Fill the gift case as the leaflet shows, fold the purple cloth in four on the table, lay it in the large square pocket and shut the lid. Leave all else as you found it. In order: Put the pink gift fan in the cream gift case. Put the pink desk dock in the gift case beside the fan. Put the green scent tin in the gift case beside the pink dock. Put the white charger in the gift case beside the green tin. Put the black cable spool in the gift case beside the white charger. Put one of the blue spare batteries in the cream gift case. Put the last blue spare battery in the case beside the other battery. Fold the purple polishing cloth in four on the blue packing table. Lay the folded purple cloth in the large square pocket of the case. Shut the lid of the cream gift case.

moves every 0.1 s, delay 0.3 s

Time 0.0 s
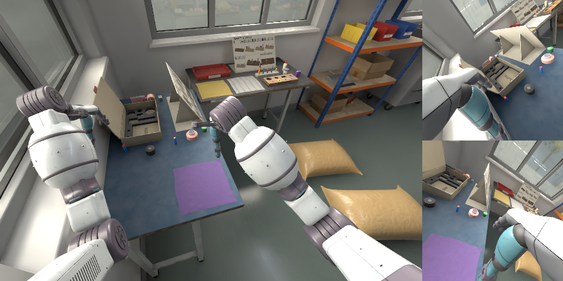C545 R507638388500600499496501600119t521486652i530630654m506630655e586636295 L384630395500600501504501400119t521513652i530370654m506370654e427640289

hold
Rt500503501i500497501m500496500 L503499499
Rt500507501i500493501m500493500 L507497497e496502495
Rt500510501i500490501m500490500 L514493495e488504489
Rt500511500i500489500m500489500 L522489492e481505485
Rt500510500i500490500m500489500 L529488489e479505483
Rt500510500i500490500m500489500 L533487487e483504486
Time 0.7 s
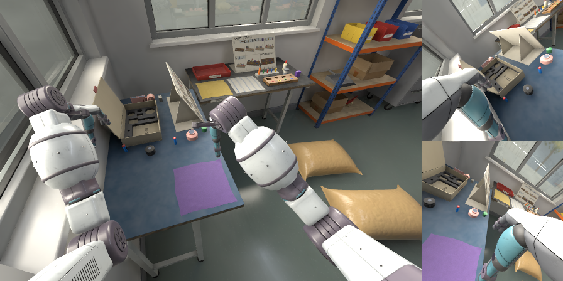C545 R507638388500600499496501600109t521493653i530622655m506624654e586636295 L387629394499600501504501400119t521513652i530370654m506370654e425641286

Rt500511500i500490500m500489500 L502499499 B500500500
Rt500512500i500489500m500489500
R499501499t500512500i500489500m500489500
Rt500511500i500489500m500489500
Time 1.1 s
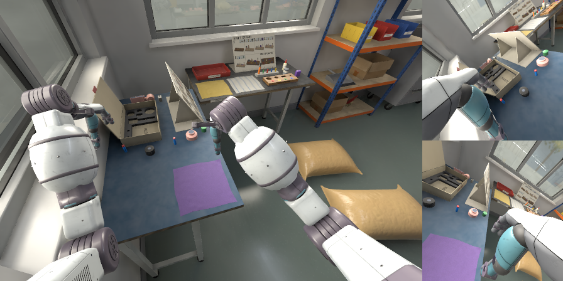C545 R507638388500600499496501600080t521508653i530608655m506608654e586636296 L392627393499600501504501400119t522514652i530370654m506370654e422642284

Rt500510500i500489500m500488500
Rt500509500i500489500m500488500
Rt500509500i500494500m500495500
Rt500502500i500495500m500495500
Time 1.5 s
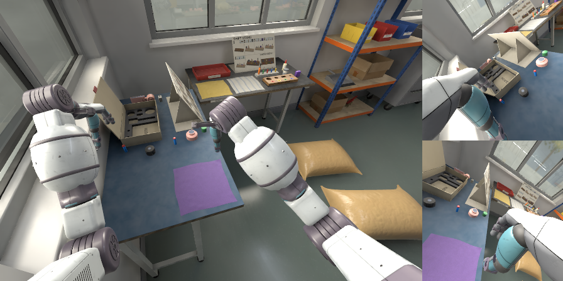C545 R507638388500600499496501600056t521519653i530596655m506596655e586636295 L392627393500600501504501400119t522514652i530370654m506370654e422642284

Rt500502500
Rt500499500m500499500
Rt500506499i500495499m500498499
Rt500502500i500500499m500499500 B501498501
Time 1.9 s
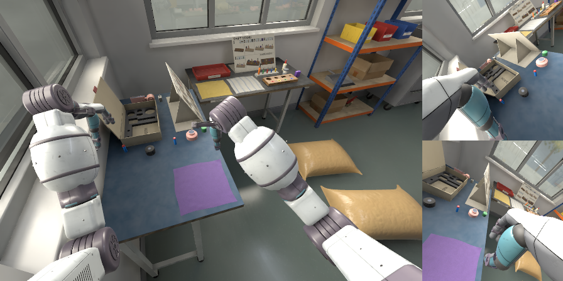C545 R507638388500600499496501600042t521526653i530588655m506588655e586636295 L392627393500600501504501400119t522514652i530370654m506370654e422642284

Rt500503500i500498500 B501495503
Ri500502500 B502493505
Rm500501500 B503490506
B504488507
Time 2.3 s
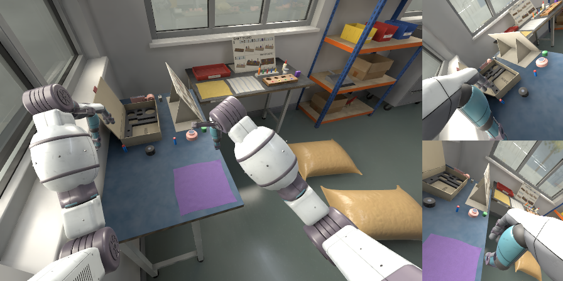C545 R507638388500600499496501600037t521528653i530586654m506587654e587636296 L392627393500600501504501400119t522514652i530370654m506370654e423642284

B505486509
B506484510
B507481511
B507479513
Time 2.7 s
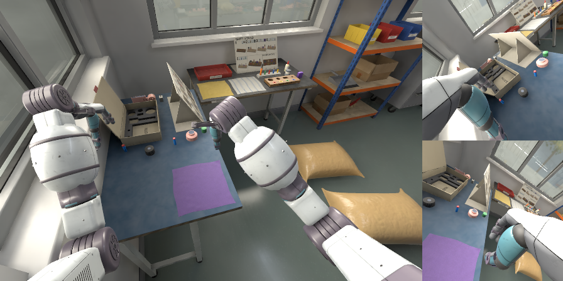C545 R507638388500600499496501600037t522529653i530587654m506588654e586636295 L392627393500600501504501400119t522514652i530370654m506370654e422642284

B508477514
B509475515
B509473517
B510472518
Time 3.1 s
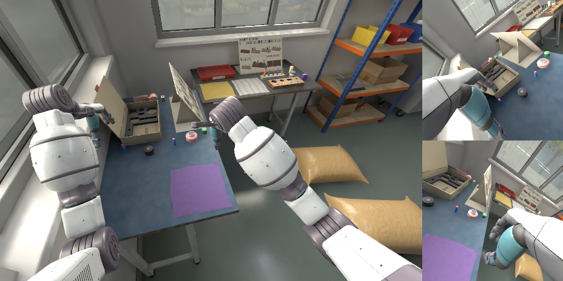C545 R507638388500600499496501600037t522529653i530587654m506588654e586636296 L392627393500600501504501400119t522514652i530370654m506370654e423642284

B511470518
B511468519
B511467521
B512466522
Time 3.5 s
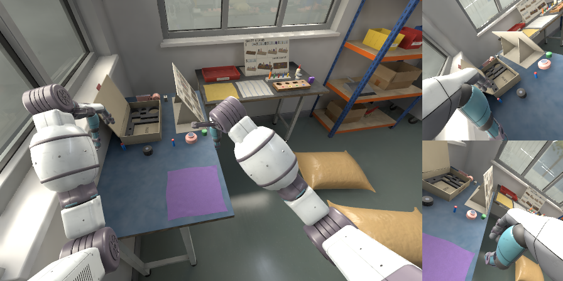C545 R507638388500600499496501600037t522529653i530587654m506588654e586636296 L392627393500600501504501400119t522514652i530370654m506370654e423642284

B513465522
B513464522
B513462523
B514461524
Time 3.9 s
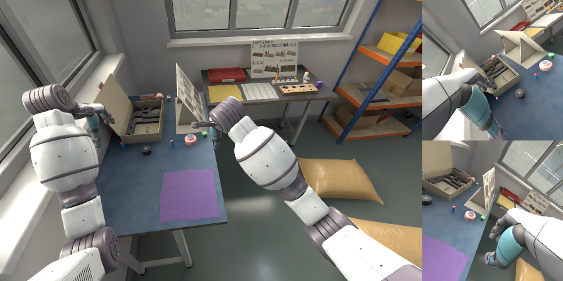C545 R507638388500600499496501600037t522529653i530587654m506588654e586636296 L392627393500600501504501400119t522514652i530370654m506370654e423642285

B514461524
B514461524
B514461524
B514461525
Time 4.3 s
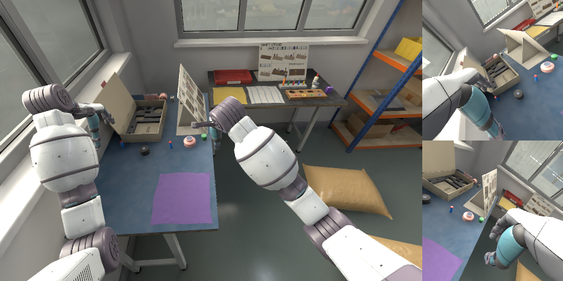C545 R507638388500600499496501600037t522529653i530587654m506588654e586636296 L392627393500600501504501400119t522514652i530370654m506370654e422642284

B514460525
B514460525
B514461524
B514461524
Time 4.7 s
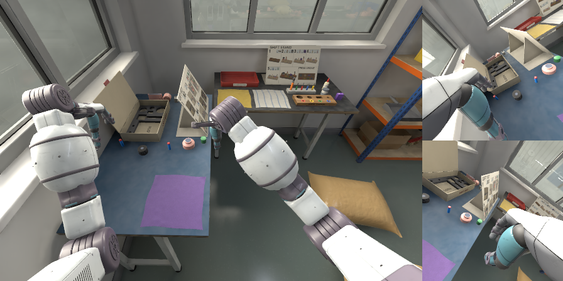C545 R507638388500600499496501600037t522529653i530587654m506588654e585636294 L392627393500600501504501400119t522514652i530370654m506370654e421642284

B514462524
B514463523
B513463522
B512464522
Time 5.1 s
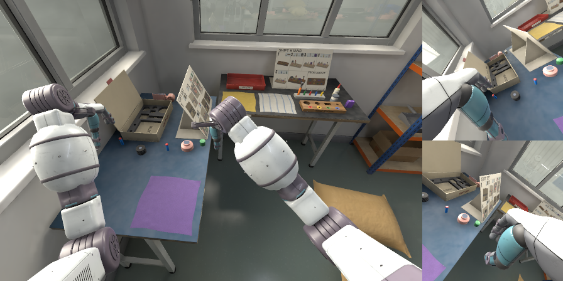C545 R507638388500600499496501600037t522529653i530587654m506588654e586636295 L392627393500600501504501400119t522514652i530370654m506370654e422642284

B512465522
B512467521
B511468520
L499501501 B511469519
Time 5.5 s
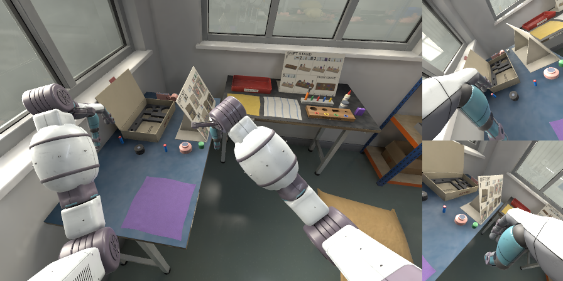C545 R507638388500600499496501600037t522529653i530587654m506588654e584636294 L392627393500600501504501400119t522514652i530370654m506370654e421642284

B510471518
B510473517
B509475515
B508477514
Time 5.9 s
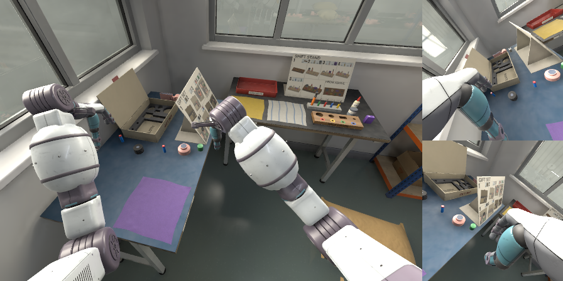C545 R507638388500600499496501600037t522529653i530587654m506588654e586636295 L392627393500600501504501400119t522514652i530370654m506370654e422642284

B507479513
B507481512
B506483511
B505485509
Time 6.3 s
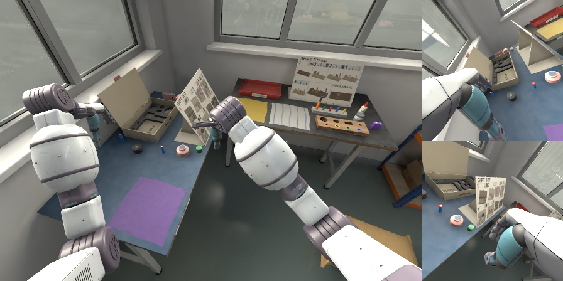C545 R507638388500600499496501600037t522529653i530587654m506588654e586636295 L392627393500600501504501400119t522514652i530370654m506370654e422642284

B504487508
B503490506
B503492505
B502495503
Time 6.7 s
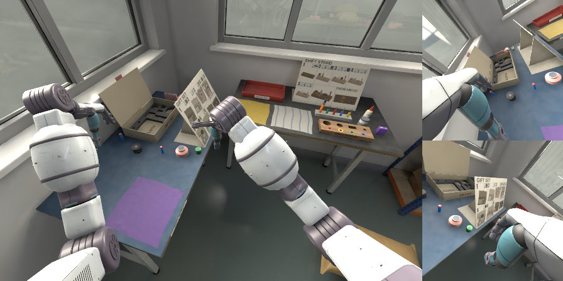C545 R507638388500600499496501600037t522529653i530587654m506588654e586636295 L392627393500600501504501400119t522514652i530370654m506370654e422642284

B501497502
hold
hold
hold
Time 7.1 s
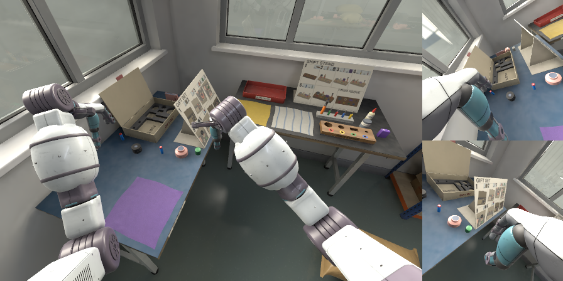C545 R507638388500600499496501600037t522529653i530587654m506588654e586636295 L392627393500600501504501400119t522514652i530370654m506370654e422642284

hold
hold
hold
R499500500
R496499500e500497503
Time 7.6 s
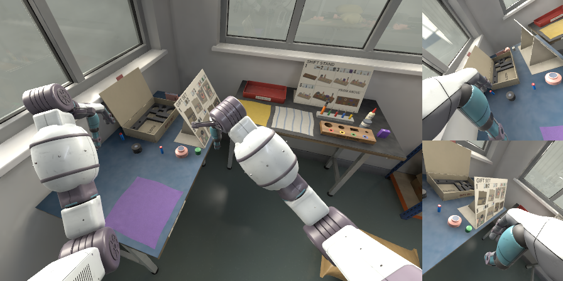C545 R507638388500600499496501600037t522529653i530587654m506588654e586636295 L392627393500600501504501400119t522514652i530370654m506370654e422642284

R493498501499500501500e501495507
R490497502e501493509
R488498502499500501500e500492510
R486495502499500502500e501489513
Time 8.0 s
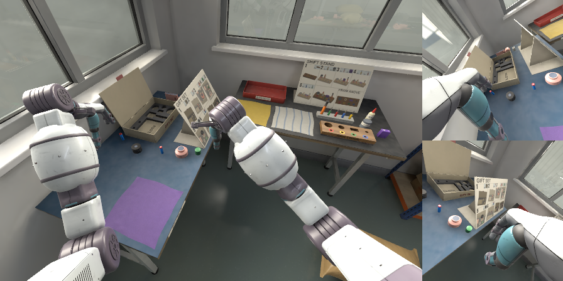C545 R506638389500600499496501600037t522529653i530587654m506588654e586635297 L392627393500600501504501400119t522514652i530370654m506370654e422642285

R484496502e501487515
R483497502498500502500e501485517
R482495502498500502500e501482519
R482495502498501501500e501480520
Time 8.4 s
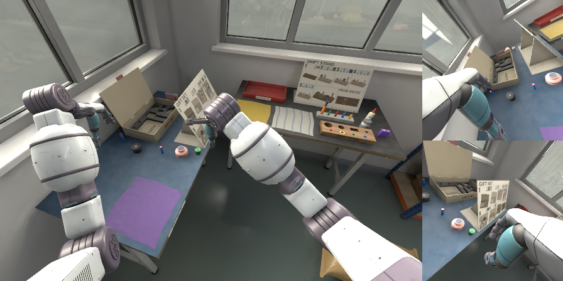C545 R500636389498600497496503600038t522529653i530587654m506588654e586630303 L392627393500600501504501400119t522514652i530370654m506370654e422642284

R482496502497502501500e501478521
R484496503497502501500e502475522
R485497504497503501500e503473522
R488498504496504501500e503471523
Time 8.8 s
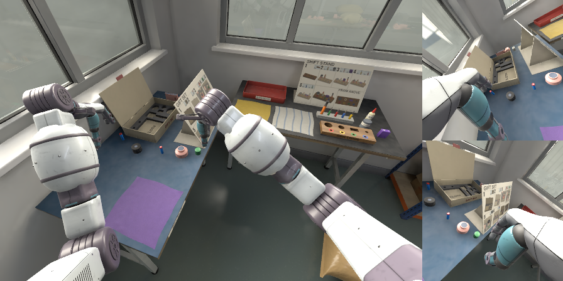C545 R493635390496600494497505600038t522529653i530587654m506588654e586621311 L392627393500600501504501400119t522514652i530370654m506370654e422642284

R490497504496505500500e503469522
R493498505497506499500e503467522
R496497507497507499500e503465521
R501499508496508499500e504464520
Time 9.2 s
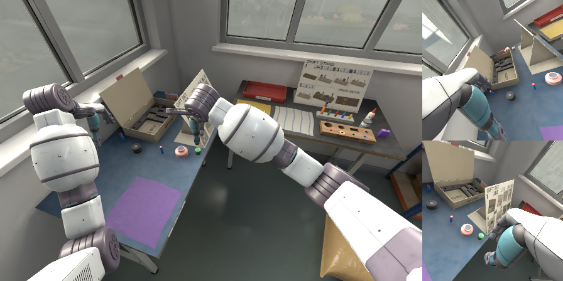C545 R486634391495599489504511599038t522529653i530587654m506588654e587609321 L392627393500600501504501400119t522514652i530370654m506370654e422642284

R504497509497509498500e504462519
R508497511498510498500e504461517
R513497513498512498500e504460516
R517496514498513497500e504459514
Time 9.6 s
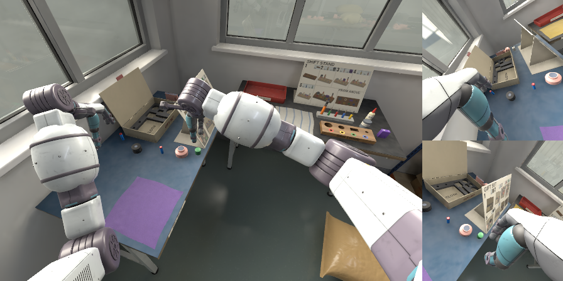C545 R486633394496599485514515598038t522529653i530587654m506588654e589593330 L392627393500600501504501400119t522514652i530370654m506370654e422642284

R520494515499513497500e504459513
R522491517500514497500e504459511
R526491518500515497500e504460509
R528489518501515497500e504460507
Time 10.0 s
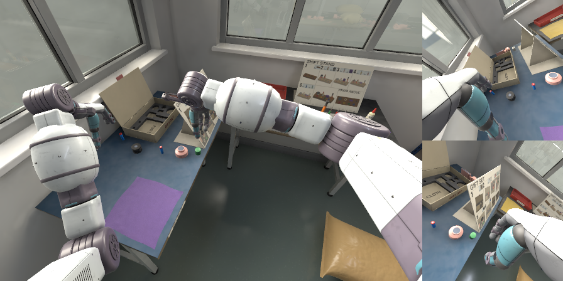C545 R492632400497599483532517593038t522529653i530587654m506588654e591575336 L392627393500600501504501400119t522514652i530370654m506370654e422642284

R530487518502515497500e504461505
R531486518502516497500e504463503
R532485517502516497500e503464502
R532484517503515498500e504466501
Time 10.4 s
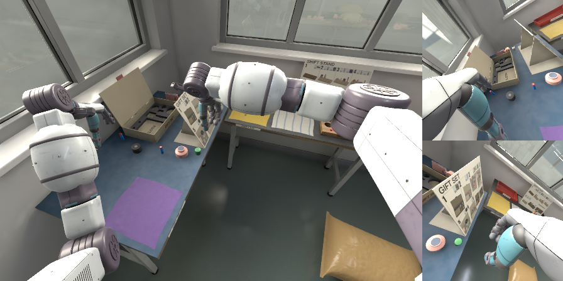C545 R503627407498599485553514584038t522529653i530587654m506588654e593558339 L392627393500600501504501400119t522514652i530370654m506370654e422642284

R531483516503514498500e504468500
R531483514503514498500e503471499
R530482513504513498500e503473498
R528483512504512498500e503475498
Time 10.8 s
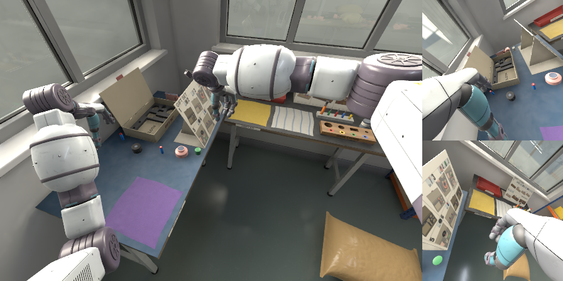C545 R517621416498599490572509569038t522529653i530587654m506588654e595543340 L392627393500600501504501400119t522514652i530370654m506370654e423642284

R525485510503511498500e502478498
R522487509502510499500e502482498
R518486508503508499500e502483498
R515489506503506499500e501487498
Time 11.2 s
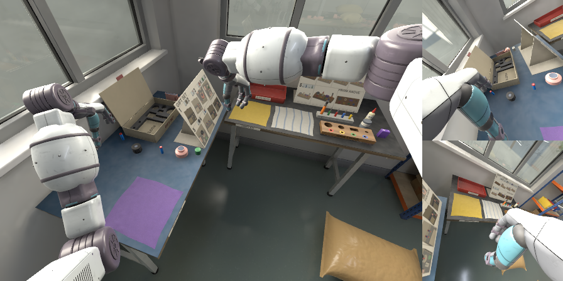C545 R530614421499600495584503554038t522529653i530587654m506588654e596533339 L392627393500600501504501400119t522514652i530370654m506370654e422642284

R512493504502505499500e501491498
R508492503501504500500e500492499
R505498501e499496500
R502500501e499499500
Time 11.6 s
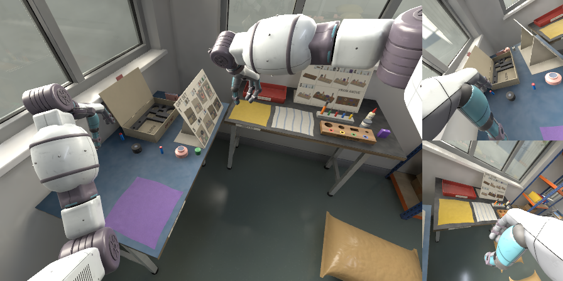C545 R538608424500600499590501544037t522529653i530587654m506588654e597527338 L392627393500600501504501400119t522514652i530370654m506370654e422642284

Re499499500
hold
hold
hold
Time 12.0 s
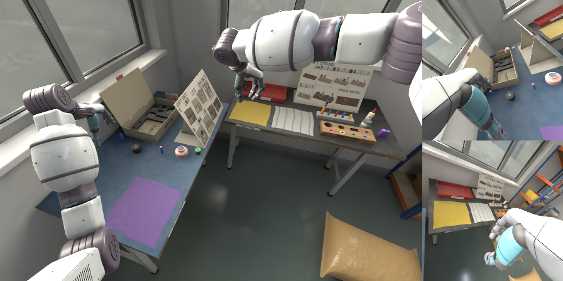C545 R540607426500600500591500542037t522529653i530587654m506588654e597526338 L392627393500600501504501400119t522514652i530370654m506370654e422641285

hold
hold
R500500500
R500499500
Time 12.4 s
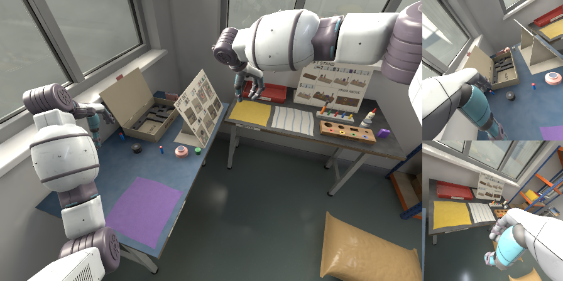C545 R540607425500600500591500542037t522529653i530587654m506588654e597526338 L392627393500600501504501400119t522514652i530370654m506370654e422642284

hold
hold
hold
hold
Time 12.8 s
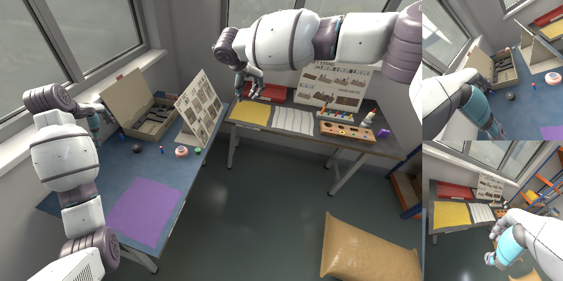C545 R540607425500600500591500542037t522529653i530587654m506588654e597526338 L392627393500600501504501400119t522514652i530370654m506370654e422642284

L500498501501501500500
L501495503501502501500
L502492505502503502500e490497501
L503489507503504503500e485497499
L504486508504506503500e483495500
L505483510505508504500e481493500
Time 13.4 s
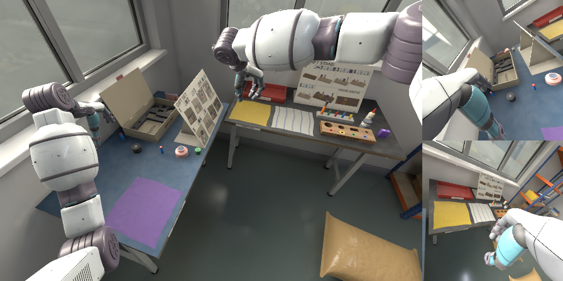C545 R540607425500600500591500542037t522529653i530587654m506588654e597526337 L392624395497600503501503400119t522514652i530370654m506370654e421641285

L507482511505509504500e479492500
L509482511505510504500e476491499
L511482510505511505500e473490498
L513481510506512505500e470488497
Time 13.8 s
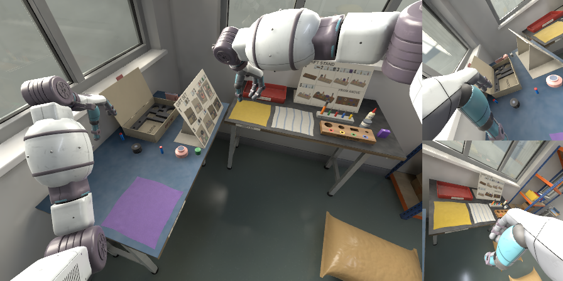C545 R540606425500600500591500542037t522529653i530587654m506588654e597525338 L394618399492599509490509401119t522514652i530370654m506370654e412638285

L515482508505513505500e468486496
L516484506505513504500e467484496
L517487505504514504500e465483495
L518491502503515504500e464481493
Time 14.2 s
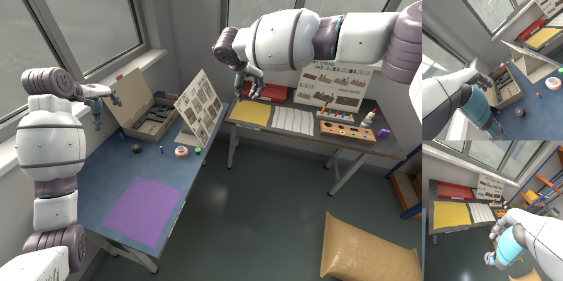C545 R540607425500600500591500542037t522529653i530587654m506588654e597526338 L401609404486597520469514406119t522514652i530370654m506370654e399632284

L518495500502515504500e464479492
L517497497501515503500e464477490
L516502493500514502500e464476489
L515506490499514501500e464475487
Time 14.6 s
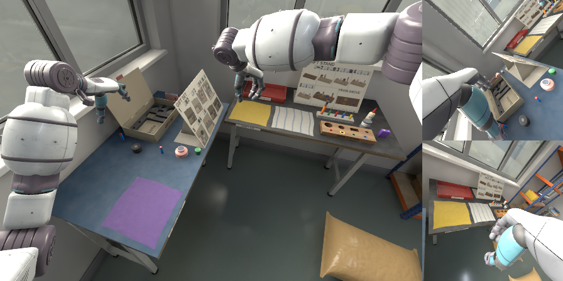C545 R540607425500600500591500542037t522529653i530587654m506588654e598525337 L408605405483595526451515414119t522514652i530370654m506370654e384624281

L513510487498513501500e465473486
L509513485497512500500e466472485
L506515482495511499500e468471484
L503517480494510498500e470471483
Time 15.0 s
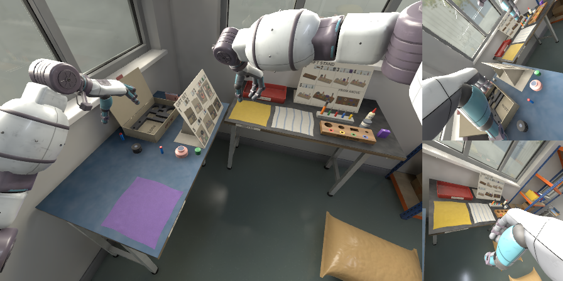C545 R540607425500600500591500542037t522529653i530587654m506588654e597526337 L414607401485595528434511426119t522514652i530370654m506370654e368613277

L500517479494508498500e471471483
L497520477493507498500e473472482
L495520476493505497500e476473481
L492516477494504497500e478472481
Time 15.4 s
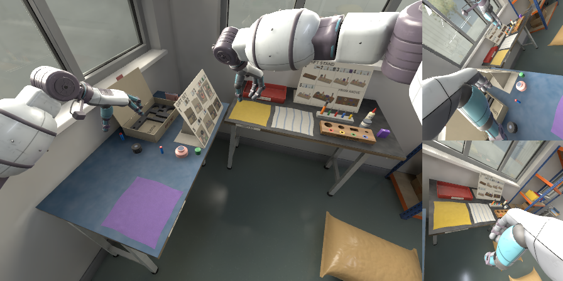C545 R540607425500600500591501542037t522529653i530587654m506588654e597525337 L416616391489597521423505436119t522514652i530370654m506370654e355600270

L491516476493503497500e480474482
L490517476493502496500e483476483
L489514479494501496500e485478483
L489510481494500497500e487479485
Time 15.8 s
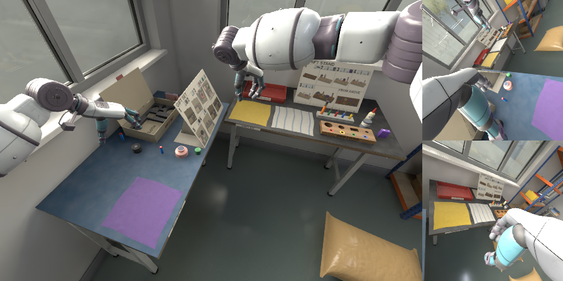C545 R540607425500600500591501542037t522529653i530587654m506588654e598526338 L414623382493599514420502440119t522514652i530370654m506370654e346588262

L490512481494500498500e490482487
L491509484496499498500e491484488
L492506487497499498500e493486489
L493507489496499498500e495490492
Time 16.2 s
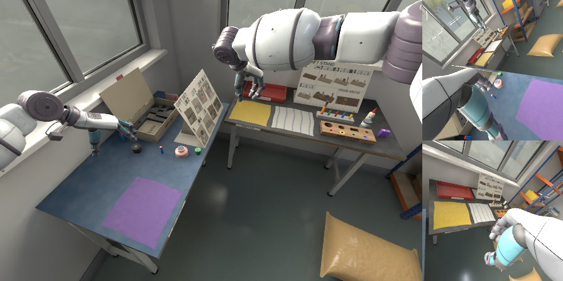C545 R540607425500600500591501542037t522529653i530587654m506588654e598526338 L409629372497600505420500441119t522514652i530370654m506370654e340579255

L494504492e496492494
L496503495498500499500e497495496
L499502497499500499500
hold
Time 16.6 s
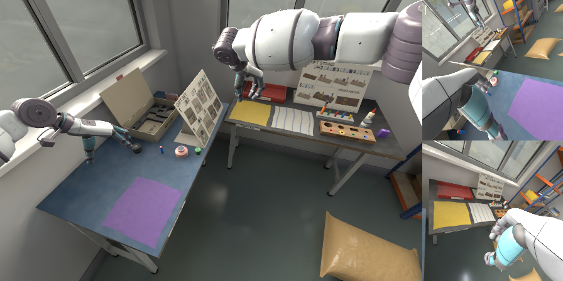C545 R540607426500600500591500542037t522529653i530587654m506588654e597525338 L406631368499600501421500439119t522514652i530370654m506370654e337574251

hold
hold
hold
hold
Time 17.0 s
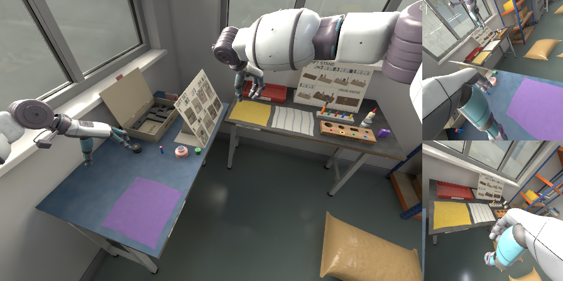C545 R540607425500600500591500542037t522529653i530587654m506588654e597526337 L406631367500600500421500439119t522514652i530370654m506370654e337573251

B502498502
B504495504
B507493507
B509490509
B511487511
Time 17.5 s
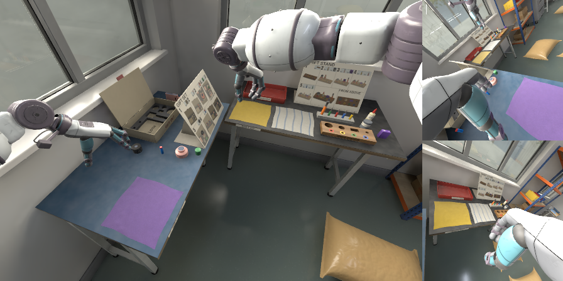C545 R540606425500600500591500542037t522529653i530587654m506588654e598526337 L406631367500600500421500439119t522514652i530370654m506370654e337573251

B513485512
B516483515
B518481517
B519479519
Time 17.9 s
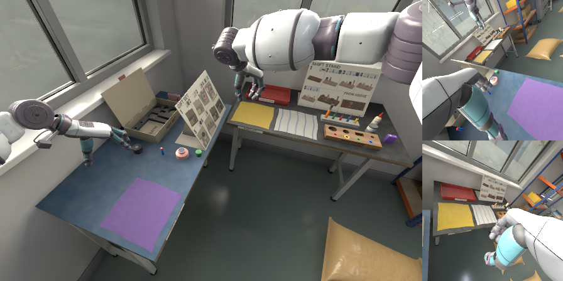C545 R540607425500600500591500542037t522529653i530587654m506588654e598526338 L406631367500600500421500439119t522514652i530370654m506370654e337573251

B521477521
B524475523
B526473524
B527471526
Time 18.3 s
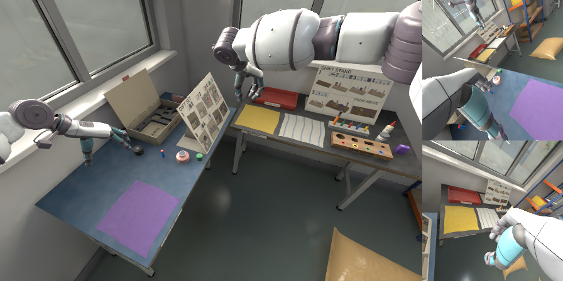C545 R540607425500600500591500542037t522529653i530587654m506588654e597526336 L406631367500600500421500439119t522514652i530370654m506370654e336573251

B528469528
B530468529
B531466530
B532465531
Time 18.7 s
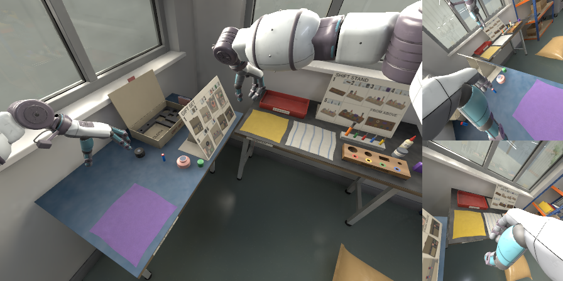C545 R540607425500600500591500542037t522529653i530587654m506588654e597526335 L406631367500600500421500439119t522514652i530370654m506370654e336573251

B533464532
B535464533
B536463533
B536462534
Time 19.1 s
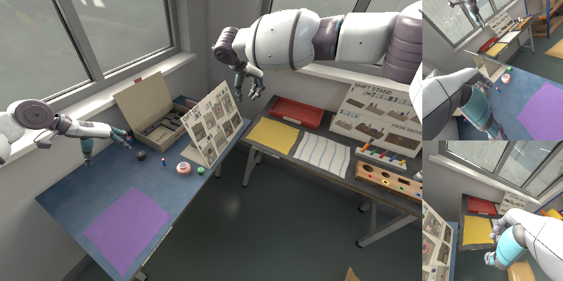C545 R540607425500600500591500542037t522529653i530587654m506588654e597526338 L406631367500600500421500439119t522514652i530370654m506370654e337573251

B536462535
B536462535
B536461535
B537461535
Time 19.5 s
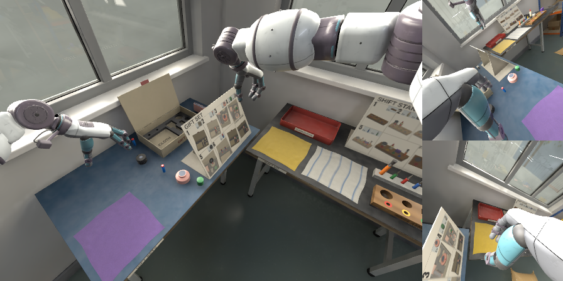C545 R540607425500600500591501542037t522529653i530587654m506588654e597526337 L406631366500600500421500439119t522514652i530370654m506370654e337573250

B537461535
B536462534
B535462534
B535463533
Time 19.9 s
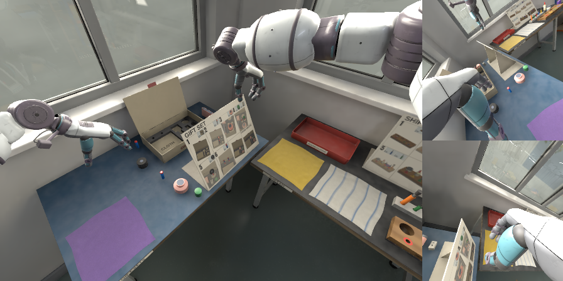C545 R540607425500600500591500542037t522529653i530587654m506588654e597526338 L406631367500600500421500439119t522514652i530370654m506370654e337573251

B534464533
B533465532
B532466531
B531467529
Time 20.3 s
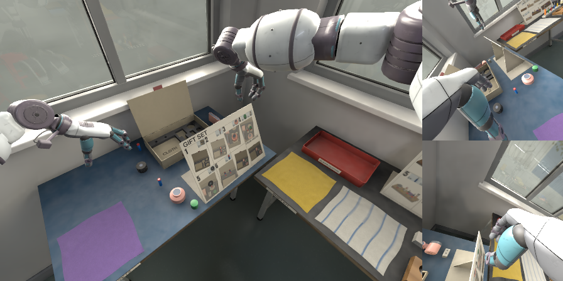C545 R540607425500600500591500542037t522529653i530587654m506588654e597525338 L406631367500600500421500439119t522514652i530370654m506370654e337573251

B529469528
B528470527
B526472525
B524474524
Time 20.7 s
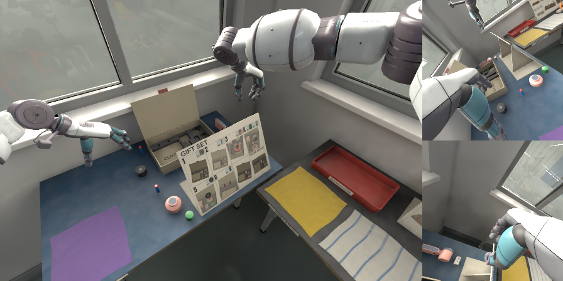C545 R540607425500600500591501542037t522529653i530587654m506588654e597526337 L406631366500600500421500439119t522514652i530370654m506370654e337573250

B523475522
B521477520
B519480518
B516482516
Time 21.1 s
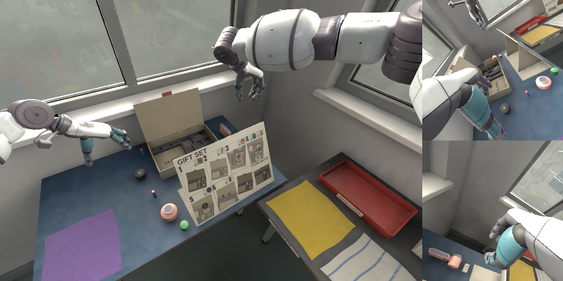C545 R540607425500600500591501542037t522529653i530587654m506588654e597526337 L406631367500600500421500439119t522514652i530370654m506370654e337573251

B514484514
B512486512
B510489510
B508491508
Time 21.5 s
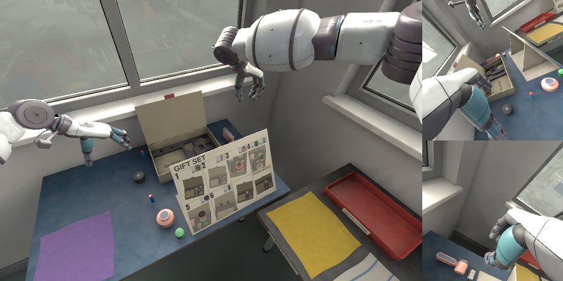C545 R540607425500600500591501542037t522529653i530587654m506588654e597526336 L406631366500600500421500439119t522514652i530370654m506370654e336573250

B506494506
B503496503
hold
hold
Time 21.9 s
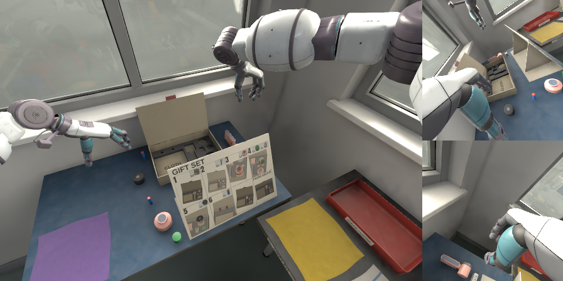C545 R540607425500600500591501542037t522529653i530587654m506588654e597526337 L406631366500600500421500439119t522514652i530370654m506370654e336573250

hold
hold
L500501501
hold
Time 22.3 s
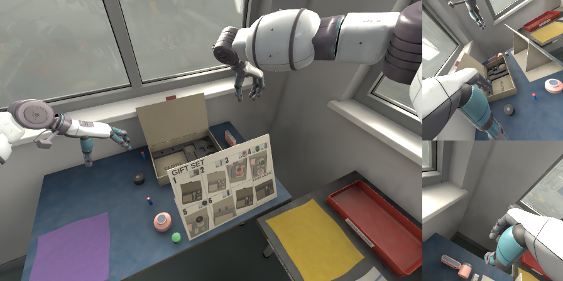C545 R540606425500600500591500542037t522529653i530587654m506588654e597526338 L406631367500600500421500439119t522514652i530370654m506370654e337573251

hold
hold
hold
R500509500499500500500e505521503 L500507499499500500500e501507500
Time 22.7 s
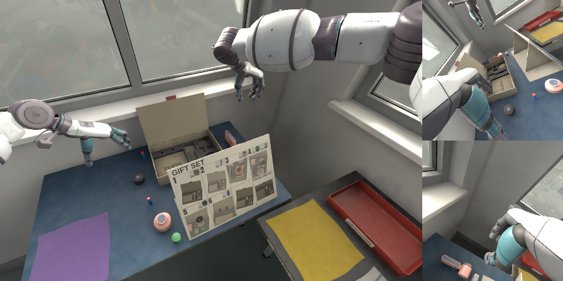C545 R540607425500600500591500542037t522529653i530587654m506588654e597526337 L406631367500600500421500439119t522514652i530370654m506370654e337574250

R500523500498500500500e513554509 L500519498498500500500e501519501
R501536500e517578513 L501530498498500500500e499528502
R501535501499500500500e517584511 L501530501499500500500e498530501
R501523502e511577507 L500522503e498527501
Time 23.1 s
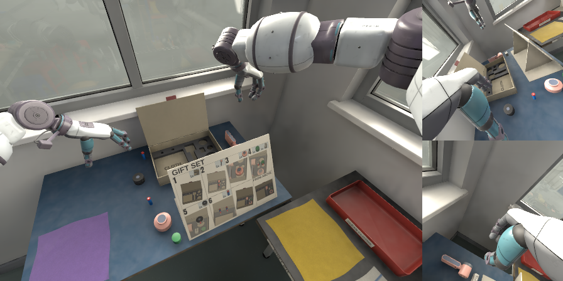C545 R540610423499600498591501542037t522529653i530587654m506588654e600535338 L406634364500600499421499439119t522514652i530370654m506370654e338576250

R501514500e506564505 L500517500e498523501
R501510498e504552505 L500514499e497521501
R500509499502500499500e504537506 L500512500501500500500e497521500
R501510501502500499500e506522508 L500512502501500500500e498523500
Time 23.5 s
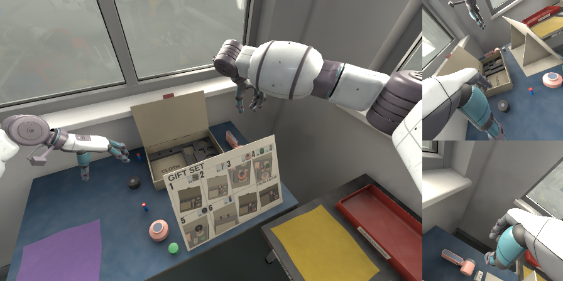C545 R540613411499600496591502542037t522529653i530587654m506588654e605558329 L406636352500600497421498439119t522514652i530370654m506370654e337578238

R501502503502500500500e506510509 L500506503502500500500e497521500
R500494502e504501505 L500499502e499513500
Re500497502 L500496501
hold
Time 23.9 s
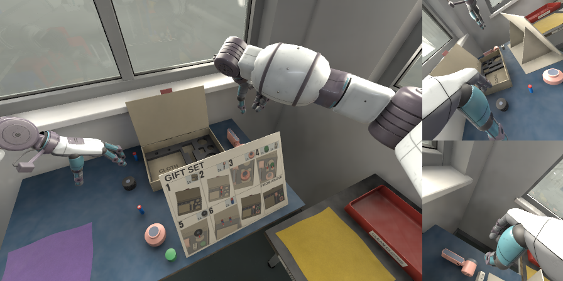C545 R541606405500600499591501542037t522529653i530587654m506588654e608558325 L407629346500600499421500439119t522514652i530370654m506370654e336576231

R500505498
L500503500
Rt500502500i500499500m500498500
R500501500t500501500i500501500m500499500e501496500
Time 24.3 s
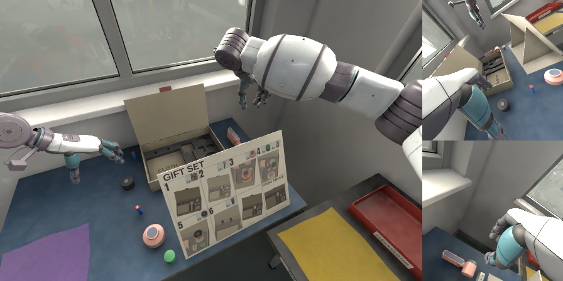C545 R541603404499600499591501542037t522529653i530587654m506588654e608557326 L407627346500600500421500439119t522514652i530370654m506370654e336576231

R500499500t500507499i500497500m500498500e501492501
Rt500501500i500500501e501494500
Rt500502500i500499500
Rt500507499i500496499m500497499
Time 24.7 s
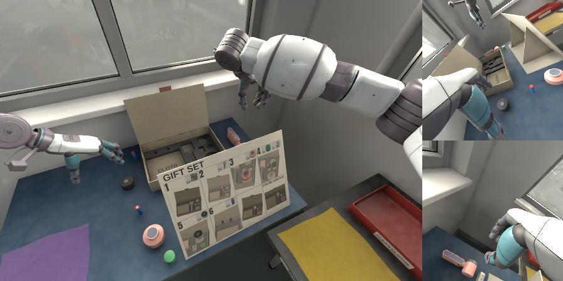C545 R541602404500600500591501542035t522531653i530586654m506586654e609554326 L407627346500600500421500439119t522514652i530370654m506370654e336576231

Rt500499500i500498500m500499500
hold
hold
R500501499
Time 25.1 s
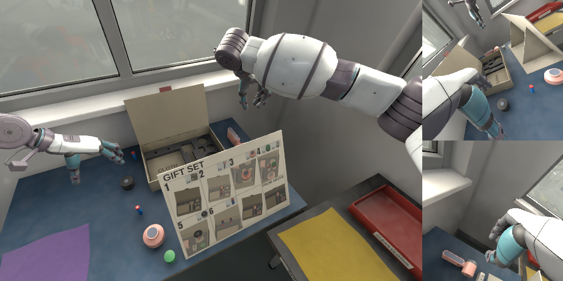C545 R541603404499600499591501542028t522535653i530583654m506584654e609554326 L407628346500600500421500439119t522514652i530370654m506370654e336576231

R500502499
hold
hold
hold
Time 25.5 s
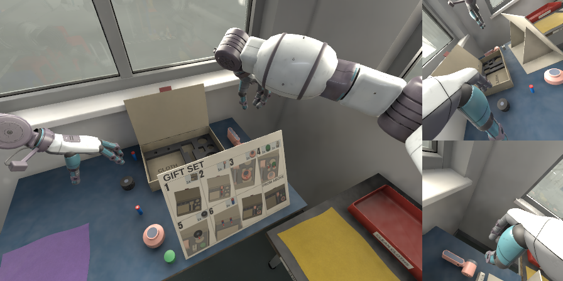C545 R541603404499600499591501542031t521532653i530584655m506584654e609555326 L407628346500600500421500439119t522514652i530370654m506370654e336576231

R499501500
R496504501e497498502
R491510502500499500500e494495504
R486516503500498500500e492491505
R483521504499497500500e488488507
R482525504499497501500e486485508
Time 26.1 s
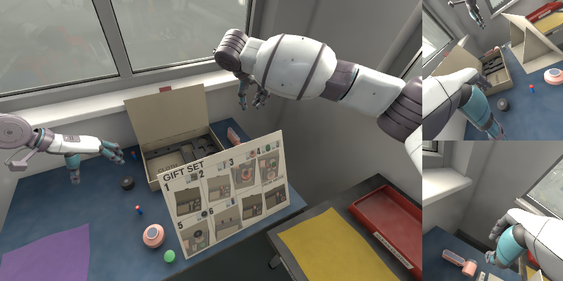C545 R539605404500600499590501543031t521532653i530584655m506584654e607554326 L407628346500600500421500439119t522514652i530370654m506370654e336576231

R482529504499497501500e485483508
R484530504e483481508
R489530505499499500500e482479508
R494528506e482478507
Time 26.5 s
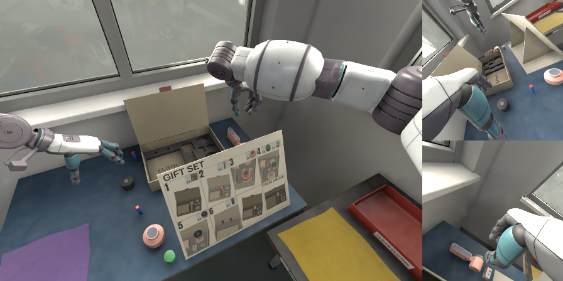C545 R532614406499600498589502546031t522532653i530584655m506584654e601547330 L407628346500600500421500439119t522514652i530370654m506370654e336576231

R499526506e483478506
R504522507501501500500e485478504
R507519508502502500500e486481504
R508513508502502500500e488483503
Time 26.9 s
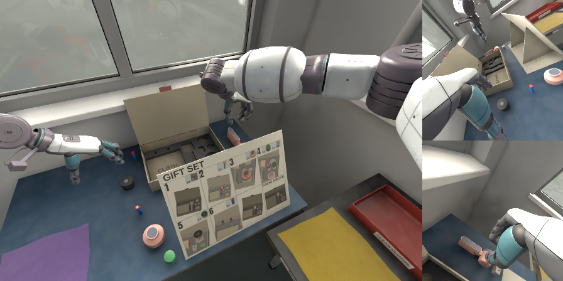C545 R528628409500600497588502547032t522532653i530584655m506584654e593538333 L407628346500600500421500439119t522514652i530370654m506370654e337576231

R508509507501502500500e490486502
R507504506e493489501
R504503503501501500500e497494500
hold
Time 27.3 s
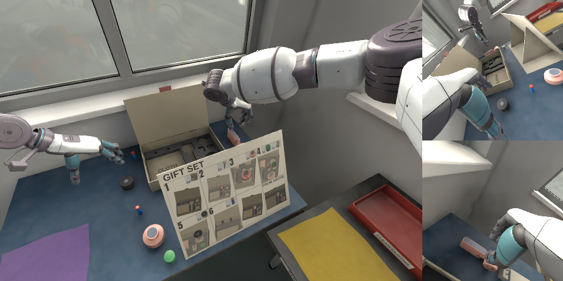C545 R532635412500600499590501544032t522532653i530584655m506584654e588531334 L407628346500600500421500439119t522514652i530370654m506370654e336576231

hold
hold
R500505500t500497500i500503500m500503500
R501511500
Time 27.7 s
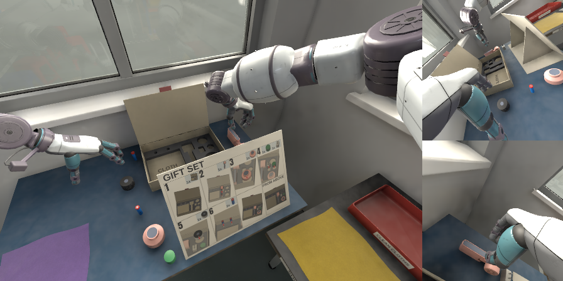C545 R533636413500600500590500544032t522532653i530584655m506584654e587529334 L407628346500600500421500439119t522514652i530370654m506370654e336576231

R501516501
R501518501
R500518501
R500518501
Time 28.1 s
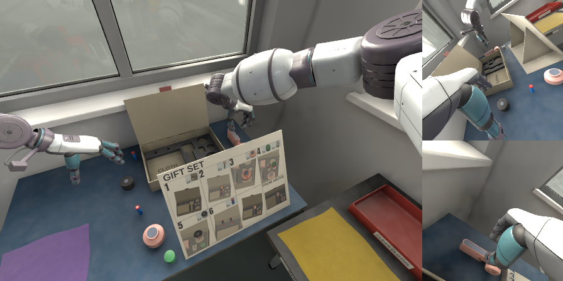C545 R533640413500600500590500544037t521530653i530587655m506587654e586532335 L407628346500600500421500439119t522514652i530370654m506370654e336576231

R501518500e494509502
R501518500501500499500
R500517501
R500519500500499500500
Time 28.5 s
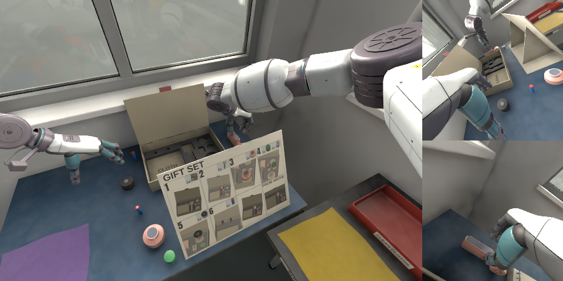C545 R533648413500600500590500544037t521529653i530587655m506587654e584537335 L407628346500600500421500439119t522514652i530370654m506370654e336576231

R501515501
R501511501
R500506500
hold
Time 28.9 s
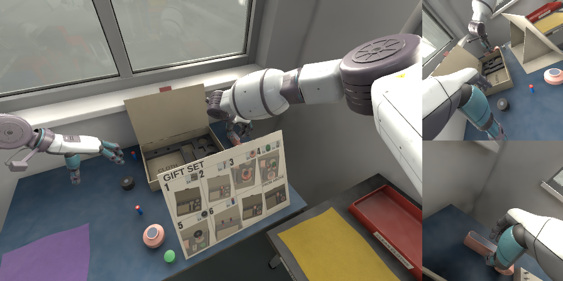C545 R533655414500600500590500544037t521529653i530587655m506587654e583542336 L407628346500600500421500439119t522514652i530370654m506370654e337576231

hold
hold
Rt500501500i500497500m500499500
Rt500505500i500494500m500495500
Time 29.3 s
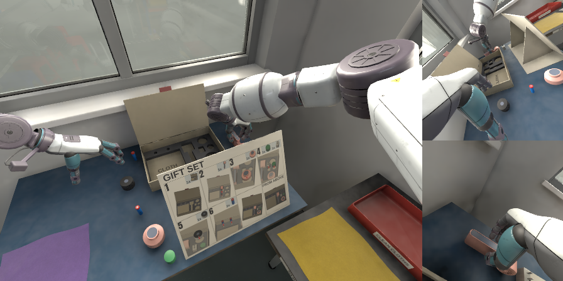C545 R533657414500600500590500544037t521529653i530587655m506587654e582543336 L407628346500600500421500439119t522514652i530370654m506370654e336576231

hold
Ri500494500m500495500
Rt500503500i500494500m500495500
Rt500503500i500494500m500495500
Ri500494500m500495500
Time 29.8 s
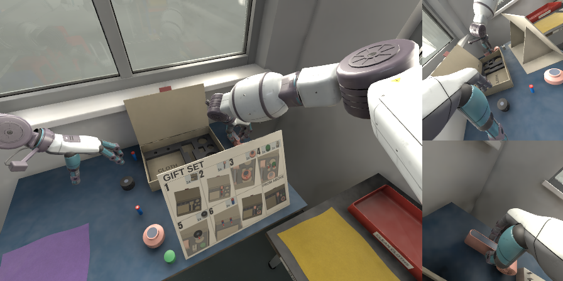C545 R533657414500600500590500544027t522534653i530581655m506583654e582543336 L407628346500600500421500439119t522514652i530370654m506370654e336576231

Rt500503500i500494500m500495500
Rt500504500i500494500m500495500
Rt500499500i500499499m500495500
Ri500500499m500495500
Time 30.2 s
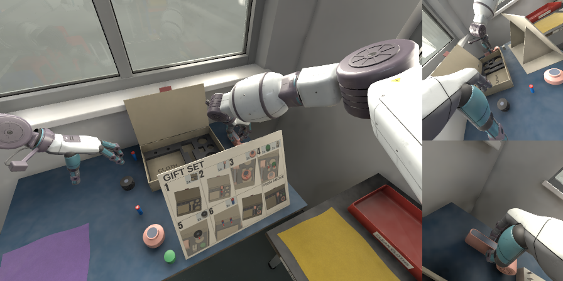C545 R533657414500600500590500544019t522536653i530574655m506577654e582543336 L407628346500600500421500439119t522514652i530370654m506370654e336577231

Rm500495500
Rt500504499i500496499m500500499
Rt501510498i500494499m500500499
Rt501514497i500492498m500499499
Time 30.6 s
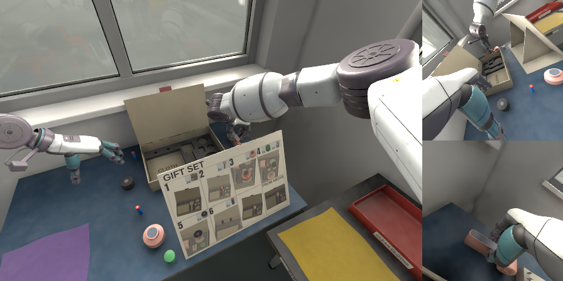C545 R533657414500600500590500544018t521534653i530573655m506571655e582543336 L407628346500600500421500439119t522514652i530370654m506370654e336577231

Rt501514497i500492498m500497499
hold
Rt501512497
Ri499491497
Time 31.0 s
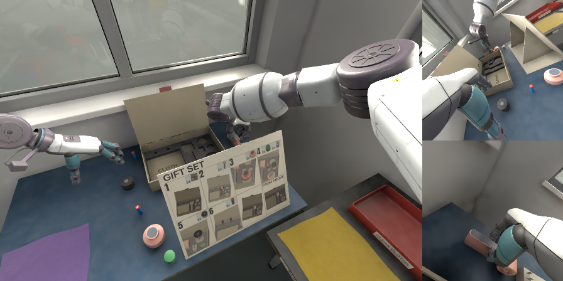C545 R533656414500600500590500544015t522536653i530572655m506572654e583543336 L407628346500600500421500439119t522514652i530370654m506370654e337577231

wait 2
R500497500500498500500
R499493500500495500500
R499487500500492500500e506485499
R498483499500488500500
R496481499500484500500
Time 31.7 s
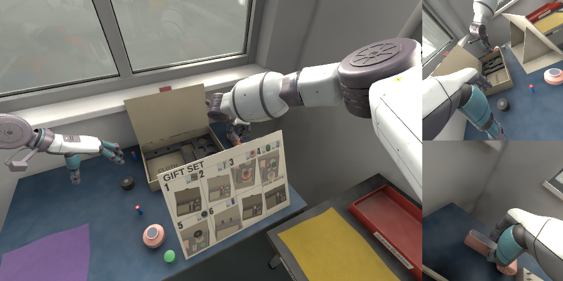C545 R533655414500600500588500547015t521537653i529572655m506572655e584542336 L407628346500600500421500439119t522514652i530370654m506370654e336576231

R495481499500482500500e520490494
R494483500500482500500e523498493
R494486499499482500500
R494489498499482500500
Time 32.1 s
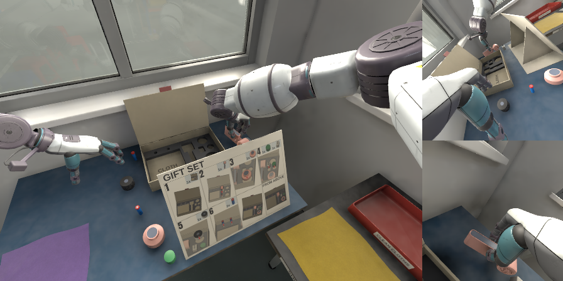C545 R532647414501600501575499566015t521537653i529572655m506572655e590535334 L407628346500600500421500439119t522514652i530370654m506370654e337576231

R493488499500482501500
R492490498500481501500e514489494
R493490497500481500500e513488494
R492490497500482500500e512491494
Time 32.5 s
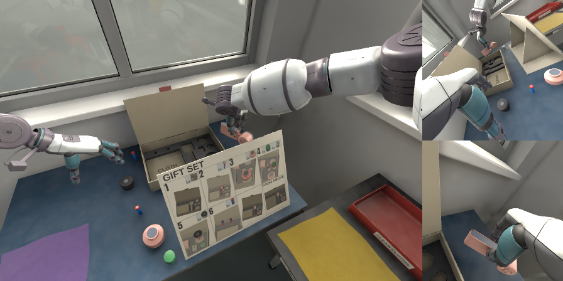C545 R529642413501600500554500584015t521537653i529572655m506572655e597532331 L407627346500600500421500439119t522514652i530370654m506370654e336576231

R491491497500482501500e512493494
R491492497500482501500e512492494
R490494494500482501500e510493495
R490493494500482501500
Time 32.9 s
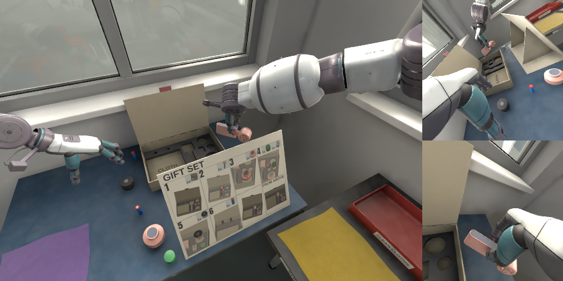C545 R525638412501600500529499596015t521537653i529572655m506572655e602528329 L407628346500600500421500439119t522514652i530370654m506370654e336576231

R490491495500481500500
R489494494500481500500
R488495494500482501500
R488495493499482501500e509503496
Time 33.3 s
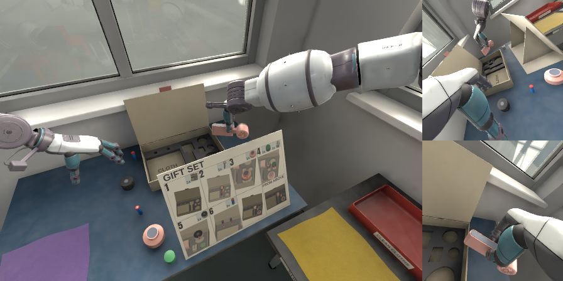C545 R521635410501600501501499600015t521537653i529572655m506572655e606525327 L407628346500600500421500439119t522514652i530370654m506370654e336576231

R488495493499482500500e510507496
R488495493500481500500e506502497
R488496492500481501500e502494498
R487495493500482501500
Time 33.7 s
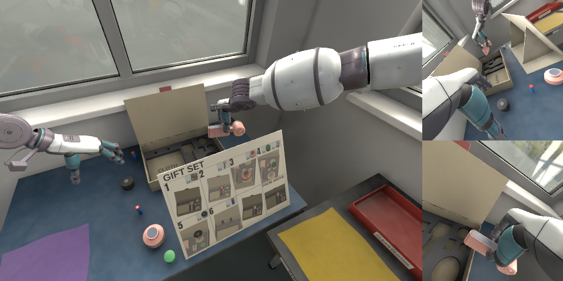C545 R515632407500600500473500596015t521537653i529572655m506572655e610526325 L407628346500600500421500439119t522514652i530370654m506370654e336576231

R487498492499482500500
R486497492500482500500e501504500
R486497492500482500500e503509500
R487499492499482500500
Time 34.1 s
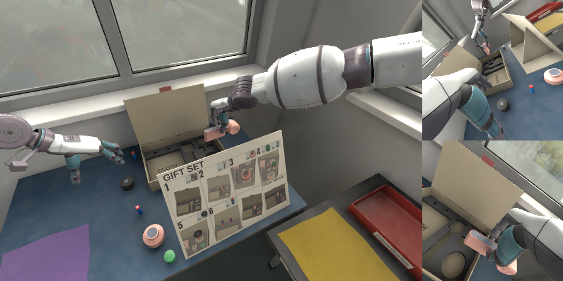C545 R510631404500600500447500585015t521537653i529572655m506572655e609523325 L407628346500600500421500439119t522514652i530370654m506370654e336577231

R487499492499481500500
R485499492500481501500
R485501491500481501500
R486502493500482500500
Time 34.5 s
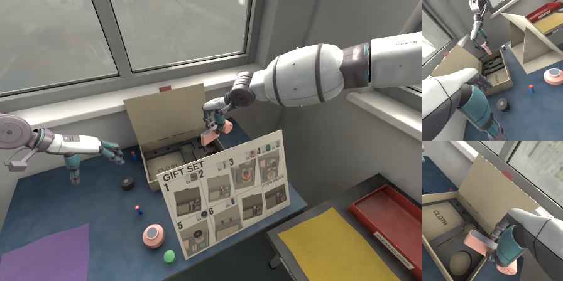C545 R503630400500600500426500567015t521537653i529572655m506572655e609526325 L407627346500600500421500439119t522514652i530370654m506370654e336576231

R486503493500482500500
R486504492500481500500
R486504492500481500500e492523504
R485505493500481500500e489522505
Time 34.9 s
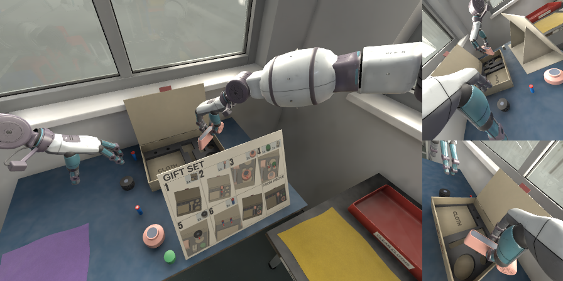C545 R496631396500600500409500541015t521537653i529572655m506572655e608534327 L407627346500600500421500439119t522514652i530370654m506370654e336576231

R485506494500482500500e487523506
R486511493499482500500e485524506
R486509495500481500500e482520506
R487510495500481500500
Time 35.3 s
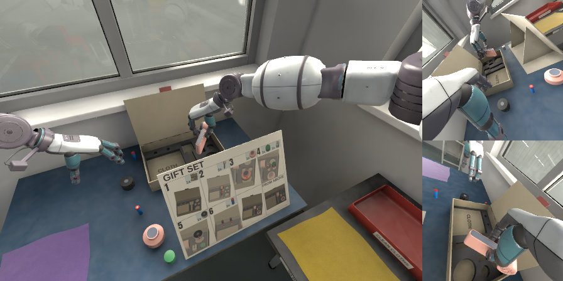C545 R490634392500600500401500514015t521537653i529572655m506572655e604545329 L407628346500600500421500439119t522514652i530370654m506370654e336576231

R488513494500482500500
R488514495500482500500
R489515495500482499500
R492516496500484499500e477512505
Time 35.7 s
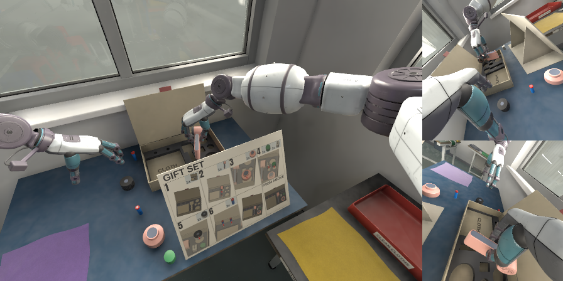C545 R485638390499600500401499488015t521537653i529572655m506572655e596554331 L407628346500600500421500439119t522514652i530370654m506370654e336576231

R494515498500487500500
R496511498500490500500
R499510498500493499500
R499506500500495499500
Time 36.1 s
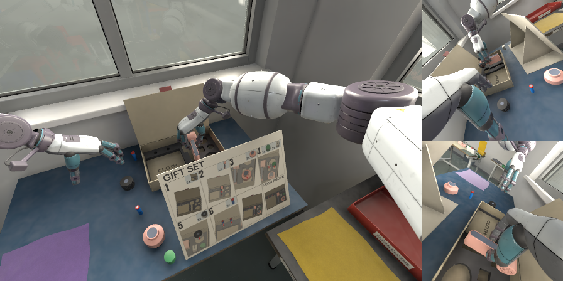C545 R481645389499600499406499465015t521537653i529572655m506572655e587561333 L407628346500600500421500439119t522514652i530370654m506370654e337576231

R500505500500497500500
hold
hold
hold
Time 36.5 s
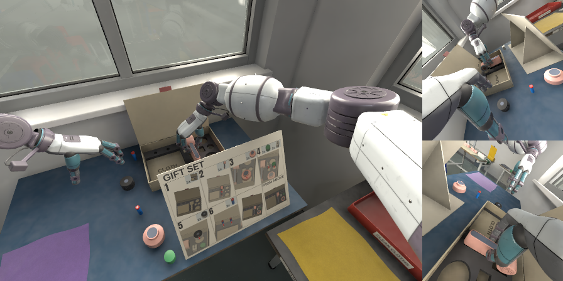C545 R480648388500600499410500457015t521537653i529572655m506572655e583564333 L407628346500600500421500439119t522514652i530370654m506370654e337576231

hold
hold
Ri500490496e498489503
Re496479505
R499499500e494477505
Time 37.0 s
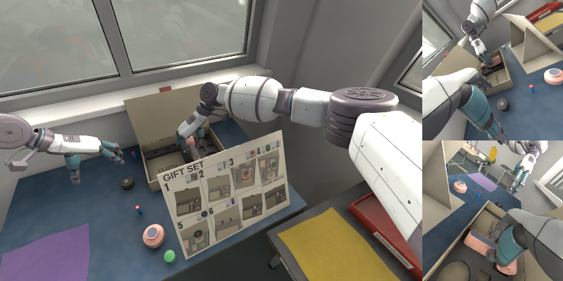C545 R480648388500600499410500457015t521537653i529572655m506572655e583564333 L407628346500600500421500439119t522514652i530370654m506370654e336576231

Rt503511498i500491497e494479505
Re494481504
R501500500
hold
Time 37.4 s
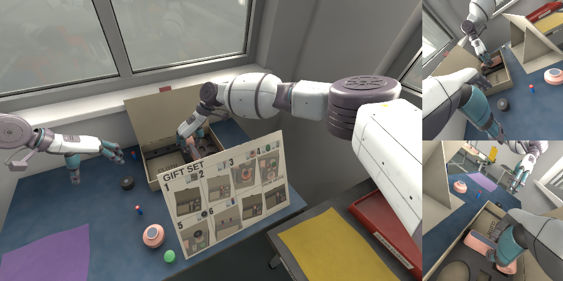C545 R480648388500600499410500457015t521536653i530571654m506572655e581554335 L407628346500600500421500439119t522514652i530370654m506370654e336576231

hold
hold
hold
hold
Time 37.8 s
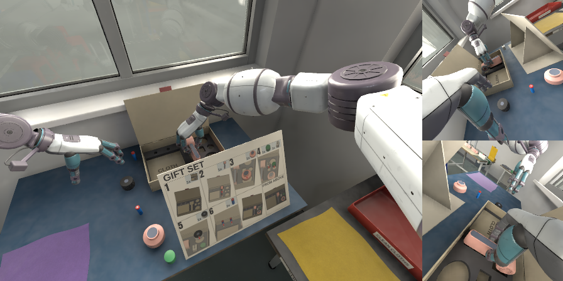C545 R480649388500600499410500457015t522536653i530571655m506572655e580552336 L407628346500600500421500439119t522514652i530370654m506370654e336577231

R499500502
R497501504499501499500
R496501504
R496501504499501499500
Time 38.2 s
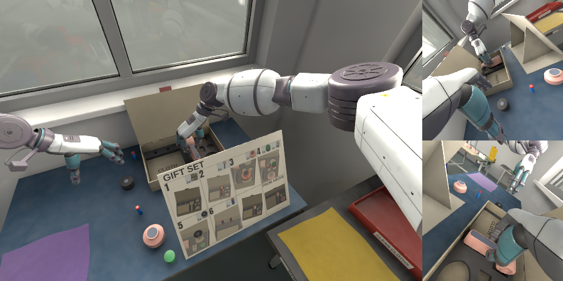C545 R480649389500600499410500457015t522536653i530571655m506572654e580552336 L407628346500600500421500439119t522514652i530370654m506370654e336576231

R497501505
R498503503
R499504500
R500505500
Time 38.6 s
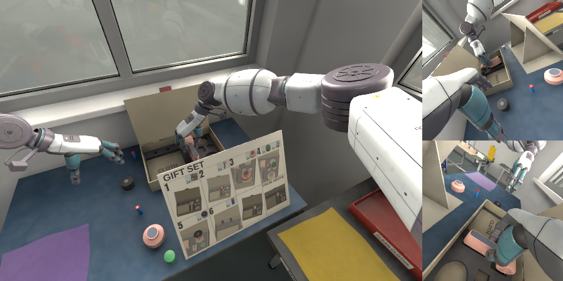C545 R479649391501600498409500458015t522536653i530571655m506572654e576553336 L407628346500600500421500439119t522514652i530370654m506370654e337576231

R500505500e498500501
R500506499t500512497e498500500
R500505500e500502499
R501505500502501501500e504502499
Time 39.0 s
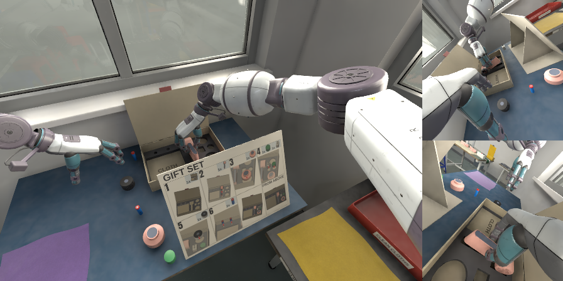C545 R478651391501600498409500458015t523536654i530571654m506572654e575554337 L407628346500600500421500439119t522514652i530370654m506370654e336576231

R501506497503501502500
R501504498503500502500
R501505498502500501500
R501506498502500501500
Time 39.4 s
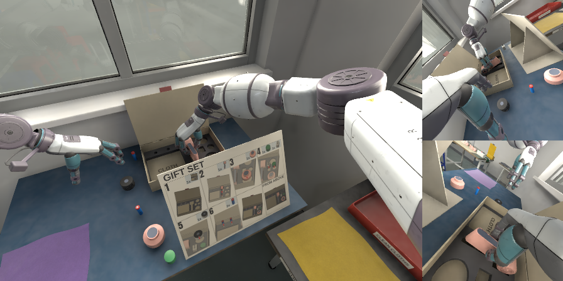C545 R479654390500600500409500459015t522536653i530571654m506572654e577555336 L407628346500600500421500439119t522514652i530370654m506370654e337577231

R501503499502500501500
hold
hold
R500500500
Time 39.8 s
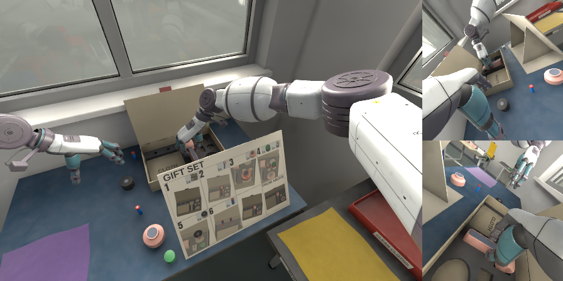C545 R479656390498600503409500459015t522536653i530571654m506571654e579556336 L407628346500600500421500439119t522514652i530370654m506370654e337577231

hold
Li499500500m500503500
Li497500500m500524497
Li494500500m501558479
Li493500499m502568450
Lm502549445
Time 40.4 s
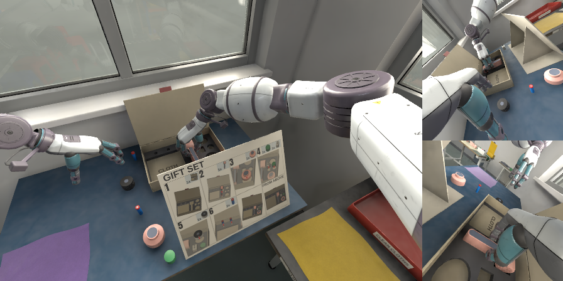C545 R479656390498600503409500459014t522536653i530571654m506571654e579556336 L407628346500600500421500439116t522514652i528370653m506384653e336577231

Lm502520460
hold
Lm500501494
Rt501511497m500499499 Lt500499500i499501500m500500498
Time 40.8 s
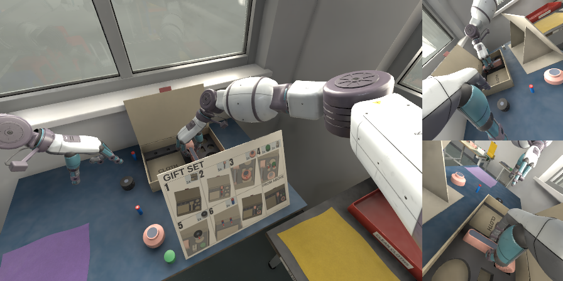C545 R479656390498600503409500459014t522536653i530571654m506571654e579556336 L407628346500600500421500439084t522514652i522374654m508445598e336577231

Rt500505499i500496499m500499500 L502497498500501500500t500496501i499504500
Rt500499500i500501500m500499500 L505493496500503500500t500493501i500507500
Rm500501500 L514492490500507500500t500491501i500507499
Rt500499500i500501500 L525494482500510500500t500490501i500507499
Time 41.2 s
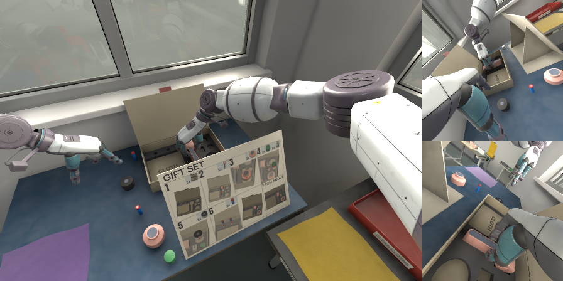C545 R479656390498600503409500459015t522536653i530571655m506571654e579556336 L407627345500600500420500440080t522512652i521379655m508446593e336576231

R500497500i500501500m500502500 L534498474500512500500t500489500i500507499
R501493499t500498500i500502500m500502500 L539504470500515500500t500489500i500508500
R503487498t500495500i500507500m500507500 L539510469500517500500t500489500i500510500
R505483497t500493500i500512500m500512500e509486500 L536514471499518499500t500490500i500511500
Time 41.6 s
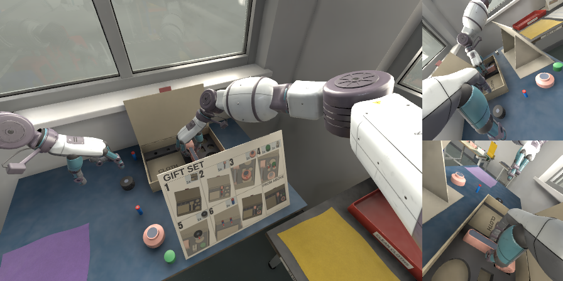C545 R479655390498600503409500459019t521534654i530573655m506573654e579556335 L419625336500600501411500454061t522499653i522389655m508446593e337577231

R510476495t500491500i500514500m500514500e515480499 L532517474499518499500t500489500i500505500
R516469493t500491500i500513500m500513501e523476496 L529520476499519500500t500491500i500505500
R522461491500502500500t500490500i500511500m500511501e531472493 L530521476499519500500t500498500i500505500
R527458488499503500500t500494500m500507500e535470490 L531522475499519500500t500502500i500501500
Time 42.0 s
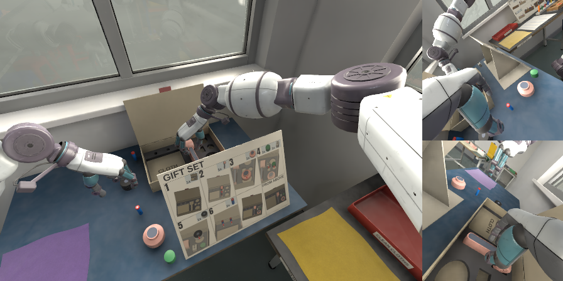C545 R482646388498600504409500459039t521526654i530586655m506586654e584550335 L434632324500600501402500479043t522486653i522400655m508446593e339583233

R531459486499504500500t500498500e538471487 L531524474500518500500t499500500i500501500
R533460487499504500500e537472485 L531525473500517500500t500497500i500504500
R534462487499504500500t500502500m500501500e538474482 L528524476499516500500t500487499i501514499m500500497
R535463486498505500500e537475480 L522522482499513500500t500499500i499500500m500499500
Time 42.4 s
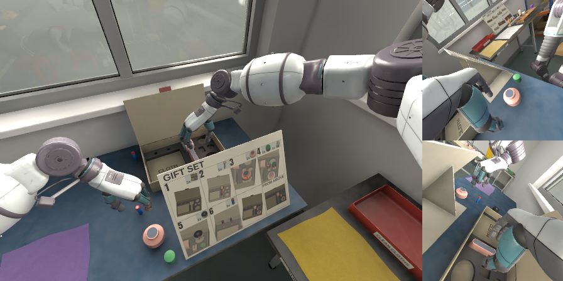C545 R492630383499600504407500463055t521519654i530594655m506594655e599537331 L446640315500600501400500504041t522485653i522402655m508446593e345594237

R537465486498505499500e536478478 L514518489499509500500t500499500i500497500m500500501
R538465486499506499500e538479474 L507512494500506500500t499504500i499492500m500500502
R539467485499507500500e539481471 L503507497
R540470483498507500500e538483469 Lt500501500
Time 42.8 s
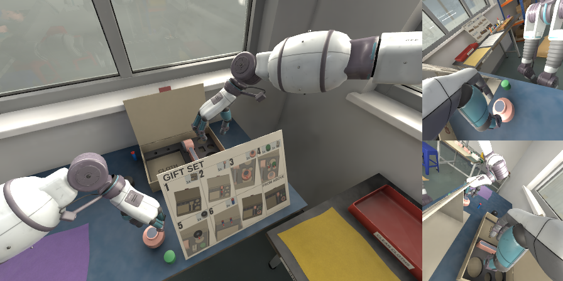C545 R508614377499600503405500470054t521521654i530595655m506595654e616526321 L456650306500600500403499524034t522480653i521406655m508445592e350602240

R541472483498508500500e537486467
R542474483499509500500e537488464
R544478481499509499500e537490461
R545480480499509499500e536494459
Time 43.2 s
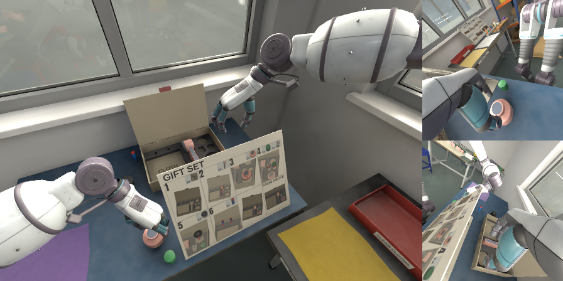C545 R525600370499600502402500481054t521521654i530595655m506595654e633518308 L456652306500600501403500526037t521481653i521403654m508446593e351604240

R545482478499509500500e536500457
R546486477498509500500e534503455 Le500499500
R545490477498508500500e531507455
R543492478499507500500e528510455
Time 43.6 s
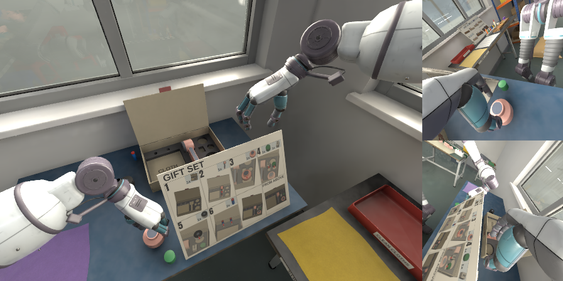C545 R545591362500600502400500495054t521521654i530595655m506595654e650516289 L456652306500600501403500526037t521481653i521403654m508446593e351604240

R538494480499504499500e523511461
R531497483499502499500e517512469
R522497488e511508478
R514501492e506505487
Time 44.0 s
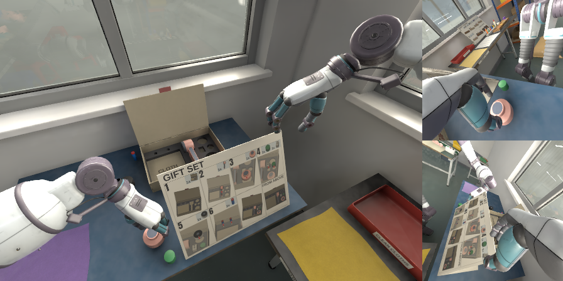C545 R563588352499600501400499505054t521521654i530595655m506595654e662520270 L456652305500600500403500526037t521481653i521403654m508446593e351604240

R507500497
hold
hold
hold
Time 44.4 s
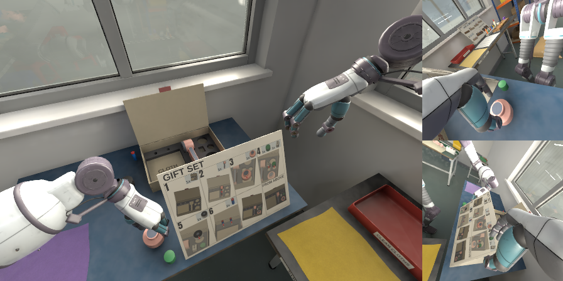C545 R571587347500600500400500505054t521521654i530595655m506595654e666522262 L456651305500600500403500526037t521481653i521403654m508446593e351603240

L499505499
L498509499
L498510499499501500500
L498508499
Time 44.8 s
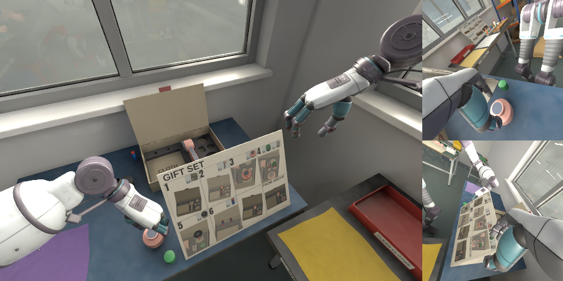C545 R571587347500600500400500505054t521521654i530595655m506595654e666522262 L456653305500600500403500526037t521481653i521403654m508446593e351603240

L499505499
hold
hold
hold
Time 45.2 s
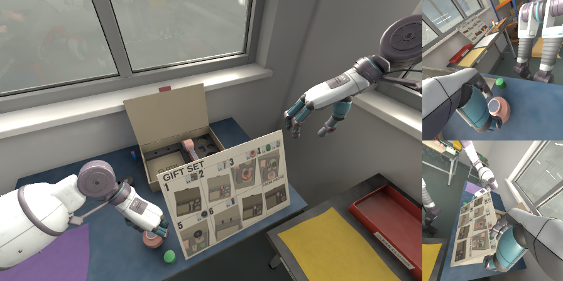C545 R571587347500600500400500505054t521521654i530595655m506595654e666522262 L455655305500600500404500527037t521481653i521403654m508446593e351604239

Lt500496500i500503500
Lt500494500i500505500
hold
Lt500496500i500505500
Lt500496500i500504500
Li500504500
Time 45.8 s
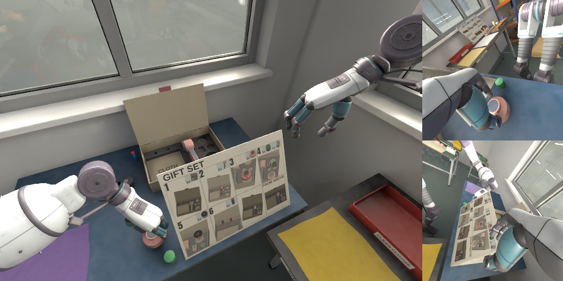C545 R571587347500600500400500505054t521521654i530595655m506595654e666522262 L455656305500600500404500527030t521476653i522407654m509446593e351604239

Lt500496500i500504500
Lt500496500i500504500
Lt500496500i500504500
Lt500501500i500504500
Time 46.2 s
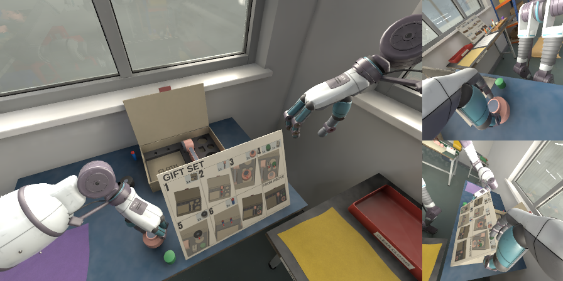C545 R571587347500600500400500505054t521521654i530595655m506595654e666522262 L455656305500600500404500527025t521473653i522411655m509446593e351604239

Li500504500
Lt500496499i500503499m500500499
Lt501491499i501506499m500500496
Lt501487498i501509498
Lt501489498m500500496
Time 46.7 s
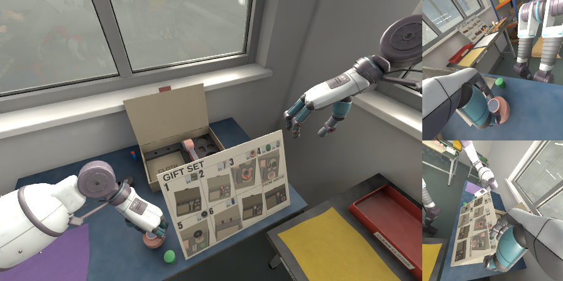C545 R571587347500600500400500505054t521521654i530595655m506595654e666522262 L455656305500600500404500527022t521473653i522415655m509446593e351604239

Lt501489498i502511498m500500496
Lm500500496
Lm500500496
Lm500500496
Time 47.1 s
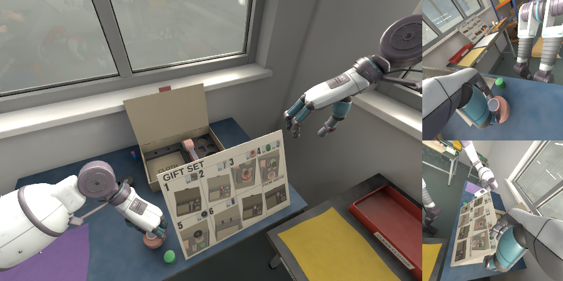C545 R571587347500600500400500505054t521521654i530595655m506595654e666522262 L455656305500600500404500527019t521470653i523415655m509445587e351604239

L500497500
L499492502i501510498m500500496
L497483508
L493475517
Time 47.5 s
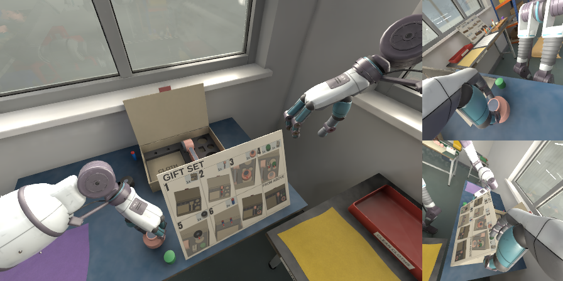C545 R571587347500600500400500505054t521521654i530595655m506595654e666522262 L455655305500600500404500527019t521470653i523415655m509445583e351604239

L490471528m500499498
L490470538500500499500
L494472544
L501474548
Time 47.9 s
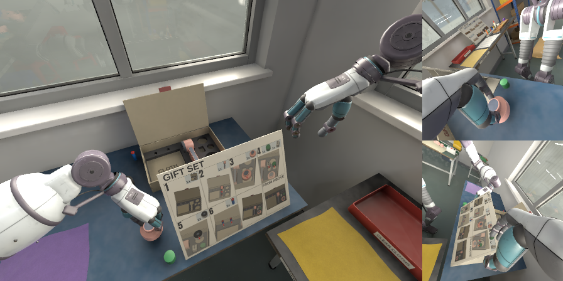C545 R571586347500600500400500505054t521521654i530595655m506595654e666522263 L453645312500600500404500527019t521470653i523415655m509445580e351602244

L511478548
L521482546
L529486543501499501500
L535490541
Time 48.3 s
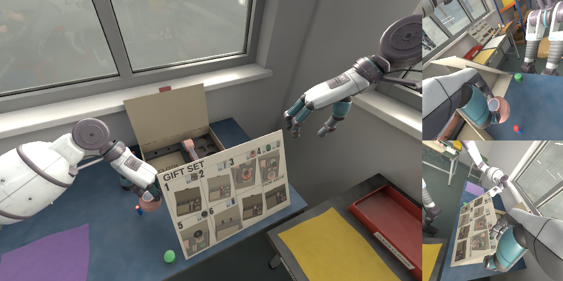C545 R571586347500600500400500505054t521521654i530595655m506595654e666522262 L453634332501600499404501527020t521470653i523415655m509444579e359603260

L538493539
L539496538501499500500
L539499538
L538502538501499500500
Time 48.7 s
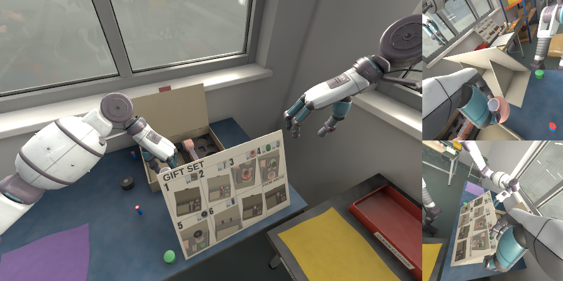C545 R571587347500600500400500505054t521521654i530595655m506595654e666522262 L467629350500600499403500526020t521470653i523415655m509444579e374606280

L537505539
L536507540e539494531
L535512540501500500500e540493529
L532517540e540494525
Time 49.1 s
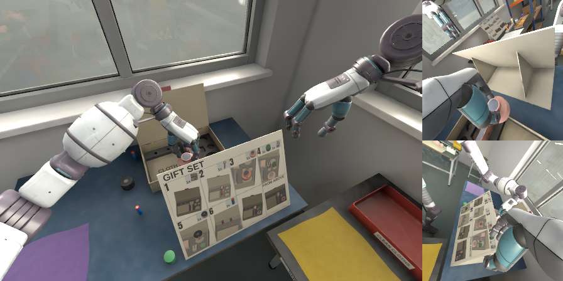C545 R571586347500600500400500505054t521521654i530595655m506595654e666522262 L484630367500600499403500525020t521470653i523415655m509444579e392607296

L528525534
L522527527
L514527518501501500500
L507522510
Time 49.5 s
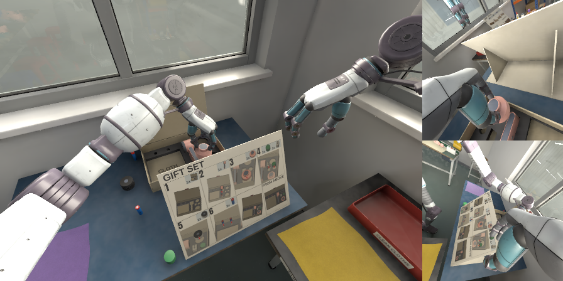C545 R571587348500600500400500505054t521521654i530595655m506595654e666522262 L499639385500600499403501525020t521470653i523415655m509444579e409604308

L503517505
L501513501
L500507500
L500504500
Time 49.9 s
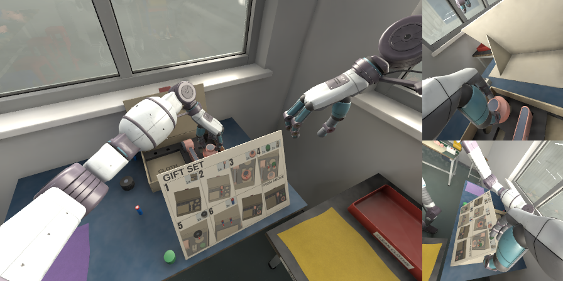C545 R571587348500600500400500505054t521521654i530595655m506595654e666522263 L502647390500600499404500526020t521470653i523415655m509444579e417605310

hold
hold
hold
L501500499
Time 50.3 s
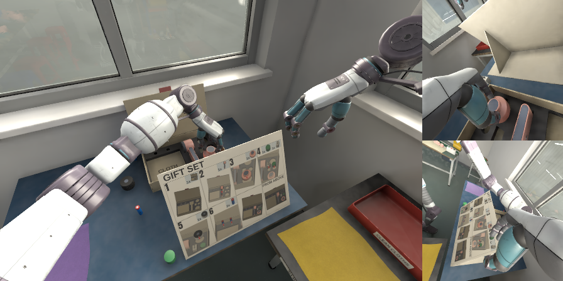C545 R571587348500600500400500505054t521521654i530595655m506595654e666522263 L502649390500600499404500526020t521470653i523415655m509444579e417606309

L502501499
L503501499501500500500
L504501498
L504502498
L503502498500500499500
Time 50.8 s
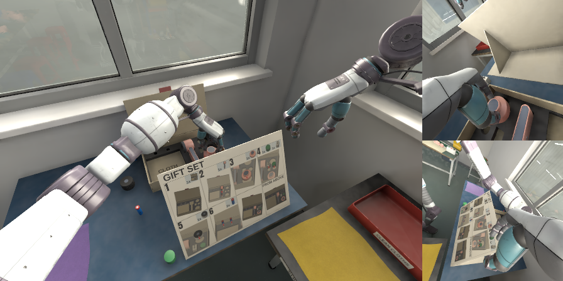C545 R571587348500600500400500505054t521521654i530595655m506595654e666522263 L503649390500600500403500526020t521470653i523415655m509444579e417607309

L502502498
L501503499
L501504500
L500505500
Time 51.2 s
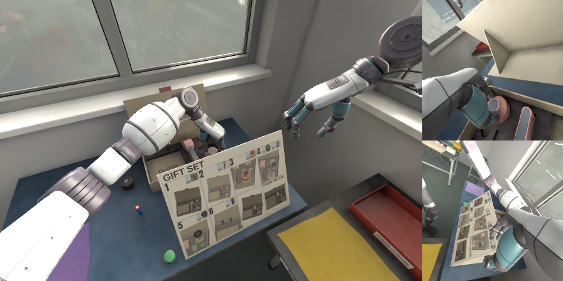C545 R571587348500600500400500505054t521521654i530595655m506595654e666522263 L504650389501600500403501526020t521470653i523415655m509444579e417608308

L500505500
L500505500
L500505500
L500505500
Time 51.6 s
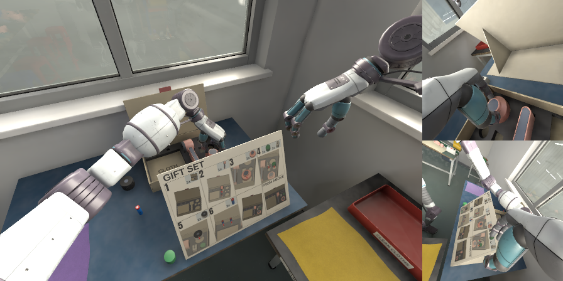C545 R571587348500600500400500505054t521521654i530595655m506595654e666522263 L505652389501600500403501526020t521470653i523415655m509444579e418608308

L500505500
L500505500
L500504500
hold
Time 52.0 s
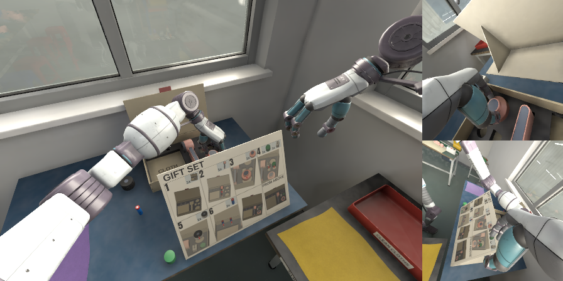C545 R571587348500600500400500505054t521521654i530595655m506595654e666522263 L505655389501600500403501526020t521470653i523415655m509444579e418609308

L500500500
hold
hold
hold
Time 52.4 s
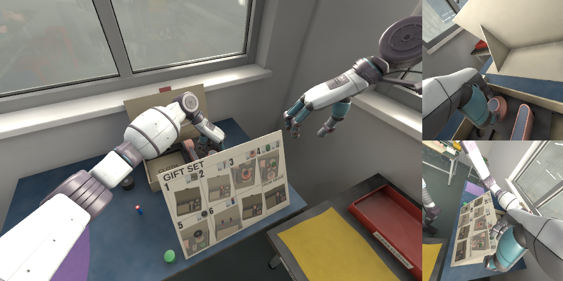C545 R571587348500600500400500505054t521521654i530595655m506595654e666522263 L505655389501600501403501526020t522470653i523415655m509444579e418609308

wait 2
Lt500490498
Lt500495499i500505499
Lt500501500i500499500
hold
Lt500501500i500499500
Lt500501500
Lt500502500i500499500
Lt500505500i499495500m500500501
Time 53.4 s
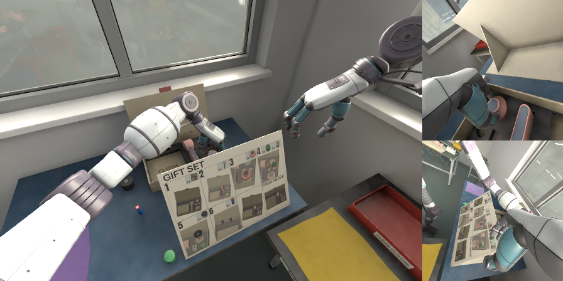C545 R571587348500600500400500505054t521521654i530595655m506595654e666522263 L505655389501600500403501526023t521472653i523413655m509444579e418609308

Lt500504500m500501507
Lm500500507
Li500499500m500500507
Lm500500507
Lm500501506
L500498499
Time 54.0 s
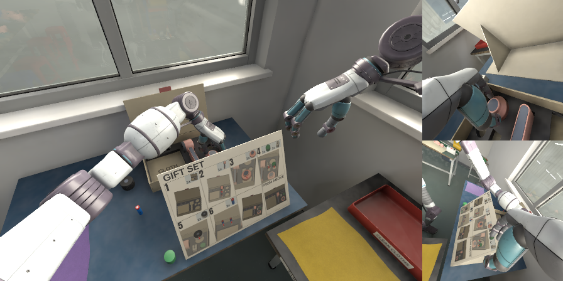C545 R571587348500600500400500505054t521521654i530595655m506595654e666522263 L505655389501600500403501526029t521475653i522408655m509445586e418609308

L499493498501501500500i500501500m500500502
L497489496502502499500m500500502
L494486492503503499500
L487483484505505499500
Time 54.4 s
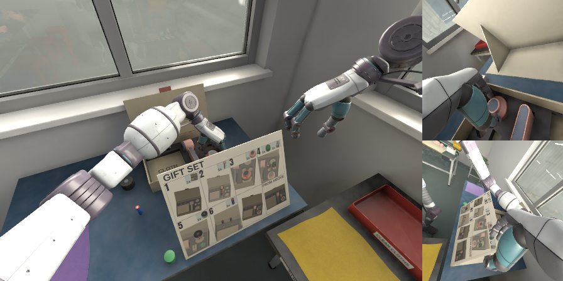C545 R571587348500600500400500505054t521521654i530595655m506595654e666522262 L504653388501600501404501527029t521476653i522408655m509446592e418609307

L479480475506507498500
L471480467507508497500
L466482463507508497500
L462487461507508497500
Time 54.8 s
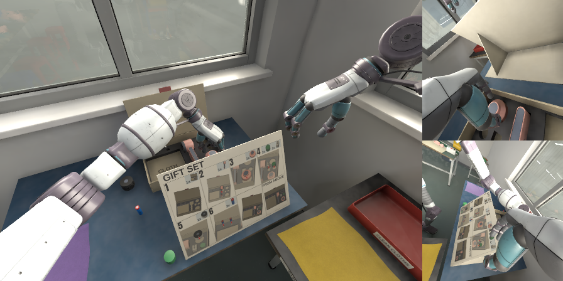C545 R571587348500600500400500505054t521521654i530595655m506595654e666522262 L500647383503600507405500532028t521476653i522409655m509446593e408610303

L460490462507507496500
L459494463506506496500
L458497464505505497500
L458501464505505497500
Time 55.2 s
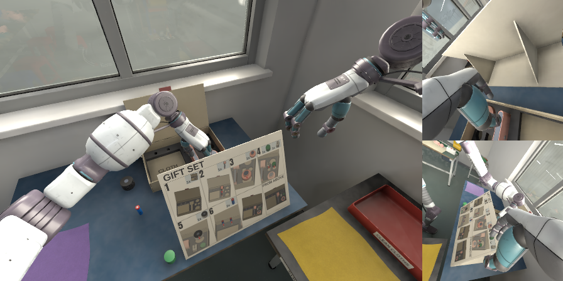C545 R571587348500600500400500505054t521521654i530595655m506595654e666522263 L486640368509598519410500543028t521476653i522409655m509446593e388612288

L458503462505505496500
L461506460504504497500e458488450
L465507458504503498500
L473509455502503498500
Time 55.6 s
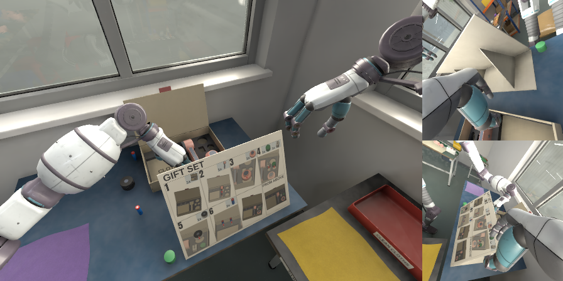C545 R571587348500600500400500505054t521521654i530595655m506595654e666522262 L466639350516595528414500550028t521476653i522409655m509446593e369611268

L482511451
L493511450
L504511449500500500500
L513511449
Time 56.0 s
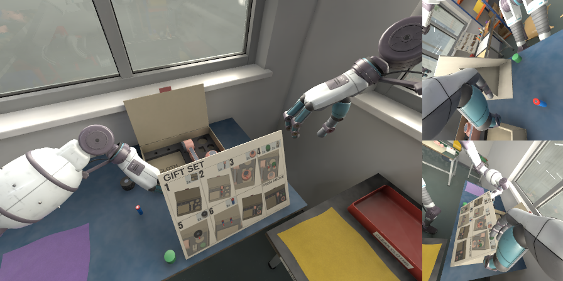C545 R571587348500600500400500505054t521521654i530595655m506595654e666522263 L454643331520593531416500554028t521476653i522409655m509446593e354604247

L519511451
L523511454
L525512456
L523512462
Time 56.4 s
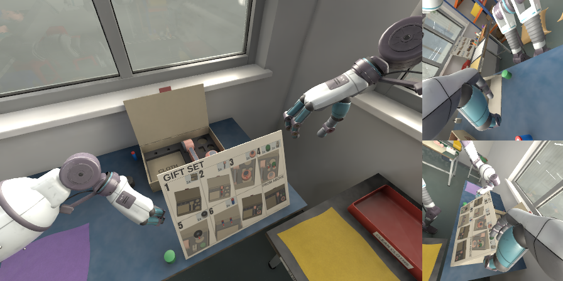C545 R571587348500600500400500505054t521521654i530595655m506595654e666522263 L457647311520593532415499553028t521476653i522409655m509446593e347600233

L520512470
L515510479
L509508487
L504506494
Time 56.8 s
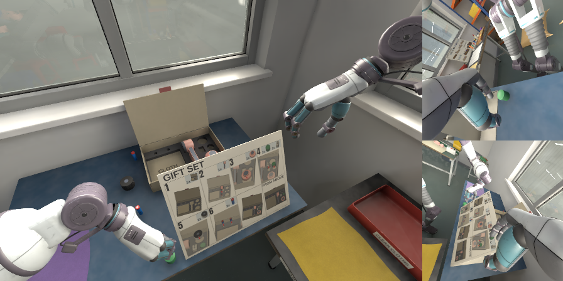C545 R571587348500600500400500505054t521521654i530595655m506595654e666522263 L468652293520593532415500553028t521476653i522409655m509446593e348603226

hold
hold
L500501500
L500505500
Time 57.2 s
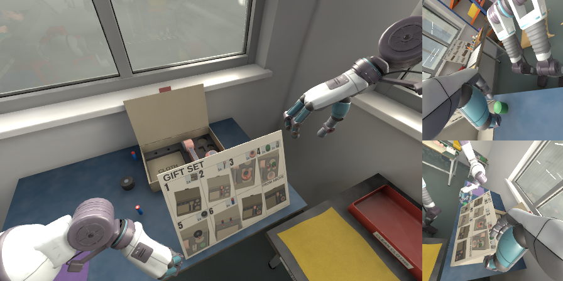C545 R571587348500600500400500505054t521521654i530595655m506595654e666522263 L471655288520593532416500554028t521476653i522409655m509446593e349605225

L499510500
L499511500
L499510499
L500506499500501500500
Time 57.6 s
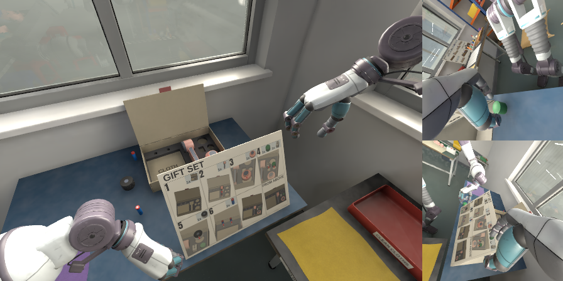C545 R571587348500600500400500505054t521521654i530595655m506595654e666522263 L471658288520593532416500554028t521476653i522409655m509446593e349605224

L500502500
hold
hold
Lt500498500i500503500
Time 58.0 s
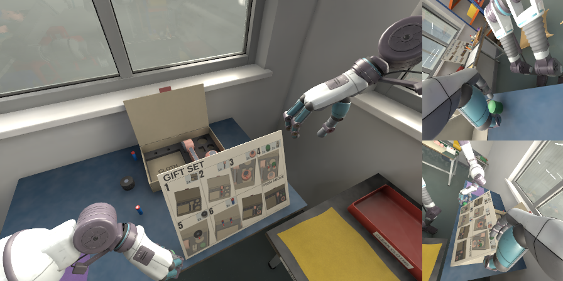C545 R571587348500600500400500505054t521521654i530595655m506595654e666522263 L471660288520593531416500554028t521476653i522409655m509446593e350606224

Lt500495500i500506500
Lt500495500
Lt500495500i501506500
Lt500496500i501506500
Lt500496500i501506500
Lt500496500i501506500
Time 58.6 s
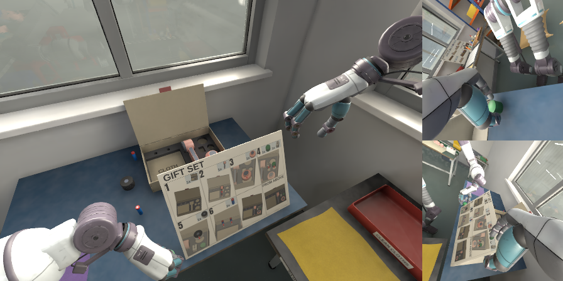C545 R571587348500600500400500505054t521521654i530595655m506595654e666522263 L471660288520593531416500554021t521471653i522414655m509446593e350606224

Lt500499500i500501500
Lt500496499i500504499m500500499
Lt501493498i501507498m500500496
Lt501490497i501510497
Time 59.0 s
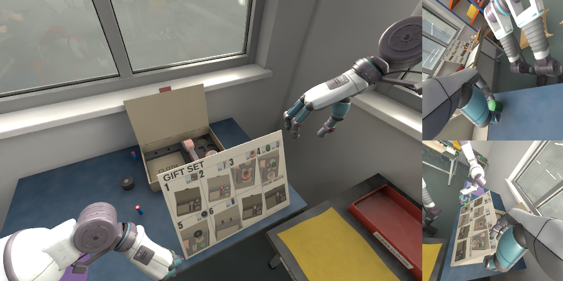C545 R571587348500600500400500505054t521521654i530595655m506595654e666522263 L471660288520593531416500554016t521469654i523419655m509446593e350606224

Lm500500496
Li501510497m500500496
Lt501490499m500500496
Li501509498m500500496
L500499500
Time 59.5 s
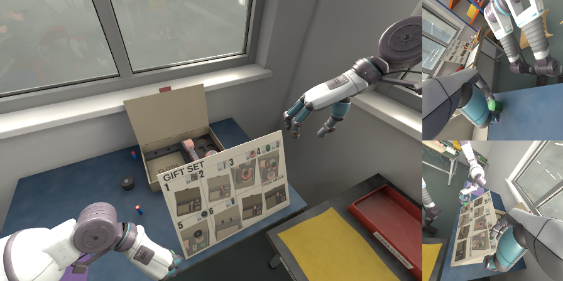C545 R571587348500600500400500505054t521521654i530595655m506595654e666522263 L471660288520593531416500554014t522468653i523421655m509446589e350606224

L498494502t501489498m500500496
L495488505
L490482514t501490498m500500496
L485478524
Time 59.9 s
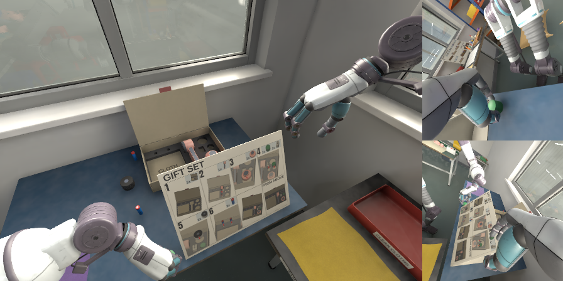C545 R571587348500600500400500505054t521521654i530595655m506595654e666522263 L471660288520593531416500554014t522467654i523420655m509446584e349605224

L481477535m500499497
L479479542
L480481547
L483483549
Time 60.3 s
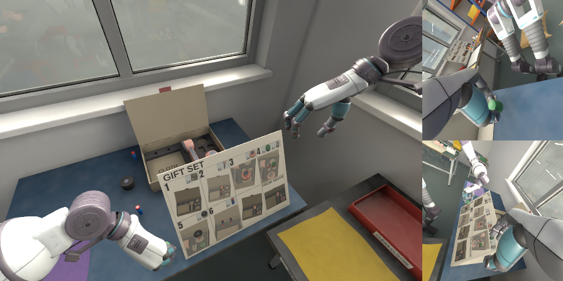C545 R571587348500600500400500505054t521521654i530595655m506595654e666522263 L466652296520593531416500554014t521467653i523420655m509445580e347601229

L488484551
L494486552
L500488552500501500500
L506490553501502500500
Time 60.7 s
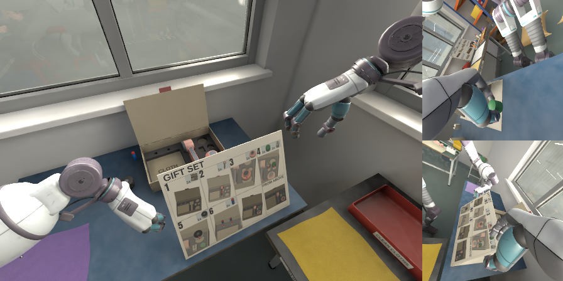C545 R571587348500600500400500505054t521521654i530595655m506595654e666522263 L457643317521593531416501555015t521467653i523420655m509445579e350602240

L512491552501502501500
L518493551501502501500
L523495549
L526497548500501500500
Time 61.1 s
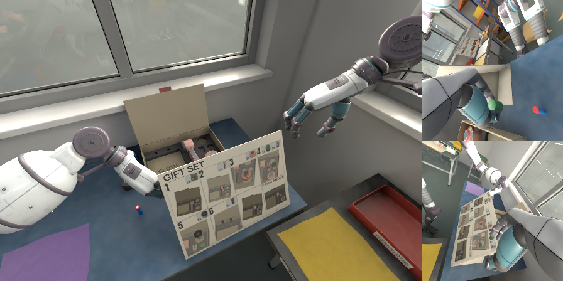C545 R571587348500600500400500505054t521521654i530595655m506595654e666522263 L458638340522593530417501556015t521467653i523420655m509445579e361607259

L528499547
L530501545501499501500
L532502544502497501500
L532504544501497501500
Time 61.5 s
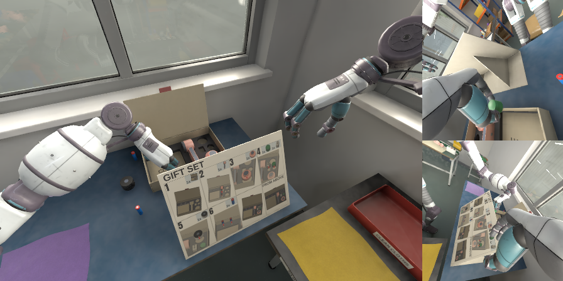C545 R571587348500600500400500505054t521521654i530595655m506595654e666522263 L468636361523593529419502559015t521467653i523420655m509445578e377610279

L532506543501496500500
L533508542501495500500
L533513541501495500500
L531516540502495500500
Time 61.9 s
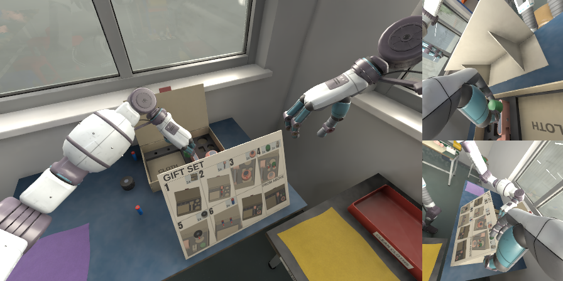C545 R571587348500600500400500505054t521521654i530595655m506595654e666522263 L482637381521593530417501556015t521467653i523420655m509444579e394610295

L526519533e531496519
L522521526e526496515
L514521517
L508518509501499500500
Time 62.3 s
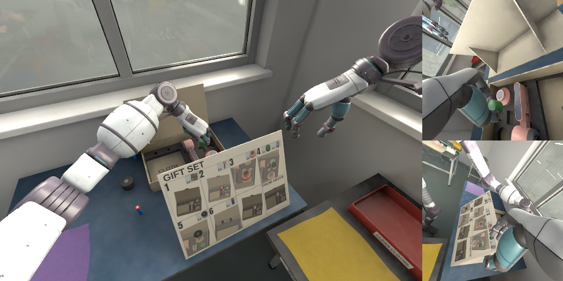C545 R571587348500600500400500505054t521521654i530595655m506595654e666522263 L496643398520593531414501551015t521467653i523420655m509444579e410608306

L504514503
L502510501
hold
L500502500
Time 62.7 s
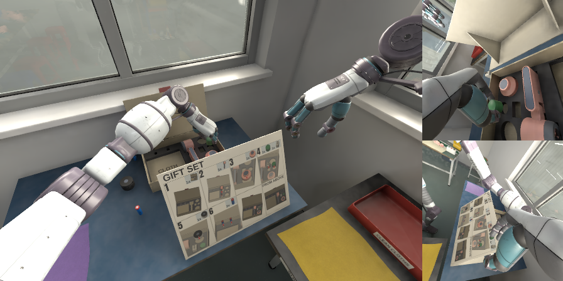C545 R571587348500600500400500505054t521521654i530595655m506595654e666522262 L501651405519593532414501551015t521467653i523420655m509444579e417608308

hold
hold
hold
L500502499500500501500
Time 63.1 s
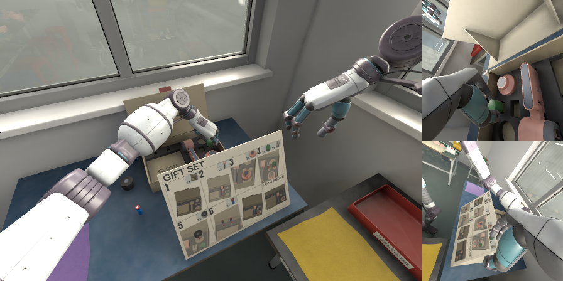C545 R571587348500600500400500505054t521521654i530595655m506595654e666522263 L502653405519593532413500550015t521467653i523420655m509444578e417608308

L500504499
L500505499
L500506500
L500506500
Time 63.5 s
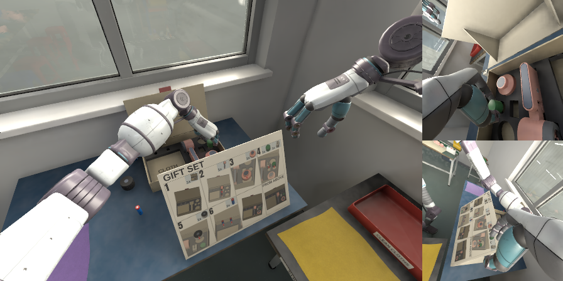C545 R571587348500600500400500505054t521521654i530595655m506595654e666522263 L502654405518593532414500550015t521467653i523420655m509444578e417608308

L500505500
L500505500
L500505500
L500506500
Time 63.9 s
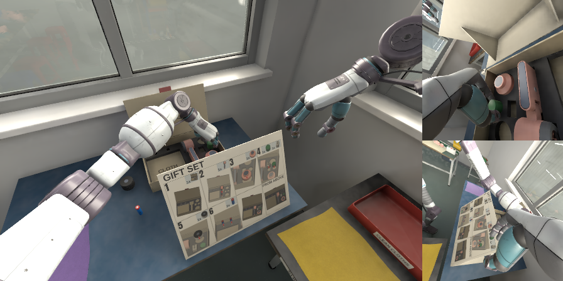C545 R571587348500600500400500505054t521521654i530595655m506595654e666522263 L502656405518593532413500550015t521467653i523420655m509444578e418609307

L500506500
L500500500
hold
hold
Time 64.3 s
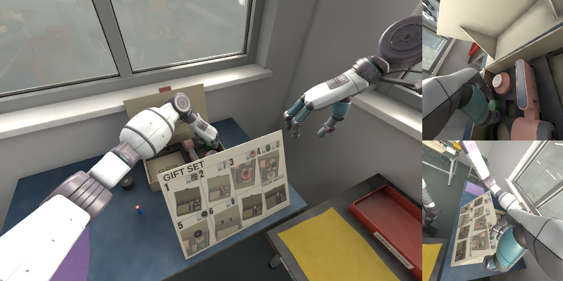C545 R571587348500600500400500505054t521521654i530595655m506595654e666522263 L502657405519593532414500550015t521467654i523421655m509444578e418610307

hold
hold
hold
L500496500
L500493500
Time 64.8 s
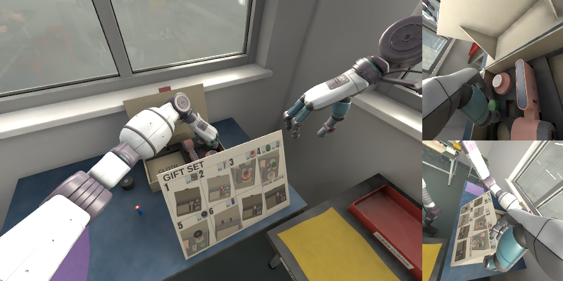C545 R571587348500600500400500505054t521521654i530595655m506595654e666522263 L502657405518593532414500550015t521467653i523420655m509444578e418610307

L500491500
L500492500
L500495500
hold
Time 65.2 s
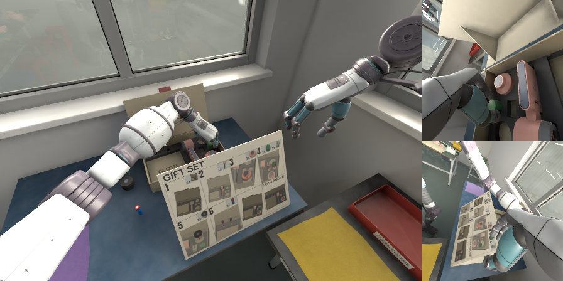C545 R571587348500600500400500505054t521521654i530595655m506595654e666522263 L502654405518593532413500550015t521467653i523420655m509444578e418609307

hold
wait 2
L500500500499500501500
L500501500
L500503500
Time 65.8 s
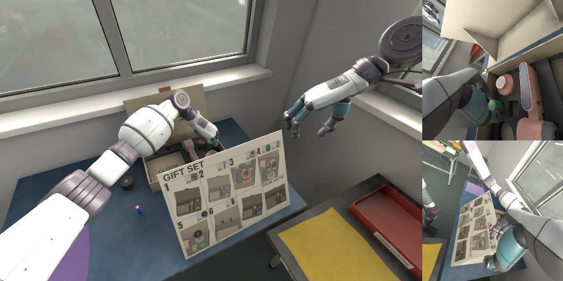C545 R571587348500600500400500505054t521521654i530595655m506595654e666522263 L502654405518593532413500550015t521467653i523420655m509444578e417609308

L500505500
L500505500
L500505500
L500505500
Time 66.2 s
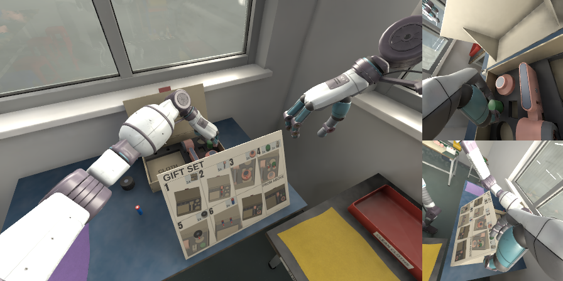C545 R571587348500600500400500505054t521521654i530595655m506595654e666522263 L502655405518593531413499550015t521467653i523420655m509444578e418609308

L500506500
L500506500
L500505500
L500500500
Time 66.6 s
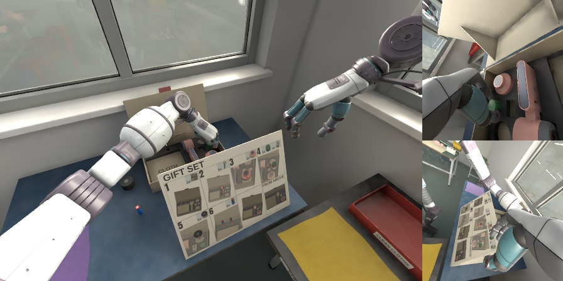C545 R571587348500600500400500505054t521521654i530595655m506595654e666522263 L502657405518593531413499550015t521467653i523420655m509444578e419609308

hold
hold
hold
hold
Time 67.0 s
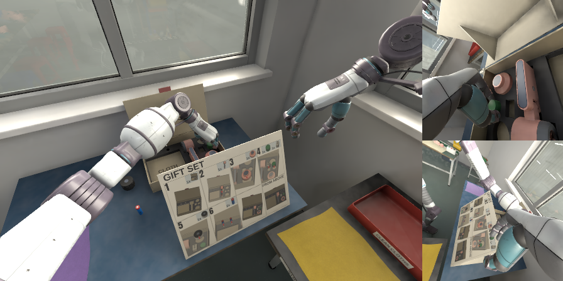C545 R571587348500600500400500505054t521521654i530595655m506595654e666522263 L502657405518593531413500550015t521467653i523420655m509445578e419609308

hold
L500496500
L500493500
L500491500
L500492500
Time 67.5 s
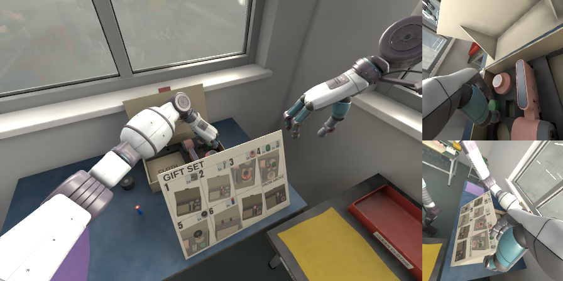C545 R571587348500600500400500505054t521521654i530595655m506595654e666522263 L502657405518593531413499550015t521467653i523420655m509445578e419609308

hold
hold
hold
L501499500
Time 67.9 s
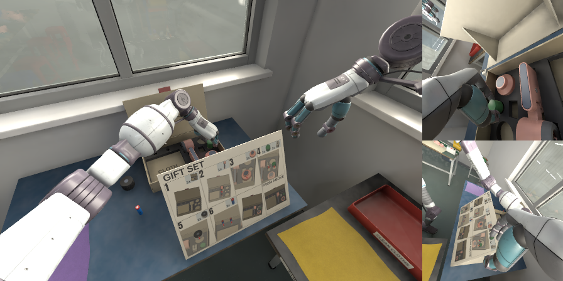C545 R571587348500600500400500505054t521521654i530595655m506595654e666522263 L502654405518593531414499550015t521467653i523420655m509445578e418608308

L501499500501500501500
L500500500501500502500
L500503500
L500505500
L500506500
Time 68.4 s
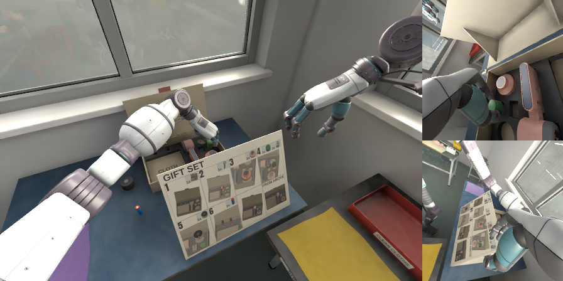C545 R571587348500600500400500505054t521521654i530595655m506595654e666522263 L502654405516593532414498550015t521467653i523420655m509445578e418608308

L500505500
L500504500
L500505500
L500505500
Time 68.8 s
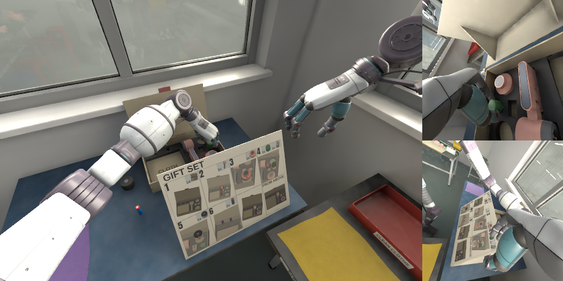C545 R571587348500600500400500505054t521521654i530595655m506595654e666522263 L502656405516593532414497550015t521467653i523420655m509445578e418609308

L500505499
L500506499
L500507500
L500500500
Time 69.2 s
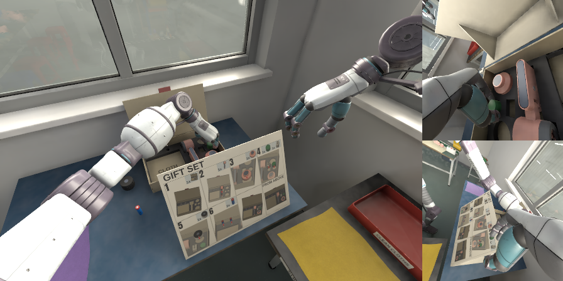C545 R571587348500600500400500505054t521521654i530595655m506595654e666522263 L502657405516593532414498550015t521467653i523420655m509445578e419609308

hold
hold
hold
hold
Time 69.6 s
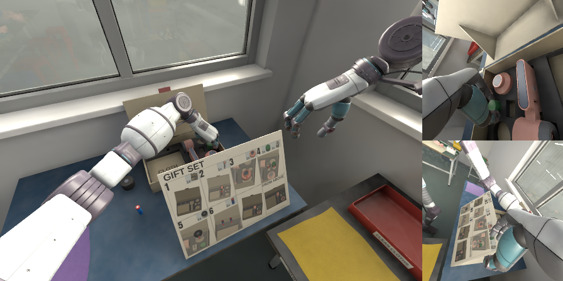C545 R571587348500600500400500505054t521521654i530595655m506595654e666522263 L502657405516593532414498550015t521467654i523420655m509445578e419609308

hold
Le496497501
Le489488504
Le484481507
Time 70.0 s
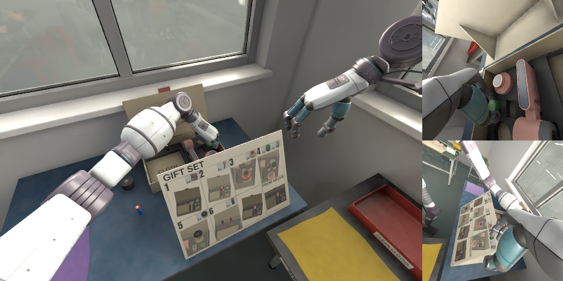C545 R571587348500600500400500505054t521521654i530595655m506595654e666522263 L502657405516593532414498550015t521467654i523421655m509445578e419609308

Le483477509
Le484476509
Le485475509
Le488475509
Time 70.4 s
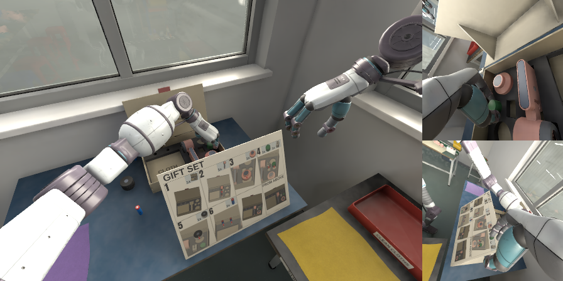C545 R571587348500600500400500505054t521521654i530595655m506595654e666522263 L502657405516593532413497550015t521467654i523421655m509445578e413602311

Le489475508
Le491475508
Le491469511
L500500501e489459514
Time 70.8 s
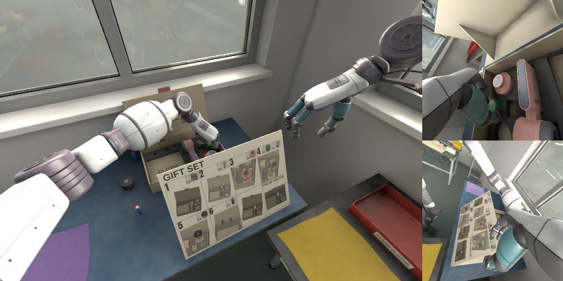C545 R571587348500600500400500505054t521521654i530595655m506595654e666522263 L502657405516593532413497550015t521467654i523421655m509445578e408592314

Le494467510
L500501500500500500500e497478507
Le498487503
L500500500
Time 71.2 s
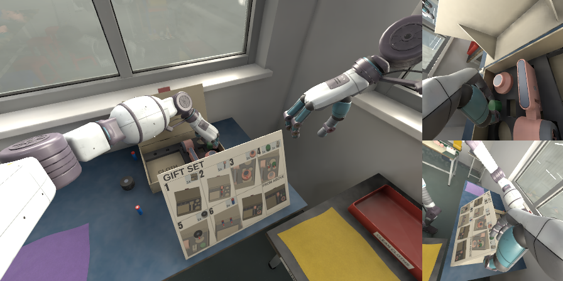C545 R571587348500600500400500505054t521521654i530595655m506595654e666522263 L502657405516593532414497550015t521468654i523421655m509445578e405580319

hold
hold
Lt500493498i501506499
Lt500498500i500501500
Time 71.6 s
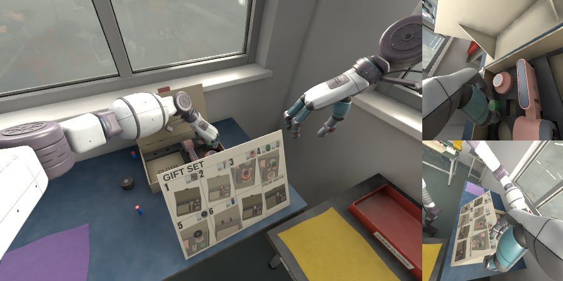C545 R571587347500600500400500505054t521521654i530595655m506595654e666522263 L502657405516593533413497550015t521468654i523421655m509445578e405577320

Lt500501500i500499500
hold
Lt500501500i500499500
Lt500501500
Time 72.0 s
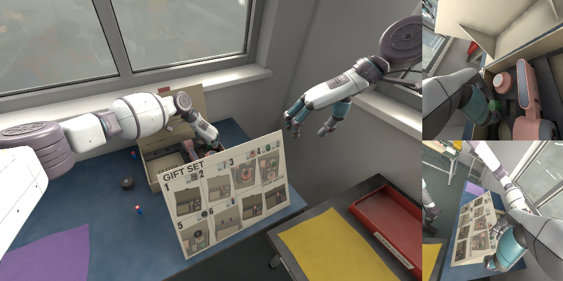C545 R571587347500600500400500505054t521521654i530595655m506595654e666522262 L502657405516593533413497550016t521468654i523420655m509445578e405577320

Lt500504500i499496500
Lt500505499i499493499m500501505
Lt500503499i499493499m500500507
Lt500499500i499497500m500500507
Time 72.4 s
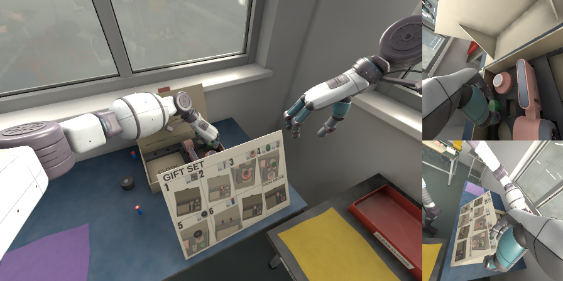C545 R571587347500600500400500505054t521521654i530595655m506595654e666522262 L502657405516593533413497550018t521470654i523419655m509445578e405577320

Li500499500m500500508
Li500501500m500500507
L500499500i500501500m500501505
L500495499500499500500m500500503
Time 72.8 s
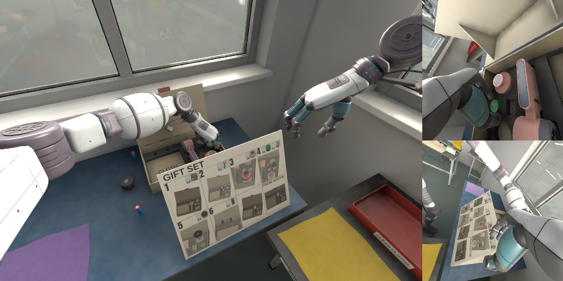C545 R571587347500600500400500505054t521521654i530595655m506595654e666522262 L502657405516593533413497550024t521473653i522412655m509445585e405577320

L500490498499498500500
L500485497498497500500
L501481496497495501500e493485501
L504476493496491502500e492479502
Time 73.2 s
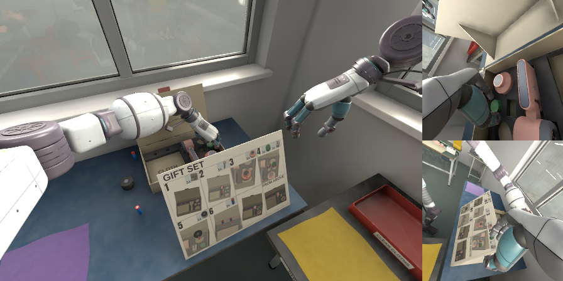C545 R571587347500600500400500505054t521521654i530595655m506595654e666522262 L502656404515593533413497549022t521471654i522413655m509446592e404576320

L508475491494488502500e493478503
L513481489492486502500
L518487490491484502500
L524490491491484502500
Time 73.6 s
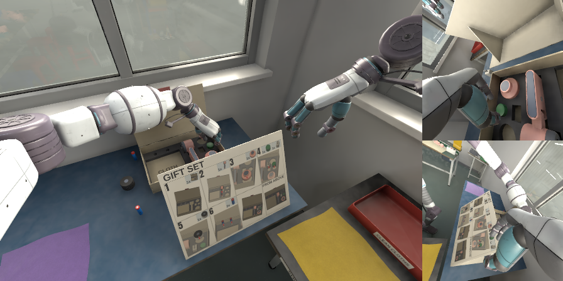C545 R571587348500600500400500505054t521521654i530595655m506595654e666522263 L503646401509596528407498538022t521471654i522413655m509446592e401568321

L527493491492484502500
L531497490492484501500e515488508
L532497492492484500500e518489509
L533500491492484499500e518492508
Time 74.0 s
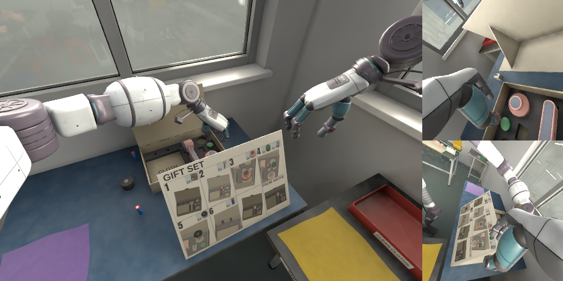C545 R571587348500600500400500505054t521521654i530595655m506595654e666522263 L511641397501598518402498517022t521471654i522413655m509446592e404562324

L533504490492483499500e518495507
L534507488492484498500e519496507
L532510488492484498500
L529514488493484497500
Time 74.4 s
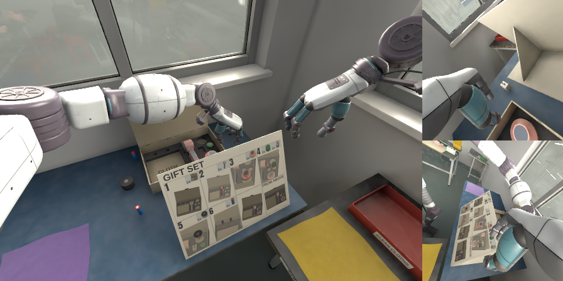C545 R571587348500600500400500505054t521521654i530595655m506595654e666522263 L525641393498600505400499493022t521471654i522413655m509446592e412558327

L527516489494485497500
L519518490495488497500
L513516493496490498500e508503501
L506514496497493498500e504502501
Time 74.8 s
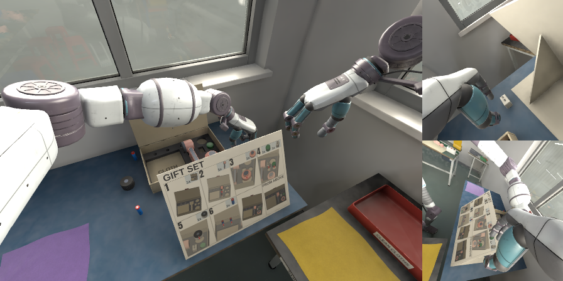C545 R571587348500600500400500505054t521521654i530595655m506595654e666522263 L540647386502600492406500467022t521471654i522413655m509446592e420559330

L502509498499496499500e501502500
L500505498e500502499
Le500499500
hold
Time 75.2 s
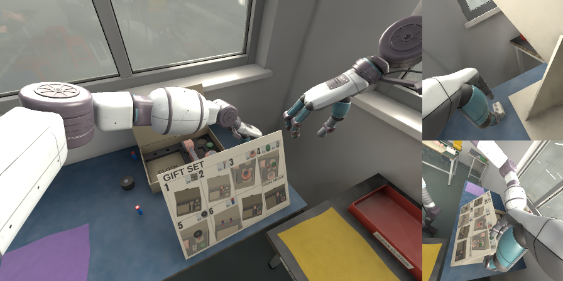C545 R571587347500600500400500505054t521521654i530595655m506595654e666522263 L544653383506599487410500456022t521471654i522413655m509446592e423560330

hold
L501501501t500502500i500498500
L502504500499500499500t500505500i499495500
L502508500t500506500i499494500
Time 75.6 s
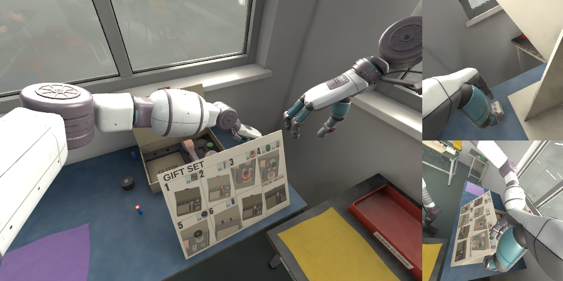C545 R571587348500600500400500505054t521521654i530595655m506595654e666522263 L544653383506599488410500456022t521471654i522413655m509446592e423560330

L500511500
L500512500
L500511500
L500506500
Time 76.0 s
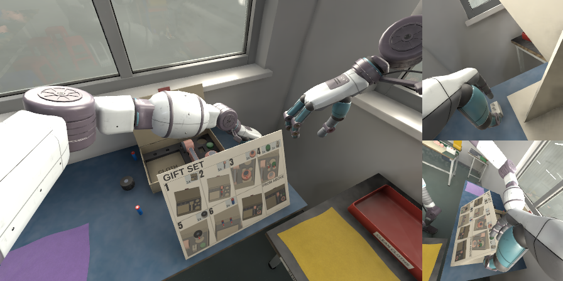C545 R571587348500600500400500505054t521521654i530595655m506595654e666522263 L545656383507599487410500456029t521476654i522408655m509445592e423563329

hold
hold
hold
Lt500495500i500502500
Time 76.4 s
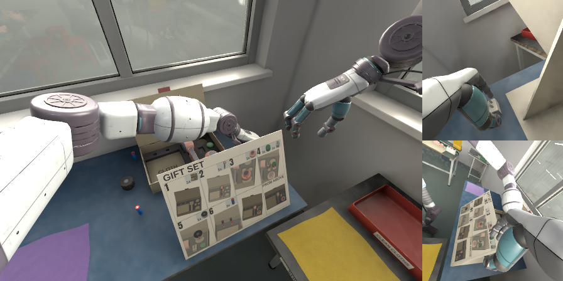C545 R571587348500600500400500505054t521521654i530595655m506595654e666522262 L545659383507599487410501456031t521477654i521407655m509445592e424565329

Lt501492500i501505500
Lt500492500
Lt500494500i501505500
Lt500495500i501505500
Lt500495500i500505500
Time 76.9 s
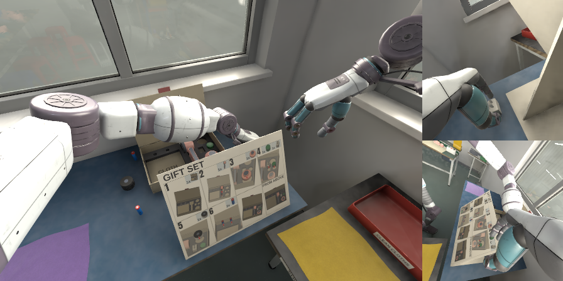C545 R571587348500600500400500505054t521521654i530595655m506595654e666522263 L545659383507599487410501456022t522470654i522411655m509445592e424565329

Lt500495500i500505500
Lt500497499i500502499
Lt500494498i500506499m500500498
L500501500t500491497i501509498m500501496
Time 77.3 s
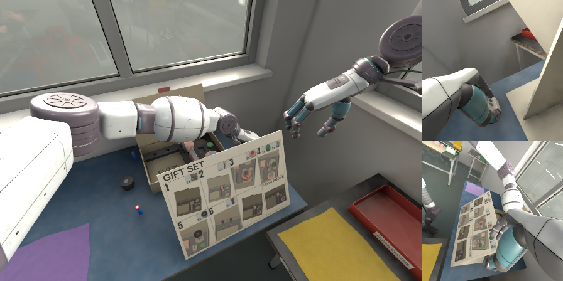C545 R571587348500600500400500505054t521521654i530595655m506595654e666522263 L545659383507599487410501456017t522467654i522414655m509445592e424565329

hold
Lt501490498i502510498m500500496
Lt501491498m500500496
Li501510498m500500496
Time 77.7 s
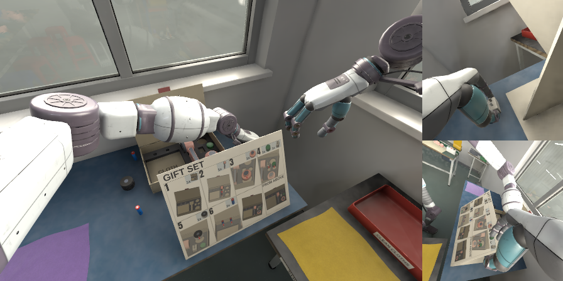C545 R571587348500600500400500505054t521521654i530595655m506595654e666522263 L545659383507599487410501456016t521466653i522415655m509446589e424565329

hold
L500499500m500500496
L499494500e500492501
L497487501m500500496
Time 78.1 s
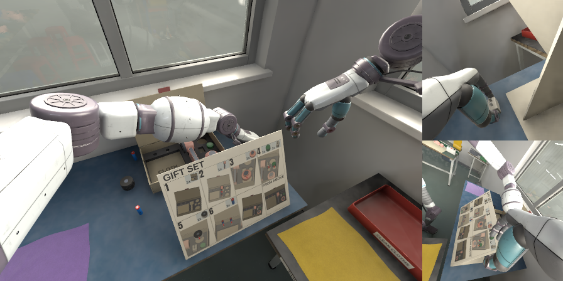C545 R571587348500600500400500505054t521521654i530595655m506595654e666522263 L545659383507599487410501456016t521466653i522415655m509446585e424565329

L490478503500495500500
L482476504500489501500m500499498
L474473508500484500500
L470476508500482500500
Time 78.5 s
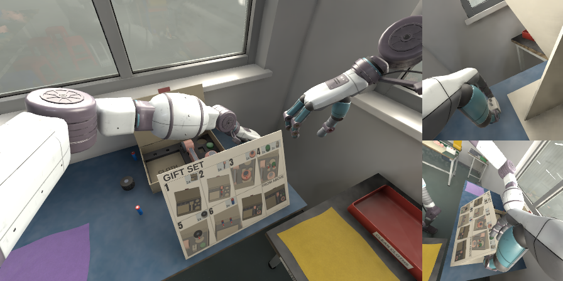C545 R571588348500600500400500505054t521521654i530595655m506595654e666522263 L542653384507599488413500451016t521466653i522415655m509446580e421560329

L470481508500481500500m500499499e477470496
L473484508500481500500
L476488507500481500500
L478490507500480501500
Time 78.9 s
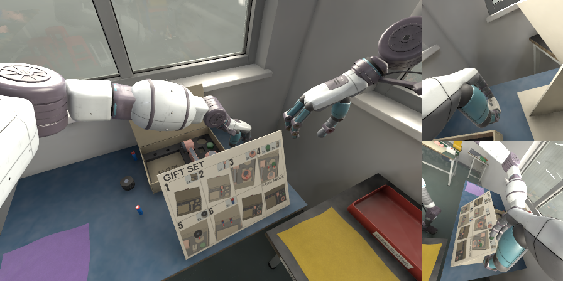C545 R571587348500600500400500505054t521521654i530595655m506595654e666522263 L529643388511599490429501430016t521466653i522415655m509445579e411546328

L479493505500480501500
L481495504500481500500
L481497505500481500500
L482498505500481501500e492505496
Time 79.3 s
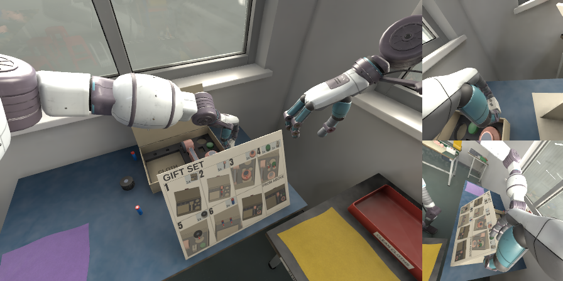C545 R571587348500600500400500505054t521521654i530595655m506595654e666522262 L521639390513599493449500414017t521466653i522415655m509444579e403544325

L482500505500481501500e494504497
L481502506500481501500e495506497
L480504506500481500500e496508497
L480504507501481500500e497507498
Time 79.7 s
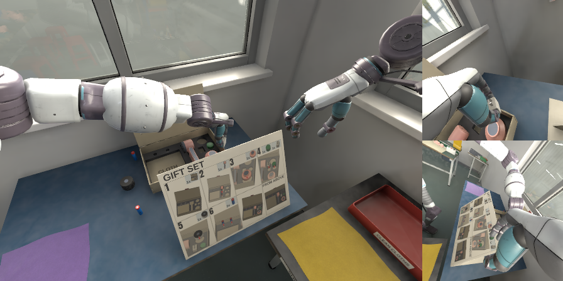C545 R571587348500600500400500505054t521521654i530595655m506595654e666522262 L513638393514599497476500403017t521466653i522415655m509444579e398547323

L479507506500481501500e499508499
L478509506500481501500e500509499
L478510508500481501500e501508499
L479513507500481501500e503510500
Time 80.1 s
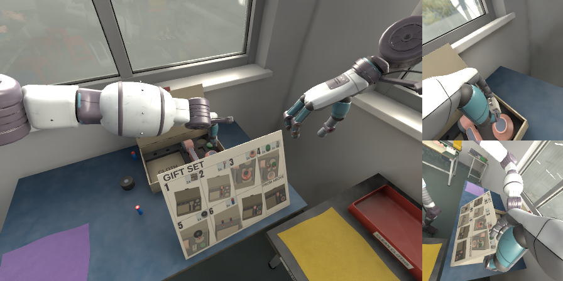C545 R571587347500600500400500505054t521521654i530595655m506595654e666522263 L504640396515599501505500400017t521466653i522415655m509444579e396551322

L482515505500483501500e504512501
L486516504500486501500e505511501
L490515503500489501500e506510501
L494512501500492501500e506508501
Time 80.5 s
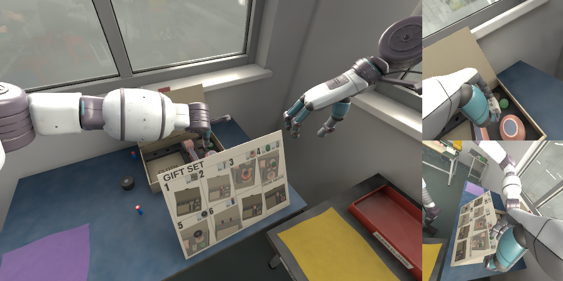C545 R571587348500600500400500505054t521521654i530595655m506595654e666522263 L494646399514599505535500406017t521466653i522415655m509444579e397555321

L497510500500495501500e505507501
L499508500500497500500e503505501
L499505500500498500500
hold
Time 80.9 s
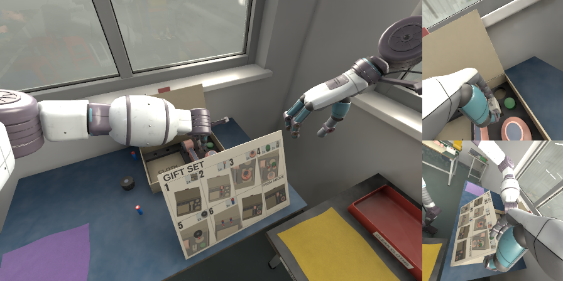C545 R571587348500600500400500505054t521521654i530595655m506595654e666522263 L491651400512599507544501410017t521466653i522415655m509444579e399559322

L500499500
hold
hold
L501502499501499499500
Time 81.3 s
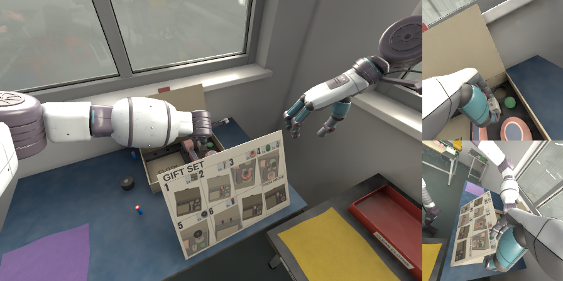C545 R571587348500600500400500505054t521521654i530595655m506595654e666522263 L491652400512599507546501411017t521466653i522415655m509444579e399560322

L501503499
L500504500
L500504501
L501505500
L500505500
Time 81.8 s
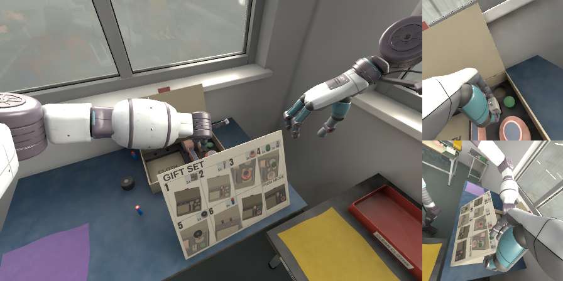C545 R571587348500600500400500505054t521521654i530595655m506595654e666522263 L491653400513599508547501412017t521466653i522415655m509444579e399561322

L500505500
L500506500
L500506500
L499505500
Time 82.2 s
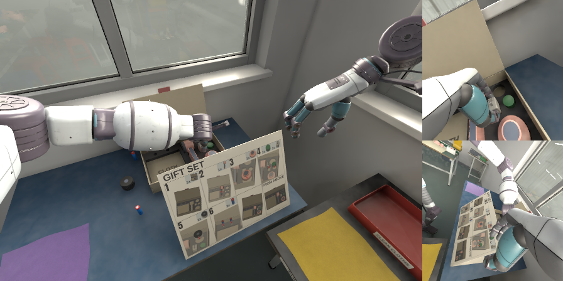C545 R571587348500600500400500505054t521521654i530595655m506595654e666522263 L491655400513599508547501412017t521466653i522415655m509444579e400562322

L500505500
L500505500
L500500500
hold
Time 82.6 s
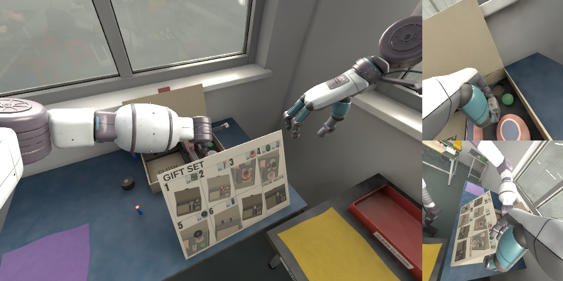C545 R571587348500600500400500505054t521521654i530595655m506595654e666522263 L491658400513599508547501412017t521466653i522415655m509444579e400564321

hold
hold
hold
hold
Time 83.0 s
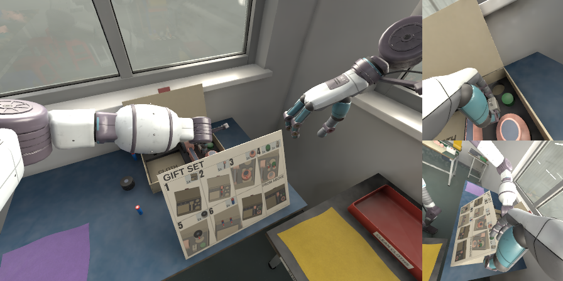C545 R571587348500600500400500505054t521521654i530595655m506595654e666522263 L491658400513599508547501412016t521466653i522415655m509444579e400564321

Lt501492499i501509498
Lt501497499i501504499
Lt500501500i500499500
hold
Li500499500
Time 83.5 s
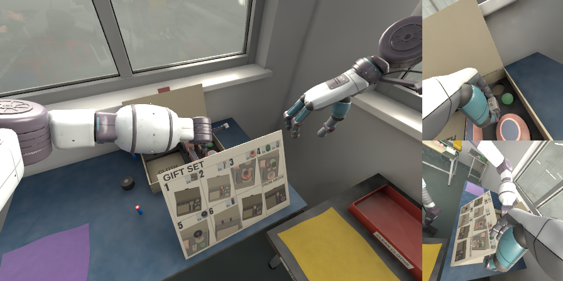C545 R571587348500600500400500505054t521521654i530595655m506595654e666522263 L491658400513599508547501412017t521467653i523414655m509444579e400564321

Lt500501500
Lt500502500i500498500
Lt500504500i499497500
Lt500504500
Lt500504500i499500500
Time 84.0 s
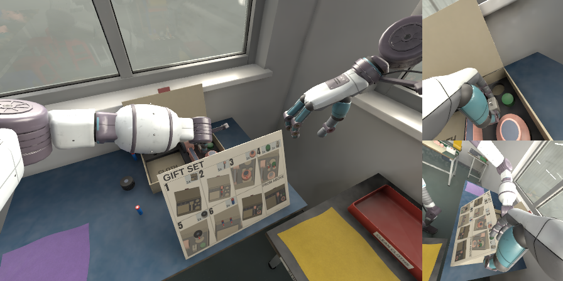C545 R571587348500600500400500505054t521521654i530595655m506595654e666522263 L491658400513599508547501412019t521468653i522412655m509444579e400564321

Li500501500
hold
hold
L499498499
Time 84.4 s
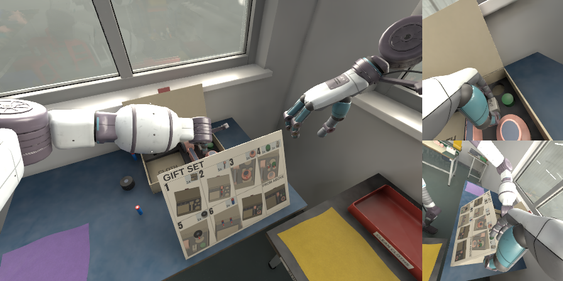C545 R571587348500600500400500505054t521521654i530595655m506595654e666522263 L491658400513599508547501412024t521471653i522410655m509444579e400564321

L498494499500502501500t501500500
L496490499499505501500m500501503
L494487497499506502500m500501507
L488482493498509503500m500500507
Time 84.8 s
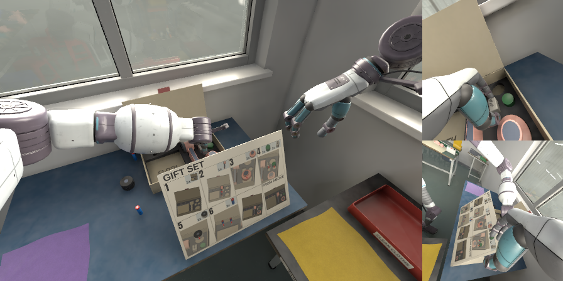C545 R571587348500600500400500505054t521521654i530595655m506595654e666522263 L491657400513599508546501411025t521472653i522411655m509444579e399563321

L480477491498513504500m500500508e475475491
L472474488498516505500m499500507e467471486
L468475484497517505500t500501500m499501506e463472481
L465479481497518505500m500500503e462475477
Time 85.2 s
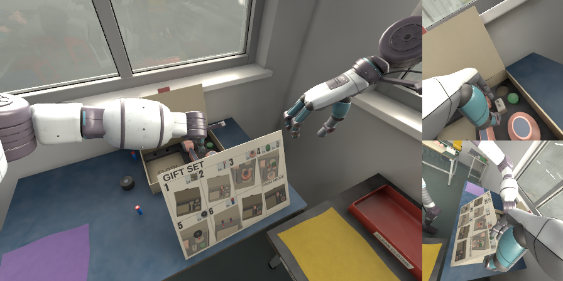C545 R571587348500600500400500505054t521521654i530595655m506595654e666522262 L485649397509600504533501405024t522472653i522411655m509445586e392556319

L464481481498518506500m500500502e463476475
L463486479499518506500e465481473
L462490479499518506500e466483471
L461493478499518506500e467485469
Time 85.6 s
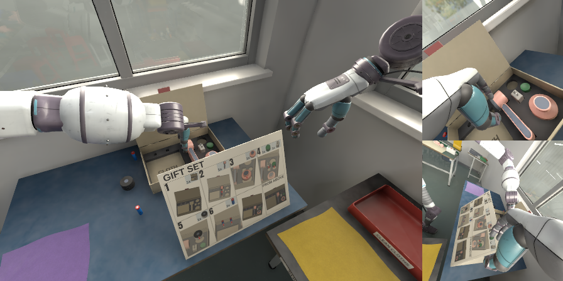C545 R571587348500600500400500505054t521521654i530595655m506595654e666522263 L468639388499600501503501400025t522473653i522411655m509446592e376545309

L461497476499517507500e468488468
L462500475500517507500e469490466
L462503475501518506500e471492464
L462505474501518506500e473495463
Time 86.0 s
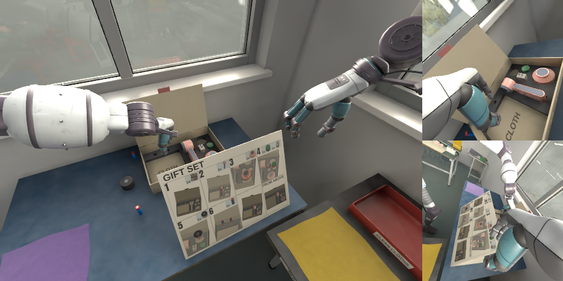C545 R571587348500600500400500505054t521521654i530595655m506595654e666522262 L453636379490599502480500402025t522473653i522411655m508446593e361538296

L462509473501517507500e473496462
L464511473502517507500e476499463
L466513473503517506500e476509458
L469516475503517506500e478513459
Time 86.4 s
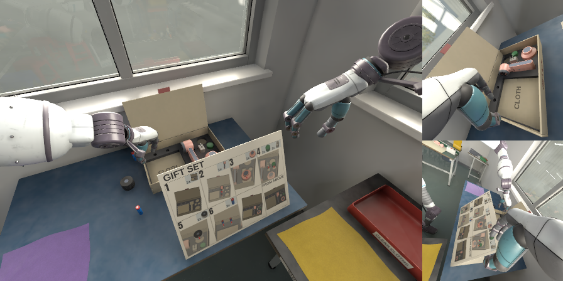C545 R571587348500600500400500505054t521521654i530595655m506595654e666522263 L436639368481598508454499411025t522473653i522411655m508446593e349536280

L472520476503516506500e483513464
L478523481504514505500e488516471
L485522487504512504500e492512480
L492521491502509503500
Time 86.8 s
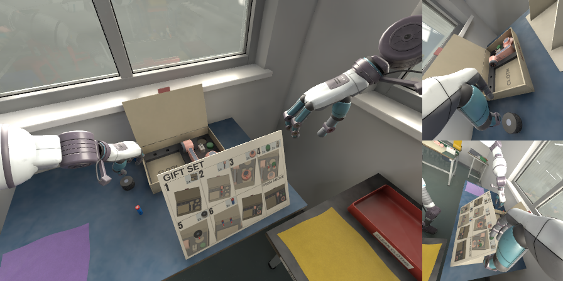C545 R571587348500600500400500505054t521521654i530595655m506595654e666522263 L422645358475595519433498426025t522473653i522411655m508446593e340541262

L497515497501506502500
L500508500
L501504499500501500500
hold
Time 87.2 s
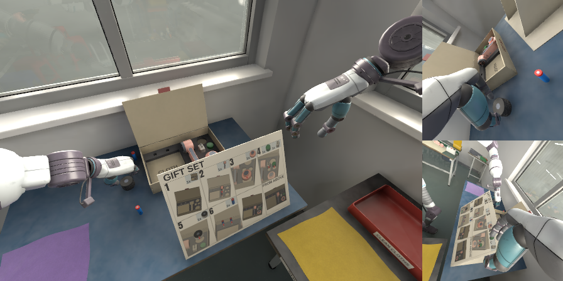C545 R571587348500600500400500505054t521521654i530595655m506595654e666522262 L418654354474593527423497436025t522473653i522411655m508446593e337545257

hold
L500500501i500499500
Lt500504501i500496500
L500501502t500508501i499492500
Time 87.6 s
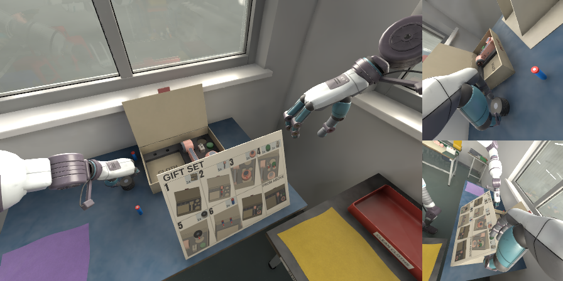C545 R571587348500600500400500505054t521521654i530595655m506595654e666522263 L418655354474593528423497437025t522473653i522411655m508446593e338545257

Lt500511500i499490500
L500501501
L500502501499500500500
L500505500
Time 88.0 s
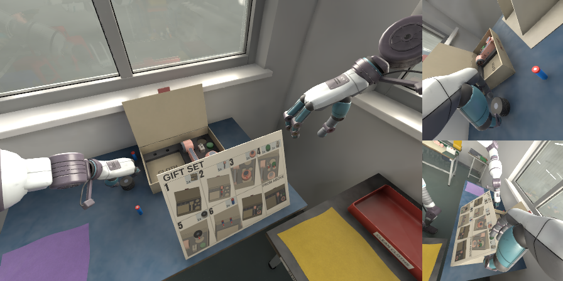C545 R571587348500600500400500505054t521521654i530595655m506595654e666522263 L418655354474593527423497437035t521480654i521404655m508446593e338545258

L500508500
L499509500
L499507500
L500504500
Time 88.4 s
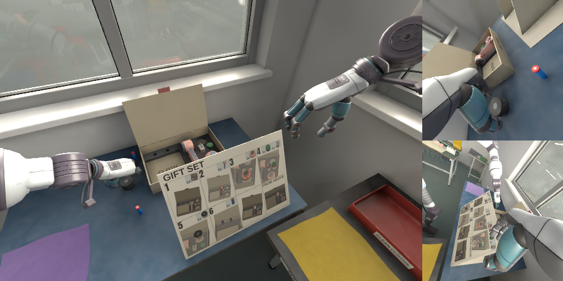C545 R571587348500600500400500505054t521521654i530595655m506595654e666522263 L418657354474593526423497437041t521484653i521400655m508446593e338546259

hold
hold
hold
Lt500495500i500504500
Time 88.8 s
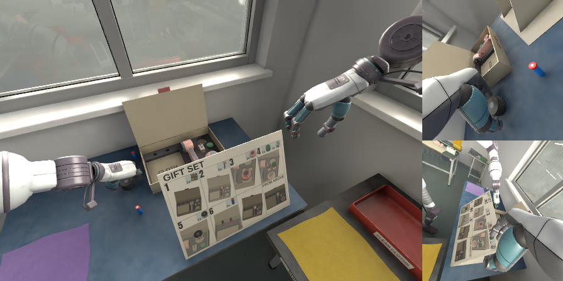C545 R571587348500600500400500505054t521521654i530595655m506595654e666522263 L418659354474593527423497437041t521484653i521400655m508446593e338547259

Lt500493500i500505500
Li500505500
Lt500496500i501506500
Lt500497500i501506500
Lt500497500i501506500
Lt500497500i500506500
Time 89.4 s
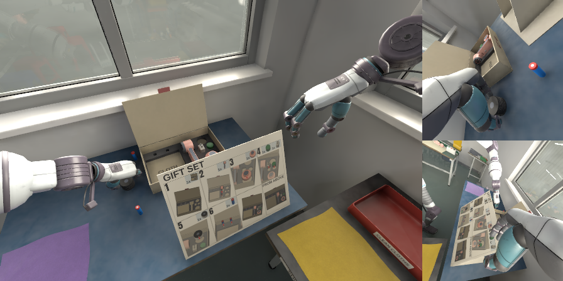C545 R571587348500600500400500505054t521521654i530595655m506595654e666522263 L418659354474593527423497437033t521478653i521404655m508446593e339547259

Lt500501500i500502500
Lt500497500i500505499m500500499
Lt501493499i501507498m500500496
Lt501490498i501509498
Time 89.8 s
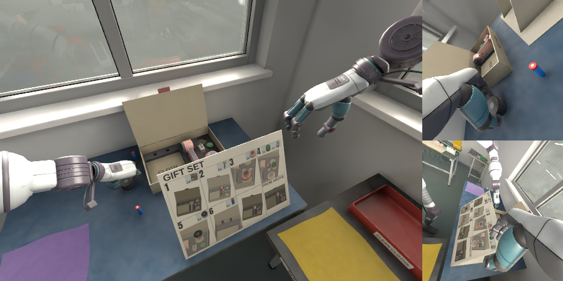C545 R571587348500600500400500505054t521521654i530595655m506595654e666522263 L418659354474593527423497437029t521477653i522410655m508446593e338547259

Lm500500496
Lt501490499i501509499m500500496
Lm500500496
Lm500500496
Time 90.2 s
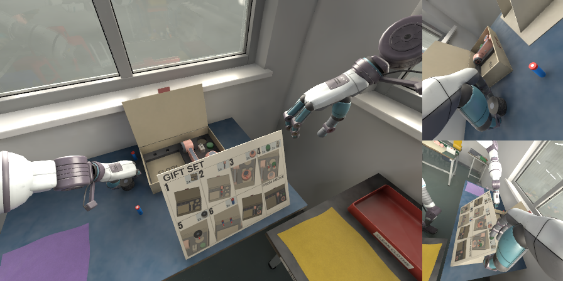C545 R571587348500600500400500505054t521521654i530595655m506595654e666522263 L418659354474593527423497437028t521476653i522411654m508446589e338547259

Lm500500496
hold
L501497500m500500496
L501491501500501500500
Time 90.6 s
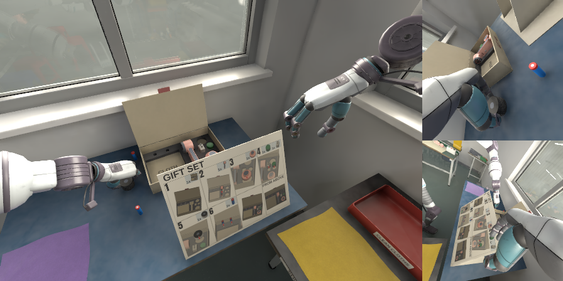C545 R571587348500600500400500505054t521521654i530595655m506595654e666522263 L418659354474593527423497437027t521476653i522411655m509446584e338547259

L504481504500503500500
L510471508500506500500m500499498
L518465516500508500500e504486510
L526465524500510500500
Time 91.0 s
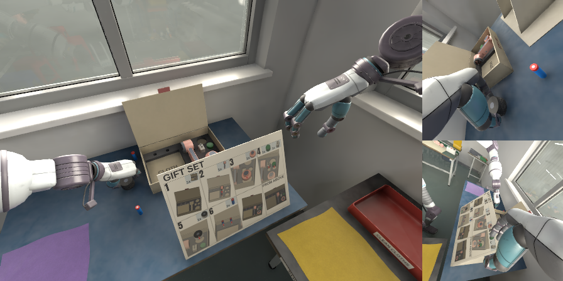C545 R571587348500600500400500505054t521521654i530595655m506595654e666522263 L418656355474593527422497437027t521476653i522411655m509445580e338545259

L533471529500512500500
L538477533500512500500e520487539
L540484535499512500500e525491544
L541491536499512500500e530489547
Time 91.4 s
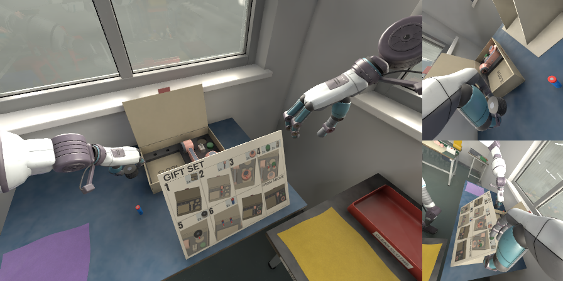C545 R571587348500600500400500505054t521521654i530595655m506595654e666522263 L427642363478593531414497448028t521476653i522411655m509444578e342538268

L541495536500511500500e533489547
L542497536501511500500e536491545
L542503534500511500500e537499542
L542501537501510499500e536505538
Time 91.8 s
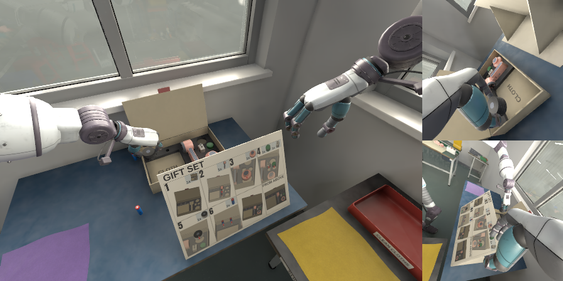C545 R571587348500600500400500505054t521521654i530595655m506595654e666522263 L448635380484593534406496467028t521476653i522411655m509444578e355533288

L541507534500510499500e537513536
L542508534500510500500e536521532
L542506535501510500500e537525529
L542513532500510500500e538531527
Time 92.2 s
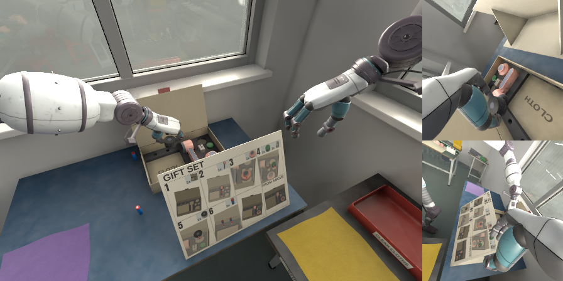C545 R571587348500600500400500505054t521521654i530595655m506595654e666522263 L464637394489593535402496480028t522476653i522411655m509444578e371535305

L538515530501509500500e537532523
L532520524501508500500e534532518
L522521517501507499500e526527511
L512521508501505499500e517522506
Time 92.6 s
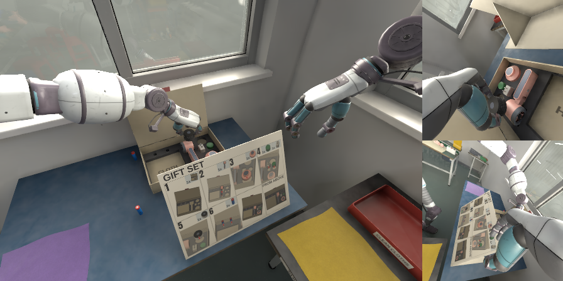C545 R571587347500600500400500505054t521521654i530595655m506595654e666522263 L483640409495593536400496495028t522476653i522411655m509444578e388547317

L504517503501503500500e508515502
L501513501e504510501
L500508500e502506500
hold
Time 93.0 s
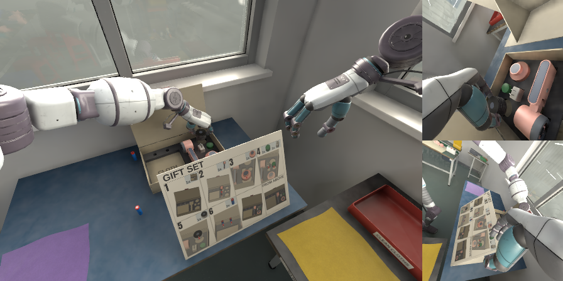C545 R571587348500600500400500505054t521521654i530595655m506595654e666522262 L491649415499593537400497504028t522476653i522411655m509444578e397557321

hold
hold
hold
hold
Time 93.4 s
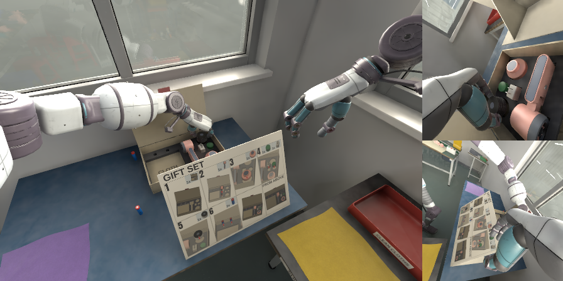C545 R571587348500600500400500505054t521521654i530595655m506595654e666522263 L492652415499593537400496505028t522476653i522411655m509444578e397559321

L499501499
L498503499
L499505500
L500505500
L500505500
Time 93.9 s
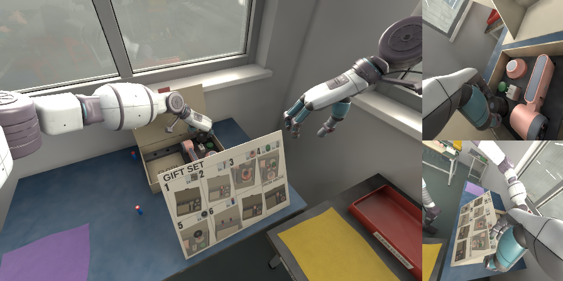C545 R571587348500600500400500505054t521521654i530595655m506595654e666522263 L491653415499593537400496505028t522476653i522411655m509444578e397559321

L500505500
L500505500
L500505500
L500505500
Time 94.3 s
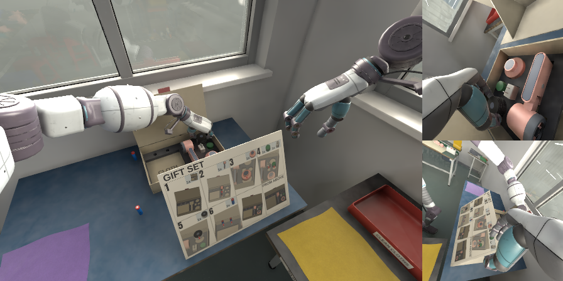C545 R571587348500600500400500505054t521521654i530595655m506595654e666522263 L491655415499593537400497505028t522476653i522411655m509444578e398561321

L500505500
L500505500t499491498
L500505500
hold
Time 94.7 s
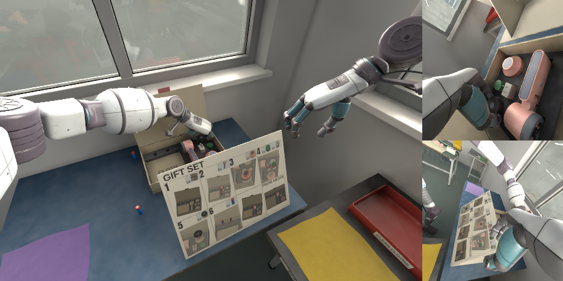C545 R571587348500600500400500505054t521521654i530595655m506595654e666522263 L491657415499593537400497505028t522476653i522411655m509444578e398563321

L500500500
hold
Lt501490499
hold
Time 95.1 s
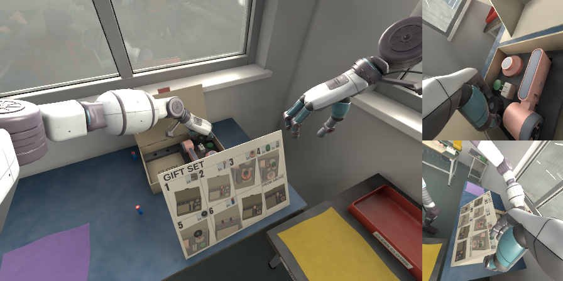C545 R571587348500600500400500505054t521521654i530595655m506595654e666522263 L491658415499593538400497505028t520476653i522411655m509444578e398563321

hold
hold
Lt501494499i501506499
Lt500499500i500501500
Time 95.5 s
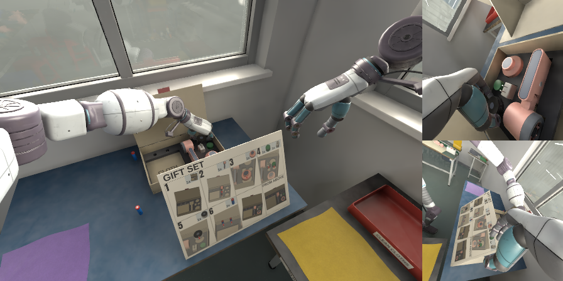C545 R571587348500600500400500505054t521521654i530595655m506595654e666522263 L491657415499593537400497505028t520476653i522411655m509444578e398563321

Lt500501500i500499500
hold
Lt500501500i500499500
Li500499500
Lt500504500i499495500
Lt500505500i499494500
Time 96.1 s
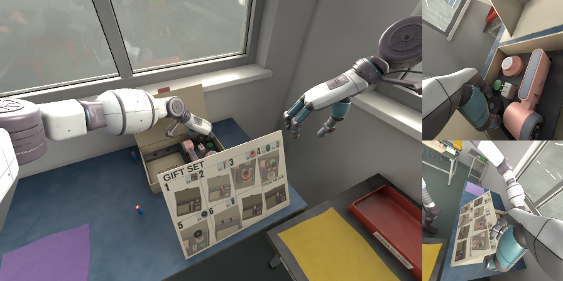C545 R571587348500600500400500505054t521521654i530595655m506595654e666522263 L491657415499593537400497505031t520478653i522410655m509444578e398563321

Lt500503500i499494500
Lt500500499
Lt500498500
hold
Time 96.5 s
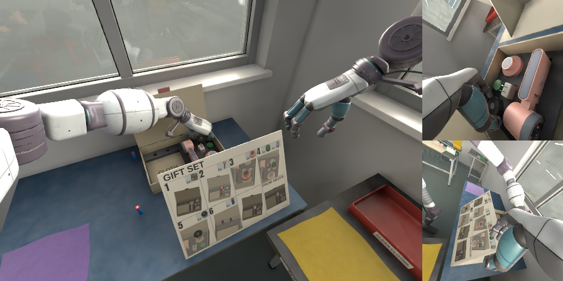C545 R571587348500600500400500505054t521521654i530595655m506595654e666522263 L491657415499593537400497505037t520482653i521404655m509444578e398563321

L500499500
L500495499i500500499
L499490497m500501504
L497486495t501500500i500501500m500500507
L494483490500499500500m500500507
L489478482499497500500m500500508e479475493
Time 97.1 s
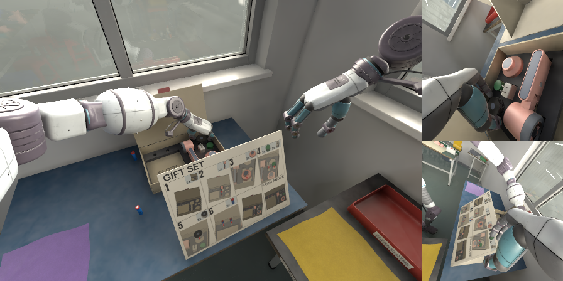C545 R571587348500600500400500505054t521521654i530595655m506595654e666522263 L491656415499593537400496505036t520480653i521404654m509445579e397561320

L484476474498495500500m500500507e473468489
L478477467497494500500m500501506e467468483
L474482461496493499500e465471479
L473486458496493499500m500500502
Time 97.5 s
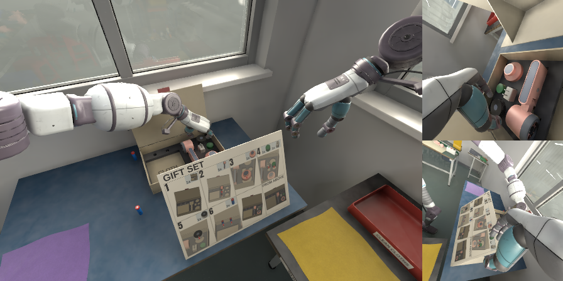C545 R571587348500600500400500505054t521521654i530595655m506595654e666522262 L488648409497593537400496502035t521480653i521404655m509445588e388551317

L474489457496492499500
L474494456496492499500e469478474
L474496456496491499500
L474497456496491499500
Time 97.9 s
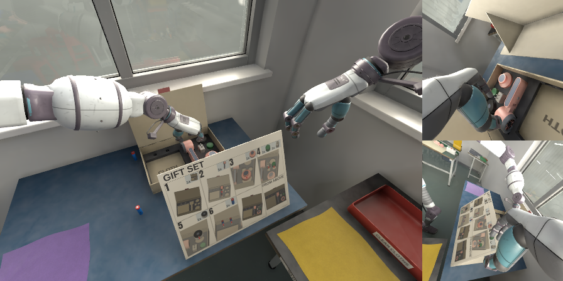C545 R571587348500600500400500505054t521521654i530595655m506595654e666522263 L476640392495594533400497492035t521480653i521404655m509446592e373539307

L475500456496490499500
L475502456496490499500
L474504455496490499500e471505463
L474505456496489499500e471508460
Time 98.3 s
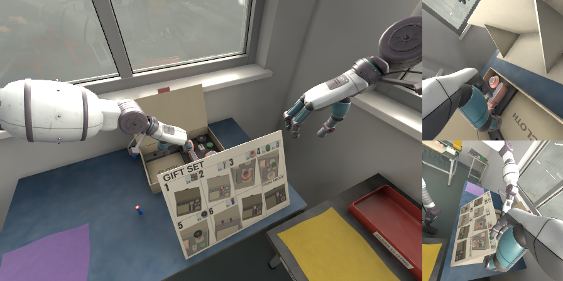C545 R571587348500600500400500505054t521521654i530595655m506595654e666522263 L465639372492596527402498478035t521480653i521404655m509445593e359534294

L475507456496489498500e472511458
L475509456496489498500
L475509458497489498500
L476510460497489498500
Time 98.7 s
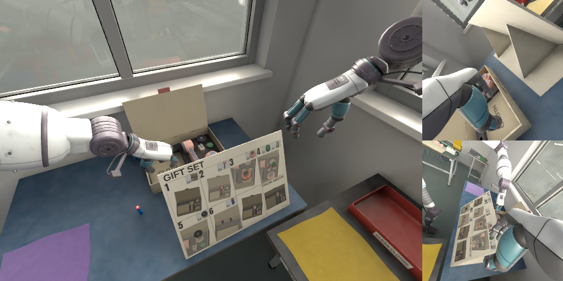C545 R571587348500600500400500505054t521521654i530595655m506595654e666522263 L452641350491598520408499461035t521480653i521404655m509445593e346537276

L478513462497490499500
L482513470498492499500
L487513479498493499500
L492512488498495499500
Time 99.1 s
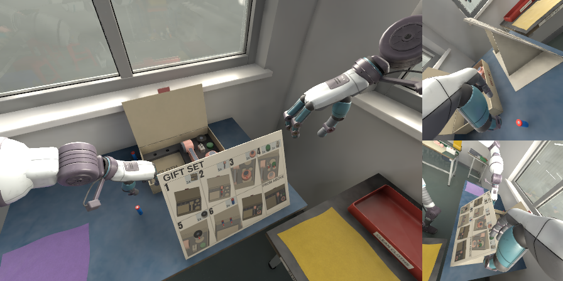C545 R571587348500600500400500505054t521521654i530595655m506595654e666522263 L443645334491598515415500448035t521480653i521404655m509445593e337544255

L496509494499497499500
hold
hold
hold
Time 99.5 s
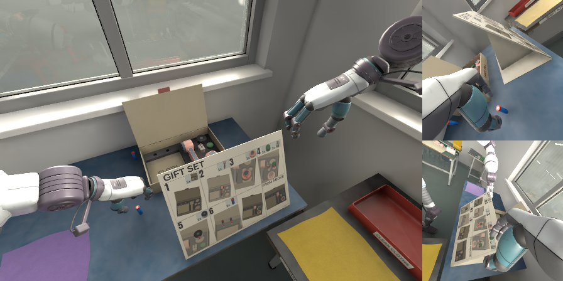C545 R571587348500600500400500505054t521521654i530595655m506595654e666522263 L438650325491599512420500440035t521480653i521404655m509445593e335547248

hold
L500506501t500498500i500503500
L500512501t501494500i501506500
L500514501499499500500t500491500i501509500e503502509
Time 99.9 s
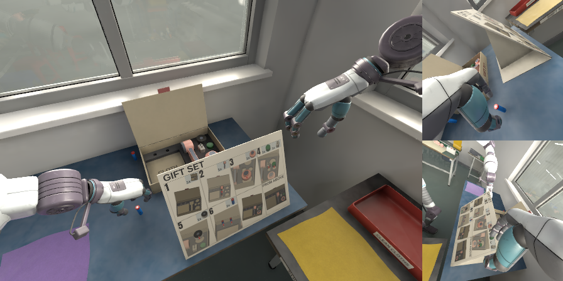C545 R571587348500600500400500505054t521521654i530595655m506595654e666522263 L438650325492599512420500440035t521480653i521404655m509445593e334547248

L500511501t500490500i501505500
L500506500t500497500i501505500
Lt500497500i500504500
L500500500t500501500i500501500
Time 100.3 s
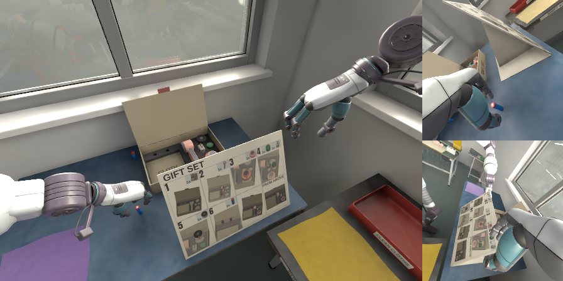C545 R571587348500600500400500505054t521521654i530595655m506595654e666522263 L438656325492599511421500439023t521472653i522412655m509445593e335548251

Lt500496499i500504499m500500498
Lt500499500i500502500m500500501
Lt500496500i500504500m500500501
Lm500500501
Lt500496500i501504500
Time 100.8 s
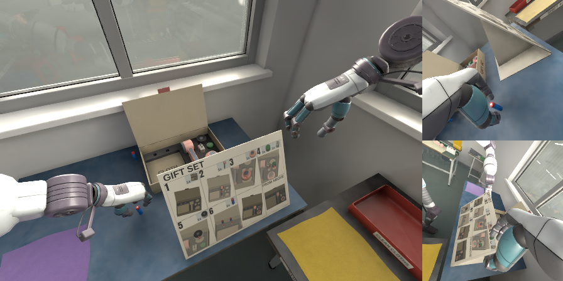C545 R571587348500600500400500505054t521521654i530595655m506595654e666522263 L438656325492599511421500439018t522469653i523416654m509445592e336548251

Lt500496500i501504500
Li501504500
Lt500497500i500504500
Lt500497500i500504500
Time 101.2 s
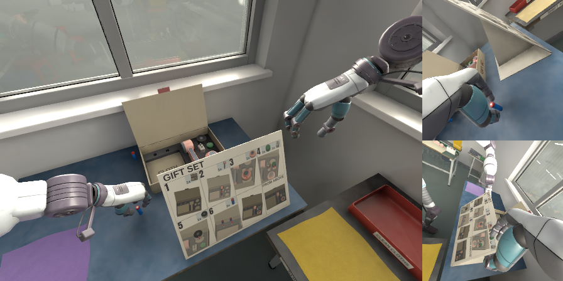C545 R571587348500600500400500505054t521521654i530595655m506595654e666522263 L438656325492599511421500439012t522465653i524420655m509445593e335548251

Lt500496500i500504500
Li500504500
Lt499496500i500504500
Lt499496500i500504500
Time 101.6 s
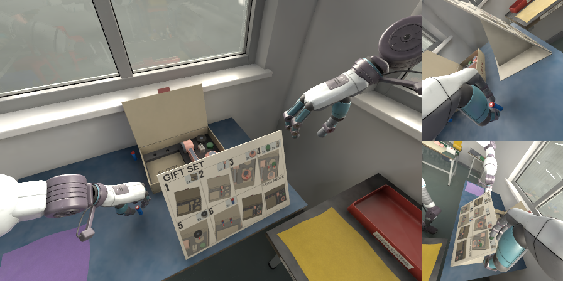C545 R571587348500600500400500505054t521521654i530595655m506595654e666522263 L438656325492599511421500439006t522461653i524424655m509445593e336548251

Li500502500
Lt500498499i500503499
Lt501495498i501506498m500500497
Lt501492498i501509497m500501496
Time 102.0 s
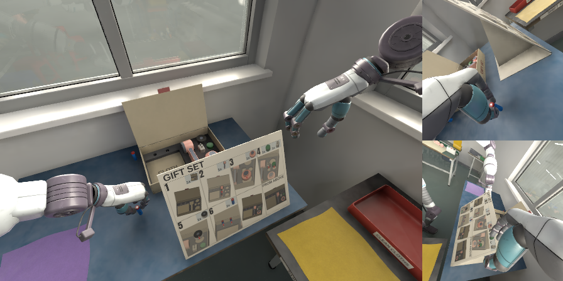C545 R571587348500600500400500505054t521521654i530595655m506595654e666522263 L438656325492599511421500439002t521458653i524427655m509445593e335548251

Lt501492498
Lt501492498i501509497m500500496
Lt501492498m500500496
Lm500500496
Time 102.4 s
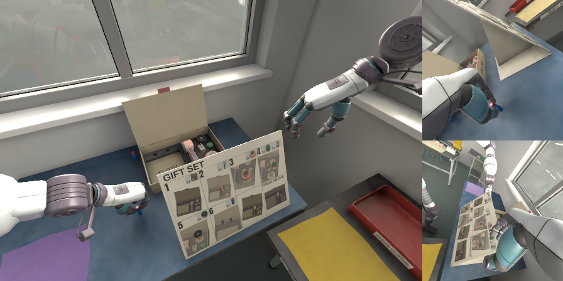C545 R571587348500600500400500505054t521521654i530595655m506595654e666522263 L438656325492599511421500439000t521458653i524428655m509446589e336548251

Lm500500496
L500499500
L500495501m500500496
L501488503
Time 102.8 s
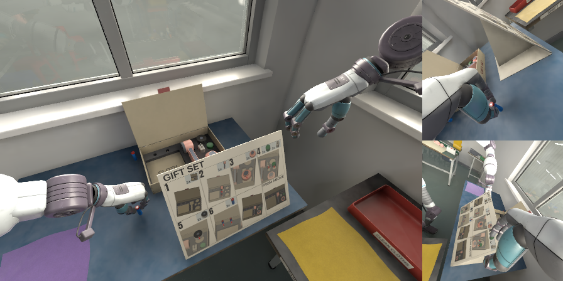C545 R571587348500600500400500505054t521521654i530595655m506595654e666522263 L438656325492599511421500439000t521458653i524428655m509446585e336548251

L502480511m500500496
L503474520
L503472532
L502473541m500498499e509484525
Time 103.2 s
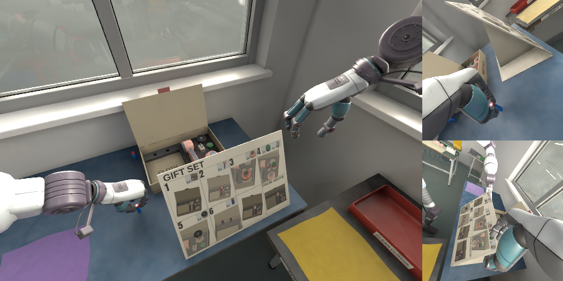C545 R571587348500600500400500505054t521521654i530595655m506595654e666522263 L438651328492599511421500439000t521458653i524428655m509446581e335546251

L501477546e511483529
L500481548e512486529
L498487550e514488531
L497491551e516490532
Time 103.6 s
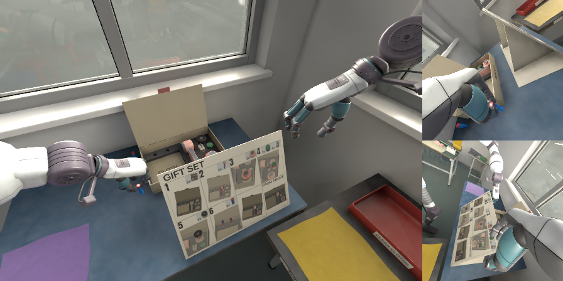C545 R571587348500600500400500505054t521521654i530595655m506595654e666522263 L439640344491599511421500439001t521458653i524428655m509444579e339540260

L497497551e517494532
L498502551e520497534
L498509550e521501533
L499514548e521506531
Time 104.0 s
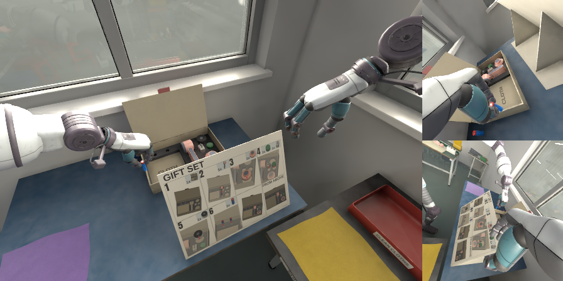C545 R571587348500600500400500505054t521521654i530595655m506595654e666522263 L438636366492599510421499439001t521458653i524428655m509444579e346536274

L499518539e520510528
L500520530501501501500e516512521
L500517520e511511514
L500515511e507508508
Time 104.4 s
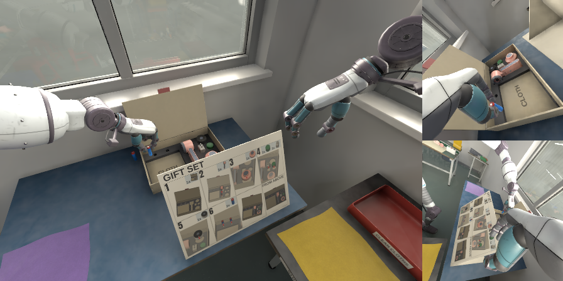C545 R571587348500600500400500505054t521521654i530595655m506595654e666522263 L438641386491599510421499439001t521458653i524428655m509444579e355538288

L499513504e504506505
L500507503
L500506500t502491498
hold
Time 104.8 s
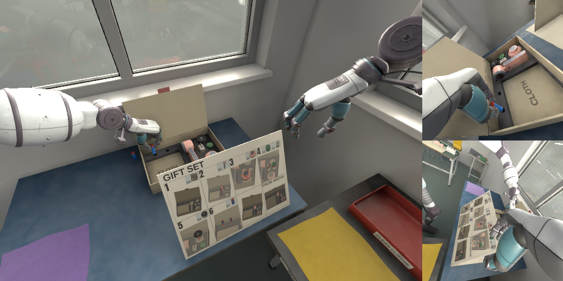C545 R571587348500600500400500505054t521521654i530595655m506595654e666522263 L438647393491599511420499440001t521458653i524428655m509444579e359541293

hold
hold
L500501499501500499500
L499502498503500498500
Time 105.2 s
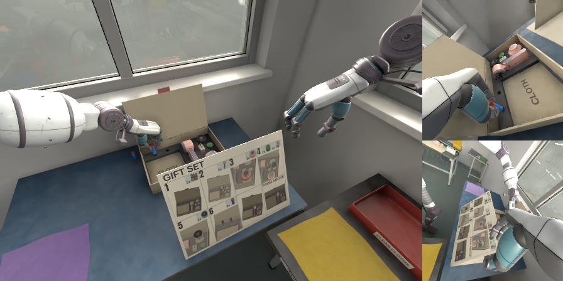C545 R571587348500600500400500505054t521521654i530595655m506595654e666522262 L438649393491599511420499440001t522457653i524428655m509444579e359542293

L499504498
L499505499
L500505500
L500506500
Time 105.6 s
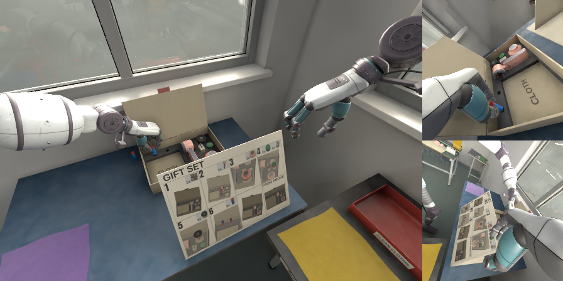C545 R571587348500600500400500505054t521521654i530595655m506595654e666522263 L438650392493599513420502440001t522457653i524428655m509444579e358543292

L500506500
L500505500
L500505500501500500500
L500505500
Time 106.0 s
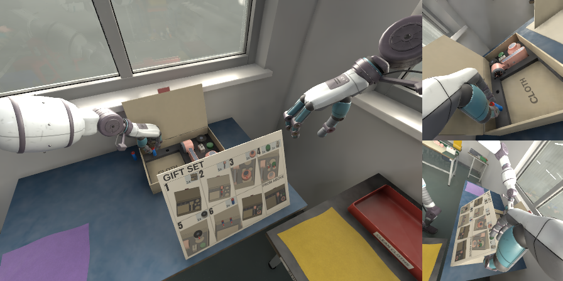C545 R571587348500600500400500505054t521521654i530595655m506595654e666522262 L437652392493599513420502440001t522457653i524428655m509444579e358544292

L500505500
L500505501
L500504500
hold
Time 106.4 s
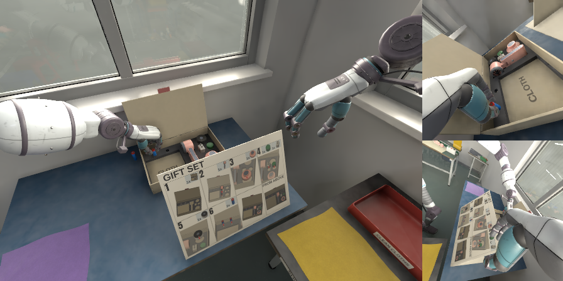C545 R571587348500600500400500505054t521521654i530595655m506595654e666522263 L438654392493599514420503440001t522457653i524428655m509444579e359546293

hold
hold
Lt501496499i501504499
Lt500501500i500501500
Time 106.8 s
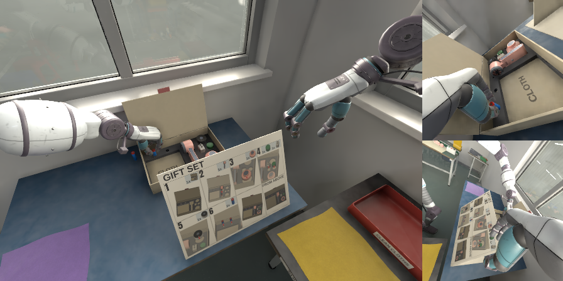C545 R571587348500600500400500505054t521521654i530595655m506595654e666522263 L438655392493599514420503440001t522457653i524428655m509444579e359546293

Li500499500
Lt500501500
Lt500501500i500499500
Li500499500
Lt500505500i499494500m500500501
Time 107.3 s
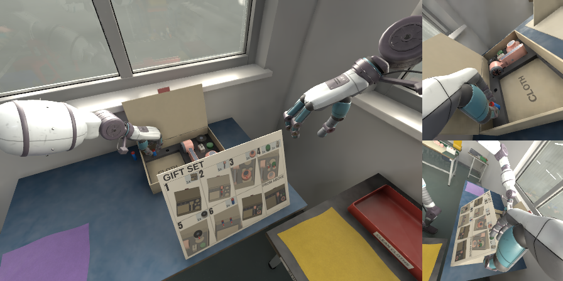C545 R571587348500600500400500505054t521521654i530595655m506595654e666522263 L438655392493599514420503440004t522459653i524427655m509444579e359546293

Lt500506500i499492500m500499504
Lm500502508
Lm500502510
Lm500501506
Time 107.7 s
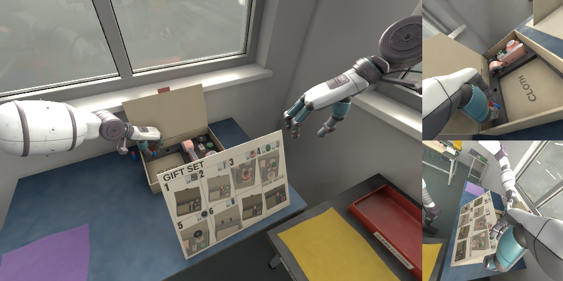C545 R571587348500600500400500505054t521521654i530595655m506595654e666522263 L438655392493599514420503440008t522462653i524424655m509444579e359546293

Lm500499504
Lm500500503
Lm500500503
L500498500500499500500
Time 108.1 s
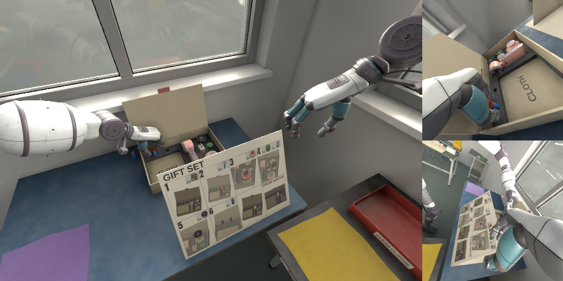C545 R571587348500600500400500505054t521521654i530595655m506595654e666522263 L438655392493599514420503440014t522465653i523418655m509445589e359546293

L500494500500498500500m500500502e500493500
L499489499500496500500e498490498
L498485499499494499500e496490496
L497484496499491499500
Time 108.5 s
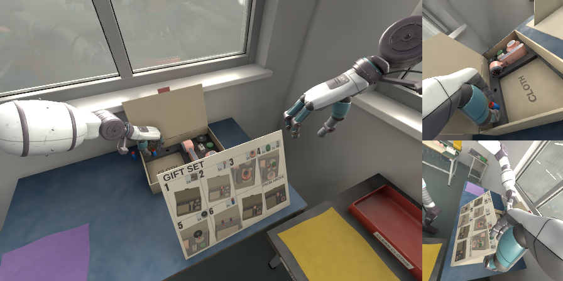C545 R571587348500600500400500505054t521521654i530595655m506595654e666522263 L437654392492599514421503438014t522465653i523418655m509445592e359545293

L495480495500487499500
L493481492500484498500
L491484491499483498500
L490487491499482498500
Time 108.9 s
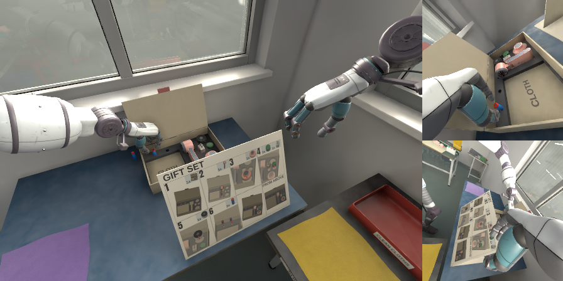C545 R571587348500600500400500505054t521521654i530595655m506595654e666522262 L436646390492599512433504426013t522465653i523418655m509445593e356541289

L490489492500481498500
L489492493501481498500
L488493493500481499500e493506488
L489494493500481498500e495503491
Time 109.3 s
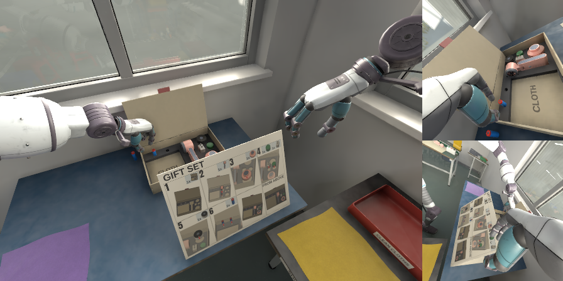C545 R571587348500600500400500505054t521521654i530595655m506595654e666522263 L431640386493599509456505410013t522465653i523418655m509445593e350544282

L489495494501482498500
L488498494501482499500
L488496496501481499500
L488498496501481498500
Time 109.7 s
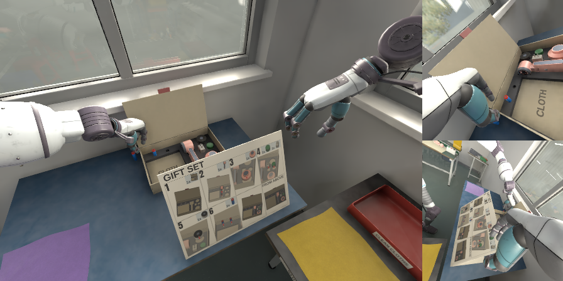C545 R571588348500600500400500505054t521521654i530595655m506595654e666522263 L426638384494599508483507402013t522465653i523418655m509445593e347547277

L488499497501482498500
L488502499501482499500e502503503
L489502502501481499500e504502507
L491505504502481499500e506505509
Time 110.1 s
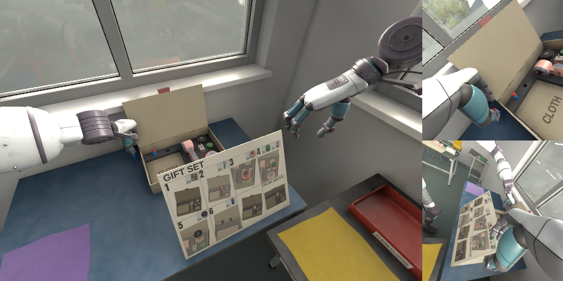C545 R571587348500600500400500505054t521521654i530595655m506595654e666522263 L421638382495600508508508401013t522465653i523418655m509445593e346549275

L491507506502482499500
L492510508502482499500
L493515510502482500500
L495518510502484500500
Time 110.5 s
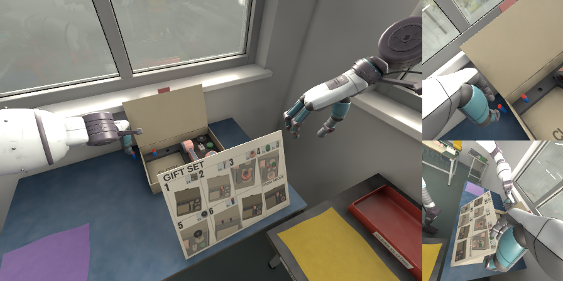C545 R571587348500600500400500505054t521521654i530595655m506595654e666522263 L417639384495600509536510407013t522465653i523418655m509445593e348552278

L497519509501487500500e513511517
L499519507501491500500e511508514
L501515504501495500500
L500509502
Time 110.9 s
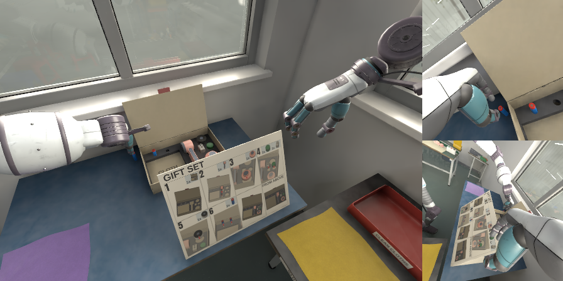C545 R571587348500600500400500505054t521521654i530595655m506595654e666522263 L414647388495599510558511420013t522465653i523418655m509445593e353556284

hold
hold
hold
hold
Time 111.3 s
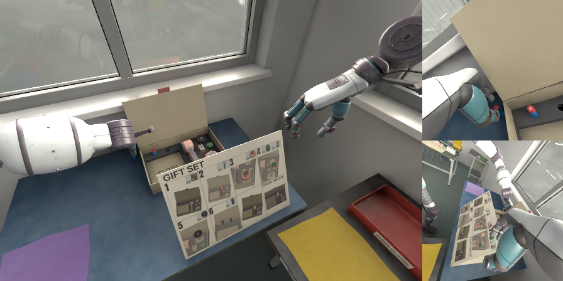C545 R571587348500600500400500505054t521521654i530595655m506595654e666522263 L414651389494599510561512421013t522465653i523418655m509445593e356559287

L500505500
L501510499500500501500
L501512499
L500510500
L500506500
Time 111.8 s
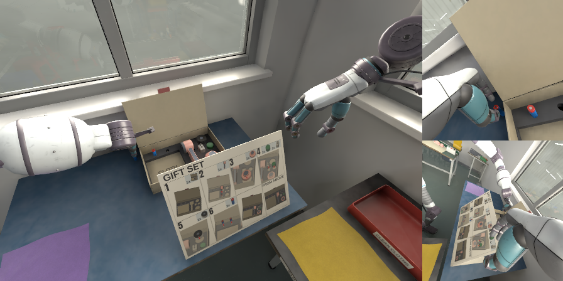C545 R571587348500600500400500505054t521521654i530595655m506595654e666522263 L415653389494599510561512421013t522465653i523418655m509445593e356560287

hold
hold
Lt500498500i500502500
Lt500495500i501505500
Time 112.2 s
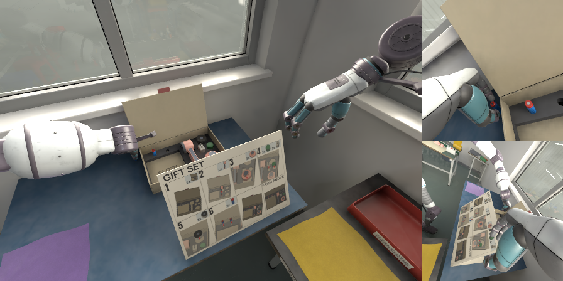C545 R571587348500600500400500505054t521521654i530595655m506595654e666522263 L415656389493599510561512421013t522465653i523418655m509445593e357561287

hold
Lt500495500i501506500
Lt500496500i500505500
Lt500496500i500505500
Lt499496500i500505500
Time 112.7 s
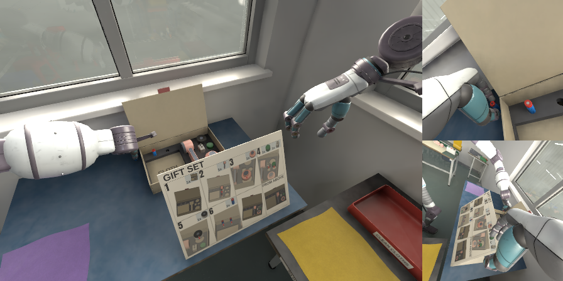C545 R571587348500600500400500505054t521521654i530595655m506595654e666522263 L415656389493599510561512421007t522461653i524423655m509445593e357561287

Lt499499500i500502500
Lt500496498i501505498m500500499
Lt501493497i501508497m500501496
Lt502491497i502509497
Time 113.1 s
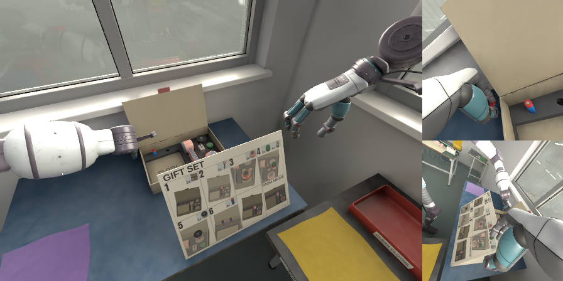C545 R571587348500600500400500505054t521521654i530595655m506595654e666522263 L415656389493599510561512421002t521458654i524427656m509445593e357561287

Lm500500496
Lt501491498m500500496
Lm500500496
Lm500500496
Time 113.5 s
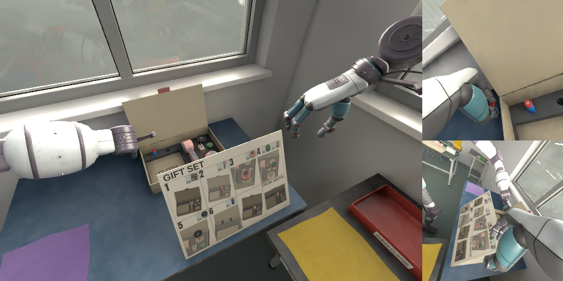C545 R571587348500600500400500505054t521521654i530595655m506595654e666522263 L415656389493599510561512421000t521458653i524428655m509446589e357561287

L500499500
L500494499500502500500t502491498m500500496
L500487498500504500500
L500478495500508500500m500500496e489485489
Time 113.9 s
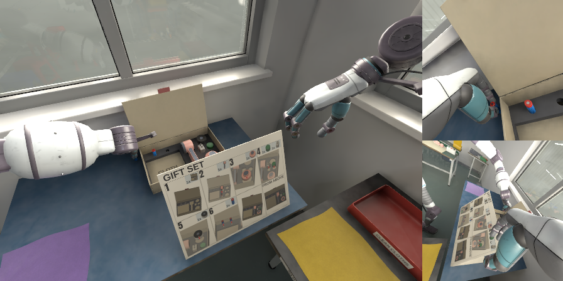C545 R571587348500600500400500505054t521521654i530595655m506595654e666522263 L415656389493599510561512421000t521457653i525428655m509446585e357561287

L500472493500512500500e485481484
L502471492500516499500e483482479
L504477491500518499500m500498499e484485479
L505482493500519500500
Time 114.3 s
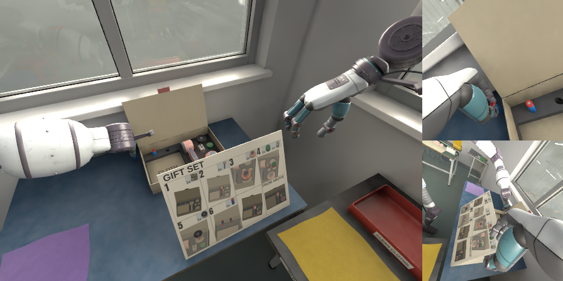C545 R571587348500600500400500505054t521521654i530595655m506595654e666522263 L415649387494599511553513416000t521457653i525428655m509446580e352556283

L506486495499519500500
L507487497500519499500
L508490498500519499500
L509492499500520499500
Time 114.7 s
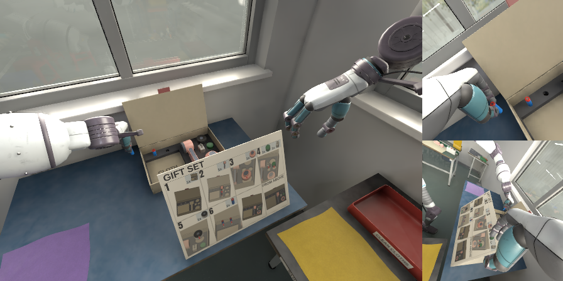C545 R571587348500600500400500505054t521521654i530595655m506595654e666522263 L417639384497599512529513405001t521457653i525428655m509444579e346550275

L510492502500520499500e496490494
L510493503500519499500t503492497e499489499
L511495505500519499500
L513497506499519499500
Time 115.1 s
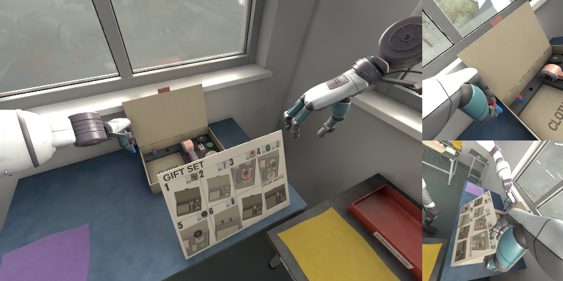C545 R571587348500600500400500505054t521521654i530595655m506595654e666522263 L422634384501599513496513401001t521457653i525428655m509444579e344547271

L515497508499519499500
L517499510500519499500
L520502511500519499500e513486522
L522505513499519500500
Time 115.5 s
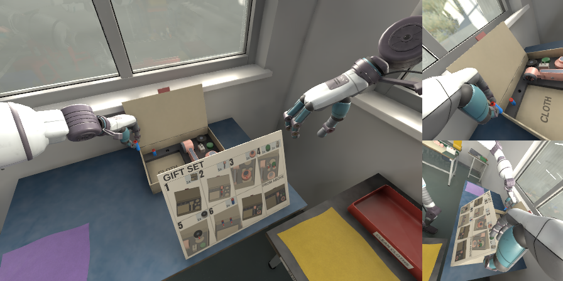C545 R571587348500600500400500505054t521521654i530595655m506595654e666522263 L426633385504599511471512405001t522457653i525428655m509444579e345543273

L525507515500519500500
L528512517500519500500
L528516518500519500500e520526526
L526520516500517499500
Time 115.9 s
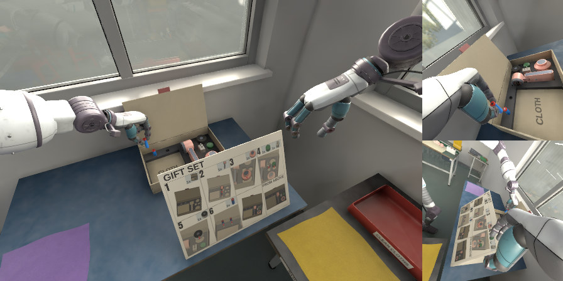C545 R571587348500600500400500505054t521521654i530595655m506595654e666522263 L435634391507599509445512417001t522457653i525428655m509444579e352538284

L521524511500515499500
L515519508500511499500
L509516504500508500500
L504512502501505500500
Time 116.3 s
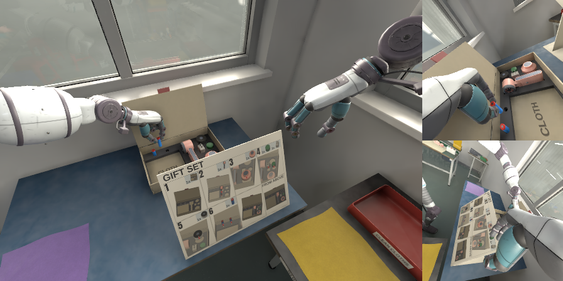C545 R571587348500600500400500505054t521521654i530595655m506595654e666522263 L447642397510599507426512434001t522457653i525428655m509444579e360550294

L502509501501503499500
L500505500
L500502500500501500500
hold
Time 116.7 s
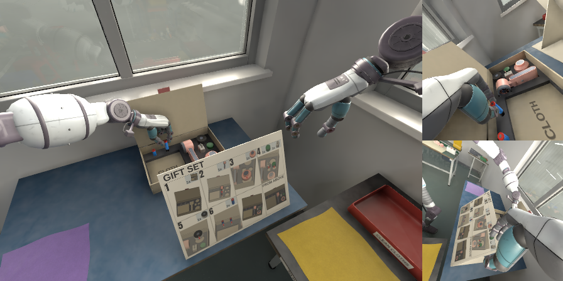C545 R571587348500600500400500505054t521521654i530595655m506595654e666522263 L451648400511599506419513443001t522457653i525428655m509444579e363558296

hold
hold
L499501499501500502500
L498503499502500503500
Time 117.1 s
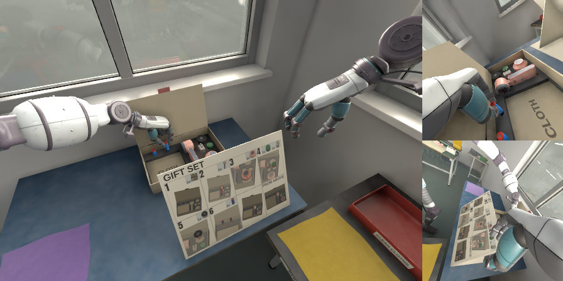C545 R571587348500600500400500505054t521521654i530595655m506595654e666522263 L451649400511599506418513444001t522457653i525428655m509444579e363558296

L498504499
L499505500
L500505500
L500505500
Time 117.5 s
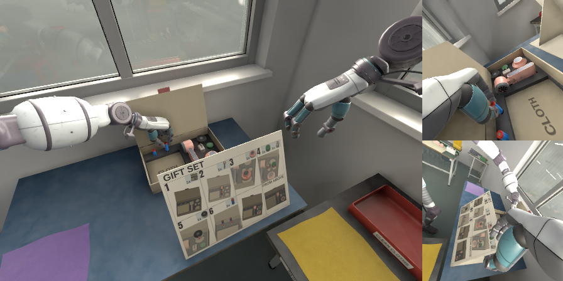C545 R571587348500600500400500505054t521521654i530595655m506595654e666522263 L450650399508599508418511444001t522457653i525428655m509444579e363557296

L500505500e501499501
L500505500
L500505500
L500507499
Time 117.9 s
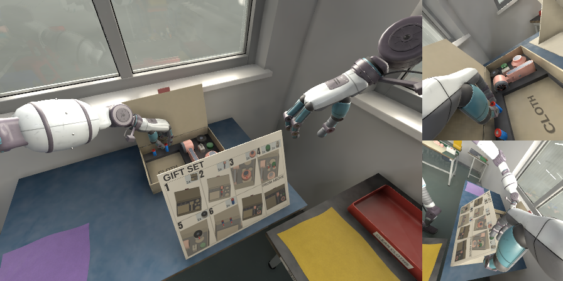C545 R571587348500600500400500505054t521521654i530595655m506595654e666522263 L450652400509599508418512444001t522457653i525428655m509444579e364558297

L500506500
L500505500
hold
hold
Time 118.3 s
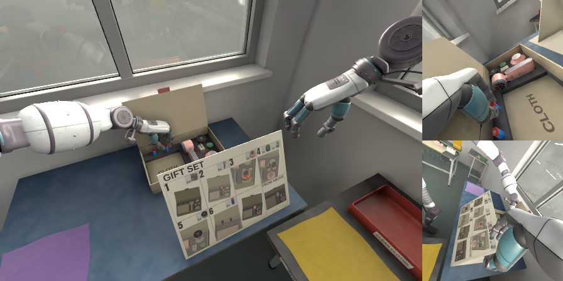C545 R571587348500600500400500505054t521521654i530595655m506595654e666522263 L450655399509599508418512444001t522457652i525428655m509444579e364559297

hold
L500500500
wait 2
Lt503492498i500508497
L500500500
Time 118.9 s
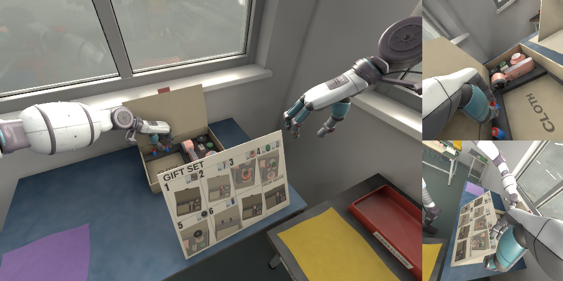C545 R571587348500600500400500505054t521521654i530595655m506595654e666522263 L450655399508599508418511444001t522457652i525428655m509444579e364560297

hold
hold
hold
R500499500
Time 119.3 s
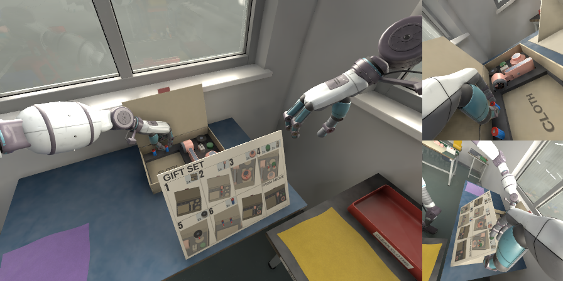C545 R571587348500600500400500505054t521521654i530595655m506595654e666522263 L450655399508599508418511444001t523457653i524428655m509444579e364560297

R498496500500502500500 Lt501496499i501504499
R493492500500505500500 Lt499500500i500499500
R481489500500508500500 Lt500501500
R468489500500511500500 Lt500501500
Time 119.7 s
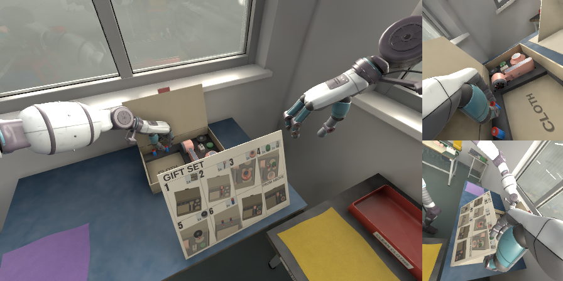C545 R570586348500600500400500506054t521521654i530595655m506595654e666522262 L450655399508599508418511444001t523457653i524428655m509444579e364559297

R457493501500512500500e489484518 L499498500500499500500t501501500i500499500
R450498502500513500500e486484524 L498494499500498500500t501502500
R447502503501513501500e482486529 L496488497500498500500t500506500i499494500m500500501
R446505504501512501500 L493484494500497500500t499509500i498490500m500502505
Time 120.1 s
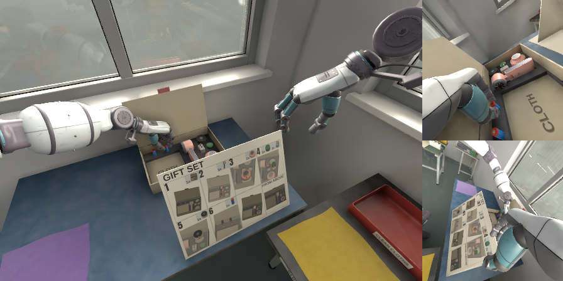C545 R558582348501600500402501521054t521521654i530595655m506595654e663518267 L450654399508599508418511444004t523459653i524426655m509444579e364559297

R446506504501512501500 L487476488500494501500t498512500i498488500m500504507
R447508504501512501500e469475536 L480474480499491501500t499512500i498487500m500500506
R447508505501512501500e463471537 L472475473499488501500t500512501i499488500m500500504
R446508505501512501500 L467478468499487500500m499499507
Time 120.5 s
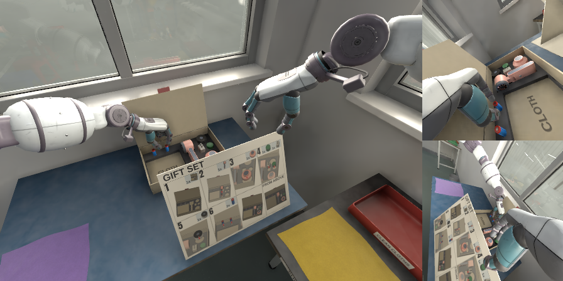C545 R535584349501600500408501540054t521521654i530595655m506595654e653509281 L447647396507599508421511439016t522467653i523417655m509446583e360552293

R447511504501513501500 L464483465498487500500t500504500
R447511504501513501500e453482538 L463484466498486501500e472487456
R447511503501513500500 L463486466498486501500e475491454
R447511502501514500500 L464487465498485501500m500500501
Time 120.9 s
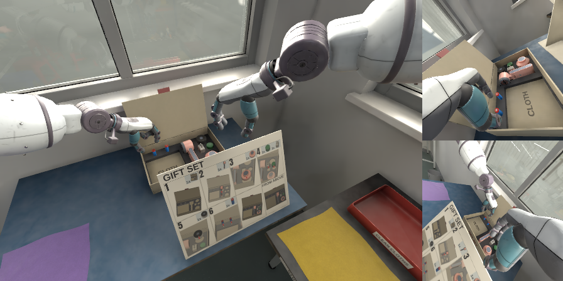C545 R512588352500600500417500556054t521521654i530595655m506595654e636499298 L433638383505600509434510425033t522479654i522405655m508446591e348542278

R447512501501515501500 L463489465498485501500
R448514499501515501500e447508535 L462490465498485501500
R449515496501516500500e443505532 L462491466498485500500
R449516493501516500500e439508530 L462492465498486500500e488503450
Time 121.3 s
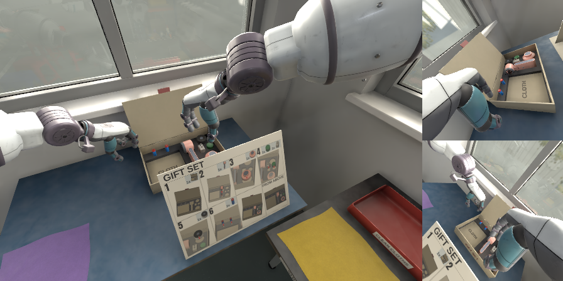C545 R489593353500600499431500572054t521521654i530595655m506595654e614496314 L417632368502600507452507412033t522479653i522405655m508446593e337540256

R449517489501516500500e437511527 L461495465497487501500e490502450
R451518486501517500500e434511523 L461496466498487501500e493502451
R454524483501517500500e432515520 L462502466497488500500
R457526482501517500500e433518516 L465503469498489500500
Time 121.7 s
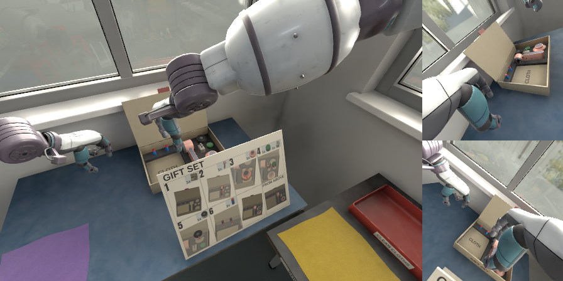C545 R464601349500600500453500588054t521521654i530595655m506595654e588499327 L398628351500600504475504403033t522479653i522405655m508446593e331541233

R463531483501516500500e439524513 L470507473498490500500
R470536484501514500500e447527510 L477509479498492500500
R480533489501510500500e459525506 L486508488499494500500
R489531493500507500500e472522504 L494509494499496501500
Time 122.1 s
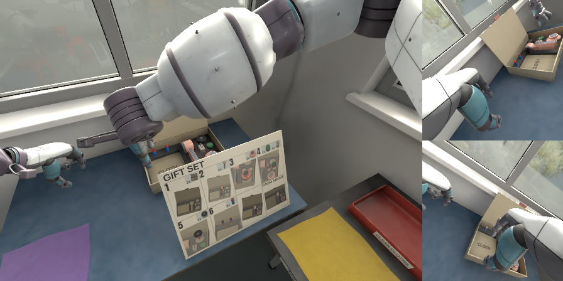C545 R449611342500600500474500596054t521521654i530595655m506595654e560507335 L384630339500600502489502401033t522479653i522405655m508446593e330543214

R496522497500505500500 L499505498499498501500
R499514499
R500507500
L500500500
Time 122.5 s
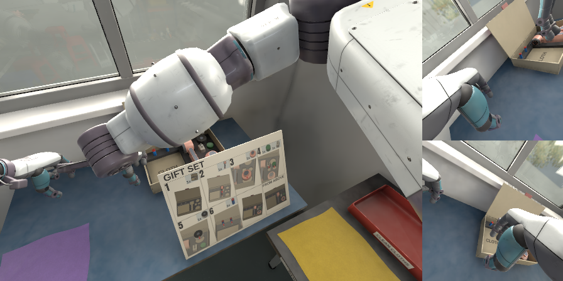C545 R443624338500600500486500599054t521521654i530595655m506595654e547516336 L380633335500600501496501400033t522479653i522405655m508446593e330544210

R500500499
hold
Lt500501500
Lt500504501i500495501m500499505
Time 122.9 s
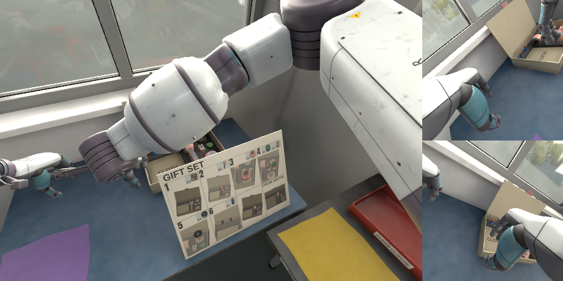C545 R442625338500600501486499599054t521521654i530595655m506595654e546518337 L380633335500600501496501400033t522479653i522405655m508446593e330544210

Lt499515502i501484501m499497523
Lt500526501i504475501m498473551
Lt500528499i506473498m498434555
Lt500521497i504485498m499436537
Li505491497m500456511
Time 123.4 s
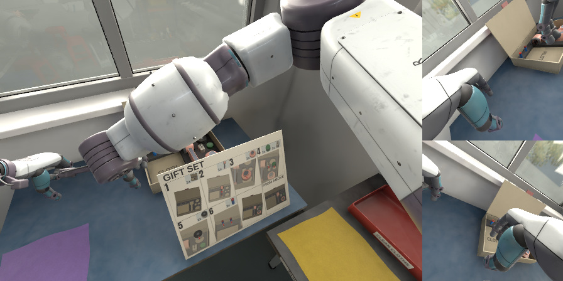C545 R442625338500600501486499599054t521521654i530595655m506595654e546518337 L380633335500600501496501400057t521493655i523389656m507443618e330544210

Lm500478500
Lm500488500
hold
Lt500493502i500499500m500506500
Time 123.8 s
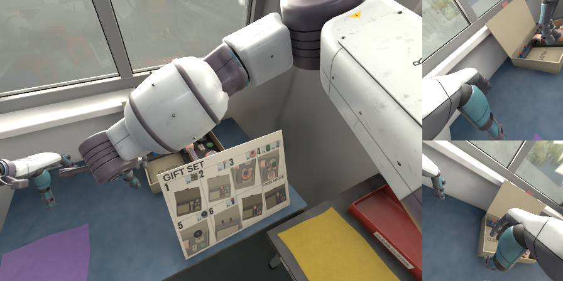C545 R442625338500600501486499599054t521521654i530595655m506595654e546518337 L380633335500600501496501400116t521513652i529376655m506378655e330544210

R500499500 L500499500t500490501i500503499m500511499
Lt500487501i500506499m500511499
L500499500t500488500i500509499m500509500
Lt500490500i500509500m500509501
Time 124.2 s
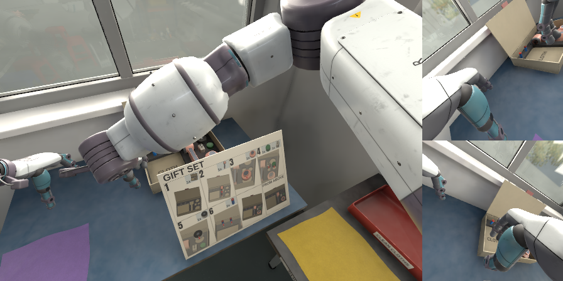C545 R442625338500600501486499599054t521521654i530595655m506595654e546517337 L380633335500600501496501400112t521508653i530376655m506377655e330544210

Lt500490500i500510500m500511500
Lt500489500i500511500m500511500
Lt500489500i500511500m500511500
Lt500490500i500511500m500511500 B498500506
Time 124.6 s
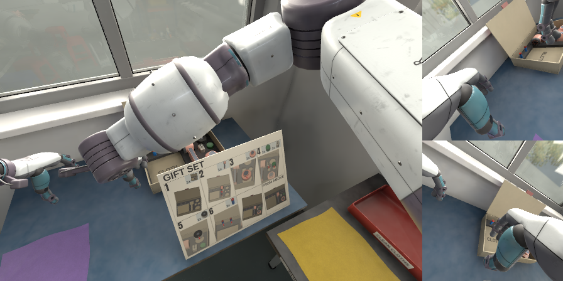C545 R442625338500600501486499599054t521521654i530595655m506595654e546517337 L380633335500600501496501400082t521493653i530390655m506391654e330544210

Lt500502500i500501500m499500500 B493500519
Lt500498500i500503500m500501500 B486500536
Lt500501500i500502500m500502500 B481500551
Lt500496500i500505500m500505500 B477500561
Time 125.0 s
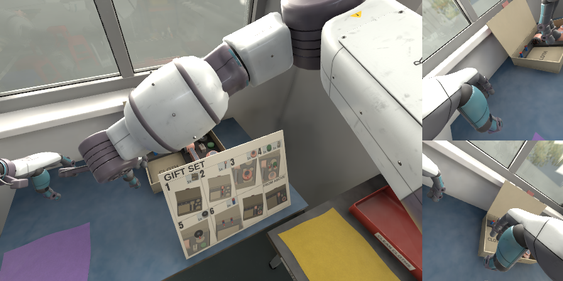C545 R442625338500600500486500599054t521521654i530595655m506595654e546517335 L380633335499600500496500400063t521484653i530400655m506401655e329544209

Lt500496500i500505500m500505500 B475500566
Lt500496500i500503500 B475500566
Lt500499500i500501500m500501500 B477500561
Lt500495500i500503500m500502500 B481500551
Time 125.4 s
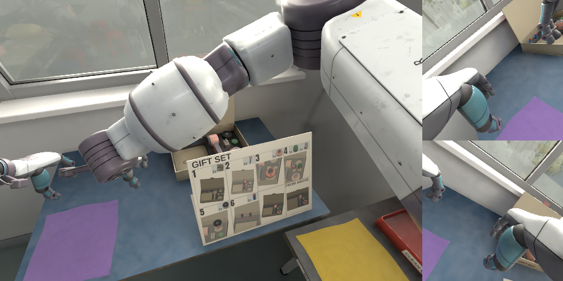C545 R443625338500600500486500599054t521521654i530595655m506595654e547517337 L380633335500600501496501400060t521483653i530403655m506403655e330544210

Lt500499500i500501500m500501500 B487500537
Li500499500m500499500 B493500520
Lt500501500i500499500m500499500
hold
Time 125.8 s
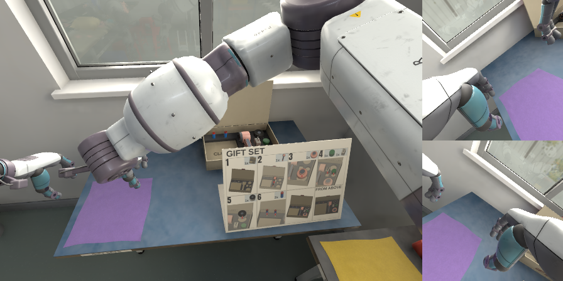C545 R443625339500600501486499599054t521521654i530595655m506595654e547518338 L380632335500600501496501400053t521479653i530406655m506405654e330544212

Lt500499500
hold
hold
hold
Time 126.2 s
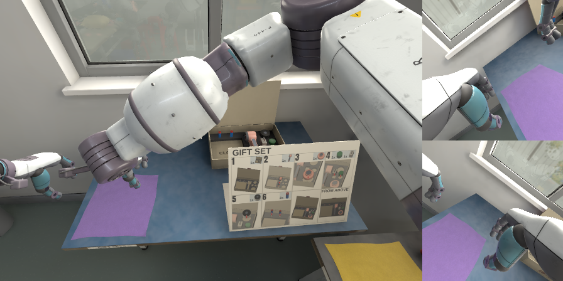C545 R442625338500600500486500599054t521521654i530595655m506595654e546517336 L380633335500600500496500400055t521480653i530405655m506404655e330544209

hold
hold
R500500501
hold
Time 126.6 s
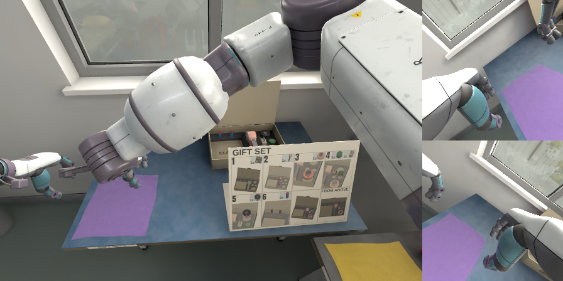C545 R442625339500600501486499599054t521521654i530595655m506595654e546517337 L380633335500600501496501400054t521479654i530405655m506404655e330544210

R500502499 L501502500
R500506499 L504507501
R500515500 L508517502
R499525501e499530504 L512526504
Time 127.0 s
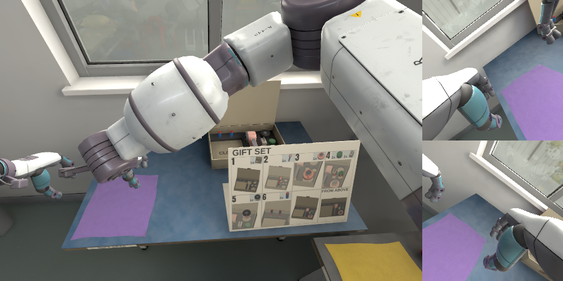C545 R442626338500600501486499599054t521521654i530595655m506595654e546518337 L381633335500600501496501400054t521479654i530405655m506404655e330544210

R498535501500501500500e502544506 L515534504500499500500
R498542501e501554504 L518539503
R498545498e502556502 L517538501
R497544496e503556499 L510533500
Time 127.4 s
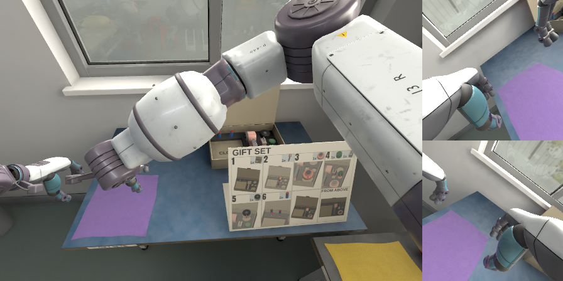C545 R442635338500600500487500599054t521521654i530595655m506595654e546529338 L385643336500600500497500400054t521479654i530405655m506404655e330544218

R497540495501499501500e504551497 L505526498
R498532497e502535496 L502517498
R499523497500499500500e500523497 L501510498
R499515499e502519497 L500504499
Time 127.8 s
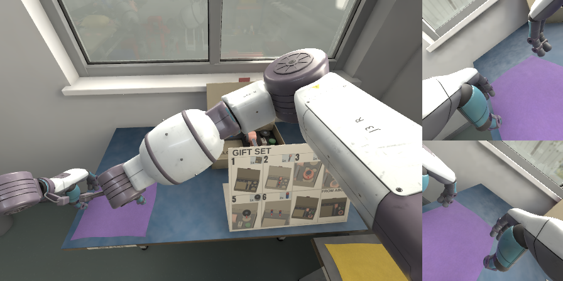C545 R441654337500600500486500599054t521521654i530595655m506595654e547553338 L390658336500600500497500400054t521479654i530405655m506404655e331546228

R500509499e504515498
R501503500e503506499
hold
R500500500
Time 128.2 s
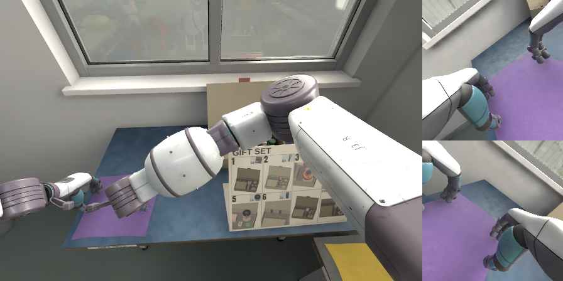C545 R441662336500600500485500599054t521521654i530595655m506595654e547562337 L391661336500600501497501400054t521479654i530405655m506404655e331546230

hold
R500502500 L500502499500499500500
R500506499 L500505498
R499508498 L500507498
R499508499 L500508499
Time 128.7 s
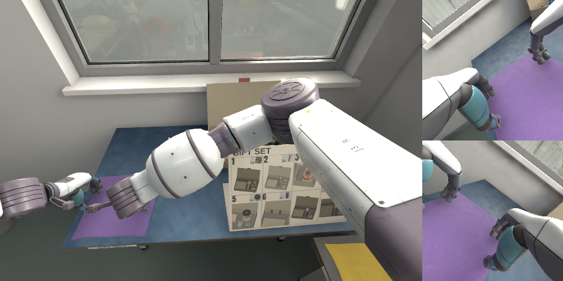C545 R441662336500600500485500599054t521521654i530595655m506595654e548562337 L391661336500600500497500400054t521479654i530405655m506404655e331546230

R500506500 L500507500
L500506500
R500505500
R500504500t501499500 L500505500t501500500
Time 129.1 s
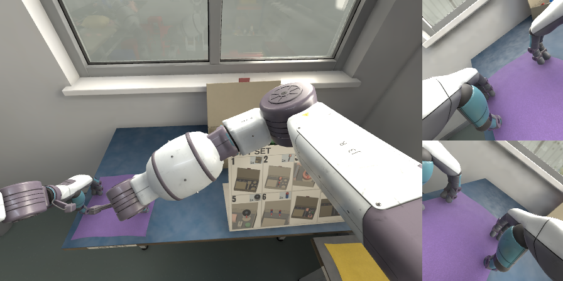C545 R440664336500600500485500599054t520521653i530595655m506595654e547564337 L391663336500600501498501400054t521479653i530405655m506404654e331547232

Ri499500500 Li501500500
hold
R500504501500500500500t502499500
hold
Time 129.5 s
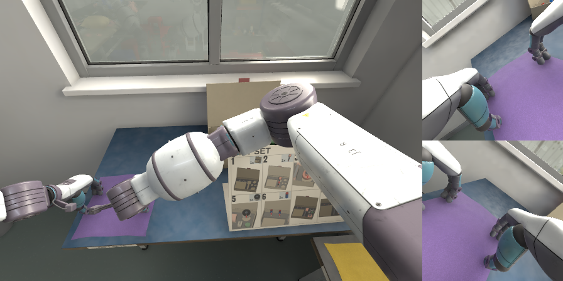C545 R440664336500600500485500599054t521521653i530595655m506596654e547564337 L391663336500600500498500400055t521480653i530405654m506404654e331547232

hold
R500504500500500500500t501503500i500497500m500497500 Lt501496500i500503500m500504500
Rt501505500i500495500m500495500 L500504500t501495500i500505500m500505500
Lm500505500
R500503501i500495500m500495500 Lt501495500i500505500m500505500
Rt501505500i500495500m500495500 Lt501495500i500505500m500505500
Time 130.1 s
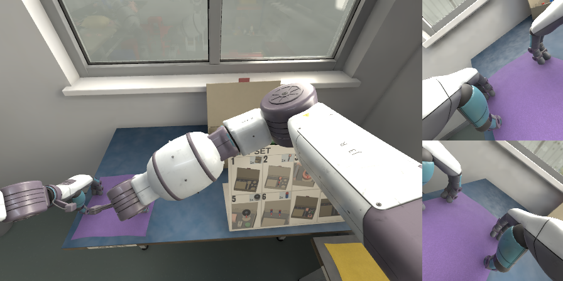C545 R440664336500600500485500599051t521522653i529593655m506593654e547564337 L391663336500600500498500400052t521479653i530406655m506407654e331547232

Ri500495500m500495500 L499504500i500505500m500505500
Rt501505500i500494500m500495500 Lt500495500i500505500m500505500
Rt501505500i500494500m500495500 Lt500494500i500506500m500505500
R500504501t500506500i500494500m500495500 Lt500494500i500506500m500505500
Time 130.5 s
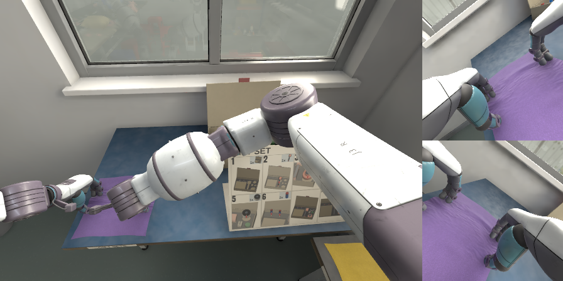C545 R440664336500600500485500599044t521524653i529589655m506587654e547564337 L391663336500600500498500400045t521477654i530410655m506413655e331547232

Rt500506500i500493500m500495500 Lt500493500i500506500m500505500
Rt500506499i500493499m500495500 Lt500493500i500506500m500505500
Rt500507499i500492499m500495500 L499504500t500492500i500507500m500505500
Ri500493499m500495500 Lt501495500i500507500m500505500
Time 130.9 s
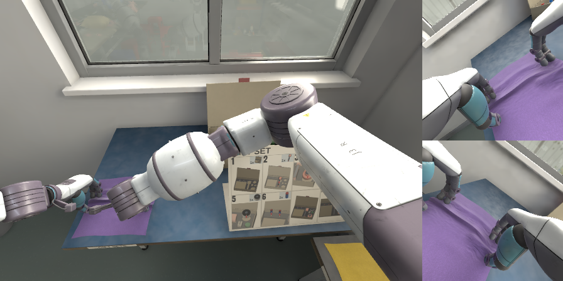C545 R440664336500600500485500599034t521527654i529583655m506581654e547564337 L391663336500600500498500400036t521474654i530416655m506420655e331547232

Ri500495500m500495500 L499504500500500500500t501497499i500507499m500505500
R500503502t501506500i500496500m500495500 Li500507499m500505500
Ri500496500m500495500 Li500507500m500505500
R501504501t500506500i500495500m500495500 L500504501499500500500i500505500m500505500
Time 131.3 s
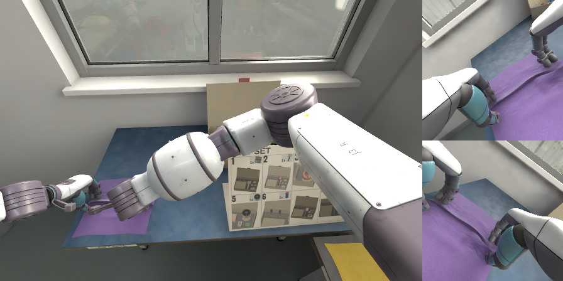C545 R440664336500600500485500599026t521529653i529576654m506575654e547564337 L391663336500600500498500400027t521471654i530423655m506425655e331547232

Rt500507500i500495500m500495500 Li500505500m500505500
Rt500507500i500495500m500495500 Li500506500m500506500
Rt500508500i500495500m500495500 Li500506500m500506500
R500504502500500500500t500509499i500495500m500495500 Li500508499m500506499
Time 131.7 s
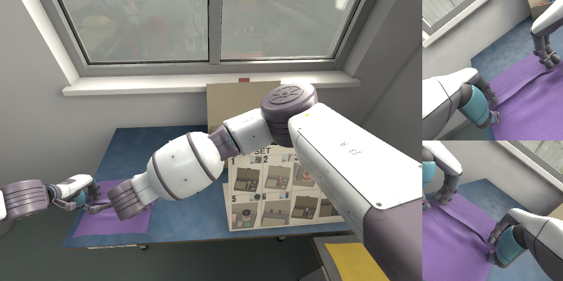C545 R440664336500600499485501599016t521533654i529570655m506569655e548564337 L391663336500600500498500400019t522470653i530429655m506432655e331547232

R500504502t500510499i500494500m500495500 Li500509498m500505499
Rt501511499i500494500m500495500 L499505499t501487498i500509497m500503498
R501504501i500495499 L499504499500500500500t502477495i499514494m500505497
R501504500500501499500t501509499 Lt503468491i499517492m501507496
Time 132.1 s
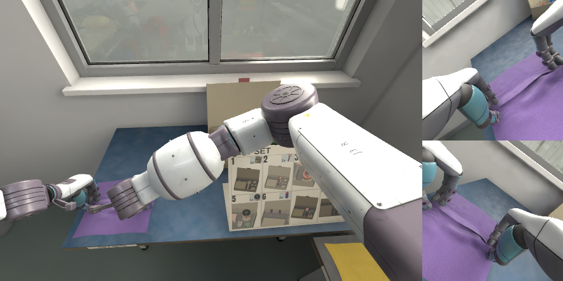C545 R440664336499600498485502599007t521538654i529565655m506564655e548564337 L391663336500600500498500400013t522469653i530435655m506438654e331547232

Rt500509499 L500503501m501507497
Rt500509499 L500504501t502480493i500513495m500506498
Rt501514496i500492497m501496498 Lt503480493i500515494
R500504502t503525491i499485494m501493496 Lt503479493m500505498
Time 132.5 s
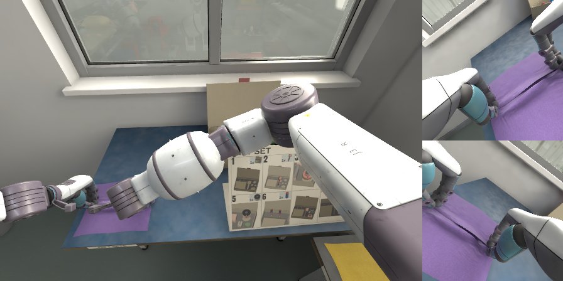C545 R440664335500600498486502599000t521543655i530562655m506561655e548564337 L391664336500600500498500400000t521455651i528442652m507443651e331547232

R500504502t504533486i499480491m501490494 Lt504477492i501516493
Li498514493
Rt504532487
Ri500480491
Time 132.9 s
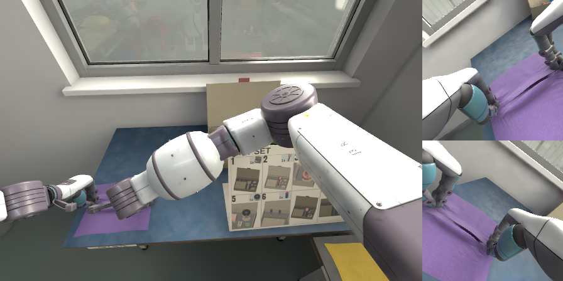C545 R440664335500600498486502599000t521545654i529562655m506559654e547564337 L391664336500600500498500400000t521455651i532445653m506445652e331547232

hold
hold
R501498501 L499500500
R501492501 L499493499
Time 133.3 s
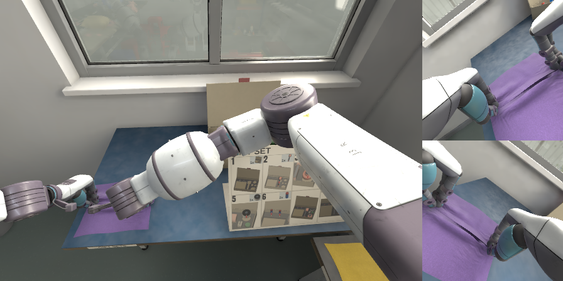C545 R440664335500600498486502599000t521545654i529562655m506558653e547565337 L391664336500600500498500400000t521455651i529443653m506445652e331547232

R501481500501500499500 L499482499
R501470498e501480504 L500471498
R501464493501499500500e501476504 L500464494
R501463490e502477503 L500463490
R500466489e501481502 L501466490
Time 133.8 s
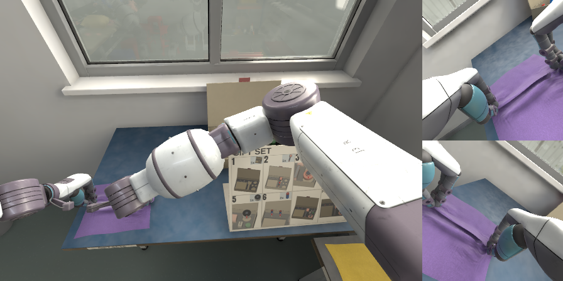C545 R441658335501600499486501599000t520546654i529562655m506558653e549560337 L391658335500600500498500400000t521455651i529443653m506445652e330546226

R500472490e499484501 L501471491
R500481492 L500481492
R500487495 L500488495
L501495498
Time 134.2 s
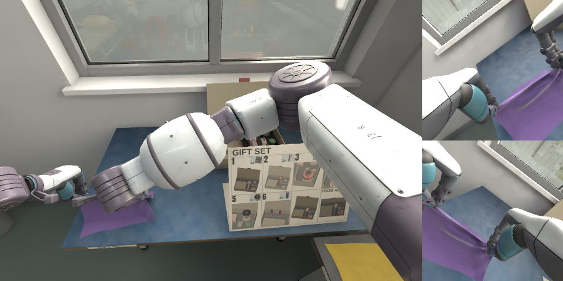C545 R441643331500600500485500599000t520546654i529562655m506558653e549551339 L391643332500600500498500400000t521455651i529443653m506445652e330544215

R500499500
hold
hold
hold
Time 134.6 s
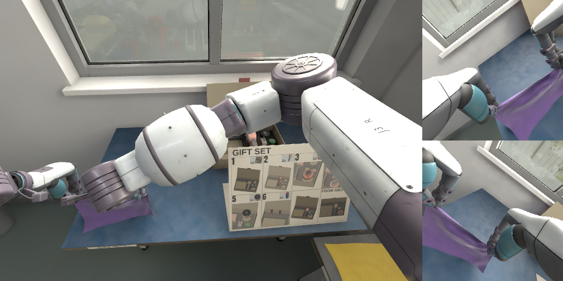C545 R441638329500600500485500599000t520546654i529562655m506558653e550549339 L391638330500600500498500400000t521455651i529443653m506445652e330544213

hold
hold
R499501503498500500500 L499501503497501500500
R499503507496500500500 L499503507495501500500
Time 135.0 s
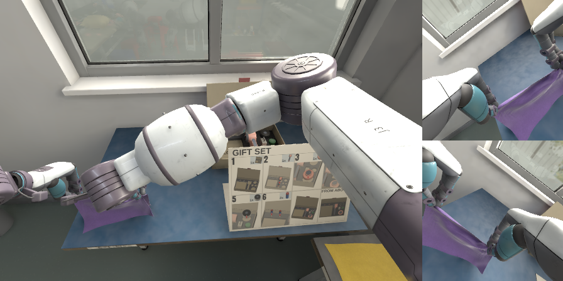C545 R441638329501600500485500599000t520546654i529562655m506558653e550549339 L391638330500600500498500400000t521455651i529443653m506445652e330544213

R498506513492501500500 L499505513492500499500
R498509518488501500500 L499508518488500499500
R498514524486500499500e510507500 L499513523486501499500
R498518527486500500500e507509499 L499518527485500499500
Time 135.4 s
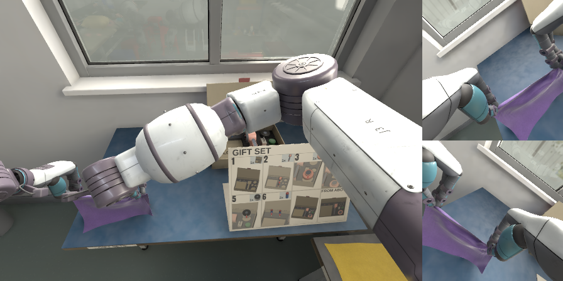C545 R440639332501600493485507599000t520546654i529562655m506558653e551551339 L390639332501600493497493400000t521455651i529443653m506445652e330544219

R498521529486500500500 L498522529486500500500
R499523531486500500500 L498524531486500500500e513497558
R499526533486500500500 L498525532486500499500e518498562
R499525535487500500500 L498524535487500500500e521502559
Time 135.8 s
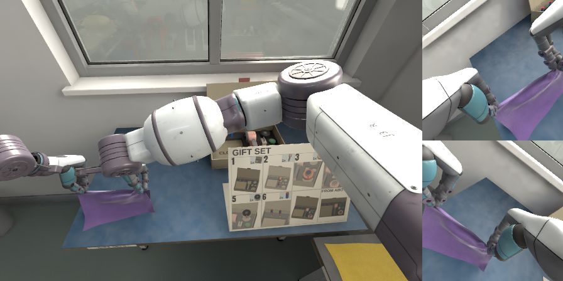C545 R439645340502597475486525596000t520546654i529562655m506558653e554555338 L390645341502597474497474403000t521455651i529443653m506445652e333543240

R499524532492500500500 L499524531491500500500t504478492e519507546
R498517522497500500500 L499518522e513507528
R499508508 L499508509i500512493m500499499
hold
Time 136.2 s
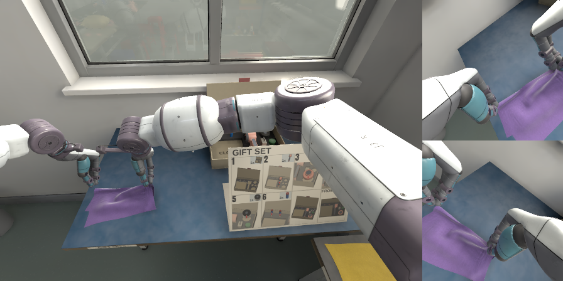C545 R439657355503589455486545588000t520546654i529562655m506558653e551563336 L389657356503589454496454411000t520454651i529442653m506446651e341544265

Lm500500498
Lt503484494i501511495m500500499
Lt502492497i501506497m500498501
Lt501500499i501501499m500496502
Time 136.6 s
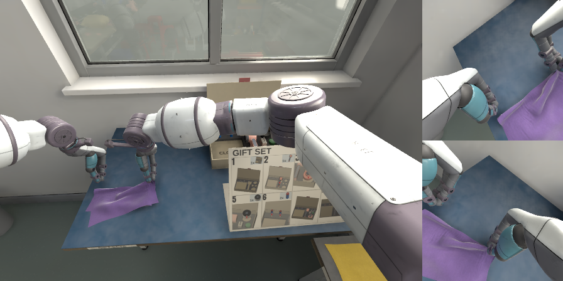C545 R439659358503589454486546588000t520546654i529562655m506558653e550565337 L389659359503589454496454411000t520452651i528440653m506443652e342545268

Lt500507501i500497501m500494503
Li500497501m500496502
hold
L500499497502500500500i500496501m500497501
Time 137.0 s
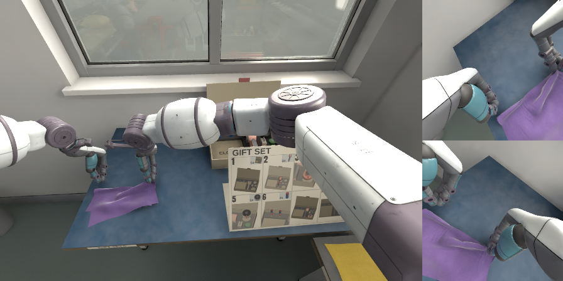C545 R439659358503589454486546588000t520546654i529562655m506558653e550565336 L389659358503589454496454411000t521452651i530439653m506440652e342545268

L500499493504501500500t500502501i500492501m500492501
L500498486507501500500i500489500m500489500
L499497481510501500500m500491500
L499497478512502500500
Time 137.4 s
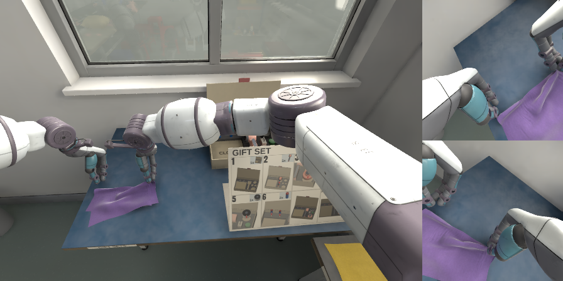C545 R439659358503589455486545588000t520546654i529562655m506558653e550565336 L389659357503590456496456410003t521458652i530435655m506436654e341545265

L500498477512502500500
L501500478512502500500t501499501i499500500
L500502478512502500500
L500503478512502500500
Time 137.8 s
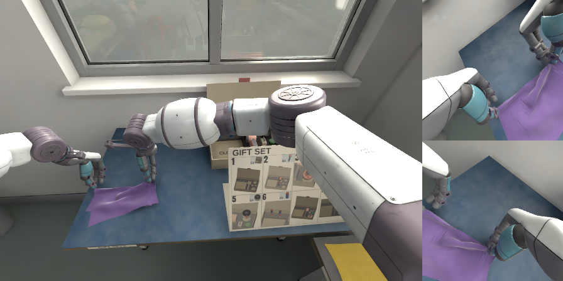C545 R439659358503589455486545588000t520546654i529562655m506558653e550565337 L389658350501595470494470405014t521459653i530425654m506426655e335545250

L500503478511502500500
L500503480511502500500
L500504482510502500500
L500504487507501500500
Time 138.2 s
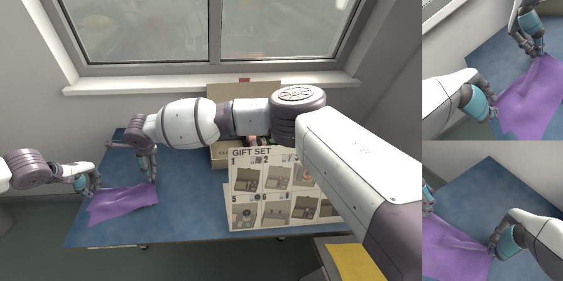C545 R439659358503589454486545588000t520546654i529562655m506558653e550565336 L389658341500599488491488401013t521459654i529425654m506425655e331546234

L500502492504501500500
L500501496
hold
hold
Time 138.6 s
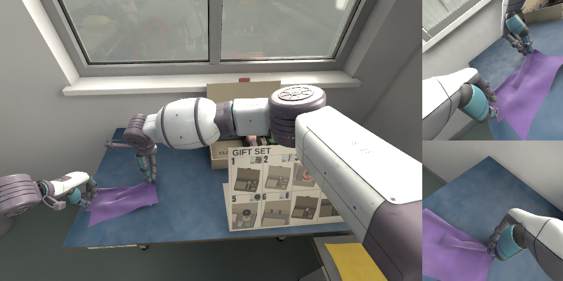C545 R439659358503589455486545588000t520546654i529562655m506558653e550565337 L389660335500600501488501401013t521458654i529425654m506425655e330547226

L499502500
L498506500
L498508500
L499508500
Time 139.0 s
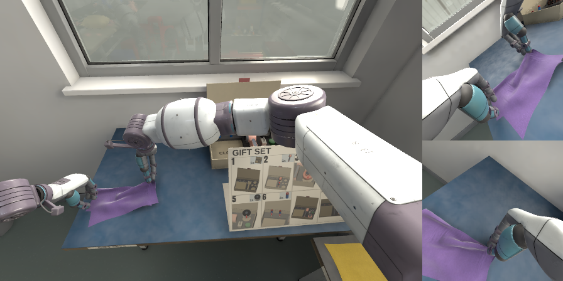C545 R439659358503589455486545588000t520546654i529562655m506558653e550565336 L389660334500600501488501401013t521458654i529425654m506425655e330547225

L499506500
L500504500
L500504500
hold
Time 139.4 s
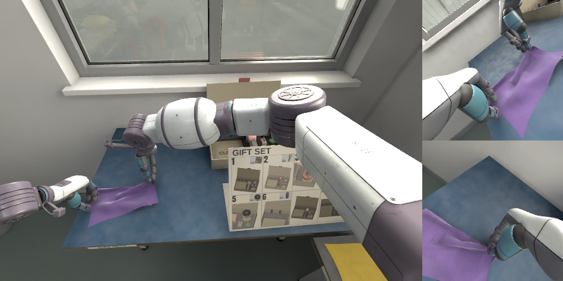C545 R439659358503589455486545588000t520546654i529562655m506558653e550565336 L388663334500600501488501401013t521459654i529425654m506425655e330547226

L499503500
Li501500501
Lt500501500
Lt500501499i501500500
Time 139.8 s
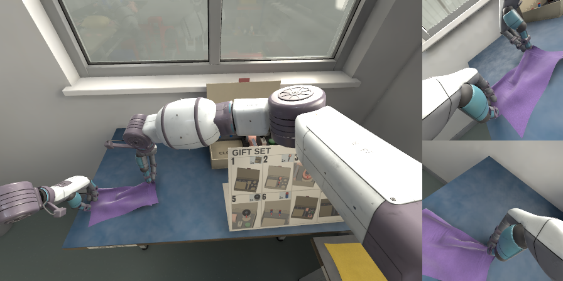C545 R438659358503589455486545588000t520546654i529562655m506558653e550565337 L388663334500600501488501401013t521458654i529425654m506425655e330547227

hold
L500503500500500500500t500502499i500497500m500498500
L501502501t500505500i500492500m500494500
L501502502t500509501i500487501m500491500
L500502503t500514501i500482501m500489500
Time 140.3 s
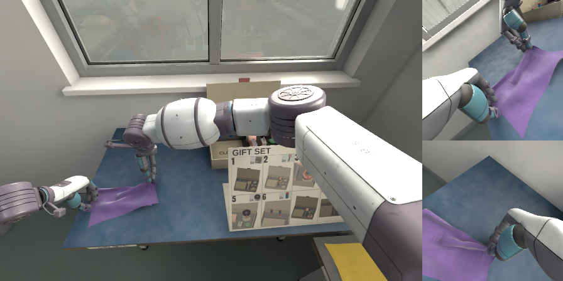C545 R439659358503589455486545588000t520546654i529562655m506558653e550565336 L388663334500600502488502401014t521460653i530426654m506425655e330547227

L500502503t500518500i500480500m500489500
L500503503t500521500i500479499m500489500
L500502503t500519499i500482499m500492500
L500502503t500516499m500495500
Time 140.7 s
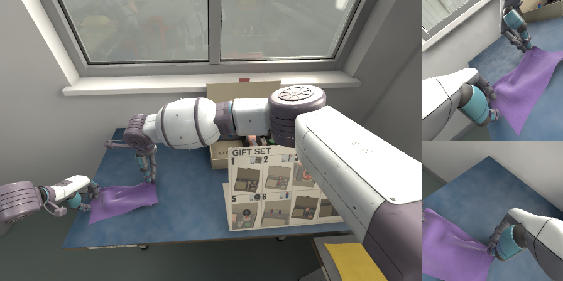C545 R439659358503589455486545588000t520546654i529562655m506558653e550565337 L388663335500600502488502401033t521468653i530414654m506415655e330548228

L500502503i500500501
L500502503t500501500i500501501m500499500
L500502503t501485501i500508501m500503500
L500502503t501472498i500514499m500507498
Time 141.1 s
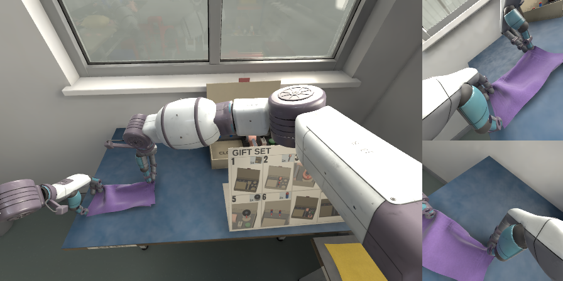C545 R439659358503589455486545588000t520546654i529562655m506558653e550565336 L389663337500600501488501401067t521488652i530394654m506407654e331548229

L500503503t502466495i500519498m500509498
L500503503t502475495m500508498
L500502502t501491499m500506500
L500502502t499503502i500502501m500505501
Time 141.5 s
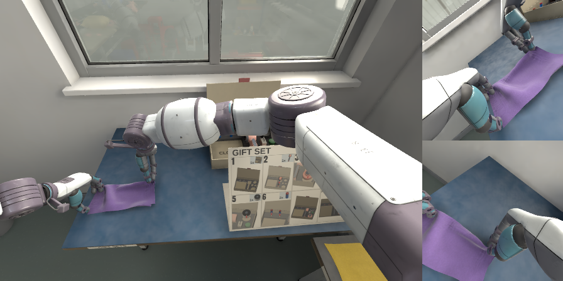C545 R439659358503589455486545588000t520546654i529562655m506558653e550565337 L389663338500600502488502401043t522471652i530404654m506411653e331548230

L500502502t499507503i500499501
Lt499506502
Lt499505502m500502501
Lt499504502i500497501
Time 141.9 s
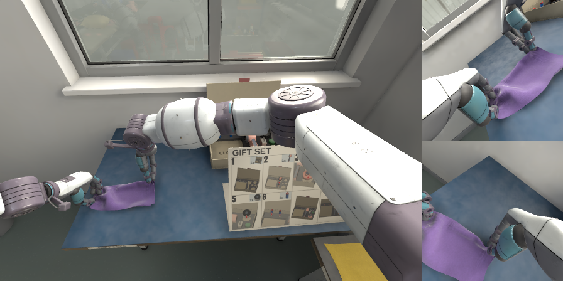C545 R439659358503589455486545588000t520546654i529562655m506558653e550565337 L389664340500600502488502401020t523458650i530416653m506419653e331548231

Lt499504501
Lm500501500
hold
L499501499t500504501i500498501m500499500
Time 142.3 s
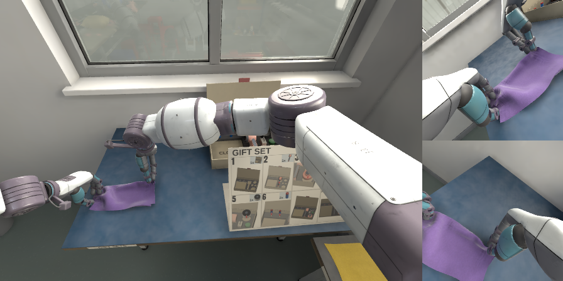C545 R439659358503589455486545588000t520546654i529562655m506558653e550565336 L389663340500600502488502401024t522462652i530414654m506421654e331548231

L499498498t500507501i500496501m500494500
L499493499t500510501i500495501m500489501
L501487501t500510500m500489500
L504486506500498500500t500507500m500493500
L509489512499495500500t500503500
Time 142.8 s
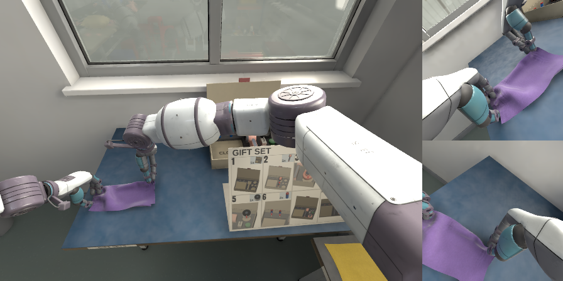C545 R439659358503589455486545588000t520546654i529562655m506558653e550565336 L389662339500600501488501401035t522469653i530411655m506416654e331548230

L511493518499494500500
L510496520499495500500
L506498518500496500500
L502500513
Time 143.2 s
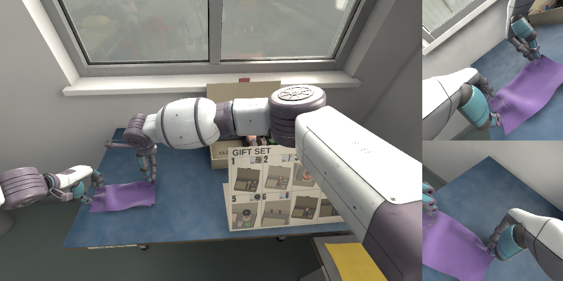C545 R439659358503589455486545588000t520546654i529562655m506558653e550565336 L392657345500600501495501400046t521475653i530409655m506409654e331548234

L499501507
hold
hold
hold
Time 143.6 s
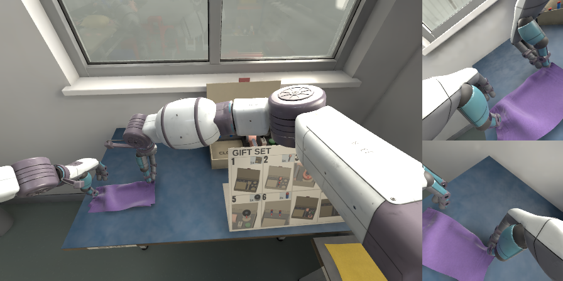C545 R439659358503589455486545588000t520546654i529562655m506558653e550565336 L393657350500600501498501400046t521475653i530409655m506409654e333549239

hold
L500501499499500500500
L499504498498501500500
L498508498498502500500
L498509498498503501500
L498510498497503501500
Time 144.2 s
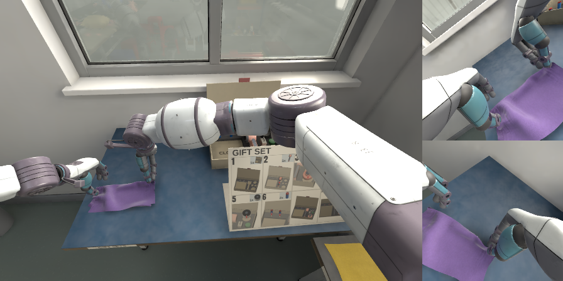C545 R439659358503589455486545588000t520546654i529562655m506558653e550565336 L393657349500600499497499400046t521475653i530409655m506409654e333549240

L498510498
L499511499
L500509500
L500507500
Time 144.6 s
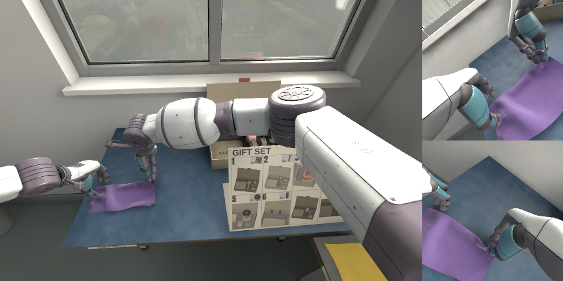C545 R439659358503589455486545588000t520546654i529562655m506558653e550565336 L392661349499600496493496400046t521475653i530409655m506409654e333550241

L500505499
L500504499i500498500
L500503500i500498500
hold
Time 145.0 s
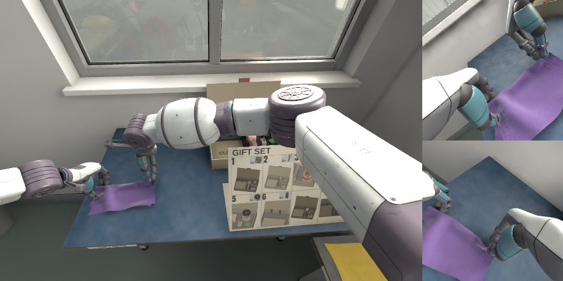C545 R438659358503589455486545588000t520546654i529562655m506558653e550565337 L392663349500600497494497400045t521475653i530411654m506409654e333550242

L500503499499500500500i501497501
hold
Li501497501
L500503500i501497501
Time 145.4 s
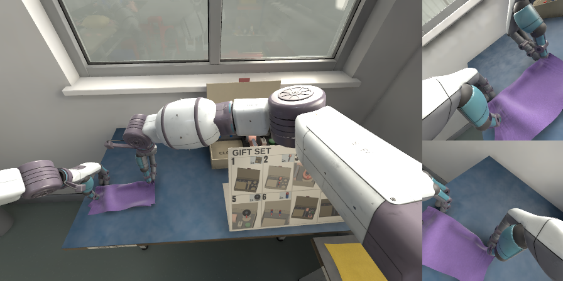C545 R439659358503589455486545588000t520546654i529562655m506558653e550565336 L392663349500600497494497400046t521475653i529410654m506409654e333550242

Lt500498500i500500501m500502500
L500503499t500495500i500504500m500505500
L500503497i500505500
L500503496t500496500i500506500m500505500
L500503496t500497500i500506500m500505500
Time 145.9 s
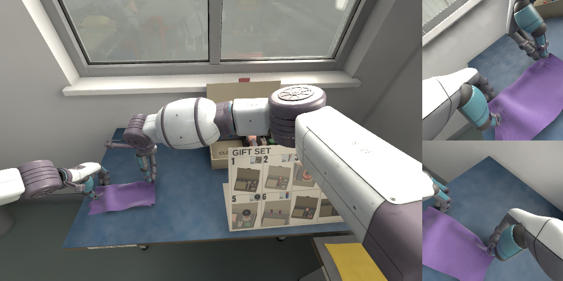C545 R439659358503589455486545588000t520546654i529562655m506558653e550565336 L392663349500600497494497400041t522472653i530410655m506412654e333550242

L500503496t500497500i500506499
L500503495t500497500i500507499m500505500
L500503495t500497500m500505500
L500503496t500497500m500505500
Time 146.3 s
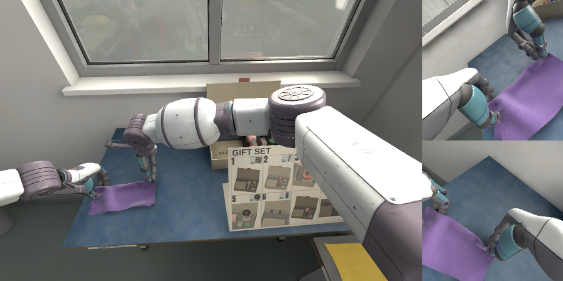C545 R439659358503589455486545588000t520546654i529562655m506558653e550565336 L392663348500600497494497400033t522469653i530415655m506417654e333550241

L500503496t500496500i500504500m500505500
L500503496i500504500m500505500
L500503496t500496500i500505500m500505500
L500503496t500496500i500505500m500505500
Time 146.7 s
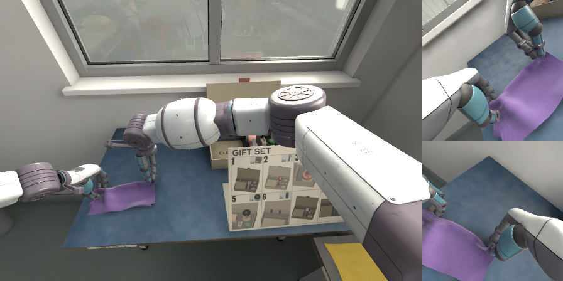C545 R439659358503589455486545588000t520546654i529562655m506558653e550565336 L392663346500600497494497400025t522466653i530419654m506423654e333550240

L500503495t500496500i500505500m500505500
L500503495t500496500i500506500m500505500
L499503496t499496500i500507500m500505500
L499503497t499496500i500507499m500505500
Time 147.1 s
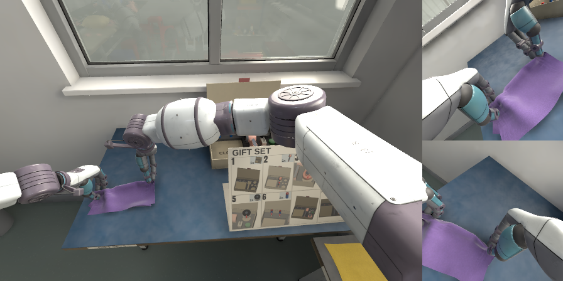C545 R439659358503589455486545588000t520546654i529562655m506558653e550565336 L392663345500600497494497400015t522461653i530422655m506429654e332550239

L500503497t500496500i500508499m500505500
L500503498t500495500i500507499m500505500
Lt500495500i500506500m500506500
Lt500494500i500506500
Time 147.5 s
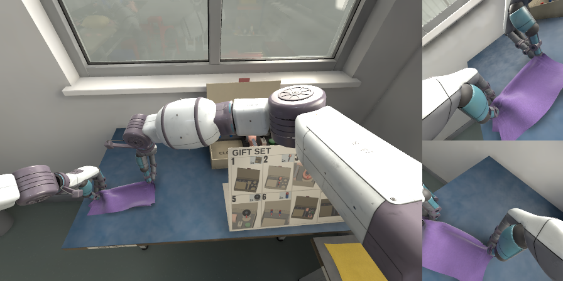C545 R439659358503589455486545588000t520546654i529562655m506558653e550565336 L392663344500600497494497400006t521457653i530429655m506434655e332550238

Lt500498499i500507499m500502499
Lt500496499m500503499
Lt501485495i499509496m500506497
Lt502474492i499515494m501509496
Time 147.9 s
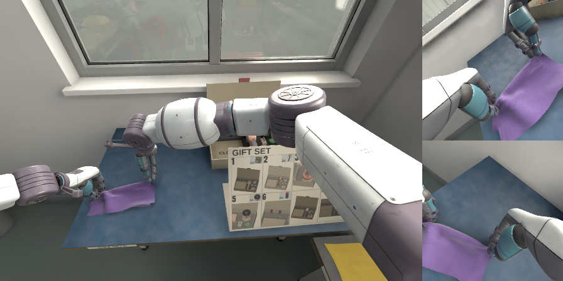C545 R438659358503589455486545588000t520546654i529562655m506558653e550565336 L392663344500600497494496400000t522456654i530434656m506437656e332550238

Lt503467487i499519491m501511494
hold
hold
hold
Li496518492
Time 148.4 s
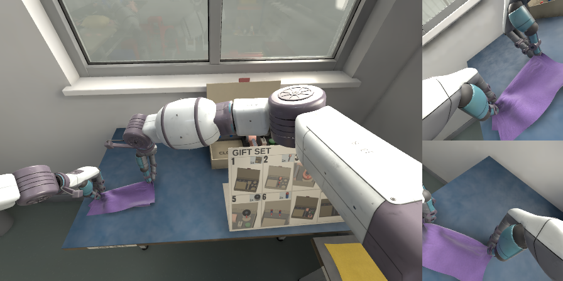C545 R439659358503589455486545588000t520546654i529562655m506558653e550565337 L392663344500600496494496400000t522454654i532436655m505439655e332550238

hold
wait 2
R500498497501500500500 L500499500
R501494492503500500500 L500494499
R503489485507500501500 L499487497
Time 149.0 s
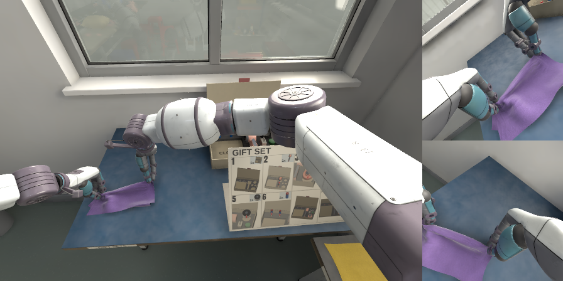C545 R439659358503589455486545588000t520546654i529562655m506558653e550565337 L392663344500600496494496400000t522454654i534437654m505439655e332550238

R504484479509500501500 L499480495
R503481475511500500500e507482503 L499476492
R502480473511500500500e503481503 L500474490500500499500
R502479472511500500500e502483502 L499475488
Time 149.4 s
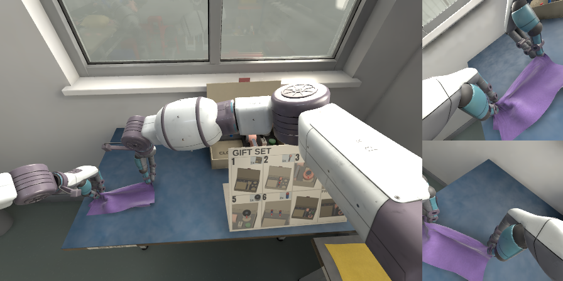C545 R440656353502592461486539591000t520546654i529562655m506558653e554561337 L392659343500600496494496400000t522453654i535437654m505439655e332548234

R502480471511500501500e499485502 L501476485499500500500
R502481471511500501500e496486502 L502477482
R502483472510500500500e492489501 L501480480500500500500
R501485476510500500500e489491500 L501483481502500500500
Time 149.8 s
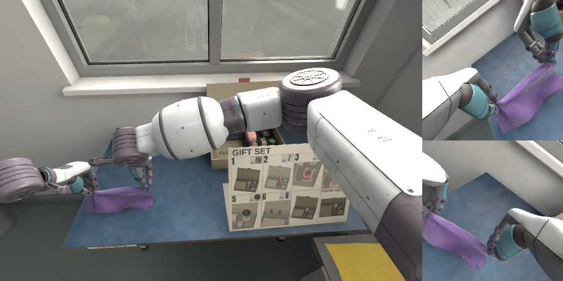C545 R441646341501598480485520597000t520546654i529562655m506558653e555554338 L392647337500600496494496400000t522453654i535437654m505439655e330545225

R500490480509500500500e488493500 L501488483503500500500
R500495486507500500500 L501493487
R500497493504500499500 L500496492501500500500
R500499497 L500498497
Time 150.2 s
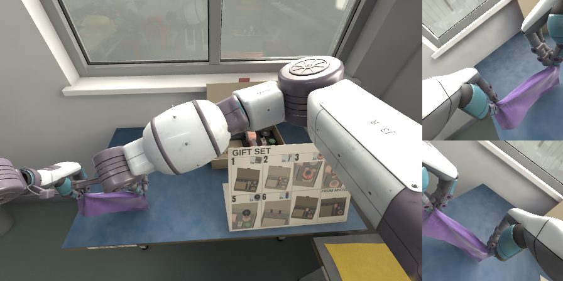C545 R441640332499600494486506599000t520546654i529562655m506558653e551550339 L393640330500600498494498400000t522453653i535437654m505439655e330544215

hold
R500500500500500500500
hold
hold
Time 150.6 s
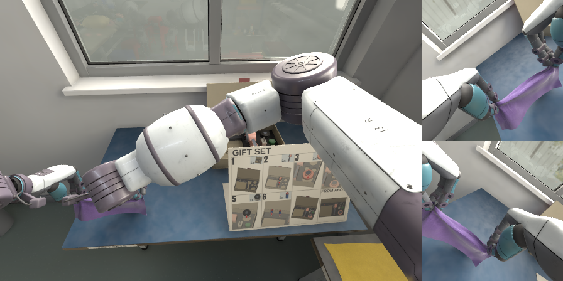C545 R441639329500600500486500599000t520546654i529562655m506558653e550549339 L393638327500600500494500400000t522453653i535437654m505439655e330543211

hold
hold
hold
hold
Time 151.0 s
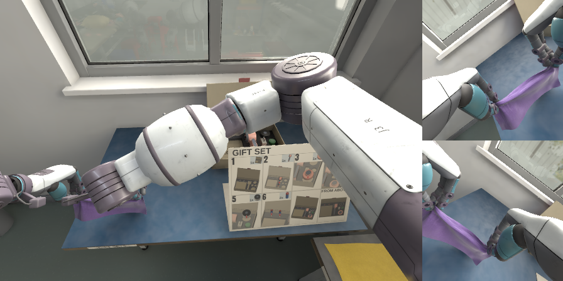C545 R441638329500600500486500599000t520546654i529562655m506558653e550549339 L393638327500600500494500400000t522453653i535437654m505439655e330543211

hold
R499502504498500500500 L499501504498500499500
R499503509495500500500 L499503509495500499500
R498506517491500499500 L497506516491500500500
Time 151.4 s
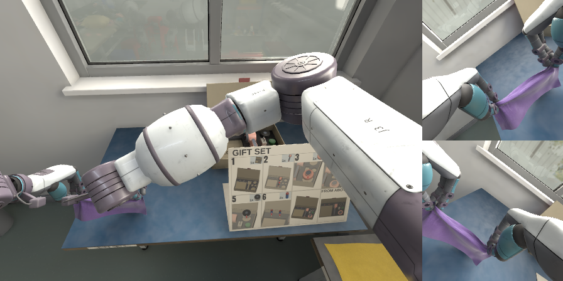C545 R441639329500600500486500599000t520546654i529562655m506558653e550549339 L393638327500600500494500400000t522453653i535437654m505439655e330543211

R497510523488499499500e509504500 L497508522488500499500i494516492
R497515529486499500500e510507500 L497513528486500499500
R497518533485500500500e508512499 L498517532485500499500i496517492
R498521535485500500500e504516498 L498521535485500499500
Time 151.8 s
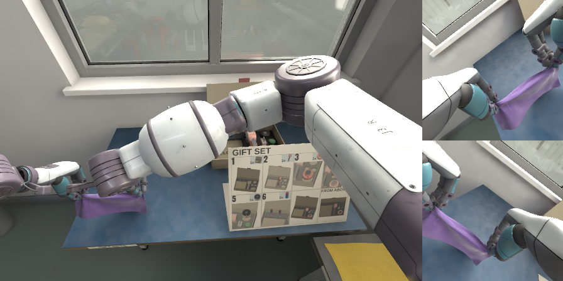C545 R440642337502599485485515598000t520546654i529562655m506558653e552551339 L391641334502599485494485401000t520453653i531436655m505439655e330544222

R498523537486500500500 L498523537486500499500
R498525538487500500500 L498525537487500500500e517506559
R498524538489500500500 L498524537489500500500e520506556
R498522534493500500500 L498521534492500500500
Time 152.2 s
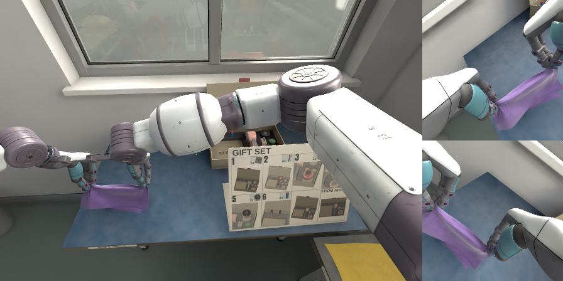C545 R439651351503593463485537592000t520546654i529562655m506558653e554557338 L391651348503593463493463407000t522452653i535437654m505439654e334547247

R498519529496500500500 L498519529496500500500
R499515519 L498515520
R499509512 L499508513500500501500
R500503506 L500504505
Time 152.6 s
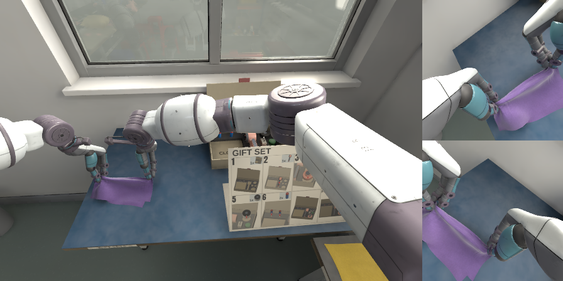C545 R438660363503588453485547587000t520546654i529562655m506558653e548565336 L390659361504588453493453412000t522452653i535437654m505439654e342551267

hold
hold
hold
R500501500 Lt503472488i494516492m502509495
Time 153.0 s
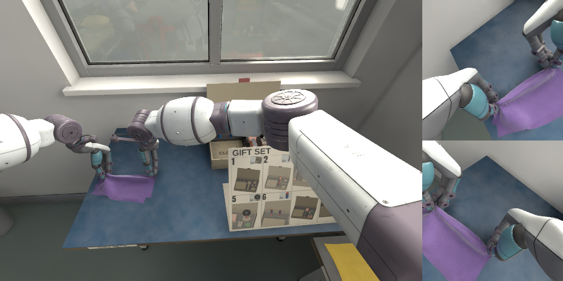C545 R438662367503588453485546587000t520546654i529562655m506558653e547567336 L390662364503588453493453412000t522452653i535437654m505439654e345552271

Lt501485494i495507496m501499498
Lt500509499i496486500m501484500
Lt499527501i498476501m500472501
Lt500531501i498474500m501475500
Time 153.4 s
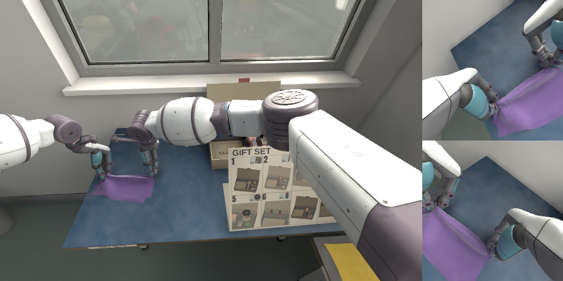C545 R438662367503589454485546588000t520546654i529562655m506558653e547567336 L390662364503588453493453412000t522452653i533436655m506438654e345552271

Lt500522501i498479500
Lt500508500i499486500m500488500
L499501500i499489500m500488501
Lt500499500i500489501m499489501
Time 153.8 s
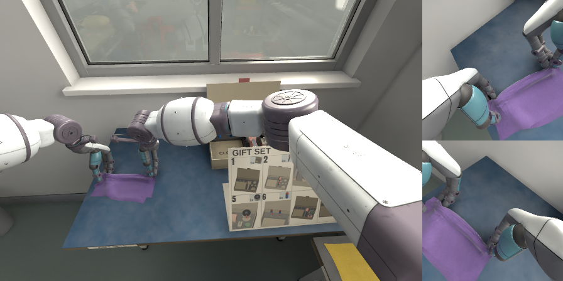C545 R438662367503589454485546588000t520546654i529562655m506558653e547567336 L390661364503588453493453412048t521480653i530411654m506412654e344552271

Lm499490501
Li500491501m499491501
hold
hold
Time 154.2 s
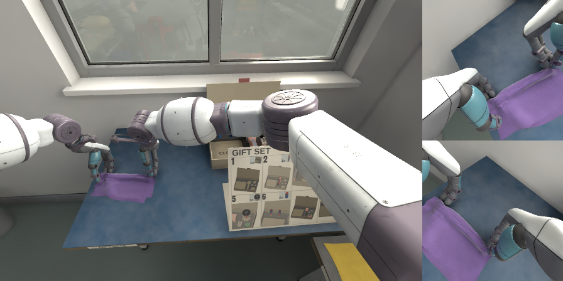C545 R438662367503589454485546588000t520546654i529562655m506558653e547567336 L390660365503588454493454412053t521479653i529407654m506406653e344552271

Li500491501m500493502
L500504501i501491500
L500503505
L500500509
L499495513501501500500m500494502
L498488514503501500500i500496501
L499483510506500500500i500503501m500502500e496491495
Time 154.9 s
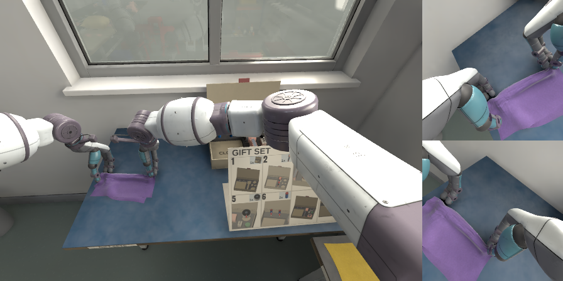C545 R438662367503589454485546588000t520546654i529562655m506558653e547567336 L390660366503589454494454411056t521479653i530403654m506403654e345552272

L500481504508500500500i500507500m500506499
L500485501506500500500
L500489501504500500500m500504499
L500496501
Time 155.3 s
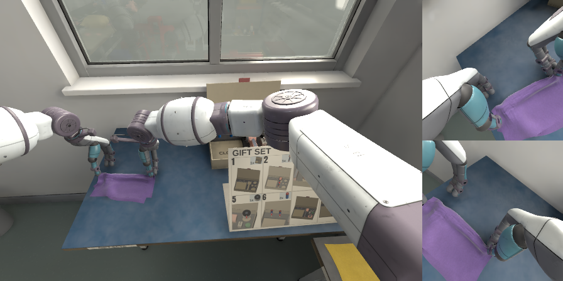C545 R438662366503589454485546587000t520546654i529562655m506558653e547567336 L389653370503592461493461408058t521479653i530401655m506401655e343549270

Li500501500
L500501500500500500500
hold
Rt504530488m501493496 L500499499
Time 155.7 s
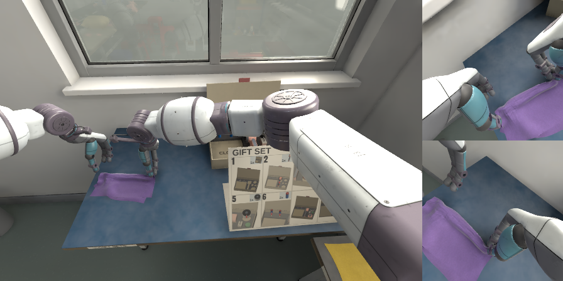C545 R438662367503589454485546588000t520546654i529562655m506558653e547567336 L389650371503593464493464407055t521479653i530404654m506404654e342548268

Rt503518493i500492496m500503499 L501497499500502500500
R500500500t502495499i501513501m500516501 L502495499501505500500
Rt501478500i501526500m500532503 L505493498502509500500
R500499501t501473501i501525500m501527501 L508491495503512500500
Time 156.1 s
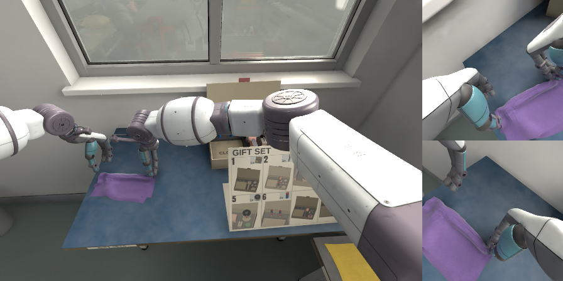C545 R438662367503589454485546588000t520546654i529562655m506559653e547567336 L390650371502593464493465407054t521479653i530405654m506404654e342548268

R500497506t500480501i500517499m501515500 L511491493504516500500
R499494511i500509499m500508499e496494501 L512492492504518499500
R499486513503500500500t500499500i500504500e498488502 L513494492504518498500
R499478512507500500500e503483503 L512496492503518498500
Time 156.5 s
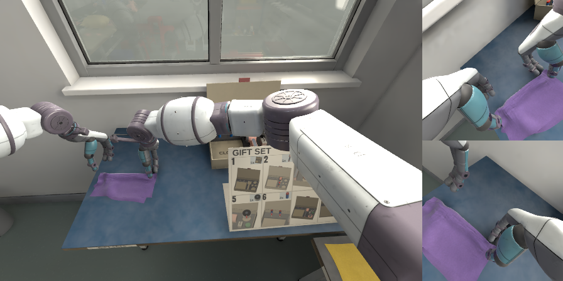C545 R438661368503589454485546588043t521524654i530588655m506588654e547567336 L392646369496595469475469408054t521479653i530405654m506404654e341548265

R500474507508500501500m500501500e507481504 L512498492503518498500
R503475499507500501500e511481504 L511499493504518498500
R510476486505500500500e519481504 L509499494504519498500
R517478473504499500500e527482503 L508499494503519497500
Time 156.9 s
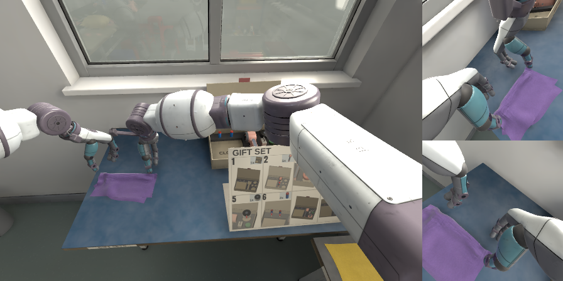C545 R438655373503591460485540590049t521523654i530592655m506593654e548560337 L397645366490596476453474416054t521479653i530405654m506404654e340548263

R524483464504497500500e534484502 L508501494503518497500
R528485458505497500500e537485500 L508501494503518497500
R531490454506497500500e536488498 L508503493503518496500
R531491454506496501500e534489497 L507503495503518496500
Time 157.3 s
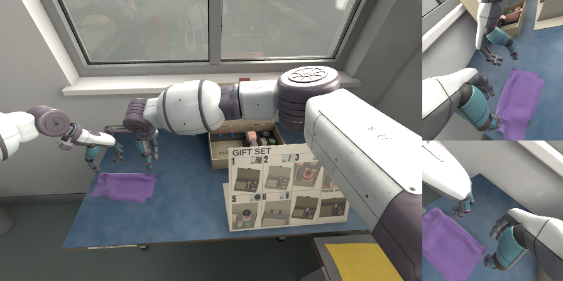C545 R443645365502595468484532593049t522523654i530592655m506593654e559552338 L401644364488598484430480431054t521479653i530405654m506404654e339549261

R531493453506496501500e532492497 L507505494502518496500
R532495452507497500500e528495496 L508507493502518496500
R531495453508497500500e524497496 L509506492502518495500
R531497453508498501500e520501495 L510507491502518495500
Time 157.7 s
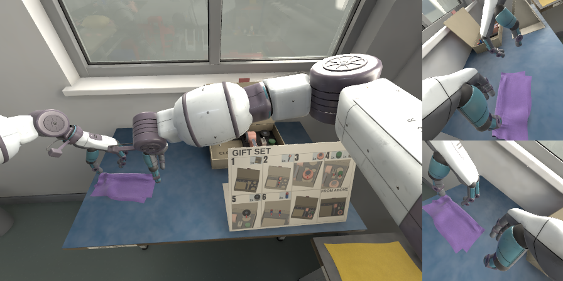C545 R456640346502598478479522595049t521523654i530592655m506593654e574548338 L404646362489599493413487452054t521479653i530405654m506404654e339551261

R531502452507499501500e516506496 L511512490501518496500
R529503455507499500500e510508497 L511510492501517496500
R523510463506499500500e504513498 L509512493501515496500
R517515473504500500500e501515498 L507512495501512497500
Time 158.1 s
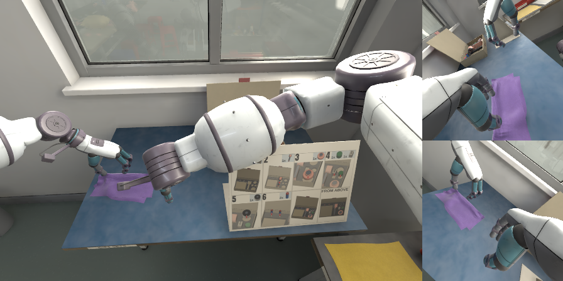C545 R470638326500600491475509597049t521523654i530592655m506593654e584548335 L409649358495600498403495478054t521479653i530405654m506404654e341554263

R510516484 L504510497500508498500
R504513493500500499500 L501508498499504499500
R501508498 L501505499
L501502500500501500500
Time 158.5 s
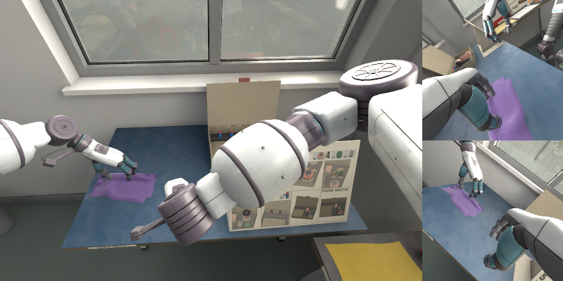C545 R479643312499600500475500597049t521523654i530592655m506593654e586553334 L413654355500600500400500500054t521479653i530405654m506404654e342558266

R500500500 L500500500
hold
hold
L500505499500499500500
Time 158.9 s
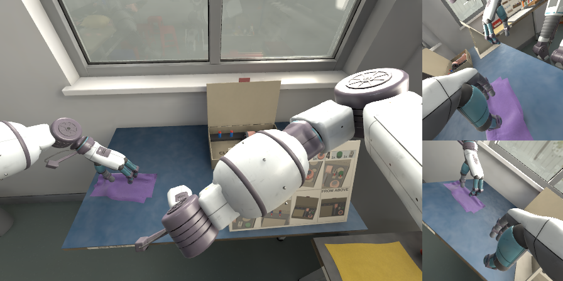C545 R480645311500600500475500597049t521523654i530592655m506593654e585555334 L413655355500600500400500502054t521479653i530405654m506404654e343559266

L500510498500498500500
L500512497500498499500
L501512498
L500513498500499500500
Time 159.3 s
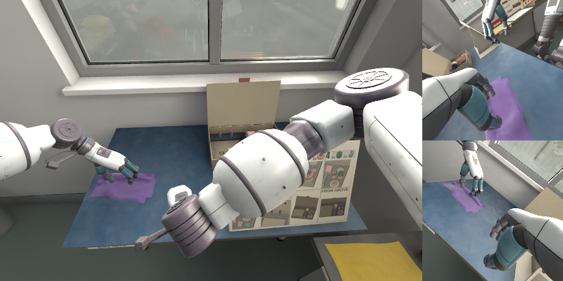C545 R480645311500600500475500597049t521523654i530592655m506593654e585555334 L413657354500600500400500500054t521479653i530405654m506404654e343559266

L500514499
L500513500
L501509500
hold
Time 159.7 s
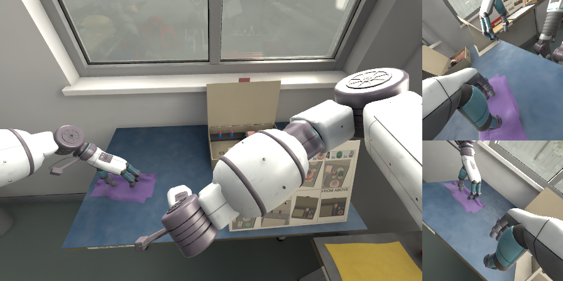C545 R480645311500600500475500597049t521523654i530592655m506593654e585555334 L413663354501600500400501499054t521479653i530405654m506404654e343562266

L499507500
L499505500
L499505500500500500500
Lt499498500
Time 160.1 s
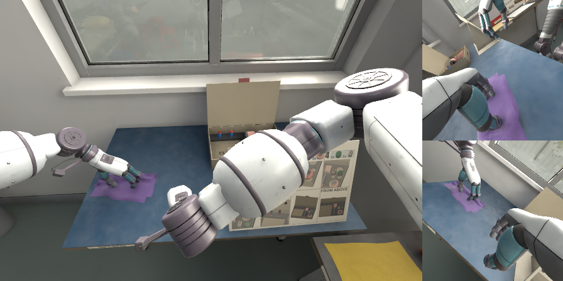C545 R479645312500600500475500597049t521523654i530592655m506593654e585555335 L413664354500600500400500498055t522480653i530406654m506405654e343562267

Li499499501m500499501
hold
hold
Lt500497500i500502500m500501500
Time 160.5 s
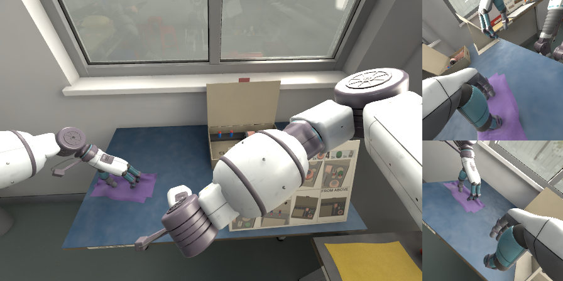C545 R479645311500600500475500597049t521523654i530592655m506593654e585555335 L413663354500600500400500498055t522480653i530405654m506405654e343562267

L500504500t500494500i500505500m500505500
Li500506500
L499504499i500506500m500505500
Lt500495500i500507500m500505500
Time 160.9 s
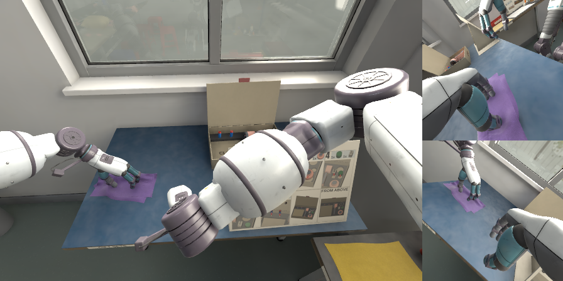C545 R480645311500600500475500597049t521523654i530592655m506593654e585555335 L413663354501600500400501498053t521479653i530406655m506406655e343562266

Lt500495500i500507500m500505500
Lt500495500i500502499m500505500
Lt500494500m500505500
Lt500494500m500505500
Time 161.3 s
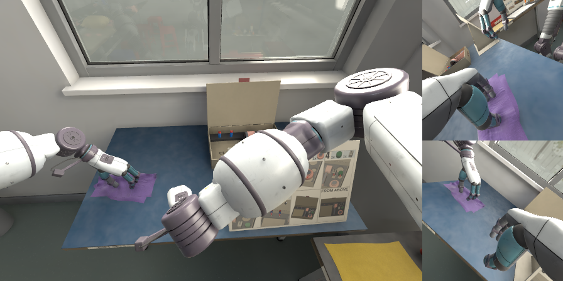C545 R479645311500600500475500597049t521523654i530592655m506593654e585555334 L413663354501600500400501498042t521474654i530410655m506413655e343562266

Lt500494500m500505500
Lt500493499m500505500
Lt501498499i500499500m500505500
Lm500505500
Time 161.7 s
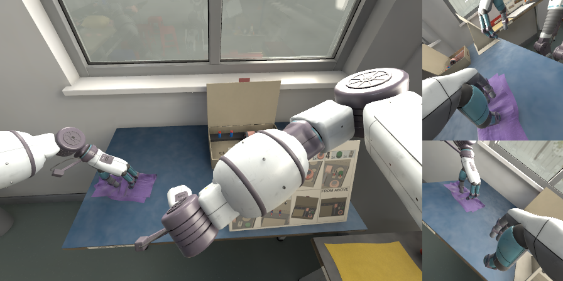C545 R480645311500600500475500597049t521523654i530592655m506593654e585555335 L413663354500600500400500498036t521471654i530411654m506419655e343562266

Lm500505500
L499504500499500500500m500505500
Lm500505500
Lm500502500
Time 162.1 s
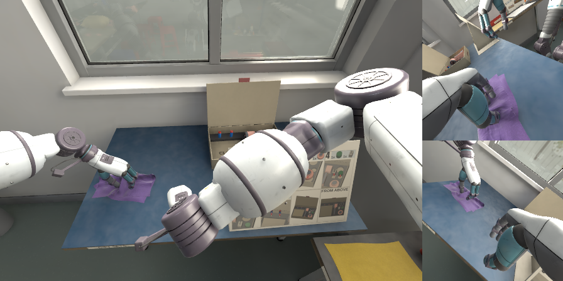C545 R479645311500600500475500597049t521523654i530592655m506593654e585555334 L413663354500600500400500498032t521470653i530411654m506425655e343562266

Lt501490498i500505499m500502498
Lt502479495i500512498m500505497
Lt503472492i500517496m500508496
Lt502478493i500515496
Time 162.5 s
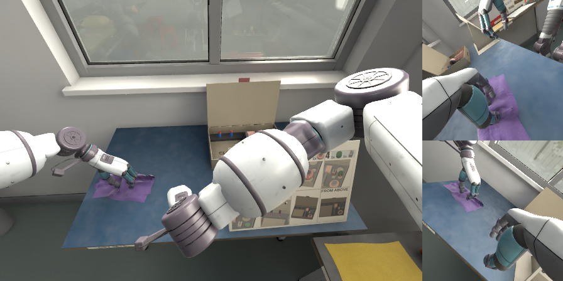C545 R479645311500600500475500597049t521523654i530592655m506593654e585555334 L413663354500600500400500498029t521469653i530412654m506427654e343562267

Lt501487496i500511498m500506499
Lt500493498m501506499
Lt500493498i499507499
Lt500490497i499508498m501508498
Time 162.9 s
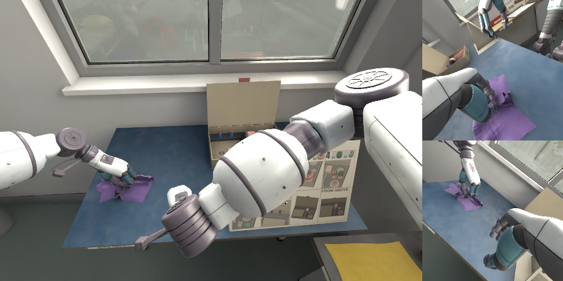C545 R480644311500600500475500597049t521523654i530592655m506593654e585555334 L413664354500600500400500498000t524445647i530427651m506434652e344562266

Li500509497m500508498
Lt500488496m500509498
Li500510497m500509497
L499503500t500487496i499511497
Lt500487495m501509496
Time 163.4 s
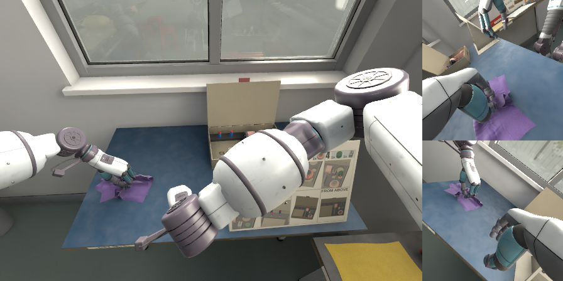C545 R480645311500600500475500597049t521523654i530592655m506593654e585555334 L413664354500600500400500498000t524446648i530427652m506436653e344562266

Lt501486495i500512496
Lt501485494m501510496
L499501500
L499496499i499513495
L499488500m501510496
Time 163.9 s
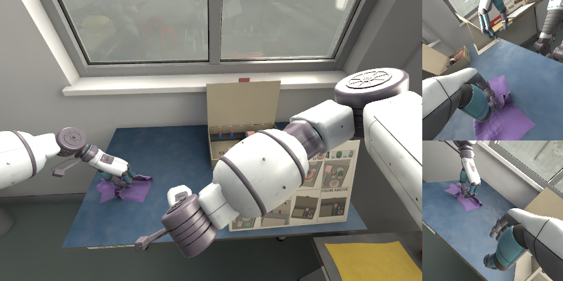C545 R479645311500600500475500597049t521523654i530592655m506593654e585555334 L413664354500600500400500498000t524446649i530427653m506437653e343562267

L499476500500501500500t500484494
L497468500
L493463500i500514495e494485492
L490464500500500500500m501510495e494484492
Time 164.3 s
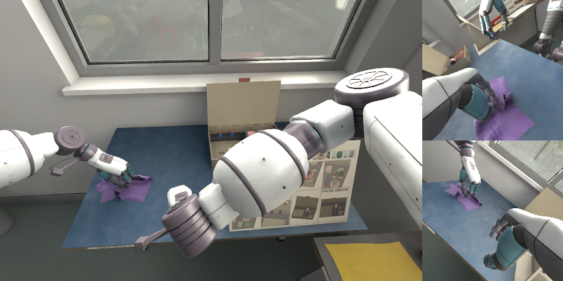C545 R480644311500600500475500597049t521523654i530592655m506593654e586555334 L413660354500600500400500498000t524446649i530427653m506438654e343560265

L490468500t500484493e494487491
L491475499t500483493e495491491
L493482501
L496490501
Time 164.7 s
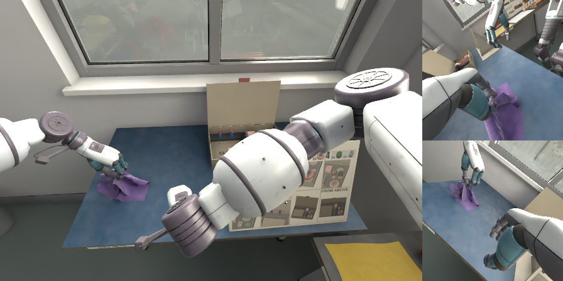C545 R480645312500600500475500597049t521523654i530592655m506593654e585555334 L410644354500600500400500499000t524445650i530427654m506438655e340554261

L498498500i499515495m500511495
hold
hold
Lt500482492i499516494
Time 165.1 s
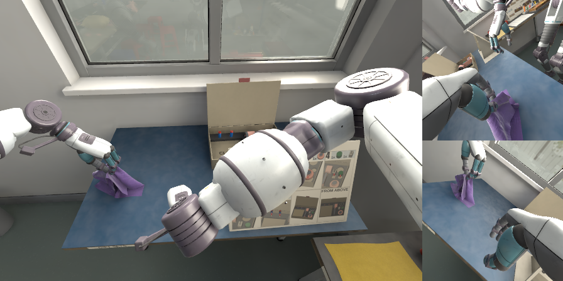C545 R480645311500600500475500597049t521523654i530592655m506593654e585555334 L407638354500600500400500499000t525445650i530427654m506438655e339553259

hold
hold
hold
hold
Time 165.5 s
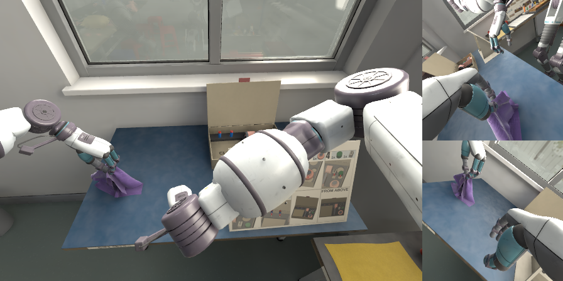C545 R480645311500600500475500597049t521523654i530592655m506593654e585555334 L407638354500600500400500499000t524446650i530428654m504441654e339553259

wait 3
L500501505
L499504512
L499508521
L499512529
L499516533e515508528
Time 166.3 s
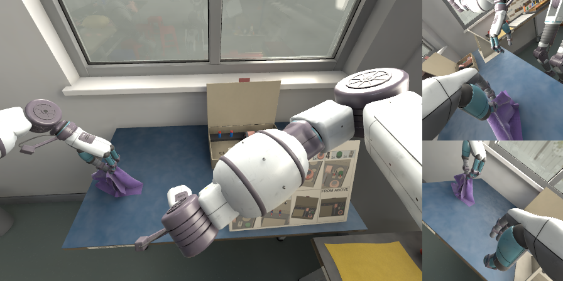C545 R480645311500600500475500597049t521523654i530592655m506593654e585555335 L407638356500600500400500499000t524446650i530428654m504441654e340553261

L499520533e517509530
L499523532e518512528
L499526529501500500500e519515526
L499525524e517514522
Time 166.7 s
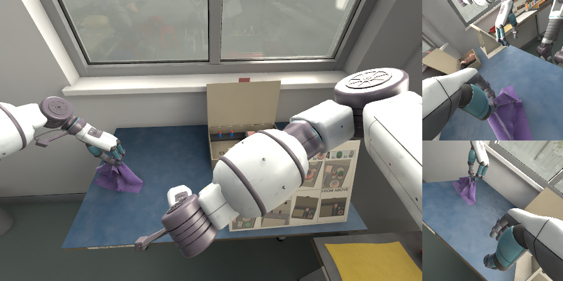C545 R480645311500600500475500597049t521523654i530592655m506593654e585555334 L406645369500600499400500499000t524446650i530428654m504441654e346557273

L499522519
L499517513
L500510508
L500505503
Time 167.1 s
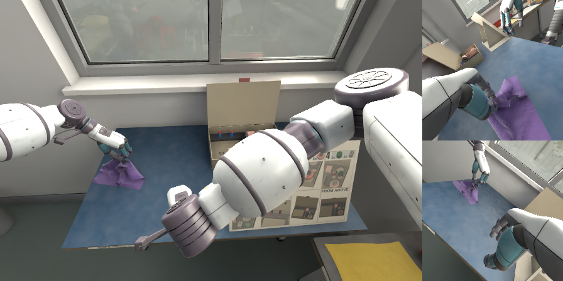C545 R480644311500600500475500597049t521523654i530592655m506593654e585555334 L406657381501600499400501499000t524446650i530428654m504441654e354563283

hold
hold
L500500500
Rt500503500i500498500m500499500 Lm502507495
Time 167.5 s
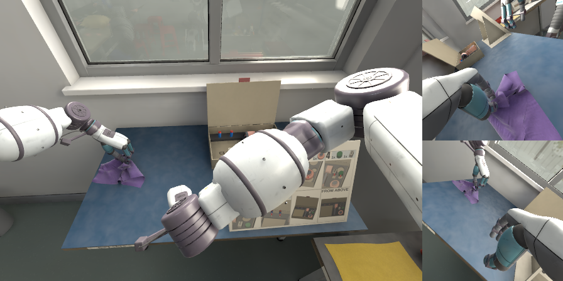C545 R480644311500600500475500597049t521523654i530592655m506593654e585555334 L406658382500600500400500499000t524446650i530428654m504441654e356565285

R497497503t500506500i500494500m500495500 Lt499492496i500509496m501499497
R492495506t500506500 Lt498510501i500497499m501485500
R483495512t500505500i500495500m500495500e486495503 L500499500t497522503i500489501m500473503
R474498517500501500500t500502499m500499500e479496505 Lt497525503i500487501m501477501
R466501523500502500500t500507499i500495499m500498500e472500505 Lm501486500
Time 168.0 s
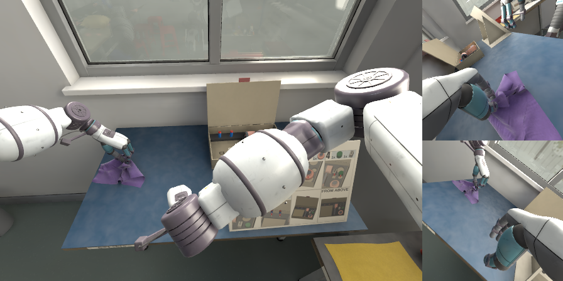C545 R478643313500600500475500597040t522528654i530587655m506589654e584554335 L406658382500600500400500499000t524446650i530427653m505437653e356565285

R461504527500503500500t500500499i500499500m500501500e468504505 L500500500t500507501i500496500m501496499
R460506529501503500500t500504499i500497499m500499499e467505505 L501495501m500499500
R460507529501503501500t500498500i500502500m500499500e467507503 L501489501
R460507529501504501500e466508502 L500485500500499500500
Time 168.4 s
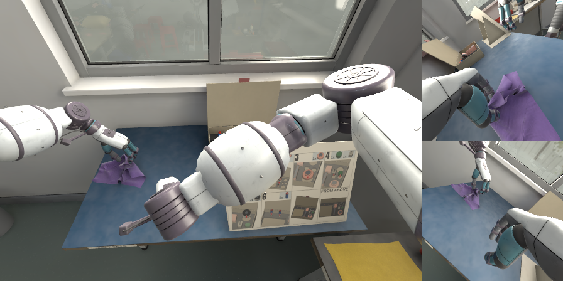C545 R464644322501600499477501597031t522533653i530583654m506587654e573554337 L406659383500600500400500499035t521470653i530415654m506414654e356565285

R460507529501505501500e465508500 L498484499500496500500
R460509529501505501500e464510499 L497488497500492500500
R461510529501506501500e464511498 L495491497500488500500
R463514526501506500500e464514496 L493496495500485500500
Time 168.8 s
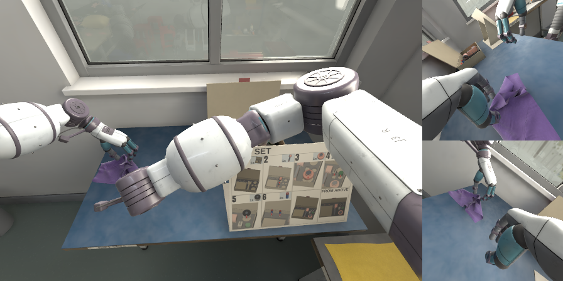C545 R449647333501600500482501598033t522532653i530584654m506586654e557557338 L406653383500600500400500498035t521470654i530415654m506414654e354562284

R465514525501505500500e466514494 L492494495500483500500
R471515519501504501500e475522492 L492494493500482499500
R480517513e485531491 L491496491500482499500
R489515508502502501500e493529492 L490497490500482500500
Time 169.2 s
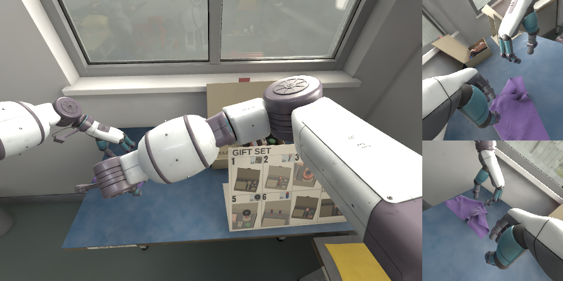C545 R430653347501600499492501600033t522531653i530585654m506586654e542563336 L403650381500600500403500475035t521470654i530415654m506414654e349559276

R495510504e498521494 L489496491500482500500
R499506501e501512497 L488497490501482500500
L487500488501482500500
L487501487500482500500
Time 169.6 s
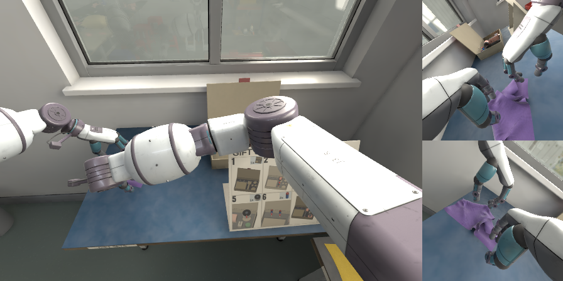C545 R424658351500600500495500600033t522531653i530585654m506586654e537574333 L400648377500600500412500453035t521470654i530415654m506414654e343555266

L487502487500482500500
L488503488500482500500
L489504487500482500500
L489505488500482501500e494492483
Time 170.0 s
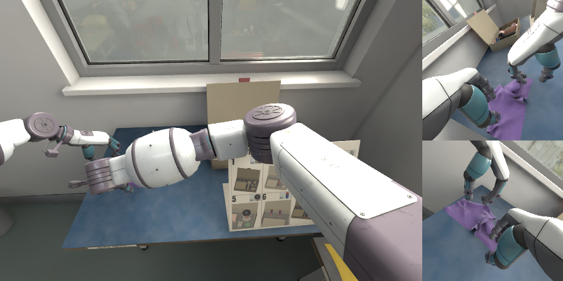C545 R424659351500600501495499600033t522531653i530585654m506586654e538575333 L394648372500600500428500430035t521470654i530415654m506414654e338552256

L490506489500482501500e495493485
L493505492501484500500e496496488
L494507492500487500500
L493510492500492500500
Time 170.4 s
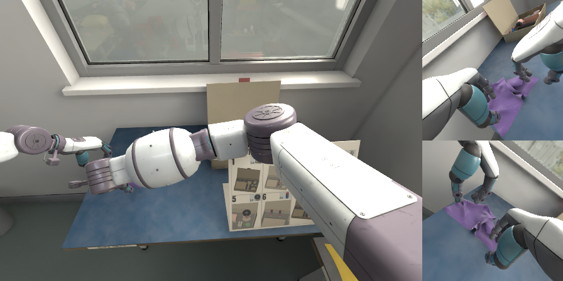C545 R424659351500600501495499600033t522531653i530585654m506586654e537575333 L389650367500600500450500413035t521470654i530415654m506414654e335549249

L492514492500496500500
L493516492
L496512495
L498506498
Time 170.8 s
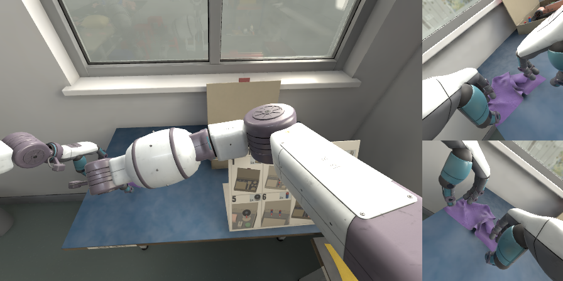C545 R424659351500600501495499600033t522531653i530585654m506586654e537575333 L386653364500600500465500406035t521470654i530415654m506414654e334550245

hold
hold
R501503501e502506498 L500504502
R502506503e504513496 L499508503
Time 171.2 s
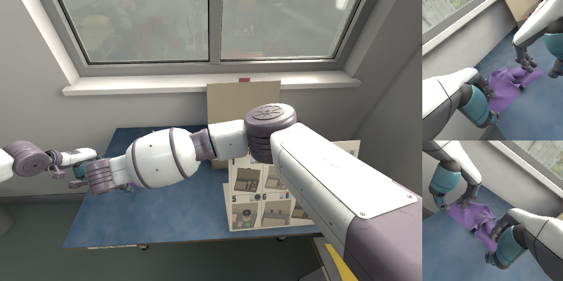C545 R424659351500600501495499600033t522531653i530585654m506586654e538575333 L384658362500600500465500406035t521470654i530415654m506414654e334550245

R503509505e505516496 L498510504
R503510506e504515496 L499508504
R501509507499500500500 L500505502
R500505509
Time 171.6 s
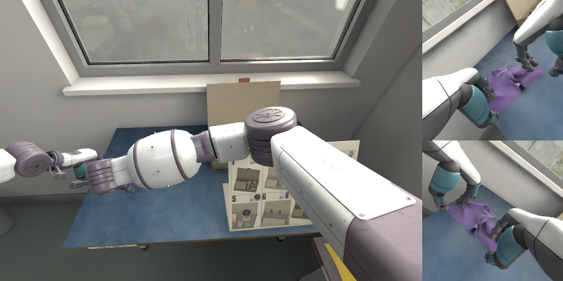C545 R425661352500600501495499600033t522531653i530585654m506586654e539579332 L384660363500600500465500406035t521470654i530415654m506414654e334552247

R500503509
R500501510
R499500510
R499500509
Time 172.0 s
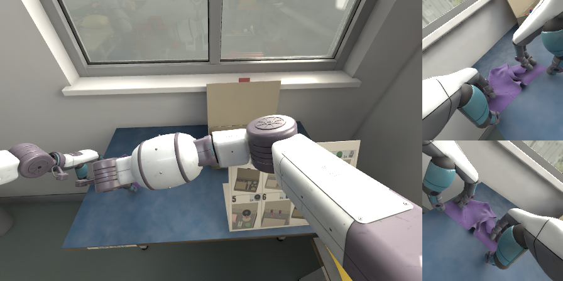C545 R425664355500600500495500600033t522531653i530585654m506586654e539582331 L384662363500600500465500406035t521470654i530415654m506414654e335552247

R500500505
hold
hold
hold
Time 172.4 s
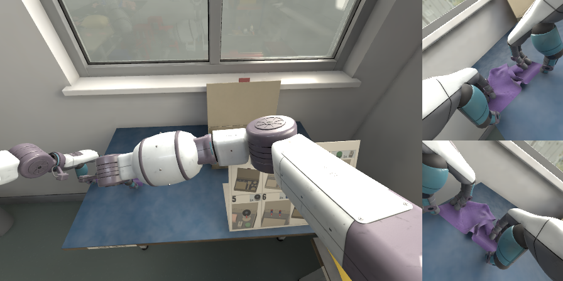C545 R425664359500600500495500600033t522531653i530585654m506586654e539581331 L384662363500600500465500406035t521470654i530415654m506414654e335552247

hold
R500501500 L500501500
R500503500501500500500 L500503500
R500505500 L500506500501499500500
R500506500 L500507500
R500507500 L500507500500500500500
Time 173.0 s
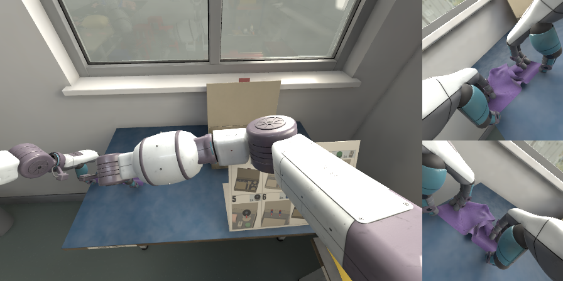C545 R425664359500600500495500600033t522531653i530585654m506586654e539582330 L384662363500600500465500406035t521470654i530415654m506414654e335552247

Rt500499501 L499507501
R500506500m500499500
R500505501500501499500t500498501 L499506500
Rt500497501 L499505500
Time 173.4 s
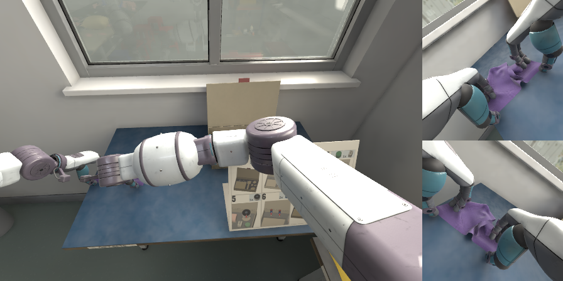C545 R424665360499600501495499600033t521532652i530585654m506586654e539582331 L384663364500600501466501406035t521470653i530415654m506414654e335553249

R500505501500500499500 Lt501499500
Rt500497501 Li500500501
Rt500496501
hold
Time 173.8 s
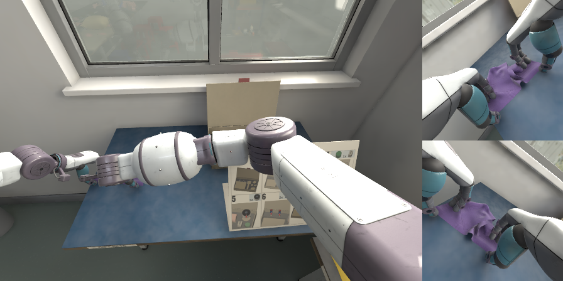C545 R425665359500600500495500600032t521532653i530585654m506585654e539582331 L384663364500600500466500406035t521470653i530415654m506414654e335553249

hold
Rt499496501 L499505500
Rt499495501 Lt501498499i500499500
R500505500500500500500
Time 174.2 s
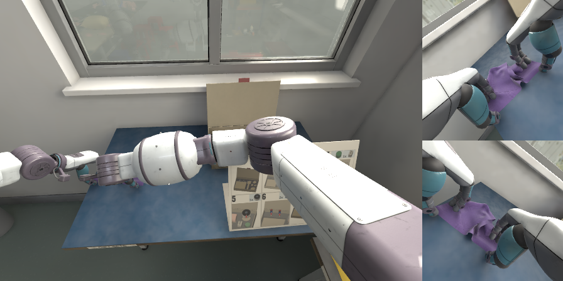C545 R425664359500600500495500600032t522532653i530585654m506585654e539582331 L384663364500600501466501406035t521470653i530416655m506414654e335553248

L499504500
L499504500499500500500
Rt499494500m500501500 Lt500501500i500498500
Lt499501501
Rt499494501
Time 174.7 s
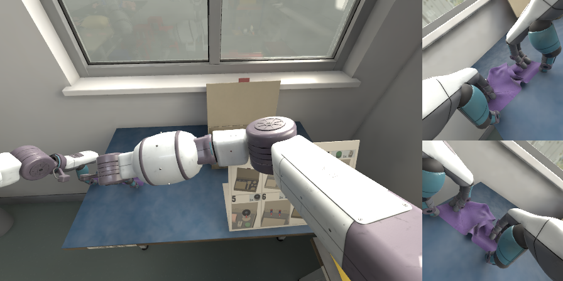C545 R425664359500600499495501600032t522532653i530585654m506585654e539582331 L384663364501600501466501406033t522468652i530416655m506415654e335553248

R500504500m500501501
Rt500497501 Lt499502500
R500505500t500499500 Lt499502500
hold
L499505500i500498501m500501501
Lt499502501
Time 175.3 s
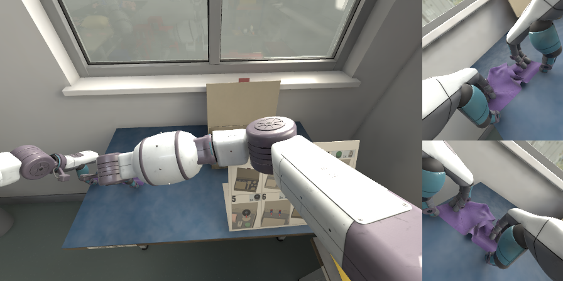C545 R425664359500600499495501600034t521531653i530585654m506585654e539582331 L384663364501600501466501406033t522468653i530415654m506414654e335553248

hold
R499505501499500500500 Lt499502501
Lt499502500
R500505500
Rm500499500 Lt499499500i500501500m500502500
Rt500504500i500497500m500496500 Lt500495500i500505500m500505500
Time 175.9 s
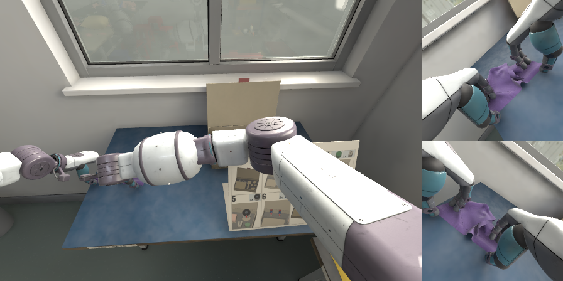C545 R424665360500600499495501600034t521530653i530585654m506585654e539582331 L384663364500600501466501406034t521469654i530415655m506415655e335553248

Rm500495500 Li500506500m500506500
Rt500505500i500496500 Lt500494500i500506500m500506500
Rt500505500i500496500m500495500 Lt500494500i500507500m500506500
Rt500505500i500496500m500495500 Lt500494500i500502500m500506500
Rt500506500i500496500 L499505499t500493499i500501499m500506499
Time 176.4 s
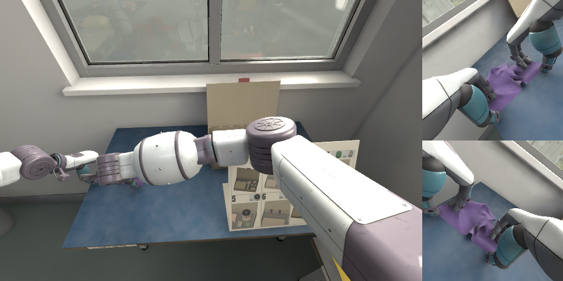C545 R424664359500600499495501600030t521532653i530583654m506581654e539582331 L384663364501600501466501406027t521466654i530418655m506420655e335553248

Rt500507499i500496500m500495500 Lt500494499m500506499
R500505502t500507499i500496500m500495500 Lt500494500m500506500
R500505502t501508499i500496500m500495500 L499505501t500495500
Ri500496500m500495500 Lt500495500m500505500
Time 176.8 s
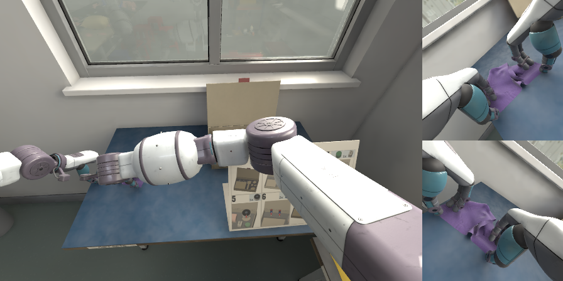C545 R424664359500600498495502600024t521533654i530578654m506576654e539582331 L384663364501600501466501406017t521461654i530419655m506427654e335553248

R500505500499500499500t500505500i500495500m500495500 Lt500493499m500505500
Rt500504500i500495500m500495500 Lt500492499m500505500
Rt500504500i500494500m500495500 L500505500t500491499m500505500
R500506500499500500500t500504500i500493499m500495500 L500505500500500500500t499492499
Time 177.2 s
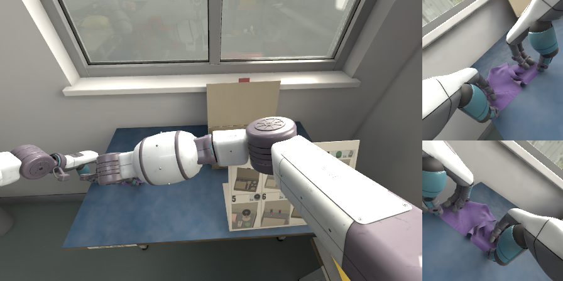C545 R424664360500600499495501600011t521541653i530575655m506570655e539582331 L384663364500600500466500406012t522459654i530420654m506434655e335553248

Rt500504500i500492499m500495500 Lt500492499
R500506499t500504500i500492499m500495500 Lt500492499
R500505499t500505500i500493499 L499504501t500492499
Rt500505500i500492499 L499504500t500493498i500502500m500502499
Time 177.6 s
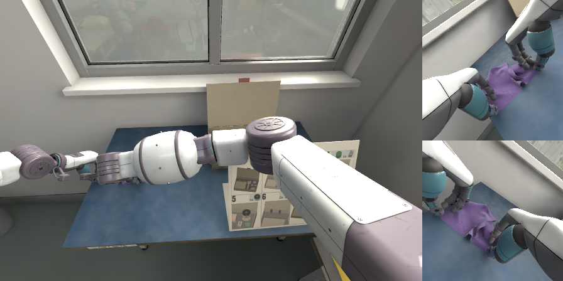C545 R424664360500600499495501600003t522545653i530571655m506564655e539582331 L384663363500600500466500406004t521454654i530420654m506439655e335553248

R500505500500500500500t500505500i500493499 L499505500500500500500t501484494i500509498m501505498
Rt500505500 Lt503475489i500516495m501508495
Rt500505500i500497499 Lt503474488i500516494m501509495
Rt500511496i499492497m500497498 Lt502480491
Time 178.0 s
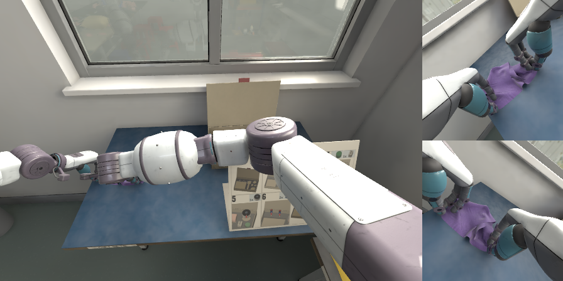C545 R424664360500600499495501600000t522549654i530565655m506561655e539582331 L384663363500600500466500406000t521449654i530421654m506439654e335553248

Rt502521492i498485494m501493497 L500504500
Rt503530486i498478490m501490494 L500504500i499512496
L500505500499501500500
hold
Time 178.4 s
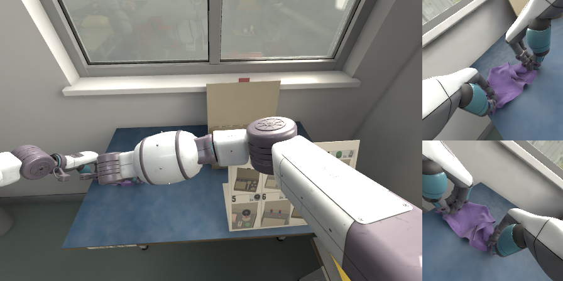C545 R424664359499600499495501600000t521550654i530563655m506561655e539582331 L384664363500600500466500406000t523439650i531426653m506444652e335553248

L500505499499500500500
hold
hold
R502499502 L501500500
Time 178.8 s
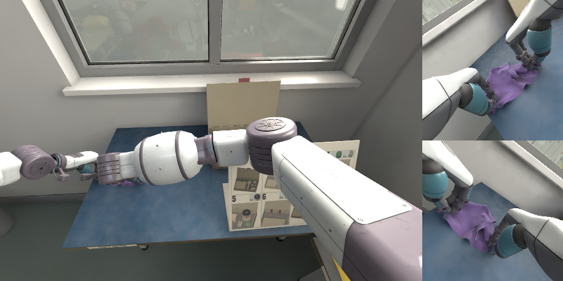C545 R424665359499600499495501600000t520552653i530562655m506559654e539583331 L384664363501600499466500406000t523439650i530426653m506444652e335553248

R504494502 L502495500
R504486501 L503486501
R504481500 L503481500
R503483499e503489504 L503483499
R502489499499500499500 L502489500
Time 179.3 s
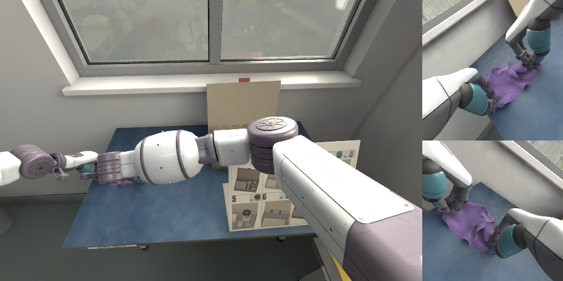C545 R426662359499600499495501600000t520552653i530562655m506559654e541581331 L384662363501600499466499406000t523438650i530426653m506444652e335552247

R501495500 L501495501
Lm500500498
hold
Lm500501498
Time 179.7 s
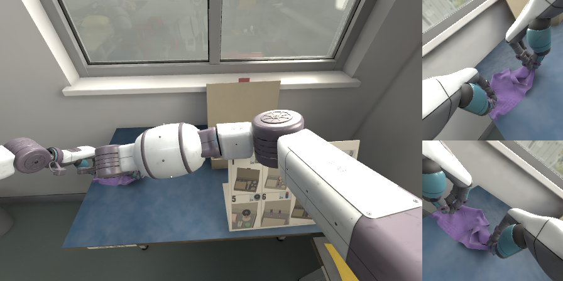C545 R427656360500600498495502600000t520552653i530562655m506559654e542578333 L385655363500600499466499406000t523438650i530426653m506444652e334551246

R500499499 Lt501487493i499511496m500501499
R504497499 L500500500500498500500t500498497i500506498m500494501
R508494498 L501501500500497500500t499517501i500496500m499484503
R512492497 L502501500501496500500t498529503i500489502m499478504
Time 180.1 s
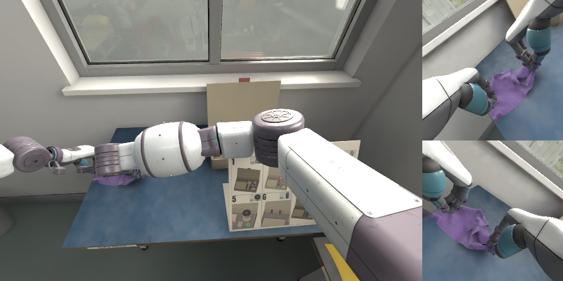C545 R427656359500600498495502600000t520552653i530562655m506559654e542578332 L385655363500600499466499406000t523437650i530425653m506442651e334551245

R515492496500499500500 L502501500501496500500m499482503
R517493495501497500500 L502501500500496500500t499520502m500486501
R517494495501496500500e521492503 L502501500500496500500i500498500
R514496496501496500500 L501501501500495501500t500504500
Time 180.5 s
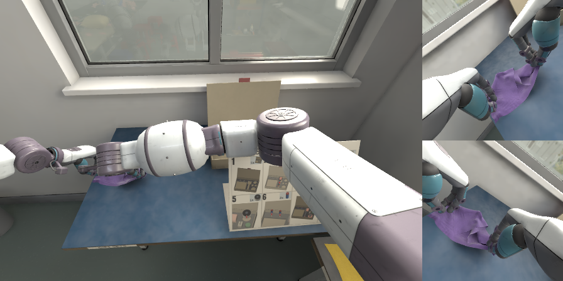C545 R431652358500600498495502600000t520552653i530562655m506559654e548576333 L386656363501600500471500404021t521461652i530417655m505423655e334551245

R511498497501497500500 L501501501501495501500
R506500497500498500500 L502502500501496500500t500500501i500501500
L501501500500496500500t500499501
R499500500 L501501500500495500500
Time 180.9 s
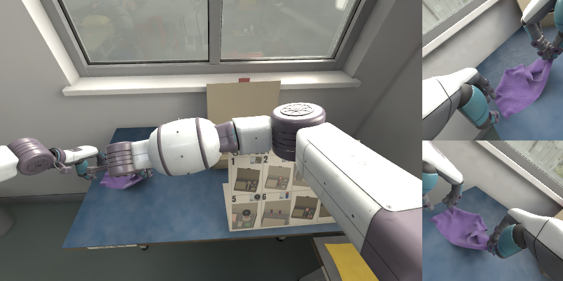C545 R437651357500600500489500599000t520552653i530562655m506559654e555574334 L386656364500600500477500403034t521469652i530415655m505416655e334552246

L502502500500495500500
L502501500500496500500
L501500501501497500500
hold
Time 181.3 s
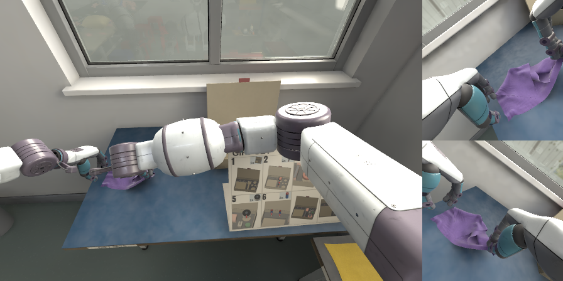C545 R438651356500600500488500599000t520552653i530562655m506559654e556574334 L387657363500600500485500401033t521469653i530416655m505415655e334552246

hold
hold
hold
hold
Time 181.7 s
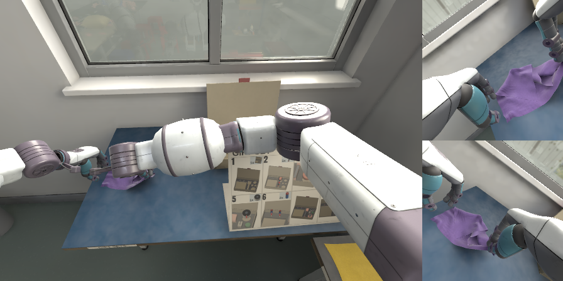C545 R438651356500600500488500599000t520552653i530562655m506559654e556574334 L387656364500600501487501401033t521469653i530416655m505415655e334553245

L500501499
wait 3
L502501499500498501500t500501500i500499500m500499500
L505502498501496501500
L507503497501495500500
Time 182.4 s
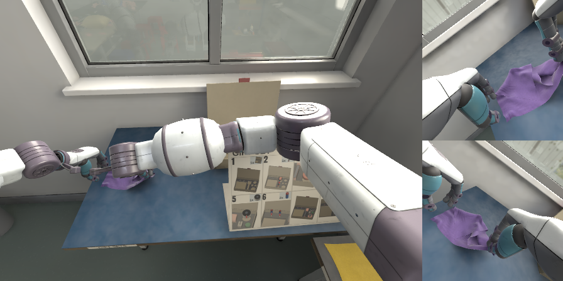C545 R438651356500600500488500599000t520552653i530562655m506559654e556574334 L387657364500600501487501401033t521469653i530416655m505415655e334553245

L507504497502495500500
L506504497502495500500
L506505496502494500500
L506504497502494500500
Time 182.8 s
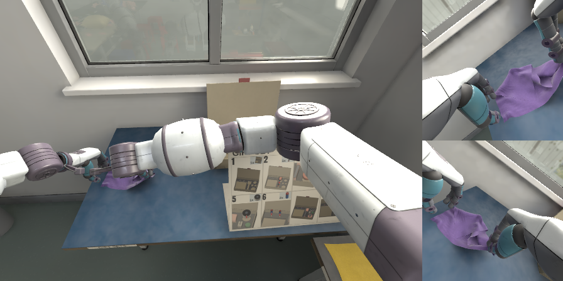C545 R438651356500600500488500599000t520552653i530562655m506559654e556574334 L389658363500600502493502400035t521469653i530415655m505415655e334554245

L506506498501495500500
L505507499501497500500
L503508498
L501506499
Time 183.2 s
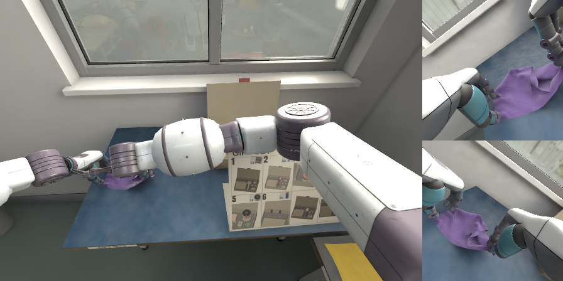C545 R438651356500600500488500599000t520552653i530562655m506559654e556574334 L392660361500600505502505400035t521469653i530415655m505414655e335556246

L500502500
hold
hold
hold
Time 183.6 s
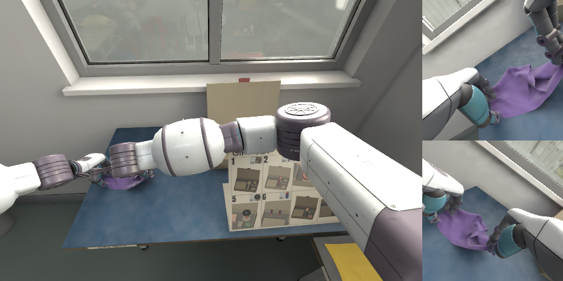C545 R438651356500600500488500599000t520552653i530562655m506559654e556574334 L393662361500600506504506400035t521469653i530415655m505414655e335558246

L500502500
L500504500
L500504500500501500500
L500504500
hold
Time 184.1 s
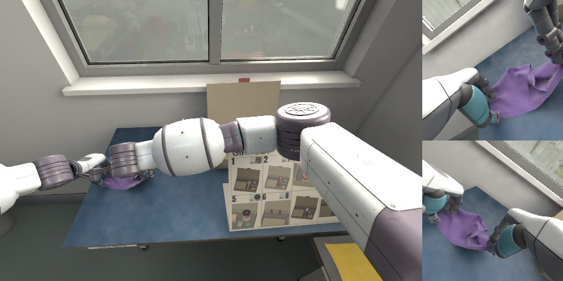C545 R438651356500600500488500599000t520552653i530562655m506559654e556574334 L393663361500600506503506400035t521470653i530415655m505414655e335558247

hold
L499504500t501500500
hold
hold
Lt501496500i500505500m500504500
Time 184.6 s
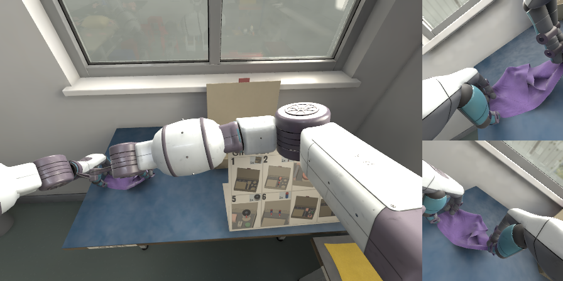C545 R438651356500600500488500599000t520552653i530562655m506559654e556574334 L393663361500600505503505400035t521469653i530415655m505414655e335558247

L499503502499500500500t500495500i500506500m500506500
L499503503i500507500
L500503504t500495500i500507500m500506500
L500503503t500494500i500507500m500506500
L499503503i500507500m500506500
L499503504502500501500t501492499i500507499m500506499
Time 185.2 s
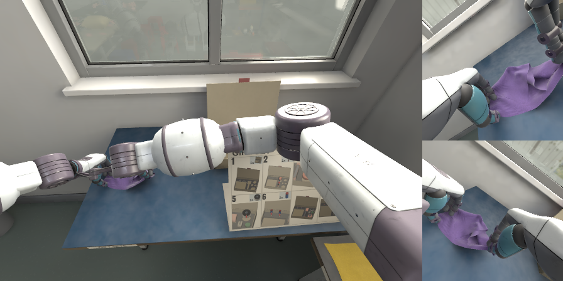C545 R438651356500600500488500599000t520552653i530562655m506559654e556574334 L393663362500600504503504400027t521468654i530421655m505420655e335558248

L499503504503500501500t500492499i500507499m500506499
L500504503503500500500i500506500m500505500
L499503503t500494500i500505500m500504500
L499503502503500500500t501494500i500505500m500504500
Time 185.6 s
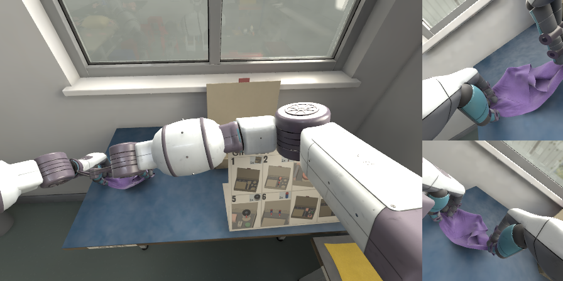C545 R438651356500600500488500599000t520552653i530562655m506559654e556574334 L393663363499600505503505400015t521464654i530430655m505427654e336558248

L500503503t501494500i500506499m500505500
L500504502503500500500t501492499m500505500
L500504503t500492499m500505500
L499504503502500500500t500492499m500504500
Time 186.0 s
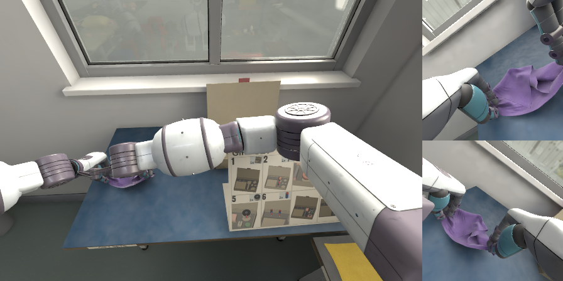C545 R438651356500600500488500599000t520552653i530562655m506559654e556574334 L393663364500600508503508400005t521459654i530436655m505433654e336559248

hold
Lt501492500
Lt501492499
Lt501491499
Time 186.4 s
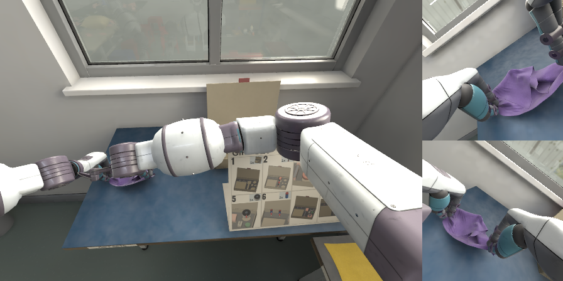C545 R438651356500600500488500599000t520552653i530562655m506559654e556574334 L393663365500599511503511401000t521455654i530438655m505439655e335559247

Lt501490497i499505499m501502499
Lt502480493i499512496m501506498
Lt504471488i498519492m501509496
Lt504469487i498520491m501509495
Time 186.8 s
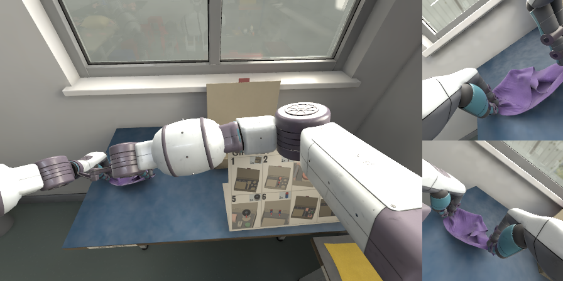C545 R438651356500600500488500599000t520552653i530562655m506559654e556574334 L393663365500599511503511401000t521452655i530437655m506439654e336559247

L500503500
hold
hold
hold
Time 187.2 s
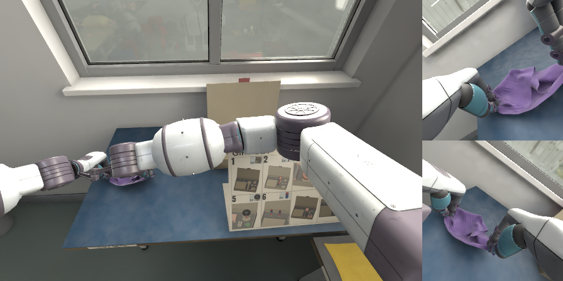C545 R438651356500600500488500599000t520552653i530562655m506559654e556574334 L393663365500599511503511401000t520447653i532439655m506441654e336559247

R501497501 L501497499
R501494501 L501491499
R501492500 L500483497498501500500
R501493499 L498477494496502500500
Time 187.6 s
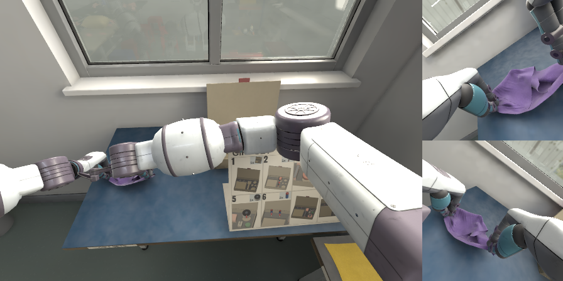C545 R438650356500600500488500599000t520552653i530562655m506559654e556574334 L393662365500599511503511401000t520446653i531438655m506441654e336559247

L496475492494503500500
R500499500 L495477490493504500500
L496483492494503500500t501502501i498500500m499496501
L498489494496502500500i498498500m499495501
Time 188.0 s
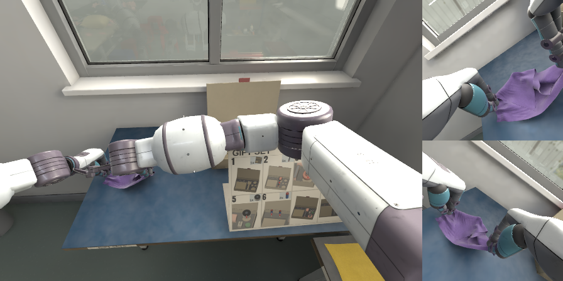C545 R439647356500600500488500599000t520552653i530562655m506559654e557573335 L392653362500600506500506400000t520446653i531438655m506441654e334555244

L499495497
Lt502500500m500497500
hold
Lt502499499i501497500
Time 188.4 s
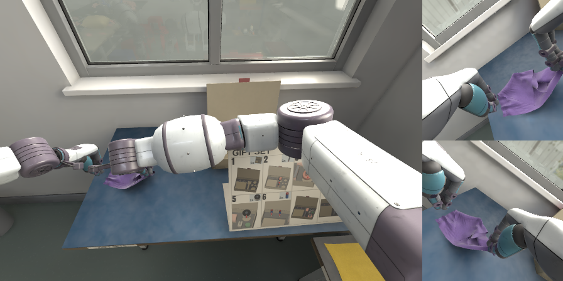C545 R439647356500600500488500599000t520552653i530562655m506559654e557573335 L391648359499600501497501400000t519449654i530437655m506437655e333552241

hold
L500500500
hold
hold
hold
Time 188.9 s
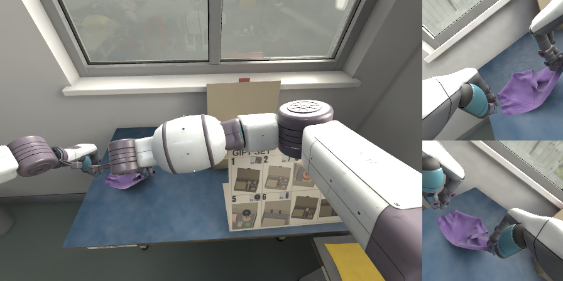C545 R439647356500600500488500599000t520552653i530562655m506559654e557573335 L391648359500600500497500400000t518451653i530439654m506436655e333552241

hold
Lt502498499
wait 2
Lt502497499i501497500m500501500
Li501497500
Li501497500
Li500496500
Li500496500
Li500496500
Li501496500
Li501496500
Li501496500
Li501495500
Lt501498499
Lt501498499
Lt501497499i500499500m500501499
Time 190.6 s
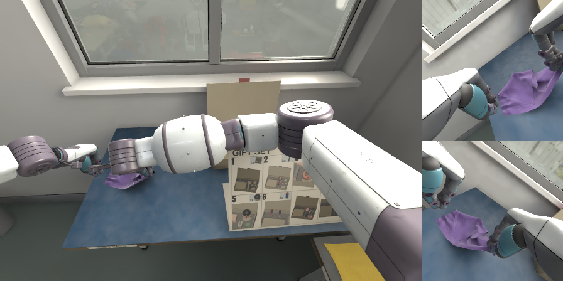C545 R439647356500600500488500599000t520552653i530562655m506559654e557573335 L391648359500600500497500400000t519450653i531438655m506436655e333552241

L500501500t501498499i499500500m500500499
L502505500500498500500t501506501i499494501m500493500
L503509500500496500500t500517501i501487501m500489500
L505512500500496500500t500522501i500480500m500484500
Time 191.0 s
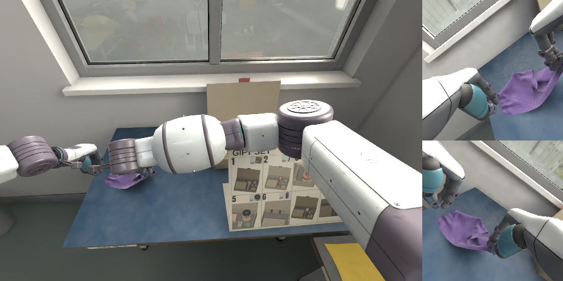C545 R439647356500600500488500599000t520552653i530562655m506559654e557573335 L391648359500600500497500400000t519449652i531435655m506436654e333552241

L505512500500496500500t500517500i499484500m500486500
L505512500500495500500t501509500m500488500
L504512499500496500500t501502500
L504513499500498500500e502503507
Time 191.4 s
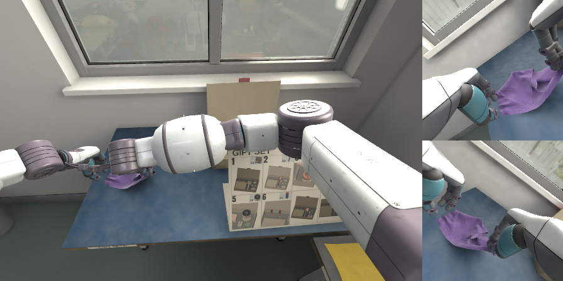C545 R439647356500600500488500599000t520552653i530562655m506559654e557573334 L393653359500600500503500400029t519468653i531417655m506421654e334554243

L504513500
L504513501t501499500
L503512502
L501509507
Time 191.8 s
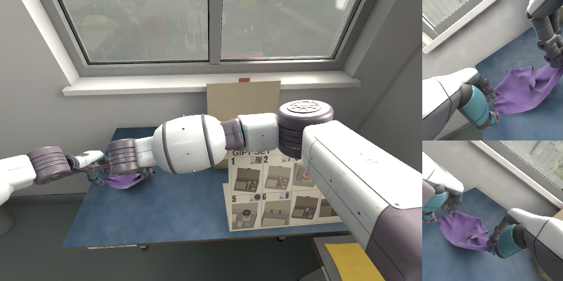C545 R439647356500600500488500599000t520552653i530562655m506559654e557573334 L395659359500600500507500400037t520471653i530414655m506414654e335556246

L499506510
L499503511
L499501509
L500500505
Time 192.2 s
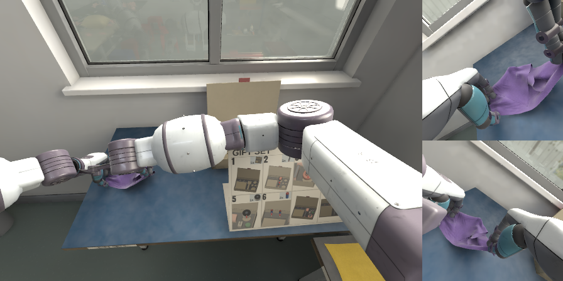C545 R439647356500600500488500599000t520552653i530562655m506559654e557573335 L395662362500600500506500400036t521470653i530414655m506414654e336558249

hold
hold
hold
L500502500501500500500
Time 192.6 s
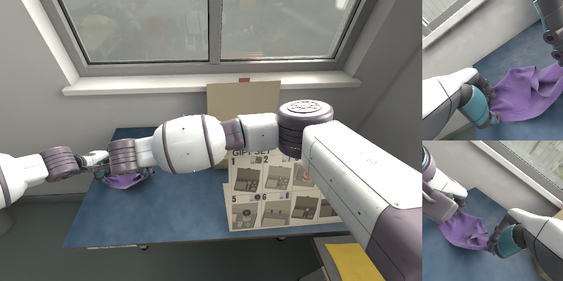C545 R439647356500600500488500599000t520552653i530562655m506559654e557573334 L395662364500600500506500400036t521470653i530414655m506414654e337559251

L500504501
L500505501501500500500
L500505501
L500505500i500499500
hold
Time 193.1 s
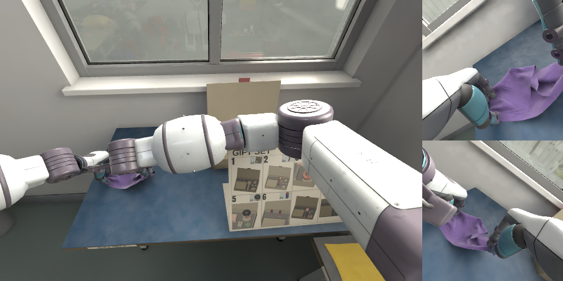C545 R439647356500600500488500599000t520552653i530562655m506559654e557573335 L395663364500600501506501400035t521470653i530415655m506414654e337559251

Lt501500501
hold
hold
hold
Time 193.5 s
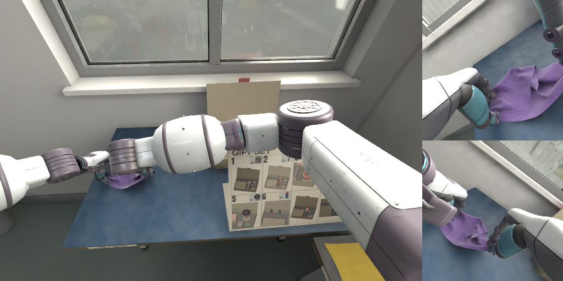C545 R439647356500600500488500599000t520552653i530562655m506559654e556573335 L395663365500600501507501400035t521470653i530415655m506414654e337559251

L499505500
L499505501500500500500
L499504501499500500500
Lt502501500
hold
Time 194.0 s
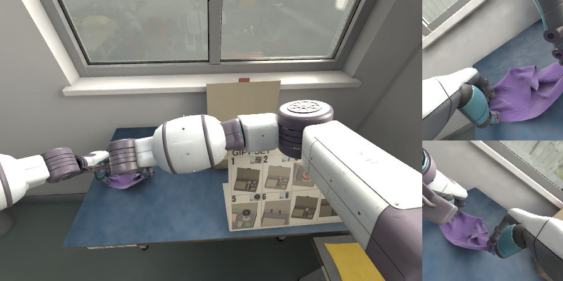C545 R439647356500600500488500599000t520552653i530562655m506559654e556573335 L395663365500600500506500400035t521470653i530414655m506414654e337559252

hold
L500504500i500498500
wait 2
L499504501499500500500t501497500i500501500m500502500
Lt500495500i500503500m500504500
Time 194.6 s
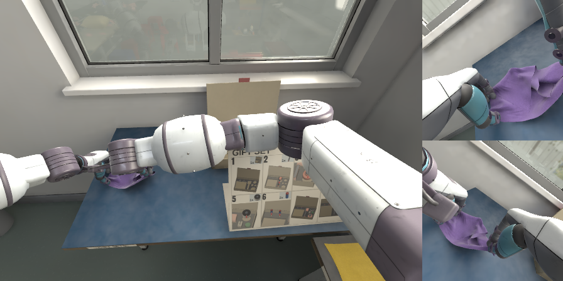C545 R439647356500600500488500599000t520552653i530562655m506559654e556573335 L395663365500600500506500400036t521470653i530415654m506414654e337559252

L500504502499499500500
L499504502t500494500i500503501m500504501
L499505502t500495500i500503501m500504501
Lt500495500i500503501m500505500
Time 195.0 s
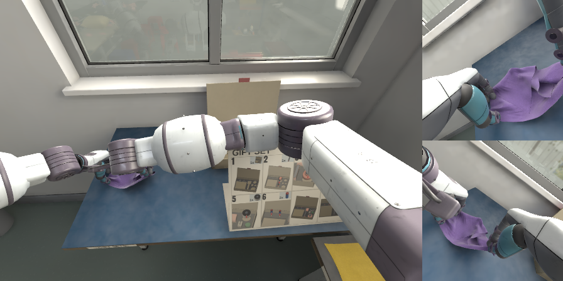C545 R439647356500600500488500599000t520552653i530562655m506559654e556573335 L395663365500600499507499400031t521468653i530417654m506417654e337559253

L499505501t500495500i500504501m500506500
L499505501t500495500i500505500m500506500
L499505501t500494500i500505500m500505500
L499505500500500500500t500495500i500506500m500506500
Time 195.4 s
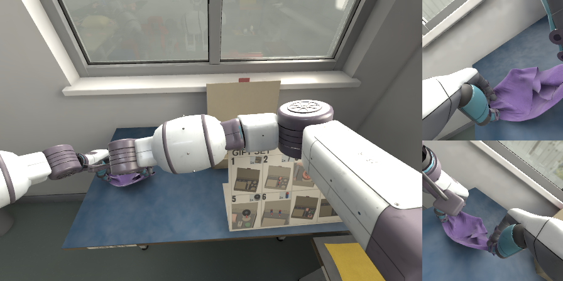C545 R439647356500600500488500599000t520552653i530562655m506559654e556573335 L395663366501600499507499400020t521463654i530422655m506423655e337559253

L500505500t500494500i500506500m500506500
L499505500500500501500t500493500i500507500m500506500
L499505501t500494499i500508499m500506499
L499505501501500500500t500493499i500508499m500506499
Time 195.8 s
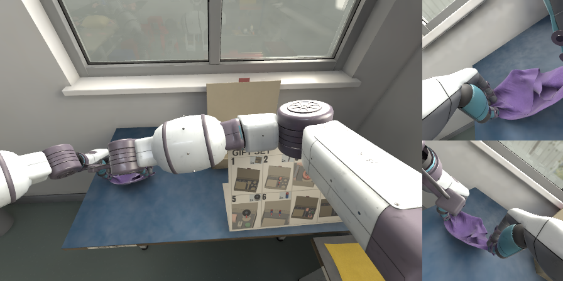C545 R439647356500600500488500599000t520552653i530562655m506559654e556573335 L395663367501600500507500400009t521457654i530427655m506430655e338560253

Lt500492499i500507499m500506500
Li500506499
Lt500494499m500501500
Lt501483494i499511496m501505497
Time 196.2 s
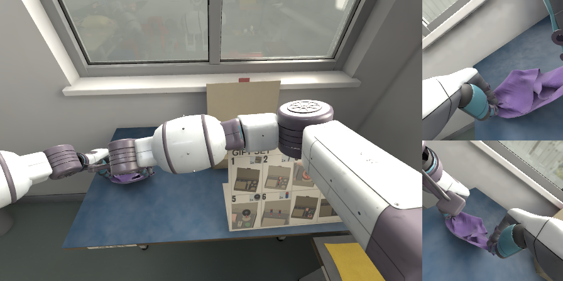C545 R439647356500600500488500599000t520552653i530562655m506559654e556573335 L395663368500600501507501400000t521454654i530434655m506437654e337560254

Lt503472489i499517493m501508495
Lt504465486i499521491m501510495
hold
hold
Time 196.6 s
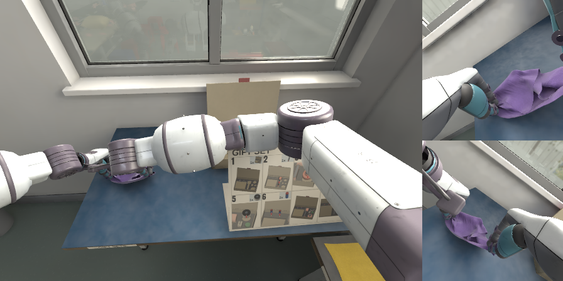C545 R439647356500600500488500599000t520552653i530562655m506559654e556573335 L395663368501600501507501400000t521454654i530436655m506439654e337560254

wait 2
Lm501508496
hold
L498504501
L498503501
L498501501
L499498500
L500493499
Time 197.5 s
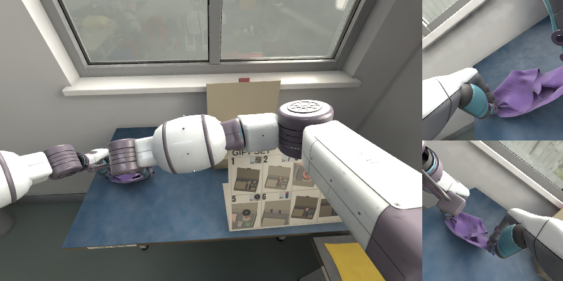C545 R439647356500600500488500599000t520552653i530562655m506559654e556573335 L395663368501600501507501400000t520454655i526435655m506440654e338560254

L500486498500501500500
L498480495500502500500
L496479491500504501500
L494480489499505501500
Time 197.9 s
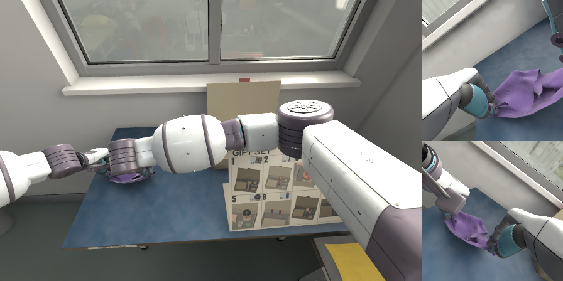C545 R439647356500600500488500599000t520552653i530562655m506559654e557573334 L395661367500600501507501400000t520454655i526435655m506440654e337559252

L492483489499505500500
L494488491499504500500
L496493495
L498497498
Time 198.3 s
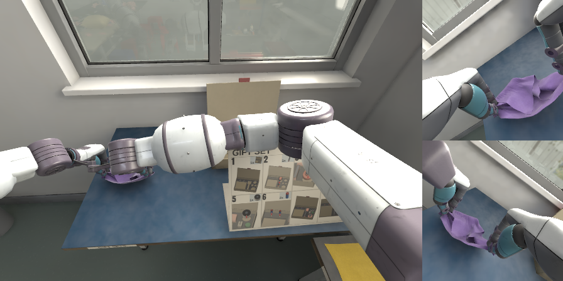C545 R439647356500600500488500599000t520552653i530562655m506559654e557573335 L392651363499600501500501400000t520454655i526435655m506440654e334554245

hold
hold
R500495499e501494501 L500495498500501499500
R501488498e502490502 L500488496
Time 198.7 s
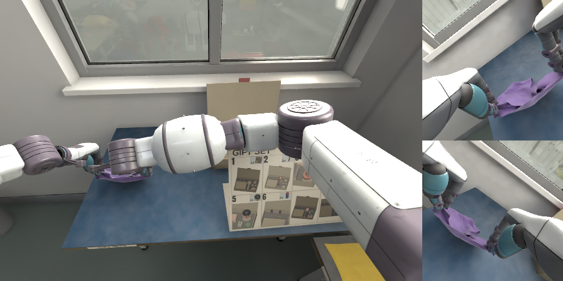C545 R439647356500600500488500599000t520552653i530562655m506559654e557573335 L391649361499600500498500400000t520454655i526435655m506440654e334553243

R501478496500499500500e503487503 L499477493
R501472493e503486504 L500471489
R501466492e503483504 L499467487499501500500
R501466491e503483504 L500467486
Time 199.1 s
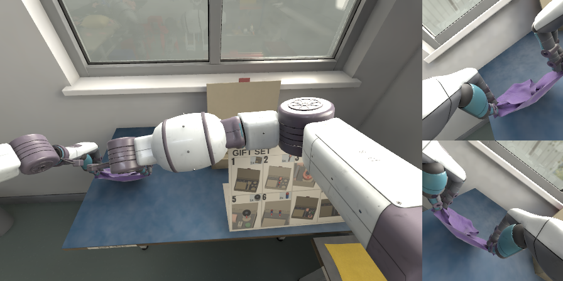C545 R439642355500600500488500599000t520552653i530562655m506559654e557570335 L391644360500600500497500400000t520454655i526435655m506440654e333551240

R501467490500499500500e502483504 L499467485500501499500
R502468488e502483503 L500468484
R502467486499499499500e501483502 L500467483
R501468484499499499500e499484502 L501468481499501500500
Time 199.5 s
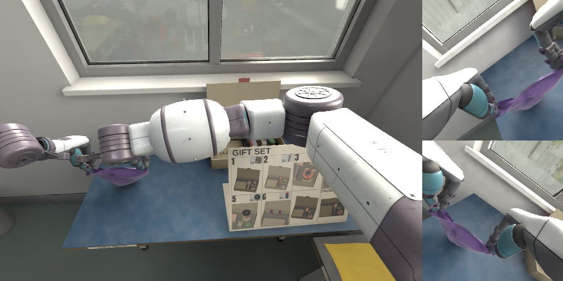C545 R439629352499600500487499599000t520552653i530562655m506559654e558562337 L391631354500600500496500400000t520454655i526435655m506440654e331546231

R501471482e498486502 L501470479
R501471481500499500500e498486502 L501471479
R501473482500499500500e498486502 L501473480
R501477483e497488502 L500476482
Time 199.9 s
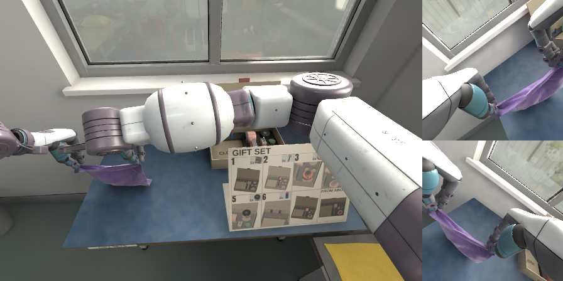C545 R440614345500600500485500599000t520552653i530562655m506559654e559555338 L391616345500600500495500400000t520454655i526435655m506440654e330542221

R500483488499499499500 L500482486
R500490493 L501488492
R500495497 L500496497
hold
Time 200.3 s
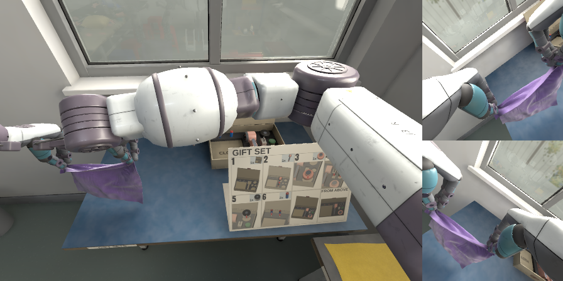C545 R440604338499600500484500599000t520552653i530562655m506559654e558550339 L391606338500600500495500400000t520454655i526435655m506440654e330540212

hold
L500500500
hold
hold
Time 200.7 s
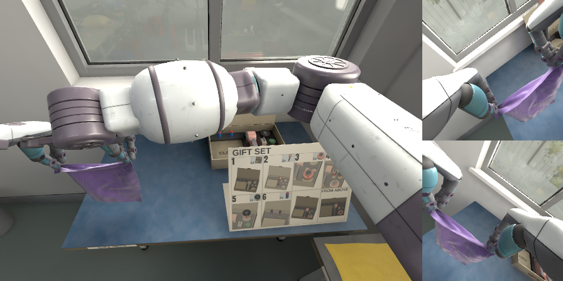C545 R441602337500600499484501599000t520552653i530562655m506559654e557549339 L391604336500600500495500400000t520454655i526435655m506440654e330540211

hold
hold
hold
hold
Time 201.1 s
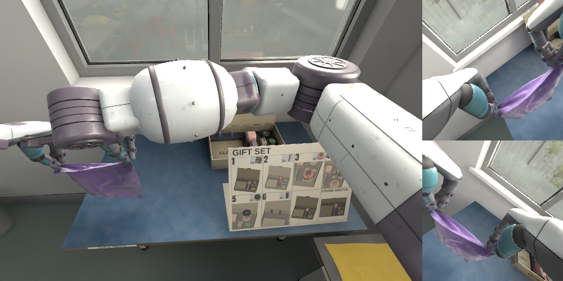C545 R441602337500600500484501599000t520552653i530562655m506559654e557549339 L391604336500600500495500400000t520454655i526435655m506440654e330540211

hold
hold
hold
hold
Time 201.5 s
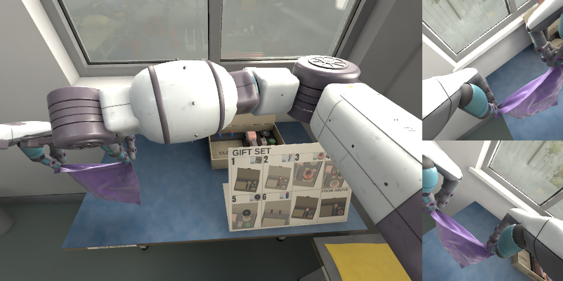C545 R441602337500600499484501599000t520552653i530562655m506559654e557549339 L391604336500600500495500400000t520454655i526435655m506440654e330540211

hold
hold
hold
hold
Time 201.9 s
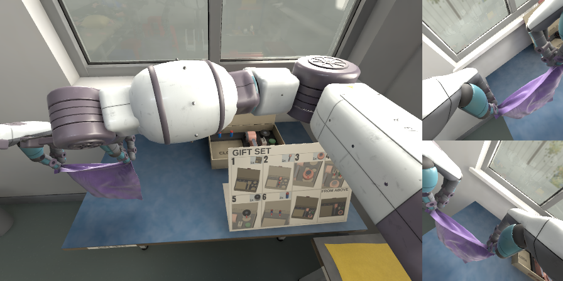C545 R441602337500600499484501599000t520552653i530562655m506559654e557549339 L391604336500600500495500400000t520454655i526435655m506440654e330540211

hold
hold
hold
hold
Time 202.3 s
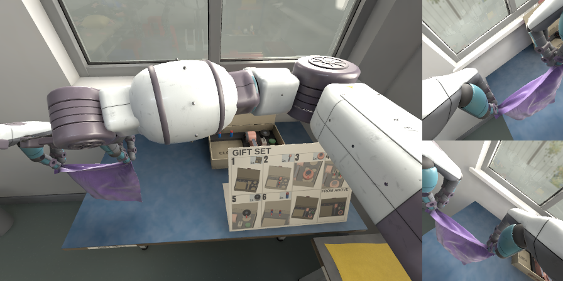C545 R441602337500600499484501599000t520552653i530562655m506559654e557549339 L391604336500600500495500400000t520454655i526435655m506440654e330540211

hold
hold
hold
hold
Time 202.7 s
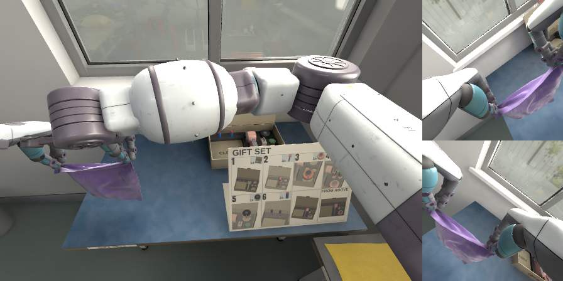C545 R441602337500600499484501599000t520552653i530562655m506559654e557549339 L391604336500600500495500400000t520454655i526435655m506440654e330540211

hold
hold
R500504503 L499505502
R499509508 L499512504
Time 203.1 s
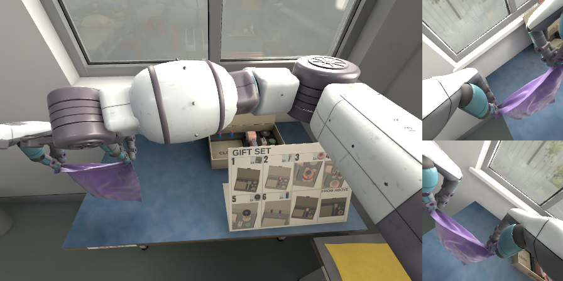C545 R441602337500600499484501599000t520552653i530562655m506559654e557549339 L391604336500600500495500400000t520454655i526435655m506440654e330540211

R499515516 L498520508499500500500
R499518522499500500500 L496525513
R499518527498500500500e506507499 L497526520499500500500
R499516529498500500500e506504499 L497523524498500501500
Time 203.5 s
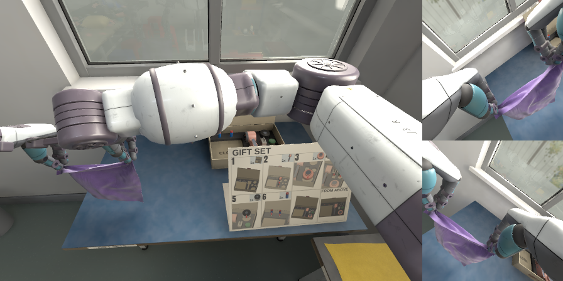C545 R440605340500600500484500599000t520552653i530562655m506559654e558551339 L391608338500600499495499400000t520454655i526435655m506440654e330540214

R499514530498500500500e505505499 L498519527498500501500
R499514530498500500500e503506499 L499517529498500500500
R499513530498500500500e502506500 L499515530498500500500
R499514530e501506499 L499514531e505506532
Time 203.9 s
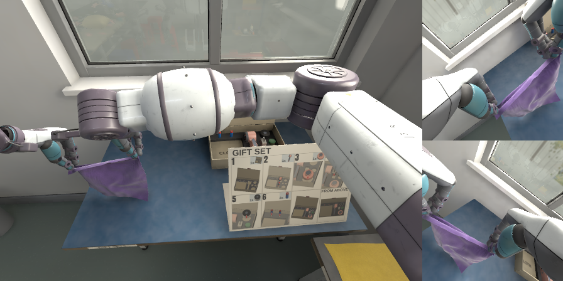C545 R440613352501600496484504599000t520552653i530562655m506559654e559554338 L390619348500600496495496400000t520454655i526435655m506440654e330543225

R499516529499500501500e500508499 L499515530499500501500e506505531
R498516528499500501500e498508499 L498516529499500501500
R499520526e496510499 L498520526499500500500
R498520525500500500500e495509499 L498521526
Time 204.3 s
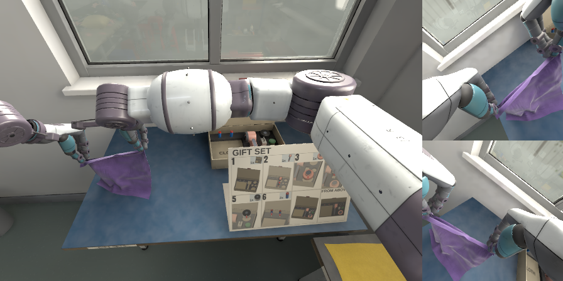C545 R439619365501600493484507598000t520552653i530562655m506559654e559557338 L389625361500600493495493400000t520454655i526435655m506440654e333546240

R498521524e495509498 L498522525
R498522523 L498523523
R498519523 L499521522
R499518520502500501500 L499520520
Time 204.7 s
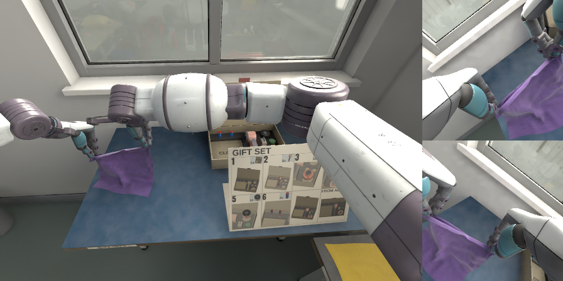C545 R439628376502600492484508598000t520552653i530562655m506559654e557561337 L389635372500600492495492400000t520454655i526435655m506440654e336550251

R499514515 L499515515
R500508509 L499509509502500501500
R500503504 L499503504
L500501500501500500500
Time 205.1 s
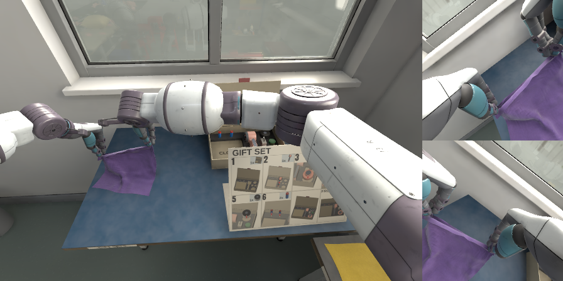C545 R438636385501600493484507598000t520552653i530562655m506559654e555565336 L388644381500600492495492400000t520454655i526435655m506440654e339554259

hold
hold
hold
R501501494502501500500 L501501499
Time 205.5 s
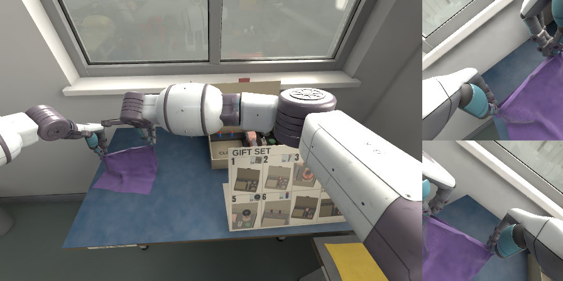C545 R438637386501600494484506598000t520552653i530562655m506559654e554566336 L388644382500600493495493400000t520454655i526435655m506440654e339554260

R502503487504502500500e504500500 L502503497501501500500
R503506478506503501500e506503500 L502505494503503500500
R503509472508504501500e505507499 L502507491504504499500
R501513468508504500500e501511497 L502510488505504499500
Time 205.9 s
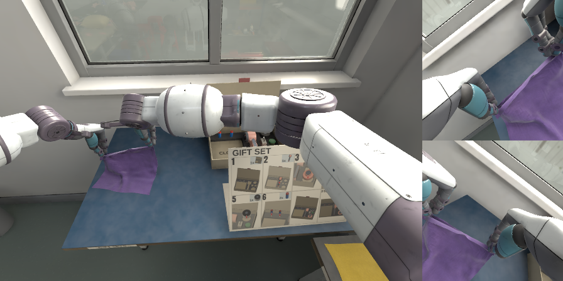C545 R438638383500600498486502599000t520552653i530562655m506559654e555566336 L389645382499600495494495400000t520454655i526435655m506440654e339554259

R499514469507504500500e497513497 L501511486505504499500
R499517471506504500500e495514496 L500514484504505499500
R499520473506503500500e493516496 L498515483504504499500
R498519474506503500500e492515496 L498513485504503500500
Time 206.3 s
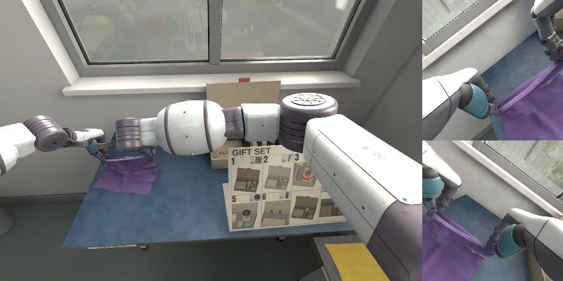C545 R439642372499600508491492599000t520552653i530562655m506559654e557570335 L389648377500600501488501401000t520454655i526435655m506440654e337555254

R499521474504503500500e491517495 L498515484502503500500
R499522476504503500500m501492496e491516494 L499514485501503499500
R498522477504502500500 L499514485501503499500
R498523478 L499513488
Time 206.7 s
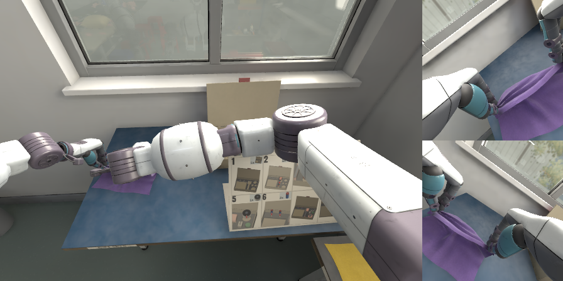C545 R439650360499599517496483599000t520552653i530562655m506559654e554577333 L389655370501600506483506402000t520454655i526435655m506440654e335556248

R499521481501501499500 L499511491
R500517486e494510496 L499508494
R499511492 L500506496
R499505496
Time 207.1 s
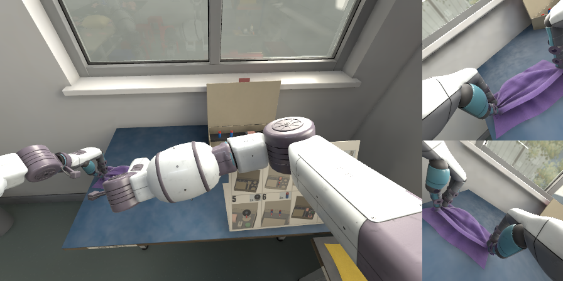C545 R438661350500598521498479598000t520552653i530562655m506559654e550585330 L388661365502600507480507402000t520454655i526435655m506440654e335557245

R500502498
L500500500
hold
hold
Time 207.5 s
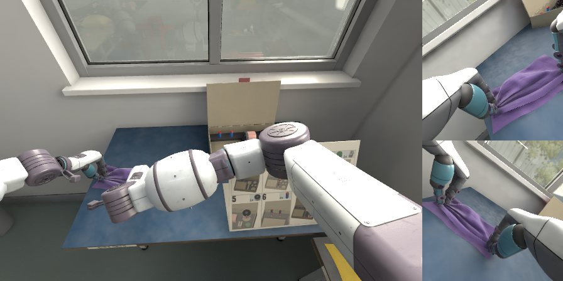C545 R438663349500598521498479598000t520552653i530562655m506559654e549586330 L388662364502600507481507402000t520454655i526435655m506440654e334557244

Rt504526489i499481492m501493496 Lt504468487i502521491m500507496
Rt503510495i500499499m500505499 Lt503484494i503506497m500494500
Rt502488500i501518502m499521501 Lt500512499i502483501m500481501
Rt503479501i501526501m499529503 L500499500t500522499i498472501m500469501
Rt502474501i500524500m500522502 Lt501529501i498470500m500472501
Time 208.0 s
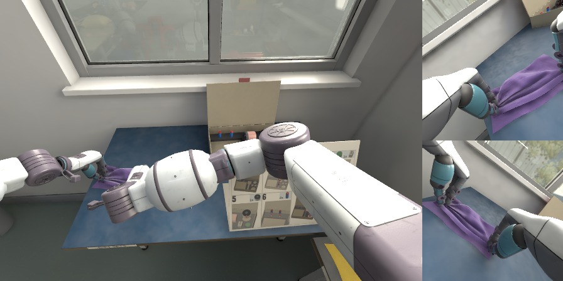C545 R438663348500598521498479598000t520552653i528563655m506559653e549586330 L388662364502600507480507402000t521452654i533437655m506439654e335557244

Rt500480500i500516499m501515499 Lt500521500i499482499m500485500
Rt499487500i500508499m501508499 Lt500509500m500492500
Rt499491500i500504499
Rt499492500
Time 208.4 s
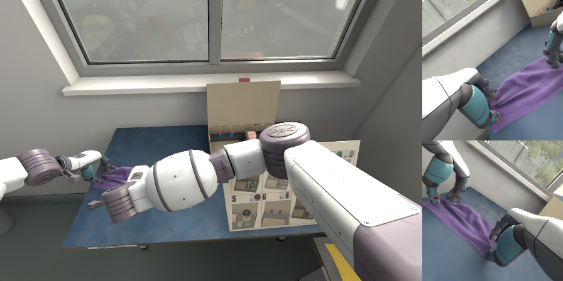C545 R438663349500598521498479598037t522530653i530588656m506587655e549586330 L388662364502600507480507402049t521477654i530407655m506408655e334557244

R500501500t499493500
hold
Rt499495501
hold
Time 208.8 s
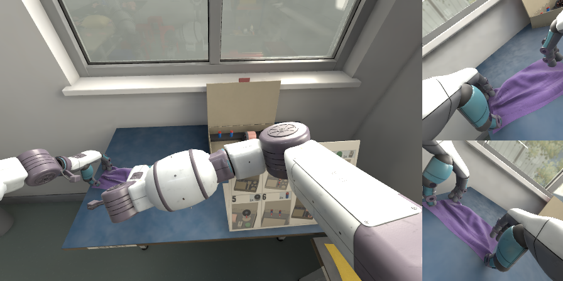C545 R438663349500598521498479598048t521524653i530592655m506592655e549586330 L388662364502600507480507402054t521479654i530405655m506405655e334557244

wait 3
R500500498 L500499499
R500498494 L499498495
R499495491499500500500 L499496491
R499490491496500500500t500501500 L499492489499500501500
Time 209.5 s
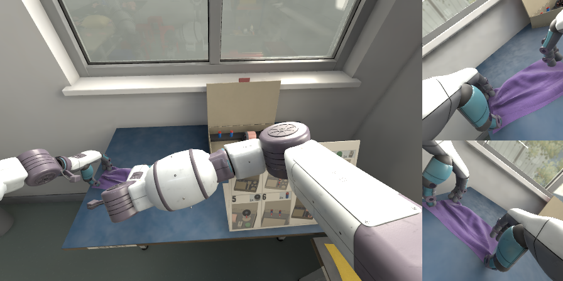C545 R438662348500598520498480598049t521522653i530592655m506592655e549586330 L388662364502600507480507402054t521479654i530405655m506405655e334557244

R499486493492500500500t501503500e504493503 L499487491497500501500
R500483496489500500500t501504500e506490504 L500485494496500501500
R500481498488500500500e508490504 L500486497496500501500
R503481498490500500500e509491504 L500487498497500500500
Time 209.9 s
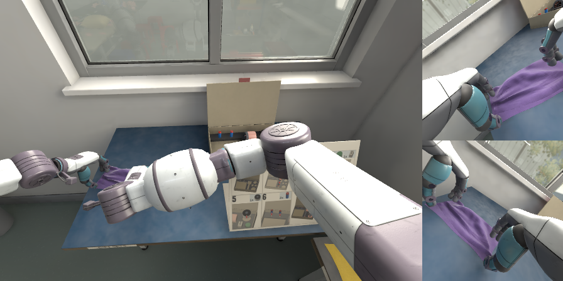C545 R438659345500599514498486599051t521521653i530592655m506592655e550585330 L388658360501600505480505402054t521479654i530405655m506405655e333555240

R508482494494499500500e512492503 L500490498498500500500
R517483487e519493503
R525483481499498500500e525493502 L501498500
R531486478499497500500e529494501
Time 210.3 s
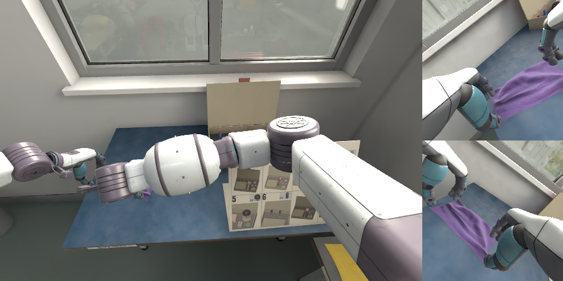C545 R439651342500600500498500600048t521523654i530592655m506592655e554581332 L388653358500600501480501402054t521479654i530405655m506405655e333552239

R532487478500497500500e531493500
R533490477500496500500e531494499
R533491476500494499500e532493498
R533495475499492499500e534494497
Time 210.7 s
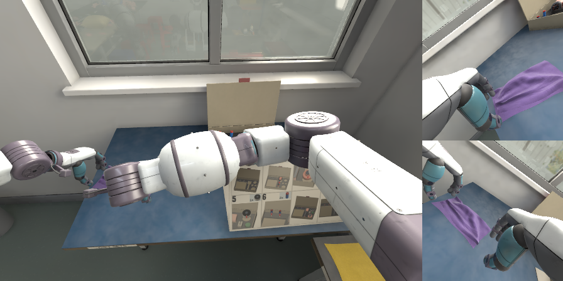C545 R451644333499600500494500600048t521523654i530592655m506592655e566579332 L388652358500600500480500402054t521479654i530405655m506405655e333552239

R532497475499491500500e535494495
R533501474499492500500e534496494
R532503476500493499500e532497493
R527506480500495499500e527500492
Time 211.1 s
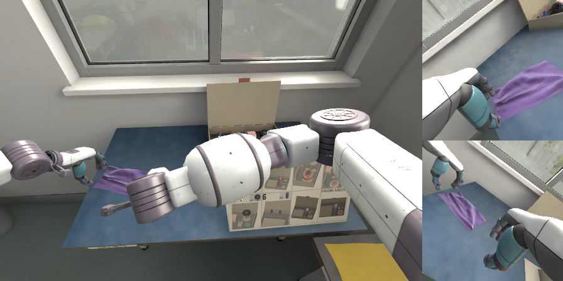C545 R466641322499600500483500599048t521523654i530592655m506592655e581576331 L388652358500600500480500402054t521479654i530405655m506405655e333552239

R521508484499497500500e520502492
R513510489
R506509495
hold
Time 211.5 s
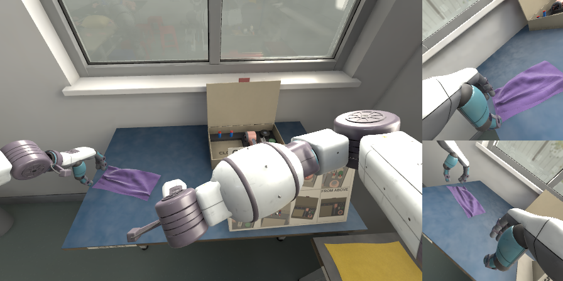C545 R478644313499600500475500597048t521523654i530592655m506592655e593575327 L388652358500600500480500402054t521479654i530405655m506405655e333552239

R500501500500500499500
hold
hold
L501500500500502500500t500501500i500498500m500499500
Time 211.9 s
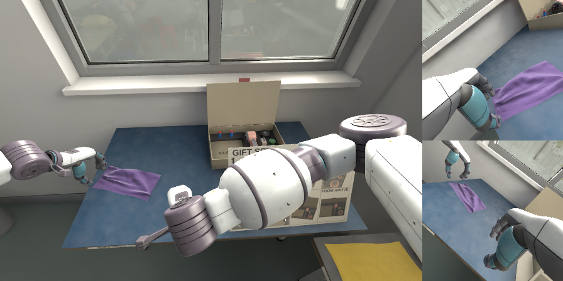C545 R479645312499600500475500597048t521523654i530592655m506592655e594577326 L388652358500600500480500402054t521479654i530405655m506405655e333552239

L503500501500505500500t500504500i500496500m500496500
L506500502500509500500
L509500502500513500500
L512499502499516500500e502497510
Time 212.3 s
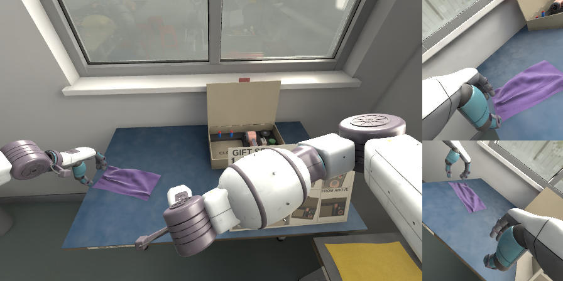C545 R479645312500600500475500597048t521523654i530592655m506592655e594577327 L388652358500600501477500403057t521480654i530404655m506403655e333552239

L514499502499518500500
L514499503500519499500
L514501502500519499500
L512500502500519499500
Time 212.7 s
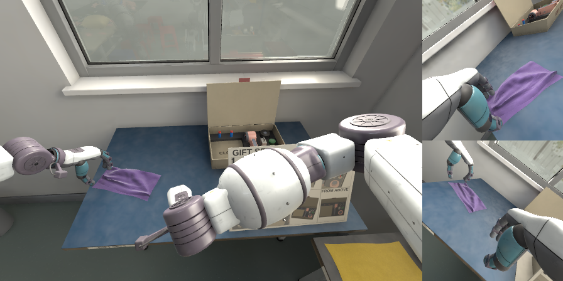C545 R479645312500600500475500597048t521523654i530592655m506592655e594577327 L393652359499600500455500411062t521483654i530401655m506401655e334552243

L512500501500519499500
L510500501500519500500
L509499502500519500500
L509499502499519500500
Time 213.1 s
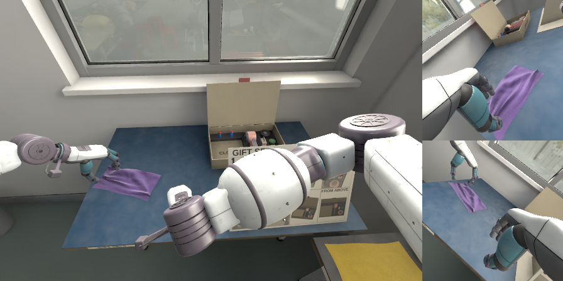C545 R479645312500600500475500597048t521523654i530592655m506592655e594577327 L399652360500600500432501427062t521483654i530401655m506401655e335554248

L509500502499519500500
L509501501500519499500e507504518
L509500502500519499500
L509500502500519500500
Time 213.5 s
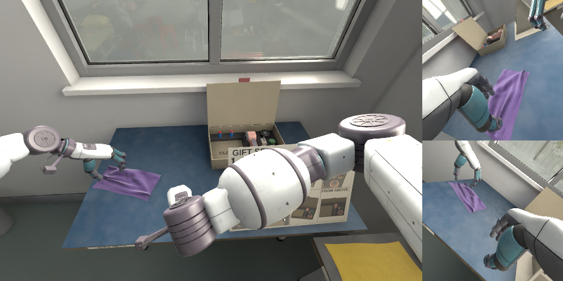C545 R479645312500600500475500597048t521523654i530592655m506592655e594577327 L403652361500600500414500450062t521483654i530401655m506401655e337557254

L511502501499519500500
L511502501499518500500
L511503502499518500500
L512504502500518500500
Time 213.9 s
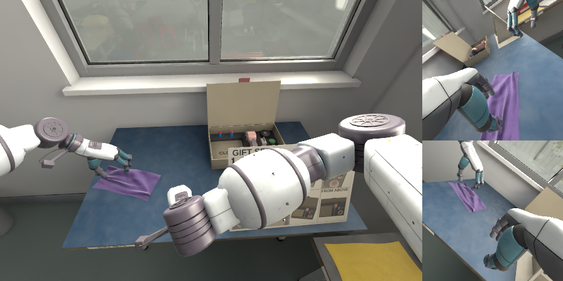C545 R479646312500600500475500597048t521523654i530592655m506592655e594577327 L407652361501600500403501477062t521483654i530401655m506401655e341559262

L512505502500518500500e512505522
L510506501499515500500
L508506501499512500500
R500500500 L505508500500508500500
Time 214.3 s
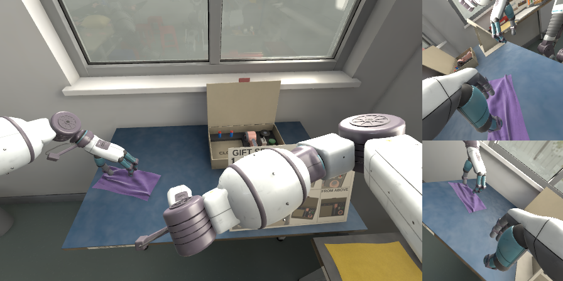C545 R479645312500600500475500597048t521523654i530592655m506592655e594577327 L412654362501600500400501504062t521483654i530401655m506401655e346562270

L503508500500504500500
hold
hold
L500500500
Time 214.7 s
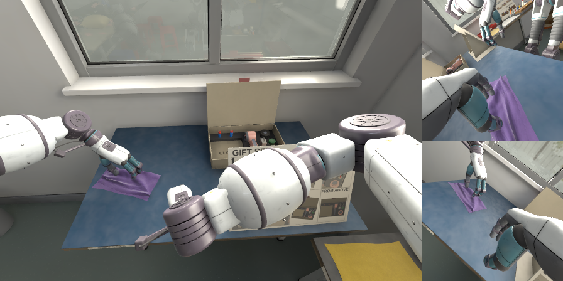C545 R479645312500600500475500597048t521523654i530592655m506592655e594577327 L415657362501600499401501517062t521483654i530401655m506401655e349564275

hold
L500502499500501500500
L499507498
L499513497501501501500
L499516497
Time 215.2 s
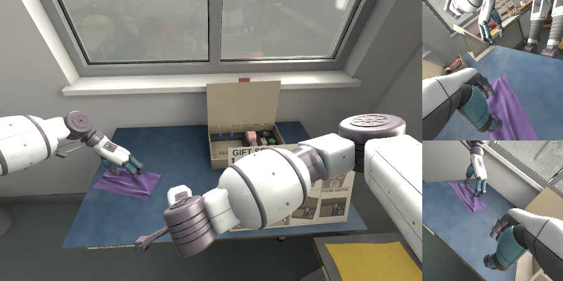C545 R479645312500600500475500597048t521523654i530592655m506592655e594577327 L415657362501600499402501518062t521483654i530401655m506401655e349565275

L500514499
L500511500
L499509500
L499508500m500499500
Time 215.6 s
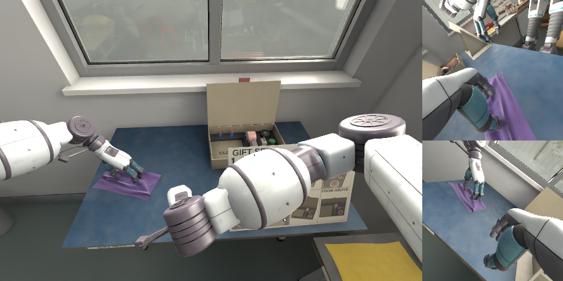C545 R479645312500600500475500597048t521523654i530592655m506592655e594577327 L415663361500600500402500519062t522484654i530401655m506401655e350567275

L499506500i500499500
hold
L499505500
hold
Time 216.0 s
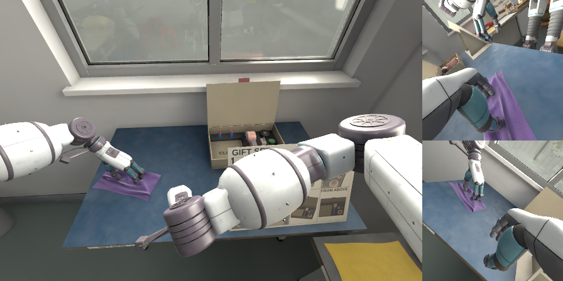C545 R479646312500600500475500597048t521523654i530592655m506592655e594577327 L414663361500600500402500519062t522484653i530402655m506401654e350568276

Li500499500
hold
Lt499499500
Lt499498500i500501500m500501501
Lt500495500i500505500m500504500
Lm500505500
Li500505500
Li500505500m500505500
Lt500495500i500505500m500505500
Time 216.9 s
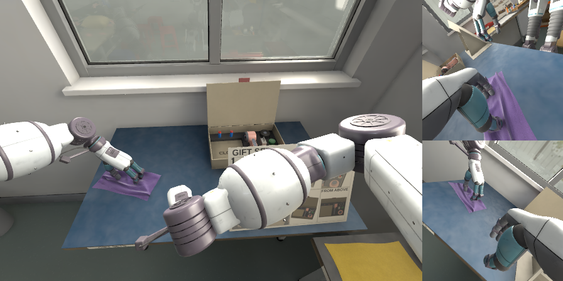C545 R479645312500600500475500597048t521523654i530592655m506592655e594577327 L415663361500600500402500519060t522483653i530403655m506402654e350567276

Li500505500
Lt500494500i500505500m500505500
Li500506500m500504500
Lm500505501
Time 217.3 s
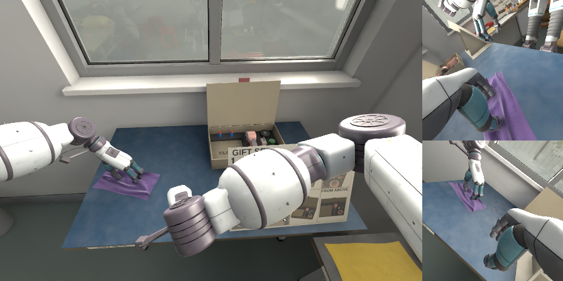C545 R479645312500600500475500597048t521523654i530592655m506592655e594577327 L415663361500600500402500518055t522482654i530407655m506408654e350567276

Lt500494499i500506499m500505500
Lt500494500i500506500m500505500
Lt500494500i500506500m500506500
L499504499t500499500
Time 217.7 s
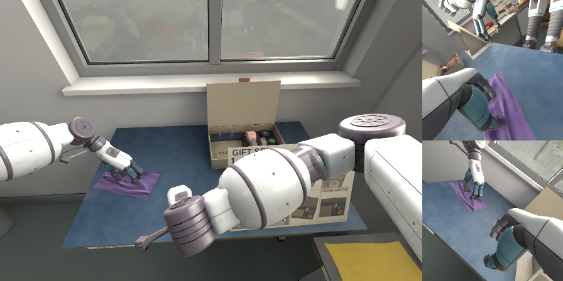C545 R479645312500600500475500597048t521523654i530592655m506592655e594577327 L415663361500600500402500518048t522480654i530411655m506413655e350567276

Li500506500m500505500
L499505500i500507500m500505500
Lm500505500
Li500502499m500505500
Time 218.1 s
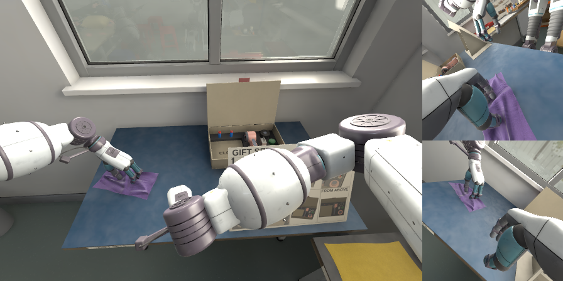C545 R479645312500600500475500597048t521523654i530592655m506592655e594577327 L415663361500600500402500518039t521477654i530416655m506419655e350567275

Lm500506500
L498506499m500506500
L498506499499500500500m500505500
L498505499m500505500
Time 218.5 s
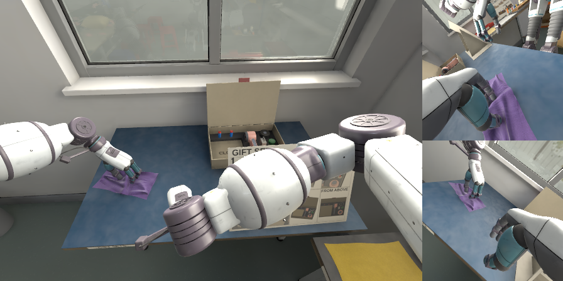C545 R479645312500600500475500597048t521523654i530592655m506592655e594577327 L415663361501600500402501519036t522478653i530419655m506425655e350568276

Lm500505500
L499505500500500500500m500505500
Lm500505500
L499506499m500505500
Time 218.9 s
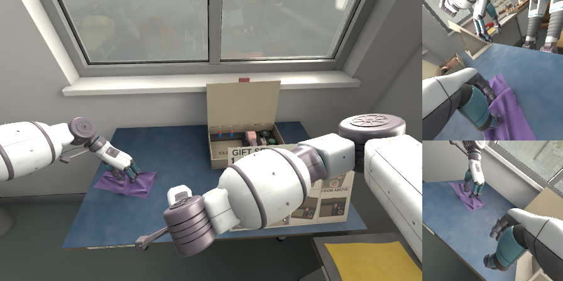C545 R479645312500600500475500597048t521523654i530592655m506592655e594577327 L415663361500600500402500519031t521477653i530419654m506432655e350568276

Li500499500m500505500
L498505499t500490499i500503499m500501499
Lt501478497i500510498m500503498
L499505500t502469493i500516496m500506496
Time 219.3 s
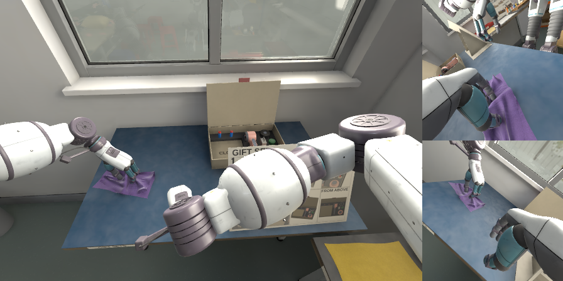C545 R479645312500600500475500597048t521523654i530592655m506592655e594577327 L415663361500600500402500519029t521477653i530420654m506437655e350568276

L501505499500500500500t503470492i500516495m500508496
L501504499t502479493i500512496m501508497
Lt501485495
Lt501485495i499508497m501507497
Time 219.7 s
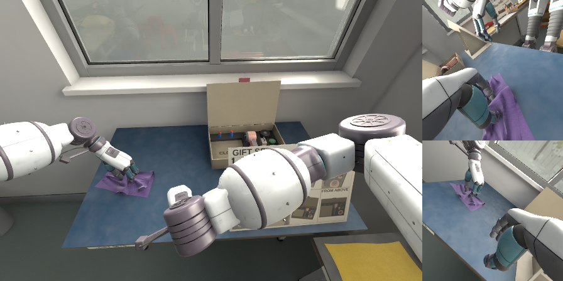C545 R479645312500600500475500597048t521523654i530592655m506592655e594577327 L415664361500600500402500519000t522457650i530431652m506441652e350568275

L499504499499500500500t501484495i499509497
Lt501483495i499510497m500508497
L500503499
L500502499t501482494i500512496
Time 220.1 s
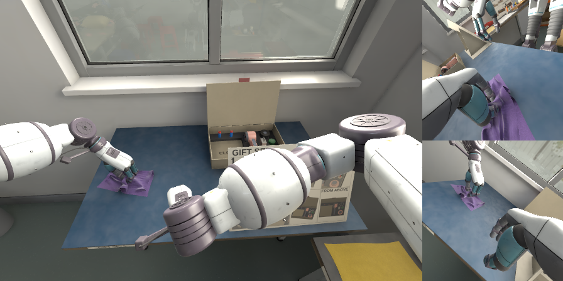C545 R479645312500600500475500597048t521523654i530592655m506592655e594577327 L415664361500600501402500519000t523455650i529433651m507441653e350568275

L499501500t501481493
L499499500i500512495
L499495500t501480493i500512495
L499492499
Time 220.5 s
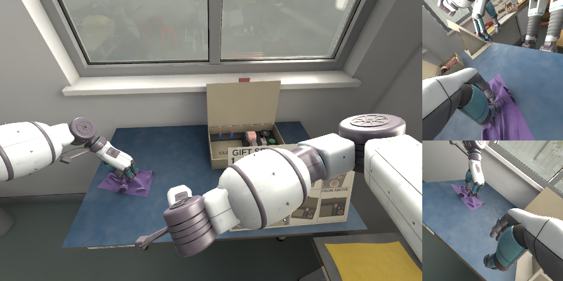C545 R479645312500600500475500597048t521523654i530592655m506592655e594577327 L415663361500600500402499519000t523455651i529434652m507442654e350568275

L499488500
L498487500499500500500i499513495
L498488501
L499492501
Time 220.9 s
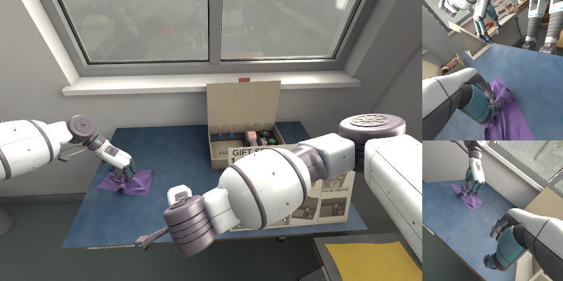C545 R479645312500600500475500597048t521523654i530592655m506592655e594577327 L414660361500600500402500519000t524454651i530434653m507442654e349566274

L500496501t501480493
hold
hold
Lt501480492i499514494
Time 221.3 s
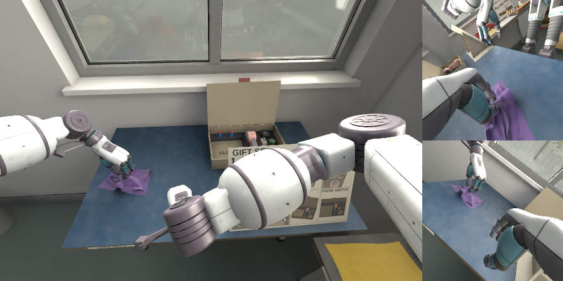C545 R479645312500600500475500597048t521523654i530592655m506592655e594577327 L414656361500600499402500519000t524454651i530434653m507443654e348565274

L500499500
L501495500500499499500
L500488500
L497479500e496489496
L493471501e494485495
L490468502e494486495
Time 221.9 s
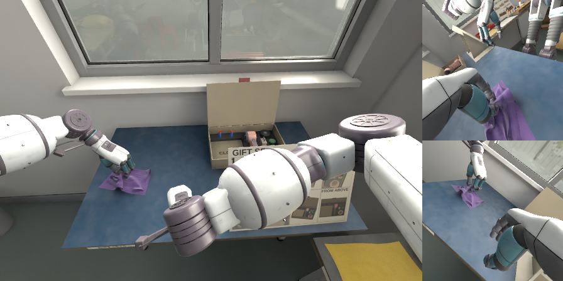C545 R479645312500600500475500597048t521523654i530592655m506592655e594577326 L414655361500600499402501518000t523453651i529434653m507442654e348564273

L490472501e495489495
L492477502
L494487501
L497495500
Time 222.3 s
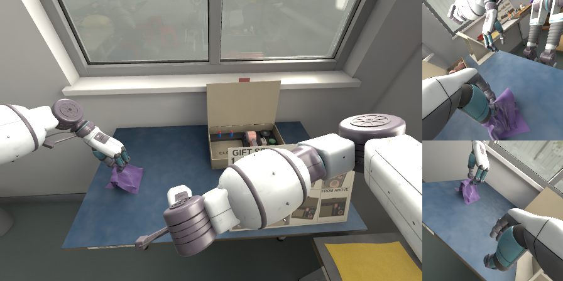C545 R479645312500600500475500597048t521523654i530592655m506592655e594577327 L411642362500600500402500518000t523453651i529434653m507442654e345558271

R500500500
hold
hold
hold
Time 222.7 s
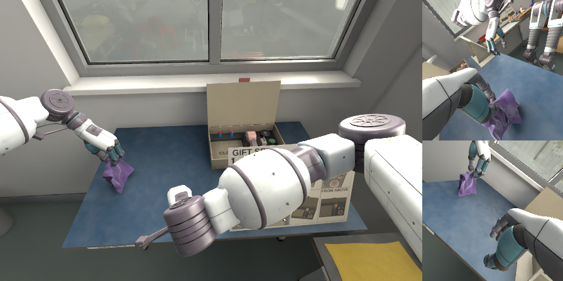C545 R479646312500600500475500597048t521523654i530592655m506592655e594577327 L409637362500600499402501518000t523453651i529434653m507442654e345557271

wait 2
L504496500
L508492500501500502500
L515492499502500504500
L522496496502500506500
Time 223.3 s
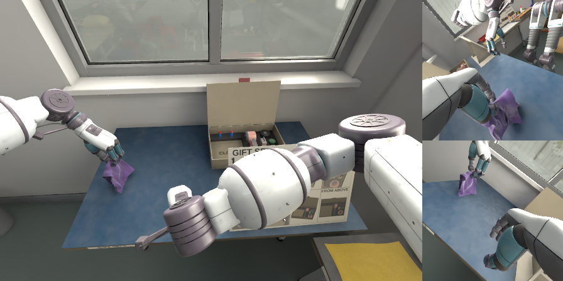C545 R479646312500600500475500597048t521523654i530592655m506592655e594577327 L409637362500600499402501518000t523453651i529434653m507442654e345557271

L530506494502500509500
L533516494502500512500e509499516
L533522495502500513500e513499522
L532524495502500513500e515501523
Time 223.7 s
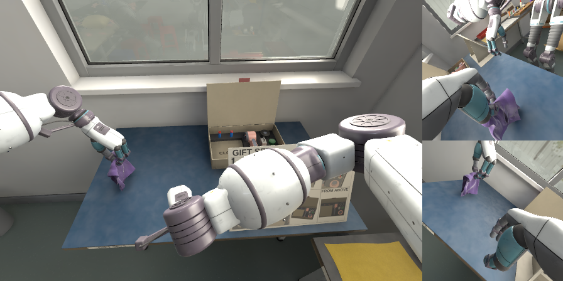C545 R479646312500600500475500597048t521523654i530592655m506592655e594577327 L420637361489599503402488517000t523453651i529434653m507442654e346556273

L532525494502500513500e517504524
L532526494503500512500e519506525
L531527494503500512500e521508526
L530526494502501511500e523509526
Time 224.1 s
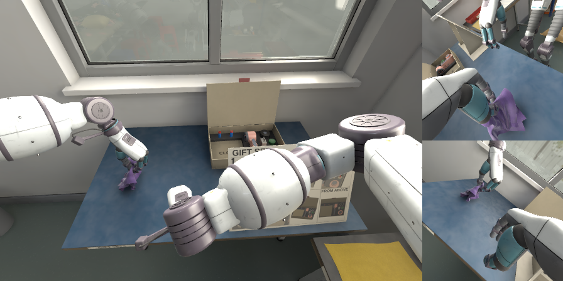C545 R479646312500600500475500597048t521523654i530592655m506592655e594577327 L431646359471596505406471517000t523453651i529434653m507442654e353557283

L527524495501501508500e521509522
L522521496501500505500e517509517
L515515497501500503500
L509509498
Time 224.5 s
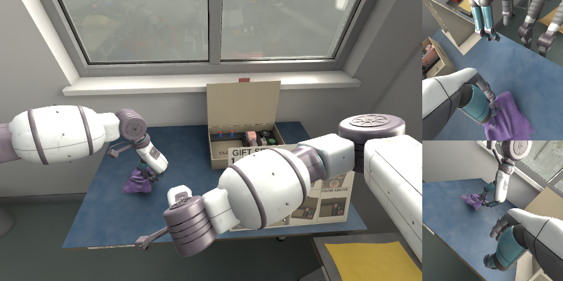C545 R479646312500600500475500597048t521523654i530592655m506592655e594577327 L444657356456590508412456516000t523453651i529434653m507442654e362561294

L504503499
hold
L500500500
hold
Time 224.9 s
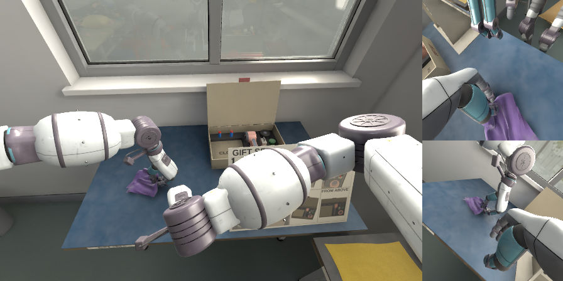C545 R479645312500600500475500597048t521523654i530592655m506592655e594577327 L448662355454588508413453516000t523453651i529434653m507442654e366563298

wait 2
Lt500484494i500511496m500503497
Lt499501499i501495500m499488501
Lt498520502i501482501m499468502
Lt498527502i501475501m499464501
Lt499526502i500478501
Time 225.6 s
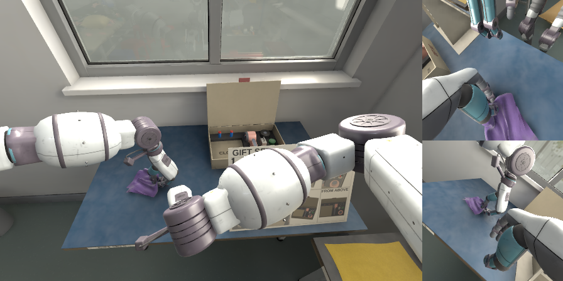C545 R479645312500600500475500597048t521523654i530592655m506592655e594577327 L448662355454588509413453516000t523453651i529434653m507442654e366563297

L500500500t500513501i500483501m500484500
Lt500504500i500486501m500487501
Li500486501m500488501
Li500485501m500489502
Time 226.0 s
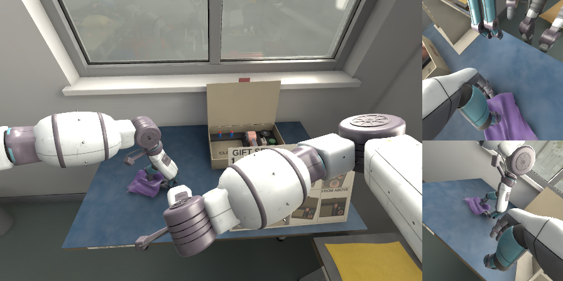C545 R479645312500600500475500597048t521523654i530592655m506592655e594577327 L448661356454588509413453516046t522478653i530414653m506411653e366562298

Li500485501m500490502
Li500484501m500490502
Li500484501m500490502
Li500484501
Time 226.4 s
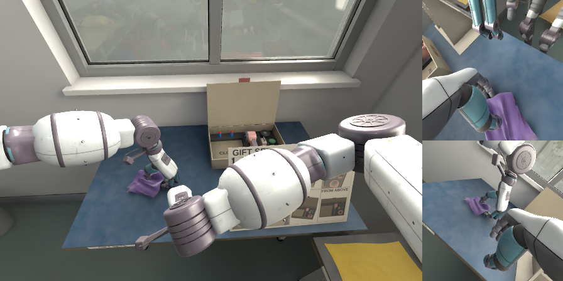C545 R479646312500600500475500597048t521523654i530592655m506592655e594577327 L448660356454589509413454516053t522480653i530409654m506406653e365562298

Li500483501m500490503
L504504498i500483501
L510502497i500482501
L514499497500500499500
L513493498499500497500
L509488498498500494500m500497500
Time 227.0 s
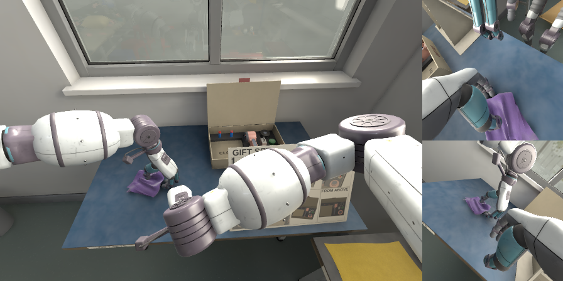C545 R479646312500600500475500597048t521523654i530592655m506592655e594577327 L450659356455589509413454516058t522480653i530403654m506402655e366562298

L504485500498500490500i501500500m500505499
L500486500498500488500i500511500m500508499
L496489500498499488500i500513500m500507499
L493493501498499488500m500504499e486499484
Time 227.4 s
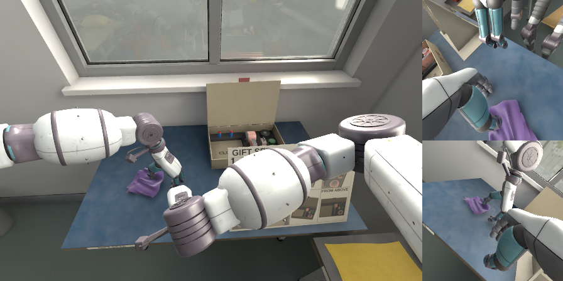C545 R479645312500600500475500597048t521523654i530592655m506592655e594577326 L454655354461592507410460517067t522480653i530390655m506395656e364562296

L492496502498500488500
L490499502498500489500i500502500
L489502501498500490500
L488503502498500492500
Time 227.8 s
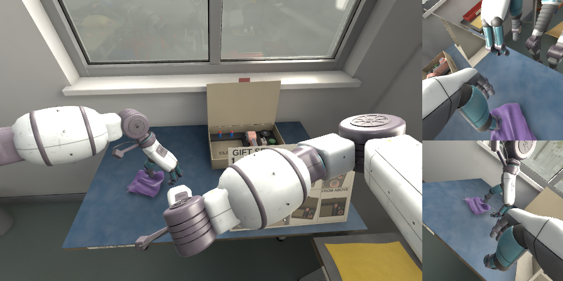C545 R479645312500600500475500597048t521523654i530592655m506592655e594577327 L453651355478598504404478517057t521480653i530402655m506403655e358562289

L489505502
L492505502
L497502501
hold
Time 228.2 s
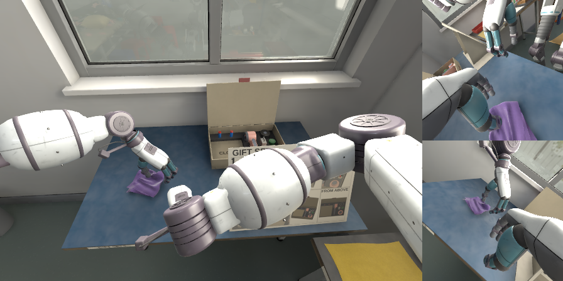C545 R479646312500600500475500597048t521523654i530592655m506592655e594577327 L449652355492600501402491518056t521480653i530404655m506403654e355565284

hold
hold
L499503500
L499508499500501500500
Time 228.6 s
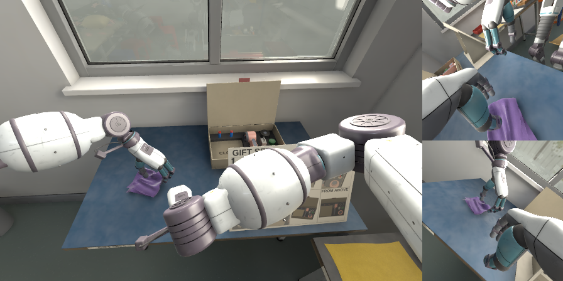C545 R479646312500600500475500597048t521523654i530592655m506592655e594577327 L447653356491600501402491518056t521480653i530404655m506403654e355565284

L499512499
L499512499500501500500
L499513499
L499514500
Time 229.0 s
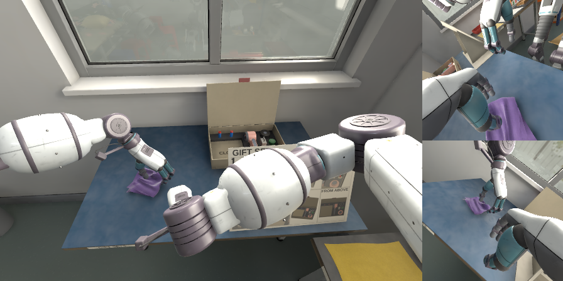C545 R479646312500600500475500597048t521523654i530592655m506592655e594577327 L447656355491600501402491519056t521480653i530404655m506403654e355567284

L500515500
L500513500
L499509500
hold
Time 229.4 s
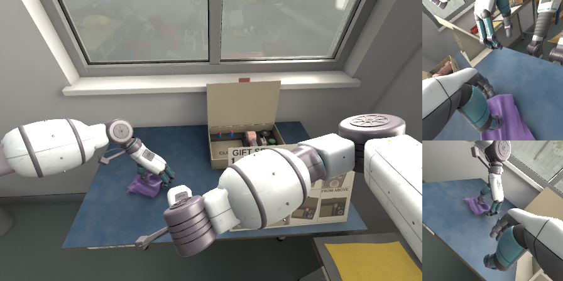C545 R479646312500600500475500597048t521523654i530592655m506592655e594577327 L447662355492600501402491519056t521480653i530404655m506403654e357570284

L499504500501500501500
L499503500
hold
hold
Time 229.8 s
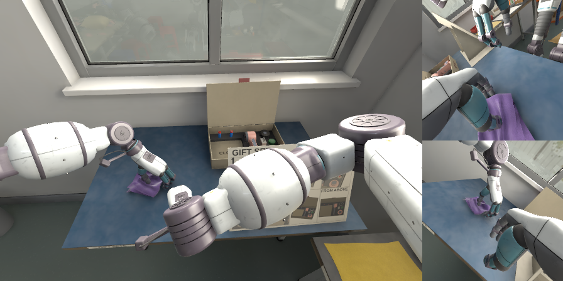C545 R479646312500600500475500597048t521523654i530592655m506592655e594577327 L447663356492600502402492519056t521480653i530404655m506403654e357571284

hold
L498502500t500497500i500503500m500503500
L497502501t500496500i500505500m500505500
L496502501t500496500
L496501501t500496500i500505500m500505500
L496501501t500496500i500505500m500505500
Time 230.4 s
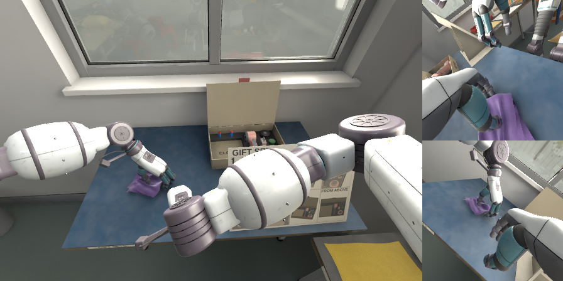C545 R479646312500600500475500597048t521523654i530592655m506592655e594577327 L447663355492600502402492519053t522478653i530405655m506406654e356571284

L496501501i500505500m500505500
L496501501t500496500i500506500m500505500
L496501501t500496500i500506500m500505500
L496501500t500496500i500506500m500505500
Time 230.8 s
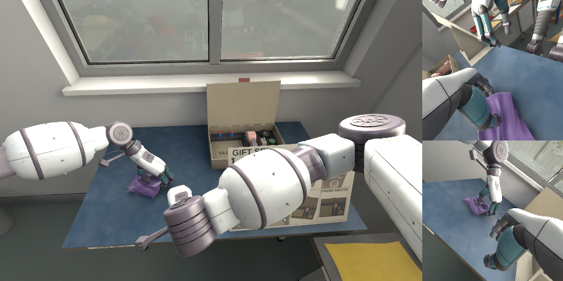C545 R479646312500600500475500597048t521523654i530592655m506592655e594577327 L446663356492600502402492519044t522474653i530409655m506411654e356570284

L496501500t500496500i500506500m500505500
L496501501t500496500i500506500m500505500
L497501501t499496500i500506500m500505500
L497501501t499496500i500506500m500505500
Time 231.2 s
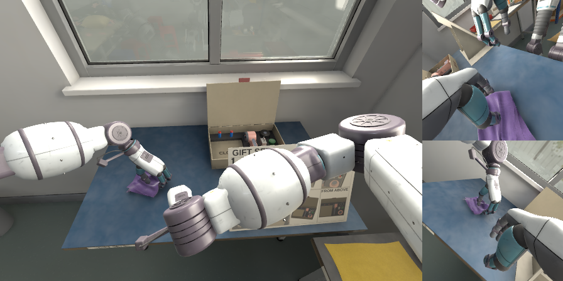C545 R479646312500600500475500597048t521523654i530592655m506592655e594577327 L444663356492600502402491519033t522470653i530416655m506417654e356570283

L497501501t500496500i500506500m500505500
L497502501t500495500i500506500m500505500
L498502500t500495500i500507500m500505500
L497501500t500495500i500507499m500505500
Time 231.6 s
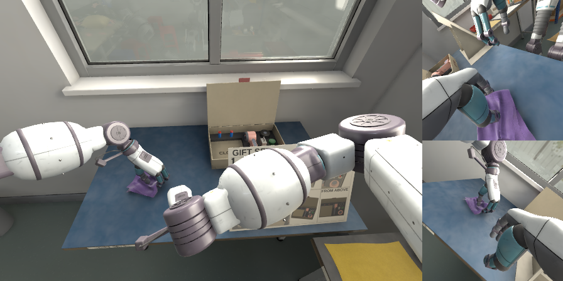C545 R479646312500600500475500597048t521523654i530592655m506592655e594577327 L443663356491600502402491519022t521465653i530422655m506423654e355570283

L497501500t500495500i500507499m500505500
L497501501t500495500i500507500m500505500
L498501501t500495500i500505500m500505500
L498501500t500495500i500506500m500505500
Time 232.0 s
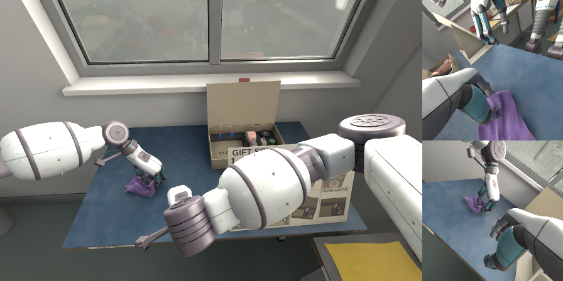C545 R479646312500600500475500597048t521523654i530592655m506592655e594577327 L442663356491600502402491519010t522460653i530430655m506429655e355570282

Lt500494500i500506499m500505500
Lt500493500m500506500
Lt500496499i500504499m500501499
Lt501485495i499511496m500505497
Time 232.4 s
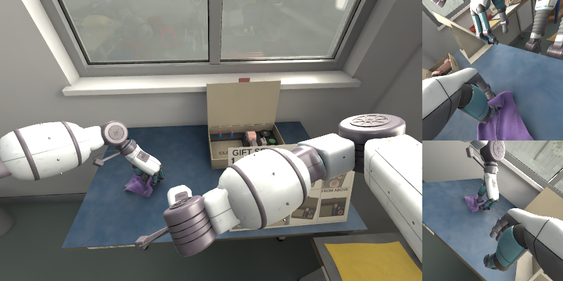C545 R479646312500600500475500597048t521523654i530592655m506592655e594577327 L441663356491600502402491519001t521456654i530435656m506435655e355570282

Lt502473490i498518493m501509495
Lt504466487i498523490m501512495
hold
hold
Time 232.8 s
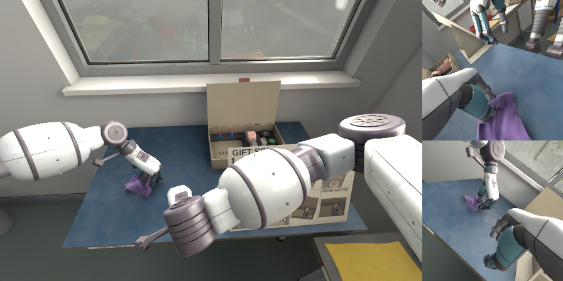C545 R479646312500600500475500597048t521523654i530592655m506592655e594577327 L441663356491600502402491519000t521455654i530436655m506437654e355570282

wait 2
L500496501499501499500
L500489501499501497500
L499477501499500495500
L498467500499500494500
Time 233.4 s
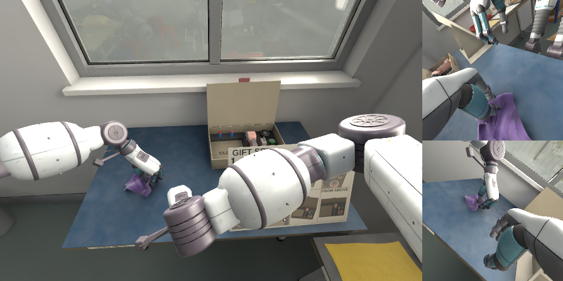C545 R479646312500600500475500597048t521523654i530592655m506592655e594577327 L441663356491600502402491519000t521455654i530436655m506438655e355570282

L499459500499500495500e493485495
L500458500e494483498
L500460501499500499500e495485499
L500467500e496488499
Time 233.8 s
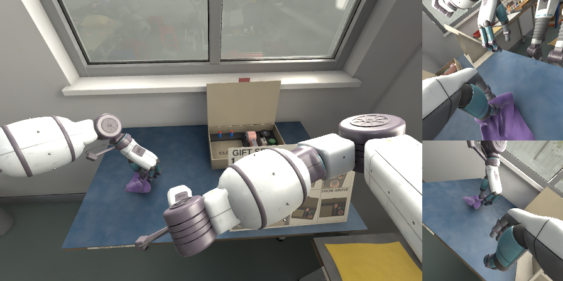C545 R479646312500600500475500597048t521523654i530592655m506592655e594577327 L441649356499600501402499520000t521455654i530436655m506438655e352566279

L500475501
L500484500
L500493500
hold
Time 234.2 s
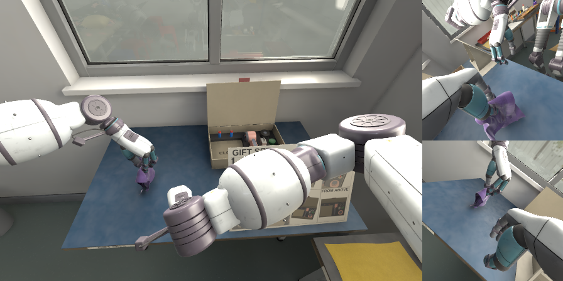C545 R479645312500600500475500597048t521523654i530592655m506592655e594577327 L441634356500600500402500520000t521455654i530436655m506438655e350560278

hold
hold
hold
hold
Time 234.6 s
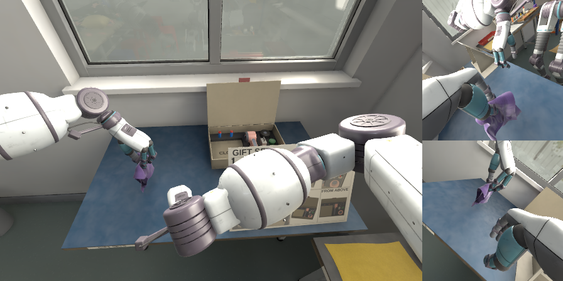C545 R479645312500600500475500597048t521523654i530592655m506592655e594577327 L441632356500600500402500520000t521455654i530436655m506438655e350560278

hold
hold
hold
hold
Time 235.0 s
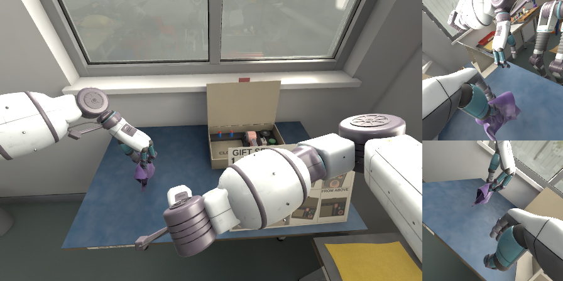C545 R479645312500600500475500597048t521523654i530592655m506592655e594577327 L441632356500600500402500520000t521455654i530436655m506438655e350560278

L502496502500499500500
L506491507500498500500
L515488515500497500500
L525489523500496500500
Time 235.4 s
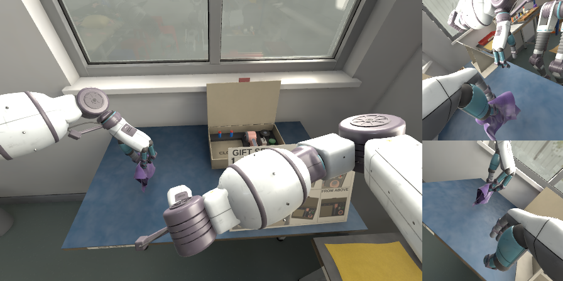C545 R479645312500600500475500597048t521523654i530592655m506592655e594577327 L441632357500600500402500520000t521455654i530436655m506438655e350560278

L532492531500494500500e522499529
L536494536500493500500e526498533
L538495538501492500500e528500533
L539498537501491500500e529502531
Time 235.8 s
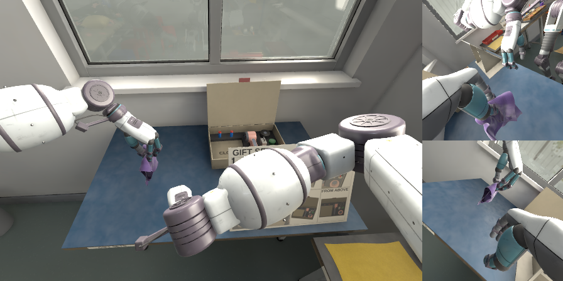C545 R479645312500600500475500597048t521523654i530592655m506592655e594577327 L449627364500600499401500514000t521455654i530436655m506438655e356560288

L539499537501490500500e530501529
L538501537501489500500e531501528
L538505535501488500500e531502526
L537508533501489500500e531502524
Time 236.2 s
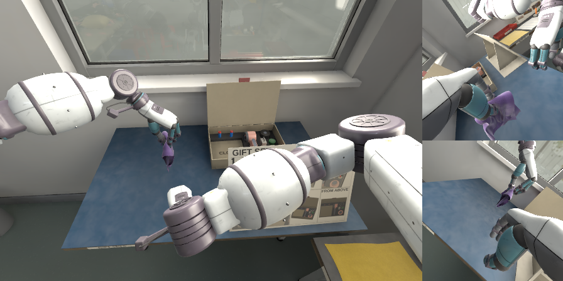C545 R479646312500600500475500597048t521523654i530592655m506592655e594577327 L465626381500600499400500502000t521455654i530436655m506438655e370560302

L533512525501491500500
L528516517502493501500
L524523509502496503500
L522528504501499505500
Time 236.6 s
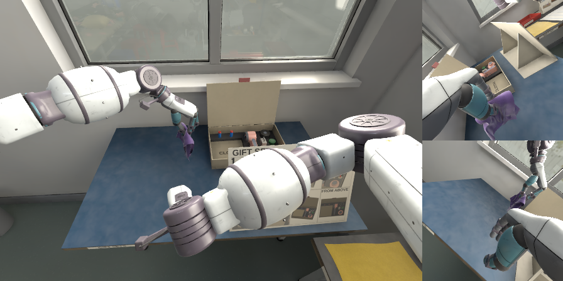C545 R479645312500600500475500597048t521523654i530592655m506592655e594577326 L483629396500600498401500484000t521454654i530436655m506438655e383561313

L524526502500500506500
L528519504500500506500e529499515
L531513504500500506500e531496516
L532510504500500505500e532497515
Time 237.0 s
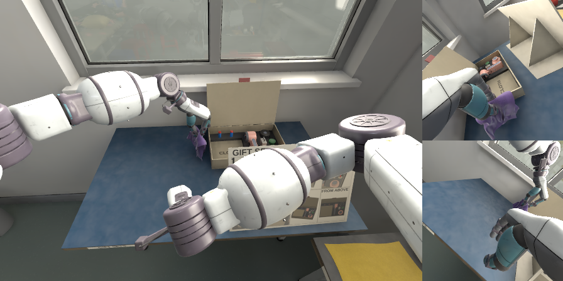C545 R479645312500600500475500597048t521523654i530592655m506592655e594577327 L492638399495600499402495481000t521454654i530436655m506438655e394564318

L531513503500500505500
L528515504500500506500
L526520503500500505500
L525521503500500504500
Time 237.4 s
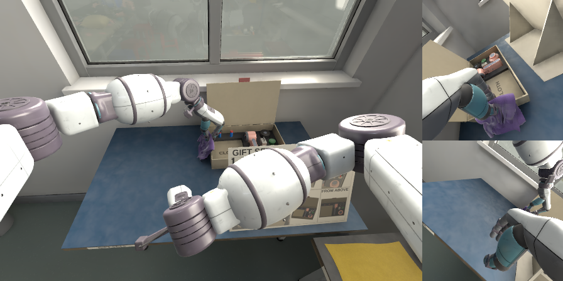C545 R479645312500600500475500597048t521523654i530592655m506592655e594577327 L505644401487599498403487481000t521454654i530436655m506438655e409563325

L525522503500500503500
L525521503e530508505
L524518502501500499500
L521513503502499496500
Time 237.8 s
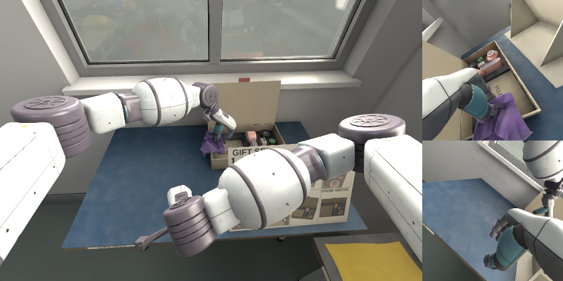C545 R479645312500600500475500597048t521523654i530592655m506592655e594577327 L516652402480598497404479482000t521454654i530436655m506438655e423567328

L518510502502500492500
L514506502502500491500
L510504501501500492500
L506503500501500494500
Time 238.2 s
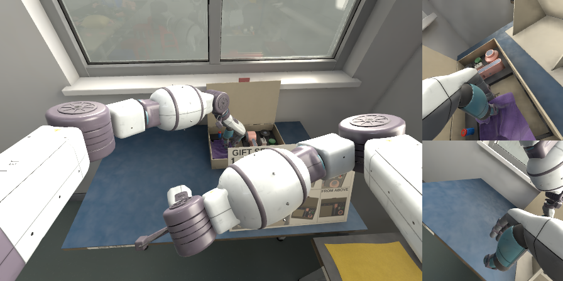C545 R479645312500600500475500597048t521523654i530592655m506592655e594577327 L527660403485599498403485481000t521454654i530436655m506438655e431573329

L503503501
L501502500
hold
hold
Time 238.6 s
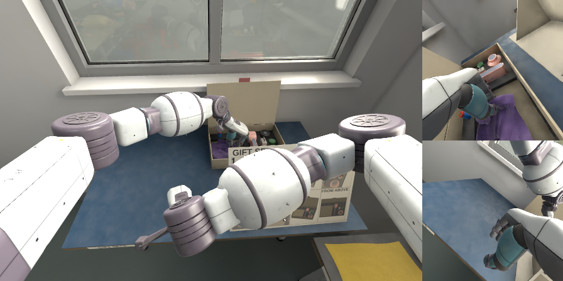C545 R479645312500600500475500597048t521523654i530592655m506592655e594577327 L531661404493600499402493481000t521454654i530436655m506439655e430577327

Li499522491
Lt503477491i499513495m500503496
L500501500t502495496i500498498m499491499
Lt501507499i501487500m499485500
Lt501510500i501484500m500483501
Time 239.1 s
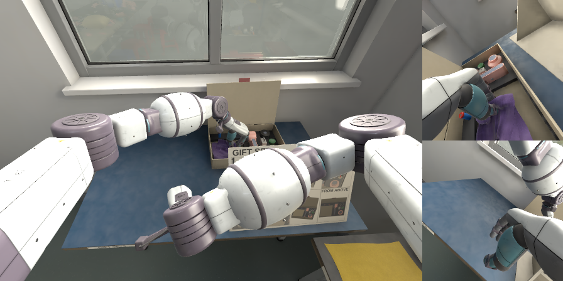C545 R479645312500600500475500597048t521523654i530592655m506592655e594577327 L531661404493600500402493481000t520455654i529436655m506438654e430577327

Lt501512501i501483499
Lt500506500i500494499m500495500
Lt500501500
Li500502500
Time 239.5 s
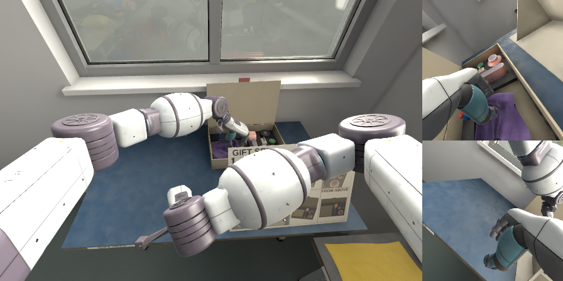C545 R479645312500600500475500597048t521523654i530592655m506592655e594577327 L531661404493600500402493481023t521464653i530419654m506421655e430577327

Lt500498500i500498500
L500499500t500495499i500499500m500501500
L502497497500500499500t501492498i500502499m500502499
L504494494500500498500t501492498i500504499m500503499
L505487492500500497500
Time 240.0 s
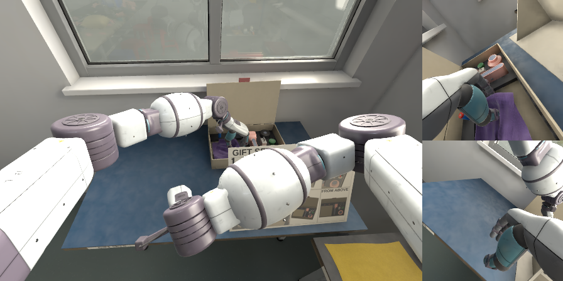C545 R479645312500600500475500597048t521523654i530592655m506592655e594577327 L531661404493600500402493481023t521462653i530419654m506420654e430577327

L504479492500500497500t499506502i500497502m500499501e488490500
L502476495500500497500t499508502i500499501m500498501e489488501
L500477498500500497500e490490501
L498484500
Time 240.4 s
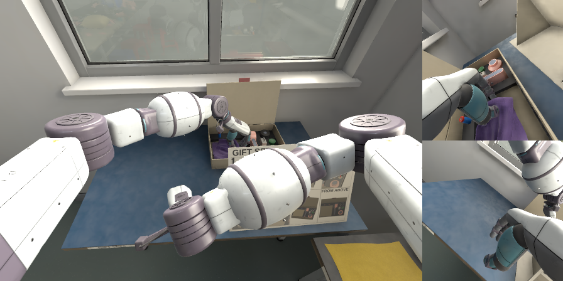C545 R479646312500600500475500597048t521523654i530592655m506592655e594577327 L533654400497600500402497481017t522458652i530420654m506422654e426575327

L499489501
L500495501499500499500
hold
L500500500
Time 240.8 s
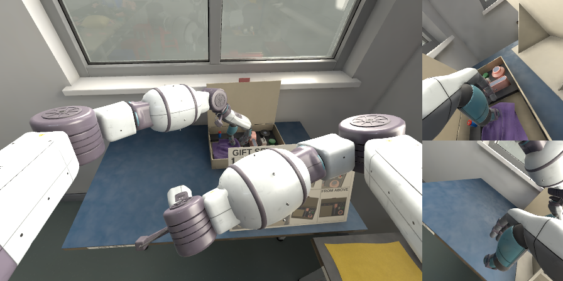C545 R479646312500600500475500597048t521523654i530592655m506592655e594577327 L533648400500600500402500481022t521463653i530421654m506421654e423571327

hold
hold
hold
L494503501501500499500
L488506501501500497500
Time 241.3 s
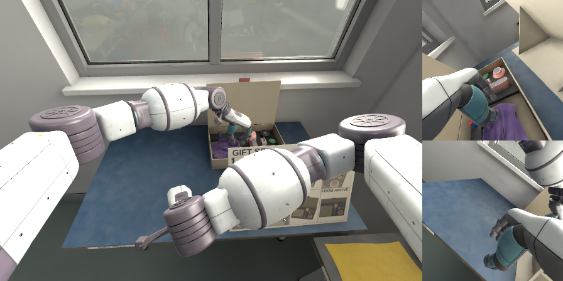C545 R479646312500600500475500597048t521523654i530592655m506592655e594577327 L533648401500600499402500481022t521463653i530421654m506421654e423572327

L481511501501500495500
L478515500502501494500
L478519501502500494500e481517488
L483520501501500495500
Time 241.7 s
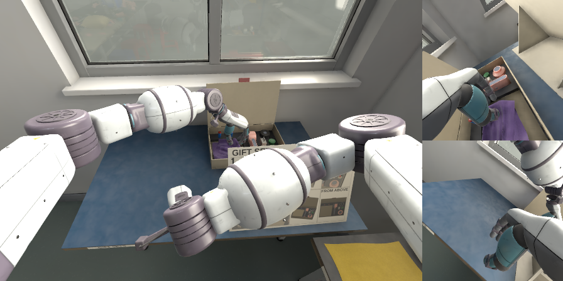C545 R479646312500600500475500597048t521523654i530592655m506592655e594577327 L529650401504600501402504481022t521463653i530421654m506421654e418575325

L490517501500500497500
L496513499
L499507500
hold
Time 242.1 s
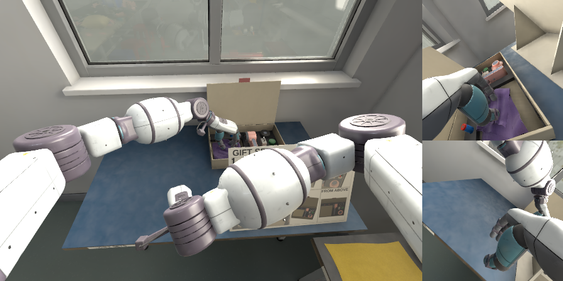C545 R479646312500600500475500597048t521523654i530592655m506592655e594577327 L522658402512599502402512481022t521463653i530421654m506421654e412582321

hold
hold
L500501499
L501503499500500499500
L500504500
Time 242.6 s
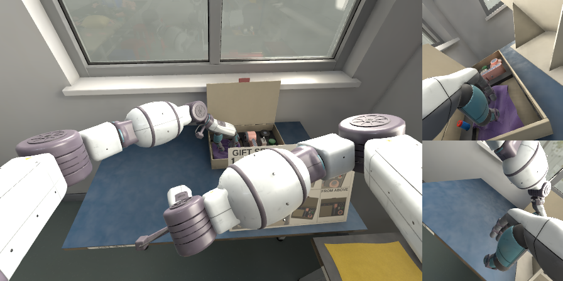C545 R479646312500600500475500597048t521523654i530592655m506592655e594577327 L521660402511599502402512481022t521463653i530421654m506421654e412584320

L500503500
L500501498
L500501493
L500502490
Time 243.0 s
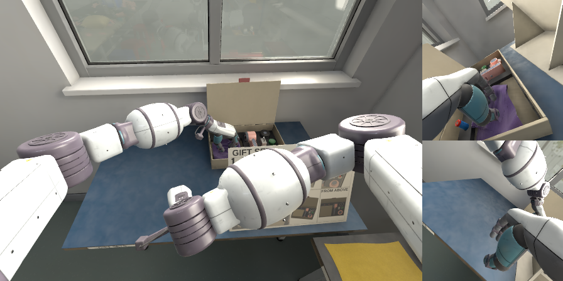C545 R479646312500600500475500597048t521523654i530592655m506592655e594577327 L521661401512599502403513481022t521463653i530421654m506421654e413585320

L499502490
L499502490
L499502489500499500500
L499502489
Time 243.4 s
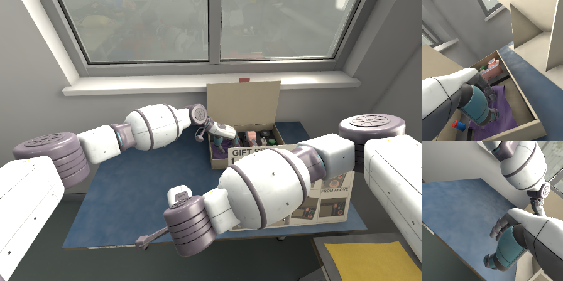C545 R479646312500600500475500597048t521523654i530592655m506592655e594577327 L521661398512599503403512481021t520462653i530421654m506421654e410585319

L499502490500500500500t502502501
L499502493t503502501
L500502496t503503501
hold
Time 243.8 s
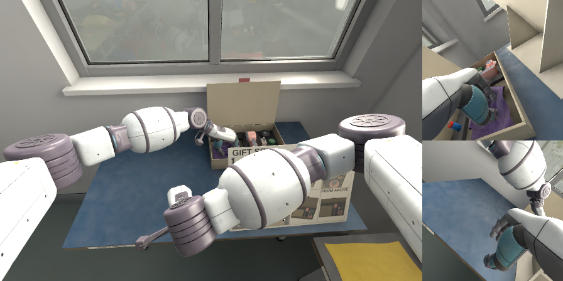C545 R479646312500600500475500597048t521523654i530592655m506592655e594577327 L521661394512599503403512481021t520462653i530421654m506421654e406584318

hold
L500497499
L500491499t503504501
L501481501499500501500t502502500
L503474502499500503500t499500500
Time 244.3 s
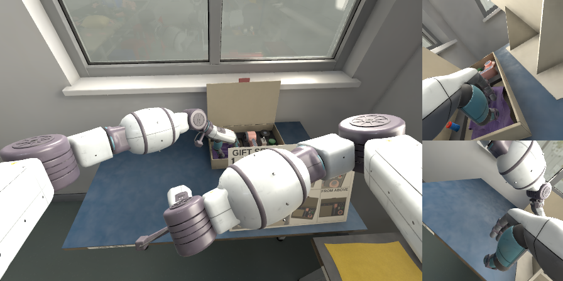C545 R479646312500600500475500597048t521523654i530592655m506592655e594577327 L521661393512599503403512481021t521462653i530421654m506421654e405584317

L505472503499500506500t498498499e506474513
L507475503498500508500e511472515
L506481503498501506500e512479511
L504488502498501504500
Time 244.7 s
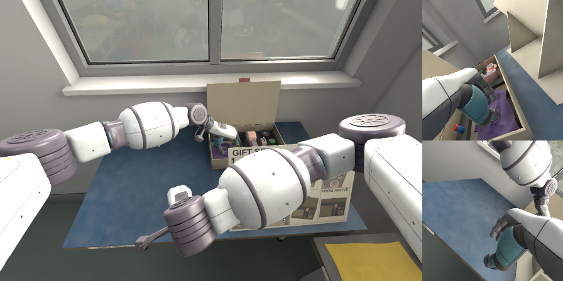C545 R479646312500600500475500597048t521523654i530592655m506592655e594577327 L521653393509600502402509481024t523465654i530421654m506421654e406577320

L501494501499500502500
L500499500
hold
hold
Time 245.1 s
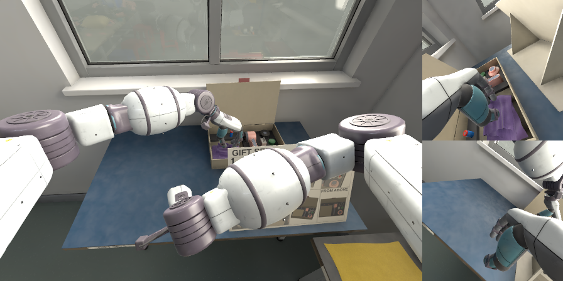C545 R479646312500600500475500597048t521523654i530592655m506592655e594577327 L523645394501600499402500481022t521463653i530421654m506421654e410571324

hold
hold
L501494500t500505500i500496500m500495500
L501487501t500508500i500492500m500492500
L503475505500498500500t500511500i500489500m500489500
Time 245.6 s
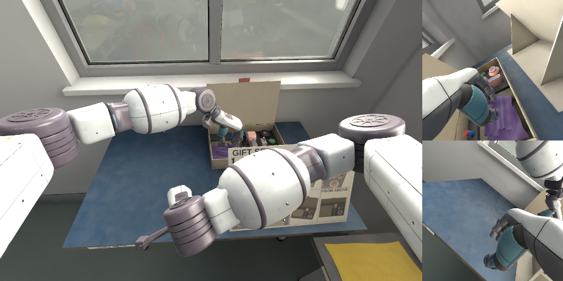C545 R479646312500600500475500597048t521523654i530592655m506592655e594577327 L523645394500600499402500481022t521463653i530421654m506421654e410571324

L506466508499495499500t500509500i500490500m500491500
L510459515499492498500m500494500e504478507
L512457521499489498500e509475509
L513455526499488497500e513476509
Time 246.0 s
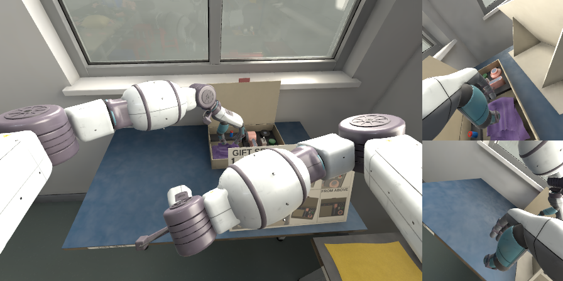C545 R479646312500600500475500597048t521523654i530592655m506592655e594577327 L524637395501600499402501479040t521472653i530412654m506412654e410566325

L513456528499488497500e515477508
L513458529499488497500e517478508
L512460531499488497500e518478508
L511460533500488497500
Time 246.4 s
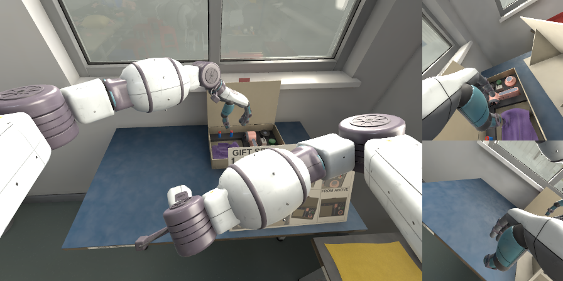C545 R479646312500600500475500597048t521523654i530592655m506592655e594577327 L529618405505600498407504463048t521476653i530408654m506408654e415556329

L510462535500487498500
L510464538500487497500
L510469541501487497500
L509476543501486498500e536485505
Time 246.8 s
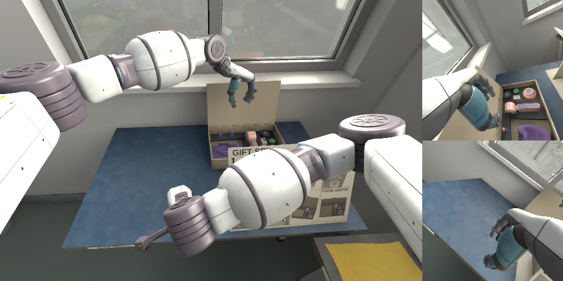C545 R479645312500600500475500597048t521523654i530592655m506592655e594577327 L535600418510599497416507447048t521476653i530407654m506408654e424546332

L508482544501487498500e540486504
L507491539501488498500
L505500532502489498500
L503503521502492499500
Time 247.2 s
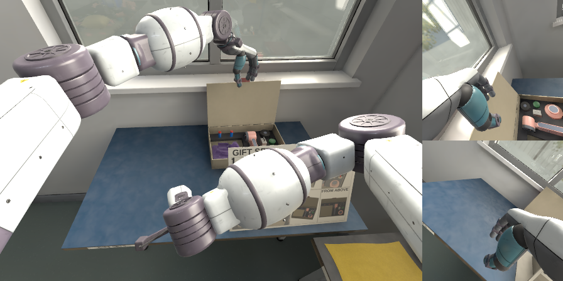C545 R479646312500600500475500597048t521523654i530592655m506592655e594577327 L539587439515599499430510429048t521476653i530407654m506408654e441540334

L501506511502495499500
L500506504
hold
hold
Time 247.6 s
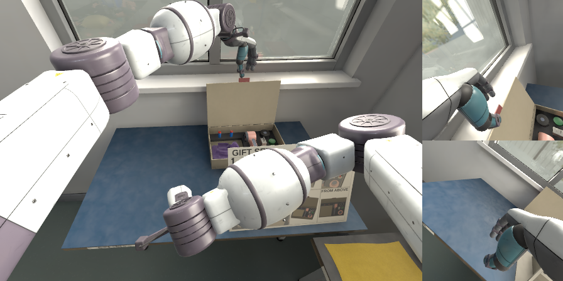C545 R479646312500600500475500597048t521523654i530592655m506592655e594577326 L541587448517599501439511422048t521476653i530407654m506408654e450541335

hold
L502507499
L504513499
L504521499500500501500
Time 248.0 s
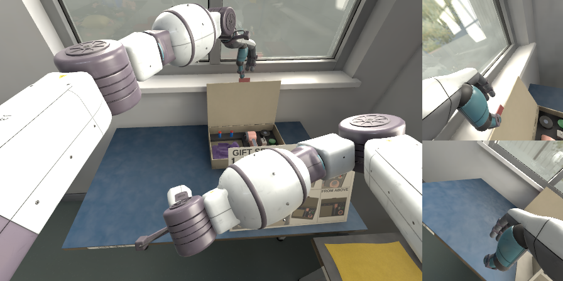C545 R479646312500600500475500597048t521523654i530592655m506592655e594577327 L541588449518598502440513421048t521476653i530407654m506408654e450541335

L503525499
L502521494
L501512487500500498500e480502500
L500503475500500496500
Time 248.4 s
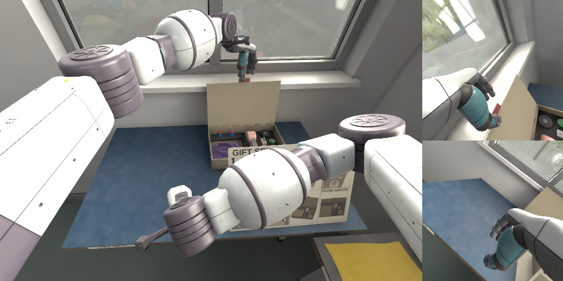C545 R479646312500600500475500597048t521523654i530592655m506592655e594577327 L543596448517599502439512421048t521476653i530407654m506408654e451545335

L501499463501500495500
L502500454501503493500
L504502450502506492500e450505492
L505504450503511492500e457510491
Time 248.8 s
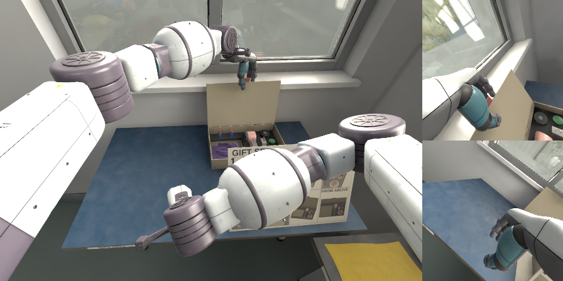C545 R479646312500600500475500597048t521523654i530592655m506592655e594577326 L544599438521598503440516421048t521476653i530407654m506408654e437545334

L506505451504515494500e466516491
L506508455504516496500e475519492
L507512458505517498500e482520493
L507514461505518500500e487521493
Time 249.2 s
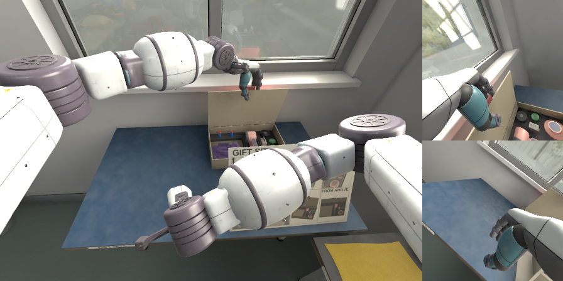C545 R479646312500600500475500597048t521523654i530592655m506592655e594577327 L546600419531595505433525430048t521476653i530407654m506408654e418549330

L505517463505518501500e490522494
L504521465505518500500e493525494
L503524468505517500500
L503526471505517500500
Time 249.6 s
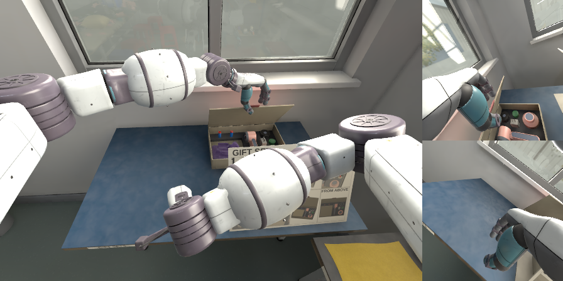C545 R479646312500600500475500597048t521523654i530592655m506592655e594577327 L548605401533594505419531451048t521476653i530407654m506408654e411557327

L503532472505518501500t500501500
L502536473505518501500
L502540475505518501500t497499500e505533491
L501545479505517501500i500499500m501500500e508533491
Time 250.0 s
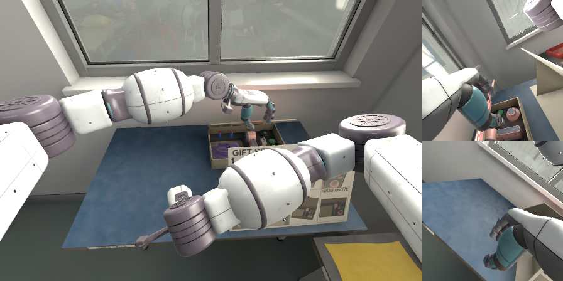C545 R479646312500600500475500597048t521523654i530592655m506592655e594577327 L549616387534594505409534475049t523477653i530407654m505407654e409570324

L500546483504516501500t496494499i500502500m501501500e511533491
L501543488503513501500t499491499i500504500m500502500e512529492
L501537494502509501500t500490499i500505500m500503500e511522494
L501527498t498501500i500499500m500500501
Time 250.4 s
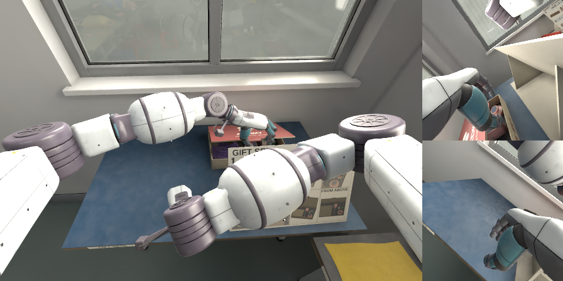C545 R479646312500600500475500597048t521523654i530592655m506592655e594577327 L550636375534594505406534504050t522477653i530407654m506407654e411584319

L502518500m500499500
L502509501501501500500t497504500
L502505501
L501503501t498500500
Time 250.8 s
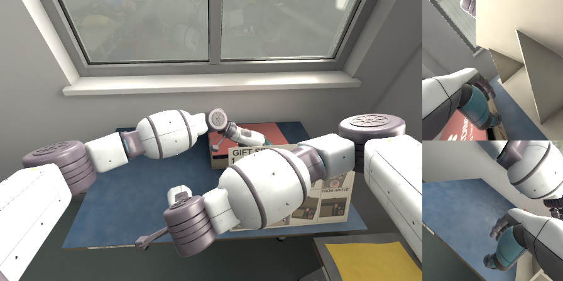C545 R479645312500600500475500597048t521523654i530592655m506592655e594577327 L549647373534594504406533512045t523475653i530410654m506409655e414592317

L500503501
L500503501t498498500
L500503501
L500503501t499497500
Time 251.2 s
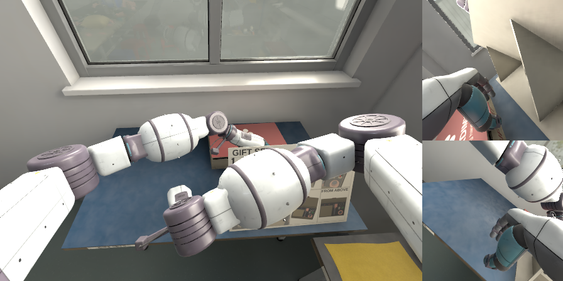C545 R479646312500600500475500597048t521523654i530592655m506592655e594577327 L550650373534594504406533513051t521479653i530408654m506408654e415593316

L500503500t499496500
L501503500t500496500
L501503500
L501503501
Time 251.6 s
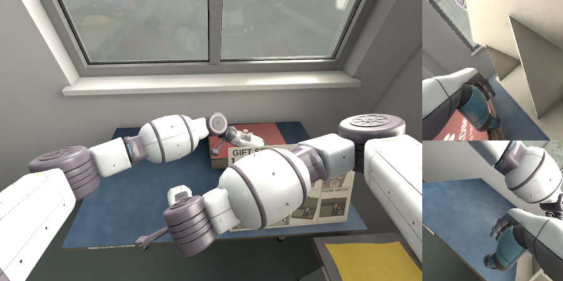C545 R479646312500600500475500597048t521523654i530592655m506592655e594577327 L550651374534594504406533513050t521478653i530408654m506408654e415594316

L501503500t500496500
L501504500
L501504500
L501503500
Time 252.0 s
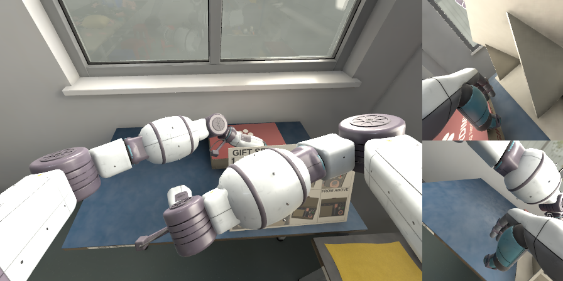C545 R479646312500600500475500597048t521523654i530592655m506592655e594577327 L550652374534594504406533513049t521477653i530408654m506408654e415595316

L500502500
L500501500
hold
hold
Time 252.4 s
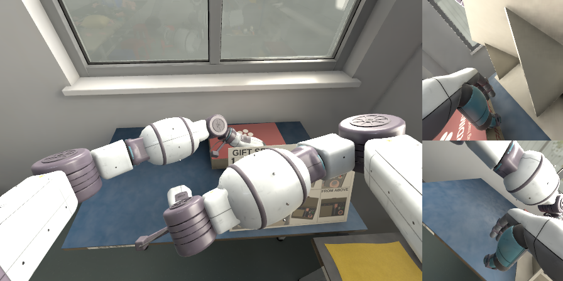C545 R479646312500600500475500597048t521523654i530592655m506592655e594577327 L550654374534594504406533513047t521475653i530408654m506408654e416595316

Lt500499500
Lt500502500i500499500m500498500
L500501500t500506500i500495500m500495500
L499501499t500511499i500492500m500492500
L498500499t500513499i500489500m500490500
L497499499t500512500i500489500m500489500
L497499499
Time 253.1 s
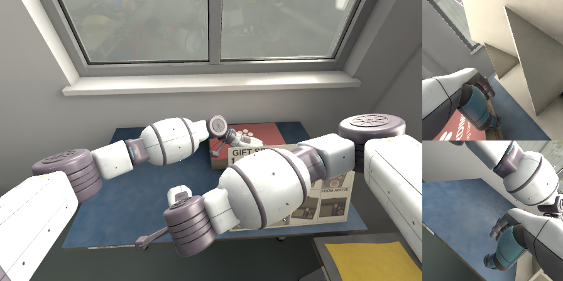C545 R479646312500600500475500597048t521523654i530592655m506592655e594577327 L550654374534594504406533513056t521480653i530404654m506403654e415596315

L497499499
L498499500
L498499500
L498499499
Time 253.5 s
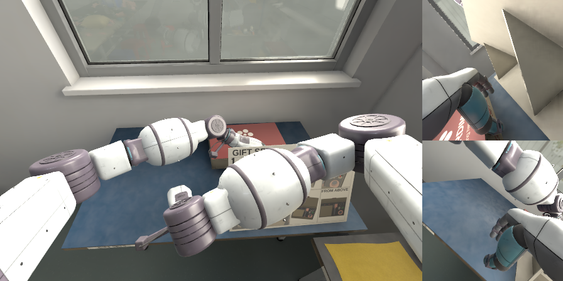C545 R479646312500600500475500597048t521523654i530592655m506592655e594577327 L548654373534594504406533513078t521492653i530393654m506393654e414595315

L497498499
L498494499e497494502
L500489499e497491504
L500481500e496488505
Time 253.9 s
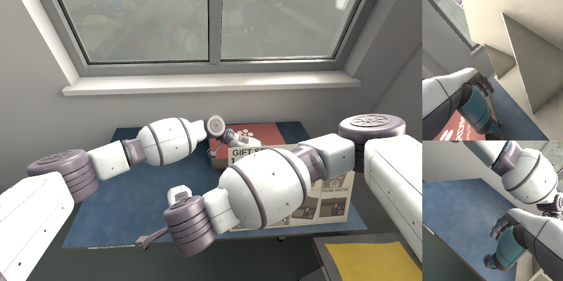C545 R479646312500600500475500597048t521523654i530592655m506592655e594577327 L547653373534594504406533513079t521492653i530393654m506393654e413595315

L499474501
L498466504
L498465506499500500500
L497464511e498480508
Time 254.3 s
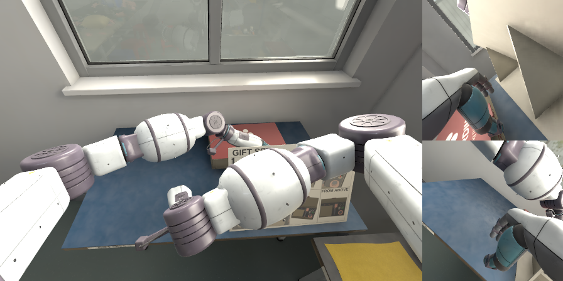C545 R479646312500600500475500597048t521523654i530592655m506592655e594577327 L547645373534594505406533513079t521492653i530393654m506393654e411590317

L496466513e499479508
L496471513
L497478511
L498484508
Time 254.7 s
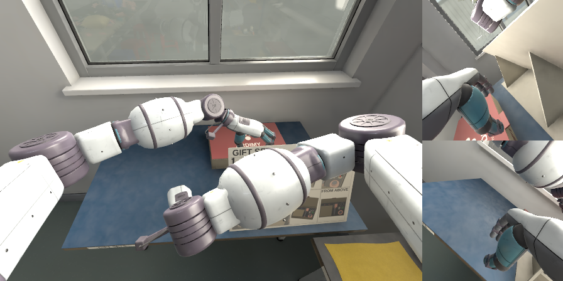C545 R479646312500600500475500597048t521523654i530592655m506592655e594577327 L546630377534594504406533513079t521492653i530393654m506393654e410582320

L499490505
L500496502
L500499501
hold
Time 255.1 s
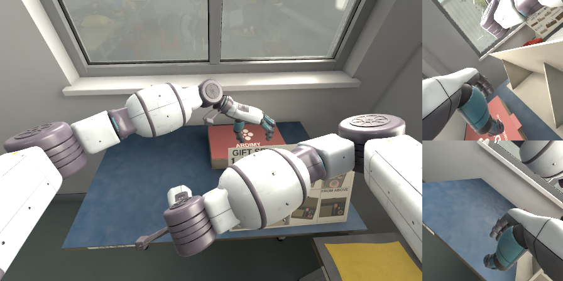C545 R479646312500600500475500597048t521523654i530592655m506592655e594577327 L545622381534594504406533513079t521492653i530393654m506393654e410579321

hold
hold
hold
hold
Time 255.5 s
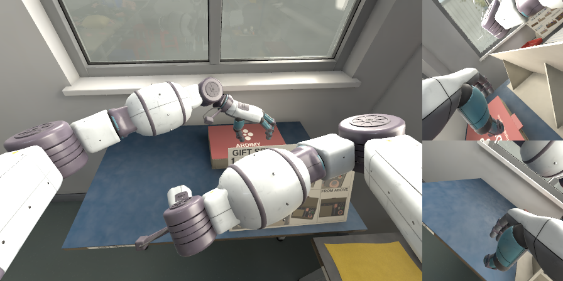C545 R479646312500600500475500597048t521523654i530592655m506592655e594577327 L545622381534594504406533513079t521492653i530393654m506393654e410579321

hold
hold
hold
hold
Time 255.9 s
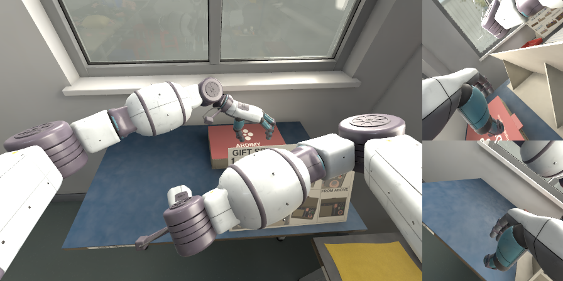C545 R479646312500600500475500597048t521523654i530592655m506592655e594577327 L545622381534594504406533513079t521492653i530393654m506393654e410579321

done
